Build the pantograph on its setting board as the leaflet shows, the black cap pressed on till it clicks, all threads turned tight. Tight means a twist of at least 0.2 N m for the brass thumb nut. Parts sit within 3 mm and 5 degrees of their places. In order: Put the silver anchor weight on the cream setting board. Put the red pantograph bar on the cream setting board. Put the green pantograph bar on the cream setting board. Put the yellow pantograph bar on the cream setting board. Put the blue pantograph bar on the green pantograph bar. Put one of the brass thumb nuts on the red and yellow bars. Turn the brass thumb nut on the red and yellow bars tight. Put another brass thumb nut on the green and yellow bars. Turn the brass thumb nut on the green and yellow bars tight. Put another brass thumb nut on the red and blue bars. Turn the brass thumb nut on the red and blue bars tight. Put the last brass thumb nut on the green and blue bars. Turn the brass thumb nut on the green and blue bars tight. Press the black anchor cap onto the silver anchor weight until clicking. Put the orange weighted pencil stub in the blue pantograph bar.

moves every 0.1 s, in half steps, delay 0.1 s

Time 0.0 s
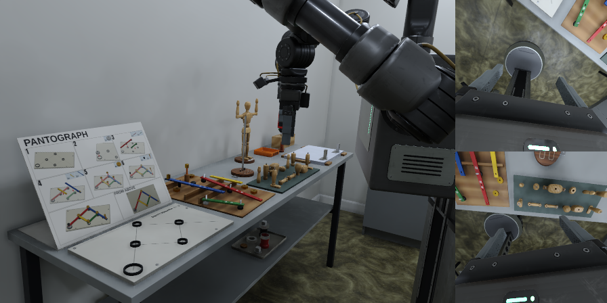C513 R556548602500600500525500597110e615458602 L542545481500600500524500597110e513457428

hold
L495500489500498500500
L488500472500494500500
L479500448500490500500
L470500426500486500500
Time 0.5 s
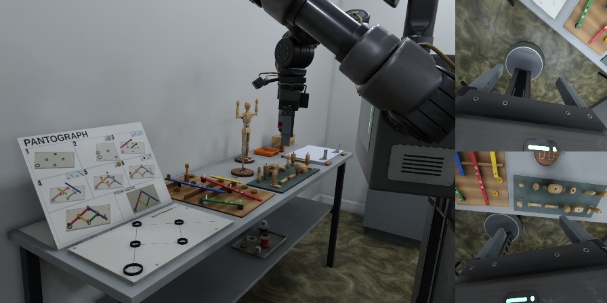C513 R556548602500600500525500597110e615458602 L540545477500600500522500598110e512457426

L462500410500484500500
L458500402500482500500
L455500397500482500500
L457500396500482500500e489506380
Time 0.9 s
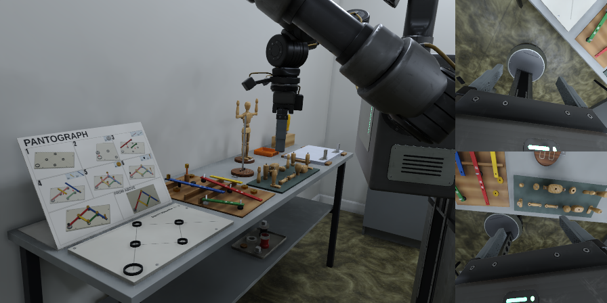C513 R556548602500600500525500597110e615458602 L532545460500600500511500599110e506458409

L457500396498480501500e501502381
L457500396498480501500e520490378
L455498397499480498500e527498379
L456498399499480498500e530506380
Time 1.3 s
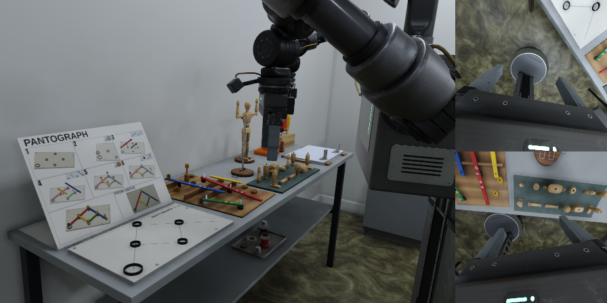C513 R556548602500600500525500597110e615458602 L524545439500600500497500600110e506459384

L457500396498480501500e537506386
L457500396498482501500e545506393
L456498399498482501500e550504399
L456498399500480500500e553510404
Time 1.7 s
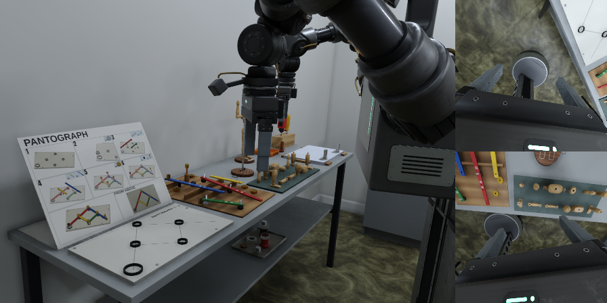C513 R556548602500600500525500597110e615458602 L515545418500600500484500599110e514460360

L456500399498480501500e554508415
L458500402498482501500e548518425
L462500414498484501500e538524437
L466498428498486501500e530522449
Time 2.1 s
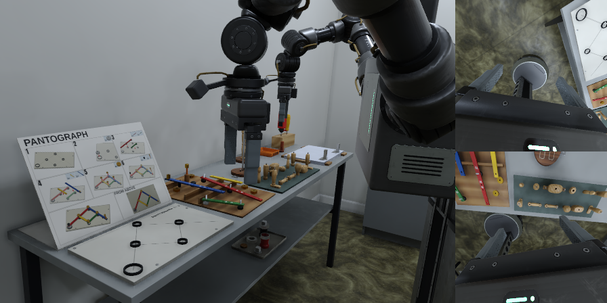C513 R556548602500600500525500597110e615458602 L507545399501600501472500596110e524463342

L473498442498490501500e529506468
L481498458498492501500e523498479
L488498475e514498488
hold
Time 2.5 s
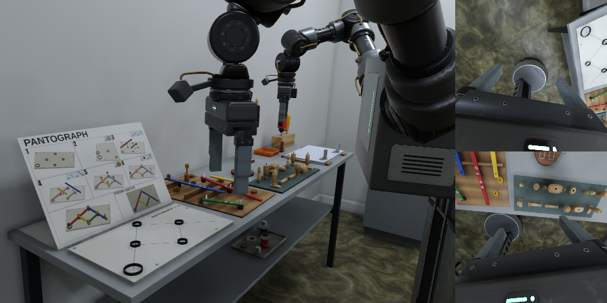C513 R556548602500600500525500597110e615458602 L502545388500600501465500594110e530465334

L498500496
hold
L500500500
R500498500
R500492500e500492500 L500494500e500492500
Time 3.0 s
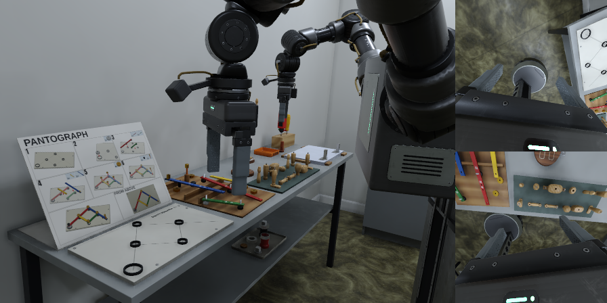C513 R556548602500600500525500597110e615458602 L502545387500600500465500594110e531465334

R500482500e500482500 L500482500e500482500
R500470500e500470500 L500470500e500470500
R502460499e500460500 L500458500e500460500
R502448499e501452497 L500448500e502452499
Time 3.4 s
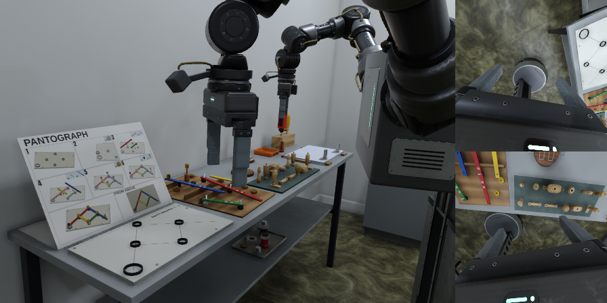C513 R556544602500600500525500597110e615455602 L501540387500600500465500594110e531462334

R500446500e501450497 L500444500e503450501
R500446500e501452497 L500448500e503452501
R500456500e500456500 L500456500e502456499
R500458500e500456500 L500458500e500458500
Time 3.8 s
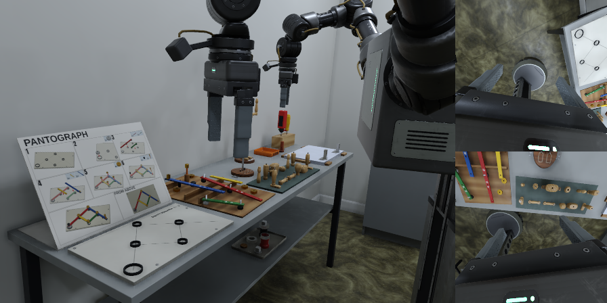C513 R556533602500600500525500597110e616445601 L501530387500600500465500594110e531453334

R500460500e498458501 L500458500e499458498
R500456500e500456500 L500458500e499458498
R500454500e500456500 L502456499e502456499
R500456500e500456500 L502456499e502456499
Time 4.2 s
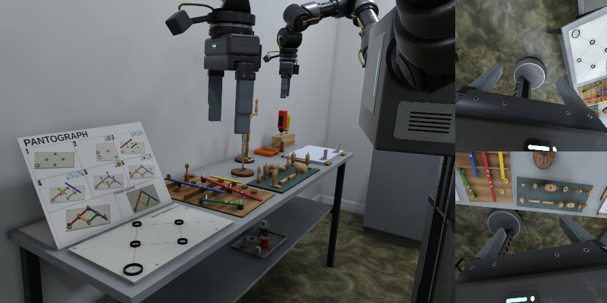C513 R556525602500600500525500597110e616436601 L501521387500600500465500594110e531444334

R500456500e500456500 L500456500e500456500
R502456499e500456500 L500456500e500456500
R500456500e500456500 L500456500e500456500
R500458500e500458500 L500458500e500458500
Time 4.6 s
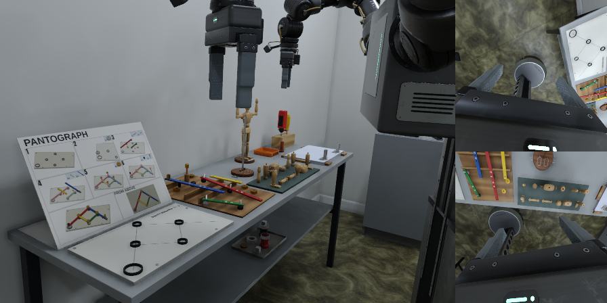C513 R556516602500600500525500597110e616428601 L502512387500600500465500594110e531435334

R500460500e498460501 L500460500e500460500
R500460500e500460500 L500460500e500460500
R500462500e499460503 L500462500e499460498
R500460500e499458503 L500460500e499458498
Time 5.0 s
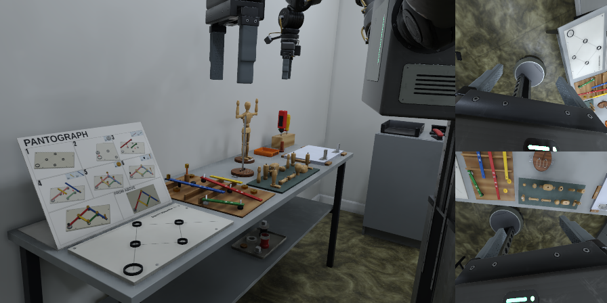C513 R556508602500600500525500597110e616419601 L502504387500600500465500594110e531427334

R500464500e497460504 L500464500e497458499
R500472500e497466504 L500472500e497466499
R502486499e499482503 L500484500e497482499
L500494500e500494500
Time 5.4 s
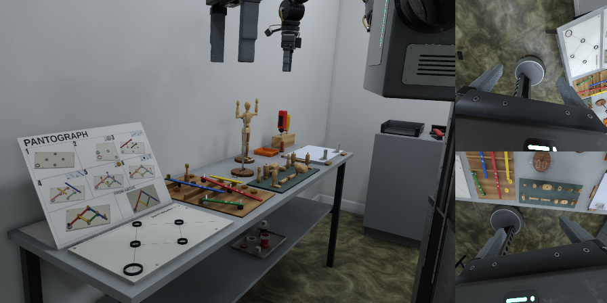C513 R556501602500600500524500597110e615412602 L502498387500600500465500594110e530419334

R500498500
hold
hold
hold
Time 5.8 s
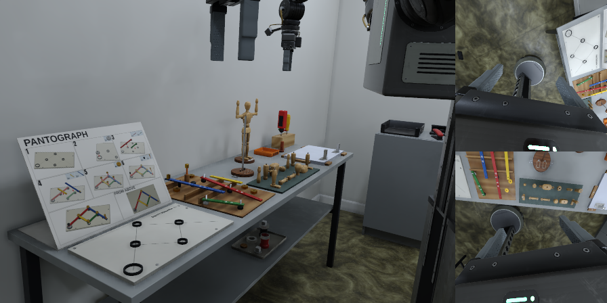C513 R556501602500600500525500597110e615411602 L502498387500600500465500594110e530418334

B500500501
B500500508
B500500520
R499500498 L501500497500498500500 B500500535
R497498495 B500500547
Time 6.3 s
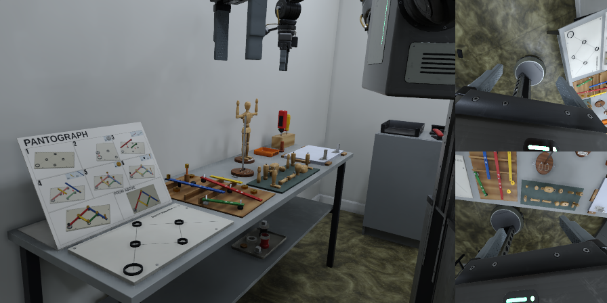C513 R550501600500600500521500598110e612411602 L504497383500600500461500592110e534418332

B500500557
R498498494 L500500496 B500500564
B500500571
B500500574
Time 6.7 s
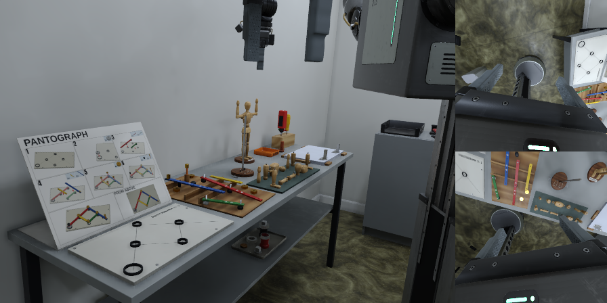C513 R525501585500600500503500600110e587411599 L519498363500600500444500583110e556418320

R500498500 L502500500 B500500573
B500500571
B500500566
B500500559
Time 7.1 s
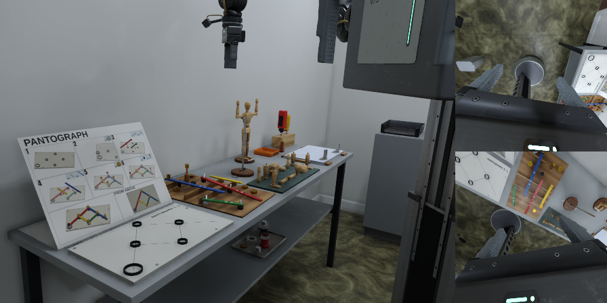C513 R499501561500600500481500598110e556411588 L542498344500600500428500569110e588418309

B500500550
R502500504 B500500539
B500500526
L498498504 B500500513
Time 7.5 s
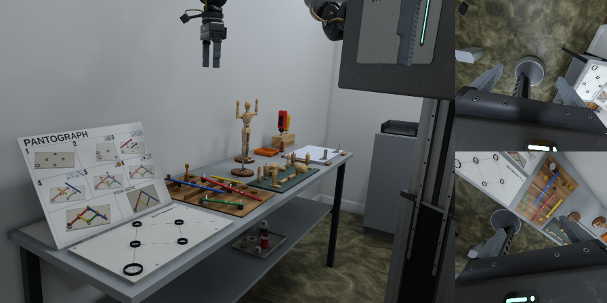C513 R485501544500600500467500594110e536411577 L559498335500600500419500558110e611419306

R501502504 B505500503
B516500499
R496502501 B529500499
L488504496 B541500499
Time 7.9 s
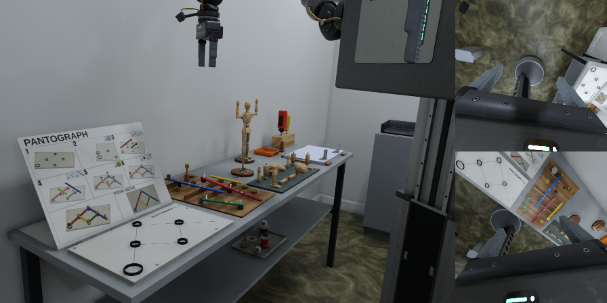C513 R482500542499600500466500594110e531411575 L558497333500600500418500557110e612418305

B551500499
B558500500
B561500500
B560500500
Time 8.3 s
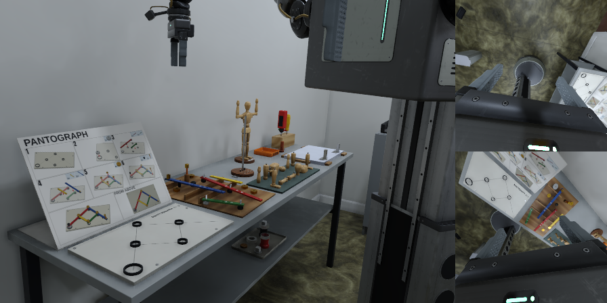C513 R458501533500600500466500594110e511411568 L534498325500600500418500557110e591418298

B555500500
B547500500
B537500500
B524500500
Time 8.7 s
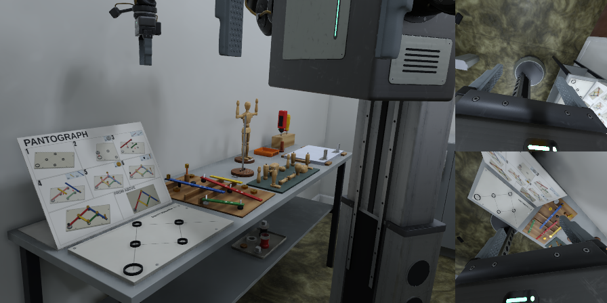C513 R436501525500600500466500594110e488411559 L512498317501600500418500557110e568418290

B511500499
B502500492
B499500478
R507498505 B499500462
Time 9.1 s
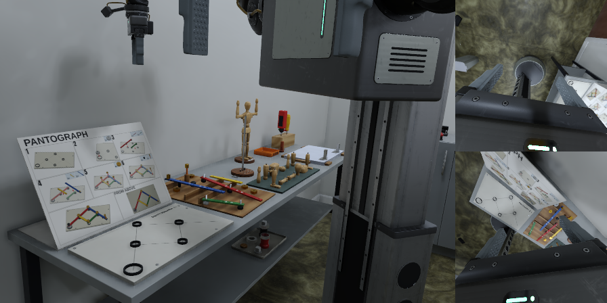C513 R434501526500600500467500595110e483411557 L507498316500600500419500558110e561418288

L494500503500502500500 B500500448
R494504504 B500500438
R496502504 B500500433
B500500434
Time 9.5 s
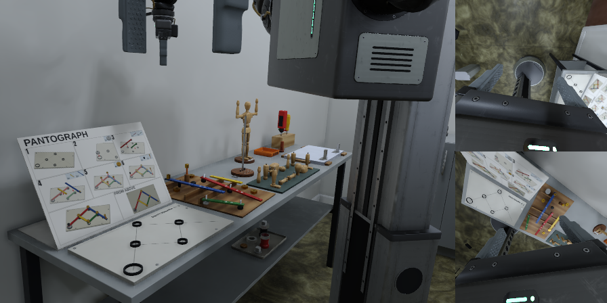C513 R451501547500600500484500599110e502411569 L487498328500600500430500572110e539418290

B500500438
B500500446
B500500458
R497500497 B500500474
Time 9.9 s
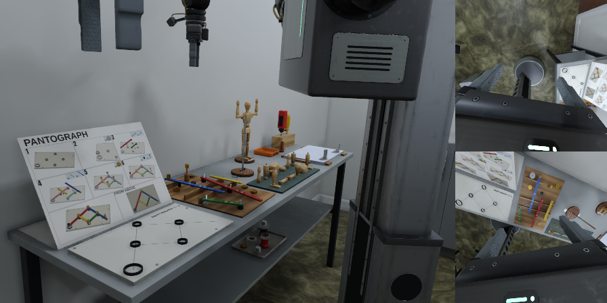C513 R473501566500600500501500600110e528411578 L470497344500600500444500583110e512418298

R495500495 L499500496
L503500495
L503500495
hold
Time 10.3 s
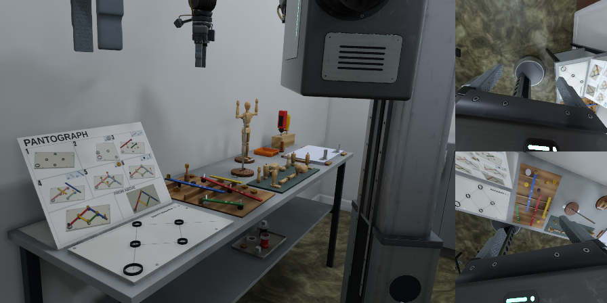C513 R476501568500600500504500600110e535411580 L467498347500600500447500585110e506418300

hold
hold
hold
hold
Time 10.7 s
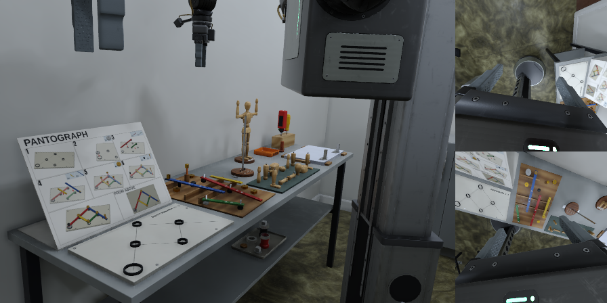C513 R476501568500600500504500600110e534411580 L467497347500600500446500584110e506418300

hold
hold
R502500501
R504504509498496501500
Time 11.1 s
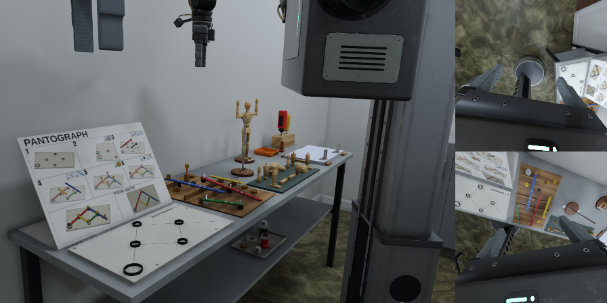C513 R476501568500600500504500600110e534411580 L467498346500600500446500584110e506418300

R508510516499494502500
R512516524497490505500
R518522528497486505500e530522519
R521530534495482505500e533528522
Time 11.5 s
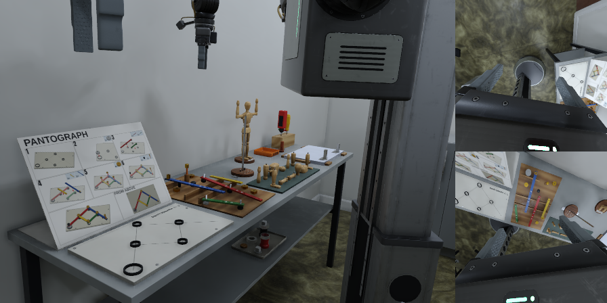C513 R478503571498600498499502600110e537413582 L467498346500600500447500584110e506418300

R524538535493478506500
R525548533494472508500
R529560532492466508500
R529570525492462508500
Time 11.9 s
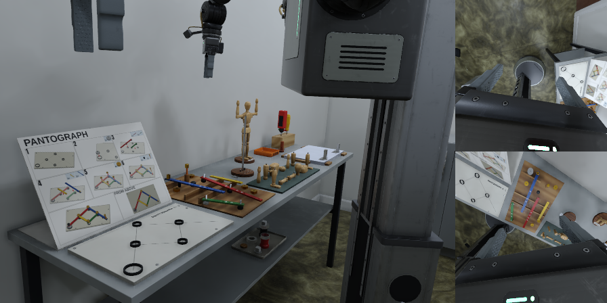C513 R483511578494600493482506598110e545421587 L467498346500600500446500584110e506418300

R527580518492458508500e535578532
R524590506492452510500e528586530
R518600491491446513500e522596527
R512606476491438513500e510602524
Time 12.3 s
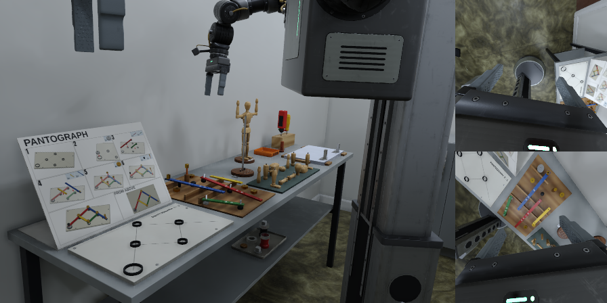C513 R488528581491598484453509588110e552436594 L467497347500600500446500584110e506418300

R504608462491432515500e494606518
R496610447493426514500e481606515
R489608435494422518500e465602507
R482604422496416518500e455600502
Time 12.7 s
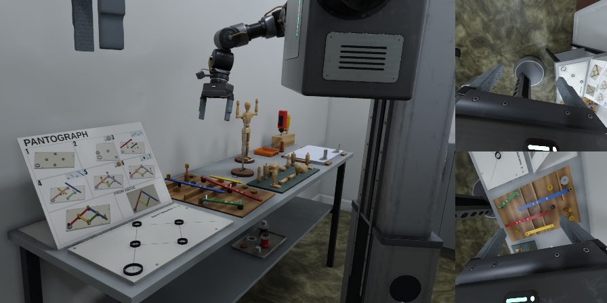C513 R489550573491596474417507555110e552457598 L467497347500600500446500584110e506418300

R476594415497412521500e441592495
R472588410499406521500e429582488
R468578411502404522500e419566482
R467566414504402524500e411556476
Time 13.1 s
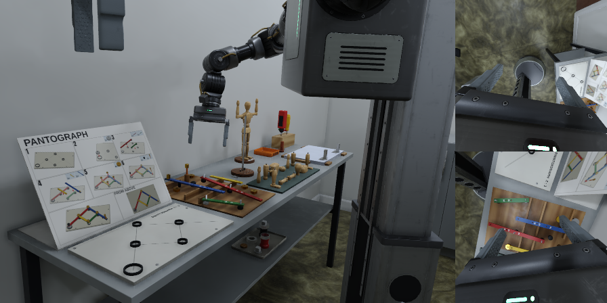C513 R484569556496595468400495496110e541476597 L467498347500600500446500584110e506418300

R467556420506402523500e410542472
R468546432510404522500e409530468
R466536443512406522500e408516466
R467528453513410519500e412504465
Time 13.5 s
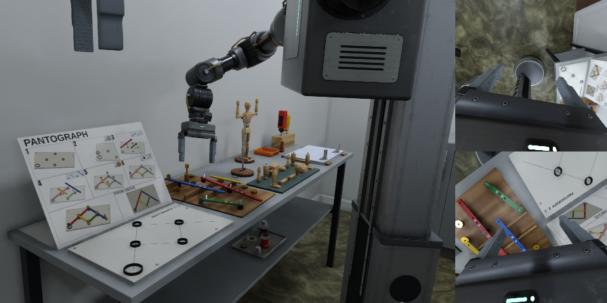C513 R477580541502596472426483435110e523485591 L467497347500600500446500584110e506418300

R466522465515414517500e416496464
R465514478514420515500e424490464
R466510488516424514500e431484464
R468504496516432512500e440478468
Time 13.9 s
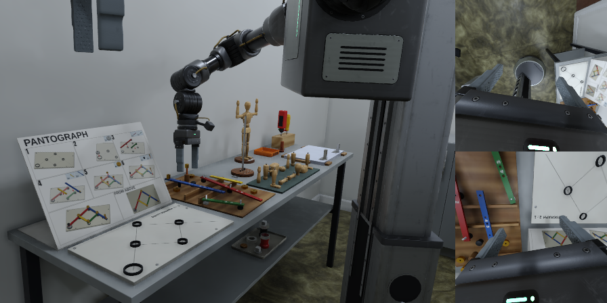C513 R470584534504599484478485404110e506485584 L467498346500600500446500584110e506418300

R471500499515442510500e449480470
R474498505515452509500e456478472
R479496506514460507500e465480478
R481496507511468503500e473484482
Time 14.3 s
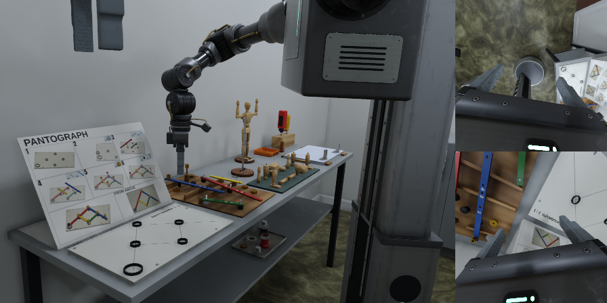C513 R464584534501600495517495402110e495481578 L467497346500600500447500584110e506418300

R487498505507478502500e482490488
hold
R498498501502496501500
hold
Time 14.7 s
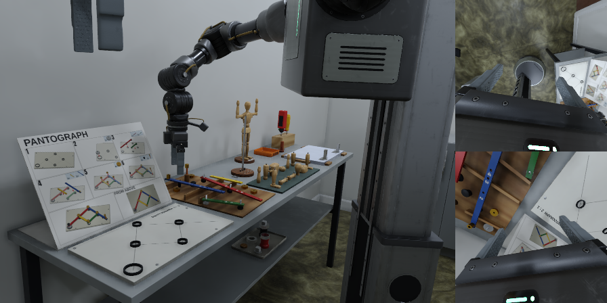C513 R462584535500600500530500405110e491478575 L467498346500600500446500584110e506418300

R500500500500500500500
hold
R500500500500500500460
R502500514499504502460
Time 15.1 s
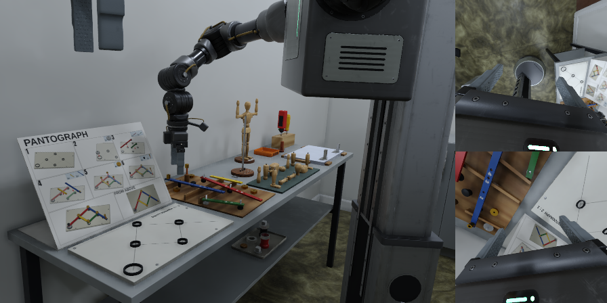C513 R462584535500600500530500405110e491478575 L467498346500600500446500584110e506418300

R502500532498508507460
R499502560496516516460
R491504585494524526460
R471514603493534537460
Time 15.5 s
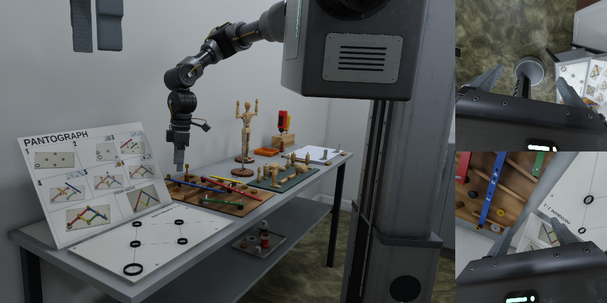C513 R461584543493600498523500403072e497478580 L466498346500600500446500584110e506418300

R449526604493542545460
R431534599498542546500
R422538589502540545500e526532506
R428544571504534538500e500536492
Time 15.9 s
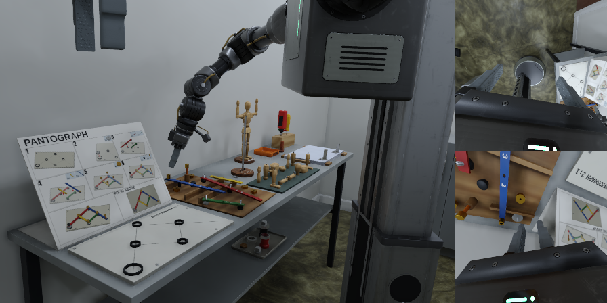C513 R451589563465594501496500400024e513481589 L467497347500600500446500584110e506418300

R443548552504528530500
R463544532503518520500
R481538515501510512500
R493524504
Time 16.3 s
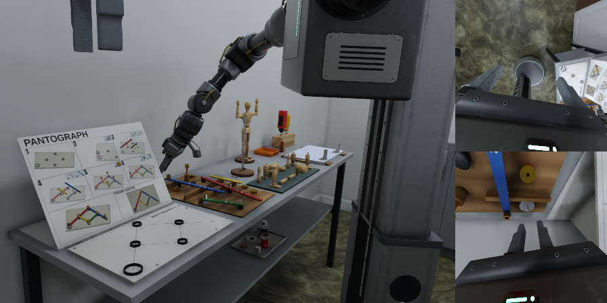C513 R441598573450586510480500402024e512488586 L467498346500600500446500584110e506418300

R499512498501502504500
R499502498
hold
hold
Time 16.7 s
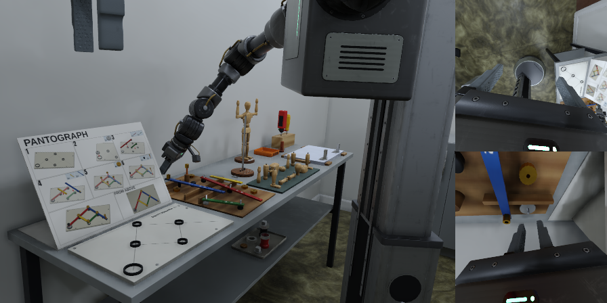C513 R441600573448585512478500402024e512491585 L467498346500600500446500584110e506418300

R502510499
R502522501
R502534501
R501536502
R500532500
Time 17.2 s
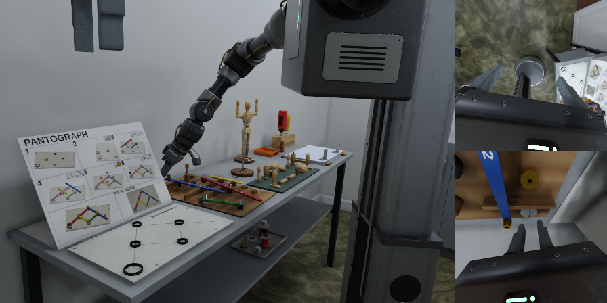C513 R441604573448585511478500402024e511494584 L467497347500600500447500584110e506418300

R500522500
R499512498
hold
hold
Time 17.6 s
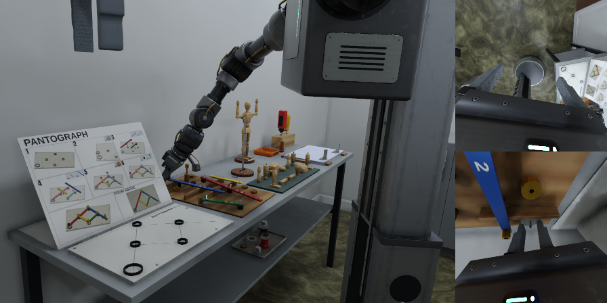C513 R441609573448585511478500402024e509497582 L467497347500600500446500584110e506418300

hold
R500498500500500500475
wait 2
R502500499
hold
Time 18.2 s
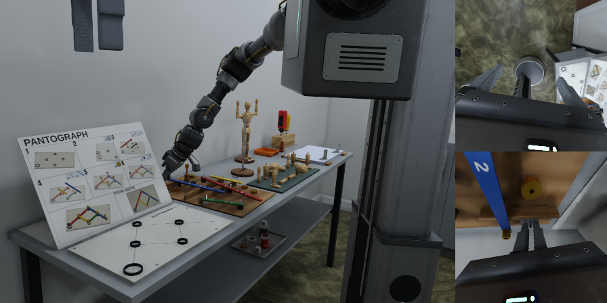C513 R441609573448585511478500402005e509497582 L467498346500600500446500584110e506418300

hold
R500490500
R500470500
R499440498
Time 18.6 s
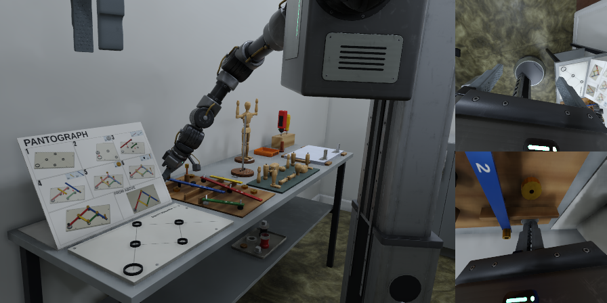C513 R441608573448585511478500402004e510497582 L467498347500600500446500584110e506418300

R504410491
R511388479
R519376462
R530388440e531442525
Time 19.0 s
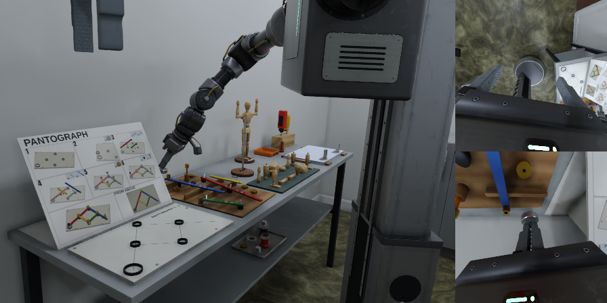C513 R443590571448585512478500402004e515487588 L467498347500600500446500584110e506418300

R540406417e516456514
R551436396
R556464382
R556490374
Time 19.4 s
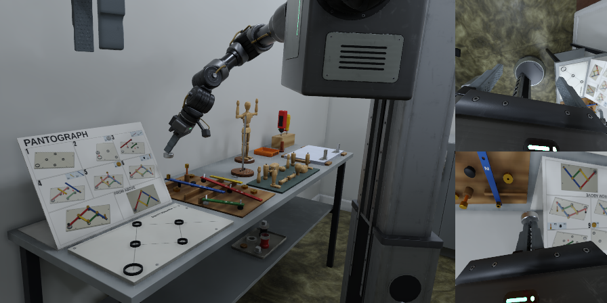C513 R451573554448585512478500402004e519478592 L467497346500600500446500584110e506418300

R550506367e404532449
R539514372
R525516384
R519518392
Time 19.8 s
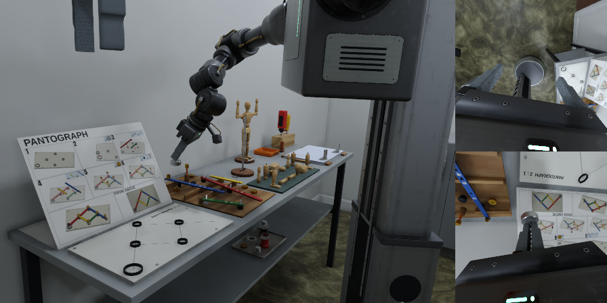C513 R460574529448585511479500402004e503484583 L467497347500600500446500584110e506419300

R512520396
R506522397e351524303
R503524392e366504273
R498528383e390488254
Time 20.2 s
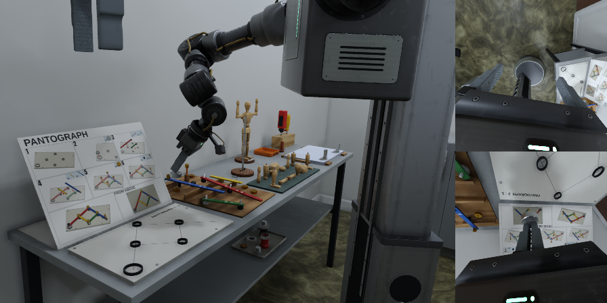C513 R463578508448585510479499402004e475490554 L467497347500600500446500584110e506418300

R494530375e425478255
R491534370e460474271
R488536367e490484310
R486540367e510510363
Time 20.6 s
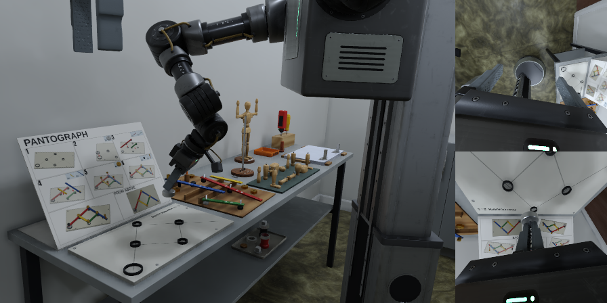C513 R461584483448585512478500402004e459487507 L467498346500600500446500584110e506418300

R484540368e521534406
R480542369e525540421
R476542370e530548434
R473542375e535558445
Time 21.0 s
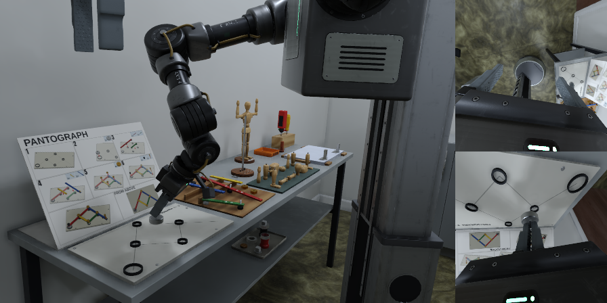C513 R457593457448585512478500402004e462492484 L467497347500600500447500584110e506418300

R474538387e537564459
R478536407e537562469
R483534428e536556478
R488530456e529548492
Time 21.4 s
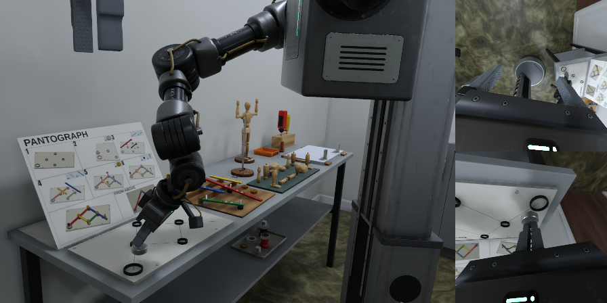C513 R453600435449585512478500402004e469503474 L467498346500600500446500584110e506418300

R494526479e519538503
R497516495e508522508
hold
hold
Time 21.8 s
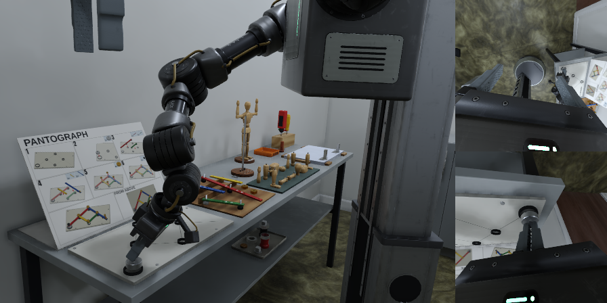C513 R452605430448585511478500402004e474511472 L467498346500600500446500584110e506418300

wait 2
R499500502
R497502505e503508510
R497506503e505516513
R501510502e507516511
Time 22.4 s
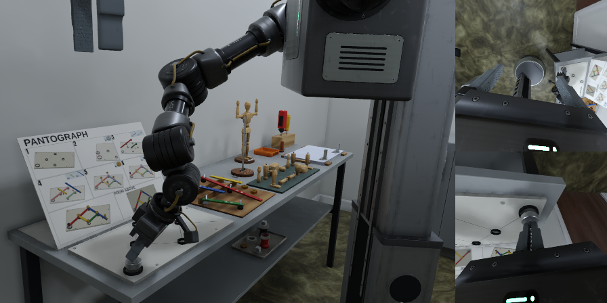C513 R451605431448585512478500402004e474512473 L467498346500600500446500584110e506418300

R500512500e506516509
R500510500e506514509
R500508500e506514509
R502508501e506512507
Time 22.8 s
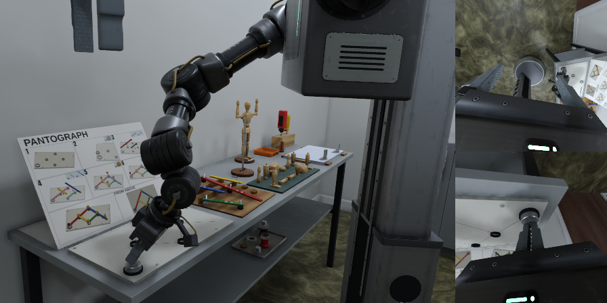C513 R451607431448585512478500402004e475515475 L467498346500600500446500584110e506418300

Re503508505
hold
hold
R500504500500500500527
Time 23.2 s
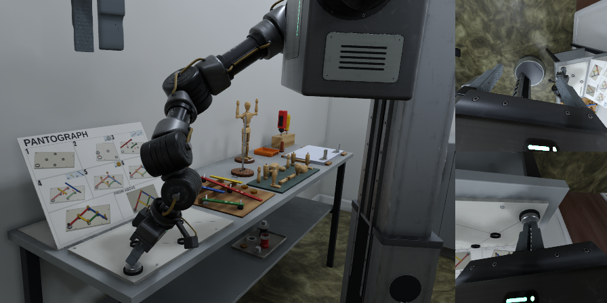C513 R451608431448585511478500402004e476516476 L467497346500600500446500584110e506418300

hold
hold
hold
hold
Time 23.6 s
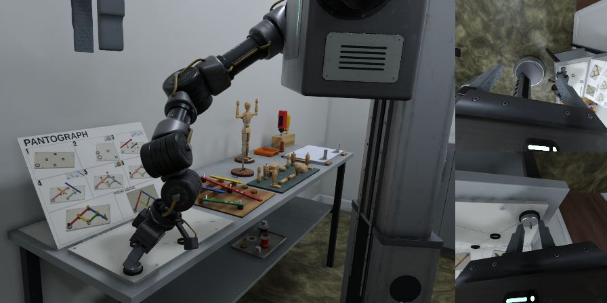C513 R451609431448585511478500402031e476517476 L467498346500600500446500584110e506418300

hold
R501496502
R501478502499500498500
R504456507
R513432526498502494500
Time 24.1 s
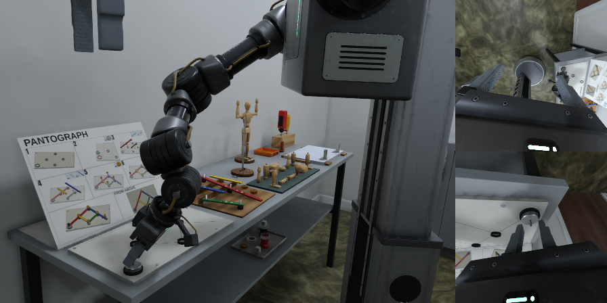C513 R451606431448585511478500402031e476516477 L467498346500600500446500584110e506418300

R525418547498504492500e453432519
R540422581497508490500e439396518
R552440612499510488500e441388528
R561464631500512485500e452404544
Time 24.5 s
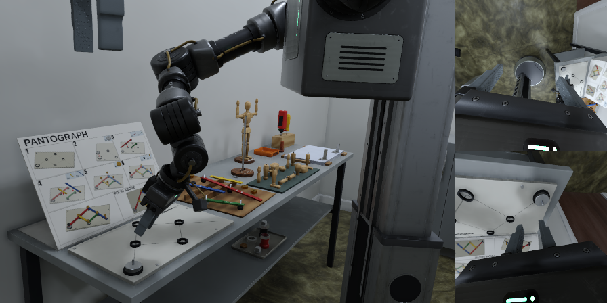C513 R457591442453588511476499403031e468504481 L467498346500600500447500584110e506418300

R564480634498512484500e464412543
R567492637497512482500e472434559
R567500637497512482500e480468590
R568508633495514481500e494504628
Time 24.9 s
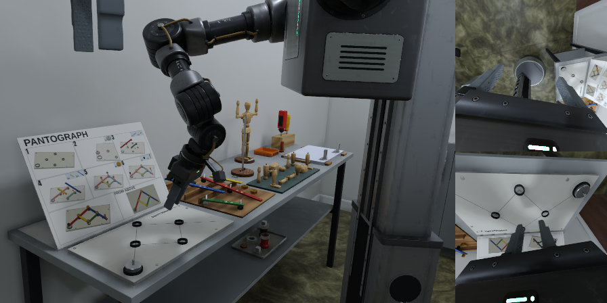C513 R470587468463592512469499405031e460487490 L467498346500600500446500584110e506418300

R568512633495514481500e508520655
R568516633493512481500e530526684
R568516631493512483500e555530709
R568518631493512483500
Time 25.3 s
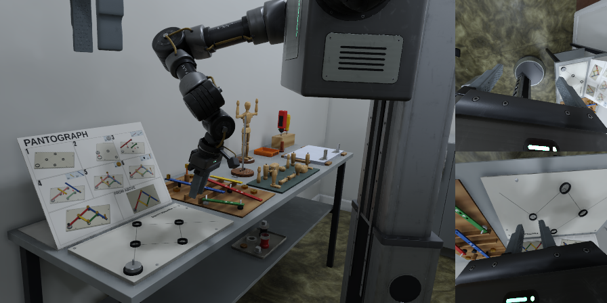C513 R483590494475596510460500408031e461490520 L466498346500600500447500584110e506418300

R567518629493512483500
R567516629492512484500
R567516627492512486500e674484696
R565516628490510486500e704482672
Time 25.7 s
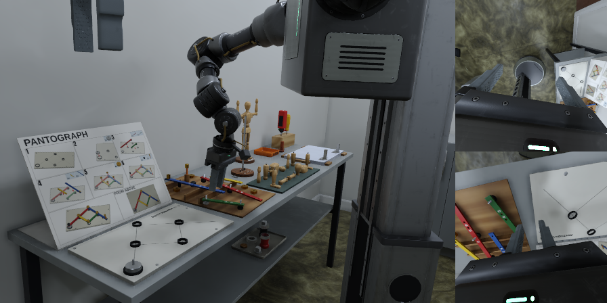C513 R496593520487599507453500412031e482492562 L467498346500600500446500584110e506418300

R565514628493510487500e702476633
R563512628493508489500
R558512619494508491500
R549514601496506493500
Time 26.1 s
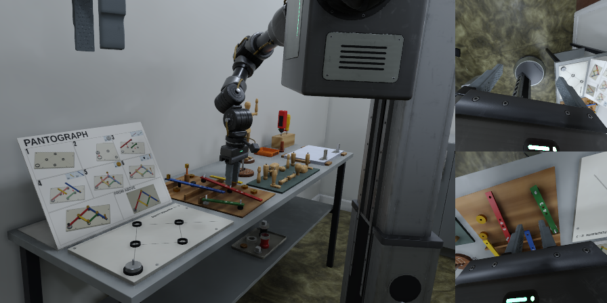C513 R509596545496600503447500415031e519487590 L467497347500600500446500584110e506418300

R537516579497504495500
R526520553497502497500
R517520533
R508514514499500498500
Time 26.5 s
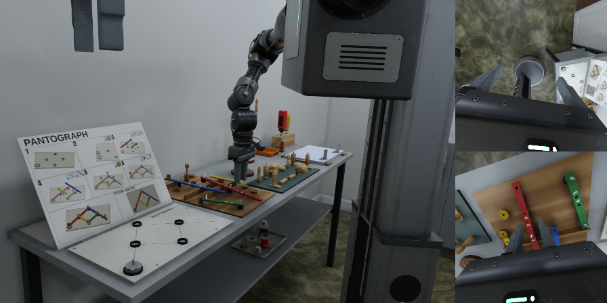C513 R516600559500600500445500417031e535481595 L467498346500600500446500584110e506418300

hold
hold
hold
R500500500
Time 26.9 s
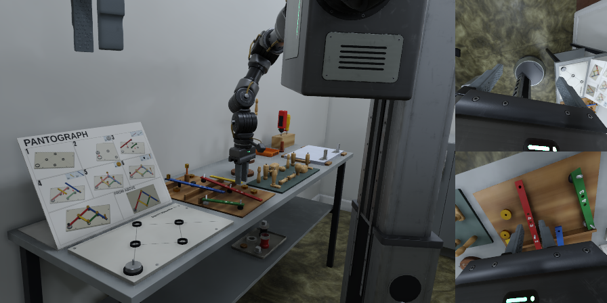C513 R516601561500600500445500417031e535481595 L467498346500600500446500584110e506418300

R501504502500498500500
R501512504500496500500
R501524504500492500500
R499536504500492500500
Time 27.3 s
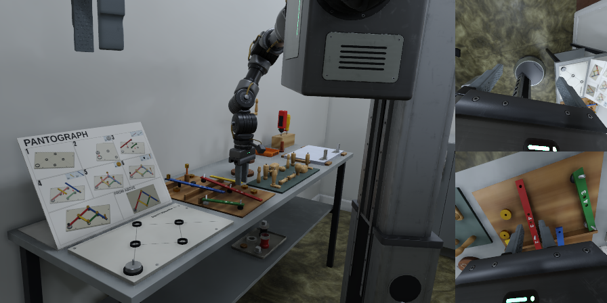C513 R516602561500600500446500416031e535482595 L467497347500600500447500584110e506418300

R499540502500494500500
R501538502
R500530500
R502522499
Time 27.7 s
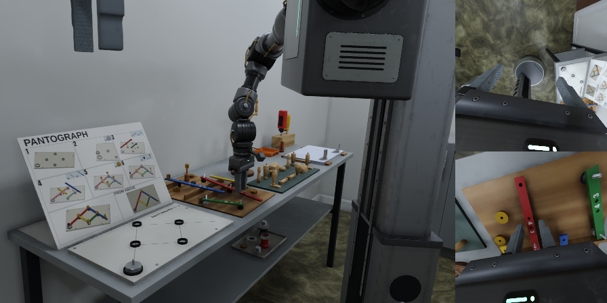C513 R516610561500600500449500414031e531486593 L467498347500600500446500584110e506418300

R500512500
R500506500
hold
hold
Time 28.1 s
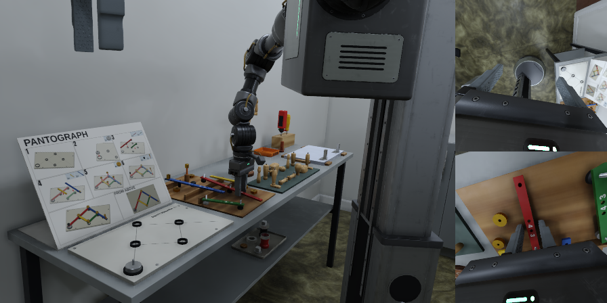C513 R516613561500600500449500414031e530489592 L467497346500600500446500584110e506418300

hold
R500500500500500500469
hold
hold
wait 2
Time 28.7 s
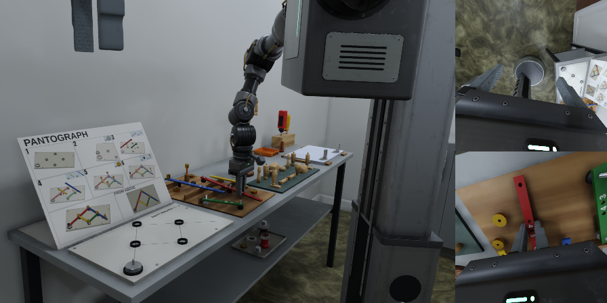C513 R516613561500600500449500414015e530489592 L467497346500600500446500584110e506418300

hold
R500490500
R499472498
R489456482500504500500
R474446455500508500500
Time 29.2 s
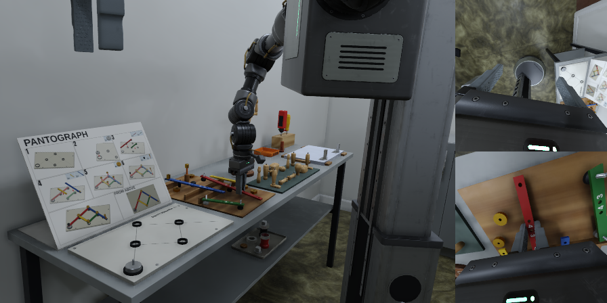C513 R516610561500600500449500414015e531487593 L467498347500600500446500584110e506418300

R458450428499514498500
R444464405497518497500
R435482395497520497500
R432494390497520497500
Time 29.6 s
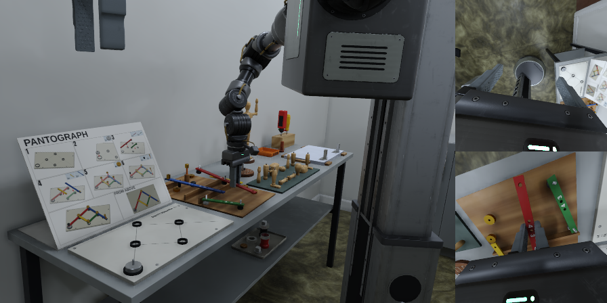C513 R509601549501600499442500419015e525487592 L467497347500600500446500584110e506418300

R432500390499522496500
R436502389497524497500
R436502389497526497500
R436502389497528497500e405532415
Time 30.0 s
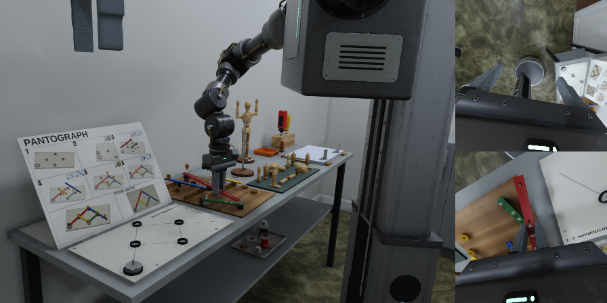C513 R495600527503600497430500428015e504496579 L467497347500600500446500584110e506418300

R434504391497528497500e411526412
R434504389497528497500e420524409
R434502391496526499500e433522410
R436502391496526499500e441520408
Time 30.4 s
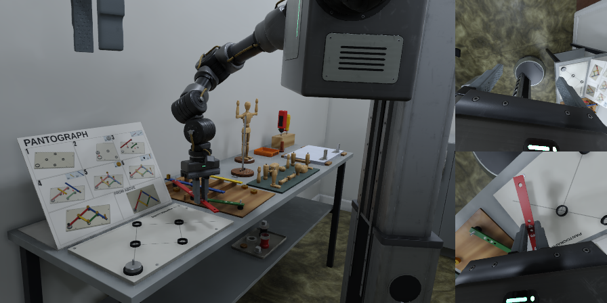C513 R482601505505600494418500443015e486501562 L467498346500600500447500584110e506418300

R436504389496526499500e447518407
R434504389496526499500
R432502392496524499500
R434502389496524499500
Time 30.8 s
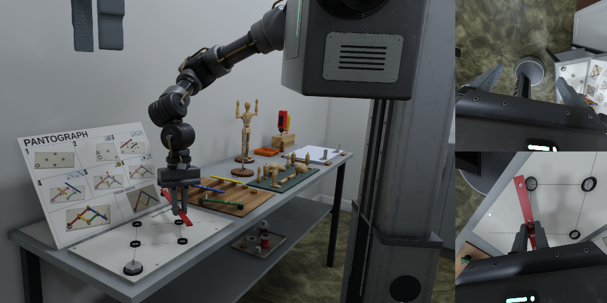C513 R469602483504599490409500459015e475505543 L467497346500600500446500584110e506418300

R434502391496522499500
R440504398498518501500
R448506410498514501500
R455508425498510501500
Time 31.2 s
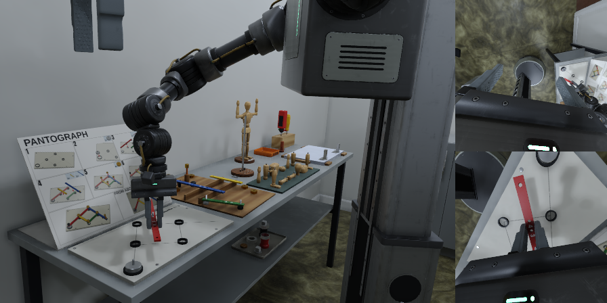C513 R456603461504599488404500473015e469508523 L467498346500600500446500584110e506418300

R467512445498508501500
R479516468
R490516486
hold
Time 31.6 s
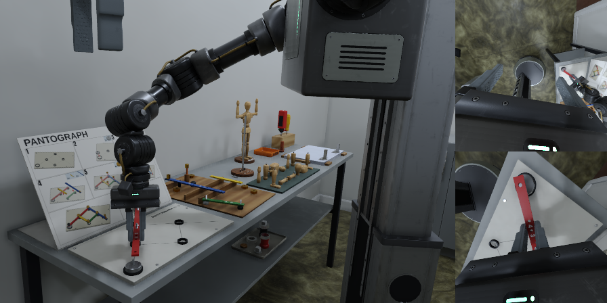C513 R449605449503599486402500478015e468510510 L467498346500600500446500584110e506418300

hold
R500500500500502500500
hold
hold
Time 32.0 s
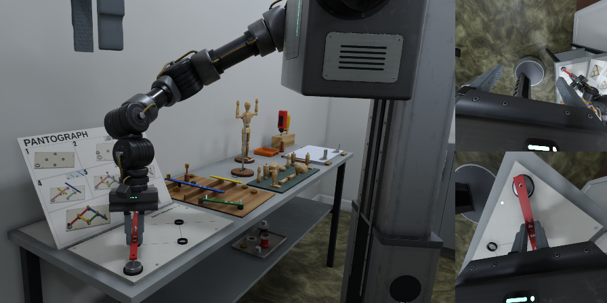C513 R449606449503599486402500479015e468510509 L467497346500600500447500584110e506418300

R501504502
R501510502
R501516502
R500520500
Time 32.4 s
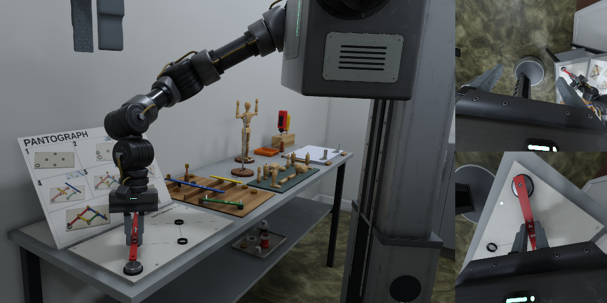C513 R449607449503599486402500479015e468511508 L467498346500600500446500584110e506418300

R500520500
R500514500
R500506500
hold
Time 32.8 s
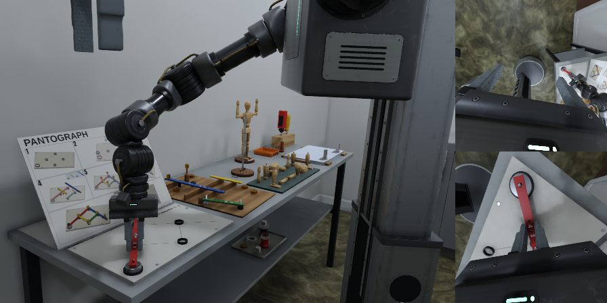C513 R449611449503599486402500479015e469513507 L467498346500600500446500584110e506418300

hold
R500502500500500500516
hold
hold
hold
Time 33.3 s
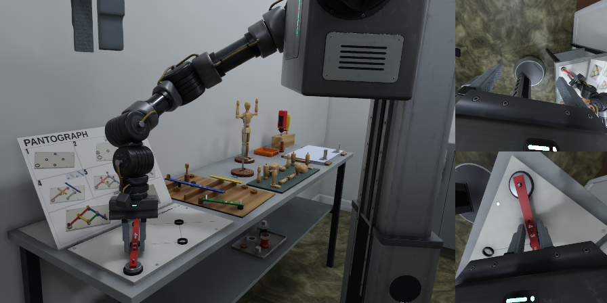C513 R449611449503599487402500479031e469513506 L467498346500600500446500584110e506418300

R501490502
R502472501500498500500e488480511
R507448511500492500500e481466524
R514426521502486501500e480454541
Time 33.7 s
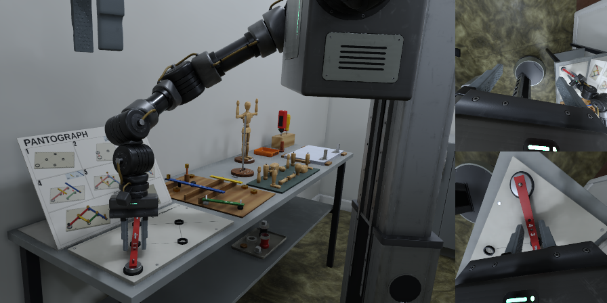C513 R449609449503599487402500479031e468511508 L467498346500600500446500584110e506418300

R531418546502478501500e481448563
R548426572504470501500e491454585
R564448595504464499500e505466598
R571468605504462501500e516476601
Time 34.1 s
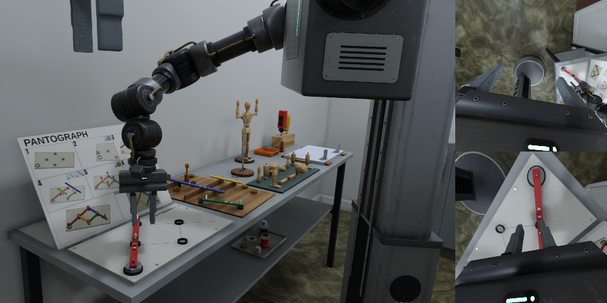C513 R454594457503599489406499465031e465502519 L467498346500600500446500584110e506418300

R575486611504458501500e526482599
R575500613504456501500e533488595
R575510611505456503500
R575516611505456503500
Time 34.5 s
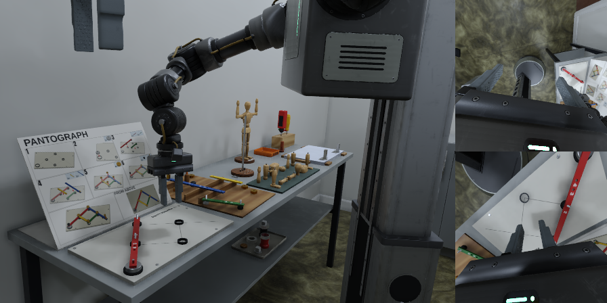C513 R468590478505600493420499440031e470498539 L467497347500600500446500584110e506418300

R574518609505456503500
R572520609505456503500
R572520607503456503500
R572522609503458503500
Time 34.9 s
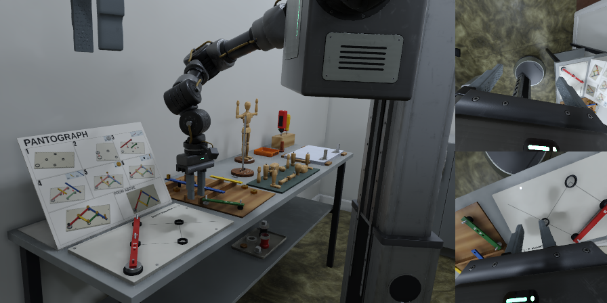C513 R483594500503600497441500419031e481498557 L467498346500600500446500584110e506418300

R569520606503464503500e590490590
R565520599503468503500e590484582
R558518586501474504500
R547518570501480502500
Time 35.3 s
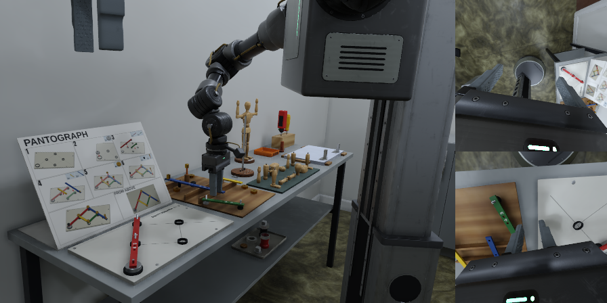C513 R497598521501600500464500407031e498497575 L467498347500600500446500584110e506418300

R535520553501486502500
R521522532501492502500
R510518516
hold
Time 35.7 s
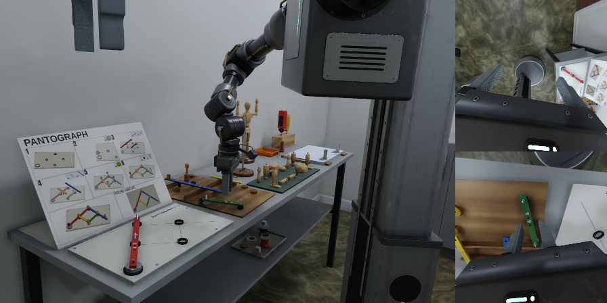C513 R504602532500600500474500403031e511495584 L467497347500600500446500584110e506418300

R501502502500500500500
R500500500
hold
hold
R499510498
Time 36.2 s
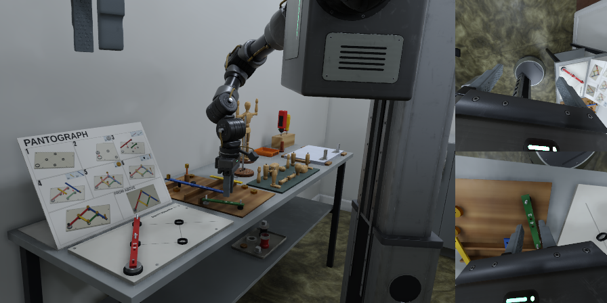C513 R505603533500600500475500403031e512496584 L467497346500600500446500584110e506418300

R499520498
R499532498
R500538500
R502534499
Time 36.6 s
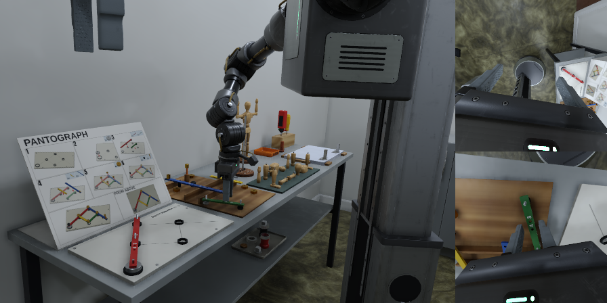C513 R504608533500600500475500403031e512498583 L467498346500600500447500584110e506418300

R500522500
R500510500
hold
hold
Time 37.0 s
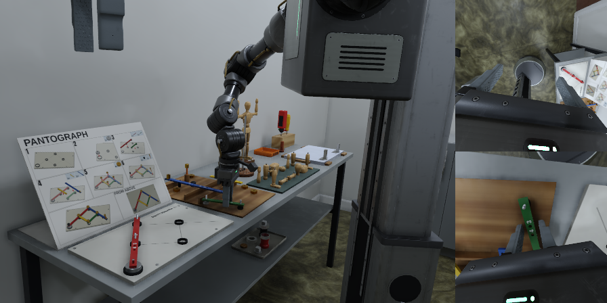C513 R504612533500600500475500403031e512501582 L467498346500600500446500584110e506418300

R500500500500500500469
hold
hold
hold
hold
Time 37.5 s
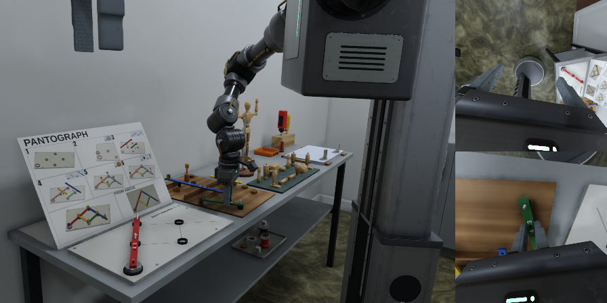C513 R504612533500600500475500403015e512501582 L467497346500600500446500584110e506418300

hold
R500496500
R499482498500494500500
R497466495500486500500
R484456477500470500500
R473454460500450500500e449484478
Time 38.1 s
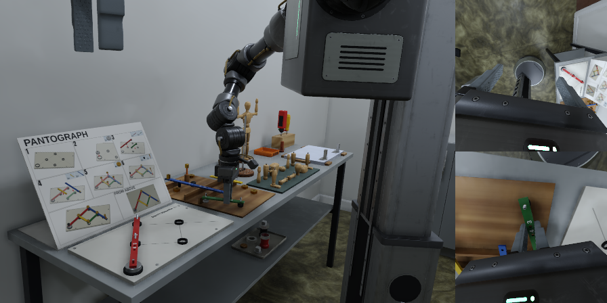C513 R504609533500600500479500402015e511499582 L467497347500600500446500584110e506418300

R462464444500434500500e428492461
R457478437500426500500
R456490435502422499500
R457496437502422499500
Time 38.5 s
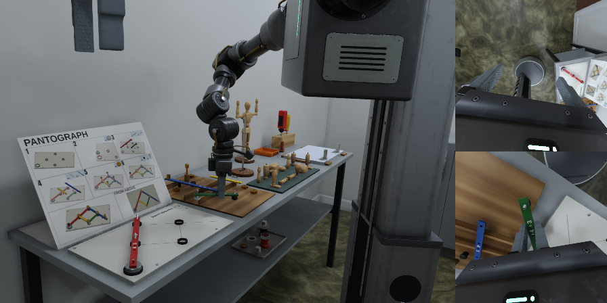C513 R498601523500600500519500402015e500497576 L467498346500600500446500584110e506418300

R460502440500420500500
R460504442500420500500
R460506442500420500500e442502437
R459506438500420500500e443498432
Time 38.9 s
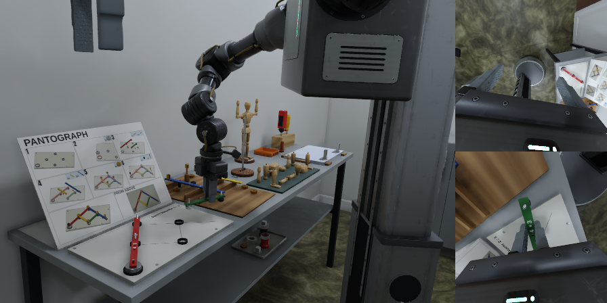C513 R489601511500600500568500427015e487499564 L467497346500600500447500584110e506418300

R459506438500420500500
R458508436500422500500
R457508439500426500500
R457508437498432501500
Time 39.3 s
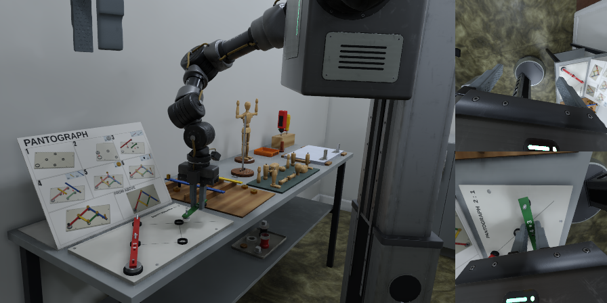C513 R481603499500600500596500473015e476499550 L467498346500600500446500584110e506418300

R462510444498444501500
R469514452500456500500
R477518467500470500500
R487518481500484500500
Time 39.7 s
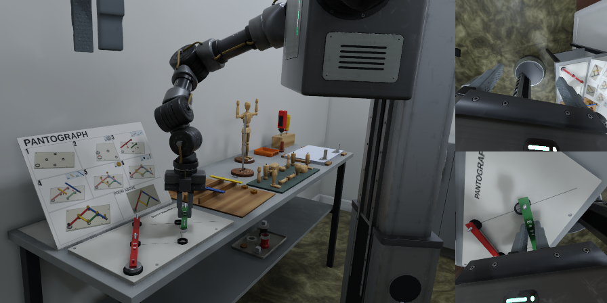C513 R473605487500600500599500513015e470500538 L467498346500600500446500584110e506418300

R494514493500494500500
hold
hold
hold
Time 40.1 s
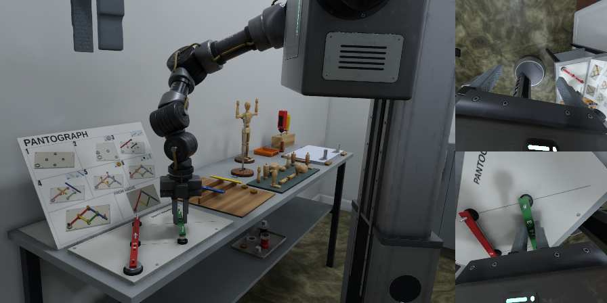C513 R471608485500600500598500521015e469501534 L467498346500600500447500584110e506418300

hold
R500504500500498500500
R501510502
R501516502
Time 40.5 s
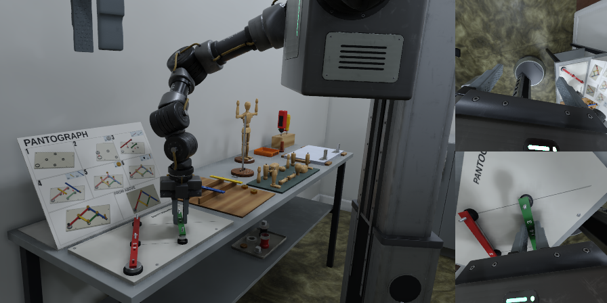C513 R471608485500600500598500522015e469501534 L467498346500600500446500584110e506418300

R500516500
R500510500
hold
hold
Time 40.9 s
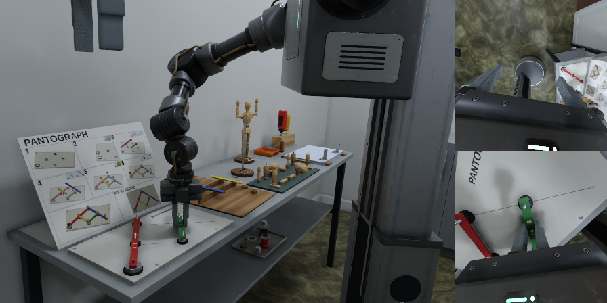C513 R472611485500600500598500522015e470503534 L467498346500600500446500584110e506418300

R500502500500500500516
hold
hold
R500500500
R501488502500502500500
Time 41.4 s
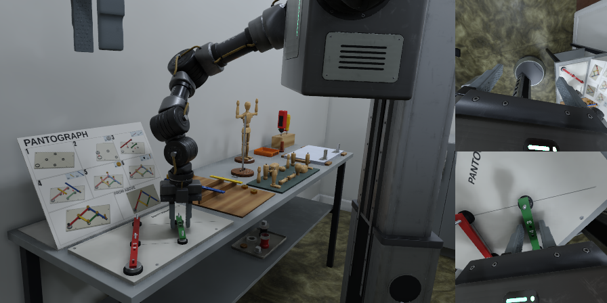C513 R471611485500600500598500522031e470503534 L467498346500600500446500584110e506418300

R501468504500506500500
R506452523500518500500
R517442556500534500500
R528448592500550500500e530458598
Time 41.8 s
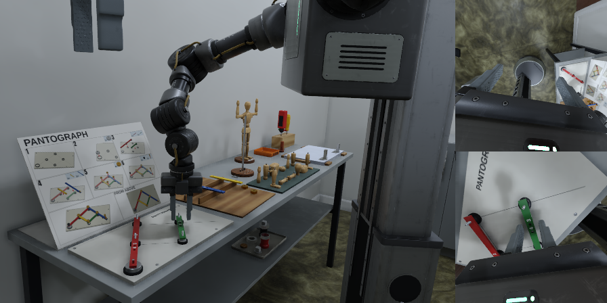C513 R472604487500600500599500514031e469500536 L467498346500600500446500584110e506418300

R532464616500562500500
R537482627500572500500
R538492629500580500500
R539498626500584500500
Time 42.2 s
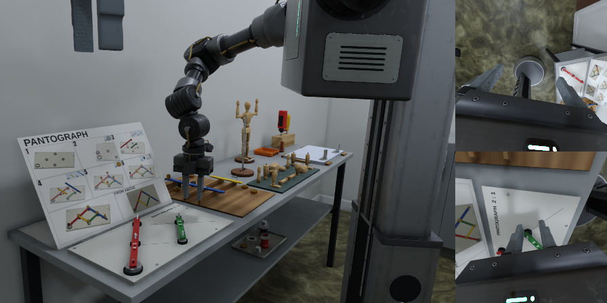C513 R479598510500600500595500470031e479493558 L467497347500600500447500585110e506418300

R537500625500586500500
R537500625500588500500e604474589
R537500625500590500500e603470576
R536500623500588500500e600468565
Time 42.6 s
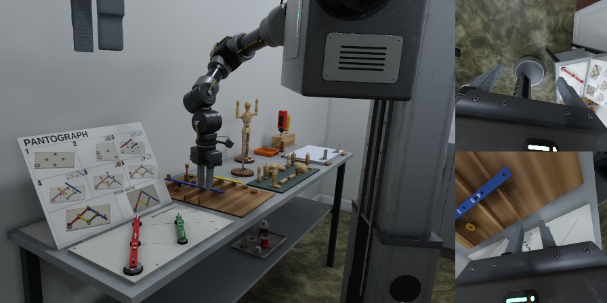C513 R486598535500600500561500421031e499489579 L467497346500600500446500584110e506418300

R536502623500586500500
R537502625500584500500
R537500627500582500500
R535500627500576500500
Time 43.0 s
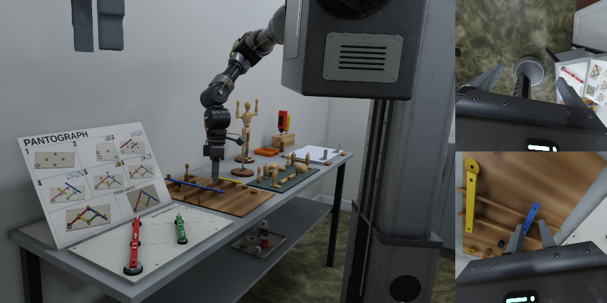C513 R493598560500600500506500400031e519483591 L467498347500600500446500584110e506418300

R534500623500568500500
R531502612502558499500
R527504594502544499500
R520510569500530500500
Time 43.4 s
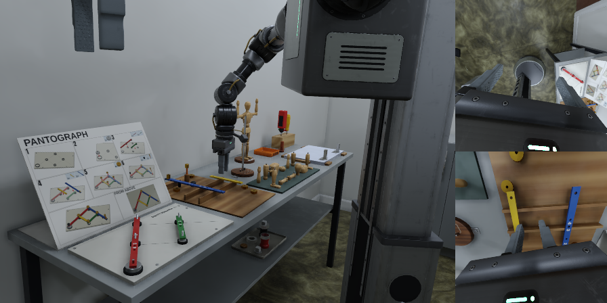C513 R500598584500600500461500408031e534479595 L467497347500600500446500584110e506418300

R514516544500518500500
R506516523
R503508510502502499500
R501502502
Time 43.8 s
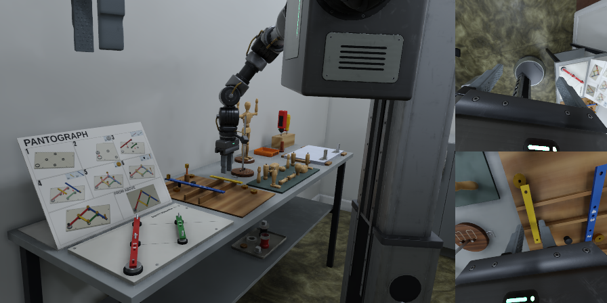C513 R503601592500600500451500413031e536479596 L467497347500600500446500584110e506418300

hold
hold
R501510496
R500520492500502500500
R500532492
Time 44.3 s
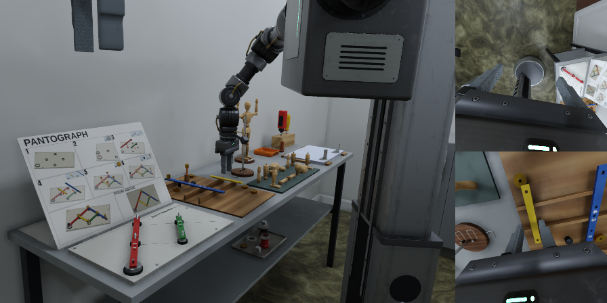C513 R503602592500600500451500413031e536479596 L467497346500600500446500584110e506418300

R499538496
R499534498
R500524500
hold
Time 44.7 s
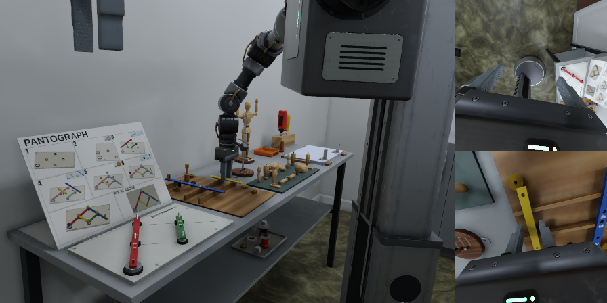C513 R503608591500600500450500413031e532484594 L467498347500600500446500584110e506418300

R500504500
R499500498
Re494496500
hold
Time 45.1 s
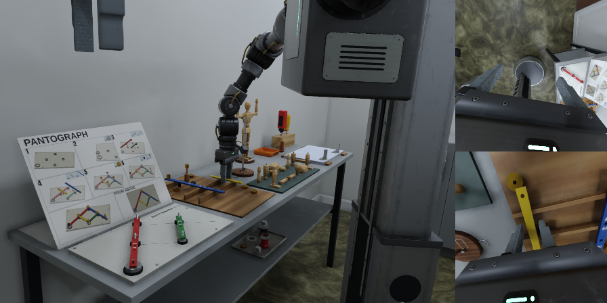C513 R503610591500600500450500413031e531485594 L467497346500600500446500584110e506418300

hold
hold
R500500500500500500469
hold
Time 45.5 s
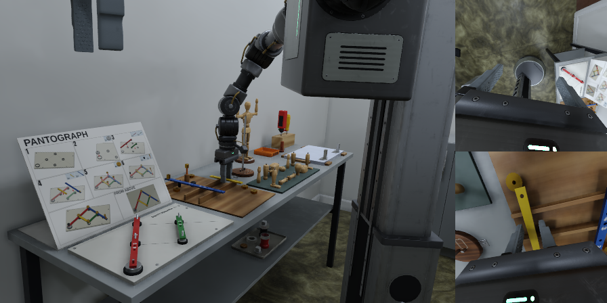C513 R503610590500600500450500413031e530484594 L467498346500600500446500584110e506418300

hold
hold
hold
hold
R501490498
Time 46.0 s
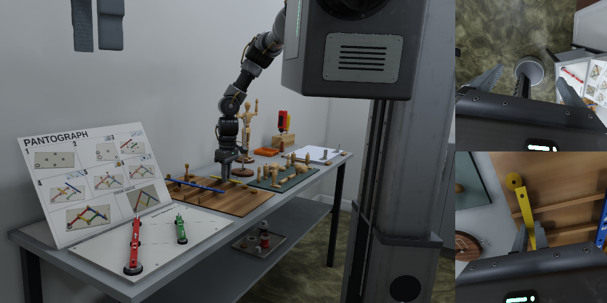C513 R502610590500600500450500413015e530484594 L467498346500600500446500584110e506418300

R498472494500498500500
R490460470500496500500
R478460431500490500500
R467470397500486500500
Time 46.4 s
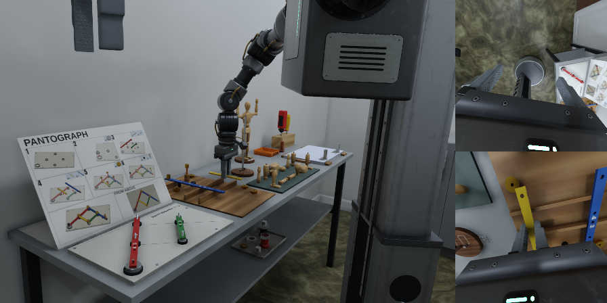C513 R501605587500600500452500412015e532482595 L467497347500600500446500584110e506418300

R457484375500482500500
R455496367500480500500e427524476
R454500365500478500500
R457500367498478501500
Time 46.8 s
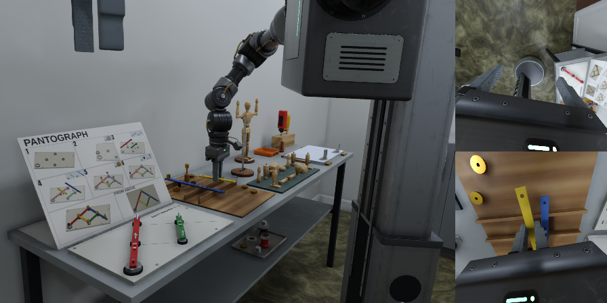C513 R493602562500600501463500407015e524484592 L467498346500600500446500584110e506418300

R456500365498476499500
R458500364499474498500
R456500365500474500500e390534419
R457500367500474500500
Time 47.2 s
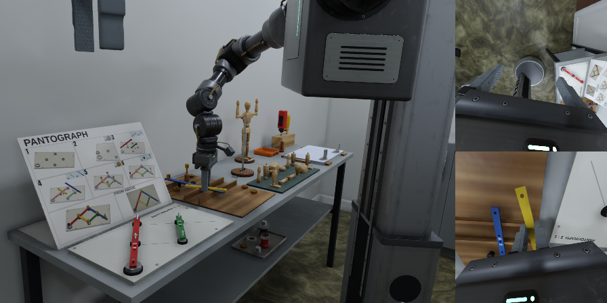C513 R485602535500600500480500402015e505491582 L467497347500600500446500584110e506418300

R457500367500474500500
R456498365500474500500
R456498365500474500500
R457500367500476500500
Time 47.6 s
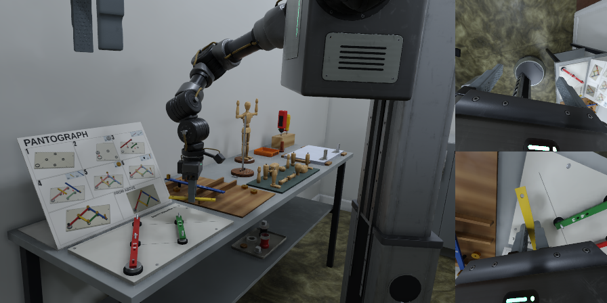C513 R476602509500600500497500400015e485497563 L467498346500600500446500584110e506418300

R456500365500476500500e427514372
R457500369500478500500e439510371
R459498374500482500500e451506376
R464500387500486500500
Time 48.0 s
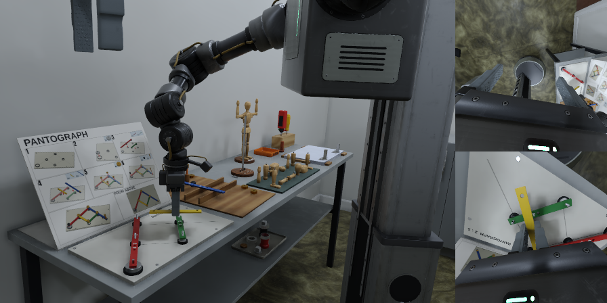C513 R467602482501600500513500401015e470501538 L467497346500600500446500584110e506418300

R469504405501488502500
R477510429498492501500
R487518458498496501500
R492516479
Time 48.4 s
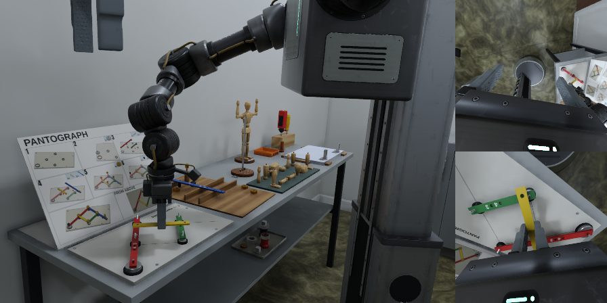C513 R462603465501600500520500402015e465503518 L467498346500600500447500584110e506418300

R498510494
hold
hold
R500500500500498500500
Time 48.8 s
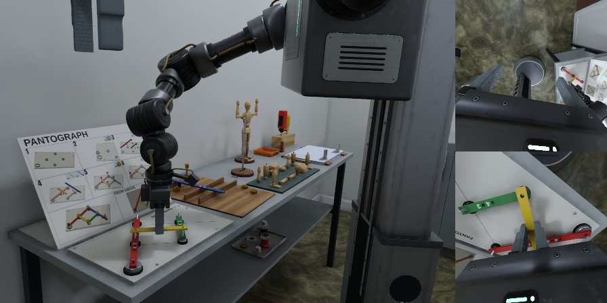C513 R461605463500600500521500402015e466504516 L467497347500600500447500584110e506418300

hold
hold
hold
R501502502502500499500
R501506502
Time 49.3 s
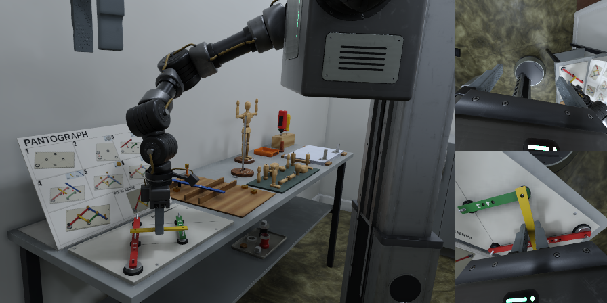C513 R461605463500600500522500402015e465504515 L467498346500600500446500584110e506418300

R500510500
R500514500
R500518500
R500518500
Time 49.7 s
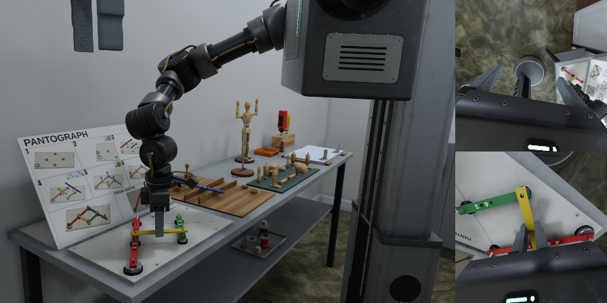C513 R461607463501600501522501402015e466505514 L467498346500600500446500584110e506418300

R500514500
R500508500
hold
hold
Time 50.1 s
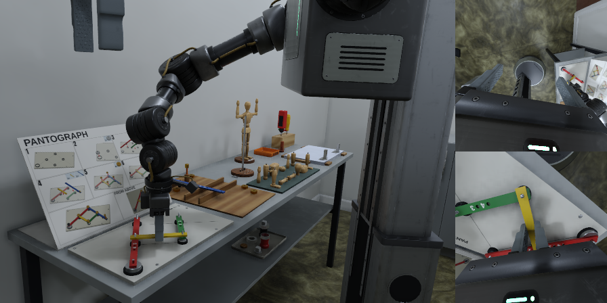C513 R461610463500600501521501402015e467507514 L467498346500600500446500584110e506418300

R500502500500500500516
hold
hold
hold
R501496502
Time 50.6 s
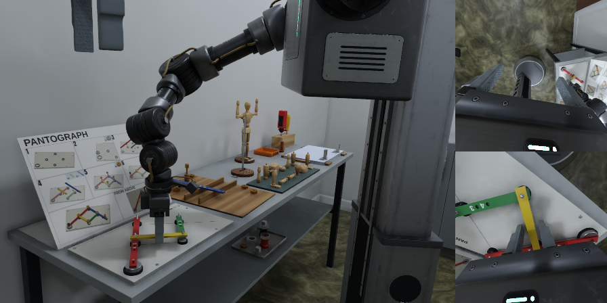C513 R461610463500600501521501402031e467507514 L467498346500600500446500584110e506418300

R502478501
R502458508500502500500
R509438533500508500500
R515430564500516500500
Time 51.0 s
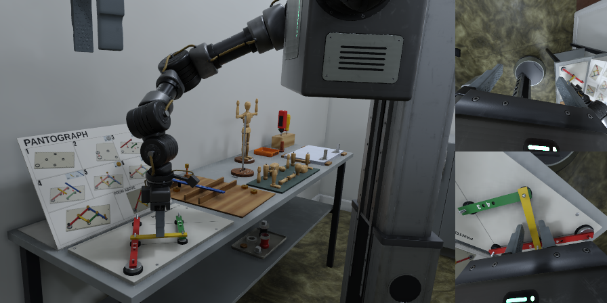C513 R461604464500600501521501402031e466505515 L467498346500600500446500584110e506418300

R524440599500522500500
R530458622500526500500e525462626
R536478635499528498500
R536490637499530498500
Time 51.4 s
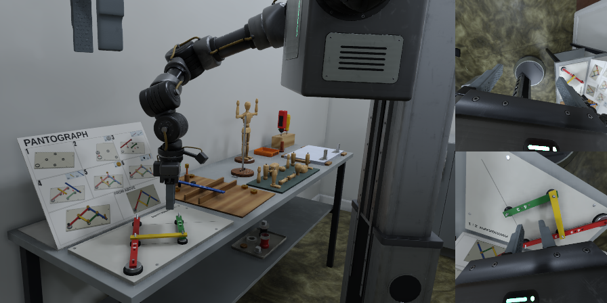C513 R466594484500600500505500400031e467497535 L467498346500600500446500584110e506418300

R536502637500532500500
R536508637500534500500
R536510635500534500500
R534510638500534500500e596476605
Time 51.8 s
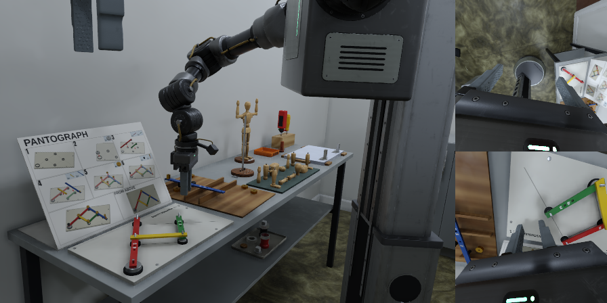C513 R473594511500600500483500401031e481494561 L467498346500600500446500584110e506418300

R534510638500532500500e597472592
R536512637500530500500e600472583
R535512632500526500500e597476570
R532510622500524500500e587476556
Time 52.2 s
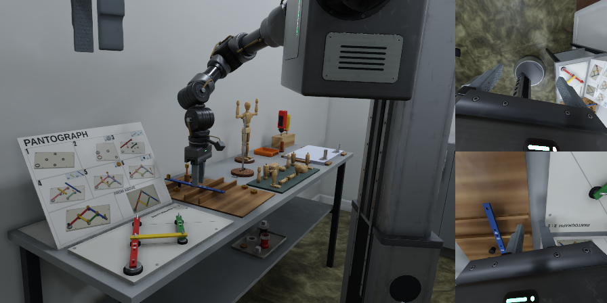C513 R480596539500600500462500407031e501489580 L467498347500600500446500584110e506418300

R525510605500518500500e570482539
R522512583500514500500e553484528
R513518557
R509520533502504501500
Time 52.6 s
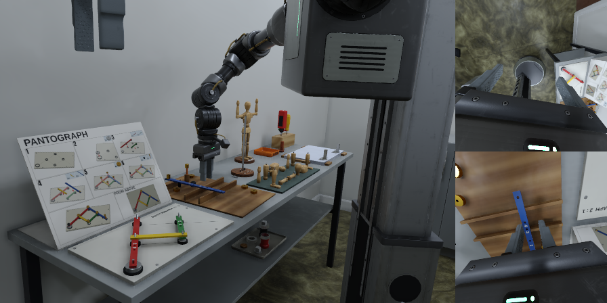C513 R485599559500600500451500413031e516485589 L467497347500600500446500584110e506418300

R504514514
hold
R500500500500500500500
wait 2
R500510500
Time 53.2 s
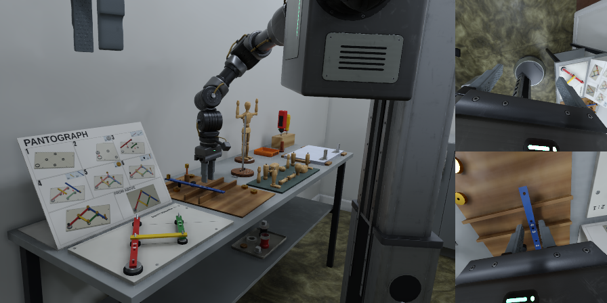C513 R486601561500600500450500413031e517486589 L467498346500600500446500584110e506418300

R500522500
R500532500
R500538500
R500532500
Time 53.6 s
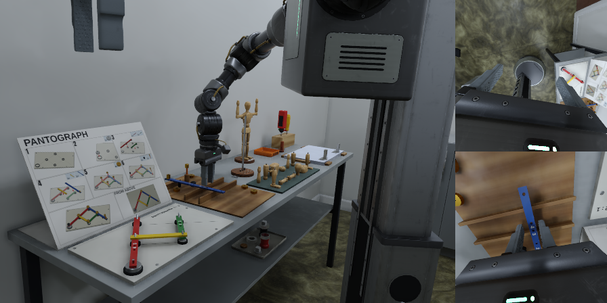C513 R486605561500600500450500413031e516488588 L467498346500600500446500584110e506418300

R500522500
R498510499
hold
R500500500
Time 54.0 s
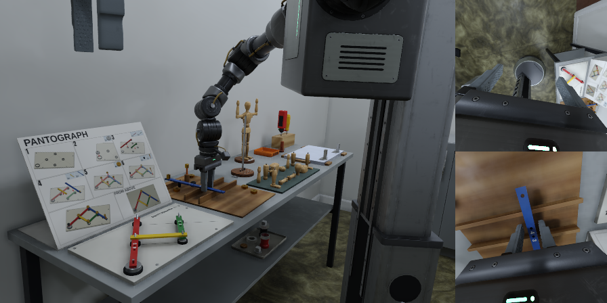C513 R486610561500600500450500413031e515491587 L467497347500600500446500584110e506418300

hold
hold
R500500500500500500469
hold
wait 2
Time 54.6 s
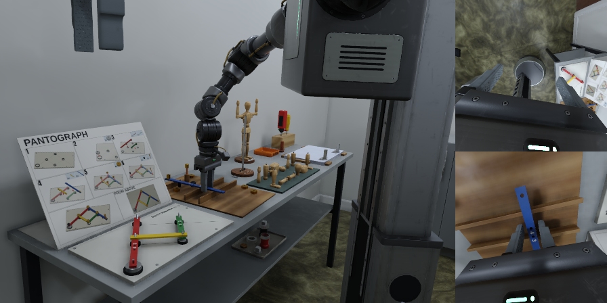C513 R486610561500600500450500413023e515491587 L467497347500600500446500584110e506418300

hold
hold
R499490498500502500500
R499474496500508500500
R491464482500520500500
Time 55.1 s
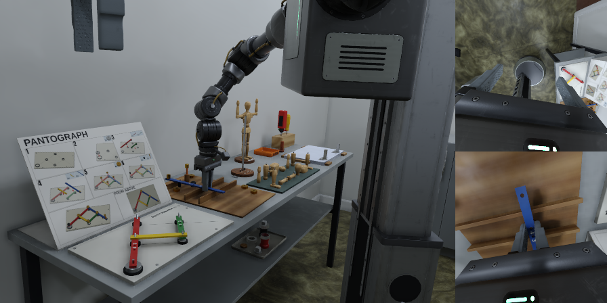C513 R486609561500600500450500413015e515491587 L467498347500600500446500584110e506418300

R481462458500538500500
R473470437500552500500
R468482426500564500500
R466492424500570500500e448518468
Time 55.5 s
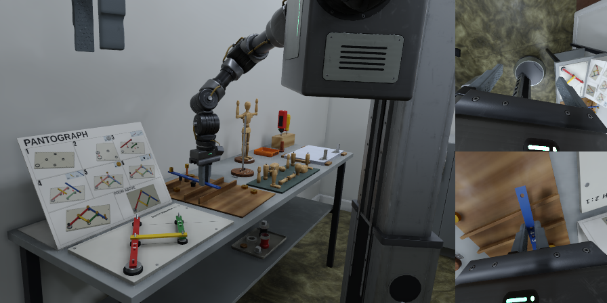C513 R483602554500600500432500427015e513489586 L467497347500600500446500584110e506418300

R466498426500574500500
R467500430500574500500
R470500433500574500500
R471500435500574500500
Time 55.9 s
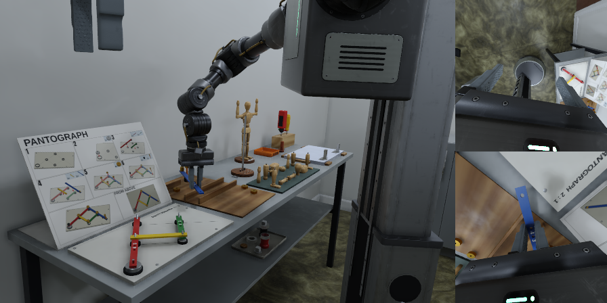C513 R476602540500600500405500468015e503494580 L467498346500600500446500584110e506418300

R473500435500576500500
R473500437500576500500
R471500437500574500500e460520457
R471500435500576500500
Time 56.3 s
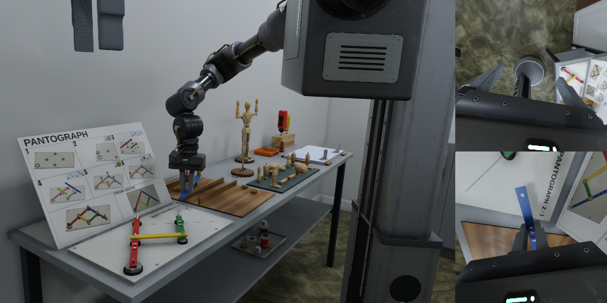C513 R470602527500600500402500519015e496499572 L467498346500600500447500584110e506418300

R470498433500576500500
R470498433500574500500
R470500431500574500500
R469502430500570500500
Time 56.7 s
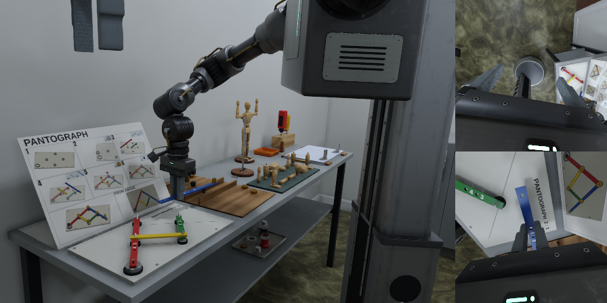C513 R464601514500600500424500565015e488504562 L467498346500600500446500584110e506418300

R467502428500566500500
R468502432500558500500
R474504439500548500500e471514444
R482510453500534500500
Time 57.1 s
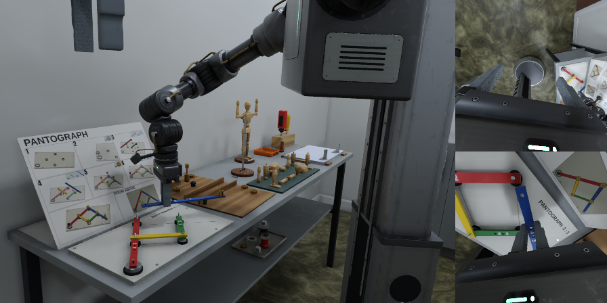C513 R458602500500600500461500592015e481509550 L467498346500600500446500584110e506418300

R486516469501522502500
R494516485500512500500
hold
R500502500
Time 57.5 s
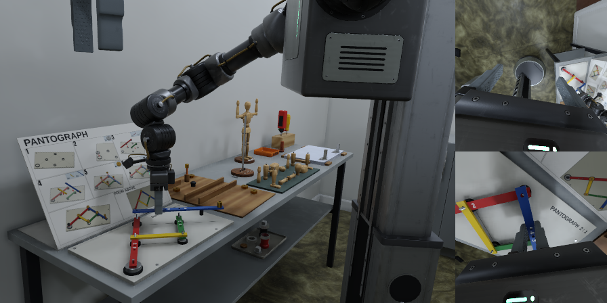C513 R455605492500600500478500598015e478512543 L467498346500600500447500584110e506418300

hold
hold
R500504500
R500510500
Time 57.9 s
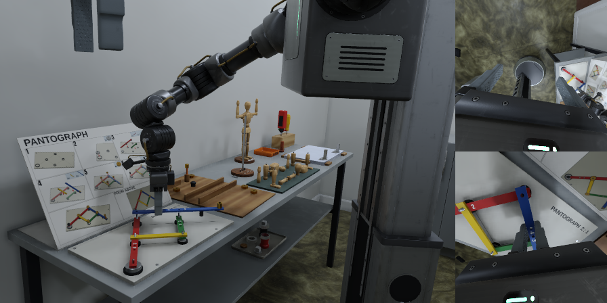C513 R455605492500600500478500598015e479512543 L467498346500600500446500584110e506418300

R502518499
R500520500501500502500
R500518500
R500514500
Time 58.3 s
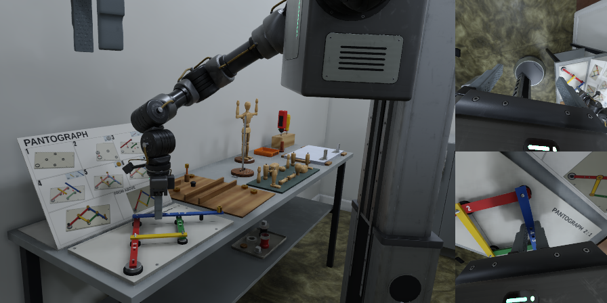C513 R455608492500600500478500598015e479513542 L467498346500600500446500584110e506418300

hold
hold
hold
R500502500500500500526
hold
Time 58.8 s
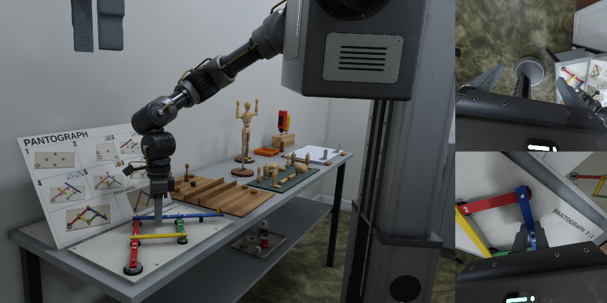C513 R455610492500600500478500598015e480514541 L467498346500600500446500584110e506418300

hold
hold
hold
hold
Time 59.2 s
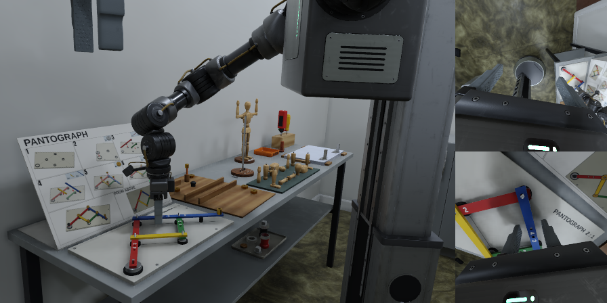C513 R455610492500600500478500598041e480515541 L467498346500600500446500584110e506418300

R503488503
R506470507500498500500
R523460523500496500500
R548460549500492500500
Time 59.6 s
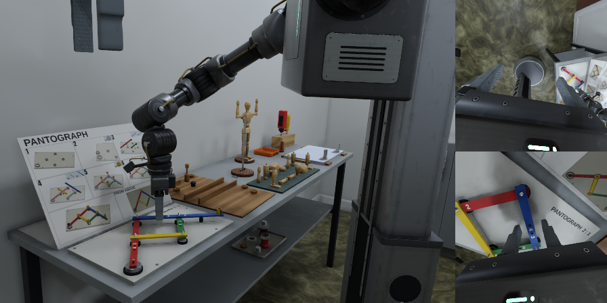C513 R455606493500600500477500597041e480513543 L467498346500600500446500584110e506418300

R574470578500488500500
R591484596499484498500e567476604
R599498602499480498500e579476605
R602502606499478498500e591474602
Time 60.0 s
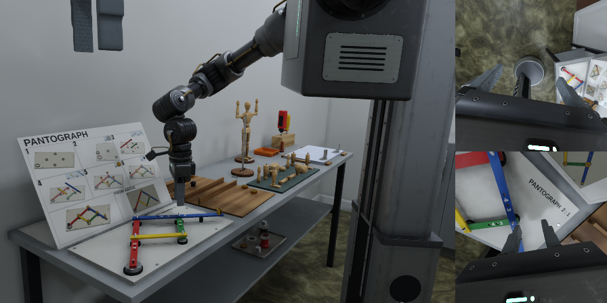C513 R470601509500600500469500595041e488509558 L467497346500600500446500584110e506418300

R602502604500478500500e600470598
R599500602500478500500e604464590
R602500604500476500500e611456585
R599500602500476500500
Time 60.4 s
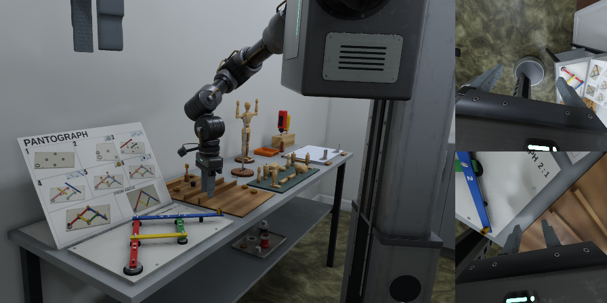C513 R490602529500600500454500589041e507503578 L467498346500600500446500584110e506418300

R600502604500476500500
R600502604500478500500
R597500601500480500500
R593500595500482500500
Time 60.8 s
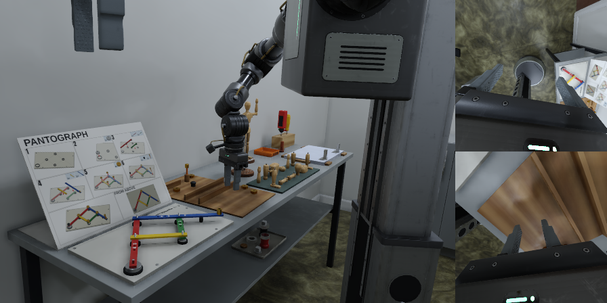C513 R510602550500600500441500581041e530493591 L467497347500600500446500584110e506418300

R583502586500484500500
R569504575500488500500
R552510555500492500500
R534516535500496500500
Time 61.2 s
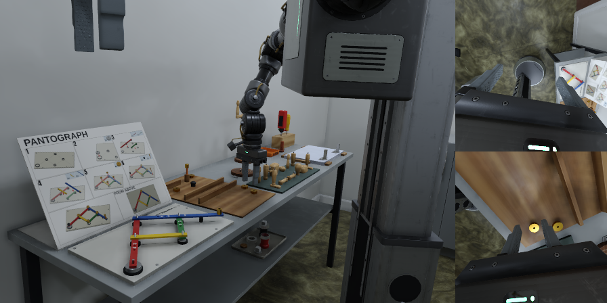C513 R526602566500600500433500575041e545481596 L467497346500600500446500584110e506418300

R517516516
hold
R501502502
R500500500
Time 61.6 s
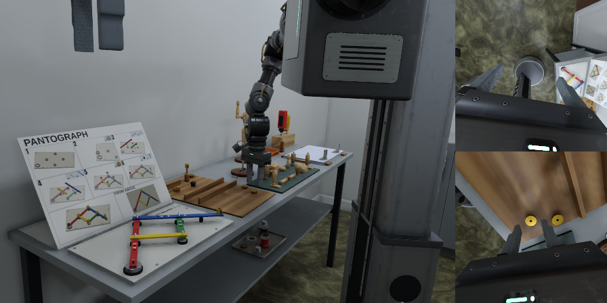C513 R529605570500600500433500574041e547480597 L467498346500600500446500584110e506418300

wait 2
R500510500
R500522500
R502532499
R501538498
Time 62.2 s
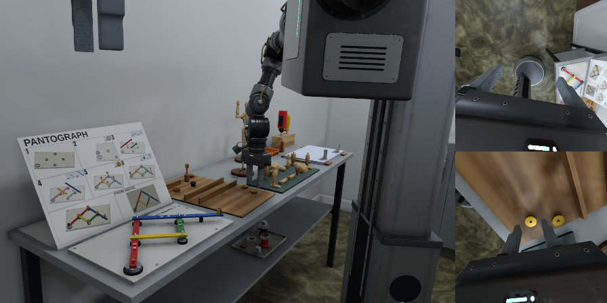C513 R529607570500600500433500574041e546482596 L467498346500600500446500584110e506418300

R500532500
R498522501
R500510500
hold
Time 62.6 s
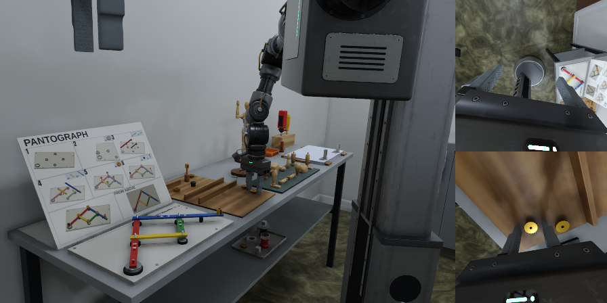C513 R529613570500600500433500574041e544487595 L467497347500600500446500584110e506418300

hold
hold
R500500500500500500460
hold
hold
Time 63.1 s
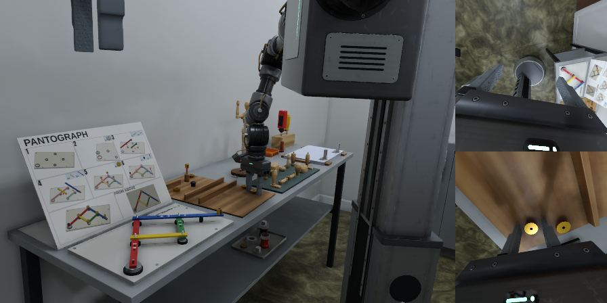C513 R529614569500600500433500574041e544488595 L467497346500600500446500584110e506418300

hold
hold
hold
R499490498500496500500
R497474495500490500500
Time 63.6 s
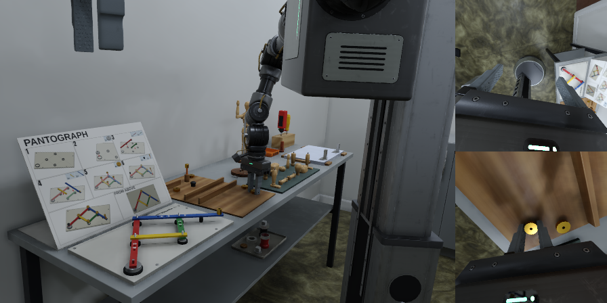C513 R529614569500600500433500574024e544488595 L467497346500600500446500584110e506418300

R484460479500474500500
R465458453500452500500
R446466429500432500500
R436480415500416500500e445530488
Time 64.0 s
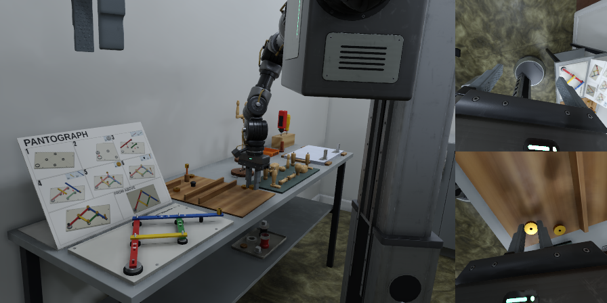C513 R526607565500600500421500561024e544484596 L467497347500600500446500584110e506418300

R433490412500406500500
R434494414500400500500
R437496417500396500500
R439496419500394500500
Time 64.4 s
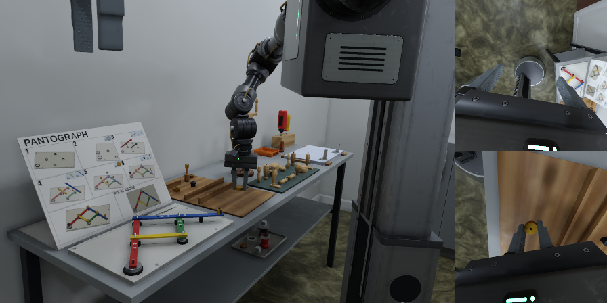C513 R513604548500600500400500503024e532492592 L467498346500600500446500584110e506418300

R440496423500394500500
R442496422500394500500e411532451
R443496424502392499500e407526446
R443496426502390499500e408522441
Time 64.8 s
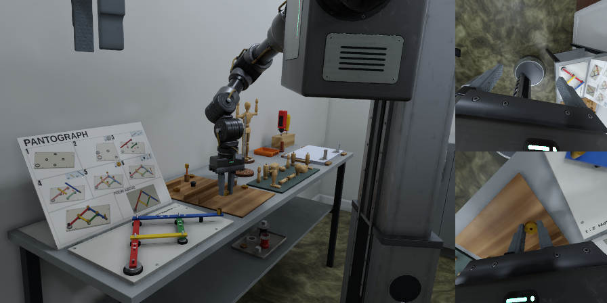C513 R501604533500600500424500435024e516500584 L467497347500600500447500584110e506418300

R446496427500390500500e416518439
R446496427500390500500e417512437
R446496429500392500500
R446496427500392500500
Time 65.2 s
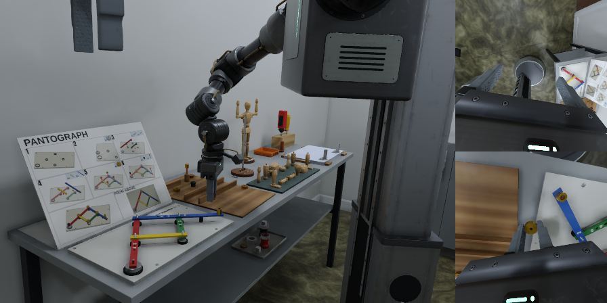C513 R490603518500600500490500401024e498503572 L467498346500600500446500584110e506418300

R445496425500390500500
R445496425500390500500
R445494425500392500500
R443494426500392500500e436484420
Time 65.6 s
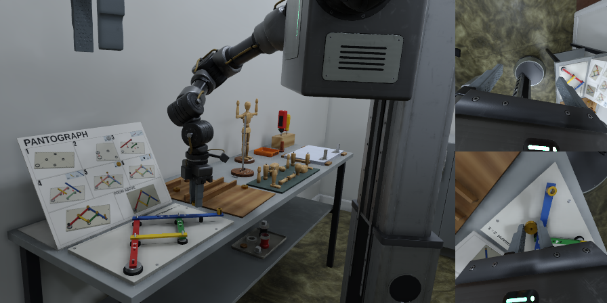C513 R479602503500600500561500421024e484504558 L467498346500600500446500584110e506418300

R443494424500394500500e436478415
R440496421500392500500
R439496419500396500500
R437494417500396500500
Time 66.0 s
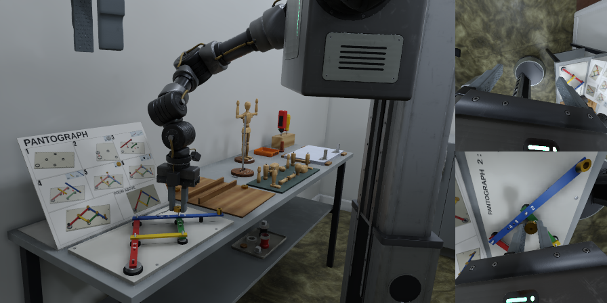C513 R468601488500600500598500483024e472501541 L467498347500600500446500584110e506418300

R436494415498402501500
R437496417498410501500
R442498422500422500500
R449500433501440502500
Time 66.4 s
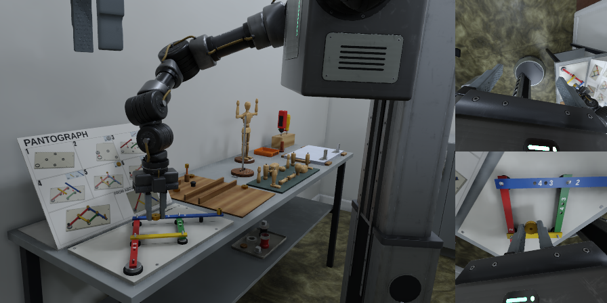C513 R455601471500600500588500548024e463497521 L467498346500600500446500584110e506418300

R462506448501458502500
R475514469500474500500
R488514485498486501500
hold
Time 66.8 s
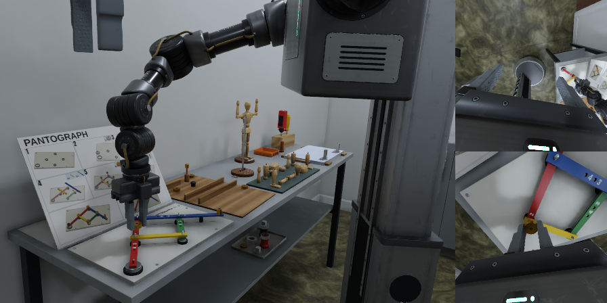C513 R447602460500600500567499574024e461495507 L467498346500600500446500584110e506418300

R500502500
hold
hold
R502506499502500499500
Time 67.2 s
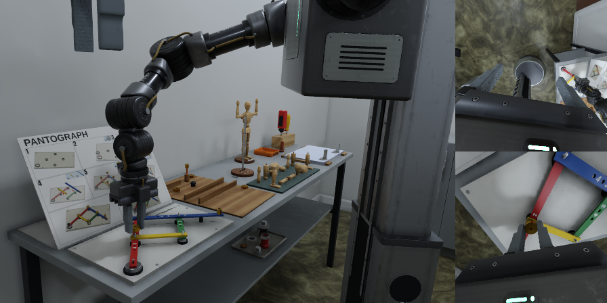C513 R446603460500600499566501576024e461496506 L467497347500600500447500584110e506418300

R502510501
R501516502502498499500
R500516500
hold
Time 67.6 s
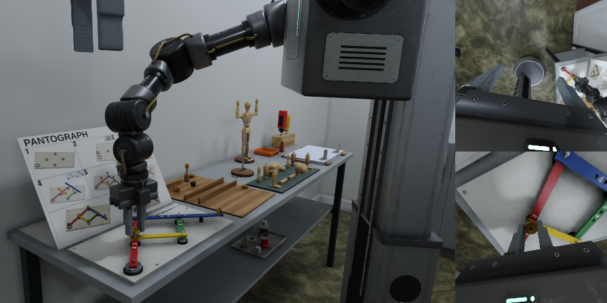C513 R446605460500600501565499576024e462497505 L467498346500600500446500584110e506418300

R500504500
hold
hold
R500502500499528498500
R500502500500558500500
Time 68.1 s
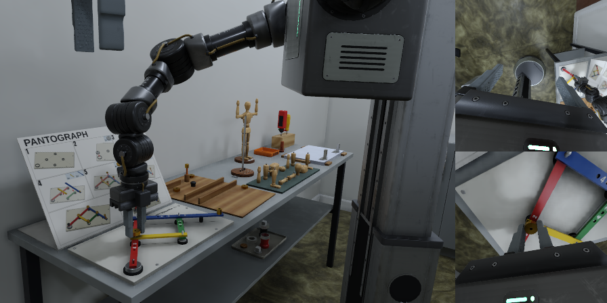C513 R446606460500600501566499575024e462498504 L467498346500600500446500584110e506418300

R500502500500592500500
R500504500499616502500
R500504500500628500500
R500502500500630500500
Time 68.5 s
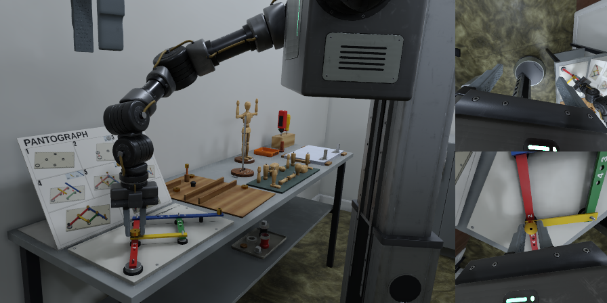C513 R446606460500600501598500520024e464502507 L467498346500600500446500584110e506418300

R500502500500630500500
R498502501501632502500
R500502500501632502500
R501502502501630502500
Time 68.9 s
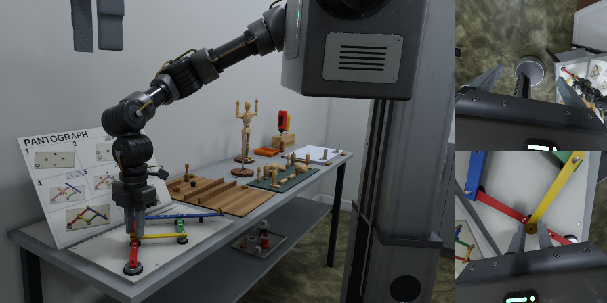C513 R446606460501600501577500436024e467509509 L467498346500600500446500584110e506418300

R501502502501630502500
R501502502500632500500
R501502502502630499500e512520499
R501502502502630499500e507510496
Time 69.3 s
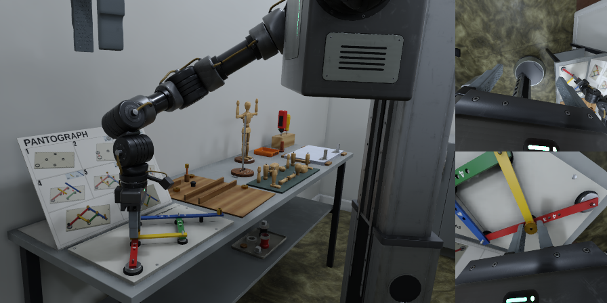C513 R446606460500600500498500400024e471516511 L467498346500600500446500584110e506418300

R500502500502630501500e501502496
R500502500502630501500e499500496
R500502500502630501500e497498497
R502502499500630500500e499500498
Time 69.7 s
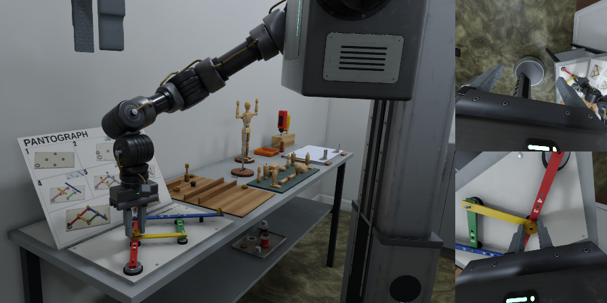C513 R446606460500600500421500439024e472517511 L467498346500600500446500584110e506418300

R502502499500630500500e501502498
R502502499500630500500e501502496
R502502499500630500500e499500496
R502502499500632500500e501502498
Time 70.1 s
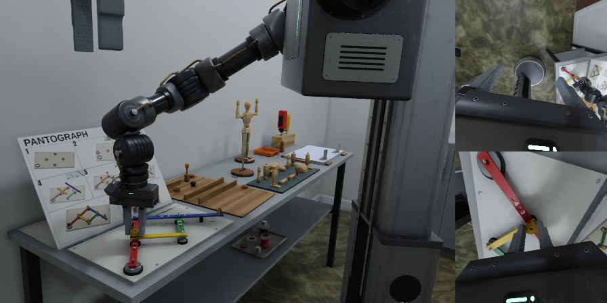C513 R446606460500600500403500524024e472517510 L467497346500600500446500584110e506418300

R502502499500632500500e499502496
R502502499502630499500e499500496
R502502499502630499500e503506495
R501502498500622500500
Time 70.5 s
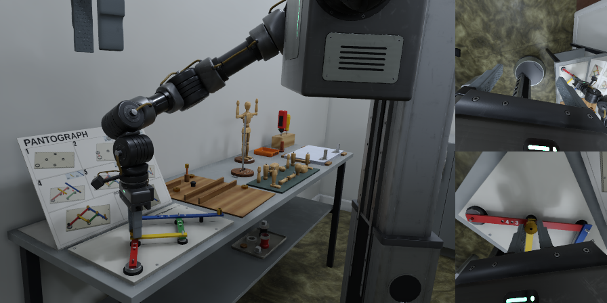C513 R446606460501600500458500591024e472517510 L467498346500600500446500584110e506418300

R501502498501580502500
R500502500500534500500
hold
hold
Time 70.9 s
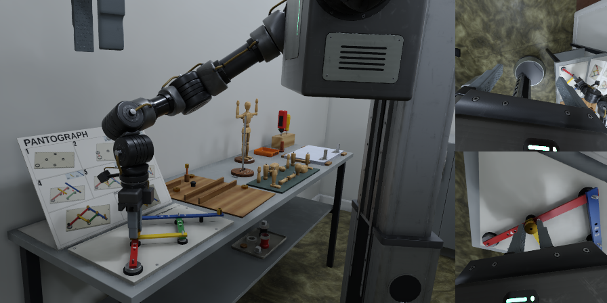C513 R446606460501600500504500600024e474519510 L467497347500600500446500584110e506418300

R500502500500472500510
R500502500500440500509
R500502500500408500500e483476498
R500500500500388500500
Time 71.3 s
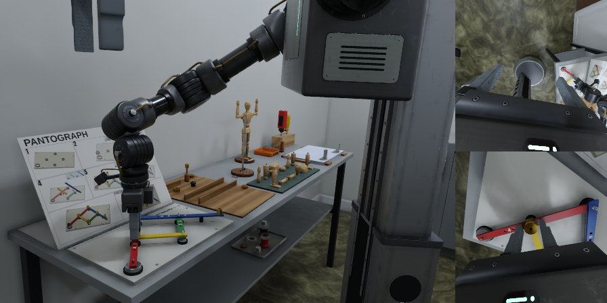C513 R447606460501600500479500598033e473518510 L467498346500600500446500584110e506418300

R500498500500376500500
R500500500500374500500
R500500500500374500500
R500500500499374498500e479464491
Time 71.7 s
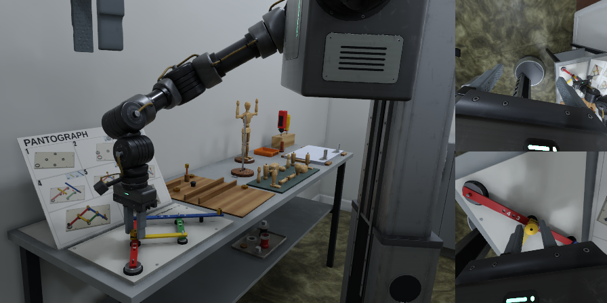C513 R446606460500600501413500550033e469513510 L467498346500600500446500584110e506418300

R500498500499374498500
R500498500499374498500
R500500500500374500500
R500500500500374500500
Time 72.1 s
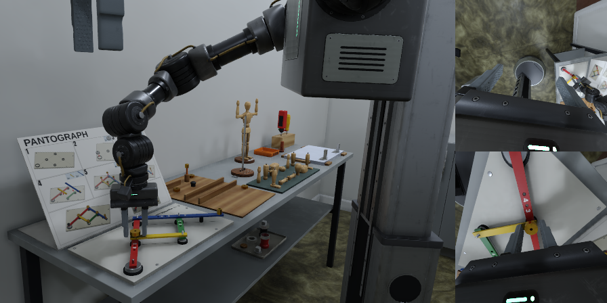C513 R446606460501600501406501466033e466506508 L467498346500600500446500584110e506418300

R500500500500374500500e485464483
R500500500499376498500
R500500500499374498500
R500498500499374498500e491474488
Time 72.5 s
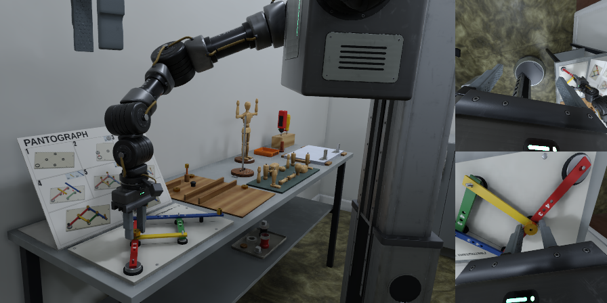C513 R446607460500600501465501406033e463500505 L467497346500600500446500584110e506418300

R500498500498374501500e495488497
R501500502498376499500e498494499
R499500502500376500500e498494499
R500500500500374500500e499498498
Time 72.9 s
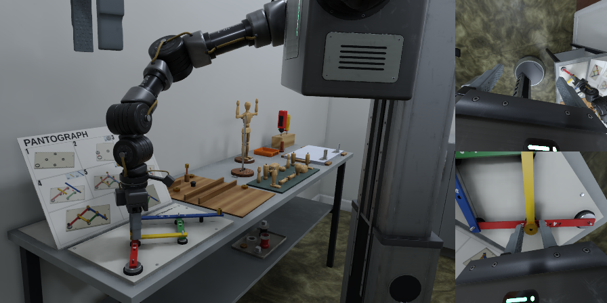C513 R446606460501600500549500413033e461496503 L467497346500600500446500584110e506418300

R500500500500374500500e501502502
R500500500499374498500e503506503
R500500500499372498500e501502504
R500500500499374498500e500496500
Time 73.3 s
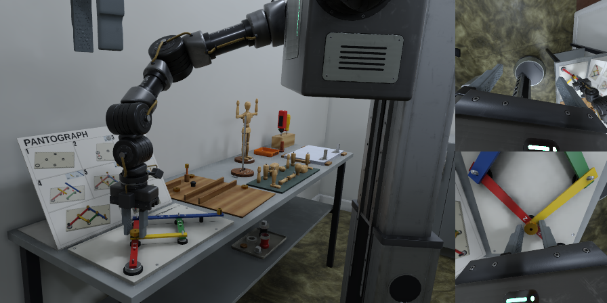C513 R446606460500600501598500481033e461496503 L467498346500600500446500584110e506418300

R500500500498374501500e497492497
R500498500500382500500
R500500500500422500500
hold
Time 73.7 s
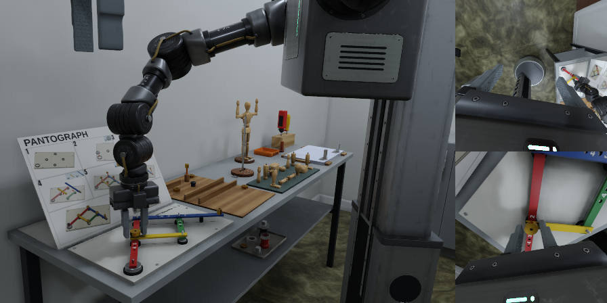C513 R446606460500600501581499559033e461495502 L467497347500600500446500584110e506418300

R501500502500494500500
hold
hold
hold
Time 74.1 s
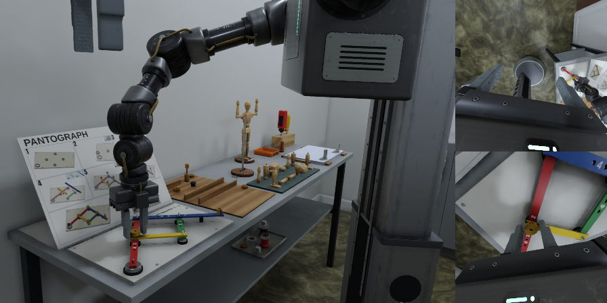C513 R446606460500600501577499564033e460493501 L467498346500600500446500584110e506418300

R500500500500528500467
R499500498500558500500
R500500500500590500500
R500500500500612500500
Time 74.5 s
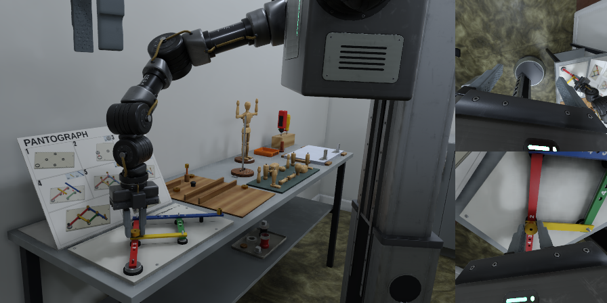C513 R446606460500600501590499543024e461495502 L467498346500600500446500584110e506418300

R500500500500624500500
R502500499501626502500
R502500499501628502500
R500500500501626502500
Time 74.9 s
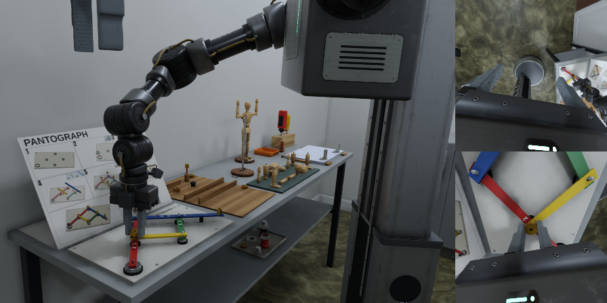C513 R446606460500600501592500461024e464502506 L467498346500600500446500584110e506418300

R500500500500628500500
R500500500500626500500
R500502500501626502500
R500500500501626502500
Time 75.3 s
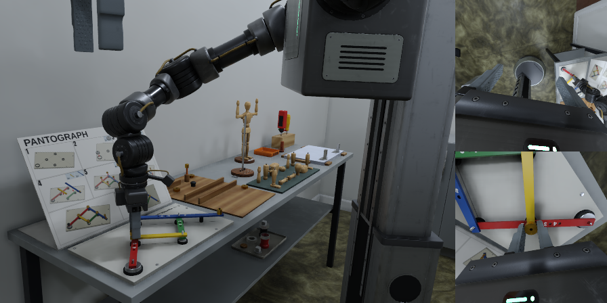C513 R446606460501600500529500404024e467509509 L467498346500600500446500584110e506418300

R500500500502626501500
R500500500502626499500
R500502500500626500500
R500502500501628502500e511518501
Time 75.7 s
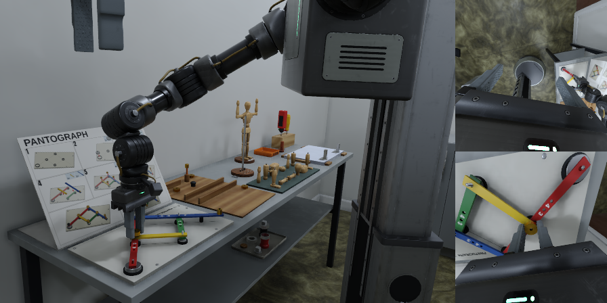C513 R446606460500600500445501416024e471515510 L467498346500600500446500584110e506418300

R501500502502628501500e504506499
R500500500502626499500e501502498
R500500500500626500500e499500498
R502500499500628500500e498498499
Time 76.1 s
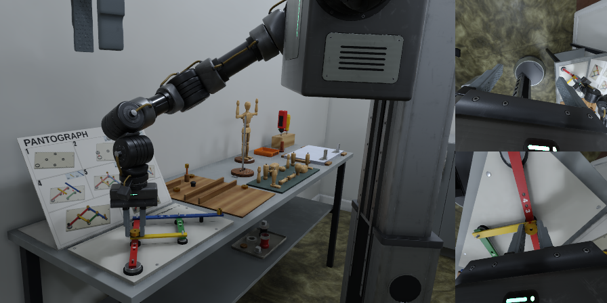C513 R446607460500600501401500488024e472517510 L467498346500600500446500584110e506418300

R500500500500628500500e499500498
R500500500500626500500e499500496
R500500500500628500500e499498498
R502500499501628502500e500500500
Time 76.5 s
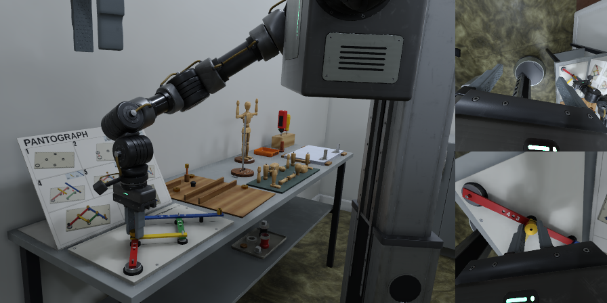C513 R446607460501600500427500569024e472517510 L467497346500600500446500584110e506418300

R502500499501628502500e502504499
R500500500500620500500
R500500500502578499500
R500500500502532499500
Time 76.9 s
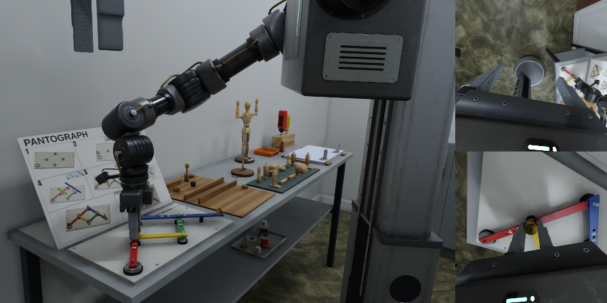C513 R446607460500600500502500600024e473518510 L467498346500600500446500584110e506418300

R500500500500506500500
hold
hold
hold
R502500499500472500510
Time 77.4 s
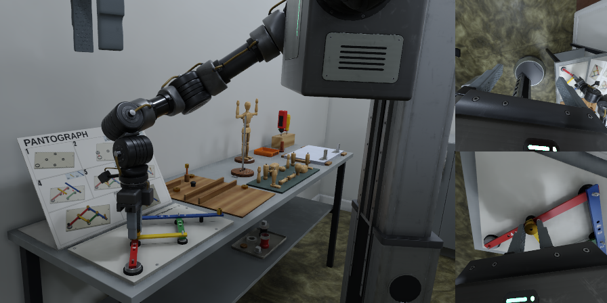C513 R446607460501600500509500600024e474519510 L467498346500600500446500584110e506418300

R502500499500442500509
R501500502500410500500
R499498502500388500500e479470497
R499498502500376500500
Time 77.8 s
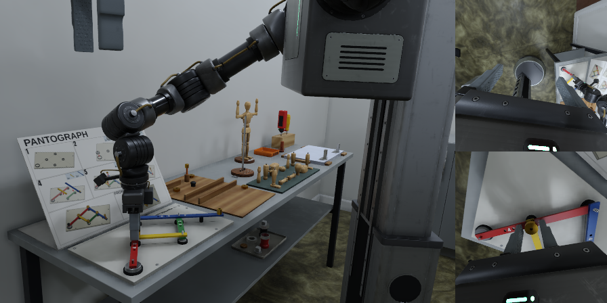C513 R446607460500600500474500597034e472517510 L467498346500600500446500584110e506418300

R500500500500374500500
R500500500500374500500
R500500500499372498500e481466491
R500498500499374498500
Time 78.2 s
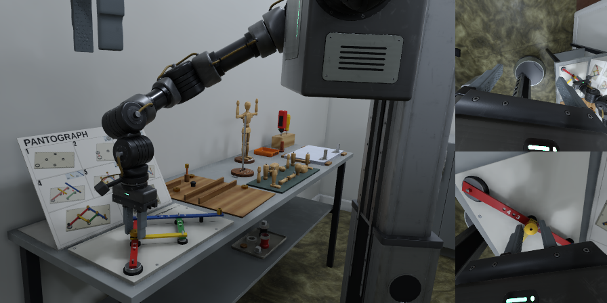C513 R446607460500600501410500543033e468511509 L467498346500600500446500584110e506418300

R500500500500374500500
R502500499500374500500
R500500500500374500500e481462484
R500498500499372498500
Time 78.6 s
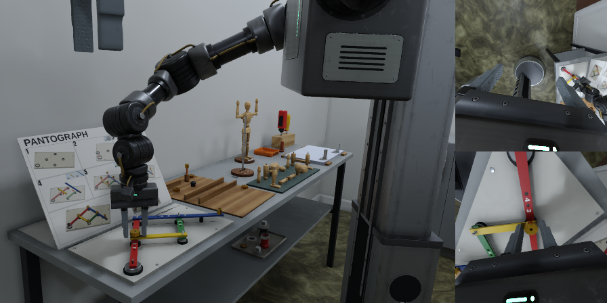C513 R446607460500600501409501459033e465505507 L467498346500600500446500584110e506418300

R500498500499372498500
R500498500499374498500
R501500502498374501500e491476490
R501500502498372501500e497492497
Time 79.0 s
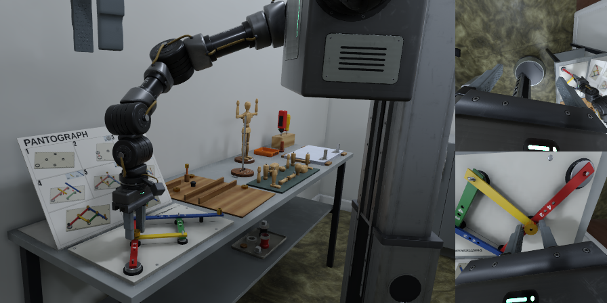C513 R446607460501600501473501404033e462497503 L467498346500600500447500584110e506418300

R500500500500374500500e502504501
R500500500500374500500e500502500
R500500500499374498500e499498498
R500500500499372498500e499498498
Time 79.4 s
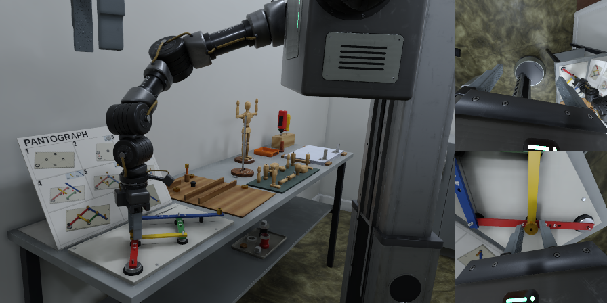C513 R446607460500600501556501417033e461497503 L467498347500600500446500584110e506418300

R500500500500374500500e500498500
R500500500500374500500e501500502
R500498500500372500500e501502502
R500500500499372498500e500498500
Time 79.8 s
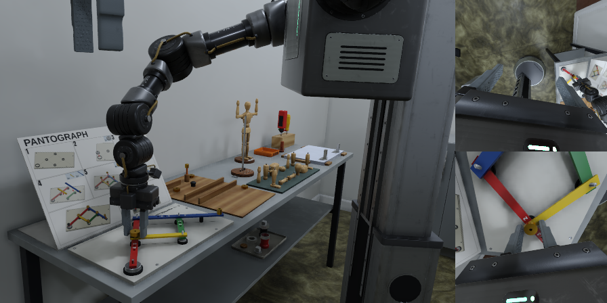C513 R446607460500600501599500490033e461496503 L467498346500600500446500584110e506418300

R501500502499380498500e498492499
R500500500500422500500
R500500500500468500500
hold
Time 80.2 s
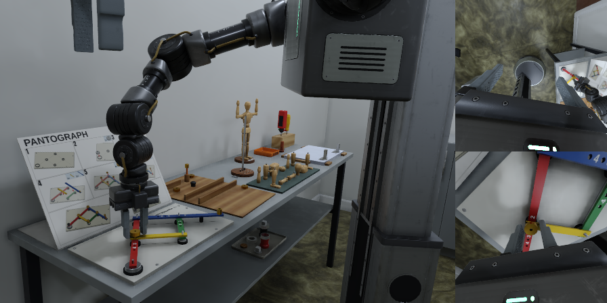C513 R446607460500600501579499561033e461495502 L467498346500600500446500584110e506418300

hold
hold
R500500500500526500467
R500500500500558500500
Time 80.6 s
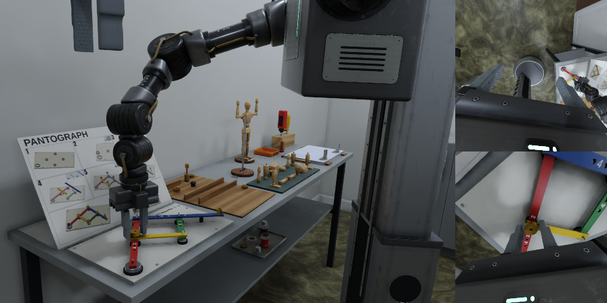C513 R446607460500600501578499562033e461495502 L467497346500600500446500584110e506418300

R500500500500590500500
R500500500500612500500
R502500499501624502500
R500500500501628502500
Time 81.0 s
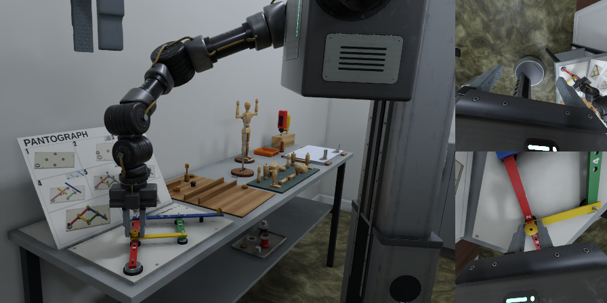C513 R446607460501600501600499503025e463500505 L467498346500600500447500584110e506418300

R500500500501628502500
R500500500500628500500
R500500500501628502500
R500500500501628502500
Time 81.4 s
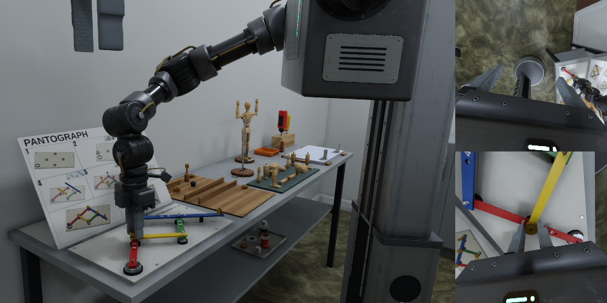C513 R446607460501600500566500425025e466507508 L467498346500600500446500584110e506418300

R500500500501628502500
R500500500500628500500
R500500500502628499500
R500500500502630499500
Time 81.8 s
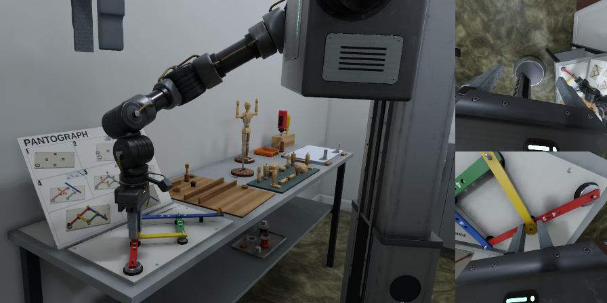C513 R446607460500600500484500401025e470513510 L467497346500600500446500584110e506418300

R500500500502628501500e512518499
R500500500501626502500e506508500
R500500500501628502500e504504499
R500500500500628500500e499500498
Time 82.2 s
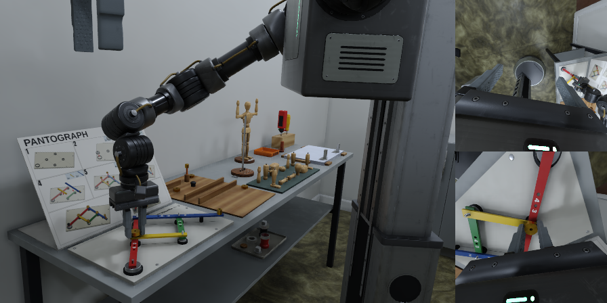C513 R446607460500600500414500449024e472517510 L467497346500600500446500584110e506418300

R502500499500628500500e499500498
R500500500500628500500e499500498
R500500500500628500500e499500498
R500500500500628500500e498498499
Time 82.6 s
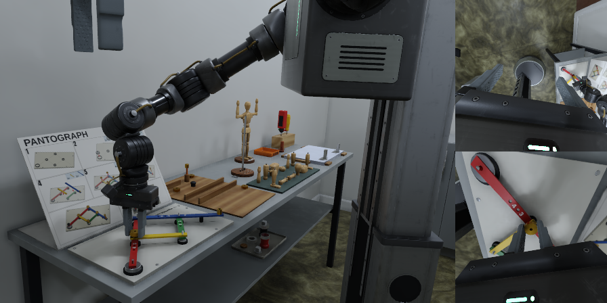C513 R446607460500600500406500534024e472518510 L467498346500600500446500584110e506418300

R500498500500628500500e499500498
R500500500500628500500e502502499
R500500500500628500500
R502500499501620502500
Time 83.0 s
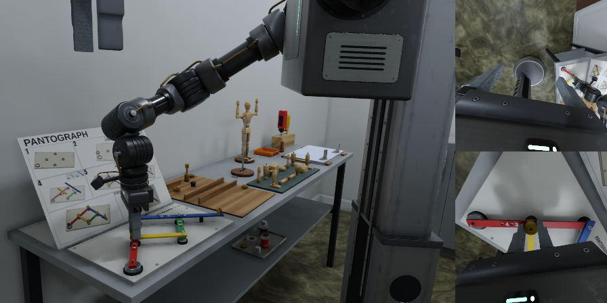C513 R446607460501600500465500594024e472518510 L467497346500600500446500584110e506418300

R502498499500580500500
R501500502500534500500
R500500500
hold
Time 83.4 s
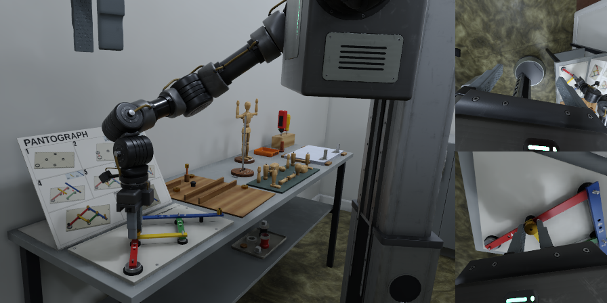C513 R446607460501600500512500599024e475521510 L467498346500600500446500584110e506418300

hold
hold
R500498500500472500510e490488501
R500498500500442500508
R500498500500410500500
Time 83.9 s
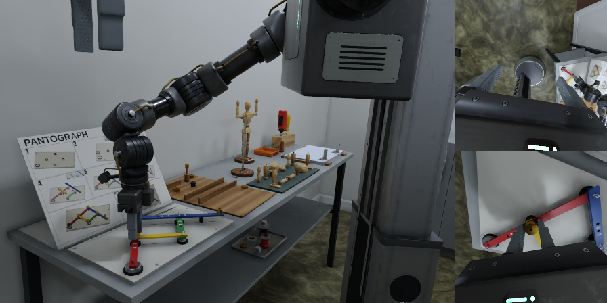C513 R446607460500600500500500600034e474520510 L467498346500600500446500584110e506418300

R501500502500388500500
R501500502500376500500
R501500502499374498500
R500500500499374498500e480464493
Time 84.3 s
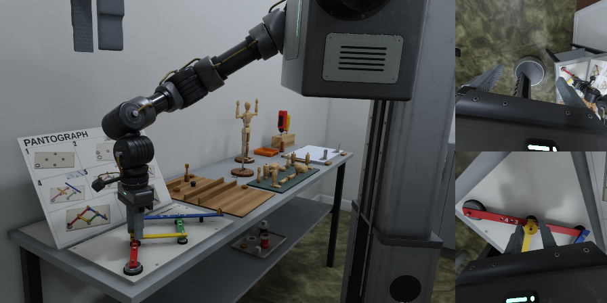C513 R446607460500600501431500572032e471516510 L467498346500600500446500584110e506418300

R499500498500374500500
R500500500500372500500
R500500500500372500500
R500498500499374498500
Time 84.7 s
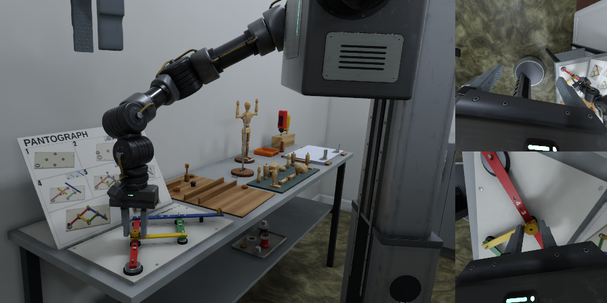C513 R446607460500600501400500493032e467509509 L467498346500600500446500584110e506418300

R500498500499374498500e482466486
R500498500500372500500
R500500500500372500500
R502500499499374498500e485462481
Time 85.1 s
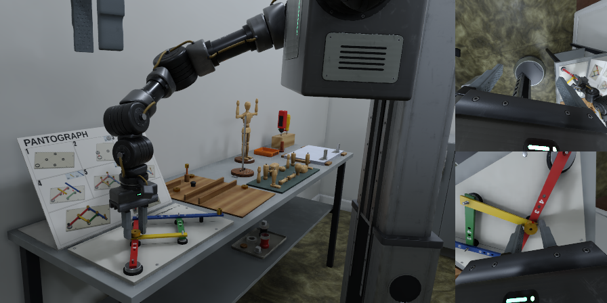C513 R446607460500600501442501419032e464503506 L467498346500600500446500584110e506418300

R500500500499374498500
R499498502500374500500e491478490
R500498500498374501500e498494501
R501500502498374499500e501502504
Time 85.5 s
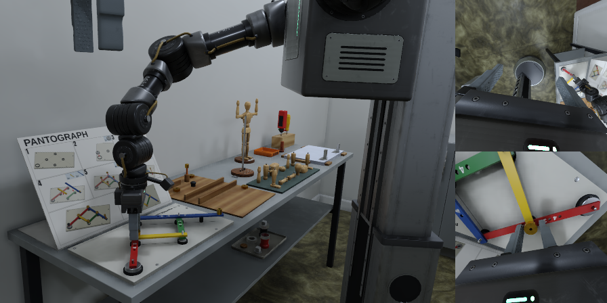C513 R446607460500600501524501403032e461496503 L467498346500600500447500584110e506418300

R501500502499374498500e500500500
R500500500500372500500e499500498
R499500498500374500500e500498500
R500500500500374500500e500498500
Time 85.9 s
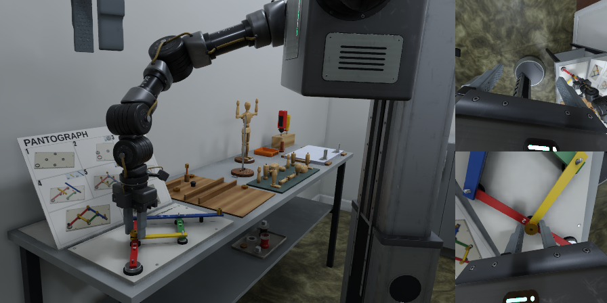C513 R446607460500600501590500456032e461496503 L467497347500600500446500584110e506418300

R500500500499374498500e500500500
R500498500499372498500e501500502
R500500500499380498500
R501500502500422500500
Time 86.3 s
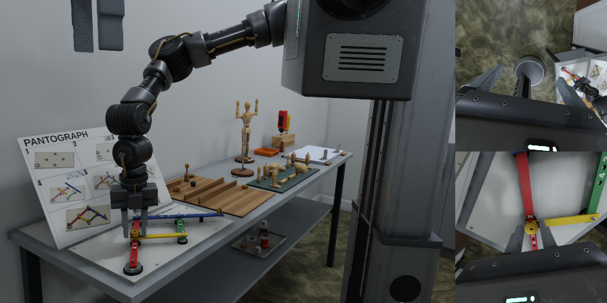C513 R446607460501600501591499541032e461496503 L467498346500600500446500584110e506418300

R500500500500466500500
hold
hold
hold
R500500500498528501467
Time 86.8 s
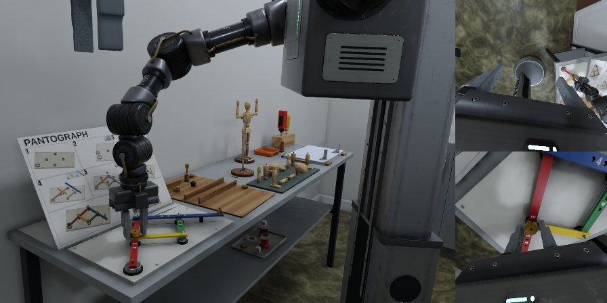C513 R446607460501600501579499562032e461495501 L467498346500600500446500584110e506418300

R500500500500558500500
R501500502500590500500
R500500500501612502500
R500500500501626502500
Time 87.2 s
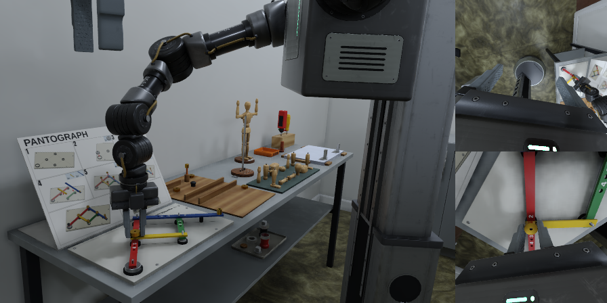C513 R446607460501600500595499532025e462497503 L467498346500600500446500584110e506418300

R502500499500626500500
R502500501500626500500
R500500500500626500500
R500500500500628500500
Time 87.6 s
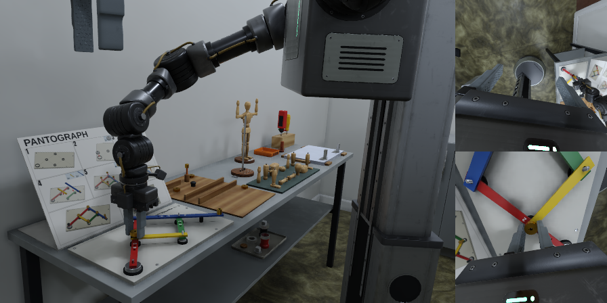C513 R446607460500600500586500449025e465504507 L467498346500600500446500584110e506418300

R500500500500628500500
R502500499501626502500
R502500499501626502500
R500500500500626500500
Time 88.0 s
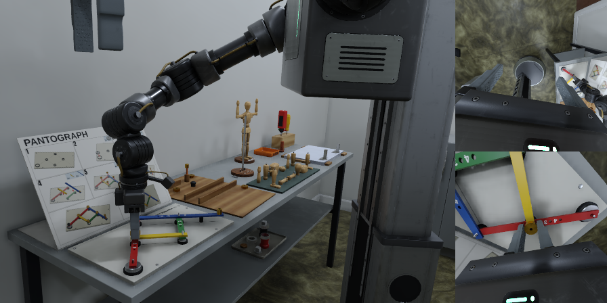C513 R446607460500600501515501401025e468511509 L467498346500600500446500584110e506418300

R500500500500626500500
R500500500500626500500
R502500499500626500500e510514499
R500500500500628500500e501502498
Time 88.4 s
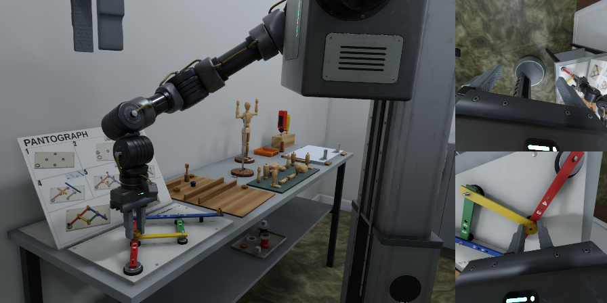C513 R446607460500600501434501425025e472517510 L467498346500600500446500584110e506418300

R500500500501628502500e499500498
R500500500502628501500e499500498
R500500500502626499500e499498498
R500500500500626500500e499498498
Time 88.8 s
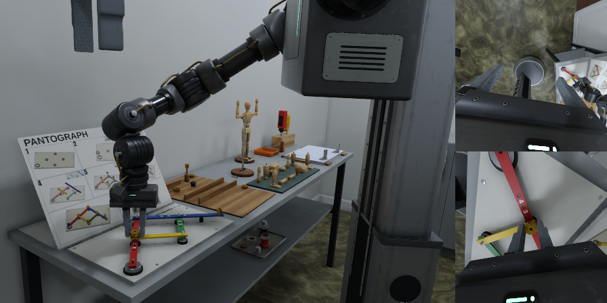C513 R446607460500600501400500503025e473518510 L467498346500600500446500584110e506418300

R500500500500626500500e500502500
R500500500501626502500e500500500
R500500500501628502500e500500500
R500500500501628502500e502502499
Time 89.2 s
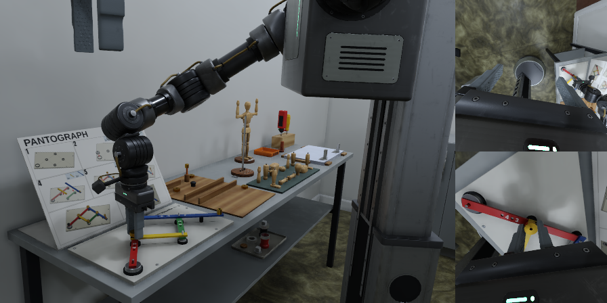C513 R446607460501600500437500578025e473518510 L467498346500600500446500584110e506418300

R500500500500620500500
R500500500502578499500
R500500500502534499500
hold
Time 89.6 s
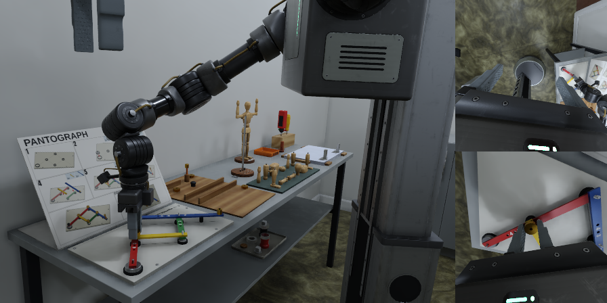C513 R446607460501600500508500600025e474519510 L467498346500600500446500584110e506418300

hold
R501500502500472500510
R501500502500442500508
R500500500500412500500
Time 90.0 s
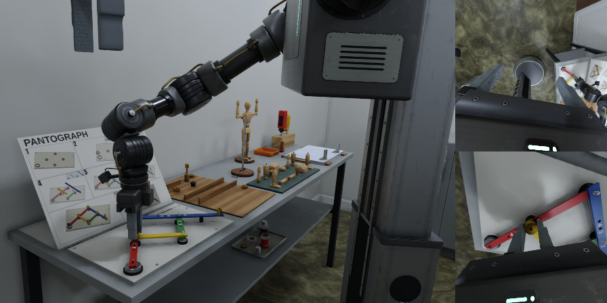C513 R446607460501600500505500600025e474519510 L467498346500600500446500584110e506418300

R500500500500392500500
R500500500500382500500
R500500500500380500500e479468497
R500498500500378500500
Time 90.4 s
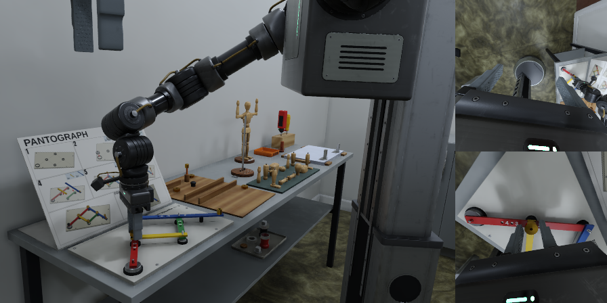C513 R446607460501600500441500580033e471516510 L467498346500600500446500584110e506418300

R500498500500378500500
R500500500499378498500
R500500500499378498500
R500500500500378500500e482464488
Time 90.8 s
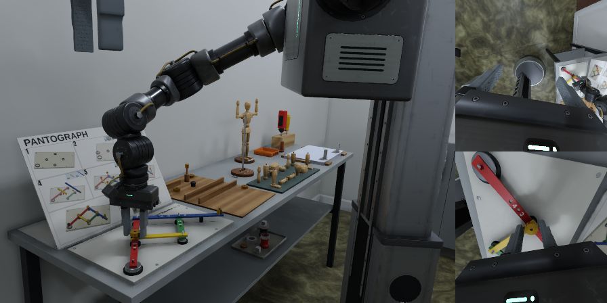C513 R446607460500600501400500510033e467509509 L467498346500600500446500584110e506418300

R502500499500378500500
R500498500500378500500
R501498502499380498500
R500498500499380498500
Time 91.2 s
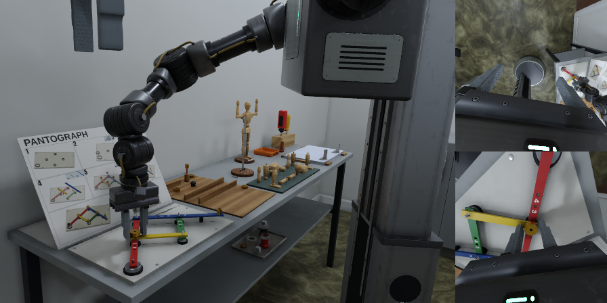C513 R446607460500600501427501432033e464503506 L467498346500600500446500584110e506418300

R500500500499380498500e486464479
R500500500500380500500e490474486
R501500502500378500500e497492497
R502500499499378498500e503504503
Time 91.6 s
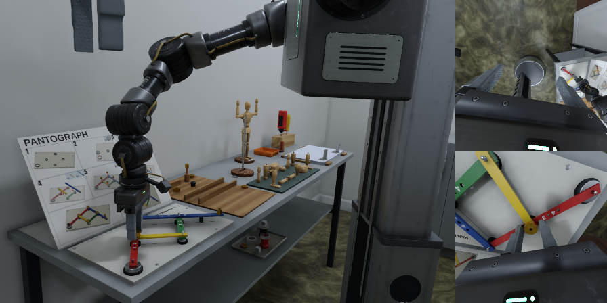C513 R446607460500600501501501400033e461497503 L467498346500600500446500584110e506418300

R499500502499378498500
R500500500498380499500e499496502
R500500500498378501500e499502504
R500500500498378501500e502506506
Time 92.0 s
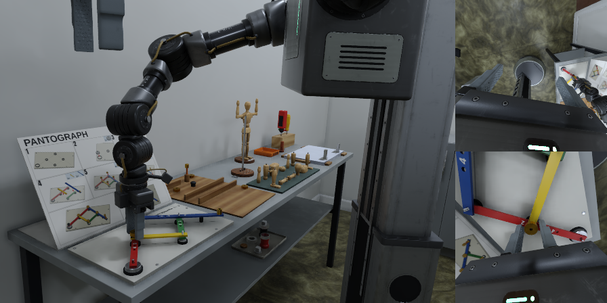C513 R446607460501600501575500434033e461496502 L467498347500600500446500584110e506418300

R500498500500378500500e500500500
R500500500500378500500e499498496
R500500500500386500500e499498496
R500500500500424500500
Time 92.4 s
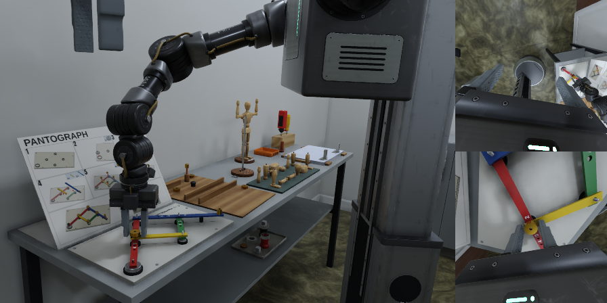C513 R446607460500600500599500511033e461496503 L467498346500600500446500584110e506418300

R500500500
hold
R501498502500500500500
hold
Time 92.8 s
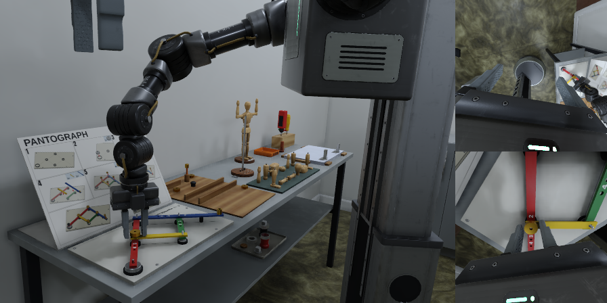C513 R446607460500600501590500543033e461496502 L467498346500600500446500584110e506418300

hold
R500500500500528500467
R500500500500558500500
R500500500500588500500
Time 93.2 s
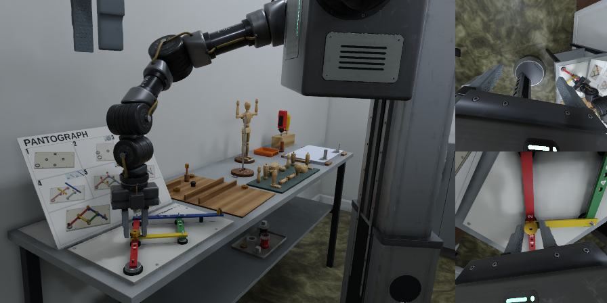C513 R446607460500600501595500533026e461496503 L467498346500600500446500584110e506418300

R500500500500606500500
R500500500500616500500
R500502500500620500500
R500502500501620502500
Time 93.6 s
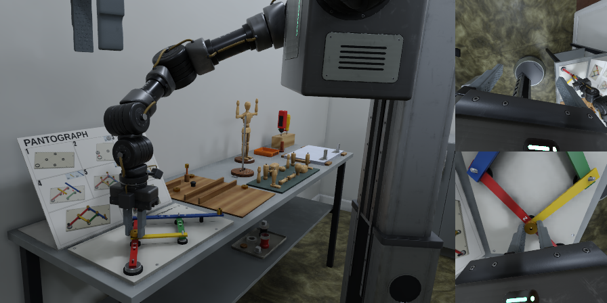C513 R446607460501600500592500462024e464502506 L467498346500600500446500584110e506418300

R502500499501620502500
R502500501500620500500
R501500502502620499500
R500500500502622499500
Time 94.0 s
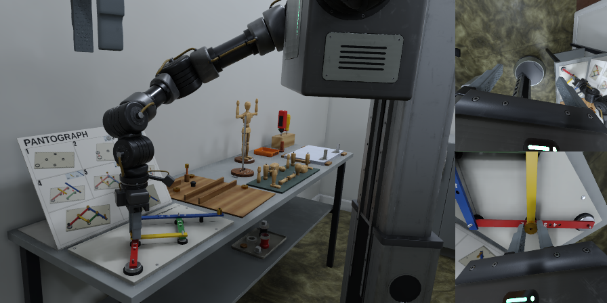C513 R446607460500600500535500406024e467508509 L467498346500600500446500584110e506418300

R500500500502620499500
R500502500501620502500
R500502500501620502500
R502500499502620501500
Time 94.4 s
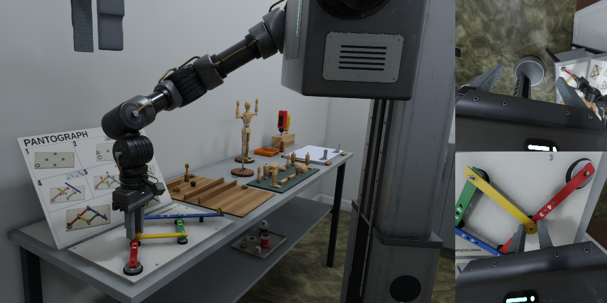C513 R446607460500600500454500411024e470514510 L467498346500600500446500584110e506418300

R502500499502620499500e509514496
R502500499500618500500e503506497
R500500500500620500500e500502500
R500500500500620500500e498498499
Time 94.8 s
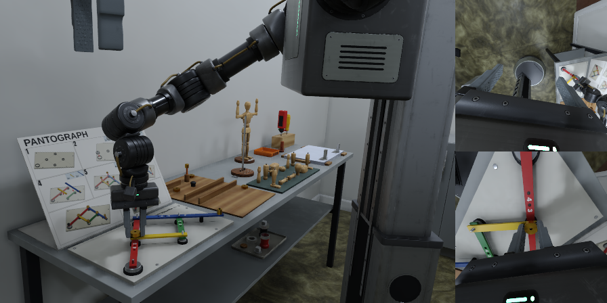C513 R446607460500600500404500473024e473518510 L467497346500600500446500584110e506418300

R500500500500620500500e499500498
R500500500500622500500e499500498
R500500500500622500500e499500498
R500500500500620500500e499502498
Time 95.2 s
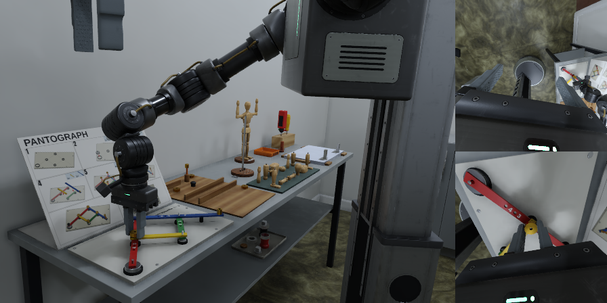C513 R446607460500600500414500552024e473518510 L467498346500600500446500584110e506418300

R500500500500624500500e501504498
R500500500501622502500e498498499
R500500500501614502500
R500500500500576500500
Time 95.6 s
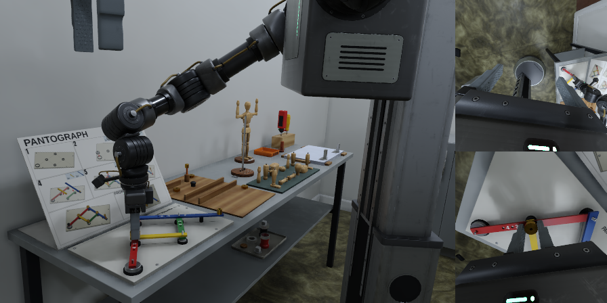C513 R446607460500600501480499598026e473518510 L467497346500600500446500584110e506418300

hold
hold
R502500499500502500500
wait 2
R502500499500520500500
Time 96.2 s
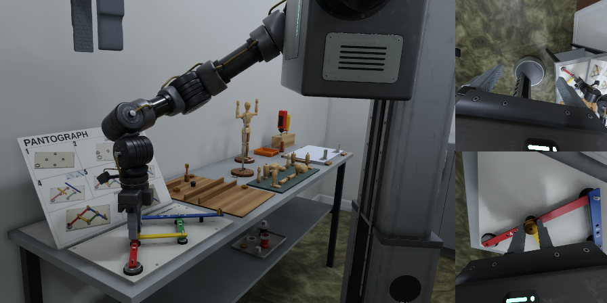C513 R446607460500600500503500600024e474519510 L467498346500600500446500584110e506418300

R500500500500536500500
R500500500500532500500
hold
R500500500500506500500
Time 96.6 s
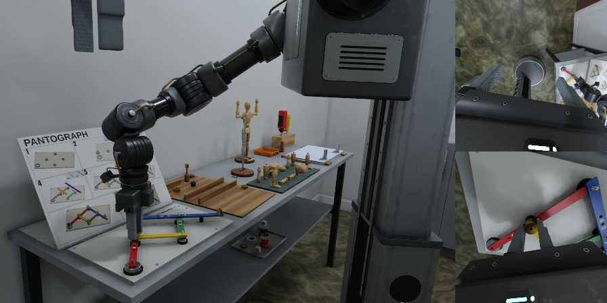C513 R446607460501600500518500598025e474520510 L467497346500600500446500584110e506418300

hold
hold
R500500500500502500516
hold
hold
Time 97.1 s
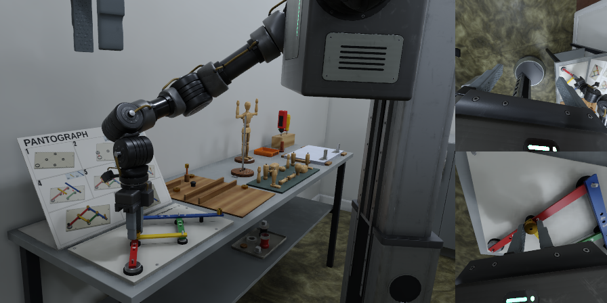C513 R446607460501600500520500598025e474520510 L467498346500600500446500584110e506418300

hold
hold
hold
R501488502
R501468502500498500500e486480510
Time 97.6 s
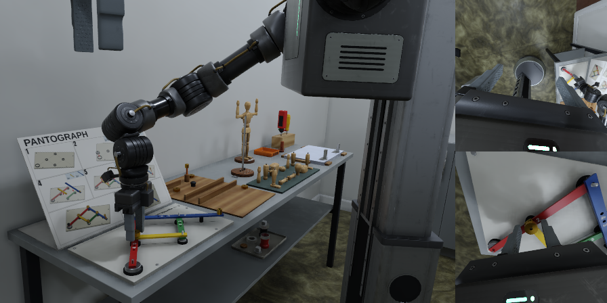C513 R446607460501600500521499598041e474520510 L467498346500600500446500584110e506418300

R500444516501494502500e473456530
R504422540500488500500e465432557
R509416572500482500500e467414587
R513426606500476500500e473396610
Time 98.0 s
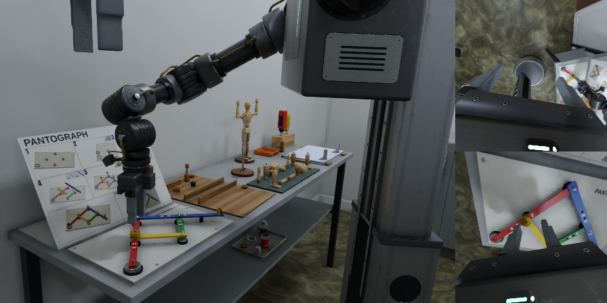C513 R447595465500600500516500599041e470513516 L467498346500600500446500584110e506418300

R519448629499474498500e489394623
R522466639499472498500e512414625
R523480641499470498500e536446623
R521490643499468498500e552464621
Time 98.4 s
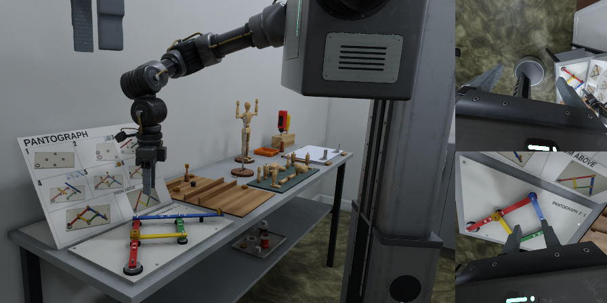C513 R450585489499600500497500600041e468494539 L467497347500600500446500584110e506418300

R521498643499466498500
R519502644500464500500
R519508642500464500500
R520510639500464500500
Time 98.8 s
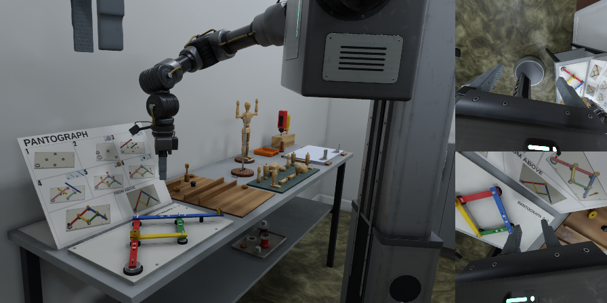C513 R454585518500600500474500597041e480488562 L467498346500600500447500584110e506418300

R520512639500464500500
R518512640502464499500
R519512642502464499500
R518512640500464500500
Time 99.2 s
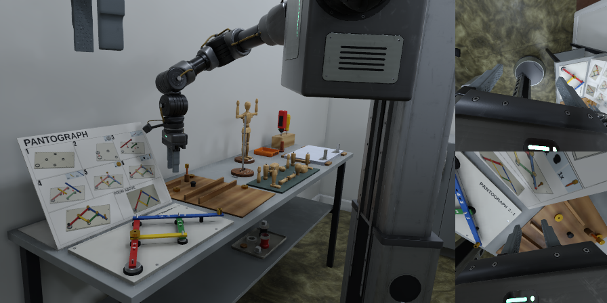C513 R458587546500600500451500587041e495485577 L467497347500600500446500584110e506418300

R519512642500464500500
R521512641501466502500e550482532
R520512639501468502500
R518512638501470502500
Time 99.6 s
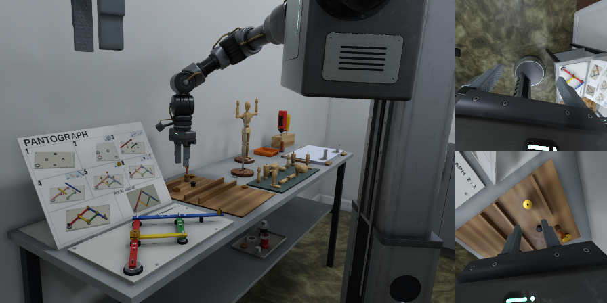C513 R462590574500600500432500573041e507482585 L467497347500600500446500584110e506418300

R517520636502472499500
R518530630502474499500
R514540610500478500500
R512550584501484502500
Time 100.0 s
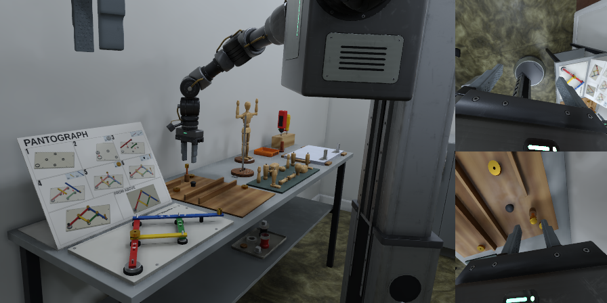C513 R465594600500600500420500559041e510483587 L467497346500600500446500584110e506418300

R507550550502488501500
R505546526
R500532508
R500516500500498500500
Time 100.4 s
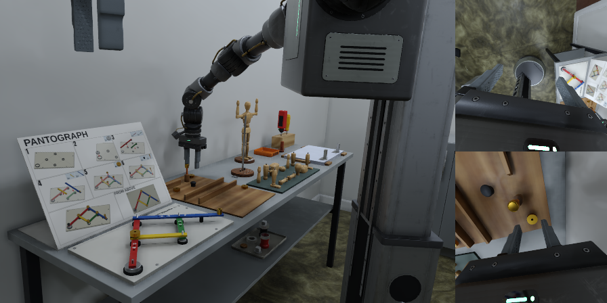C513 R467604610500600500416500554041e506492582 L467497347500600500446500584110e506418300

hold
R499500498500500500500
hold
R500502500
R499510502
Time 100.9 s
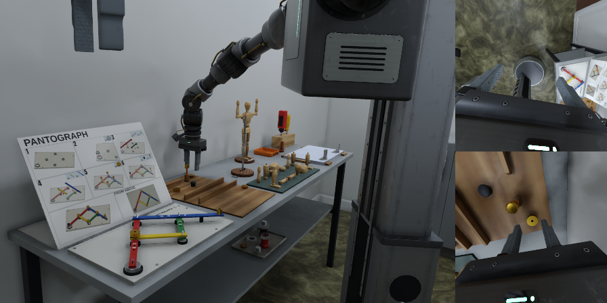C513 R467605610500600500415500553041e505494581 L467497347500600500446500584110e506418300

R497520503
R498532501
R500538500
R500534500
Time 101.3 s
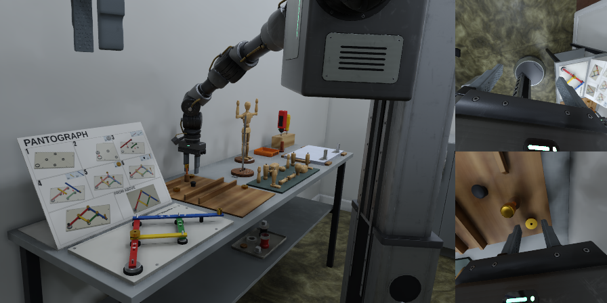C513 R466609610500600500415500553041e503498578 L467498346500600500446500584110e506418300

R500522500
R500512500
hold
hold
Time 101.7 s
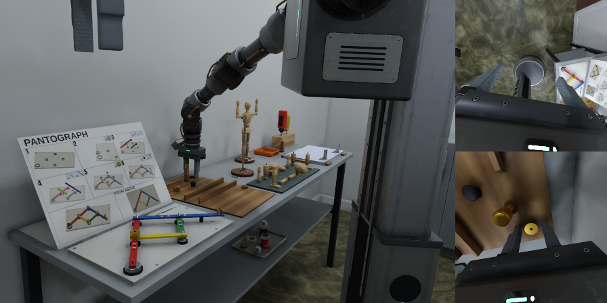C513 R466614610500600500415500553041e501504574 L467497346500600500446500584110e506418300

hold
R500500500500500500460
hold
hold
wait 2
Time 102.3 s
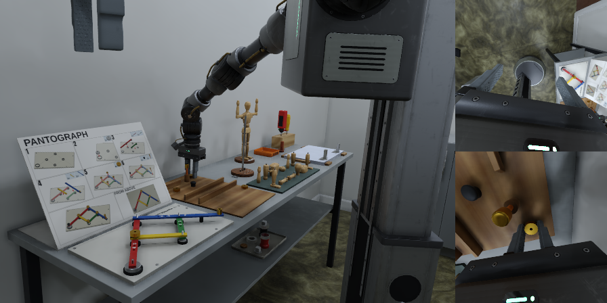C513 R466614610500600500415500553025e501504574 L467498346500600500446500584110e506418300

hold
R500488500500498500500
R500470500500492500500
R501442498500478500500
R505416488500458500500e530402558
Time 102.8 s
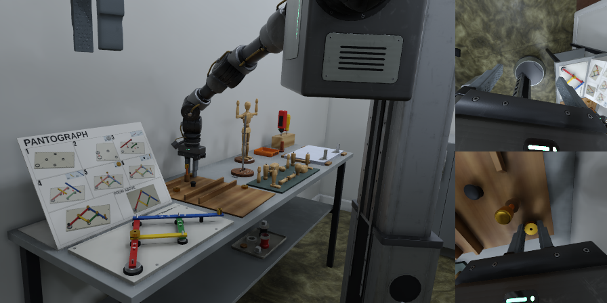C513 R466611610500600500414500552025e502501576 L467498347500600500446500584110e506418300

R513400472500438500500
R521398447500424500500
R530420424498416499500
R537450404498410499500
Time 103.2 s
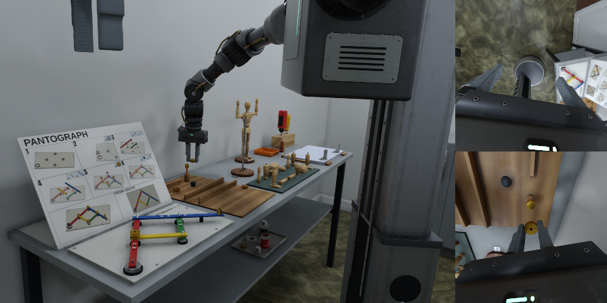C513 R468594605499600501401499516025e511481588 L467498347500600500446500584110e506418300

R536476393499404498500
R533492388499400498500
R527500390498400499500e509510502
R521502391498400499500e499514498
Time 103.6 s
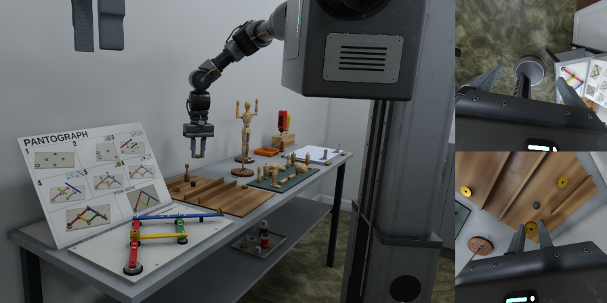C513 R475587585500600501412500453025e518473592 L467497347500600500446500584110e506418300

R517502392500398500500e477510490
R511502394500396500500
R507502393498396501500
R506502395498396499500
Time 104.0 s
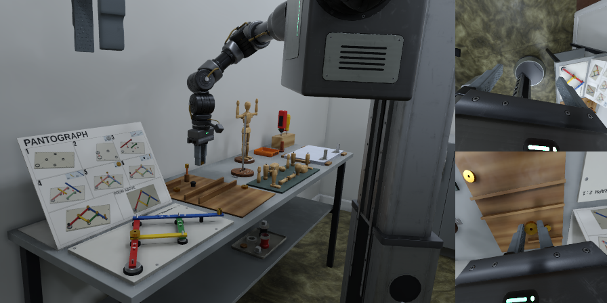C513 R479587564500600501464501407025e515475590 L467497347500600500446500584110e506418300

R506504395499394498500
R502504396500394500500
R501504394500394500500e432526454
R499502395498396501500e429526444
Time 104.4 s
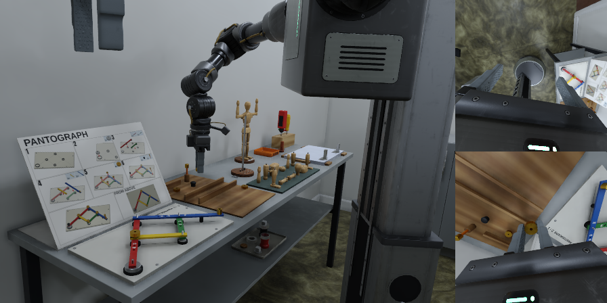C513 R479588543500600501535500406025e503478584 L467497347500600500446500584110e506418300

R499504395499396498500
R497504395500396500500
R497504393500398500500
R496502391498398501500
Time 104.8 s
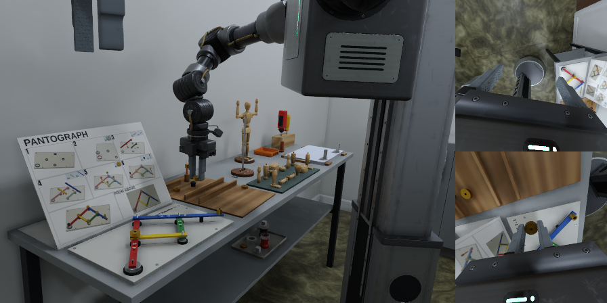C513 R479589522500600501588500453025e487483571 L467497347500600500446500584110e506418300

R494502390500400500500e421512395
R495504386500400500500e422508384
R492506384500404500500e431508378
R492506382500406500500e442510375
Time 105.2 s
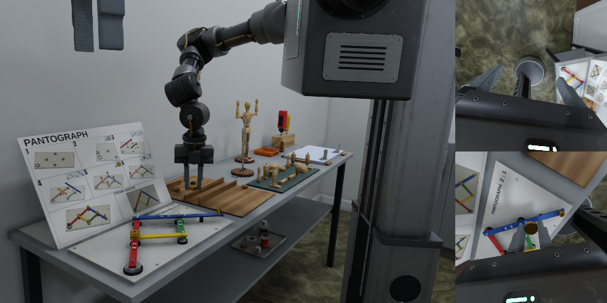C513 R478589500500600500598500521025e472486551 L467497347500600500446500584110e506418300

R490512383500412500500e455516375
R491522387500420500500
R494536405500432500500
R496548431498446501500
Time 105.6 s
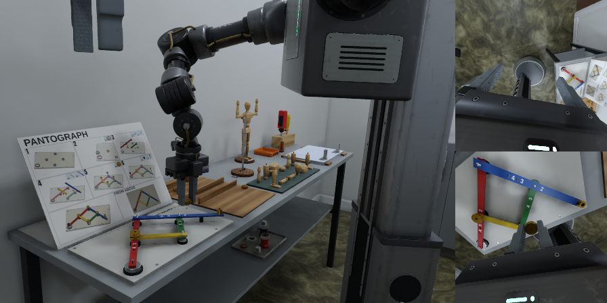C513 R476592477500600500567500574025e462489526 L467498346500600500446500584110e506418300

R497550457498462501500
R499544482500476500500
R499528496500488500500
R500514500
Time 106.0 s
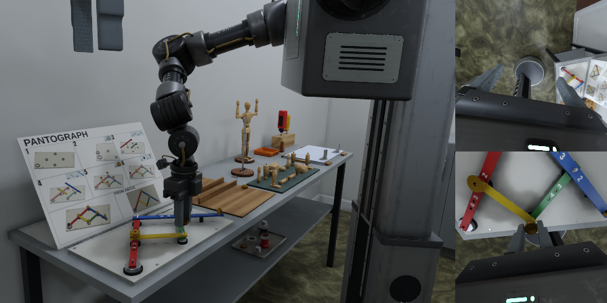C513 R476601466500600500543500590025e462496514 L467498346500600500447500584110e506418300

hold
hold
hold
R500504500
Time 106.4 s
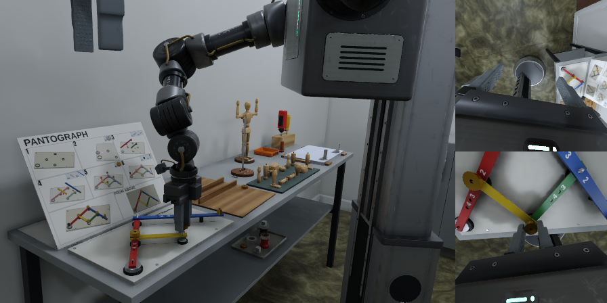C513 R475603466500600500542500591025e462497514 L467498346500600500446500584110e506418300

R500510500
R501514502
R501514502
R500510500
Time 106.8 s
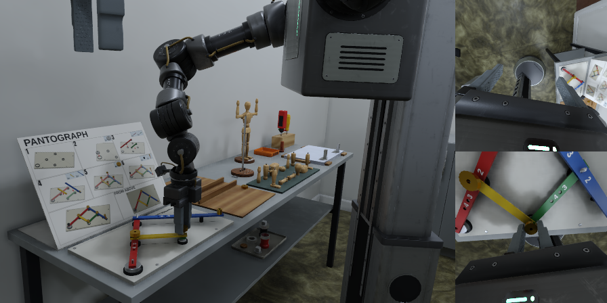C513 R475605466500600500542500591025e463498514 L467498346500600500446500584110e506418300

hold
hold
R500502500500526500500
R500502500500558500500
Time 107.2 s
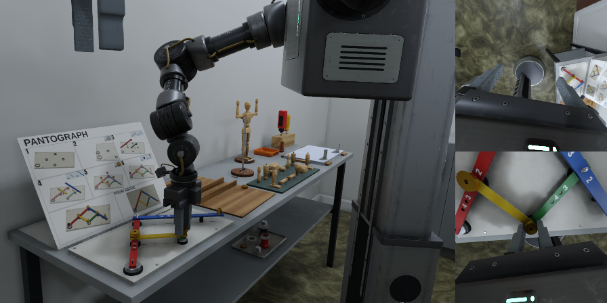C513 R475606466500600500543500590025e463499514 L467497346500600500446500584110e506418300

R500502500500592500500
R500502500501614502500
R500502500501628502500
R500502500498632501500
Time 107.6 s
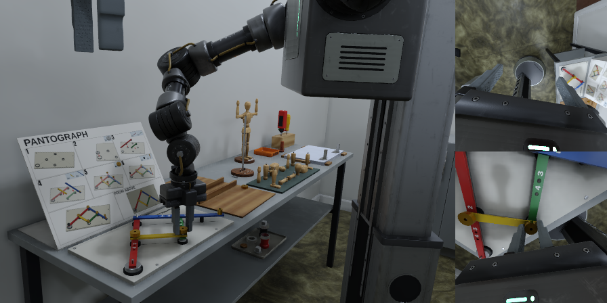C513 R475606466500600501588500547025e465503517 L467498346500600500446500584110e506418300

R500502500498632501500
R500502500500632500500
R500502500500632500500
R500502500500632500500e518526512
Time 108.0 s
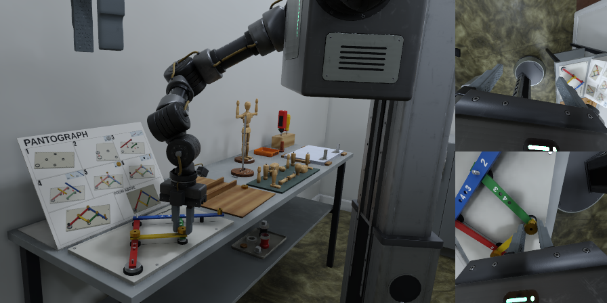C513 R475606466500600500591500460025e469510521 L467497346500600500446500584110e506418300

R500502500500630500500
R500502500500630500500e512516505
R502502501500632500500e507510504
R502502501500632500500e502504501
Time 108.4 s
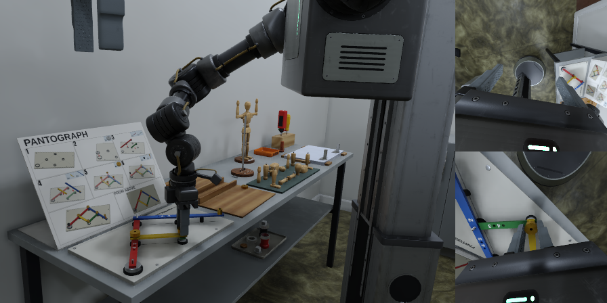C513 R475606466500600500526500403025e472514523 L467497346500600500446500584110e506418300

R502502499500630500500e502504501
R500502500500630500500e502502499
R500502500500632500500e502504499
R500502500500630500500e500502500
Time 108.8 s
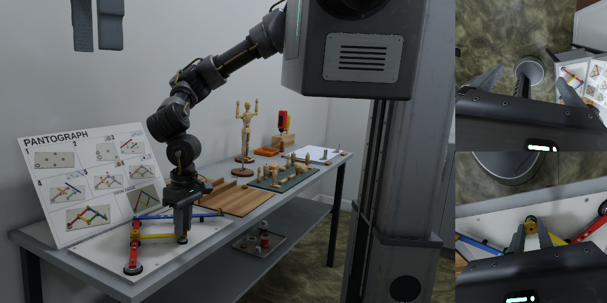C513 R476606466500600500441500419025e473515523 L467497346500600500446500584110e506418300

R500502500500632500500e502504501
R500502500500630500500e499498498
R500502500500630500500e502502501
R500502500500632500500e498498499
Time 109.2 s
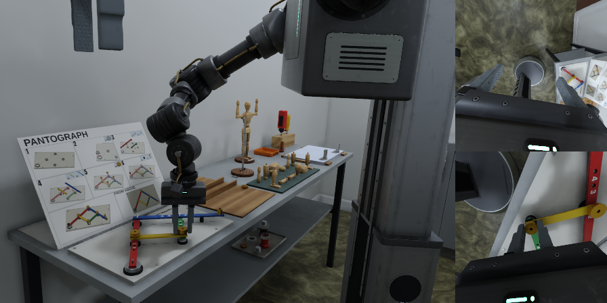C513 R475606466499600500400499495025e473515523 L467497346500600500447500584110e506418300

R500502500500632500500e502504501
R500502500500632500500e500500500
R500502500500632500500e505506503
R500502500498624501500
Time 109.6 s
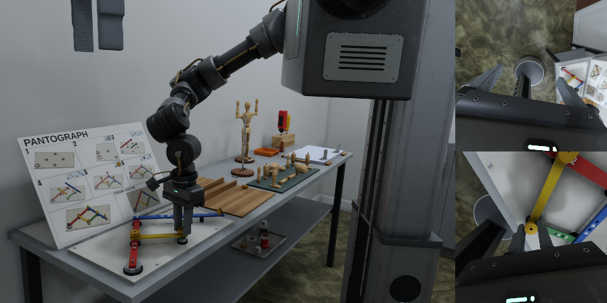C513 R475606466499600500434499575025e473515523 L467497346500600500446500584110e506418300

R500502500498582501500
R500502500500536500500
hold
hold
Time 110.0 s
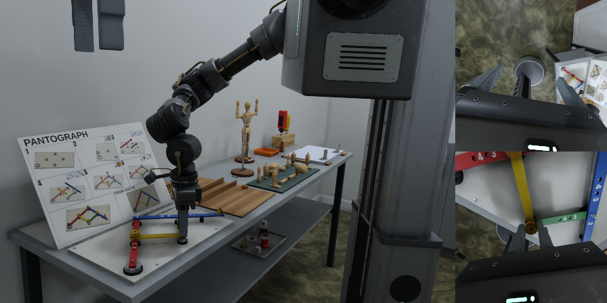C513 R475606466499600500476500597025e475517524 L467497347500600500446500584110e506418300

hold
R502502499500472500510
R502502499500442500508e489486497
R500502500500408500500
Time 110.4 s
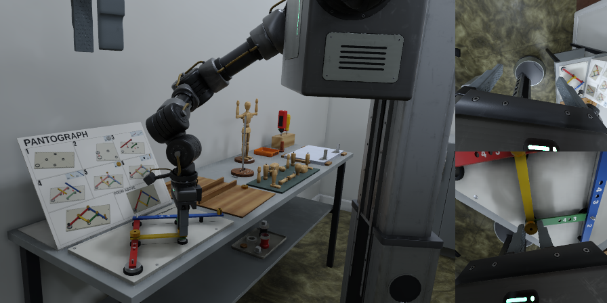C513 R475606466499600500465500594025e475517523 L467498346500600500446500584110e506418300

R500502500500384500500
R500498500500372500500e479468489
R500498500500372500500
R500498500500370500500
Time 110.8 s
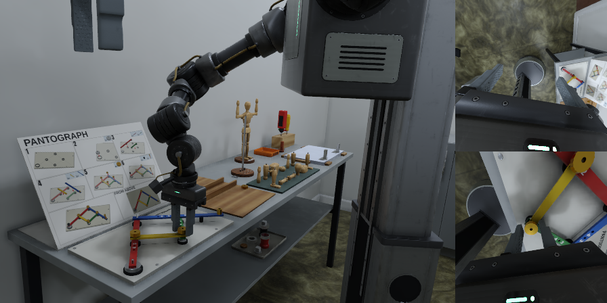C513 R475606466499600500409499542033e471513522 L467497346500600500446500584110e506418300

R502500499499370498500e479468483
R500500500500370500500
R500500500500370500500
R501500502500370500500
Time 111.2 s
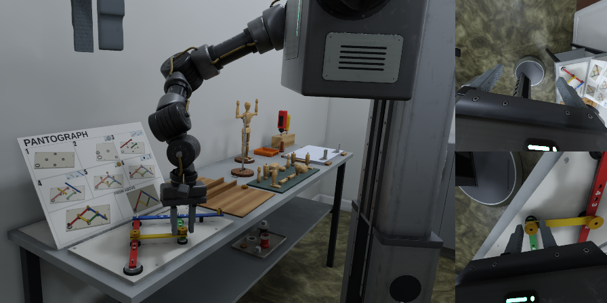C513 R476606466500600500410500456033e467506519 L467498346500600500446500584110e506418300

R500498500500370500500e481466474
R500500500500370500500e484472477
R500500500500370500500e491484482
R501500502500368500500e499498496
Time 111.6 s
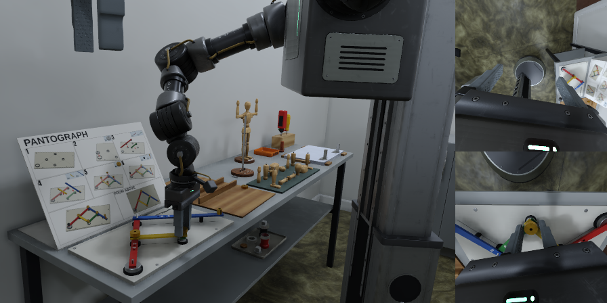C513 R475606466500600500478500402033e464500515 L467498346500600500446500584110e506418300

R501498502500370500500e499496496
R501500502500368500500e500500500
R500500500500370500500e502504501
R500500500500370500500e500502500
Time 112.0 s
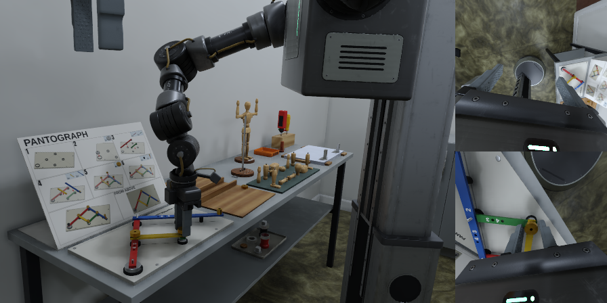C513 R476606466500600500563500422033e463499514 L467498346500600500446500584110e506418300

R500500500500370500500e501500502
R500500500500370500500e501502502
R500500500500370500500e501500502
R500500500500370500500e501502502
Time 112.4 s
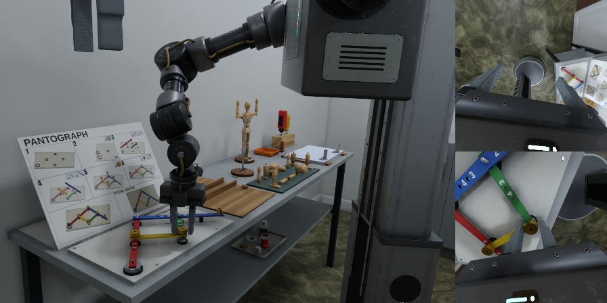C513 R475606466500600501600500500033e463500514 L467498346500600500446500584110e506418300

R500500500500368500500
R501500502500370500500
R500498500500378500500
R502500499500418500500
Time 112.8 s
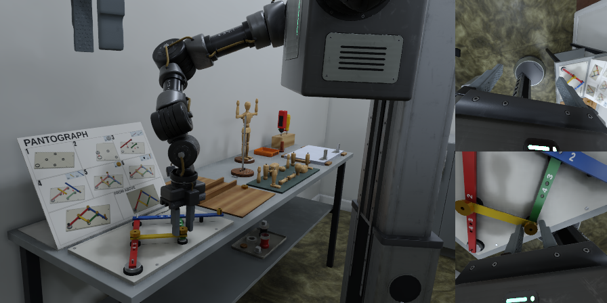C513 R475606467499600500563500577033e462498512 L467497347500600500446500584110e506418300

R500500500500464500500
hold
hold
hold
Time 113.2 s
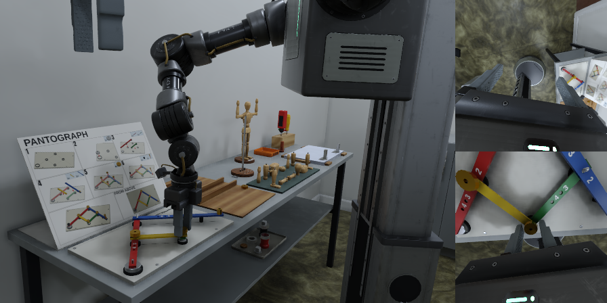C513 R476606466499600500541500591033e461495510 L467498346500600500446500584110e506418300

R500500500500528500467
R500500500500558500500
R500500500500592500500
R500500500500614500500
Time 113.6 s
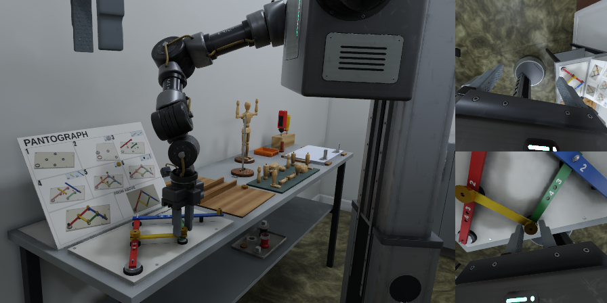C513 R475606466499600500563500578026e462497511 L467498346500600500446500584110e506418300

R502500501500628500500
R501500502500630500500
R500500500500630500500
R500500500500630500500
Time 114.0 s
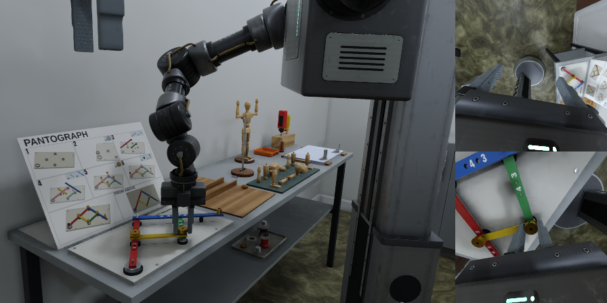C513 R475606466500600500600500502025e465503516 L467498346500600500446500584110e506418300

R500500500500630500500
R502500499500630500500
R502500499501628502500
R502500499501630502500
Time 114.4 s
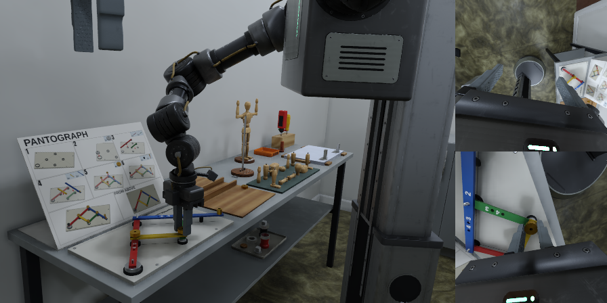C513 R476606466500600500565500424025e469510521 L467498346500600500446500584110e506418300

R500500500500630500500
R500500500500630500500e510514508
R500500500500630500500e503504503
R500500500500630500500e500498500
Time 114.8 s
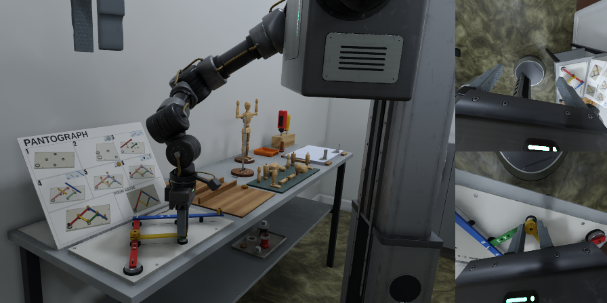C513 R476606466500600500481500402025e473515523 L467497346500600500446500584110e506418300

R500500500500632500500e502502501
R500500500500630500500e500500500
R500500500500628500500e501502502
R500500500500630500500e500500500
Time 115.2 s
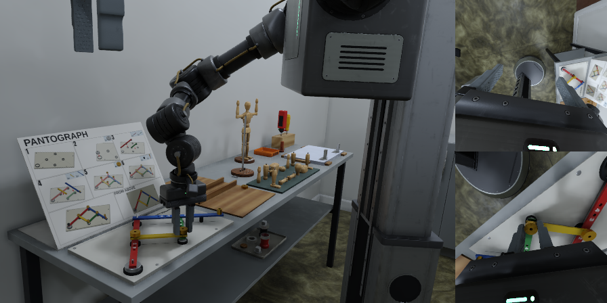C513 R476606466500600500412500453025e473515523 L467498346500600500446500584110e506418300

R500500500500632500500e502504499
R500500500500632500500e498498499
R500500500500630500500e502502499
R500500500500630500500e499498498
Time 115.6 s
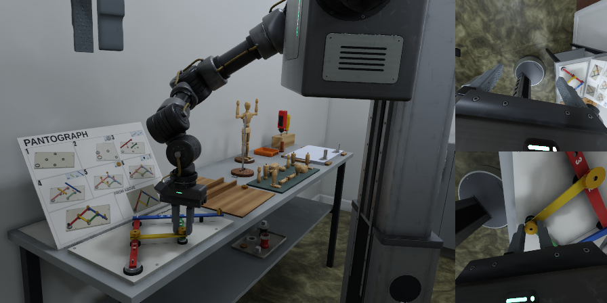C513 R475607466500600500408500540025e473515523 L467498346500600500446500584110e506418300

R501500502500630500500e504504499
R501500502500622500500
R500500500500582500500
hold
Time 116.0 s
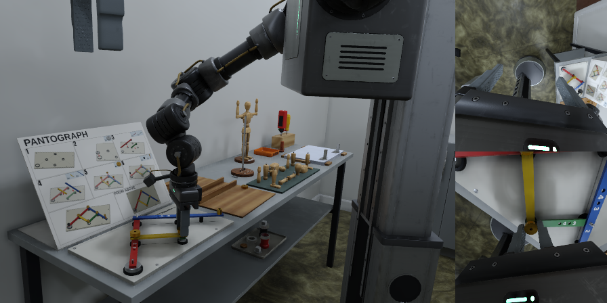C513 R475607466500600500469500595025e474516524 L467498346500600500446500584110e506418300

hold
hold
R502500499500474500510
R502500499500442500508
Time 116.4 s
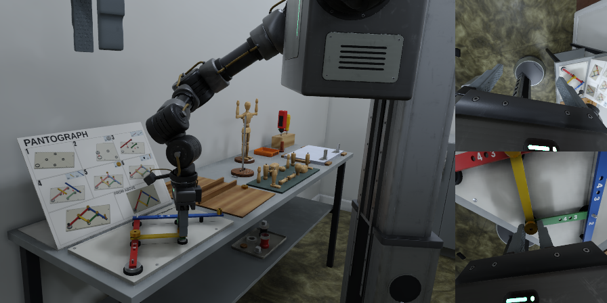C513 R475607466500600500475500597025e475518524 L467498346500600500446500584110e506418300

R500500500500408500500e481478492
R500500500500386500500
R500498500500374500500
R500498500500370500500e478466487
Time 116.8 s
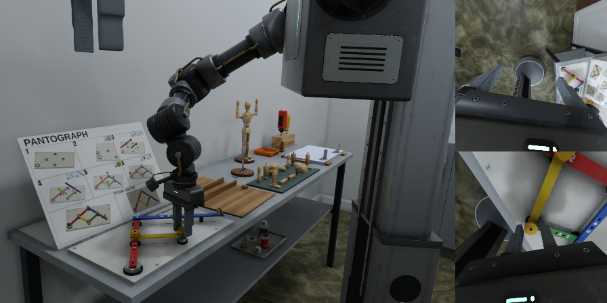C513 R476607466500600500421500561033e472514523 L467498346500600500447500584110e506419300

R500500500500370500500
R501500502500370500500
R500500500500370500500
R500498500500370500500e480466478
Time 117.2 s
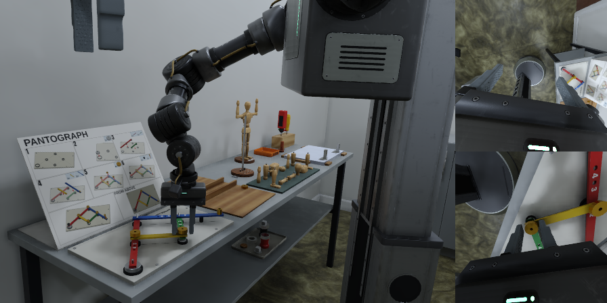C513 R476607466500600500403500477033e468508520 L467498346500600500446500584110e506418300

R500500500500368500500
R501500502500370500500
R500500500500370500500
R501498502500370500500e490482484
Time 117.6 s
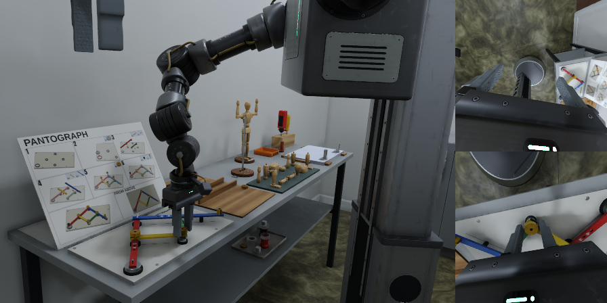C513 R476607466500600500457500410033e465502516 L467498346500600500446500584110e506418300

R500498500500368500500e497496495
R500500500500370500500e500502500
R500500500500370500500e502502499
R500500500500370500500e501502498
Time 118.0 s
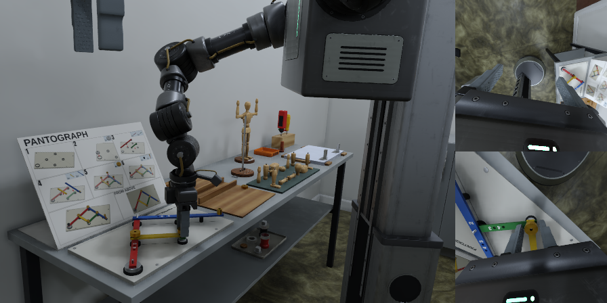C513 R475607466500600500544500410033e463500514 L467498346500600500447500584110e506418300

R500500500500370500500e499498498
R500500500500370500500e500500500
R500500500500370500500e501502502
R501500502500370500500e501500502
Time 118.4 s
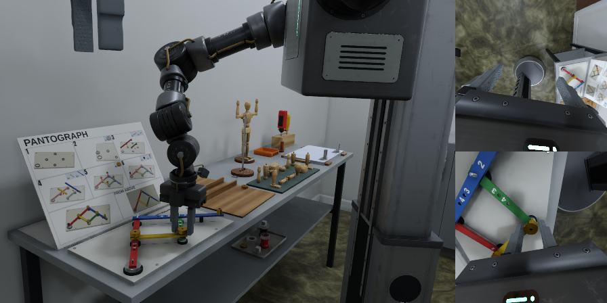C513 R475606466500600501598500478033e463500514 L467498346500600500446500584110e506418300

R501500502500370500500e501500502
R500500500500370500500e497494497
R502500499500370500500
R500498500500380500500
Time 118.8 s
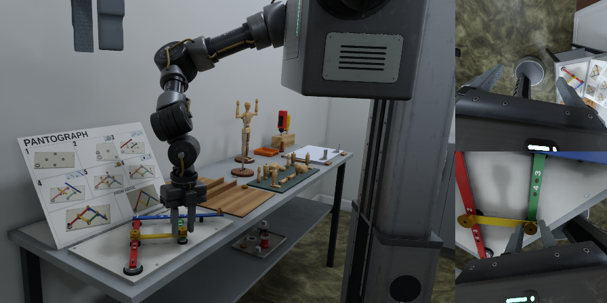C513 R476607466499600500578500563033e463500514 L467498347500600500446500584110e506418300

R500498500500420500500
R500500500
R500500500500492500500
hold
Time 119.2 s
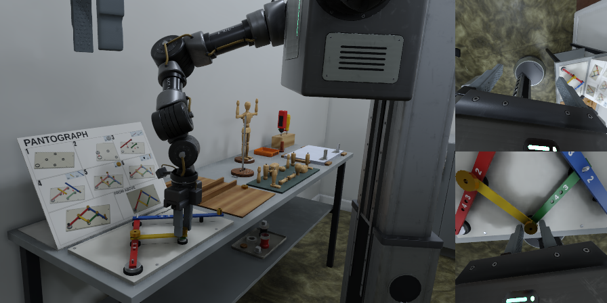C513 R476606466499600500542500591033e462496511 L467498346500600500446500584110e506418300

hold
R500500500500528500467
R500500500500560500500
R500500500500592500500
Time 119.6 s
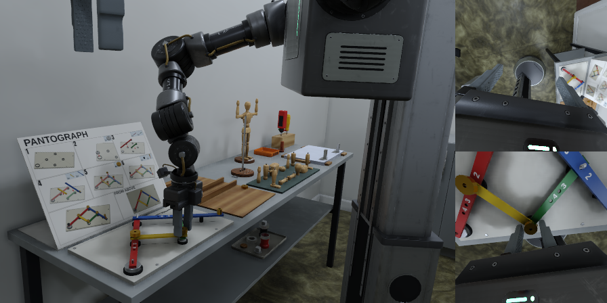C513 R476606466499600500551500586028e462496511 L467498346500600500446500584110e506418300

R501500502500614500500
R502500501500626500500
R501500502500630500500
R500500500500630500500
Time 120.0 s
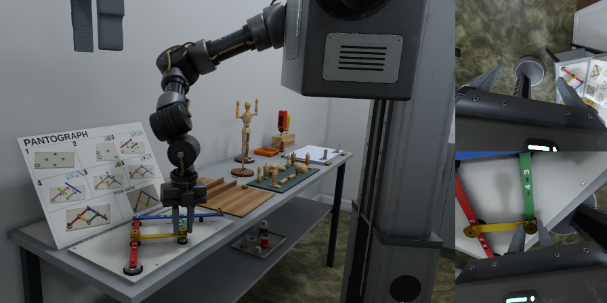C513 R476606466500600501597500525025e464502516 L467498346500600500446500584110e506418300

R500500500500630500500
R500500500500630500500
R500500500498630501500e519526516
R500500500501630502500
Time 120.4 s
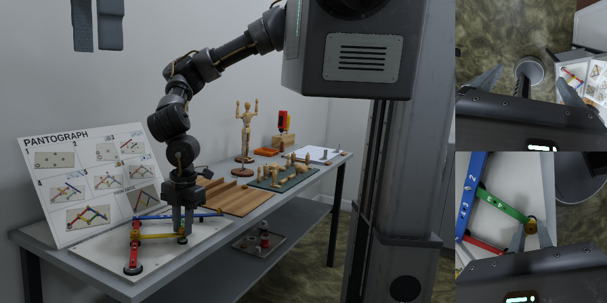C513 R475607466500600501580500440025e468509520 L467498346500600500446500584110e506418300

R502500499500630500500
R500500500500632500500
R501500502500630500500e515522510
R500500500500628500500e505510503
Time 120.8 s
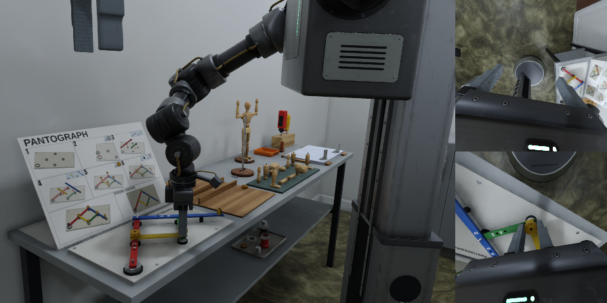C513 R476607466501600500503500400025e472514523 L467498346500600500446500584110e506418300

R500500500500630500500e498498499
R500500500500632500500e499500498
R500500500500630500500e499498498
R502500499500630500500e502504499
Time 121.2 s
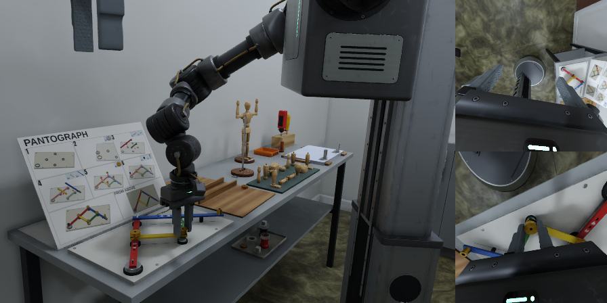C513 R475607466500600500424500435025e473515523 L467498346500600500447500584110e506418300

R502500499500630500500e501502498
R500500500500630500500e502504499
R500500500500630500500e497496497
R500500500500630500500
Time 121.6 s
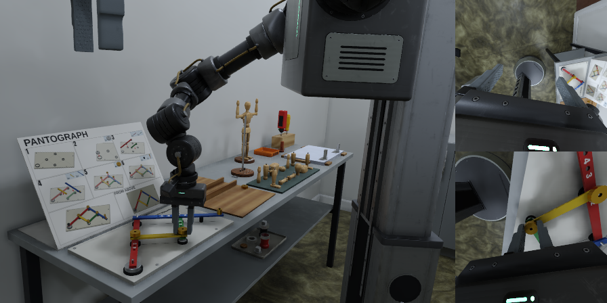C513 R476607466500600500402500518025e473516523 L467498346500600500446500584110e506418300

R500500500500632500500e499498498
R500500500500632500500
R501500502500620500500e507510502
R501500502500580500500
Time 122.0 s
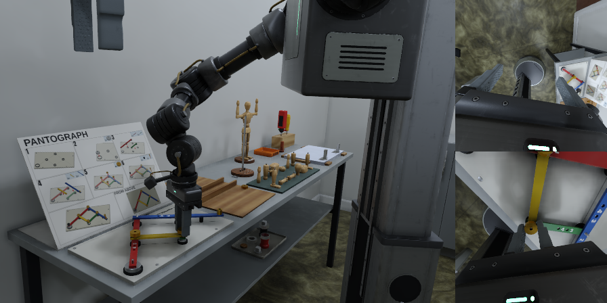C513 R475607466499600500453500588025e474516523 L467498346500600500446500584110e506418300

hold
R500500500
hold
R500500500500500500500
R500500500500486500510
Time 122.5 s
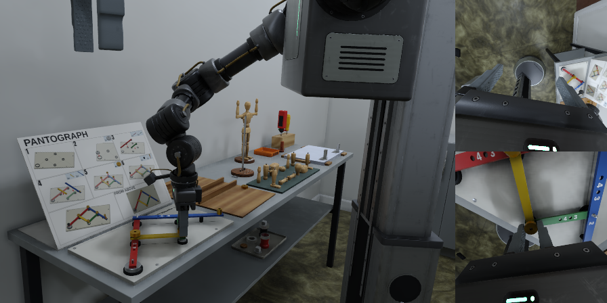C513 R475607466499600500476500597025e475518524 L467497346500600500446500584110e506418300

R500500500500460500508
R500500500500426500500
R500500500500396500500e481474492
R500498500500378500500
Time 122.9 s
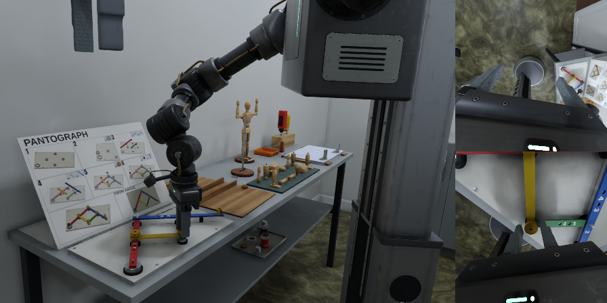C513 R476607466500600500452500588035e474516523 L467498346500600500446500584110e506418300

R500498500500372500500
R502500499500370500500
R500500500500370500500e479468483
R502500499500372500500
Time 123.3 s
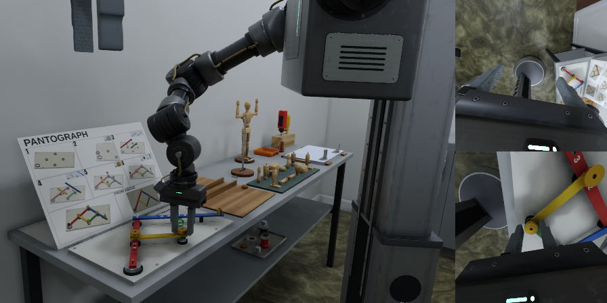C513 R475607466500600500402500520033e470511522 L467498346500600500446500584110e506418300

R500498500500370500500
R500500500500370500500e479466476
R498500501500370500500
R500500500500370500500
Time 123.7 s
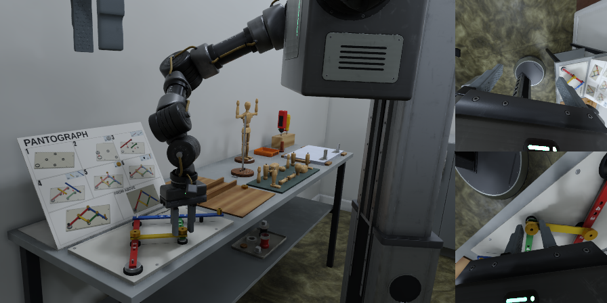C513 R476607466500600500422500437033e466504518 L467498346500600500446500584110e506418300

R501500502500370500500e490482486
R500498500500368500500e494488491
R502500499500370500500e499498496
R500500500500372500500e502504501
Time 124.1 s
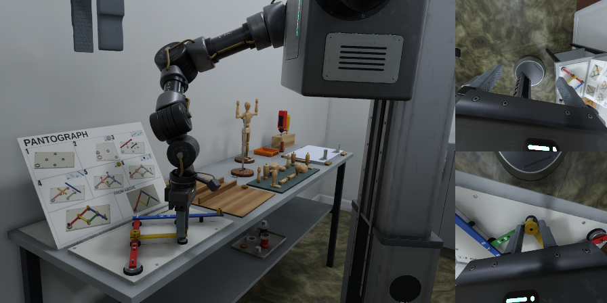C513 R475607466500600500501500400033e463500514 L467498346500600500446500584110e506418300

R501500502500370500500e500500500
R501500502500370500500e501500502
R500500500500370500500e499500498
R500500500500370500500e499500498
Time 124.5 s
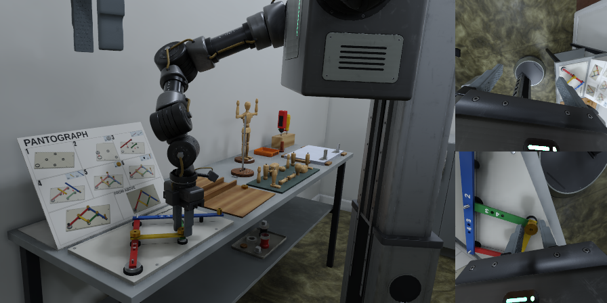C513 R476607466500600500578500438033e463500514 L467498346500600500446500584110e506418300

R500500500500370500500e501502502
R500498500500370500500e500498500
R500500500500370500500e500500500
R500500500500370500500
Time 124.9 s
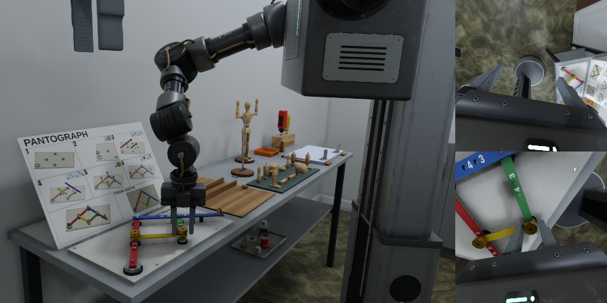C513 R476607466500600501597500522033e463500514 L467497346500600500446500584110e506418300

R500500500500370500500
R500498500500396500500
R502500499500444500500
R500500500
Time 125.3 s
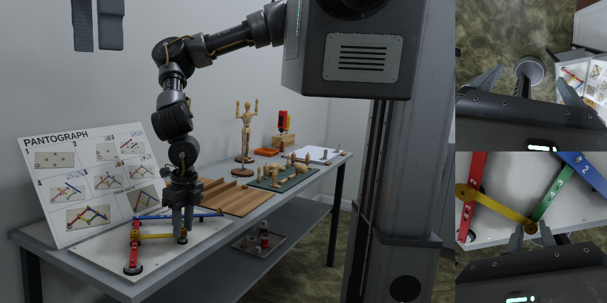C513 R476607466499600500548500588033e462496511 L467498346500600500446500584110e506418300

R501500502500498500500
hold
R500500500
R500500500500506500467
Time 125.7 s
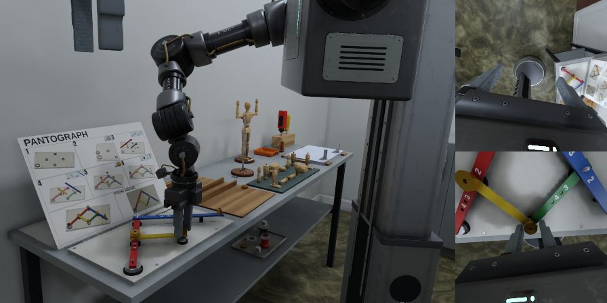C513 R476607466499600500541500591033e461496510 L467497347500600500446500584110e506418300

R500500500500528500500
R500500500500556500500
R500500500500590500500
R500500500500614500500
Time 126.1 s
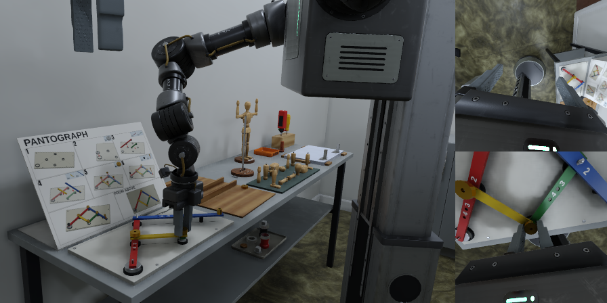C513 R476607466499600500557500582025e462497512 L467498346500600500446500584110e506418300

R500500500500628500500
R500500500500630500500
R501500502500628500500
R501500502500630500500
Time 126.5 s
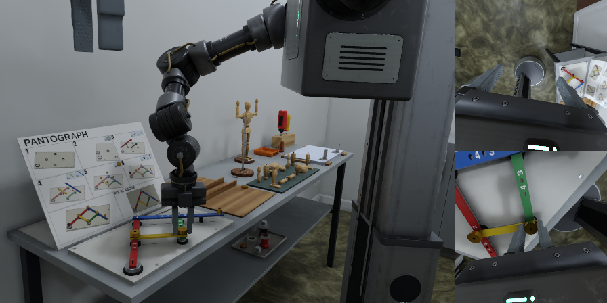C513 R475607466500600501599500514025e465504516 L467498346500600500446500584110e506418300

R500500500498630501500
R500500500500630500500
R502500499500630500500
R502500499500630500500e518526512
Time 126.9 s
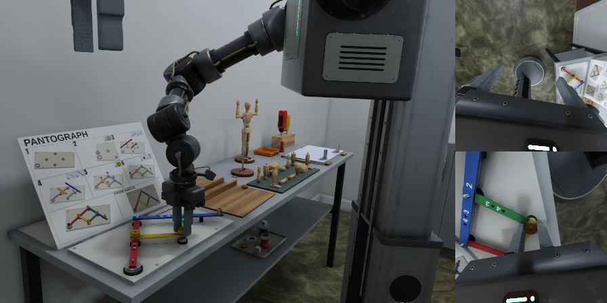C513 R475607466500600500573500432025e469510521 L467498346500600500446500584110e506418300

R500500500501630502500
R500500500500630500500e515520509
R502500501500632500500e507510504
R500500500500632500500e502504501
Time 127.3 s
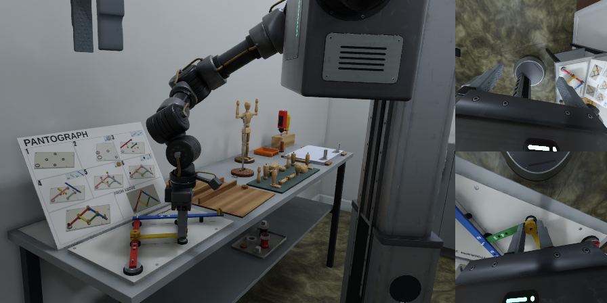C513 R475607466500600500493500400025e473515523 L467498346500600500446500584110e506418300

R500500500500630500500e500500500
R500500500500630500500e498496499
R500500500500630500500e500500500
R500500500500632500500e499500498
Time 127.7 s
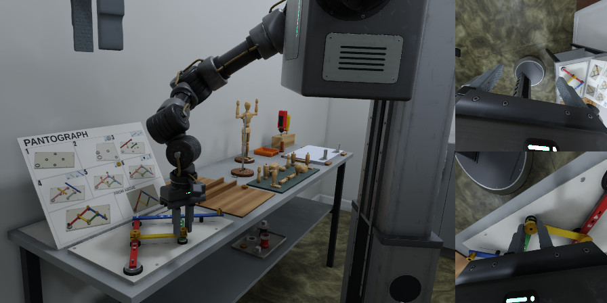C513 R475607466500600500418500443025e473515523 L467497346500600500446500584110e506418300

R500500500500630500500e502502499
R500500500500630500500e498496499
R500500500500630500500e502504499
R500500500500630500500e499500498
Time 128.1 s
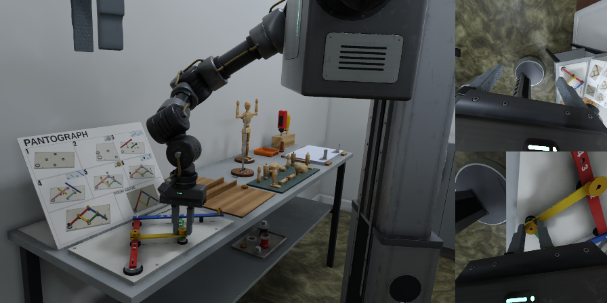C513 R475607466500600500404500529025e473515523 L467497346500600500446500584110e506418300

R500500500500630500500e504506501
R500500500500622500500
R500500500500580500500
R500500500500534500500
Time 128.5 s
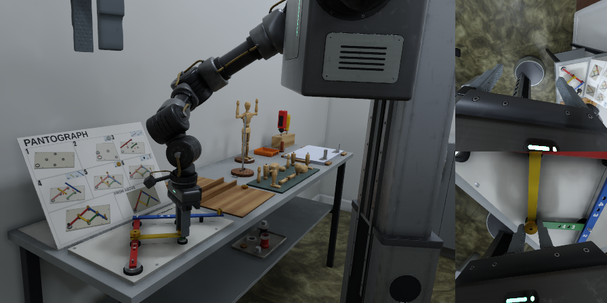C513 R475607466500600500461500592025e474517523 L467498346500600500446500584110e506418300

hold
hold
R500500500500474500510
R500500500500442500508e487484497
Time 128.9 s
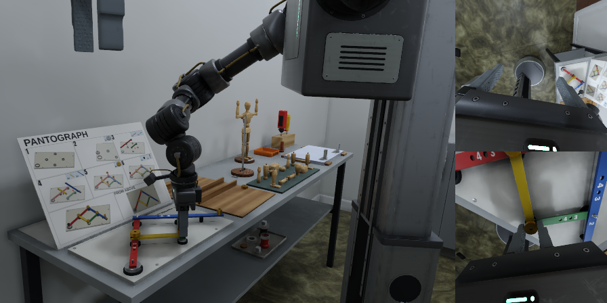C513 R475607466500600500476500597025e475518524 L467498346500600500446500584110e506418300

R500500500500408500500
R501500502500388500500
R500500500500376500500e481470491
R500498500500372500500
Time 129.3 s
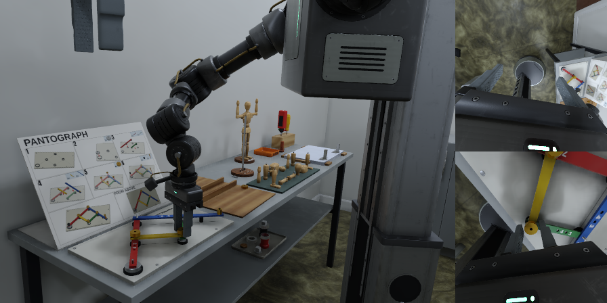C513 R475607466500600500429500570033e473515523 L467498346500600500446500584110e506418300

R500498500500374500500
R502500499500374500500e479470485
R500500500500374500500
R500500500500372500500
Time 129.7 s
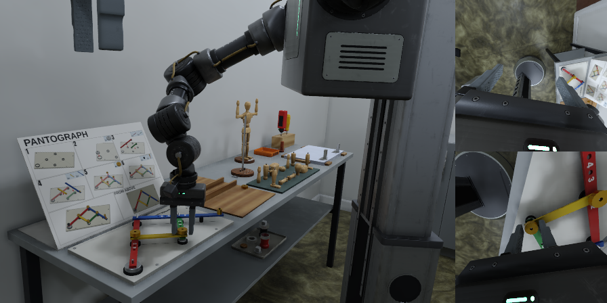C513 R475607466500600500400500491033e469509520 L467498346500600500446500584110e506418300

R501500502500374500500e480466478
R501500502500372500500
R500498500500372500500
R500498500500372500500e493486487
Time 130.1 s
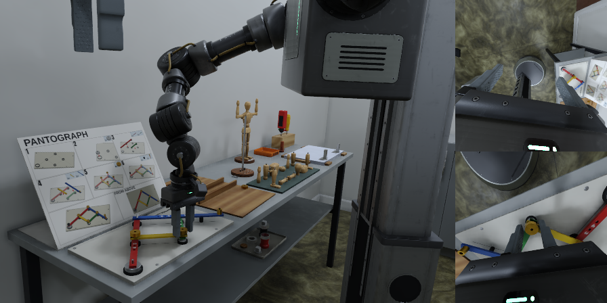C513 R475607466500600500443500418033e465502516 L467498346500600500446500584110e506418300

R500498500500372500500e497494495
R502500501500372500500e499500498
R501500502500374500500e500500500
R500500500500374500500e500500500
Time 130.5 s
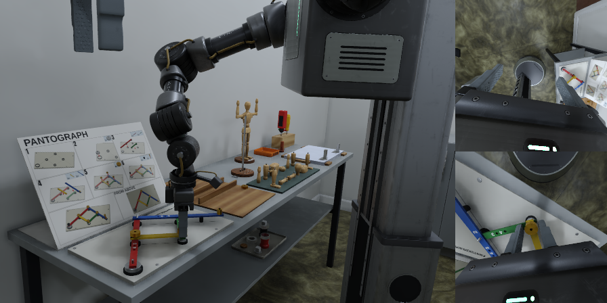C513 R476607466500600500527500404033e463500514 L467498346500600500446500584110e506418300

R500500500500374500500e502504499
R500500500500374500500e502504501
R500500500500374500500e499498498
R500500500500374500500e500500500
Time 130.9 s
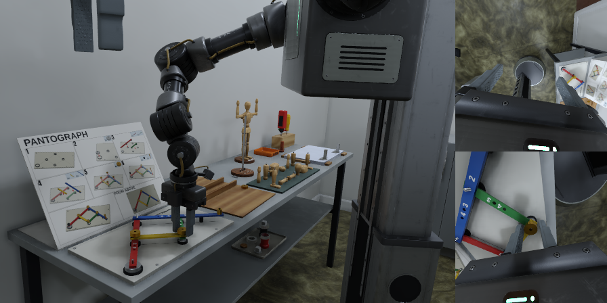C513 R476607466500600500591500459033e464500514 L467498346500600500446500584110e506418300

R500500500500374500500e501502502
R500500500500380500500e501504504
R500500500500422500500
R500500500500466500500
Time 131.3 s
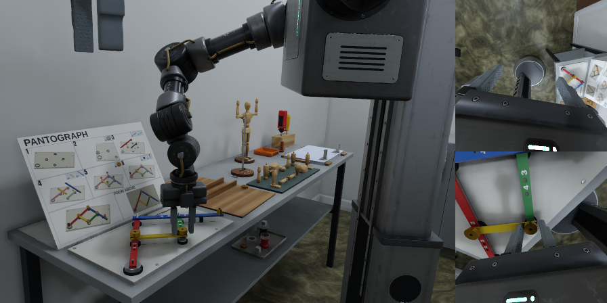C513 R475607466500600500591500541033e464500514 L467498346500600500446500584110e506418300

hold
hold
R501500502500528500467
R501500502500558500500
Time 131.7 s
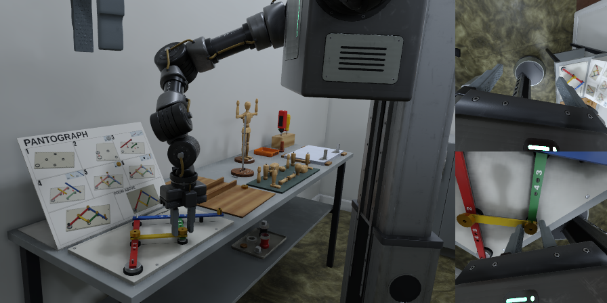C513 R475607466500600500584500555033e463500514 L467498346500600500446500584110e506418300

R501500502500588500500
R500500500500608500500
R500500500500620500500
R500500500500622500500
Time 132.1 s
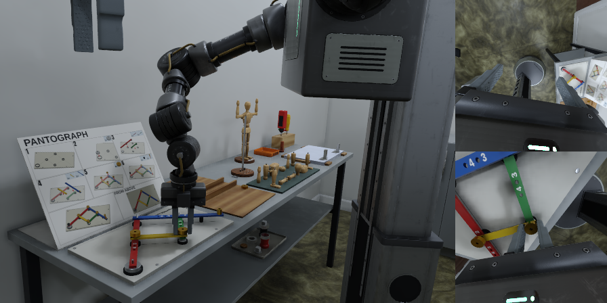C513 R475607466500600500600500505025e466504517 L467498346500600500446500584110e506418300

R502500499500622500500
R502500499500622500500
R502500499500622500500
R500500500500622500500
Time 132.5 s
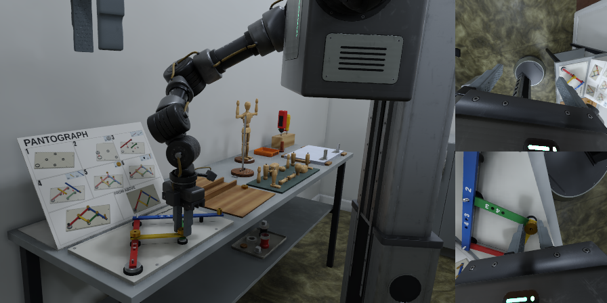C513 R476607466500600500570500428025e470510521 L467498346500600500446500584110e506418300

R500500500500622500500
R500500500501622502500e514518507
R500500500501620502500e502502501
R500500500500622500500e501500502
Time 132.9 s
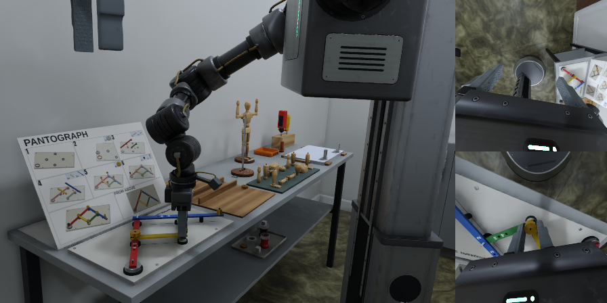C513 R476607466500600500494500400025e473516523 L467497346500600500446500584110e506418300

R500500500500620500500e498498501
R500500500500622500500
R500500500500622500500e500500500
R501500502500624500500
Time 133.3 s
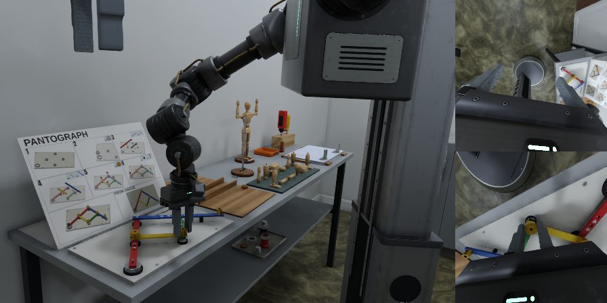C513 R475607466500600500422500437025e474516523 L467498346500600500446500584110e506418300

R500500500500622500500e498496499
R502500499500622500500e500500500
R500500500500622500500e495494497
R501500502500624500500e502502501
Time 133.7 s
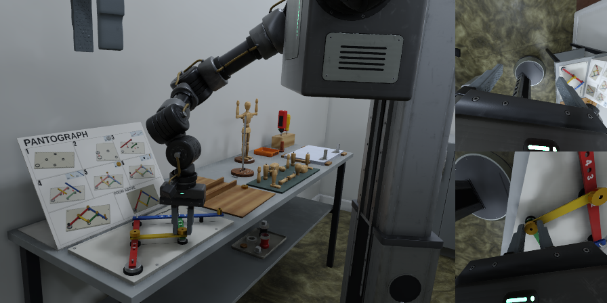C513 R475607466500600500401500516025e474516523 L467497346500600500446500584110e506418300

R501500502500622500500e498498501
R502500501500616500500e502502501
R500500500500580500500
hold
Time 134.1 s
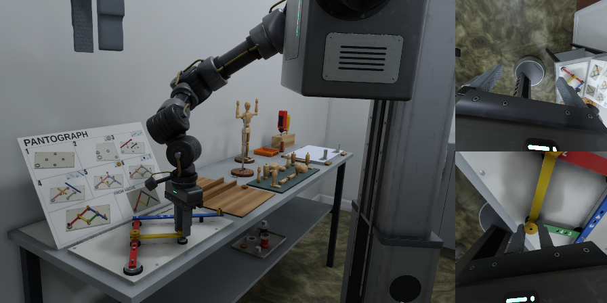C513 R476607466500600500444500583026e474516523 L467498346500600500446500584110e506418300

R500500500
hold
hold
R500500500500520500500
R500500500500538500500
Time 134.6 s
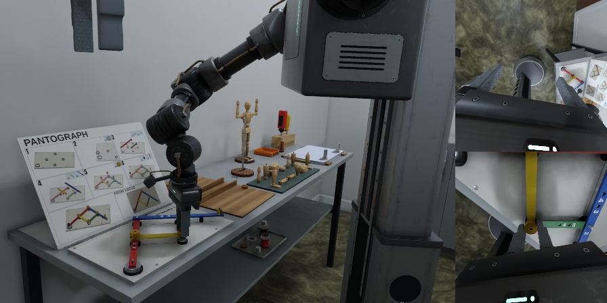C513 R476607466500600500457500590024e474516523 L467498346500600500446500584110e506418300

R500500500500532500500
R500500500500516500500
hold
hold
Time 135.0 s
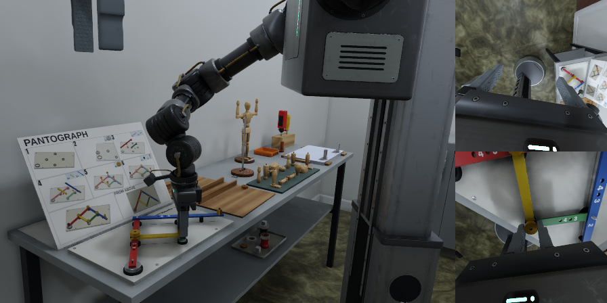C513 R475607466500600500473500596025e475518523 L467498346500600500446500584110e506418300

R500500500500502500516
hold
hold
hold
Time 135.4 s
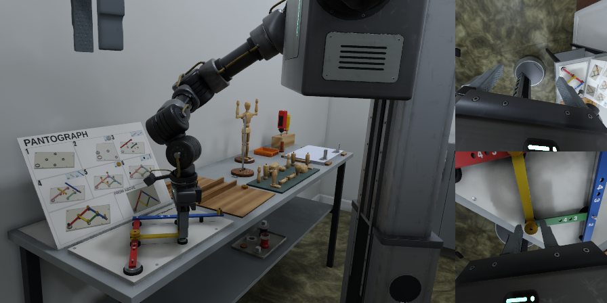C513 R475607466500600500474500596041e475518524 L467498346500600500446500584110e506418300

R500496500
R501480502e484478500
R503458505500498500500e470454504
R509434525500492500500e458422515
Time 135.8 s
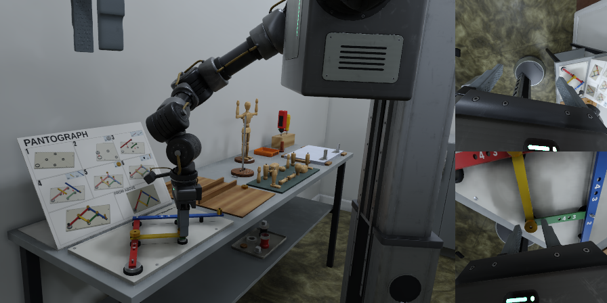C513 R476605467500600500474500597041e474516524 L467498346500600500446500584110e506418300

R519420549500488500500e458402536
R533428585500486500500e479414570
R545446610499484498500e510440601
R550468627499480498500
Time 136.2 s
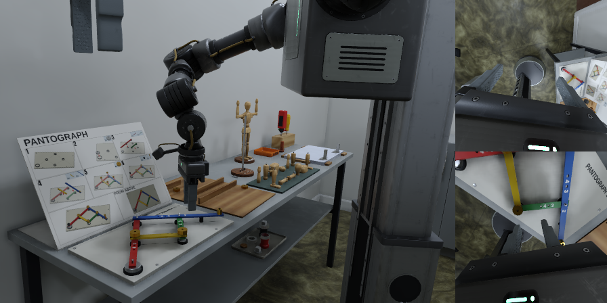C513 R480591478499600500466500594041e467500530 L467498346500600500446500584110e506418300

R552486633500478500500
R553500633502476499500
R553508631502476499500
R552514629500476500500
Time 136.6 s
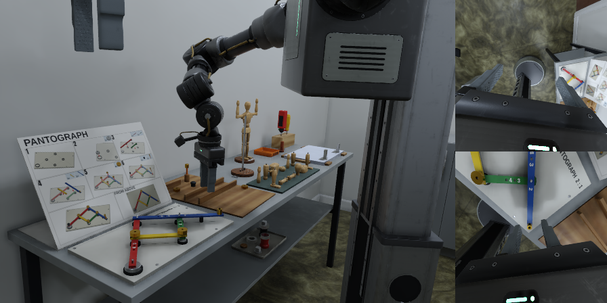C513 R490588504499600500452500588041e478495556 L467497347500600500447500584110e506418300

R551518629500476500500
R551522631500474500500
R551524629500474500500
R551524629500474500500
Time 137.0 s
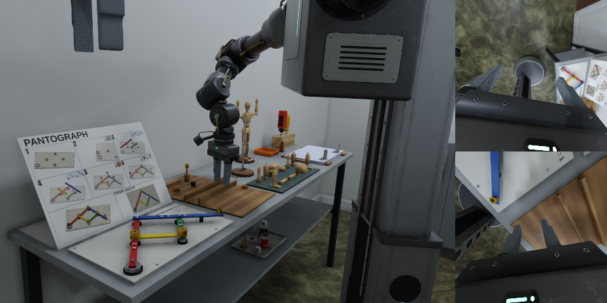C513 R500592530500600500438500578041e504492581 L467497347500600500446500584110e506418300

R550522627500476500500
R551524629500476500500
R550524626500478500500
R548522622500480500500
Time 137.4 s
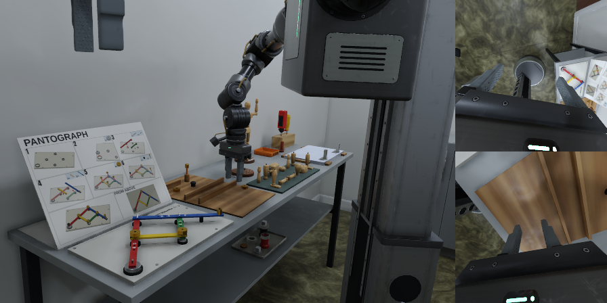C513 R510597555500600500426501568041e530484594 L467498346500600500446500584110e506418300

R545522614501482502500
R539522599501486502500
R531522579502490499500
R520522553502494499500
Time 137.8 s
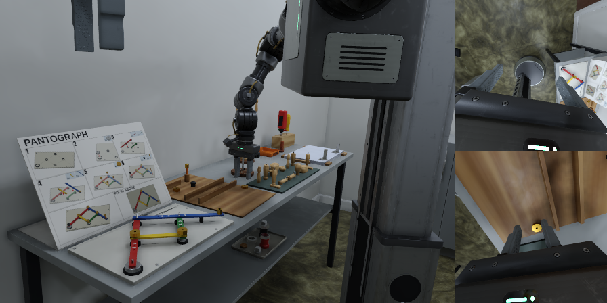C513 R519601577500600500419500559041e543478597 L467497347500600500446500584110e506418300

R511522528500496500500
R505514511
hold
R500500500
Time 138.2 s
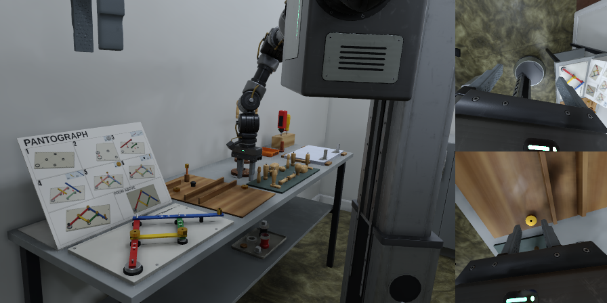C513 R521605583500600500418500557041e544478597 L467498347500600500446500584110e506418300

hold
hold
R500510500
R500522500
R500534500e476522494
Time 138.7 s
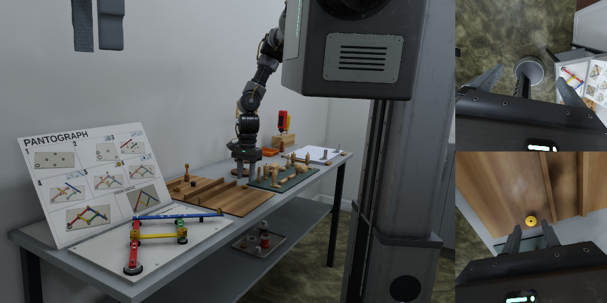C513 R521606583500600500418500557041e544479597 L467498346500600500446500584110e506418300

R499538498e473526493
R498532499e473522493
R500522500e482516494
R500510500e493508498
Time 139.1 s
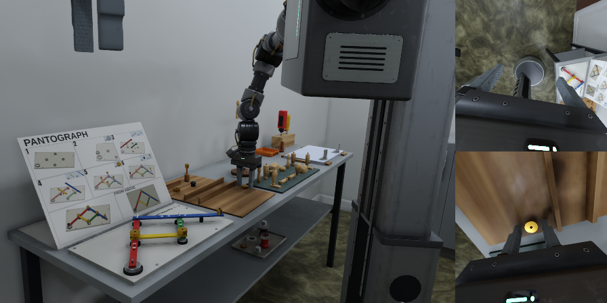C513 R521613582500600500418500557041e539483595 L467497347500600500446500584110e506418300

hold
hold
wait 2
R500500500500500500460
hold
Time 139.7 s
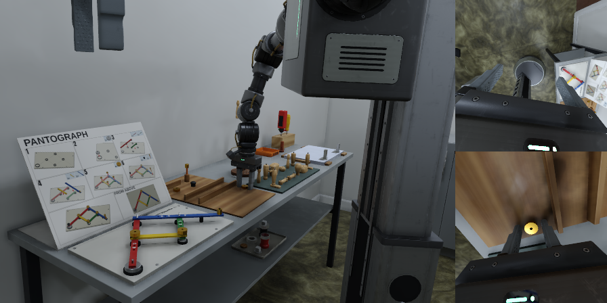C513 R521614582500600500418500557041e538484595 L467497347500600500446500584110e506418300

hold
hold
hold
hold
R498490499500496500500
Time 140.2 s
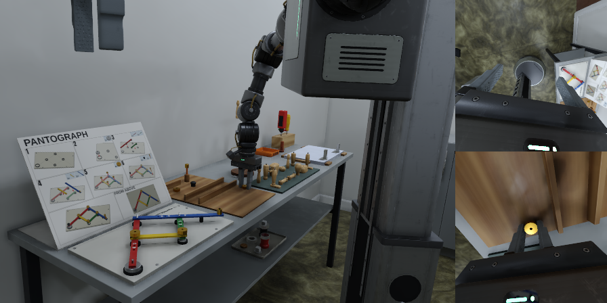C513 R521614582500600500418500557024e538484595 L467497347500600500446500584110e506418300

R495474495500492500500
R483462482500476500500
R464458458500454500500
R446466436500432500500
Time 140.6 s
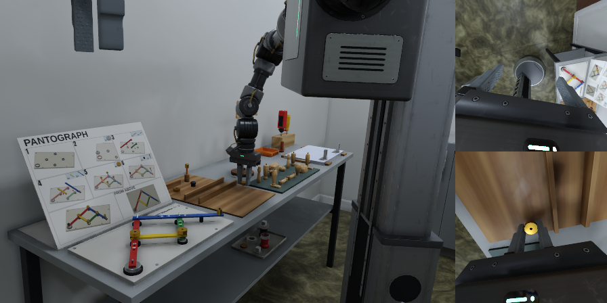C513 R519609580500600500412500547024e540482596 L467497347500600500446500584110e506418300

R434478422500416500500
R429488419500406500500
R429494419500400500500e424522479
R435496424500398500500
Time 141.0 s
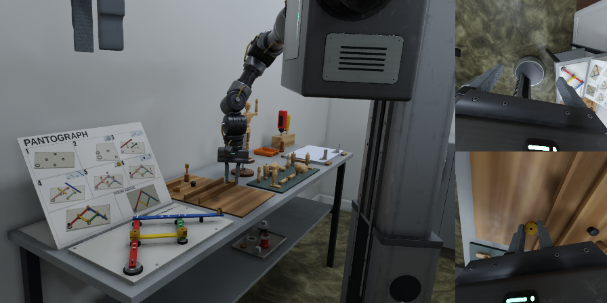C513 R506604565500600500400500490024e532483594 L467498346500600500446500584110e506418300

R438496427500398500500
R439496427500396500500
R438494429500394500500
R440496431500394500500e417508458
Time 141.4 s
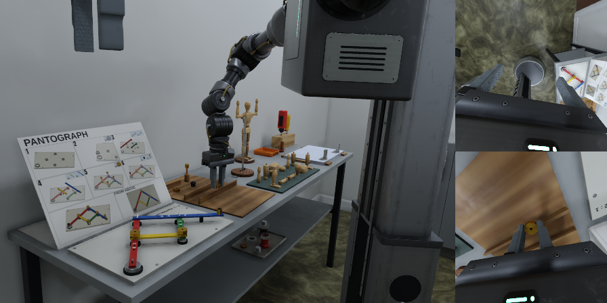C513 R493604550500600500431500427024e517488589 L467497347500600500446500584110e506418300

R441496433500394500500e415506452
R441496433500394500500e419502451
R441494433500392500500e419502445
R441494433500390500500e420498440
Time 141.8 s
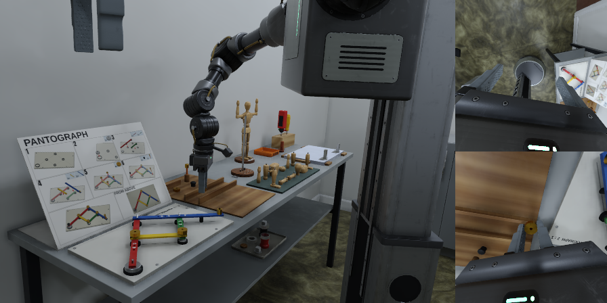C513 R482603537500600500498500400024e500489580 L467498347500600500446500584110e506418300

R443496432500392500500e431502442
R440496431500392500500e442508443
R440496431500394500500
R440494429500394500500
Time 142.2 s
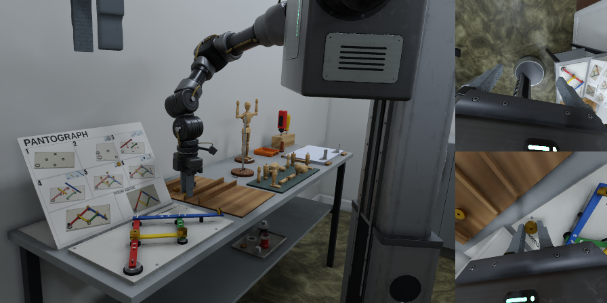C513 R470602524500600500567500425024e486490568 L467497346500600500446500584110e506418300

R438494429500394500500
R435494426500394500500
R432494423500398500500e448496419
R434496422500404500500e453500417
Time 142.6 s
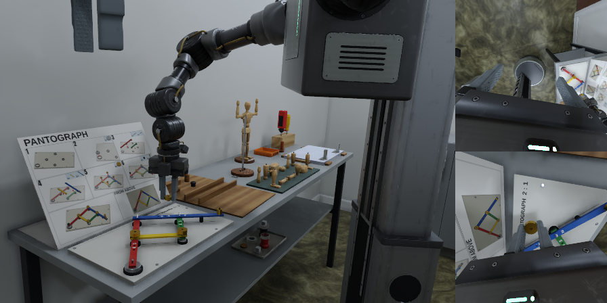C513 R457601509500600500599500489024e474489553 L467498346500600500446500584110e506418300

R435496424500412500500
R440498431501426502500
R447500440499440502500
R461508454500458500500
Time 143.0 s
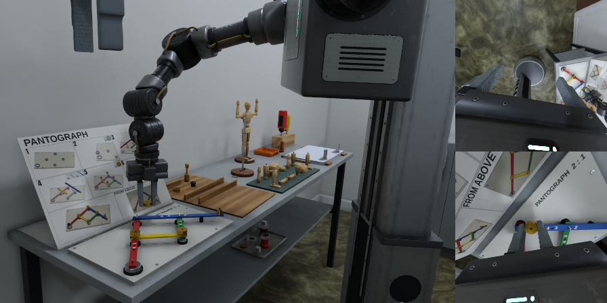C513 R445601494500600501590500544024e465488536 L467498346500600500447500584110e506418300

R476514471500474500500
R488514487500488500500
hold
R500502500
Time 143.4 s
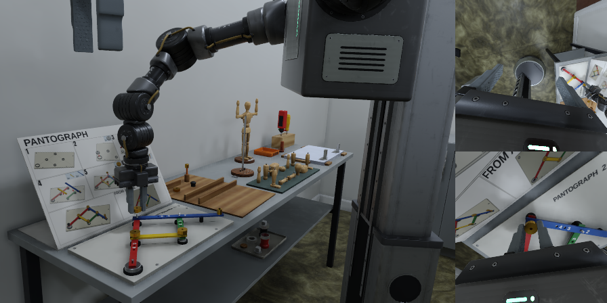C513 R440603489500600500581500559024e462489526 L467498346500600500447500584110e506418300

hold
hold
R500504500500498500500
R500510500
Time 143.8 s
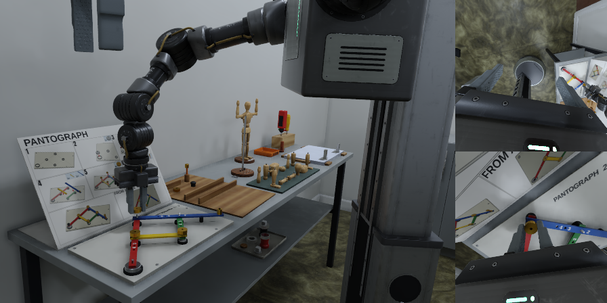C513 R440603489500600500581500559024e462489526 L467498346500600500446500584110e506418300

R500516500
R501516502
R500510500
R500504500
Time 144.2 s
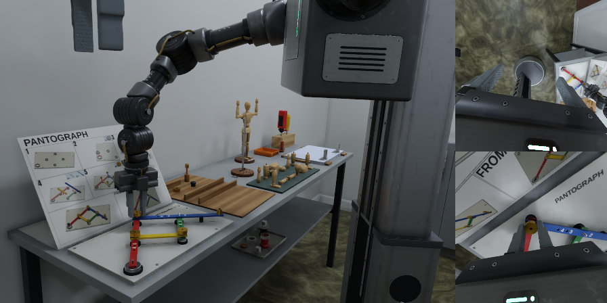C513 R440606489500600500581500559024e462491525 L467498346500600500446500584110e506418300

hold
hold
R500502500500528500500
R500502500500558500500
R500502500500592500500
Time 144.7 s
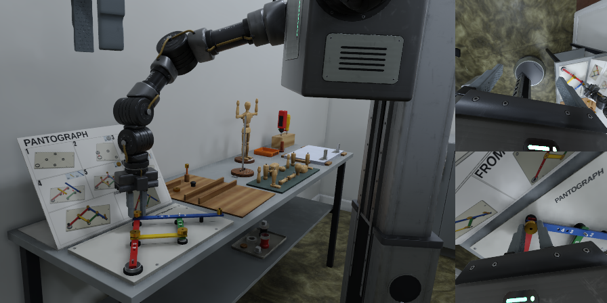C513 R440606489500600500584500554024e463492525 L467498346500600500446500584110e506418300

R500502500498616501500
R500502500498628501500
R500502500500632500500
R500502500500632500500
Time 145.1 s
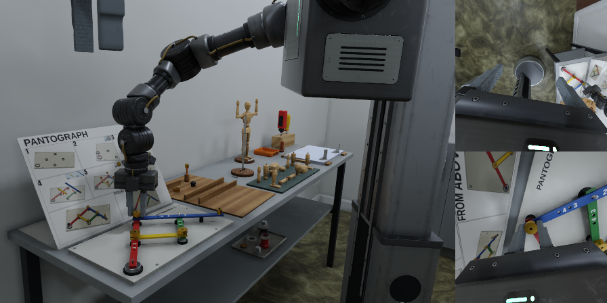C513 R440606489500600500599500486024e466497529 L467498346500600500446500584110e506419300

R500502500500630500500
R500502500500630500500
R501502502500630500500
R501502502498630501500
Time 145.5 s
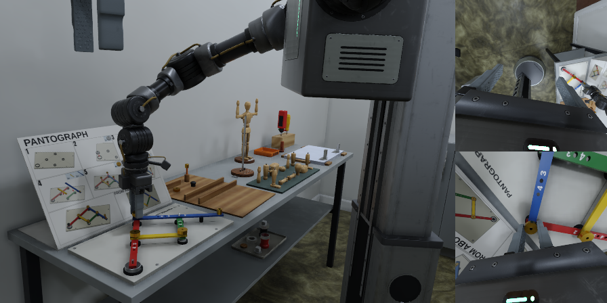C513 R440606489500600500551500414024e469504531 L467498346500600500446500584110e506418300

R501502502500630500500
R500502500500630500500
R500502500500630500500
R500502500498632501500
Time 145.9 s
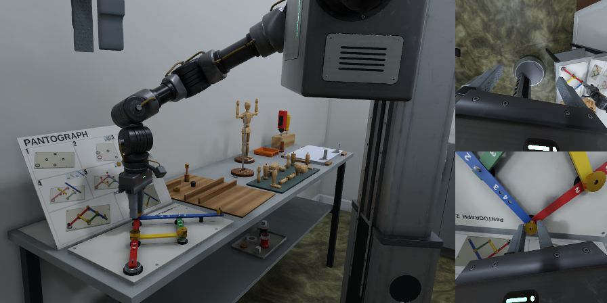C513 R440606489500600500465500406024e473510533 L467497346500600500446500584110e506418300

R500502500498630501500
R502502499498630501500
R502502499500632500500e518524497
R502502499500630500500e510512497
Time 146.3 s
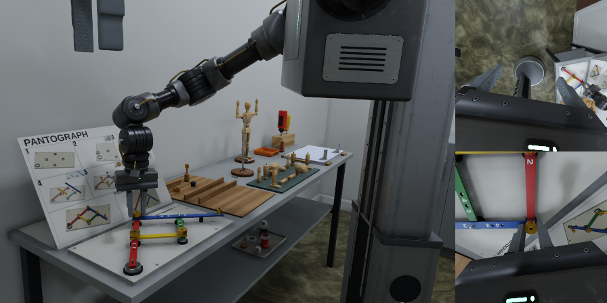C513 R440606489500600500405500469024e477516533 L467498346500600500446500584110e506418300

R502502499500630500500e504504499
R502502499498630501500e502504501
R502502499498630501500e498500501
R502502499500630500500
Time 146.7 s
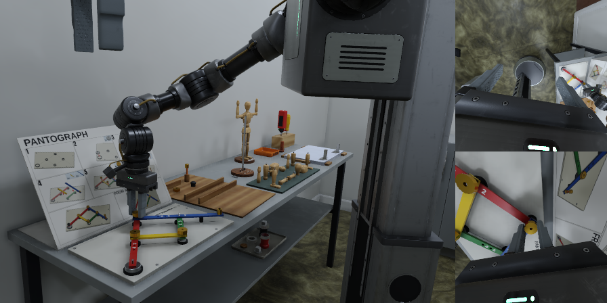C513 R440606489500600500417500556024e478518533 L467498346500600500446500584110e506418300

R500502500500630500500e501502498
R500502500498630501500e498498499
R499502498498622501500
R500502500500580500500
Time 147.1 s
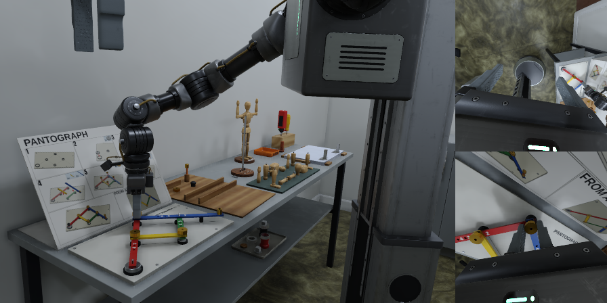C513 R440606489499600500491500600024e478518532 L467497346500600500446500584110e506418300

Re500502500
hold
R500502500498500501500
hold
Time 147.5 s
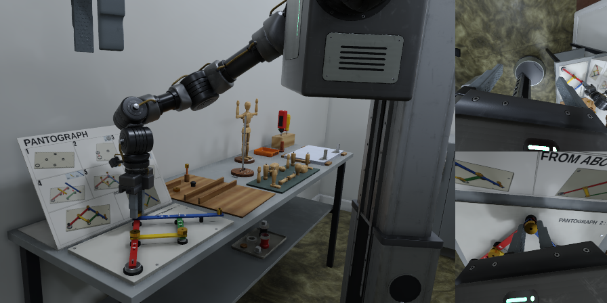C513 R440606489499600500526500596024e478519532 L467498346500600500446500584110e506418300

hold
R500502500500472500510
R499502498500442500509
R499502498500408500500
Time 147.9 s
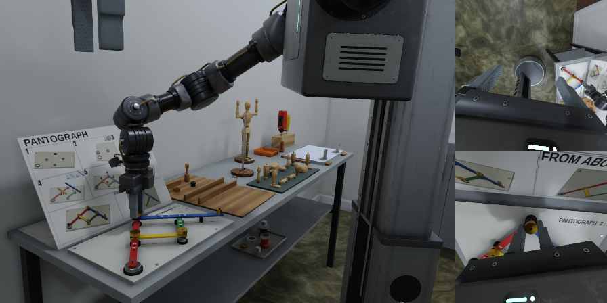C513 R440606489499600500522500598024e478518532 L467497346500600500446500584110e506418300

R500500500500388500500
R500500500500376500500
R500500500500374500500e482468503
R500498500500374500500
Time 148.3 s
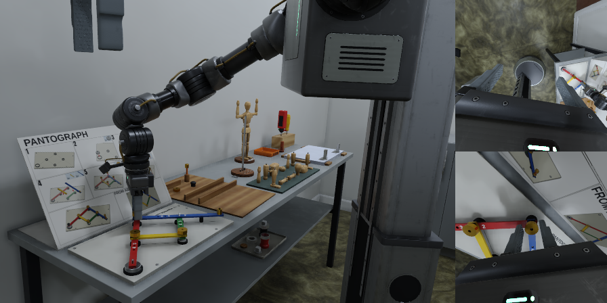C513 R440607489500600500452500588033e476515533 L467498346500600500446500584110e506418300

R500498500500374500500
R500500500500374500500
R500500500500372500500
R500498500500374500500
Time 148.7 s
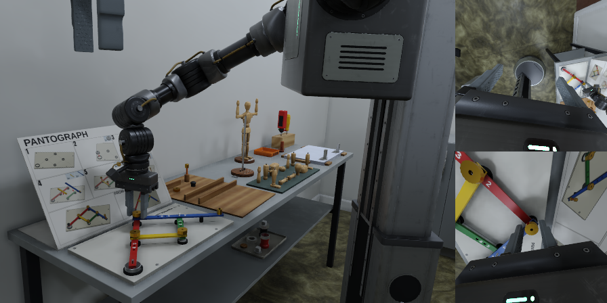C513 R440607489500600500402500520033e472509533 L467498346500600500446500584110e506418300

R500498500500374500500e479466491
R500500500500374500500
R500500500500374500500
R500500500500374500500
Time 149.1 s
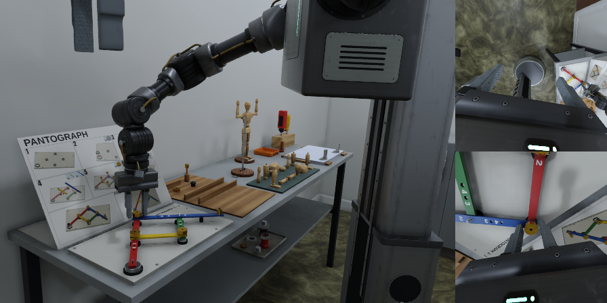C513 R440606489500600500421500439033e469503531 L467498346500600500446500584110e506418300

R501498502500372500500e479464483
R502500501500372500500
R500500500500374500500
R500500500500374500500e491482490
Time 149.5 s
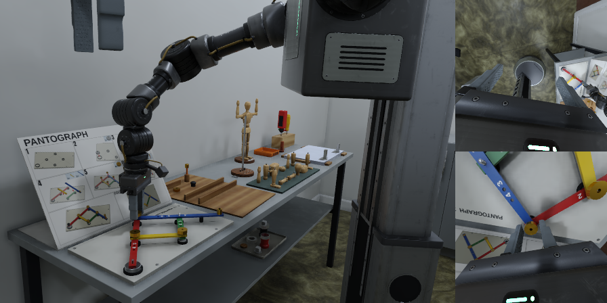C513 R440606489500600500497500400033e465496528 L467498346500600500446500584110e506418300

R498498501500374500500e497492497
R502500501500376500500e503502505
R501500502500374500500e503504503
R500500500500374500500e500500500
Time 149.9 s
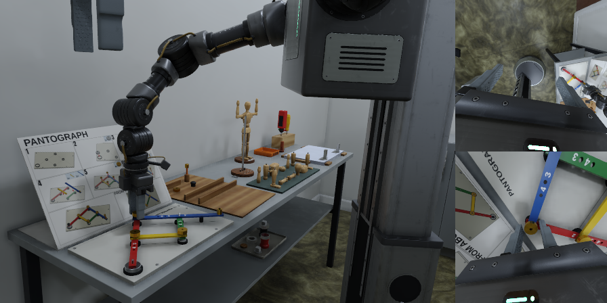C513 R440606489500600500574500433033e464494526 L467497346500600500447500584110e506418300

R499500498500374500500e500498500
R499500498500374500500e501498502
R500500500500382500500
R501500502500422500500
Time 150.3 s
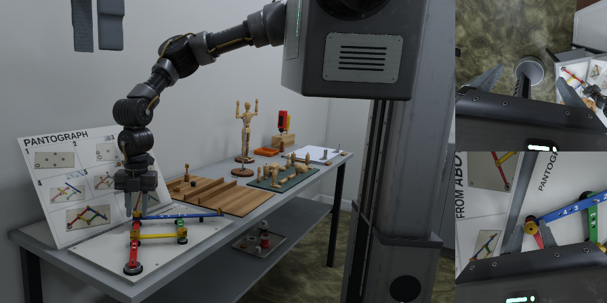C513 R440606489500600500599500513033e464494526 L467498346500600500446500584110e506418300

R500498500500466500500
hold
R500500500
hold
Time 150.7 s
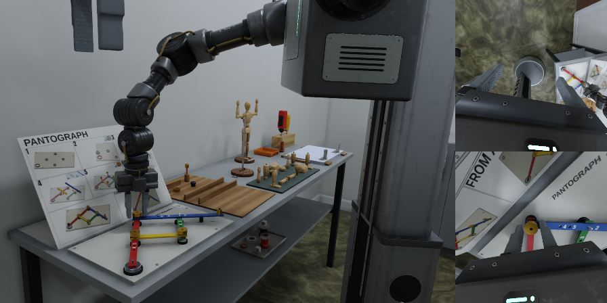C513 R440606489500600500589500546033e463492525 L467497346500600500446500584110e506418300

R501500502500516500467
R500500500500542500500
R500500500500574500500
R500500500500602500500
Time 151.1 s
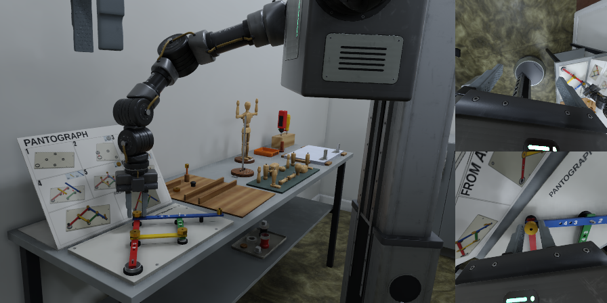C513 R440606489500600500596500529025e463493526 L467498346500600500446500584110e506418300

R500500500500618500500
R500500500498626501500
R500500500498628501500
R500500500500628500500
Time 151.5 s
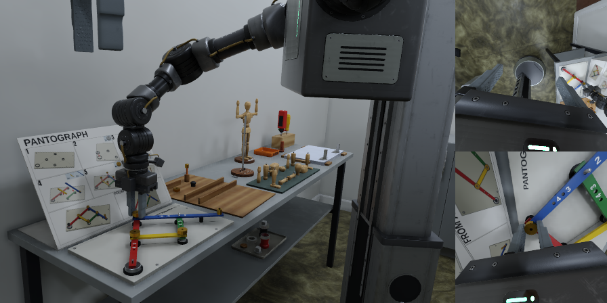C513 R440606489500600500587500451024e466499529 L467498346500600500446500584110e506418300

R500500500500628500500
R500500500500626500500
R502500499500626500500
R502500499500628500500
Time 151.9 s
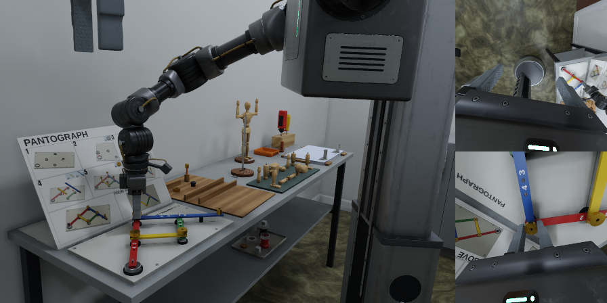C513 R440607489500600500518500402024e470506532 L467498346500600500446500584110e506418300

R502500499500628500500
R500500500500628500500
R500500500498628501500
R500500500498626501500
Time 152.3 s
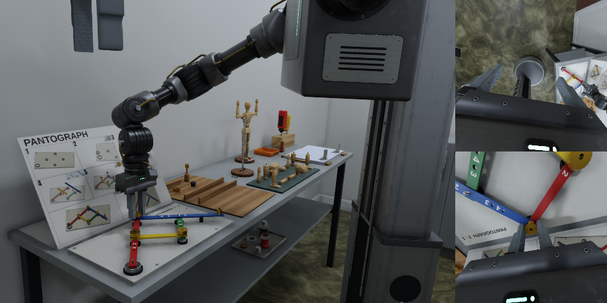C513 R440607489500600500435500424024e474512532 L467498346500600500446500584110e506418300

R500500500500628500500
R500500500500628500500
R500500500500628500500e510514499
R500500500500626500500e508508500
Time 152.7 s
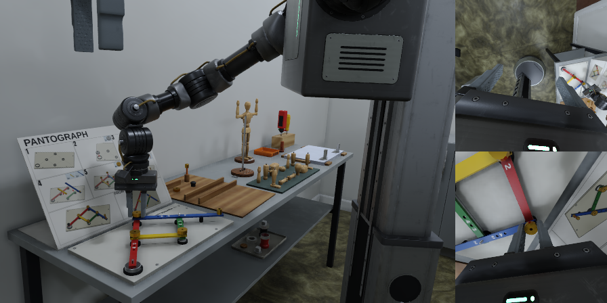C513 R440607489500600500400500501024e478518532 L467498346500600500446500584110e506418300

R500500500500626500500e502500499
R500500500500628500500e502500501
R500500500500628500500e501500502
R500500500500628500500e502502501
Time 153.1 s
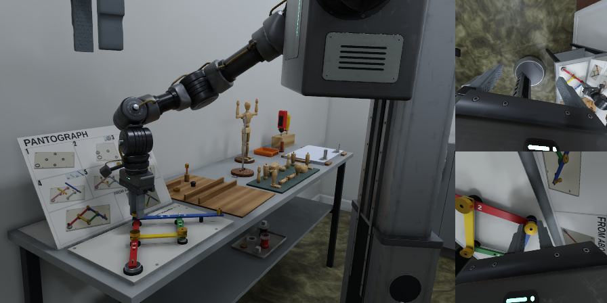C513 R440607489500600500436500577024e478518532 L467498346500600500446500584110e506418300

R500500500500628500500e502502501
R500500500500628500500e500500500
R500500500500602500500
R500500500500554500500
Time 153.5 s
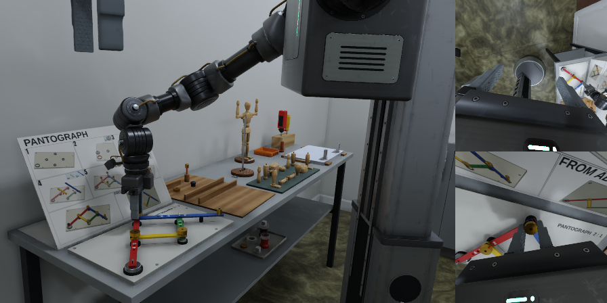C513 R440607489500600500518500598024e478519532 L467498346500600500446500584110e506418300

hold
hold
hold
R500500500500474500510
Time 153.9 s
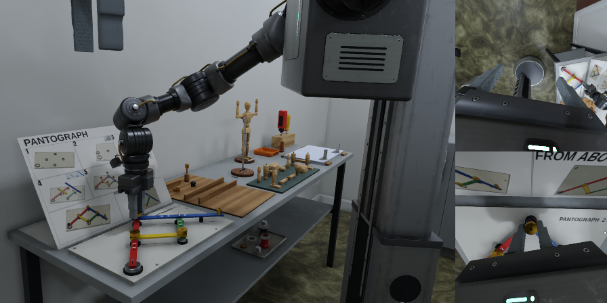C513 R440607489500600500532500595024e479519532 L467497346500600500446500584110e506418300

R500500500500442500509
R500500500500408500500
R500498500500388500500e483472507
R500498500500376500500
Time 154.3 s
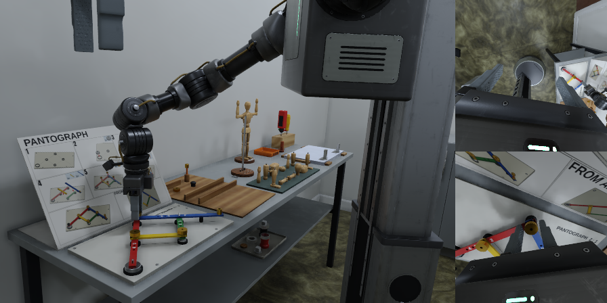C513 R440607489500600500488500599033e478518532 L467498346500600500446500584110e506418300

R500500500500372500500
R500500500500374500500
R500498500500374500500
R502500499500372500500e481466499
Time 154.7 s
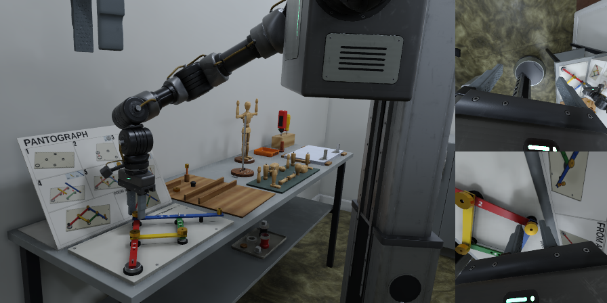C513 R440607489500600500417500555033e474512533 L467498346500600500446500584110e506418300

R500500500500372500500
R500500500500372500500
R500498500500374500500
R500498500500372500500
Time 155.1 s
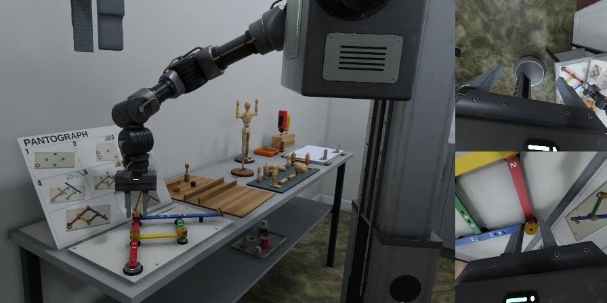C513 R440607489500600500404500471033e470506532 L467498346500600500446500584110e506418300

R500500500500372500500e480466489
R500500500500372500500
R500500500500374500500
R502498499500372500500
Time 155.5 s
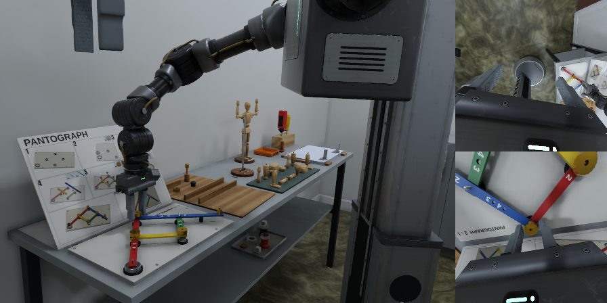C513 R440607489500600500461500408033e467500530 L467498346500600500446500584110e506419300

R502500499500374500500
R501498502500374500500e488476487
R501500502500374500500e497490495
R500500500500372500500e500500500
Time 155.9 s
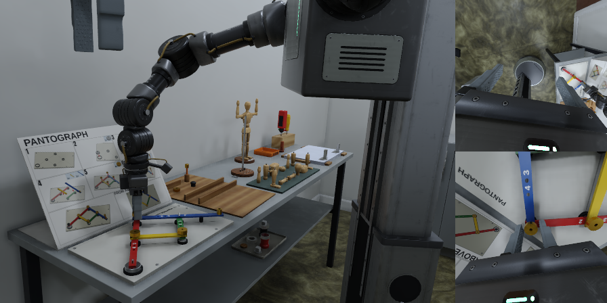C513 R440606489500600500545500411033e464494527 L467497346500600500446500584110e506418300

R500500500500372500500e503504503
R500500500500374500500e500498500
R500500500500374500500e500498500
R500500500500374500500e500500500
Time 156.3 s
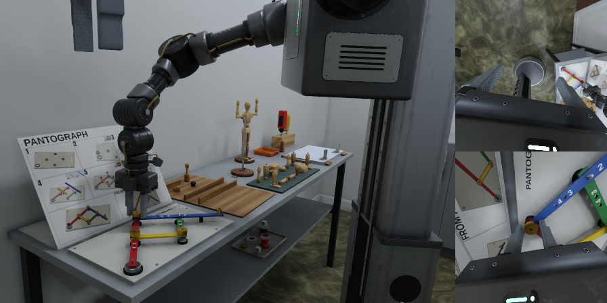C513 R440607489500600500598500478033e464494526 L467497347500600500446500584110e506418300

R500500500500382500500
R500500500500422500500
R500500500500466500500
hold
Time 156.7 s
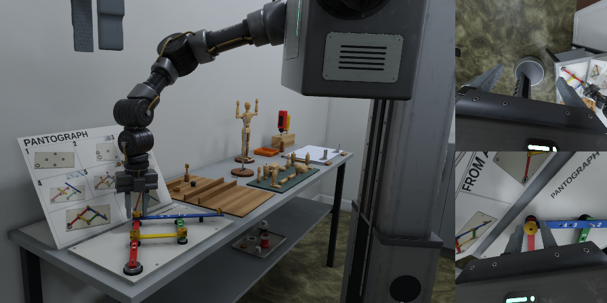C513 R440607489500600500590500543033e463493525 L467498346500600500446500584110e506418300

R500498500500500500500
hold
R500500500500514500467
R500500500500540500500
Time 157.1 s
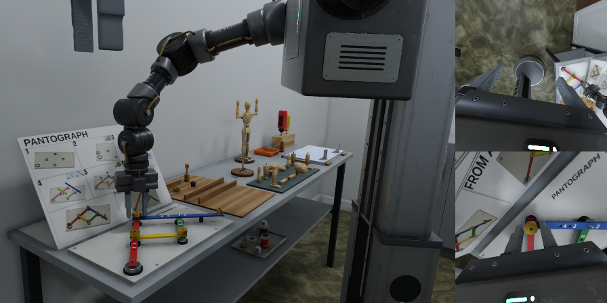C513 R440606489500600500590500543033e463492525 L467498346500600500446500584110e506418300

R501500502500574500500
R500500500500602500500
R500500500500620500500
R500500500500626500500
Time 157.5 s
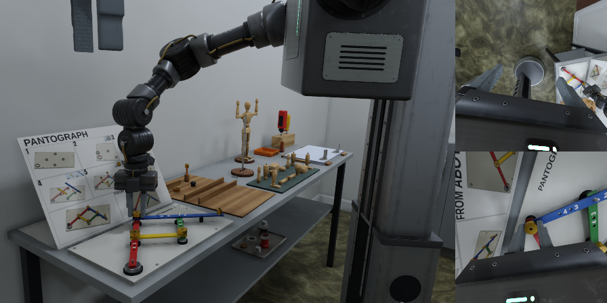C513 R440607489500600500600500490024e465496527 L467498346500600500446500584110e506418300

R502500501500626500500
R502500499500626500500
R502500499500626500500
R502500499500628500500
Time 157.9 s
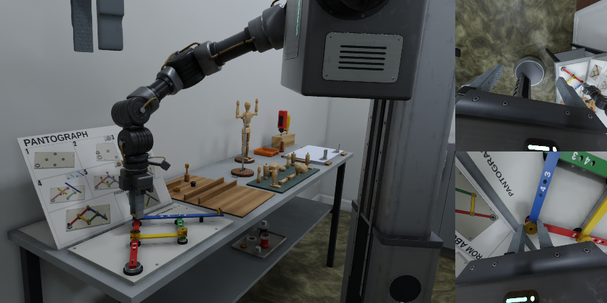C513 R440607489500600500556500417024e468502530 L467498346500600500446500584110e506418300

R502500499500626500500
R502500499498626501500
R502500499500628500500
R502500499500626500500
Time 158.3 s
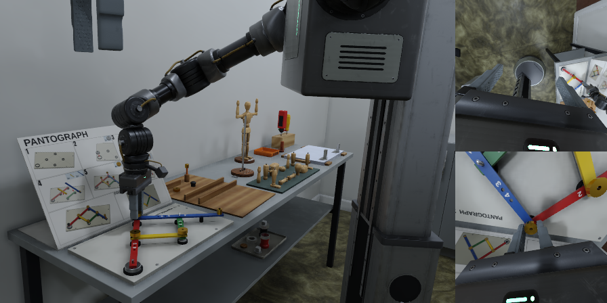C513 R440607489500600500473500404024e472509532 L467498346500600500446500584110e506418300

R500500500500626500500
R500500500498626501500
R500500500498628501500
R500500500500628500500
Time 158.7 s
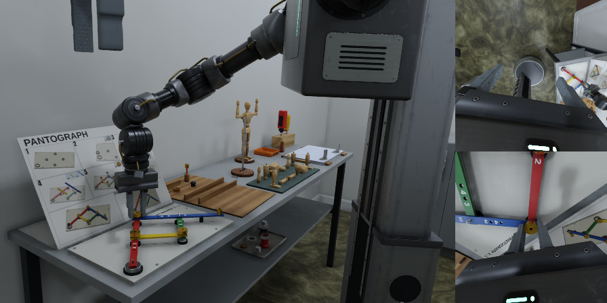C513 R440607489500600500409500459024e476515533 L467498346500600500446500584110e506418300

R499500498500628500500e512520497
R499500498500628500500e506510498
R500500500500626500500e501500502
R500500500500626500500e502500501
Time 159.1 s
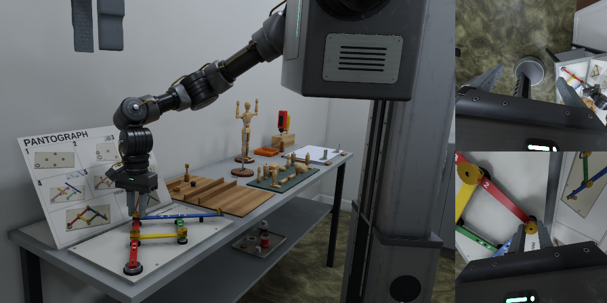C513 R440607489500600500410500544024e478519532 L467498347500600500447500584110e506418300

R500500500500628500500e502500501
R500500500500628500500e501498502
R500500500500628500500
R500500500500628500500e510514497
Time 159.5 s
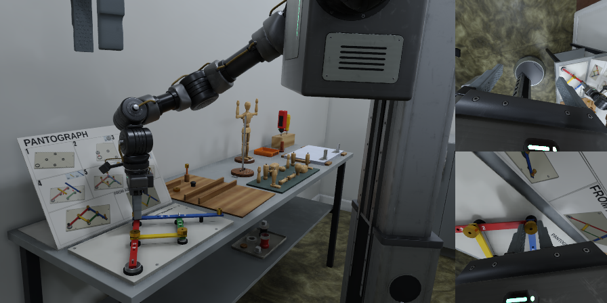C513 R440607489500600500475500597024e478519532 L467498346500600500446500584110e506418300

R500500500500602500500
R500500500500556500500
hold
hold
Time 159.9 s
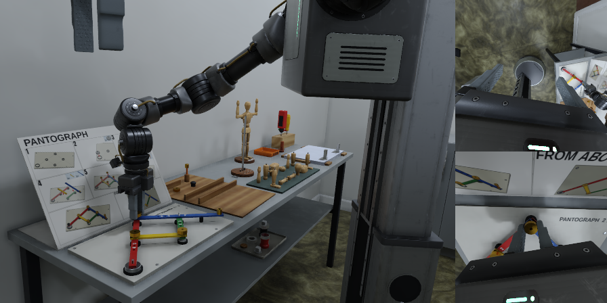C513 R440607489500600500532500595024e480521531 L467498346500600500446500584110e506418300

hold
R500500500500472500510
R500500500500442500509e487478507
R500500500500410500500e478464510
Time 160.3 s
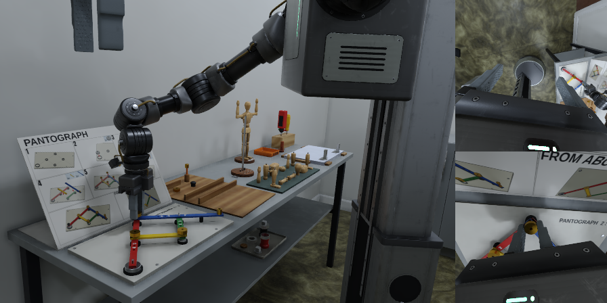C513 R440607489500600500521500598029e480521531 L467497346500600500446500584110e506418300

R500500500500388500500
R500500500500376500500
R500498500500374500500
R501498502500374500500
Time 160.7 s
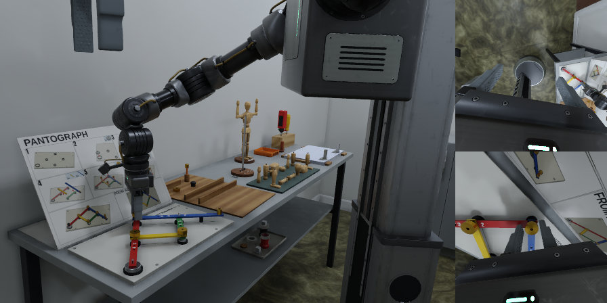C513 R440607489500600500448500585033e476515532 L467498346500600500446500584110e506418300

R501500502500372500500e482468501
R502500499500374500500
R499498498500374500500
R500500500500376500500
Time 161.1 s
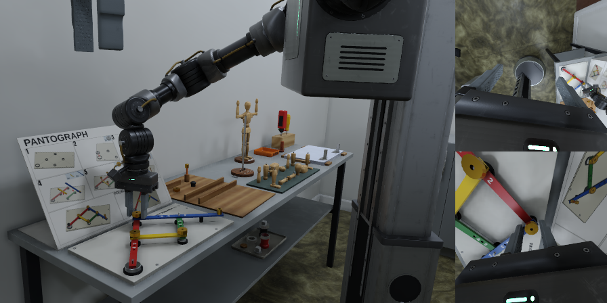C513 R440607489500600500401500514033e472509532 L467497346500600500446500584110e506418300

R500500500500376500500
R500500500500374500500
R500498500500372500500
R500500500500372500500
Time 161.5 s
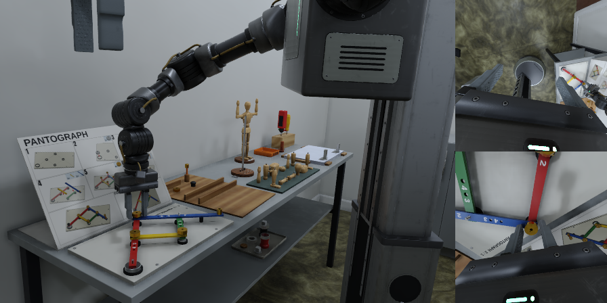C513 R440607489500600500425500434033e469504531 L467498346500600500446500584110e506418300

R500500500500374500500
R500498500500374500500
R500498500500374500500
R502500499500374500500
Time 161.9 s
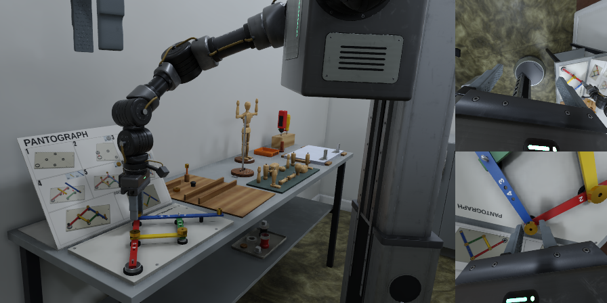C513 R440607489500600500502500400033e466498528 L467498346500600500446500584110e506418300

R501500502500374500500e492482492
R501500502500374500500e498494499
R500500500500374500500e500498500
R500500500500374500500e500498500
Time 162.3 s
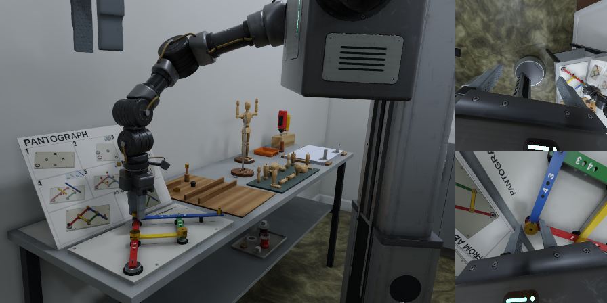C513 R440607489500600500578500437033e464494526 L467498346500600500446500584110e506418300

R500500500500374500500e500498500
R500500500500374500500e503502505
R500500500500382500500
R501500502500422500500
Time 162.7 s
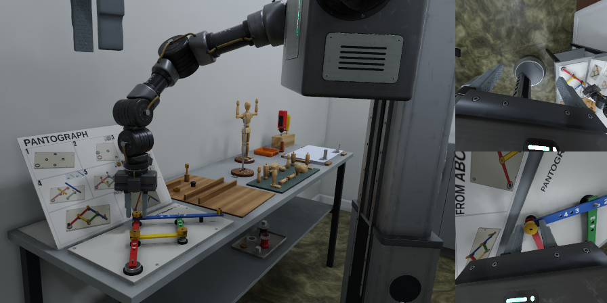C513 R440607489500600500598500518033e464494526 L467497346500600500446500584110e506418300

R500498500500466500500
hold
hold
hold
R500500500500528500467
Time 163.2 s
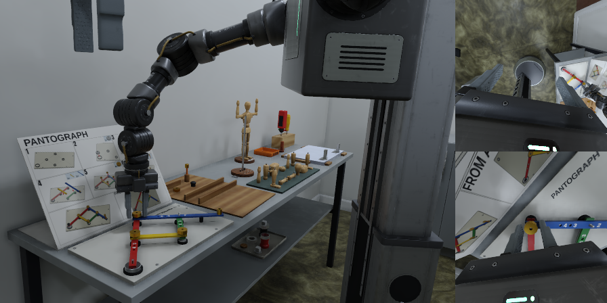C513 R440607489500600500591500542033e463493525 L467498346500600500446500584110e506418300

R500500500500558500500
R500500500500590500500
R501500502500612500500
R500500500500624500500
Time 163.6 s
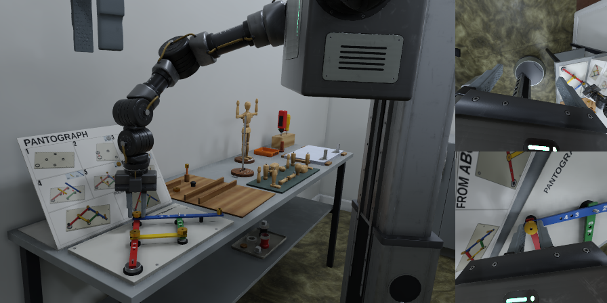C513 R440607489500600500600500508024e464495527 L467498346500600500446500584110e506418300

R502500499500626500500
R502500499500626500500
R500500500498628501500
R501500502500628500500
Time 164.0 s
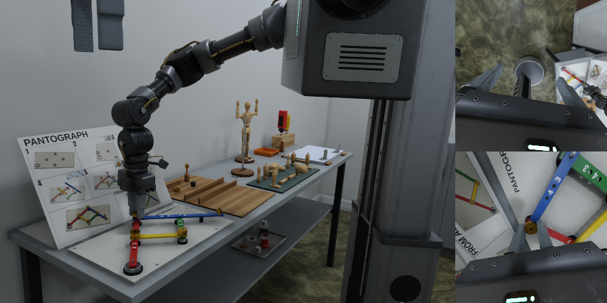C513 R440607489500600500572500430024e468502530 L467498346500600500446500584110e506418300

R500500500500626500500
R502500499500626500500
R502500499500626500500
R502500499500628500500
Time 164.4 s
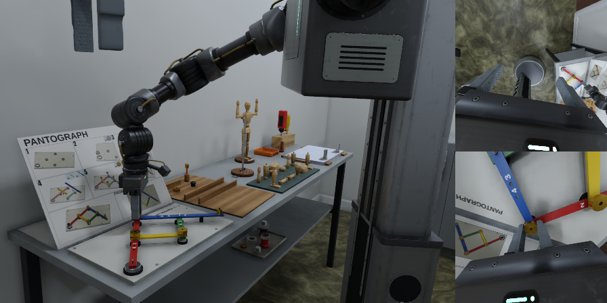C513 R440607489500600500493500400024e472508532 L467497346500600500446500584110e506418300

R500500500500626500500
R500500500498626501500
R500500500498628501500
R500500500500628500500
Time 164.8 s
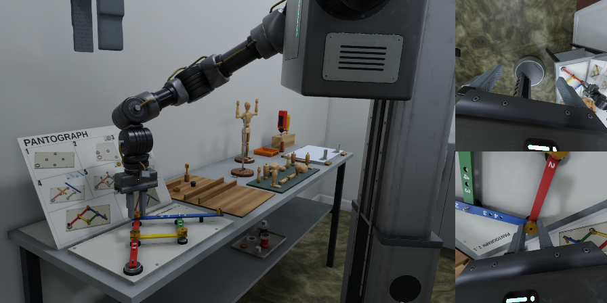C513 R440607489500600500419500441024e475514533 L467498346500600500446500584110e506418300

R499500498500626500500
R502500499500626500500e508512500
R500500500498626501500
R500500500498626501500e501500502
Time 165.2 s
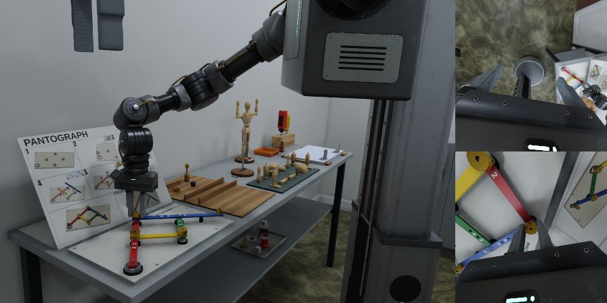C513 R440607489500600500403500524024e478519532 L467498346500600500446500584110e506418300

R500500500500626500500e498496501
R500500500500626500500e498498499
R500500500500628500500e500502500
R500500500500628500500
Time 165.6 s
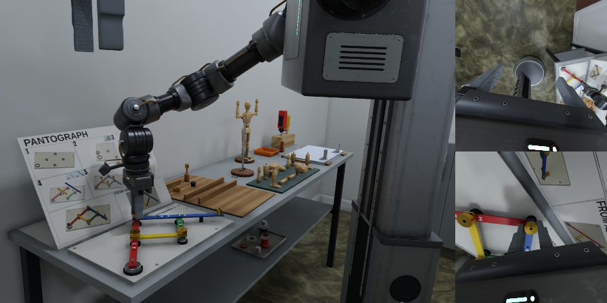C513 R440607489499600500455500590024e479519532 L467498346500600500446500584110e506418300

R500500500500618500500
R500500500500578500500
R500500500500534500500e502500499
hold
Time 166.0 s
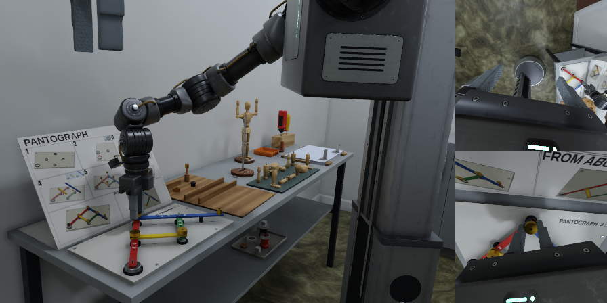C513 R440607489500600500529500596024e480522531 L467498346500600500446500584110e506418300

hold
hold
R500500500500472500510
R500500500500442500509
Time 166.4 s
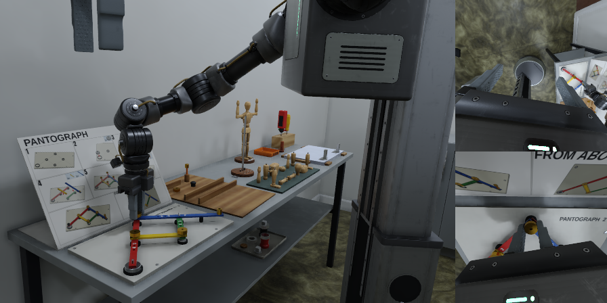C513 R440607489500600500532500595024e480521531 L467498346500600500446500584110e506418300

R500500500500412500500
R500500500500392500500
R500500500500382500500
R500500500500378500500
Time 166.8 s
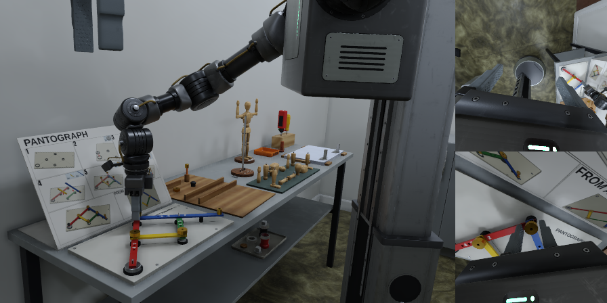C513 R440607489499600500480500598033e478518532 L467498346500600500446500584110e506418300

R500498500500378500500e481470505
R500500500500380500500
R501500502500380500500
R500500500500378500500
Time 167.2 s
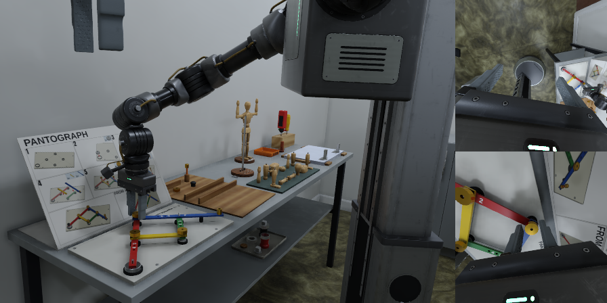C513 R440607489500600500414500551033e475513533 L467498346500600500446500584110e506419300

R500498500500378500500
R502500499500378500500e480466493
R500498500500380500500
R500498500500380500500
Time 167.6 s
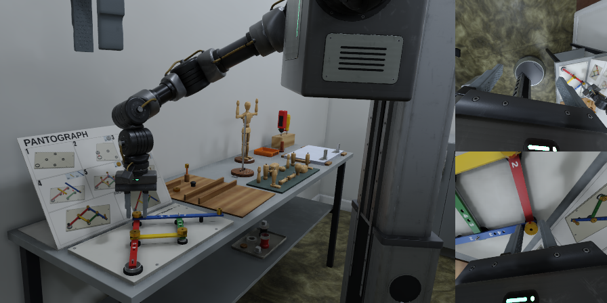C513 R440607489500600500405500469033e471507532 L467497346500600500446500584110e506418300

R500500500500378500500
R500500500500378500500
R500500500500380500500
R500500500500380500500
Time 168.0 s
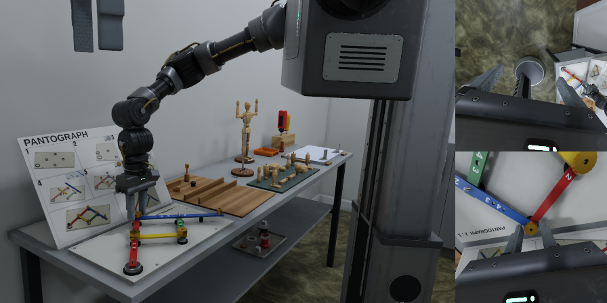C513 R440607489500600500459500409033e468501530 L467498346500600500446500584110e506418300

R502500499500380500500
R500498500500378500500
R501498502500378500500
R500500500500378500500e494486493
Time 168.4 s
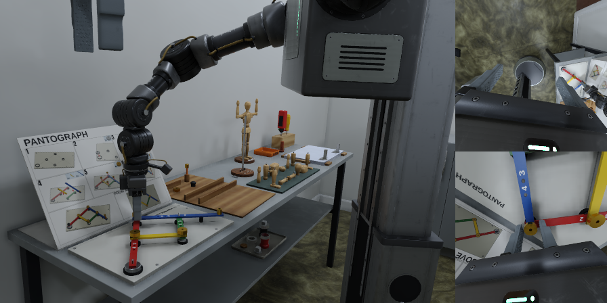C513 R440607489500600500539500408033e465496527 L467498346500600500446500584110e506418300

R500500500498378501500e498496501
R501500502500378500500e503504505
R501500502500378500500e503502505
R500500500500386500500e503506503
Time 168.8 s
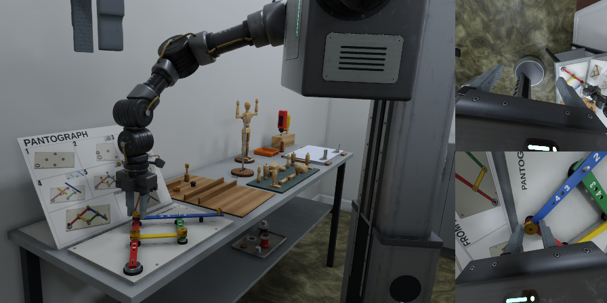C513 R440607489500600500595500468033e464494526 L467498346500600500446500584110e506418300

R500500500500426500500
R500500500500468500500
hold
hold
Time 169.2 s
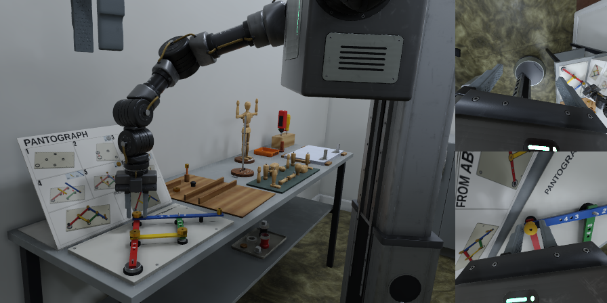C513 R440607489500600500598500521033e464495527 L467498346500600500446500584110e506418300

R500500500500528500467
R500498500500558500500
R500500500500588500500
R500500500500606500500
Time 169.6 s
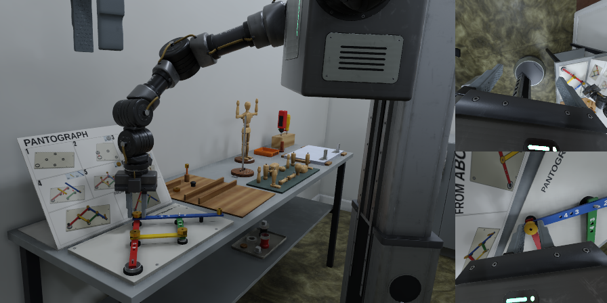C513 R440607489500600500600500503025e465496527 L467498346500600500446500584110e506418300

R500500500500618500500
R500500500500620500500
R500500500500620500500
R502500501500620500500
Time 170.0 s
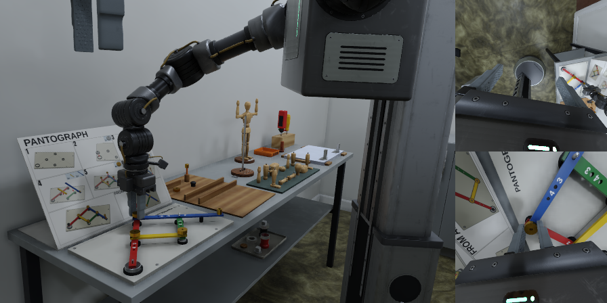C513 R440607489500600500574500433024e468502530 L467497346500600500446500584110e506418300

R502500499500620500500
R500500500500622500500
R500500500500620500500
R500498500500622500500
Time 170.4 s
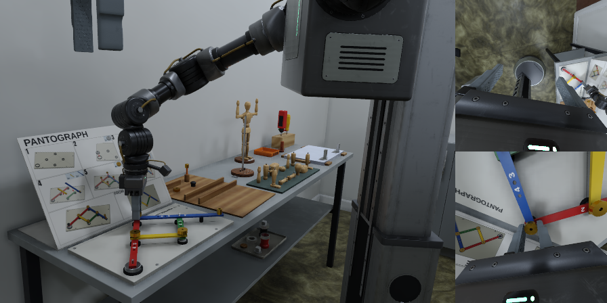C513 R440607489500600500501500400024e471508532 L467498346500600500446500584110e506418300

R502500499500620500500
R500500500500620500500
R500500500500620500500
R500500500500620500500
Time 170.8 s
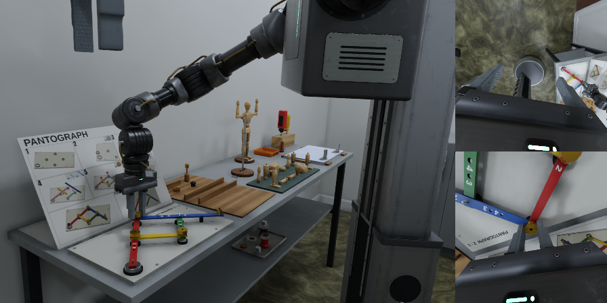C513 R440607489500600500427500432024e475514532 L467498346500600500446500584110e506418300

R502498499500620500500
R500498500500620500500
R500500500498620501500e506510500
R500500500500620500500e502502499
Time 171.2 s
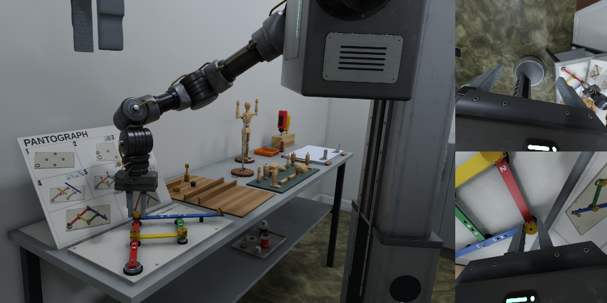C513 R440607489500600500400500508024e479519532 L467498346500600500446500584110e506418300

R500500500500622500500e500498500
R500500500500622500500e500500500
R499500498500622500500e502502499
R500498500500624500500e500500500
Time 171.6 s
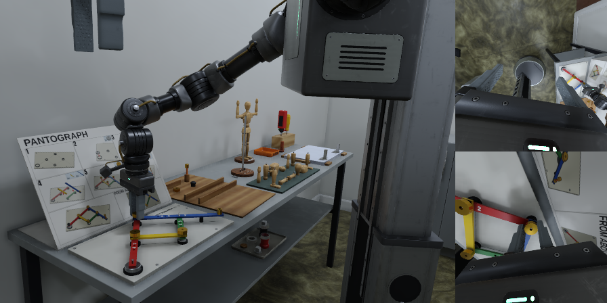C513 R440607489500600500437500578025e479519532 L467497346500600500446500584110e506418300

R500498500500622500500
R500500500498616501500
R502500499500578500500
R502500499
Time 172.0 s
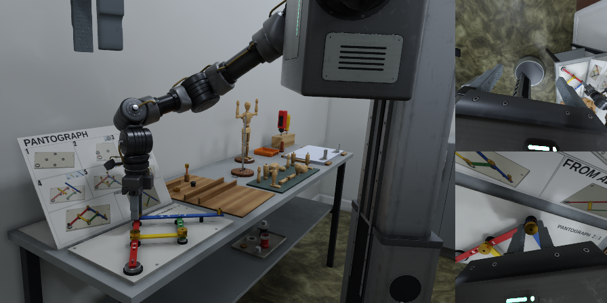C513 R440607489499600500515500599025e480521531 L467498346500600500446500584110e506418300

hold
hold
R500500500500522500500
R500500500500538500500
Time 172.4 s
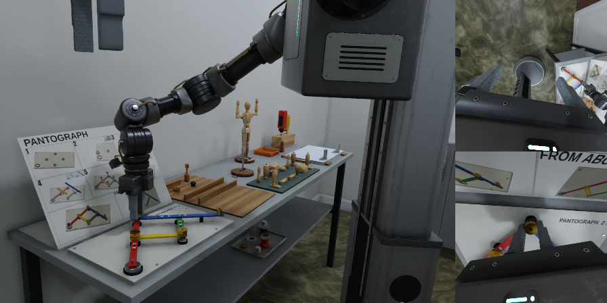C513 R440607489500600500528500596024e480522531 L467498346500600500446500584110e506418300

R500500500498532501500
R500500500498514501500
R500500500500504500500
hold
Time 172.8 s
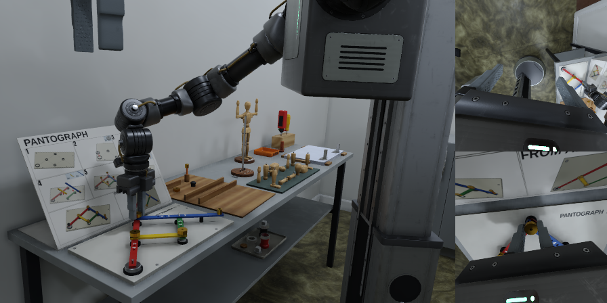C513 R440607489500600500544500590025e481523531 L467498346500600500446500584110e506418300

hold
R500500500500502500516
hold
hold
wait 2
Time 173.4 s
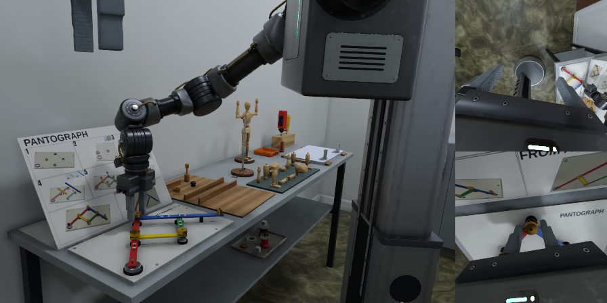C513 R440607489500600500545500589041e481523531 L467498346500600500446500584110e506418300

hold
R500490500500498500500e491486506
R501472502500494500500e483472515
R500444508500480500500e475452529
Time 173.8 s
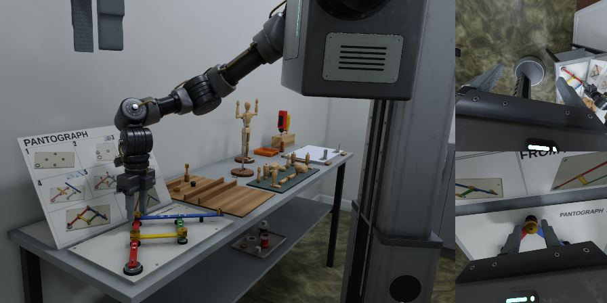C513 R440606489499600500544500590041e481522531 L467498346500600500446500584110e506418300

R505420517500460500500e468428544
R508408537500442500500e469404562
R514406562502426499500e475384579
R520418584501416498500e487376586
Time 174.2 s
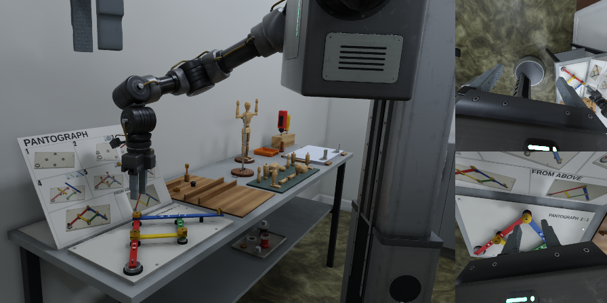C513 R441590494499600500516500599041e475509539 L467498346500600500446500584110e506418300

R523432597501408498500e509394589
R524448601499404498500e529422586
R525462603499402498500e545444585
R525472603499402498500e549454576
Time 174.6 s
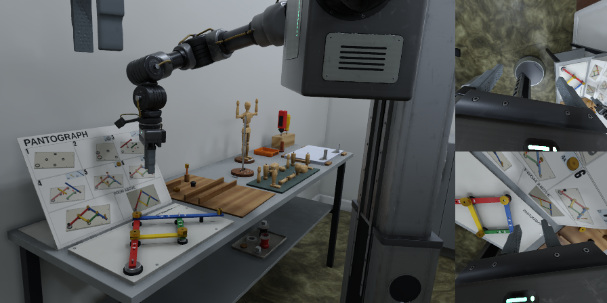C513 R445578513499600500454500589041e476488557 L467498346500600500446500584110e506418300

R525478603500402500500
R524486605500400500500
R524494605502400499500
R524504607502400499500
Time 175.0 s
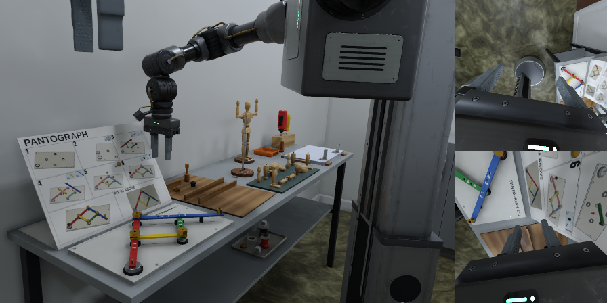C513 R450574534500600500408500540041e487481572 L467498346500600500446500584110e506418300

R523516604500402500500
R523534602500402500500
R522556591500404500500e533502522
R518576578500410500500e519516509
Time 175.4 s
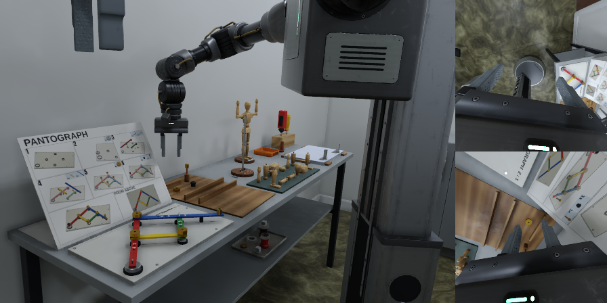C513 R455579554500600499403500474041e498478581 L467497347500600500446500584110e506418300

R513590559501420502500e508532498
R508592539502432501500e495540487
R506584521502446501500
R502566508500462500500
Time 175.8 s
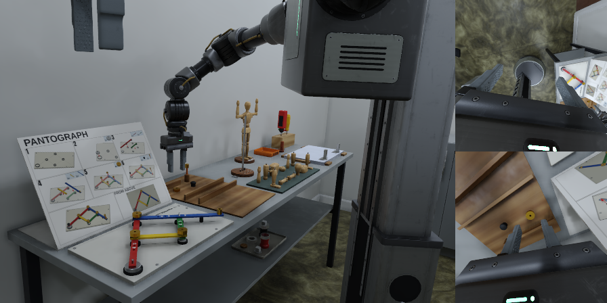C513 R457596565500600500429500430041e500483581 L467497347500600500446500584110e506418300

R501548504500478500500
R500530500501488502500
hold
hold
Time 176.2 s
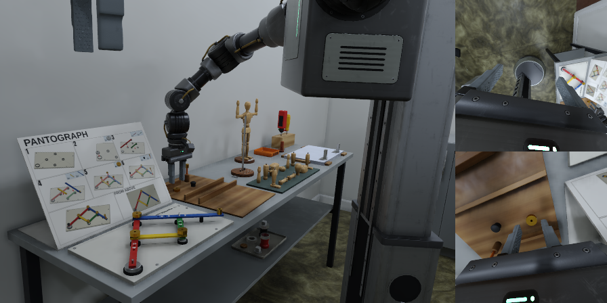C513 R457605566500600500440500420041e498489578 L467498346500600500446500584110e506418300

hold
R500510500
R499522498
R499534498
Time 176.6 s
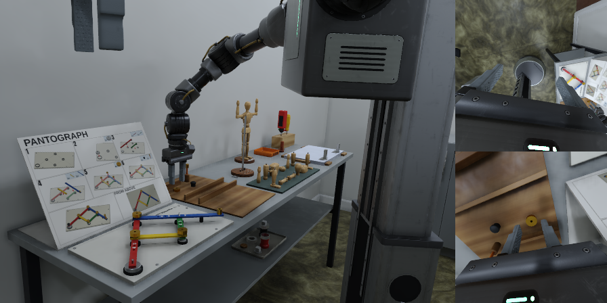C513 R458606566500600500440500420041e498490578 L467497346500600500446500584110e506418300

R498538501
R501532502
R500522500
R500510500
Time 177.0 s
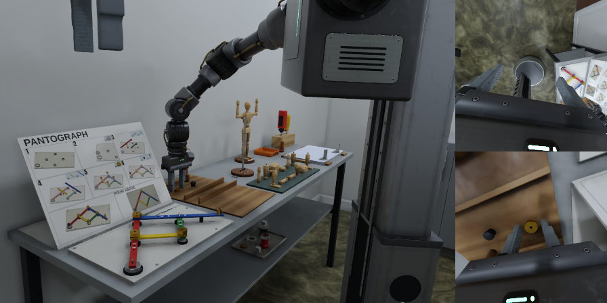C513 R457613566500600500440500420041e496495575 L467498347500600500446500584110e506418300

hold
hold
R500500500500500500460
hold
hold
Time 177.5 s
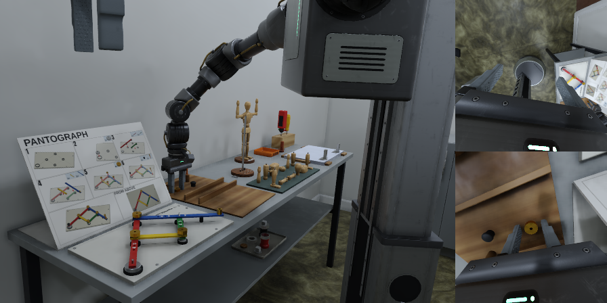C513 R457614566500600500440500420041e496496574 L467498346500600500446500584110e506418300

hold
hold
hold
R502496499
R502480499
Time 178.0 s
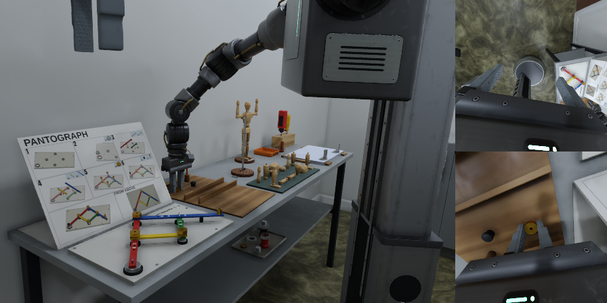C513 R457614566500600500440500420025e496496574 L467498346500600500446500584110e506418300

R501458498
R503426495
R509402487500498500500
R522392467499488498500e526430537
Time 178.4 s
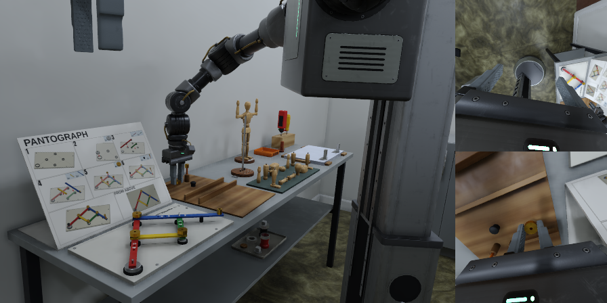C513 R458603565499600500440500420025e498491577 L467498347500600500446500584110e506418300

R535402445499472498500e520436528
R545438426499440498500
R549474417499412498500
R542498415499394498500
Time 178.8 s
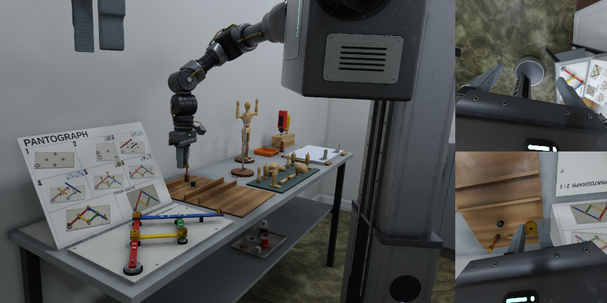C513 R465587554500600500465500406025e502479583 L467498346500600500446500584110e506418300

R532508417500388500500
R523512422500386500500e459506471
R517514421498386501500e451506461
R511514423499386498500
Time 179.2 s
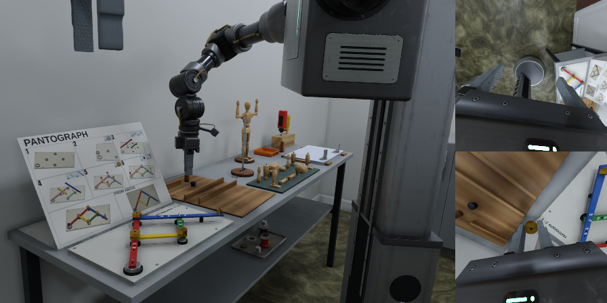C513 R471589537500600500541501409025e496480579 L467497347500600500446500584110e506418300

R507516426500386500500
R503518425500384500500
R499520426498386501500
R496520422499386498500e454530442
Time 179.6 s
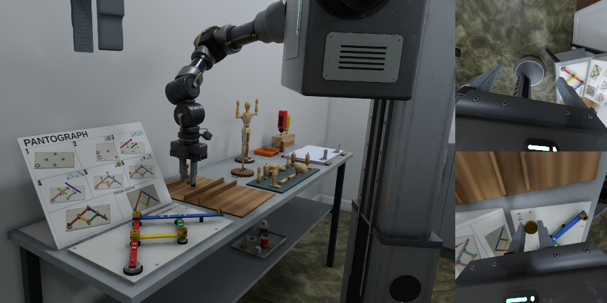C513 R472592522500600500594500465025e486482570 L467498346500600500446500584110e506418300

R496522422500388500500
R494524421500394500500
R490524422500402500500
R491524428500418500500
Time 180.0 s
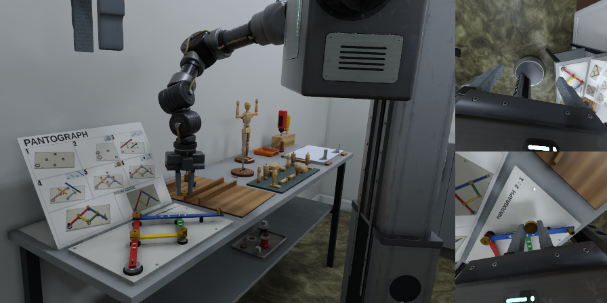C513 R471597507500600500592500538025e476488557 L467497347500600500447500584110e506418300

R492524440500436500500
R496526462500460500500
R498524478498478501500
R500514492498490501500
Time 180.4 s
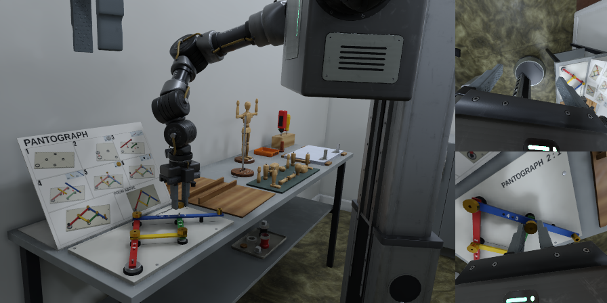C513 R470602496500600500570499571025e470492544 L467498346500600500446500584110e506418300

R499506498
hold
hold
hold
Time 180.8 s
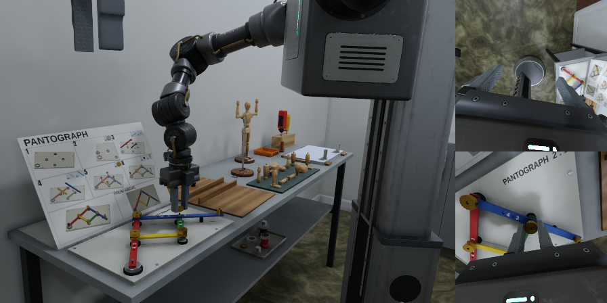C513 R469603496500600499568500573025e470493543 L467497347500600500446500584110e506418300

R500500500
R500502500502500499500
R500506500
R500508500
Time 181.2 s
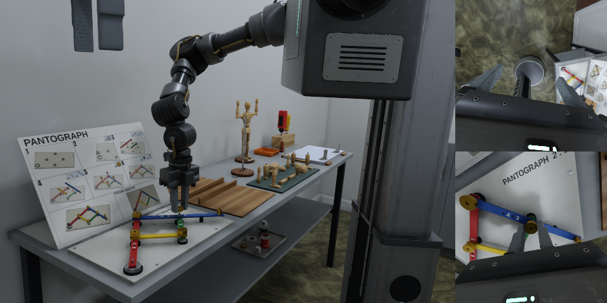C513 R469604495500600500568500573025e470493543 L467497347500600500446500584110e506418300

R500512500
R500514500
R500510500
hold
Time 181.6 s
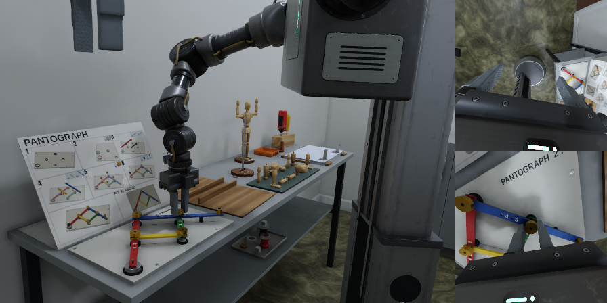C513 R469606495501600500568499573025e470495542 L467498346500600500446500584110e506418300

hold
hold
R500502500500526500500
R500502500501558502500
R500502500501592502500e511516512
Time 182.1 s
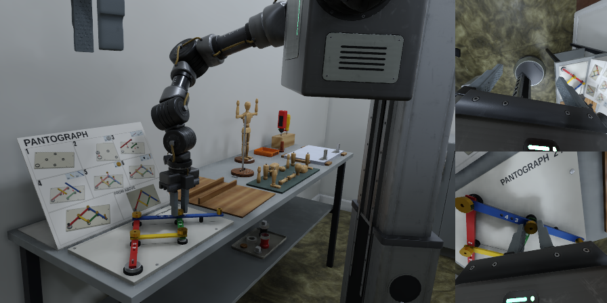C513 R469606495501600501572499570025e470496542 L467498346500600500446500584110e506418300

R498502501498614501500
R498502501498628501500
R498502501501632502500
R498502501501632502500
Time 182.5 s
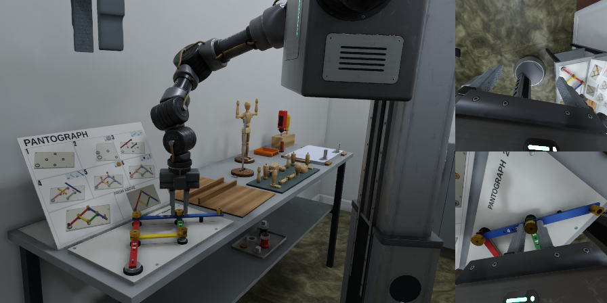C513 R469606495500600500600500505025e473499545 L467498346500600500446500584110e506418300

R498502501501632502500
R498502501501632502500
R499502502501632502500e519522509
R501502502501632502500
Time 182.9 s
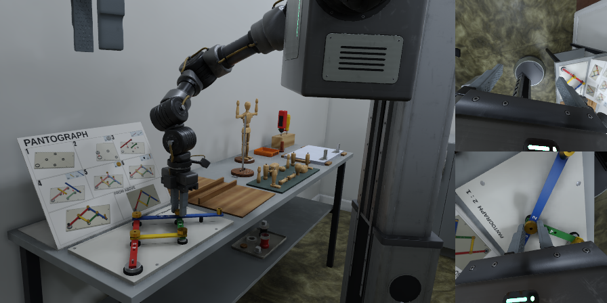C513 R469606496500600500566500425025e477505548 L467497346500600500446500584110e506418300

R501502502501632502500
R501502502500632500500
R501502502500630500500
R501502502500630500500
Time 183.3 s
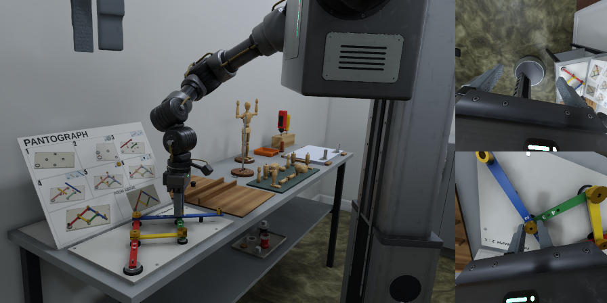C513 R469606496500600500482500402025e481509549 L467498346500600500446500584110e506418300

R502502501500630500500e515520500
R502502501500630500500
R502502499500630500500
R502502499500630500500e506510498
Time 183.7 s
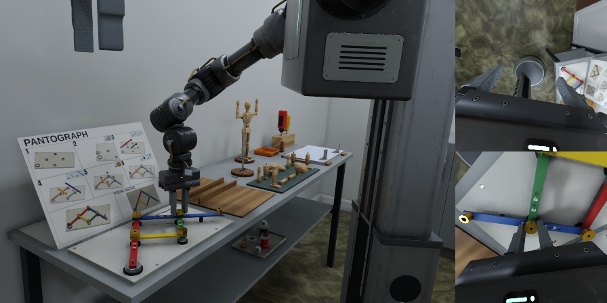C513 R469606496500600500412500452025e485514550 L467498346500600500446500584110e506418300

R502502499500630500500
R502502499500630500500e499502498
R502502499500630500500e499500498
R501502498500630500500e499502498
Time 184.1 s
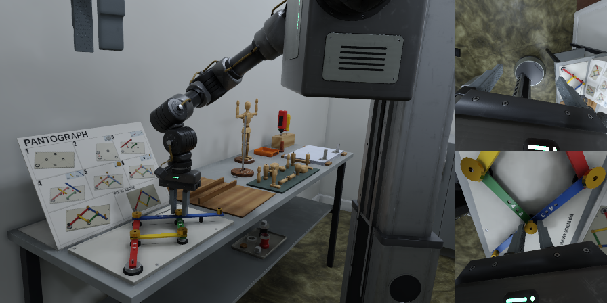C513 R469606496500600500408500539025e486516550 L467498346500600500446500584110e506418300

R501502498500630500500e497500497
R501502498500630500500
R501502498500622500500
R501502498500580500500
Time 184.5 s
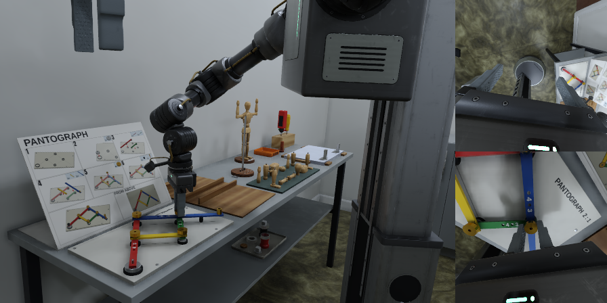C513 R469606496500600500473500596025e486516550 L467498347500600500447500584110e506418300

R500502500500534500500
hold
hold
R500502500500472500510e491490498
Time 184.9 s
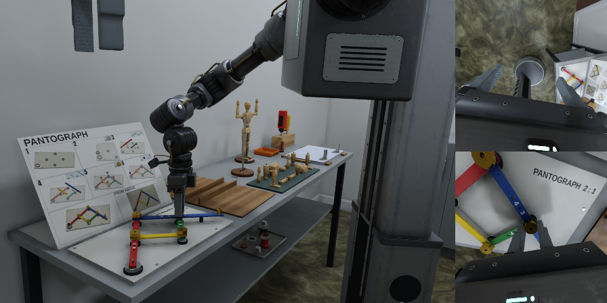C513 R469606496500600500508500600025e488518550 L467497346500600500446500584110e506418300

R500502500500442500508
R500502500500408500500
R500500500500384500500
R499498498500372500500
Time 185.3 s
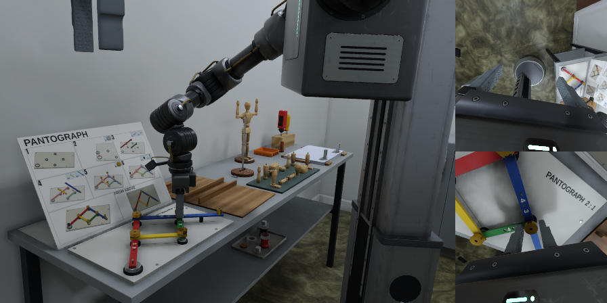C513 R469606496500600500474500596033e486516550 L467498346500600500446500584110e506418300

R500498500500370500500e478474495
R500500500500370500500
R500500500500370500500
R500500500500368500500
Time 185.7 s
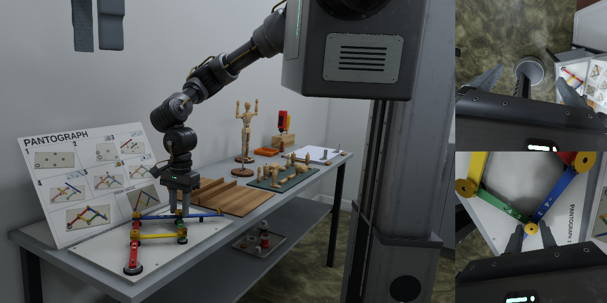C513 R469606496500600500409500542033e482511549 L467498346500600500446500584110e506418300

R500500500500370500500e480474493
R500498500500372500500
R500498500500370500500
R500500500500368500500
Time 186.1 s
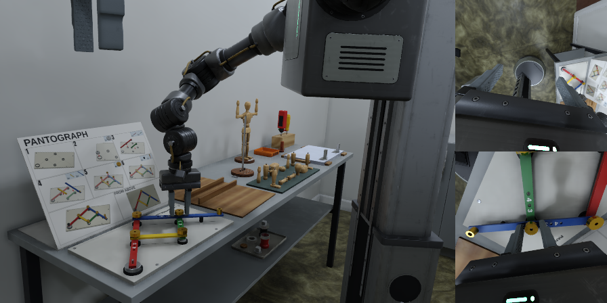C513 R469606496500600500411500455033e478507548 L467497346500600500446500584110e506418300

R500500500500370500500e478472487
R501500502502370499500
R501500502500370500500
R500500500500370500500
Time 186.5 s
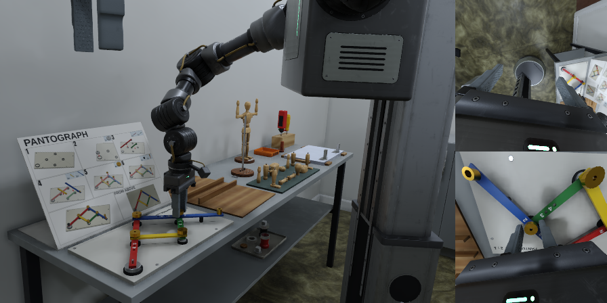C513 R469606496500600501479500402033e474501546 L467497346500600500446500584110e506418300

R500500500500370500500
R500500500499370498500
R500498500499370498500e489484490
R500498500500370500500e495492495
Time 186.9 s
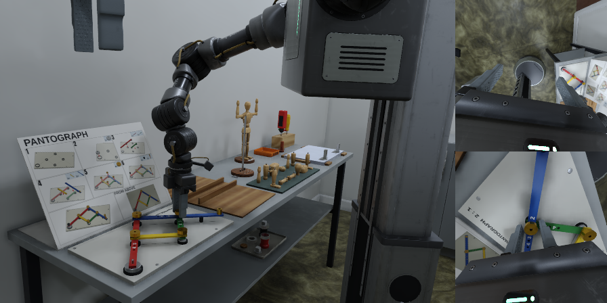C513 R469606496500600500564500423033e471497543 L467498346500600500446500584110e506418300

R500500500500370500500e500500500
R501500502500372500500e502504501
R501500502500370500500
R500500500500368500500
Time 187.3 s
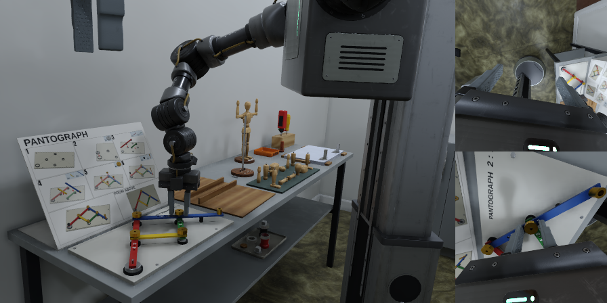C513 R469606496500600500600500501033e471496543 L467498346500600500446500584110e506418300

R500500500500378500500
R500500500499420498500
hold
R500500500500494500500
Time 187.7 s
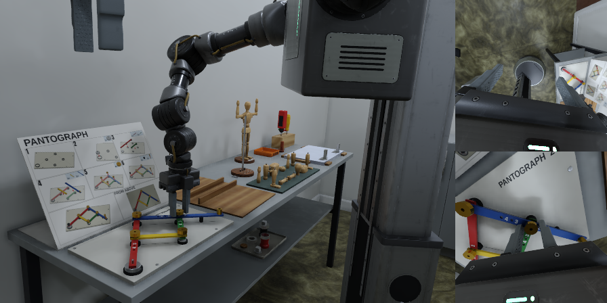C513 R469606496500600500570500571033e468493540 L467498346500600500446500584110e506418300

hold
hold
R500500500500528500467
R500500500500558500500
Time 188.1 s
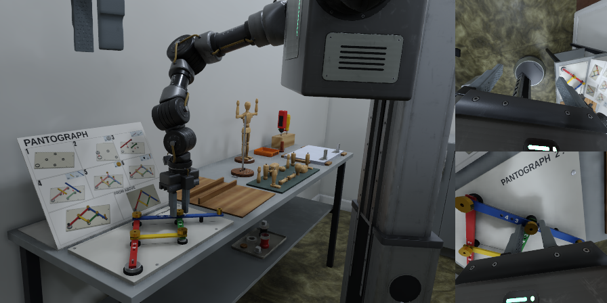C513 R469606496500600500568500573033e468493540 L467497347500600500446500584110e506418300

R501500502500592500500
R500500500500614500500
R500500500500628500500
R500500500500630500500
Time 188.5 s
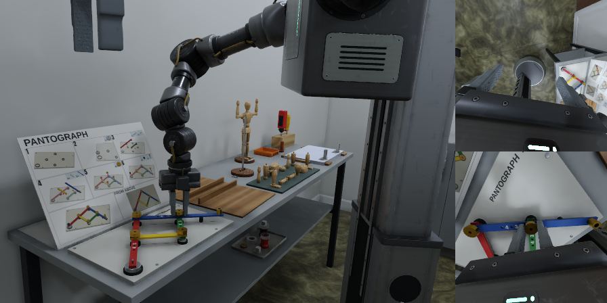C513 R469606496500600500597500526024e471496543 L467498346500600500446500584110e506418300

R500500500500630500500
R500500500500630500500
R500500500501630502500
R500500500501630502500
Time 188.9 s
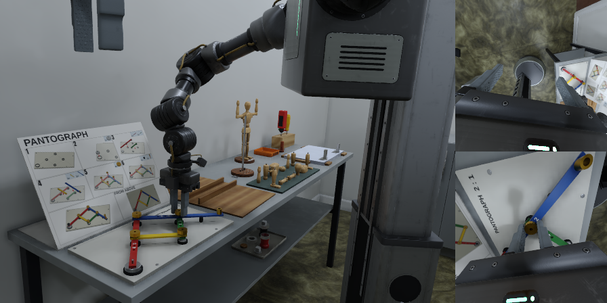C513 R469606496500600500581500441024e475502546 L467498346500600500446500584110e506418300

R500500500500630500500e516522506
R500500500500630500500
R500500500500630500500
R500500500500630500500
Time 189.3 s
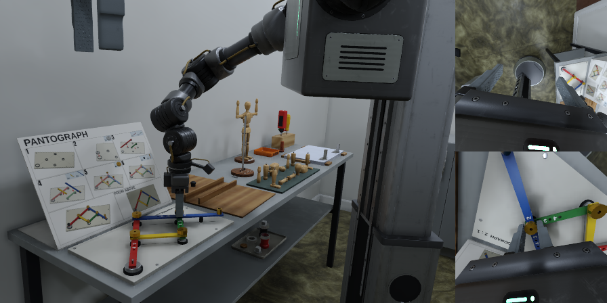C513 R469606496500600500505500400024e479507548 L467497346500600500446500584110e506418300

R500500500500632500500
R500500500500632500500e515520500
R502500499500632500500
R500500500500628500500
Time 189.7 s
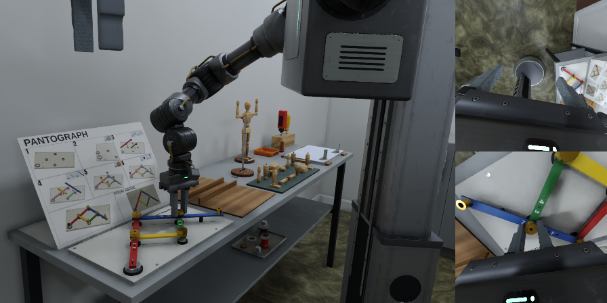C513 R469606496500600500425500434024e483512550 L467497347500600500446500584110e506418300

R500500500500630500500
R500500500500630500500e510516497
R502500499500630500500e499502496
R500500500500630500500
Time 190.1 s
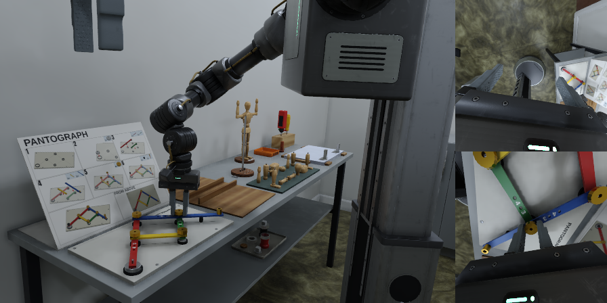C513 R469606496500600500402500517024e486516550 L467498346500600500446500584110e506418300

R500500500500630500500e497498497
R500500500500630500500
R500500500500630500500
R500500500500622500500e512516497
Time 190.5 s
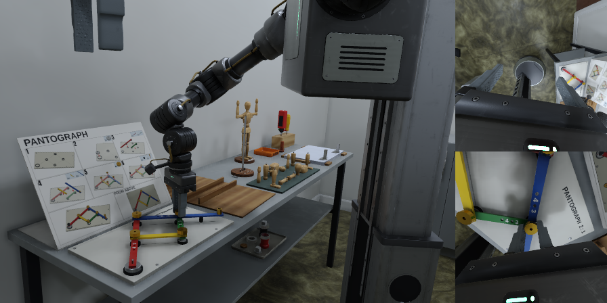C513 R469606496500600500452500588024e486516550 L467498346500600500446500584110e506418300

R500500500500582500500
hold
hold
hold
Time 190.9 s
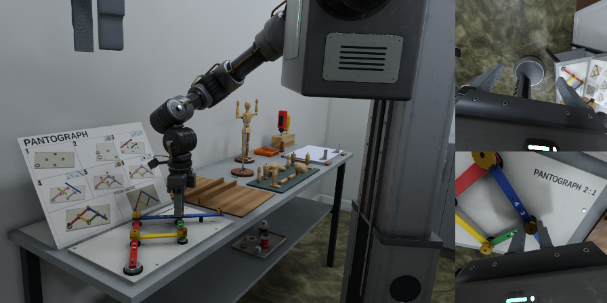C513 R469606496500600500508500600024e488518550 L467497346500600500446500584110e506418300

R500500500500474500510
R500500500500442500509e482480496
R500500500500408500500e470466496
R500500500502386499500
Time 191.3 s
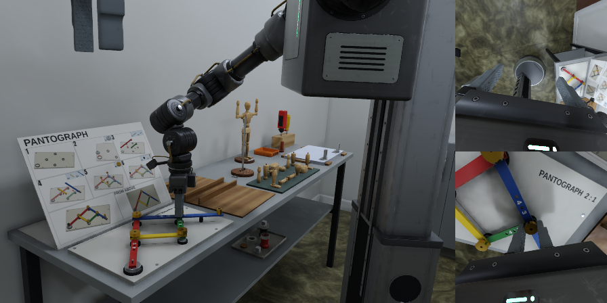C513 R469607496500600500490500600031e487517550 L467497346500600500446500584110e506418300

R500500500500374500500
R502498499500372500500
R501498502500370500500
R500498500500368500500
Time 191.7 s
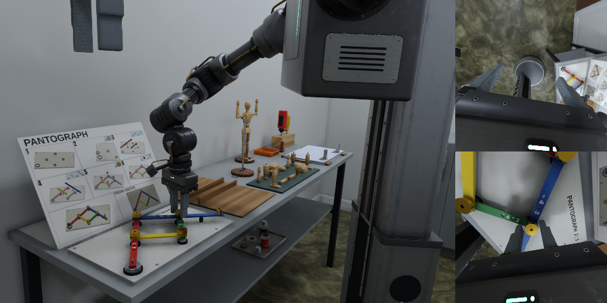C513 R469607496500600500421500561033e482512549 L467498346500600500446500584110e506418300

R500500500499368498500
R500500500502370499500
R500500500500370500500
R500500500500372500500e479472491
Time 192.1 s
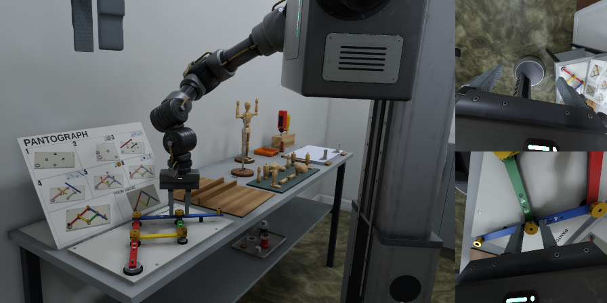C513 R469606496500600501403500475033e479508548 L467498346500600500446500584110e506418300

R502500499500370500500
R500500500500370500500
R500500500500368500500
R500500500500370500500
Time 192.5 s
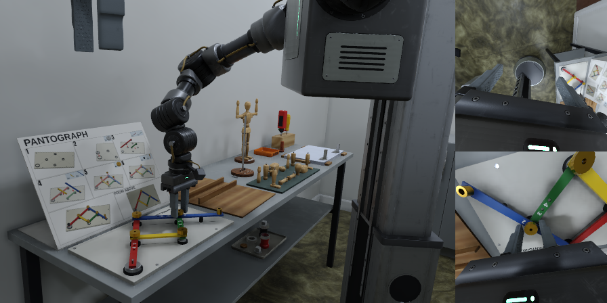C513 R469607496500600500458500409033e475503546 L467497346500600500446500584110e506418300

R500498500500370500500e477470483
R500498500500370500500
R500500500501370498500
R500500500501370498500e494492493
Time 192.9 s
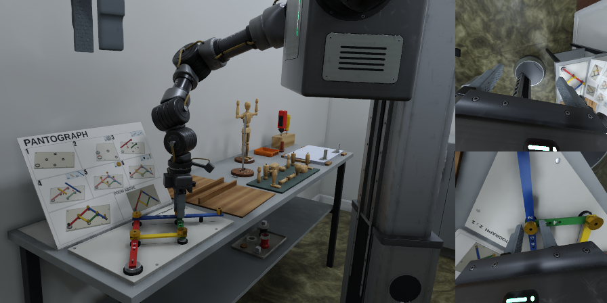C513 R469606496499600500545500411033e471497543 L467498346500600500446500584110e506418300

R500500500500372500500
R502500501498370501500e506504507
R501500502500368500500e501500504
R501500502499370498500e503506503
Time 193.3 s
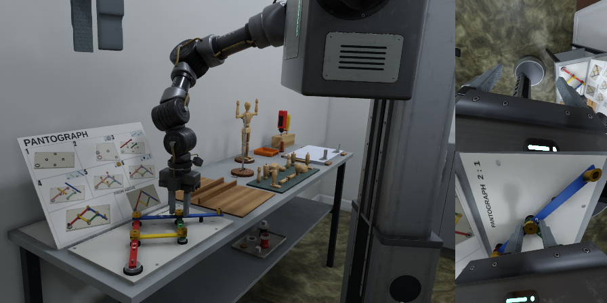C513 R469606495500600500598500479033e470496542 L467498346500600500446500584110e506418300

R500500500500370500500
R500500500500378500500
R500498500500420500500
R500498500500466500500
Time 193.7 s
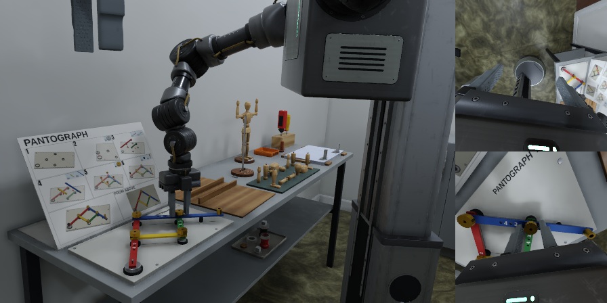C513 R469607496500600500579500562033e469495542 L467498346500600500447500584110e506418300

R500500500
hold
hold
R500500500500528500467
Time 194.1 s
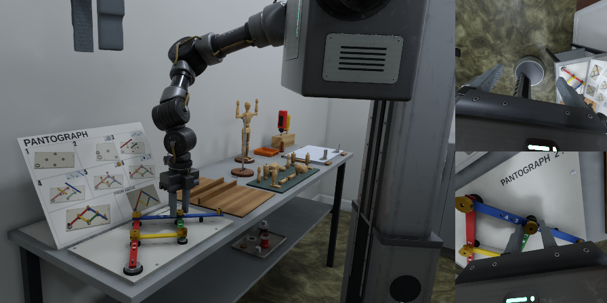C513 R469606496500600500568500573033e469494541 L467497346500600500446500584110e506418300

R500500500500558500500
R500500500500592500500
R500500500500614500500
R500500500500626500500
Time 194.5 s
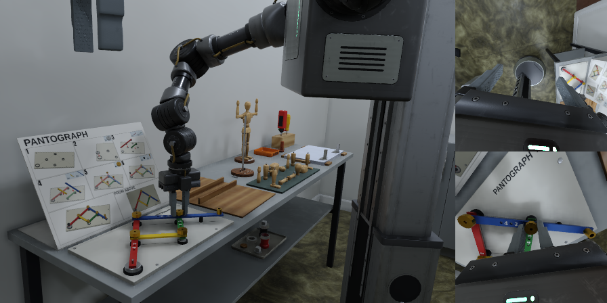C513 R469606496500600500589500545025e470496543 L467498346500600500446500584110e506418300

R500500500500628500500
R500500500500630500500
R500500500500630500500
R500500500501630502500e517522510
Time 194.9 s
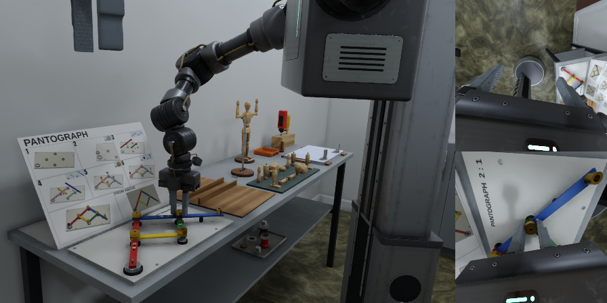C513 R469607496500600500592500460024e475502546 L467498346500600500446500584110e506418300

R500500500501632502500
R500500500501632502500
R500500500500630500500
R500500500500630500500
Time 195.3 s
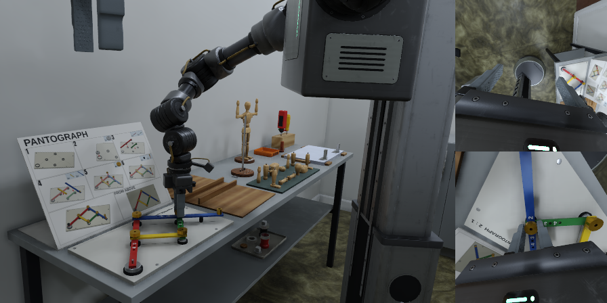C513 R469607496500600500526500403024e479507548 L467498346500600500446500584110e506418300

R500500500501630502500
R500500500501630502500e515518502
R500500500500630500500
R500500500500630500500
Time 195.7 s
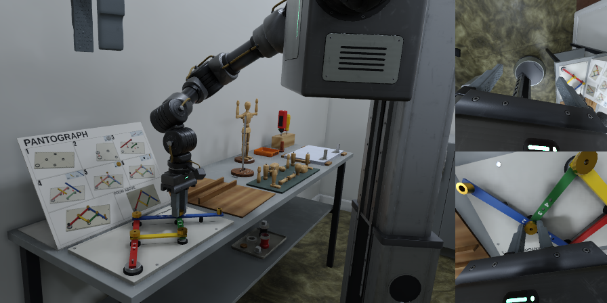C513 R469607496500600500441500419024e483512549 L467497347500600500446500584110e506418300

R500500500500630500500
R502500499500630500500
R502500499500630500500e504506499
R500500500500630500500
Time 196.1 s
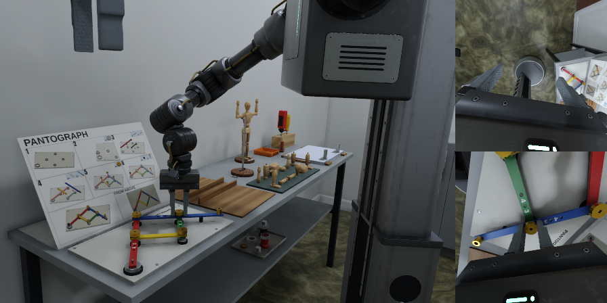C513 R469607496500600500400500495024e486516550 L467498346500600500446500584110e506418300

R500500500500630500500e493494498
R500500500500630500500
R500500500500630500500e495496497
R500500500500632500500e498498499
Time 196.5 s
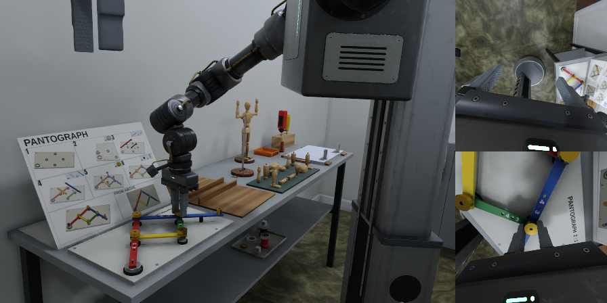C513 R469607496500600500433500574024e486516550 L467498346500600500446500584110e506418300

R500500500500622500500
R500500500502582499500
R500500500502536499500
hold
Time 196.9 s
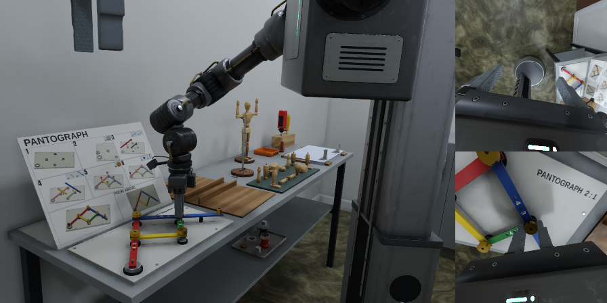C513 R469607496500600500505500600024e487517550 L467498346500600500446500584110e506418300

hold
hold
R500500500500472500510
R500500500500442500509
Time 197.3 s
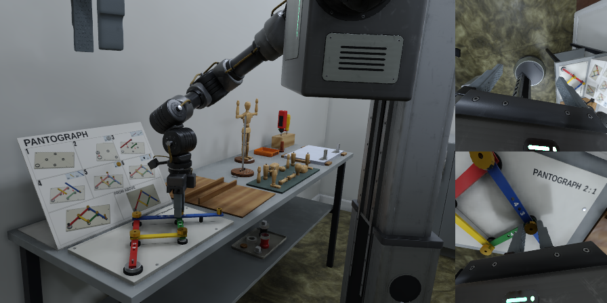C513 R469607496500600500507500600024e487517550 L467497346500600500446500584110e506418300

R500500500500408500500e485482498
R500500500500386500500
R500498500500372500500
R502500499500370500500
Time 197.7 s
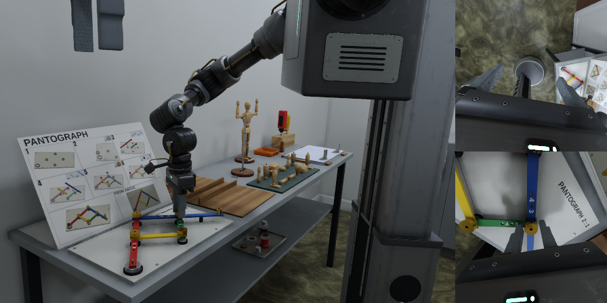C513 R469607496500600500445500583033e485514550 L467498346500600500446500584110e506418300

R500500500500370500500e478474493
R500500500500372500500
R498498501500370500500
R500500500500370500500
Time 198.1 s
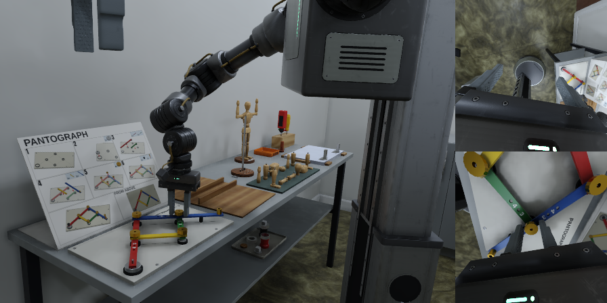C513 R469607496500600500400500510033e481510549 L467498346500600500446500584110e506418300

R500500500500368500500e479474491
R500500500500368500500
R502498499500368500500
R502500501500372500500
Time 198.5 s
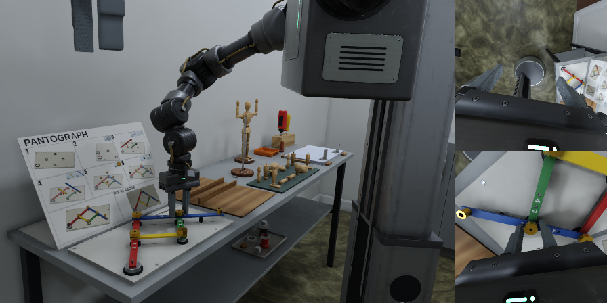C513 R469607496500600500431500428033e477505547 L467498346500600500446500584110e506418300

R501500502500372500500e480472487
R500500500500370500500
R499498498500370500500
R500500500500370500500
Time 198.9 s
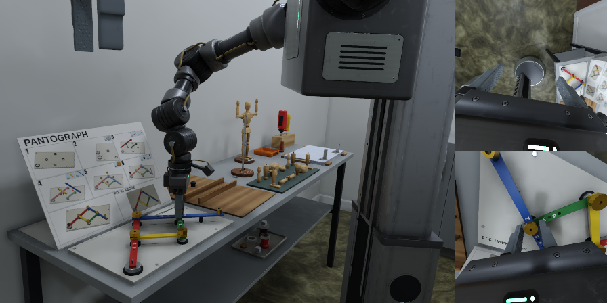C513 R469607496499600500513500401033e473500545 L467497347500600500446500584110e506418300

R500500500500370500500e489488490
R500500500502368499500
R500498500500370500500e498496499
R500498500499370498500e501498502
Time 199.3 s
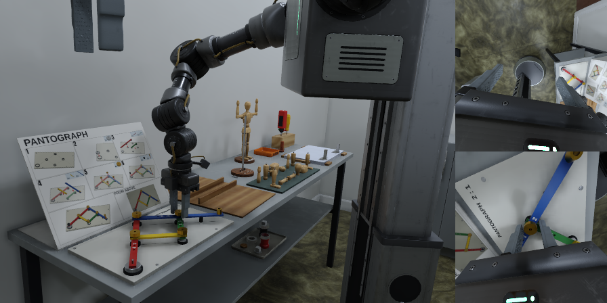C513 R469607495499600501586501448033e470496542 L467498346500600500447500584110e506419300

R502500501499372498500e503502503
R501500502500370500500e502504501
R501500502500370500500e500500500
R500500500500378500500
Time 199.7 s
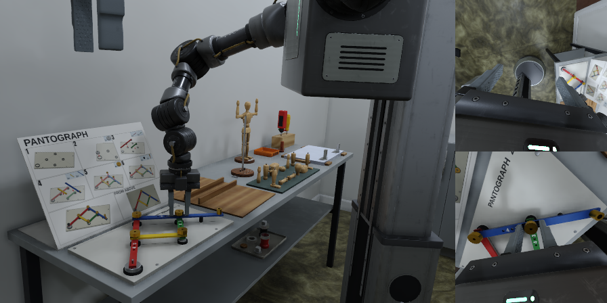C513 R469607496500600500594500534033e471496543 L467498346500600500446500584110e506418300

R500500500500420500500
R500500500500466500500
hold
hold
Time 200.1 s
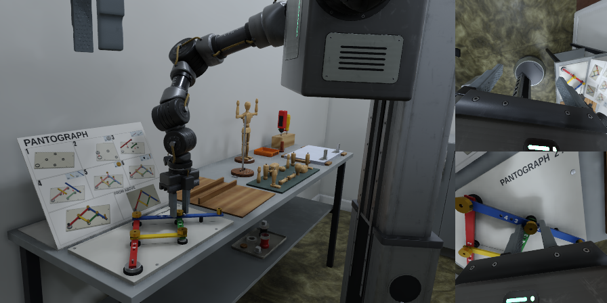C513 R469607496500600500568500573033e469495541 L467498346500600500446500584110e506418300

hold
R500500500500528500467
R500500500500558500500
R500500500500592500500
R502500499500614500500
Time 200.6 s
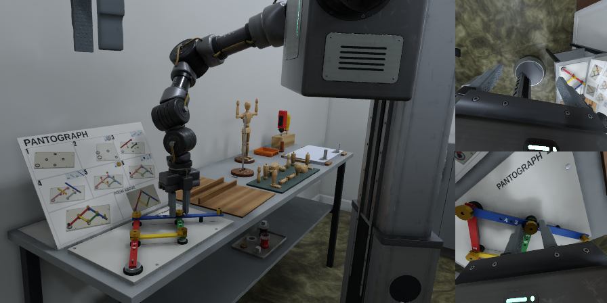C513 R469607496500600500580500559033e470496542 L467498346500600500446500584110e506418300

R500500500500626500500
R500500500500630500500
R501500502501632502500
R500500500501630502500
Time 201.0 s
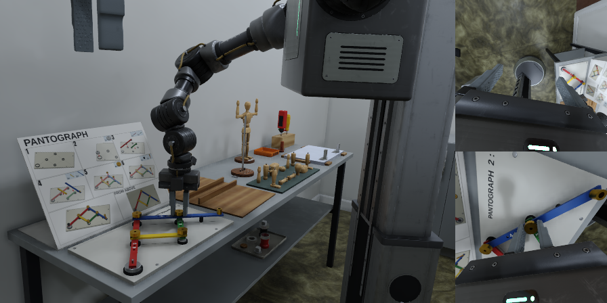C513 R469607496500600500598500482025e474501546 L467497346500600500446500584110e506418300

R500500500500630500500e517522508
R500500500500630500500
R500500500500630500500
R502500499501628502500
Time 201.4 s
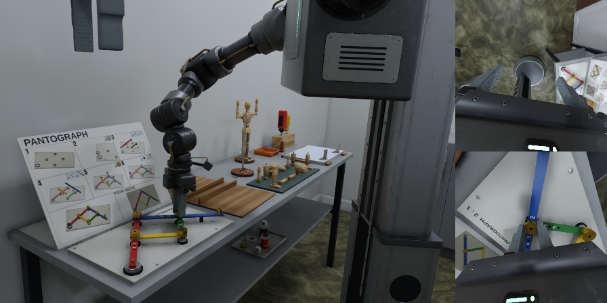C513 R469607496500600500546500411024e478506548 L467498346500600500446500584110e506418300

R502500499501630502500
R502500499500630500500
R502500499500630500500e513518501
R502500499500630500500
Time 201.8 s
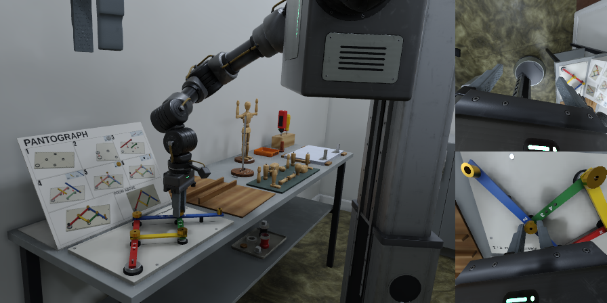C513 R469607496499600500460500408024e482511549 L467498347500600500446500584110e506418300

R502500499500630500500
R502500499500630500500
R499500498500630500500e510514499
R499500498500630500500e501502498
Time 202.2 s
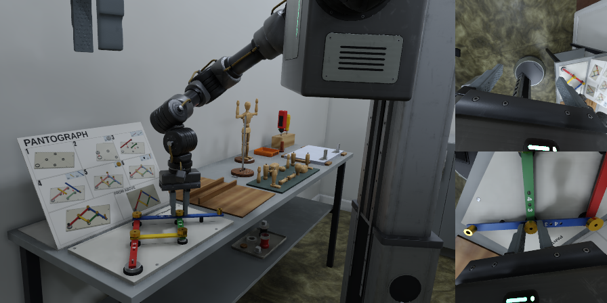C513 R469607496500600501404500474024e486515550 L467498346500600500446500584110e506418300

R499500498500632500500
R499500498500630500500e498498501
R499500498501630502500
R499500498501630502500e496496501
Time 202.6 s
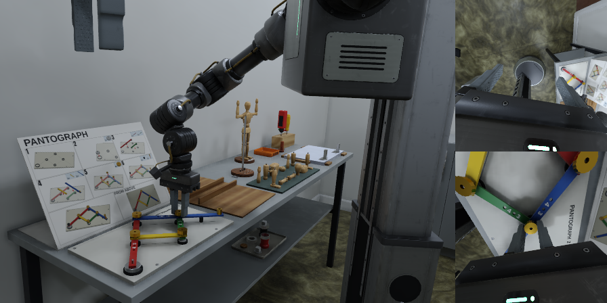C513 R469607496500600501419500559024e486516549 L467498347500600500447500584110e506418300

R499500498499632502500
R498500501499622502500e507506502
R498500501500580500500
R498500501500534500500
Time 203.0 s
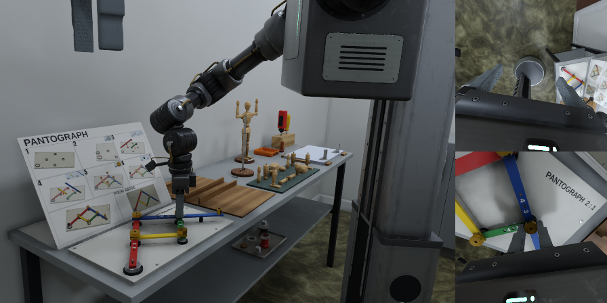C513 R469607496500600500493500600024e487517550 L467498346500600500447500584110e506418300

hold
hold
R500500500500474500510
R500500500500442500508
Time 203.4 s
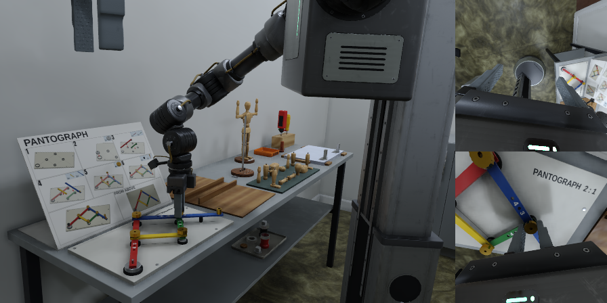C513 R469607496500600500508500600024e487517550 L467497346500600500446500584110e506418300

R500500500500408500500
R499500498500388500500
R499500498500376500500e481476497
R500500500500374500500
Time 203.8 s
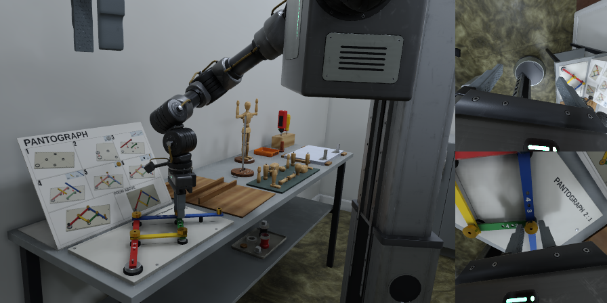C513 R469607496500600500455500589032e485515550 L467497346500600500446500584110e506418300

R501500502500372500500
R501500502500374500500
R501500502500374500500e478474493
R500500500500374500500
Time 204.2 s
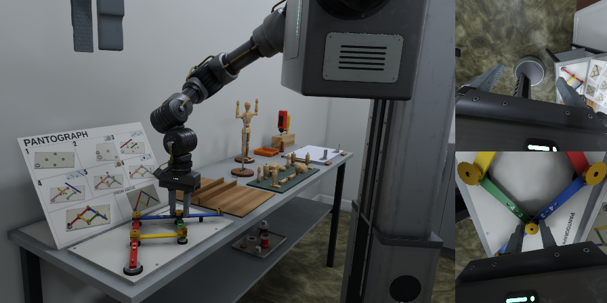C513 R469607496500600500403500523032e482511549 L467498346500600500446500584110e506418300

R500498500499372498500
R500498500502374499500
R500500500500374500500
R499500498500372500500e480474487
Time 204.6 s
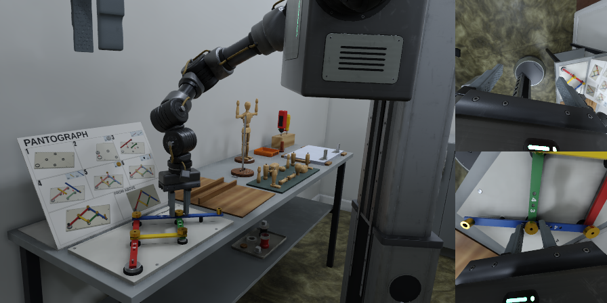C513 R469607496500600501419500441032e478506548 L467498346500600500446500584110e506418300

R500500500500372500500
R500498500500372500500
R502500499499374498500
R500500500500374500500e477472483
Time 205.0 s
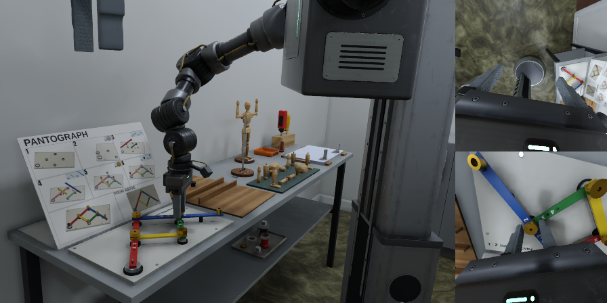C513 R469607496500600500495500400032e474501545 L467498346500600500446500584110e506418300

R500500500500374500500
R501500502500374500500e489486490
R500498500500372500500e497494497
R501500502500372500500e502502501
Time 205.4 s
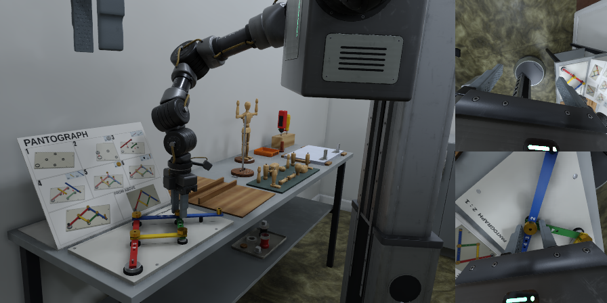C513 R469607495500600500573500431032e470497542 L467498346500600500447500584110e506418300

R500500500500372500500e500500500
R500500500499382498500e502504501
R500498500500422500500
R501500502500466500500
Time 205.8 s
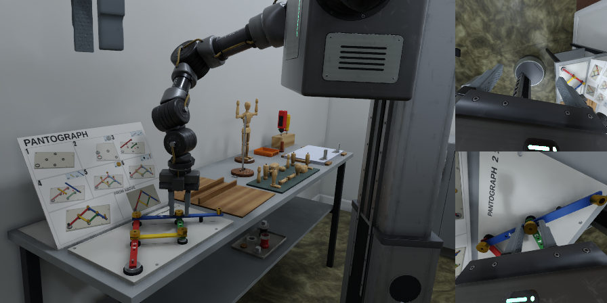C513 R469607496500600500600500510032e471497542 L467498347500600500446500584110e506418300

hold
R500500500
hold
R500500500500514500467
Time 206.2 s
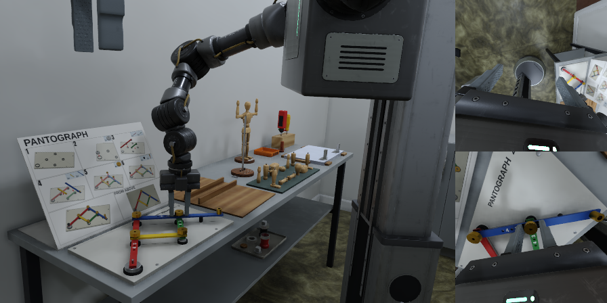C513 R469607496500600500597500524032e471497543 L467498346500600500446500584110e506418300

R500500500500540500500
R500500500500572500500
R500500500500600500500
R500500500500616500500
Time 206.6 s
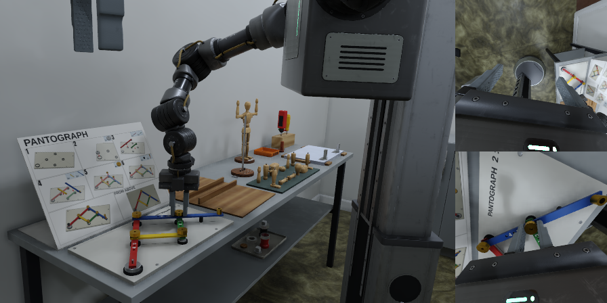C513 R469607496500600500600500491024e472498544 L467498346500600500446500584110e506418300

R500500500500620500500
R500500500500622500500
R500500500500622500500
R500500500500620500500e515520509
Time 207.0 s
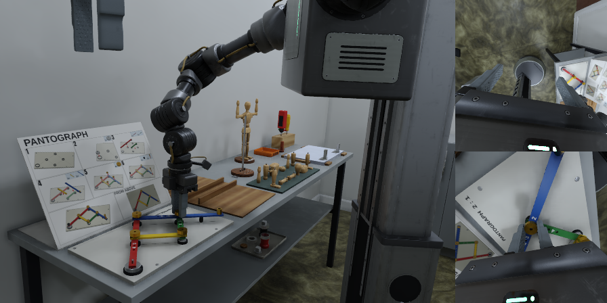C513 R469607496500600500561500420024e476503547 L467498346500600500446500584110e506418300

R502500499501622502500
R502500499501622502500
R500500500500622500500
R500500500500622500500
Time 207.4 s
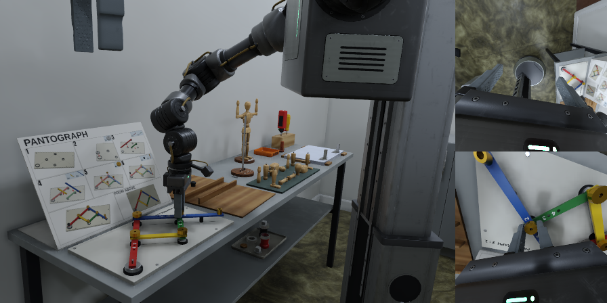C513 R469607496500600500481500402024e479508548 L467498346500600500447500584110e506419300

R500500500500622500500e515518502
R500500500500622500500
R500500500500622500500
R500500500500622500500
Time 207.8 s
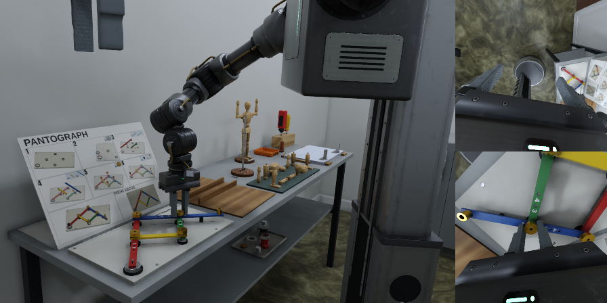C513 R469607496500600500415500448024e483512549 L467497346500600500446500584110e506418300

R500500500501622502500
R500500500501622502500e512516499
R500500500500622500500e499500498
R500500500500622500500
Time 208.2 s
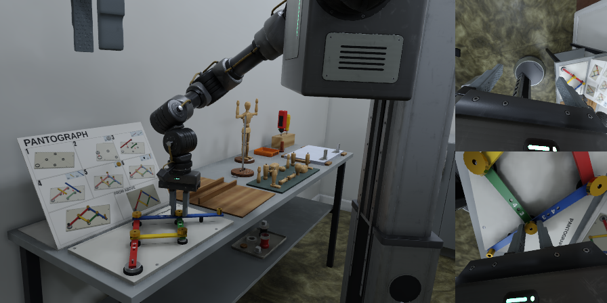C513 R469607496500600500404500529024e486516550 L467497346500600500446500584110e506418300

R500500500500620500500e498498499
R500500500500622500500e498500499
R500500500500622500500
R500500500501596502500
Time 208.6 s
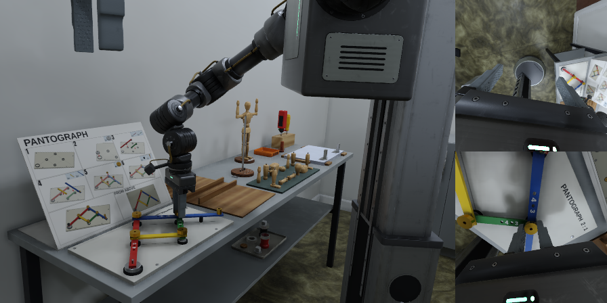C513 R469607496500600500457500590024e486516550 L467498346500600500446500584110e506418300

R500500500501554502500
hold
hold
hold
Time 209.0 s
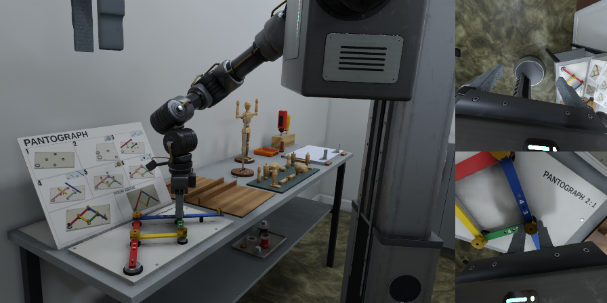C513 R469607496500600500488500599024e488518550 L467497346500600500446500584110e506418300

R500500500500522500500
R500500500500538500500
R500500500500532500500
hold
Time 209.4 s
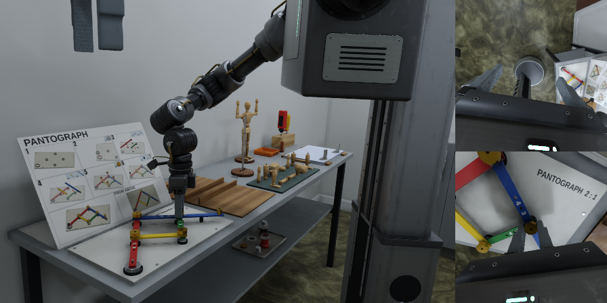C513 R469607496500600500503500600025e488519550 L467498346500600500446500584110e506418300

hold
hold
R500500500500474500510
R500500500499444498508
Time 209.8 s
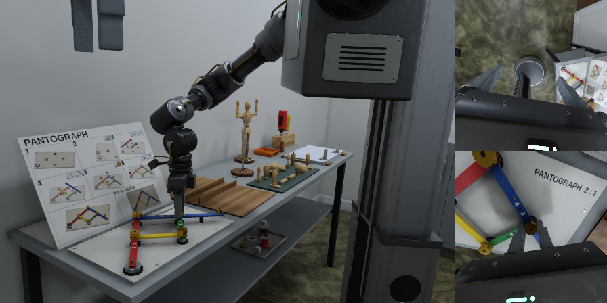C513 R469607496500600500505500600025e489519550 L467498346500600500446500584110e506418300

R500500500499412498500e483480498
R500500500500392500500
R500498500500380500500
R502498499500378500500
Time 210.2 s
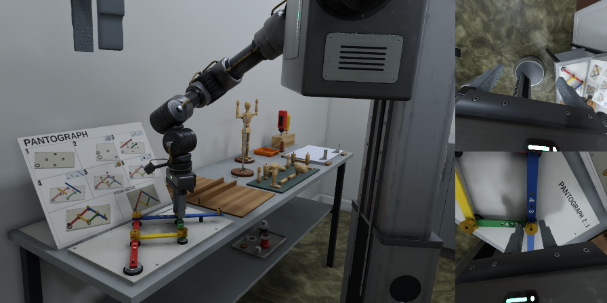C513 R469607496500600500445500584033e486516550 L467498346500600500446500584110e506418300

R500500500500378500500e480478495
R500500500500378500500
R498500501500376500500
R500500500500378500500
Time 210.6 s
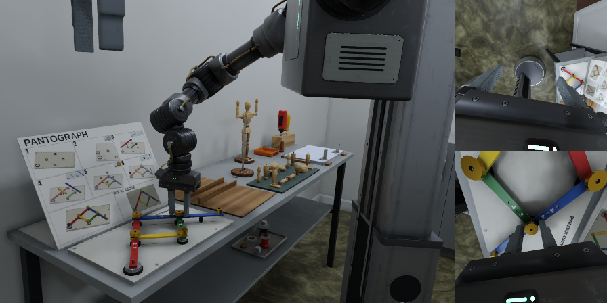C513 R469607496500600500401500515033e482512549 L467498346500600500446500584110e506418300

R502500499500378500500e480474493
R500498500500386500500
R501498502500424500500
R502500499500468500500
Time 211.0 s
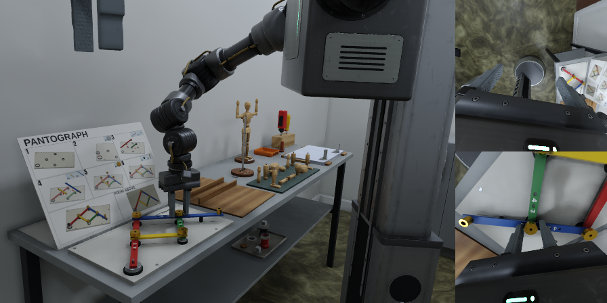C513 R469607496500600500420500440033e479507548 L467497346500600500446500584110e506418300

R500500500
R500500500
hold
R500500500500514500467
R500500500500540500500
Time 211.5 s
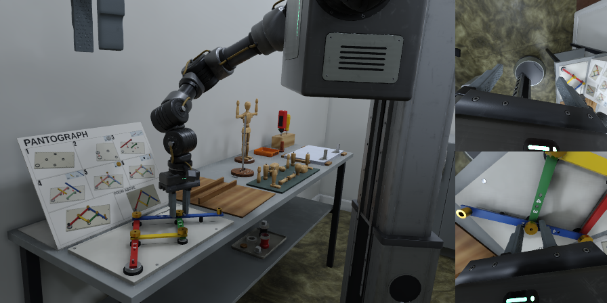C513 R469607496500600500425500434033e478506548 L467497346500600500446500584110e506418300

R500500500500572500500
R500500500500596500500
R500500500500608500500
R500500500500614500500
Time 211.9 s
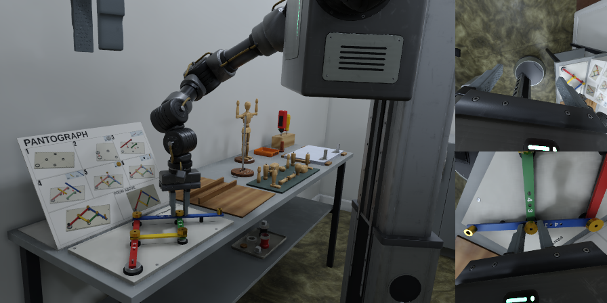C513 R469607496500600500404500471026e480509549 L467498346500600500446500584110e506418300

R500500500500614500500e513516503
R500500500500616500500
R500500500500616500500
R501500502500616500500
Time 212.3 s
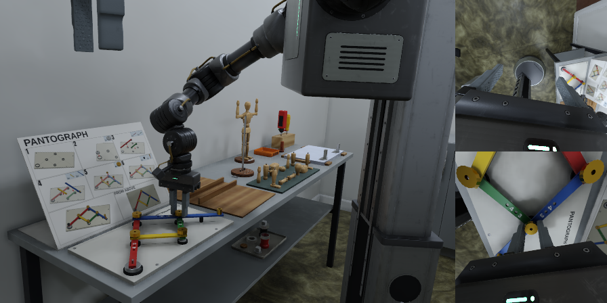C513 R469607495500600500411500546025e483513549 L467497346500600500446500584110e506418300

R501500502500614500500
R500500500500614500500e512516499
R500502500500592500500
R499502498500550500500
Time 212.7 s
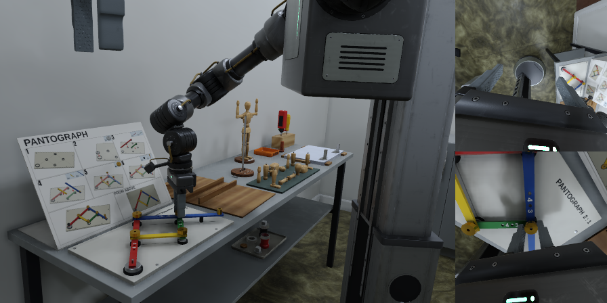C513 R469607496500600500469500595026e487517550 L467497346500600500446500584110e506418300

R500500500500516500500
hold
hold
R502500499500520500500
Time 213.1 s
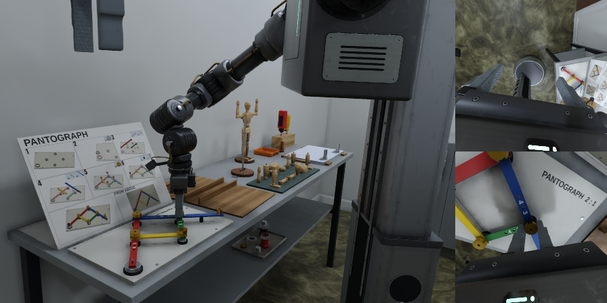C513 R469607496500600500491500600024e488518550 L467498346500600500446500584110e506418300

R502500499500536500500
R500500500500532500500
hold
hold
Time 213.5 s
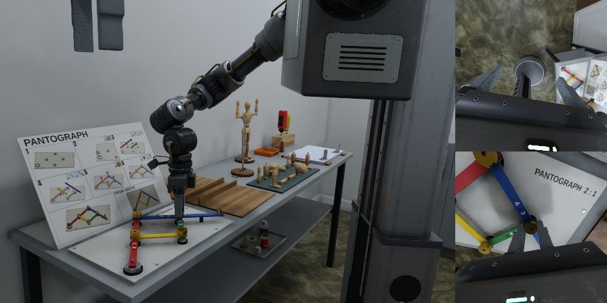C513 R469607496500600500507500600025e488519550 L467497347500600500446500584110e506418300

hold
R500500500500502500512
hold
hold
hold
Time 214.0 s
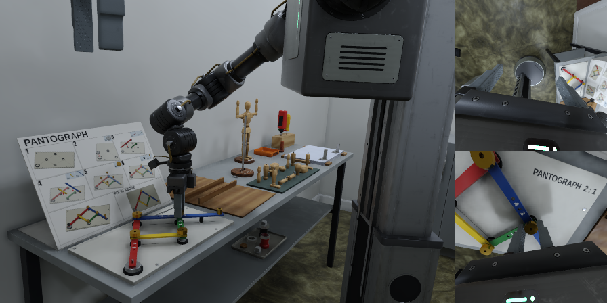C513 R469607496500600500508500600033e488519550 L467498346500600500446500584110e506418300

R500490500e492488502
R501472502e481470507
R499450521e476444525
R501434551e480418551
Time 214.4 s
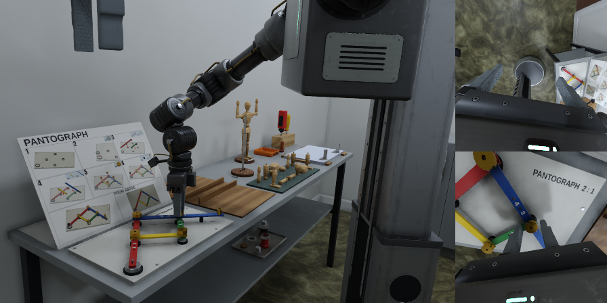C513 R469604496500600500509500600037e487516550 L467497346500600500446500584110e506418300

R503438588e504410578
R504456619e539426595
R507480637e570448600
R505498644e584466592
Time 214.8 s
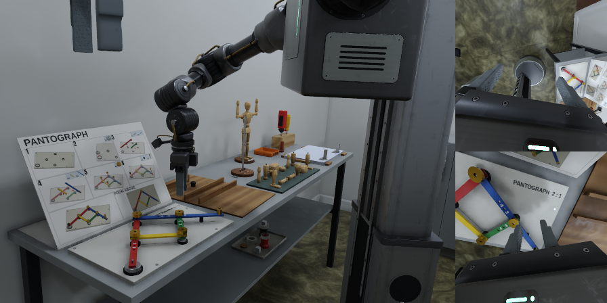C513 R469593511500600500509500600037e488501564 L467498346500600500446500584110e506418300

R502510642
R504516642
R504518640
R505520644
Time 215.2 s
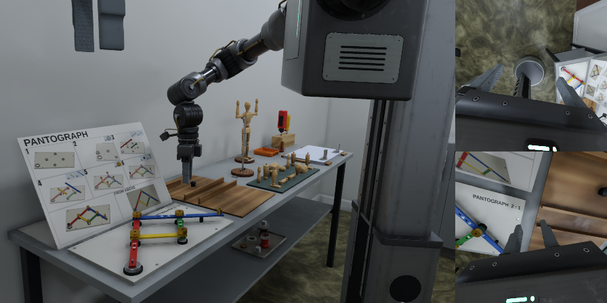C513 R470594539501600500509500600037e504494580 L467497347500600500447500584110e506418300

R504522640
R504522633
R504520617
R501518599501500502500e515492509
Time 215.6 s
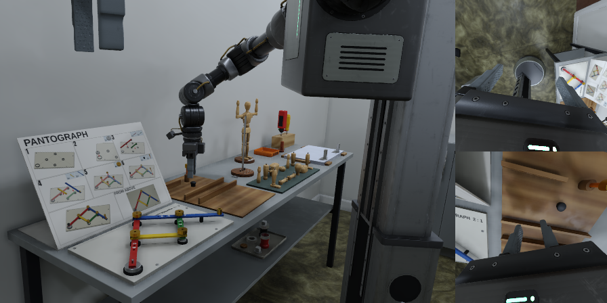C513 R471599567501600500509500600037e515491587 L467497347500600500446500584110e506418300

R500520570
R501522543
R501518520
R502510508
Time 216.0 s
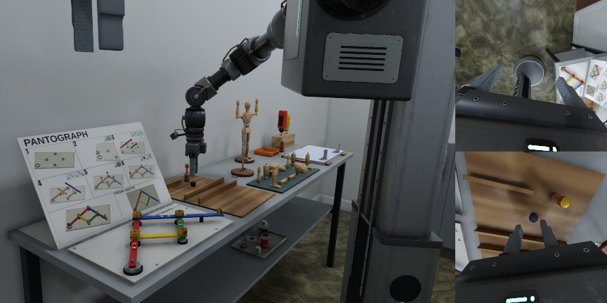C513 R471603583500600500509500600037e516491587 L467498346500600500446500584110e506418300

hold
R500500500
hold
R498502501
R498510499
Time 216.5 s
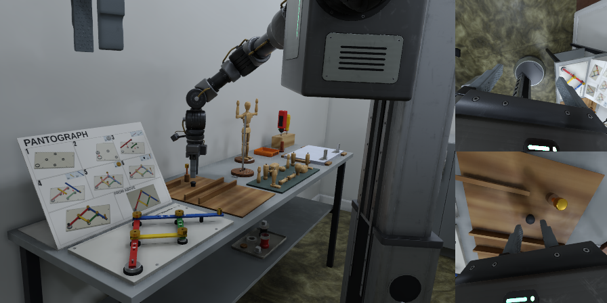C513 R472604584500600500509500600037e516492587 L467497346500600500446500584110e506418300

R496520499
R496532499
R496538501
R499532498
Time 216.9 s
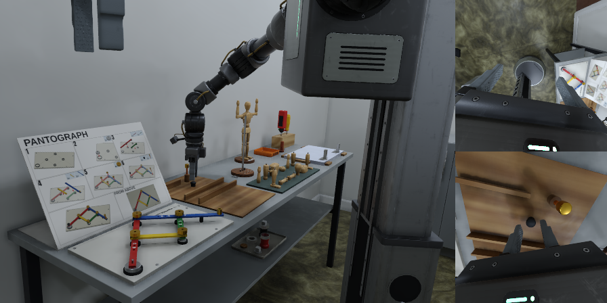C513 R471608584500600500509500600037e514494586 L467497346500600500446500584110e506418300

R500522500
R500510500
R500504500
hold
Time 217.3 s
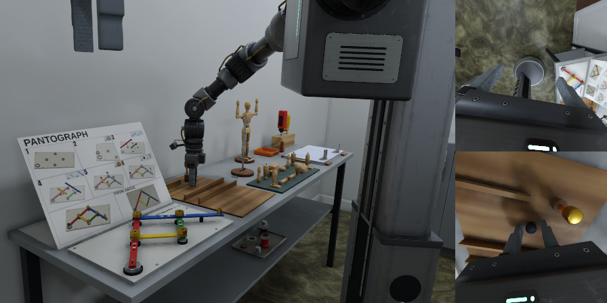C513 R471613584500600500509500600037e513498584 L467497347500600500446500584110e506418300

hold
R500500500500500500463
hold
hold
hold
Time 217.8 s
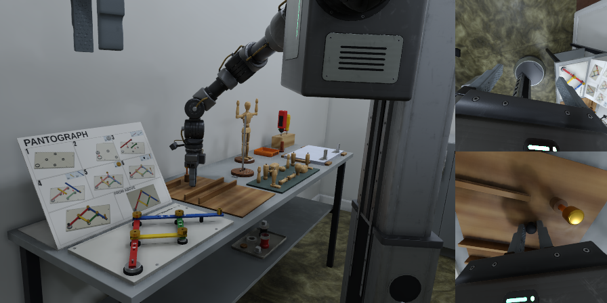C513 R470613584500600500509500600021e513498583 L467498346500600500446500584110e506418300

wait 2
R499490498
R500472494
R497460472500498500500
R493460436500494500500
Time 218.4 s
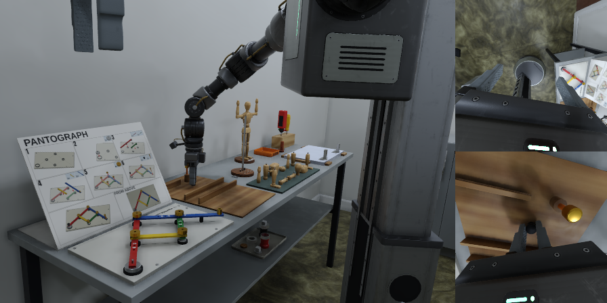C513 R470610583500600500509500600020e514496584 L467498347500600500446500584110e506418300

R489468402500492500500
R484480378499490498500e469502483
R484490368499488498500e453514471
R483494364500488500500e447522462
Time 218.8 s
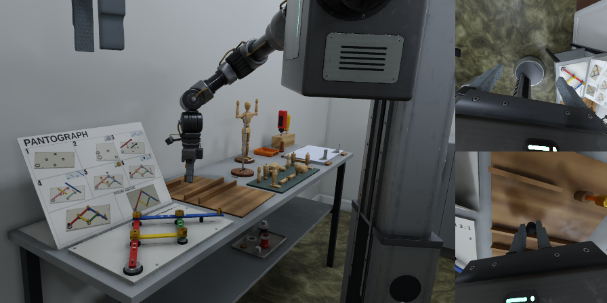C513 R469604566500600500504500600020e512495584 L467497347500600500446500584110e506418300

R485496365500488500500e443526455
R484496368500486500500e439526448
R484496368500484500500e434528439
R485496365500484500500e432530431
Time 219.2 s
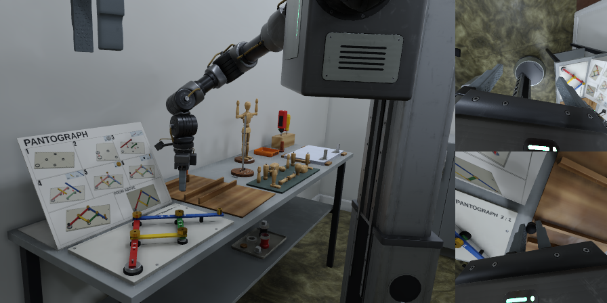C513 R465603539500600500495500600020e500499576 L467497347500600500446500584110e506418300

R485498363500484500500e432532421
R485496363499484498500e432528413
R483496366499484498500e434524406
R483496366500486500500e438522398
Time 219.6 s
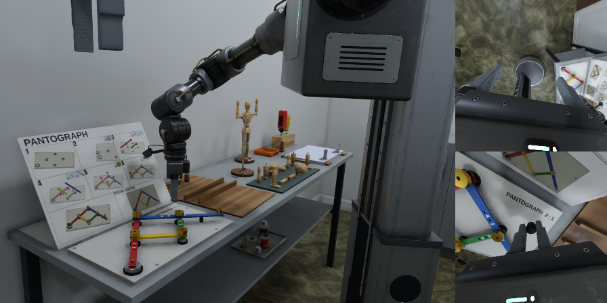C513 R462602512500600500484500599020e487505560 L467497346500600500447500584110e506418300

R485496365500486500500e442520391
R485496365500484500500e447516386
R483496366500484500500e454514382
R483496366498486501500e459506376
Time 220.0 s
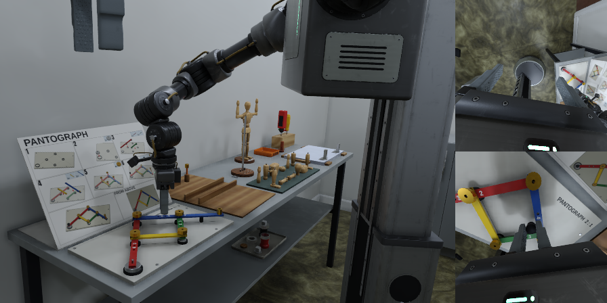C513 R459602486500600500474500596020e475509539 L467498346500600500446500584110e506418300

R485494365498486501500e460490370
R485494365501486502500e467484366
R484496368501488502500e479488365
R486496375500490500500e493492372
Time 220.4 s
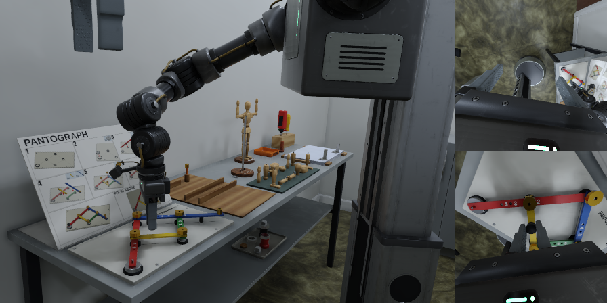C513 R456601459500600500464500593020e467508513 L467498347500600500446500584110e506418300

R488498391500492500500
R489502410498494501500
R493508434498496501500
R496514460
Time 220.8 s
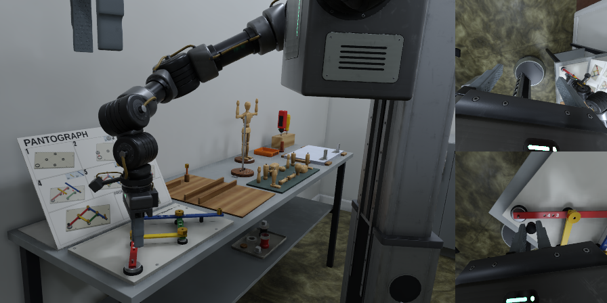C513 R453601436500600500459500591020e467507490 L467498346500600500446500584110e506418300

R497516480
hold
hold
R501500502501500502500
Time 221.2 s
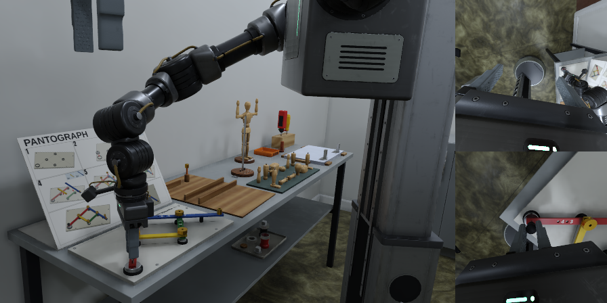C513 R452603430500600500458500591020e469508483 L467498346500600500447500584110e506418300

hold
hold
R501500502
R501502502
R501506502499500498500
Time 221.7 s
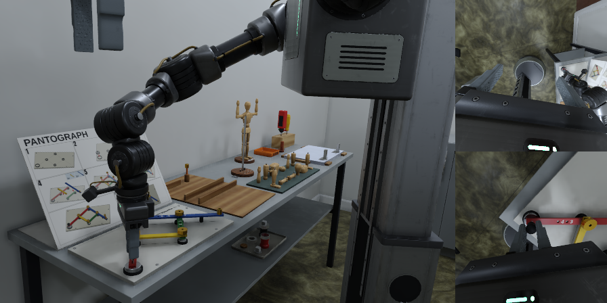C513 R452603431499600500458500591020e469508483 L467498346500600500446500584110e506418300

R501510502
R500512500
R500512500
R500512500
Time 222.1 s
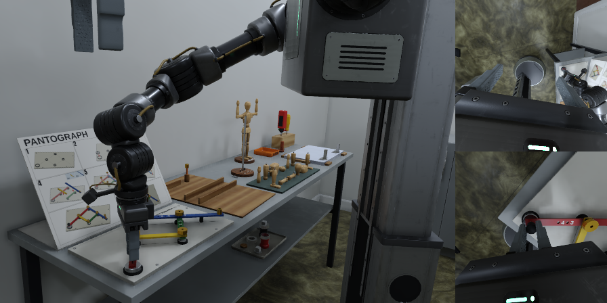C513 R452605431500600500458500591020e470509482 L467497346500600500446500584110e506418300

R500516500
hold
hold
R500508500
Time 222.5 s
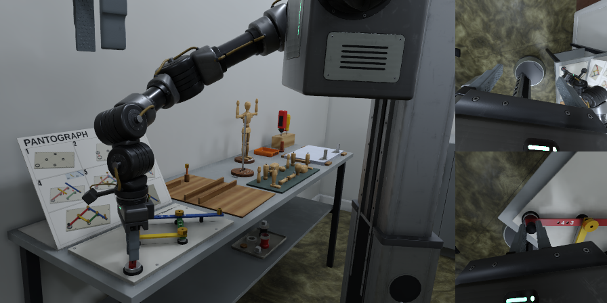C513 R452605431500600500458500591020e470509482 L467497347500600500446500584110e506418300

R500500500
R500492500
R500486500
R502486499
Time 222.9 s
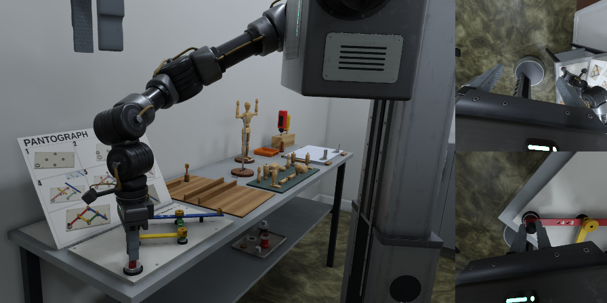C513 R452604431500600500458500591020e469509483 L466498346500600500446500584110e506418300

hold
hold
hold
R498506501
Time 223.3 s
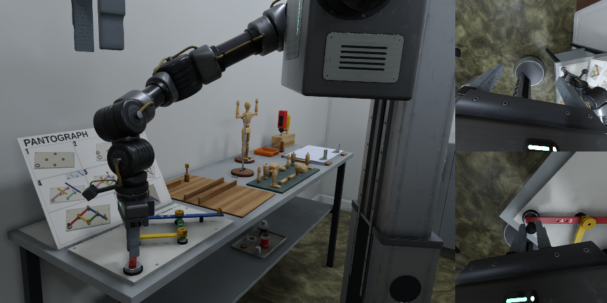C513 R453603431500600500458500591020e469508483 L467497346500600500446500584110e506418300

R500512500
R500516500
R500516500
R500514500
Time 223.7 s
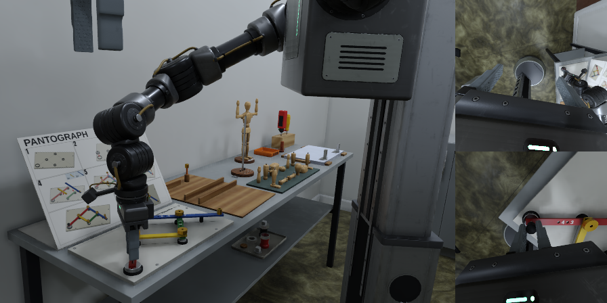C513 R452605431500600500458500591020e470509483 L467498346500600500446500584110e506418300

R502512501
hold
hold
R501508502
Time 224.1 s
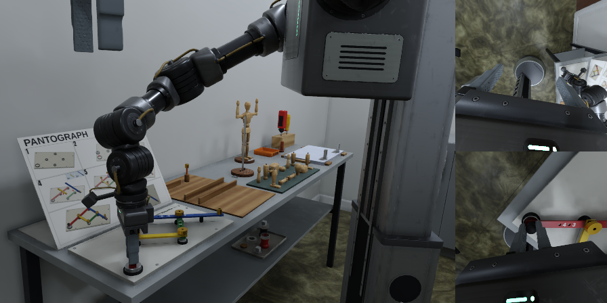C513 R452607431500600500458500591020e470510482 L467498346500600500446500584110e506418300

R501516502
R501522502
R502526501
R502528501
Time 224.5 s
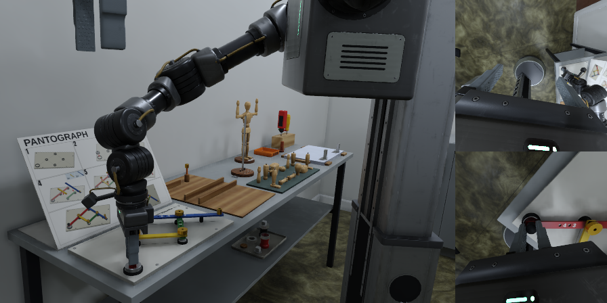C513 R452607431500600500458500591020e471510481 L467497346500600500446500584110e506418300

R502530501
hold
hold
hold
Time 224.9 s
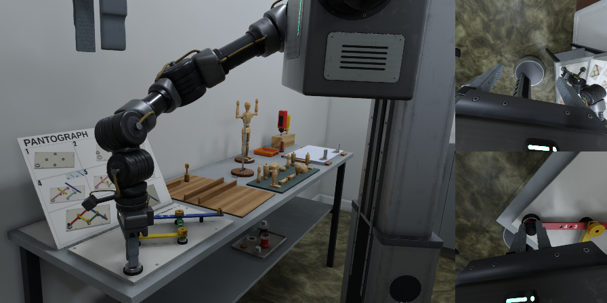C513 R452608430500600500458500591020e471511481 L467497347500600500447500584110e506418300

R502510501
R503500503
R502496501
R501492502
hold
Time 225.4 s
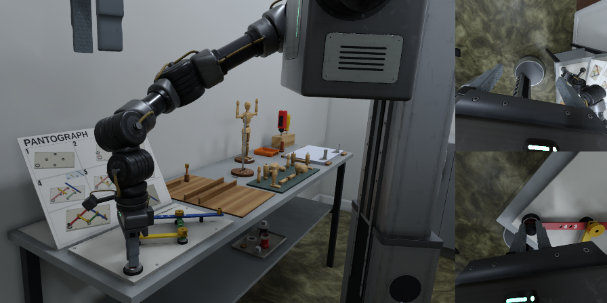C513 R452608431500600500458500591020e471511482 L466498346500600500446500584110e506418300

hold
hold
R501498502502498499500
hold
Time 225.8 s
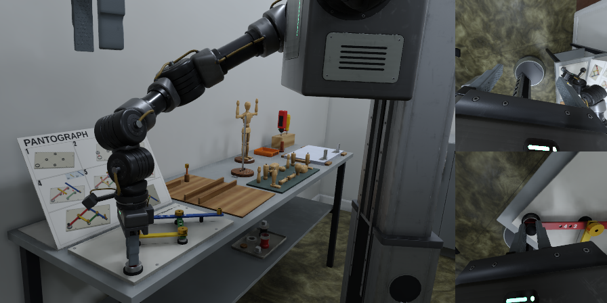C513 R452607431500600499458501591020e471511482 L467497346500600500446500584110e506418300

hold
R502502501
R502504501
R502506501
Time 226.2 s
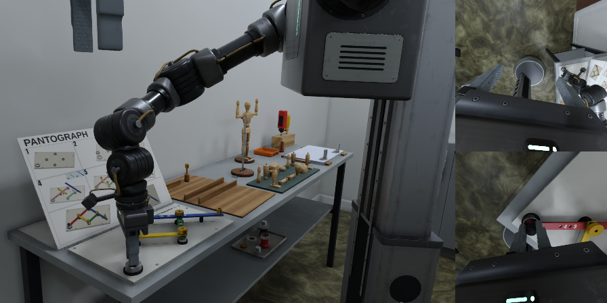C513 R452608431500600500457500590020e471511482 L467497346500600500446500584110e506418300

hold
hold
hold
R501500502500500500511
hold
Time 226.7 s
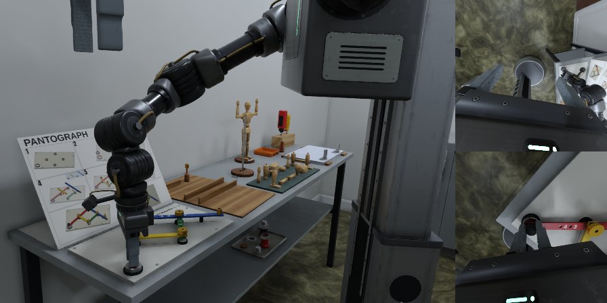C513 R452608431500600500457500590020e471511481 L467498346500600500446500584110e506418300

hold
hold
R502490499e492488500
R500468500
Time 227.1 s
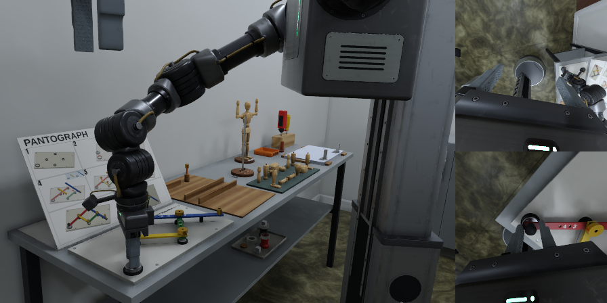C513 R452608431500600500457500590031e471511481 L467497346500600500447500584110e506418300

R500438508
R503410520e465446547
R508396546500498500500e453420564
R516400576e450398585
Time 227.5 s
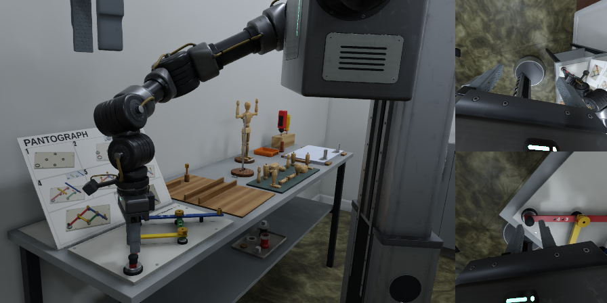C513 R453597432500600500457500590031e466505486 L467498346500600500447500584110e506418300

R525422609501496498500e462412609
R528448631501496498500e482444629
R529474641499496498500e501474638
R527490644499496498500e516488640
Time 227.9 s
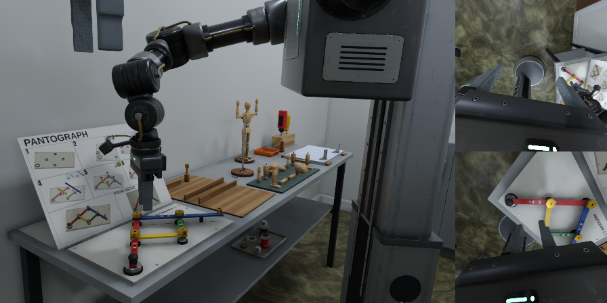C513 R456581451499600500455500589031e459489507 L467498346500600500446500584110e506418300

R526498646499496498500e529490641
R523504643500496500500e538488637
R519504644502496499500
R517504642502496499500
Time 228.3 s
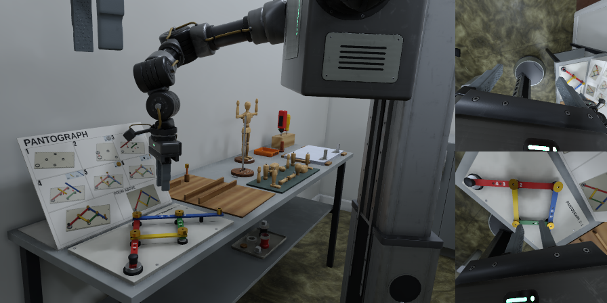C513 R461580480500600500453500588031e464486535 L467497347500600500446500584110e506418300

R511506646500496500500
R509508644500494500500
R507508645
R507508643500496500500
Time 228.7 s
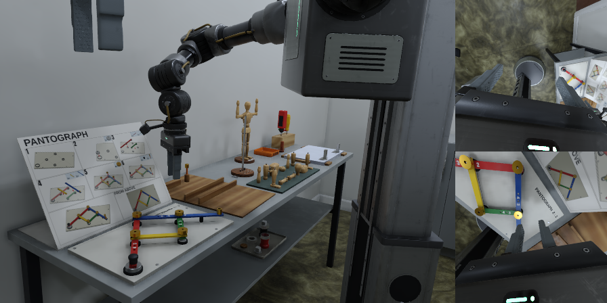C513 R464581509500600500450500586031e478484561 L467498346500600500446500584110e506418300

R505508644500496500500
R502508642500494500500
R498508641
R497510646502496499500e566480547
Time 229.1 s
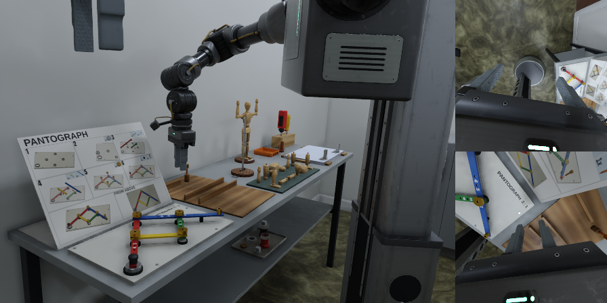C513 R465583537500600499447500585031e496481579 L467497346500600500446500584110e506418300

R496510644502496499500
R494510644500496500500
R493510640500496500500
R494510636
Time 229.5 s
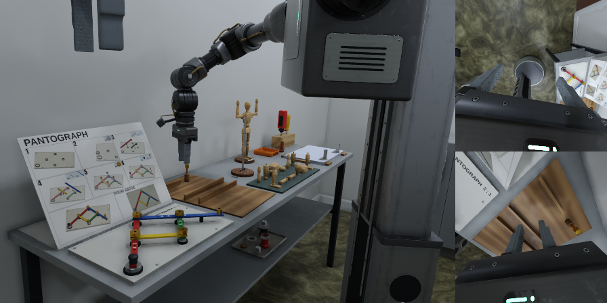C513 R464585566500600500445501583031e508478587 L467497346500600500446500584110e506418300

R493510622502496501500
R494512603e499502498
R495516576e486506493
R496520547
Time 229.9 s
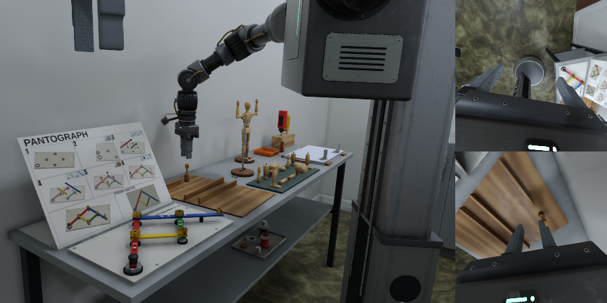C513 R463587591500600500443500582031e510479588 L467497347500600500446500584110e506418300

R498518523
hold
hold
hold
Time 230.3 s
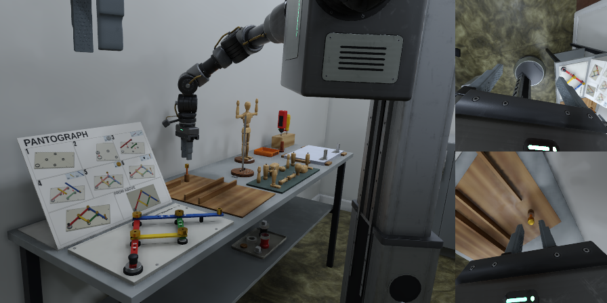C513 R462590597500600500443500582031e508480587 L467498346500600500446500584110e506418300

R502510499
R502520499
R502532499
R502538499
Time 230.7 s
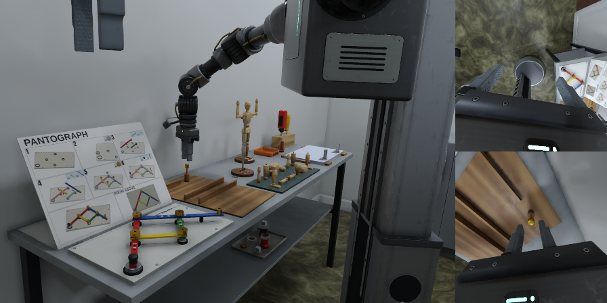C513 R463592597500600500443500582031e508481586 L467497346500600500446500584110e506418300

R502534499
R502522499
R500510500
R500504500
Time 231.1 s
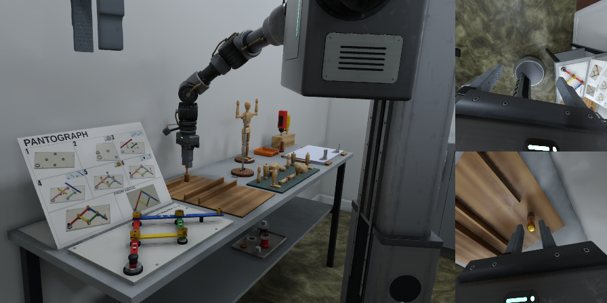C513 R463599597500600500443500582031e506486584 L467497347500600500446500584110e506418300

hold
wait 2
R500498500500500500469
hold
hold
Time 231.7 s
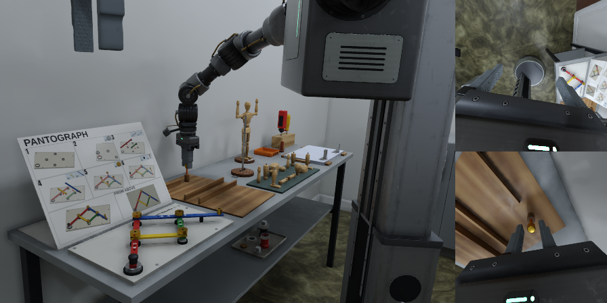C513 R463599597500600500443500582031e506486584 L467498347500600500446500584110e506418300

hold
hold
hold
R500490500
R500472500
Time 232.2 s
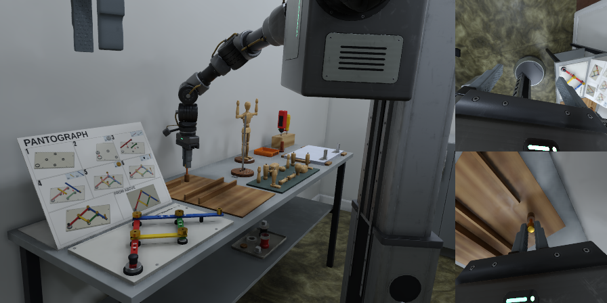C513 R463599597500600500443500582014e506486584 L467498347500600500446500584110e506418300

R503442495
R505412486
R514398465
R526402433
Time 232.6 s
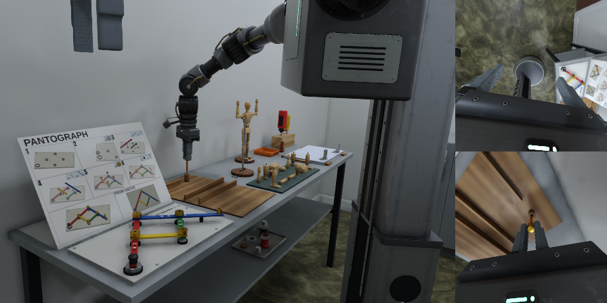C513 R463589596500600500443499582014e510479588 L466498347500600500446500584110e506418300

R537424404e547458523
R543448381e528470513
R549472371
R550490367
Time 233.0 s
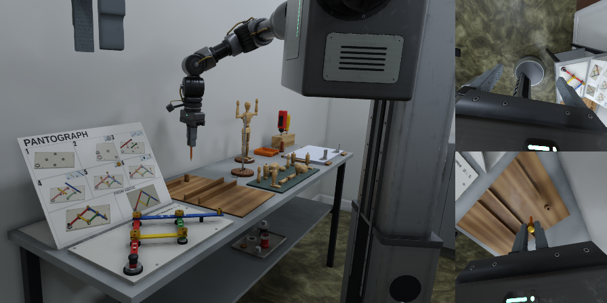C513 R469573580499600501443499582014e519471592 L467497346500600500446500584110e506418300

R551502365
R551512365
R551516365
R550518367e423530460
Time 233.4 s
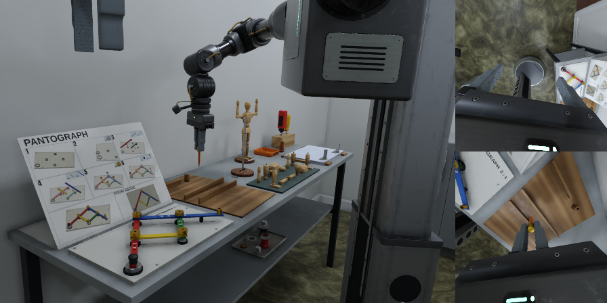C513 R479572554499600501443499582014e516472591 L467497347500600500446500584110e506418300

R550518367e407534446
R548520367e394542428
R549520371e390550411
R547520378e390552397
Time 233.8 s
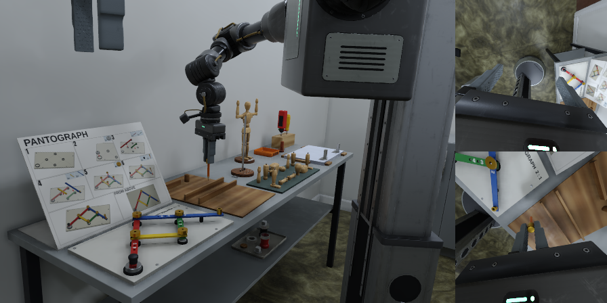C513 R489576527500600501443499582014e498479581 L467497347500600500446500584110e506418300

R541524396
R532532415
R522536442
R513534470
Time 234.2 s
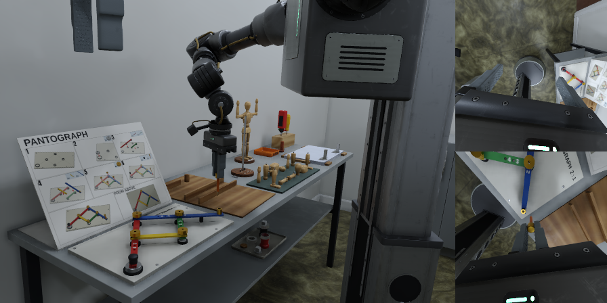C513 R497581506500600501443499582014e479490560 L467498346500600500446500584110e506418300

R506526490
hold
hold
R498500501
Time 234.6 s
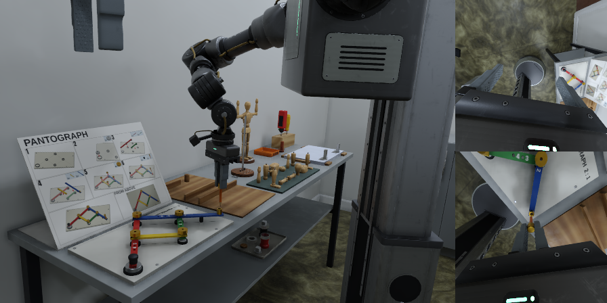C513 R499586502500600500443500582014e478496555 L467497347500600500447500584110e506418300

hold
hold
hold
R501502502
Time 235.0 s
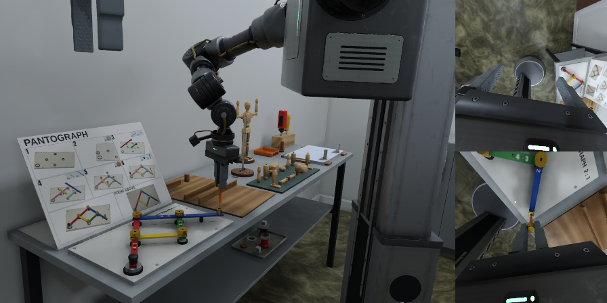C513 R498586502500600500443500582014e478496556 L467498346500600500446500584110e506418300

R501508502
R500516500
R500526500
R500534500
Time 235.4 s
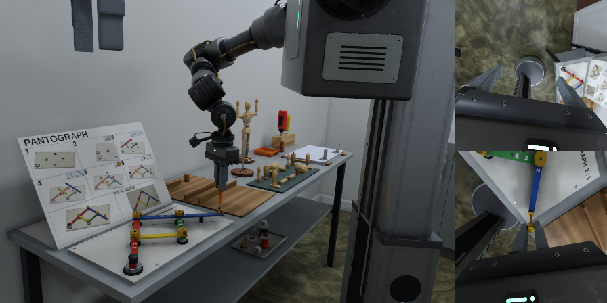C513 R498588502500600500443500582014e479497556 L467497346500600500446500584110e506418300

R501540502
R501540502
R500532500498500501500
R502520499
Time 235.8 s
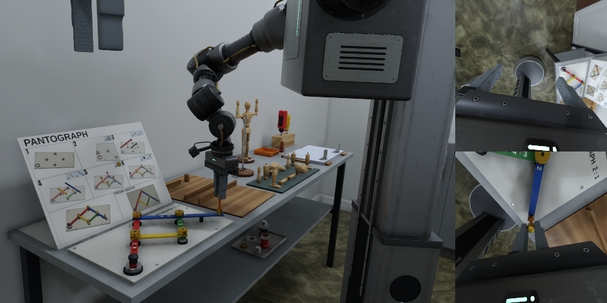C513 R498595502500600500443500582014e482502557 L467498346500600500446500584110e506418300

R502510499
hold
R500502500
hold
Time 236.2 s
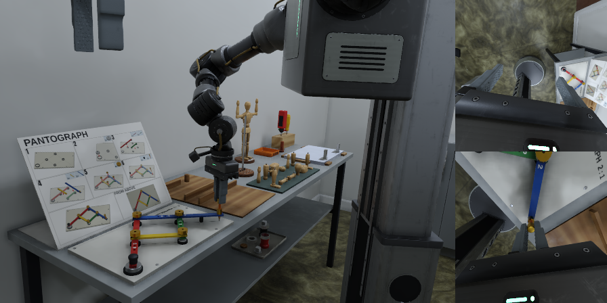C513 R498598502500600500443500582014e484504558 L467498346500600500446500584110e506418300

hold
R500502500500500500536
hold
hold
hold
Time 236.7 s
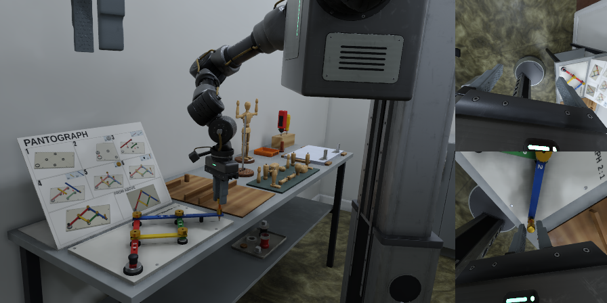C513 R498598502500600500443500582030e484504558 L467498346500600500446500584110e506418300

hold
hold
R500490500
R500472500
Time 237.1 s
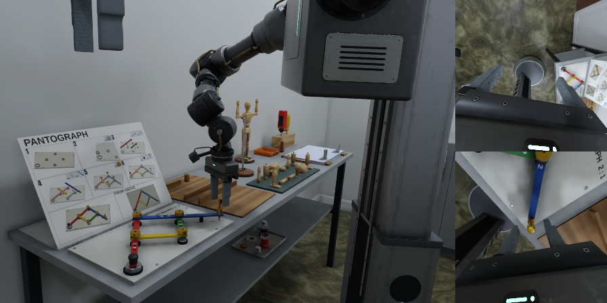C513 R498598502500600500443500582050e484504558 L467497346500600500446500584110e506418300

R501446510e481458505
R503420526
R504412555
R507424581
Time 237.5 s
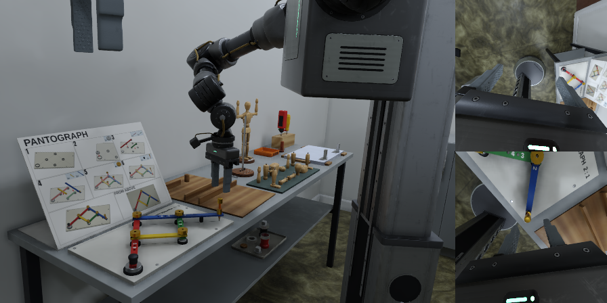C513 R499586505500600500443500582050e481497559 L467498346500600500447500584110e506418300

R508446595
R507464591
R506480571
R502492547
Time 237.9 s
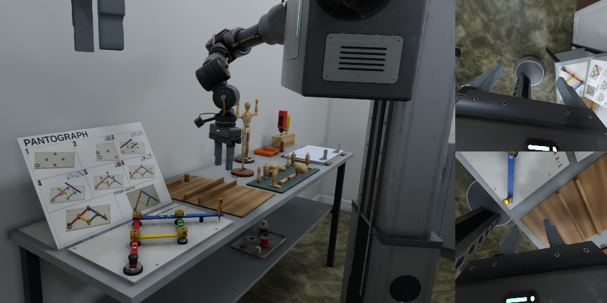C513 R500576523500600500443500582050e495484578 L467497347500600500447500584110e506418300

R499500527
hold
hold
hold
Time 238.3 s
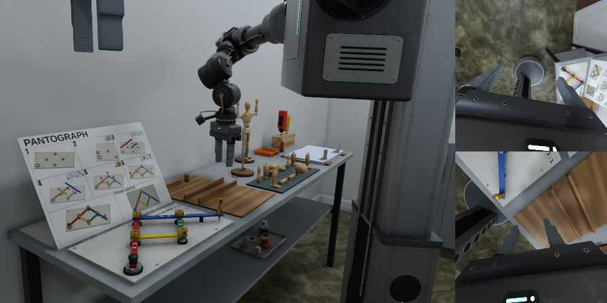C513 R500576528500600500443500582050e504481584 L467498346500600500446500584110e506418300

hold
hold
hold
hold
hold
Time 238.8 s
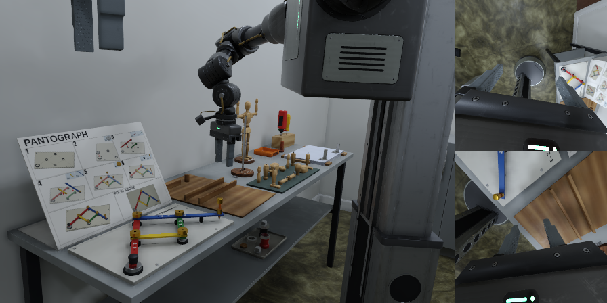C513 R500576528500600500443500582050e504481584 L467497346500600500446500584110e506418300

hold
hold
hold
hold
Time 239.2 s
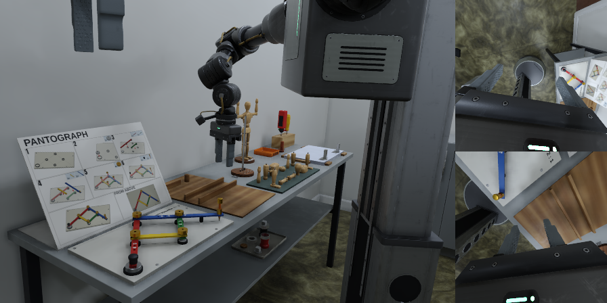C513 R500576528500600500443500582050e504481584 L467497347500600500446500584110e506418300

hold
hold
hold
hold
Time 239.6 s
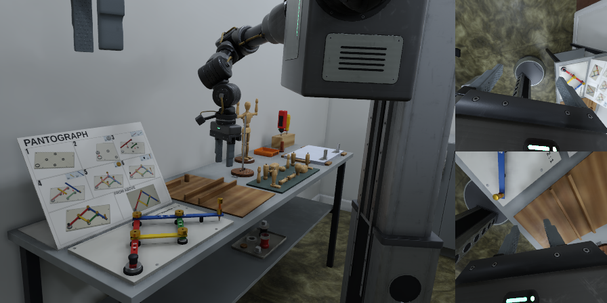C513 R500576528500600500443500582050e504481584 L467498346500600500446500584110e506418300

done
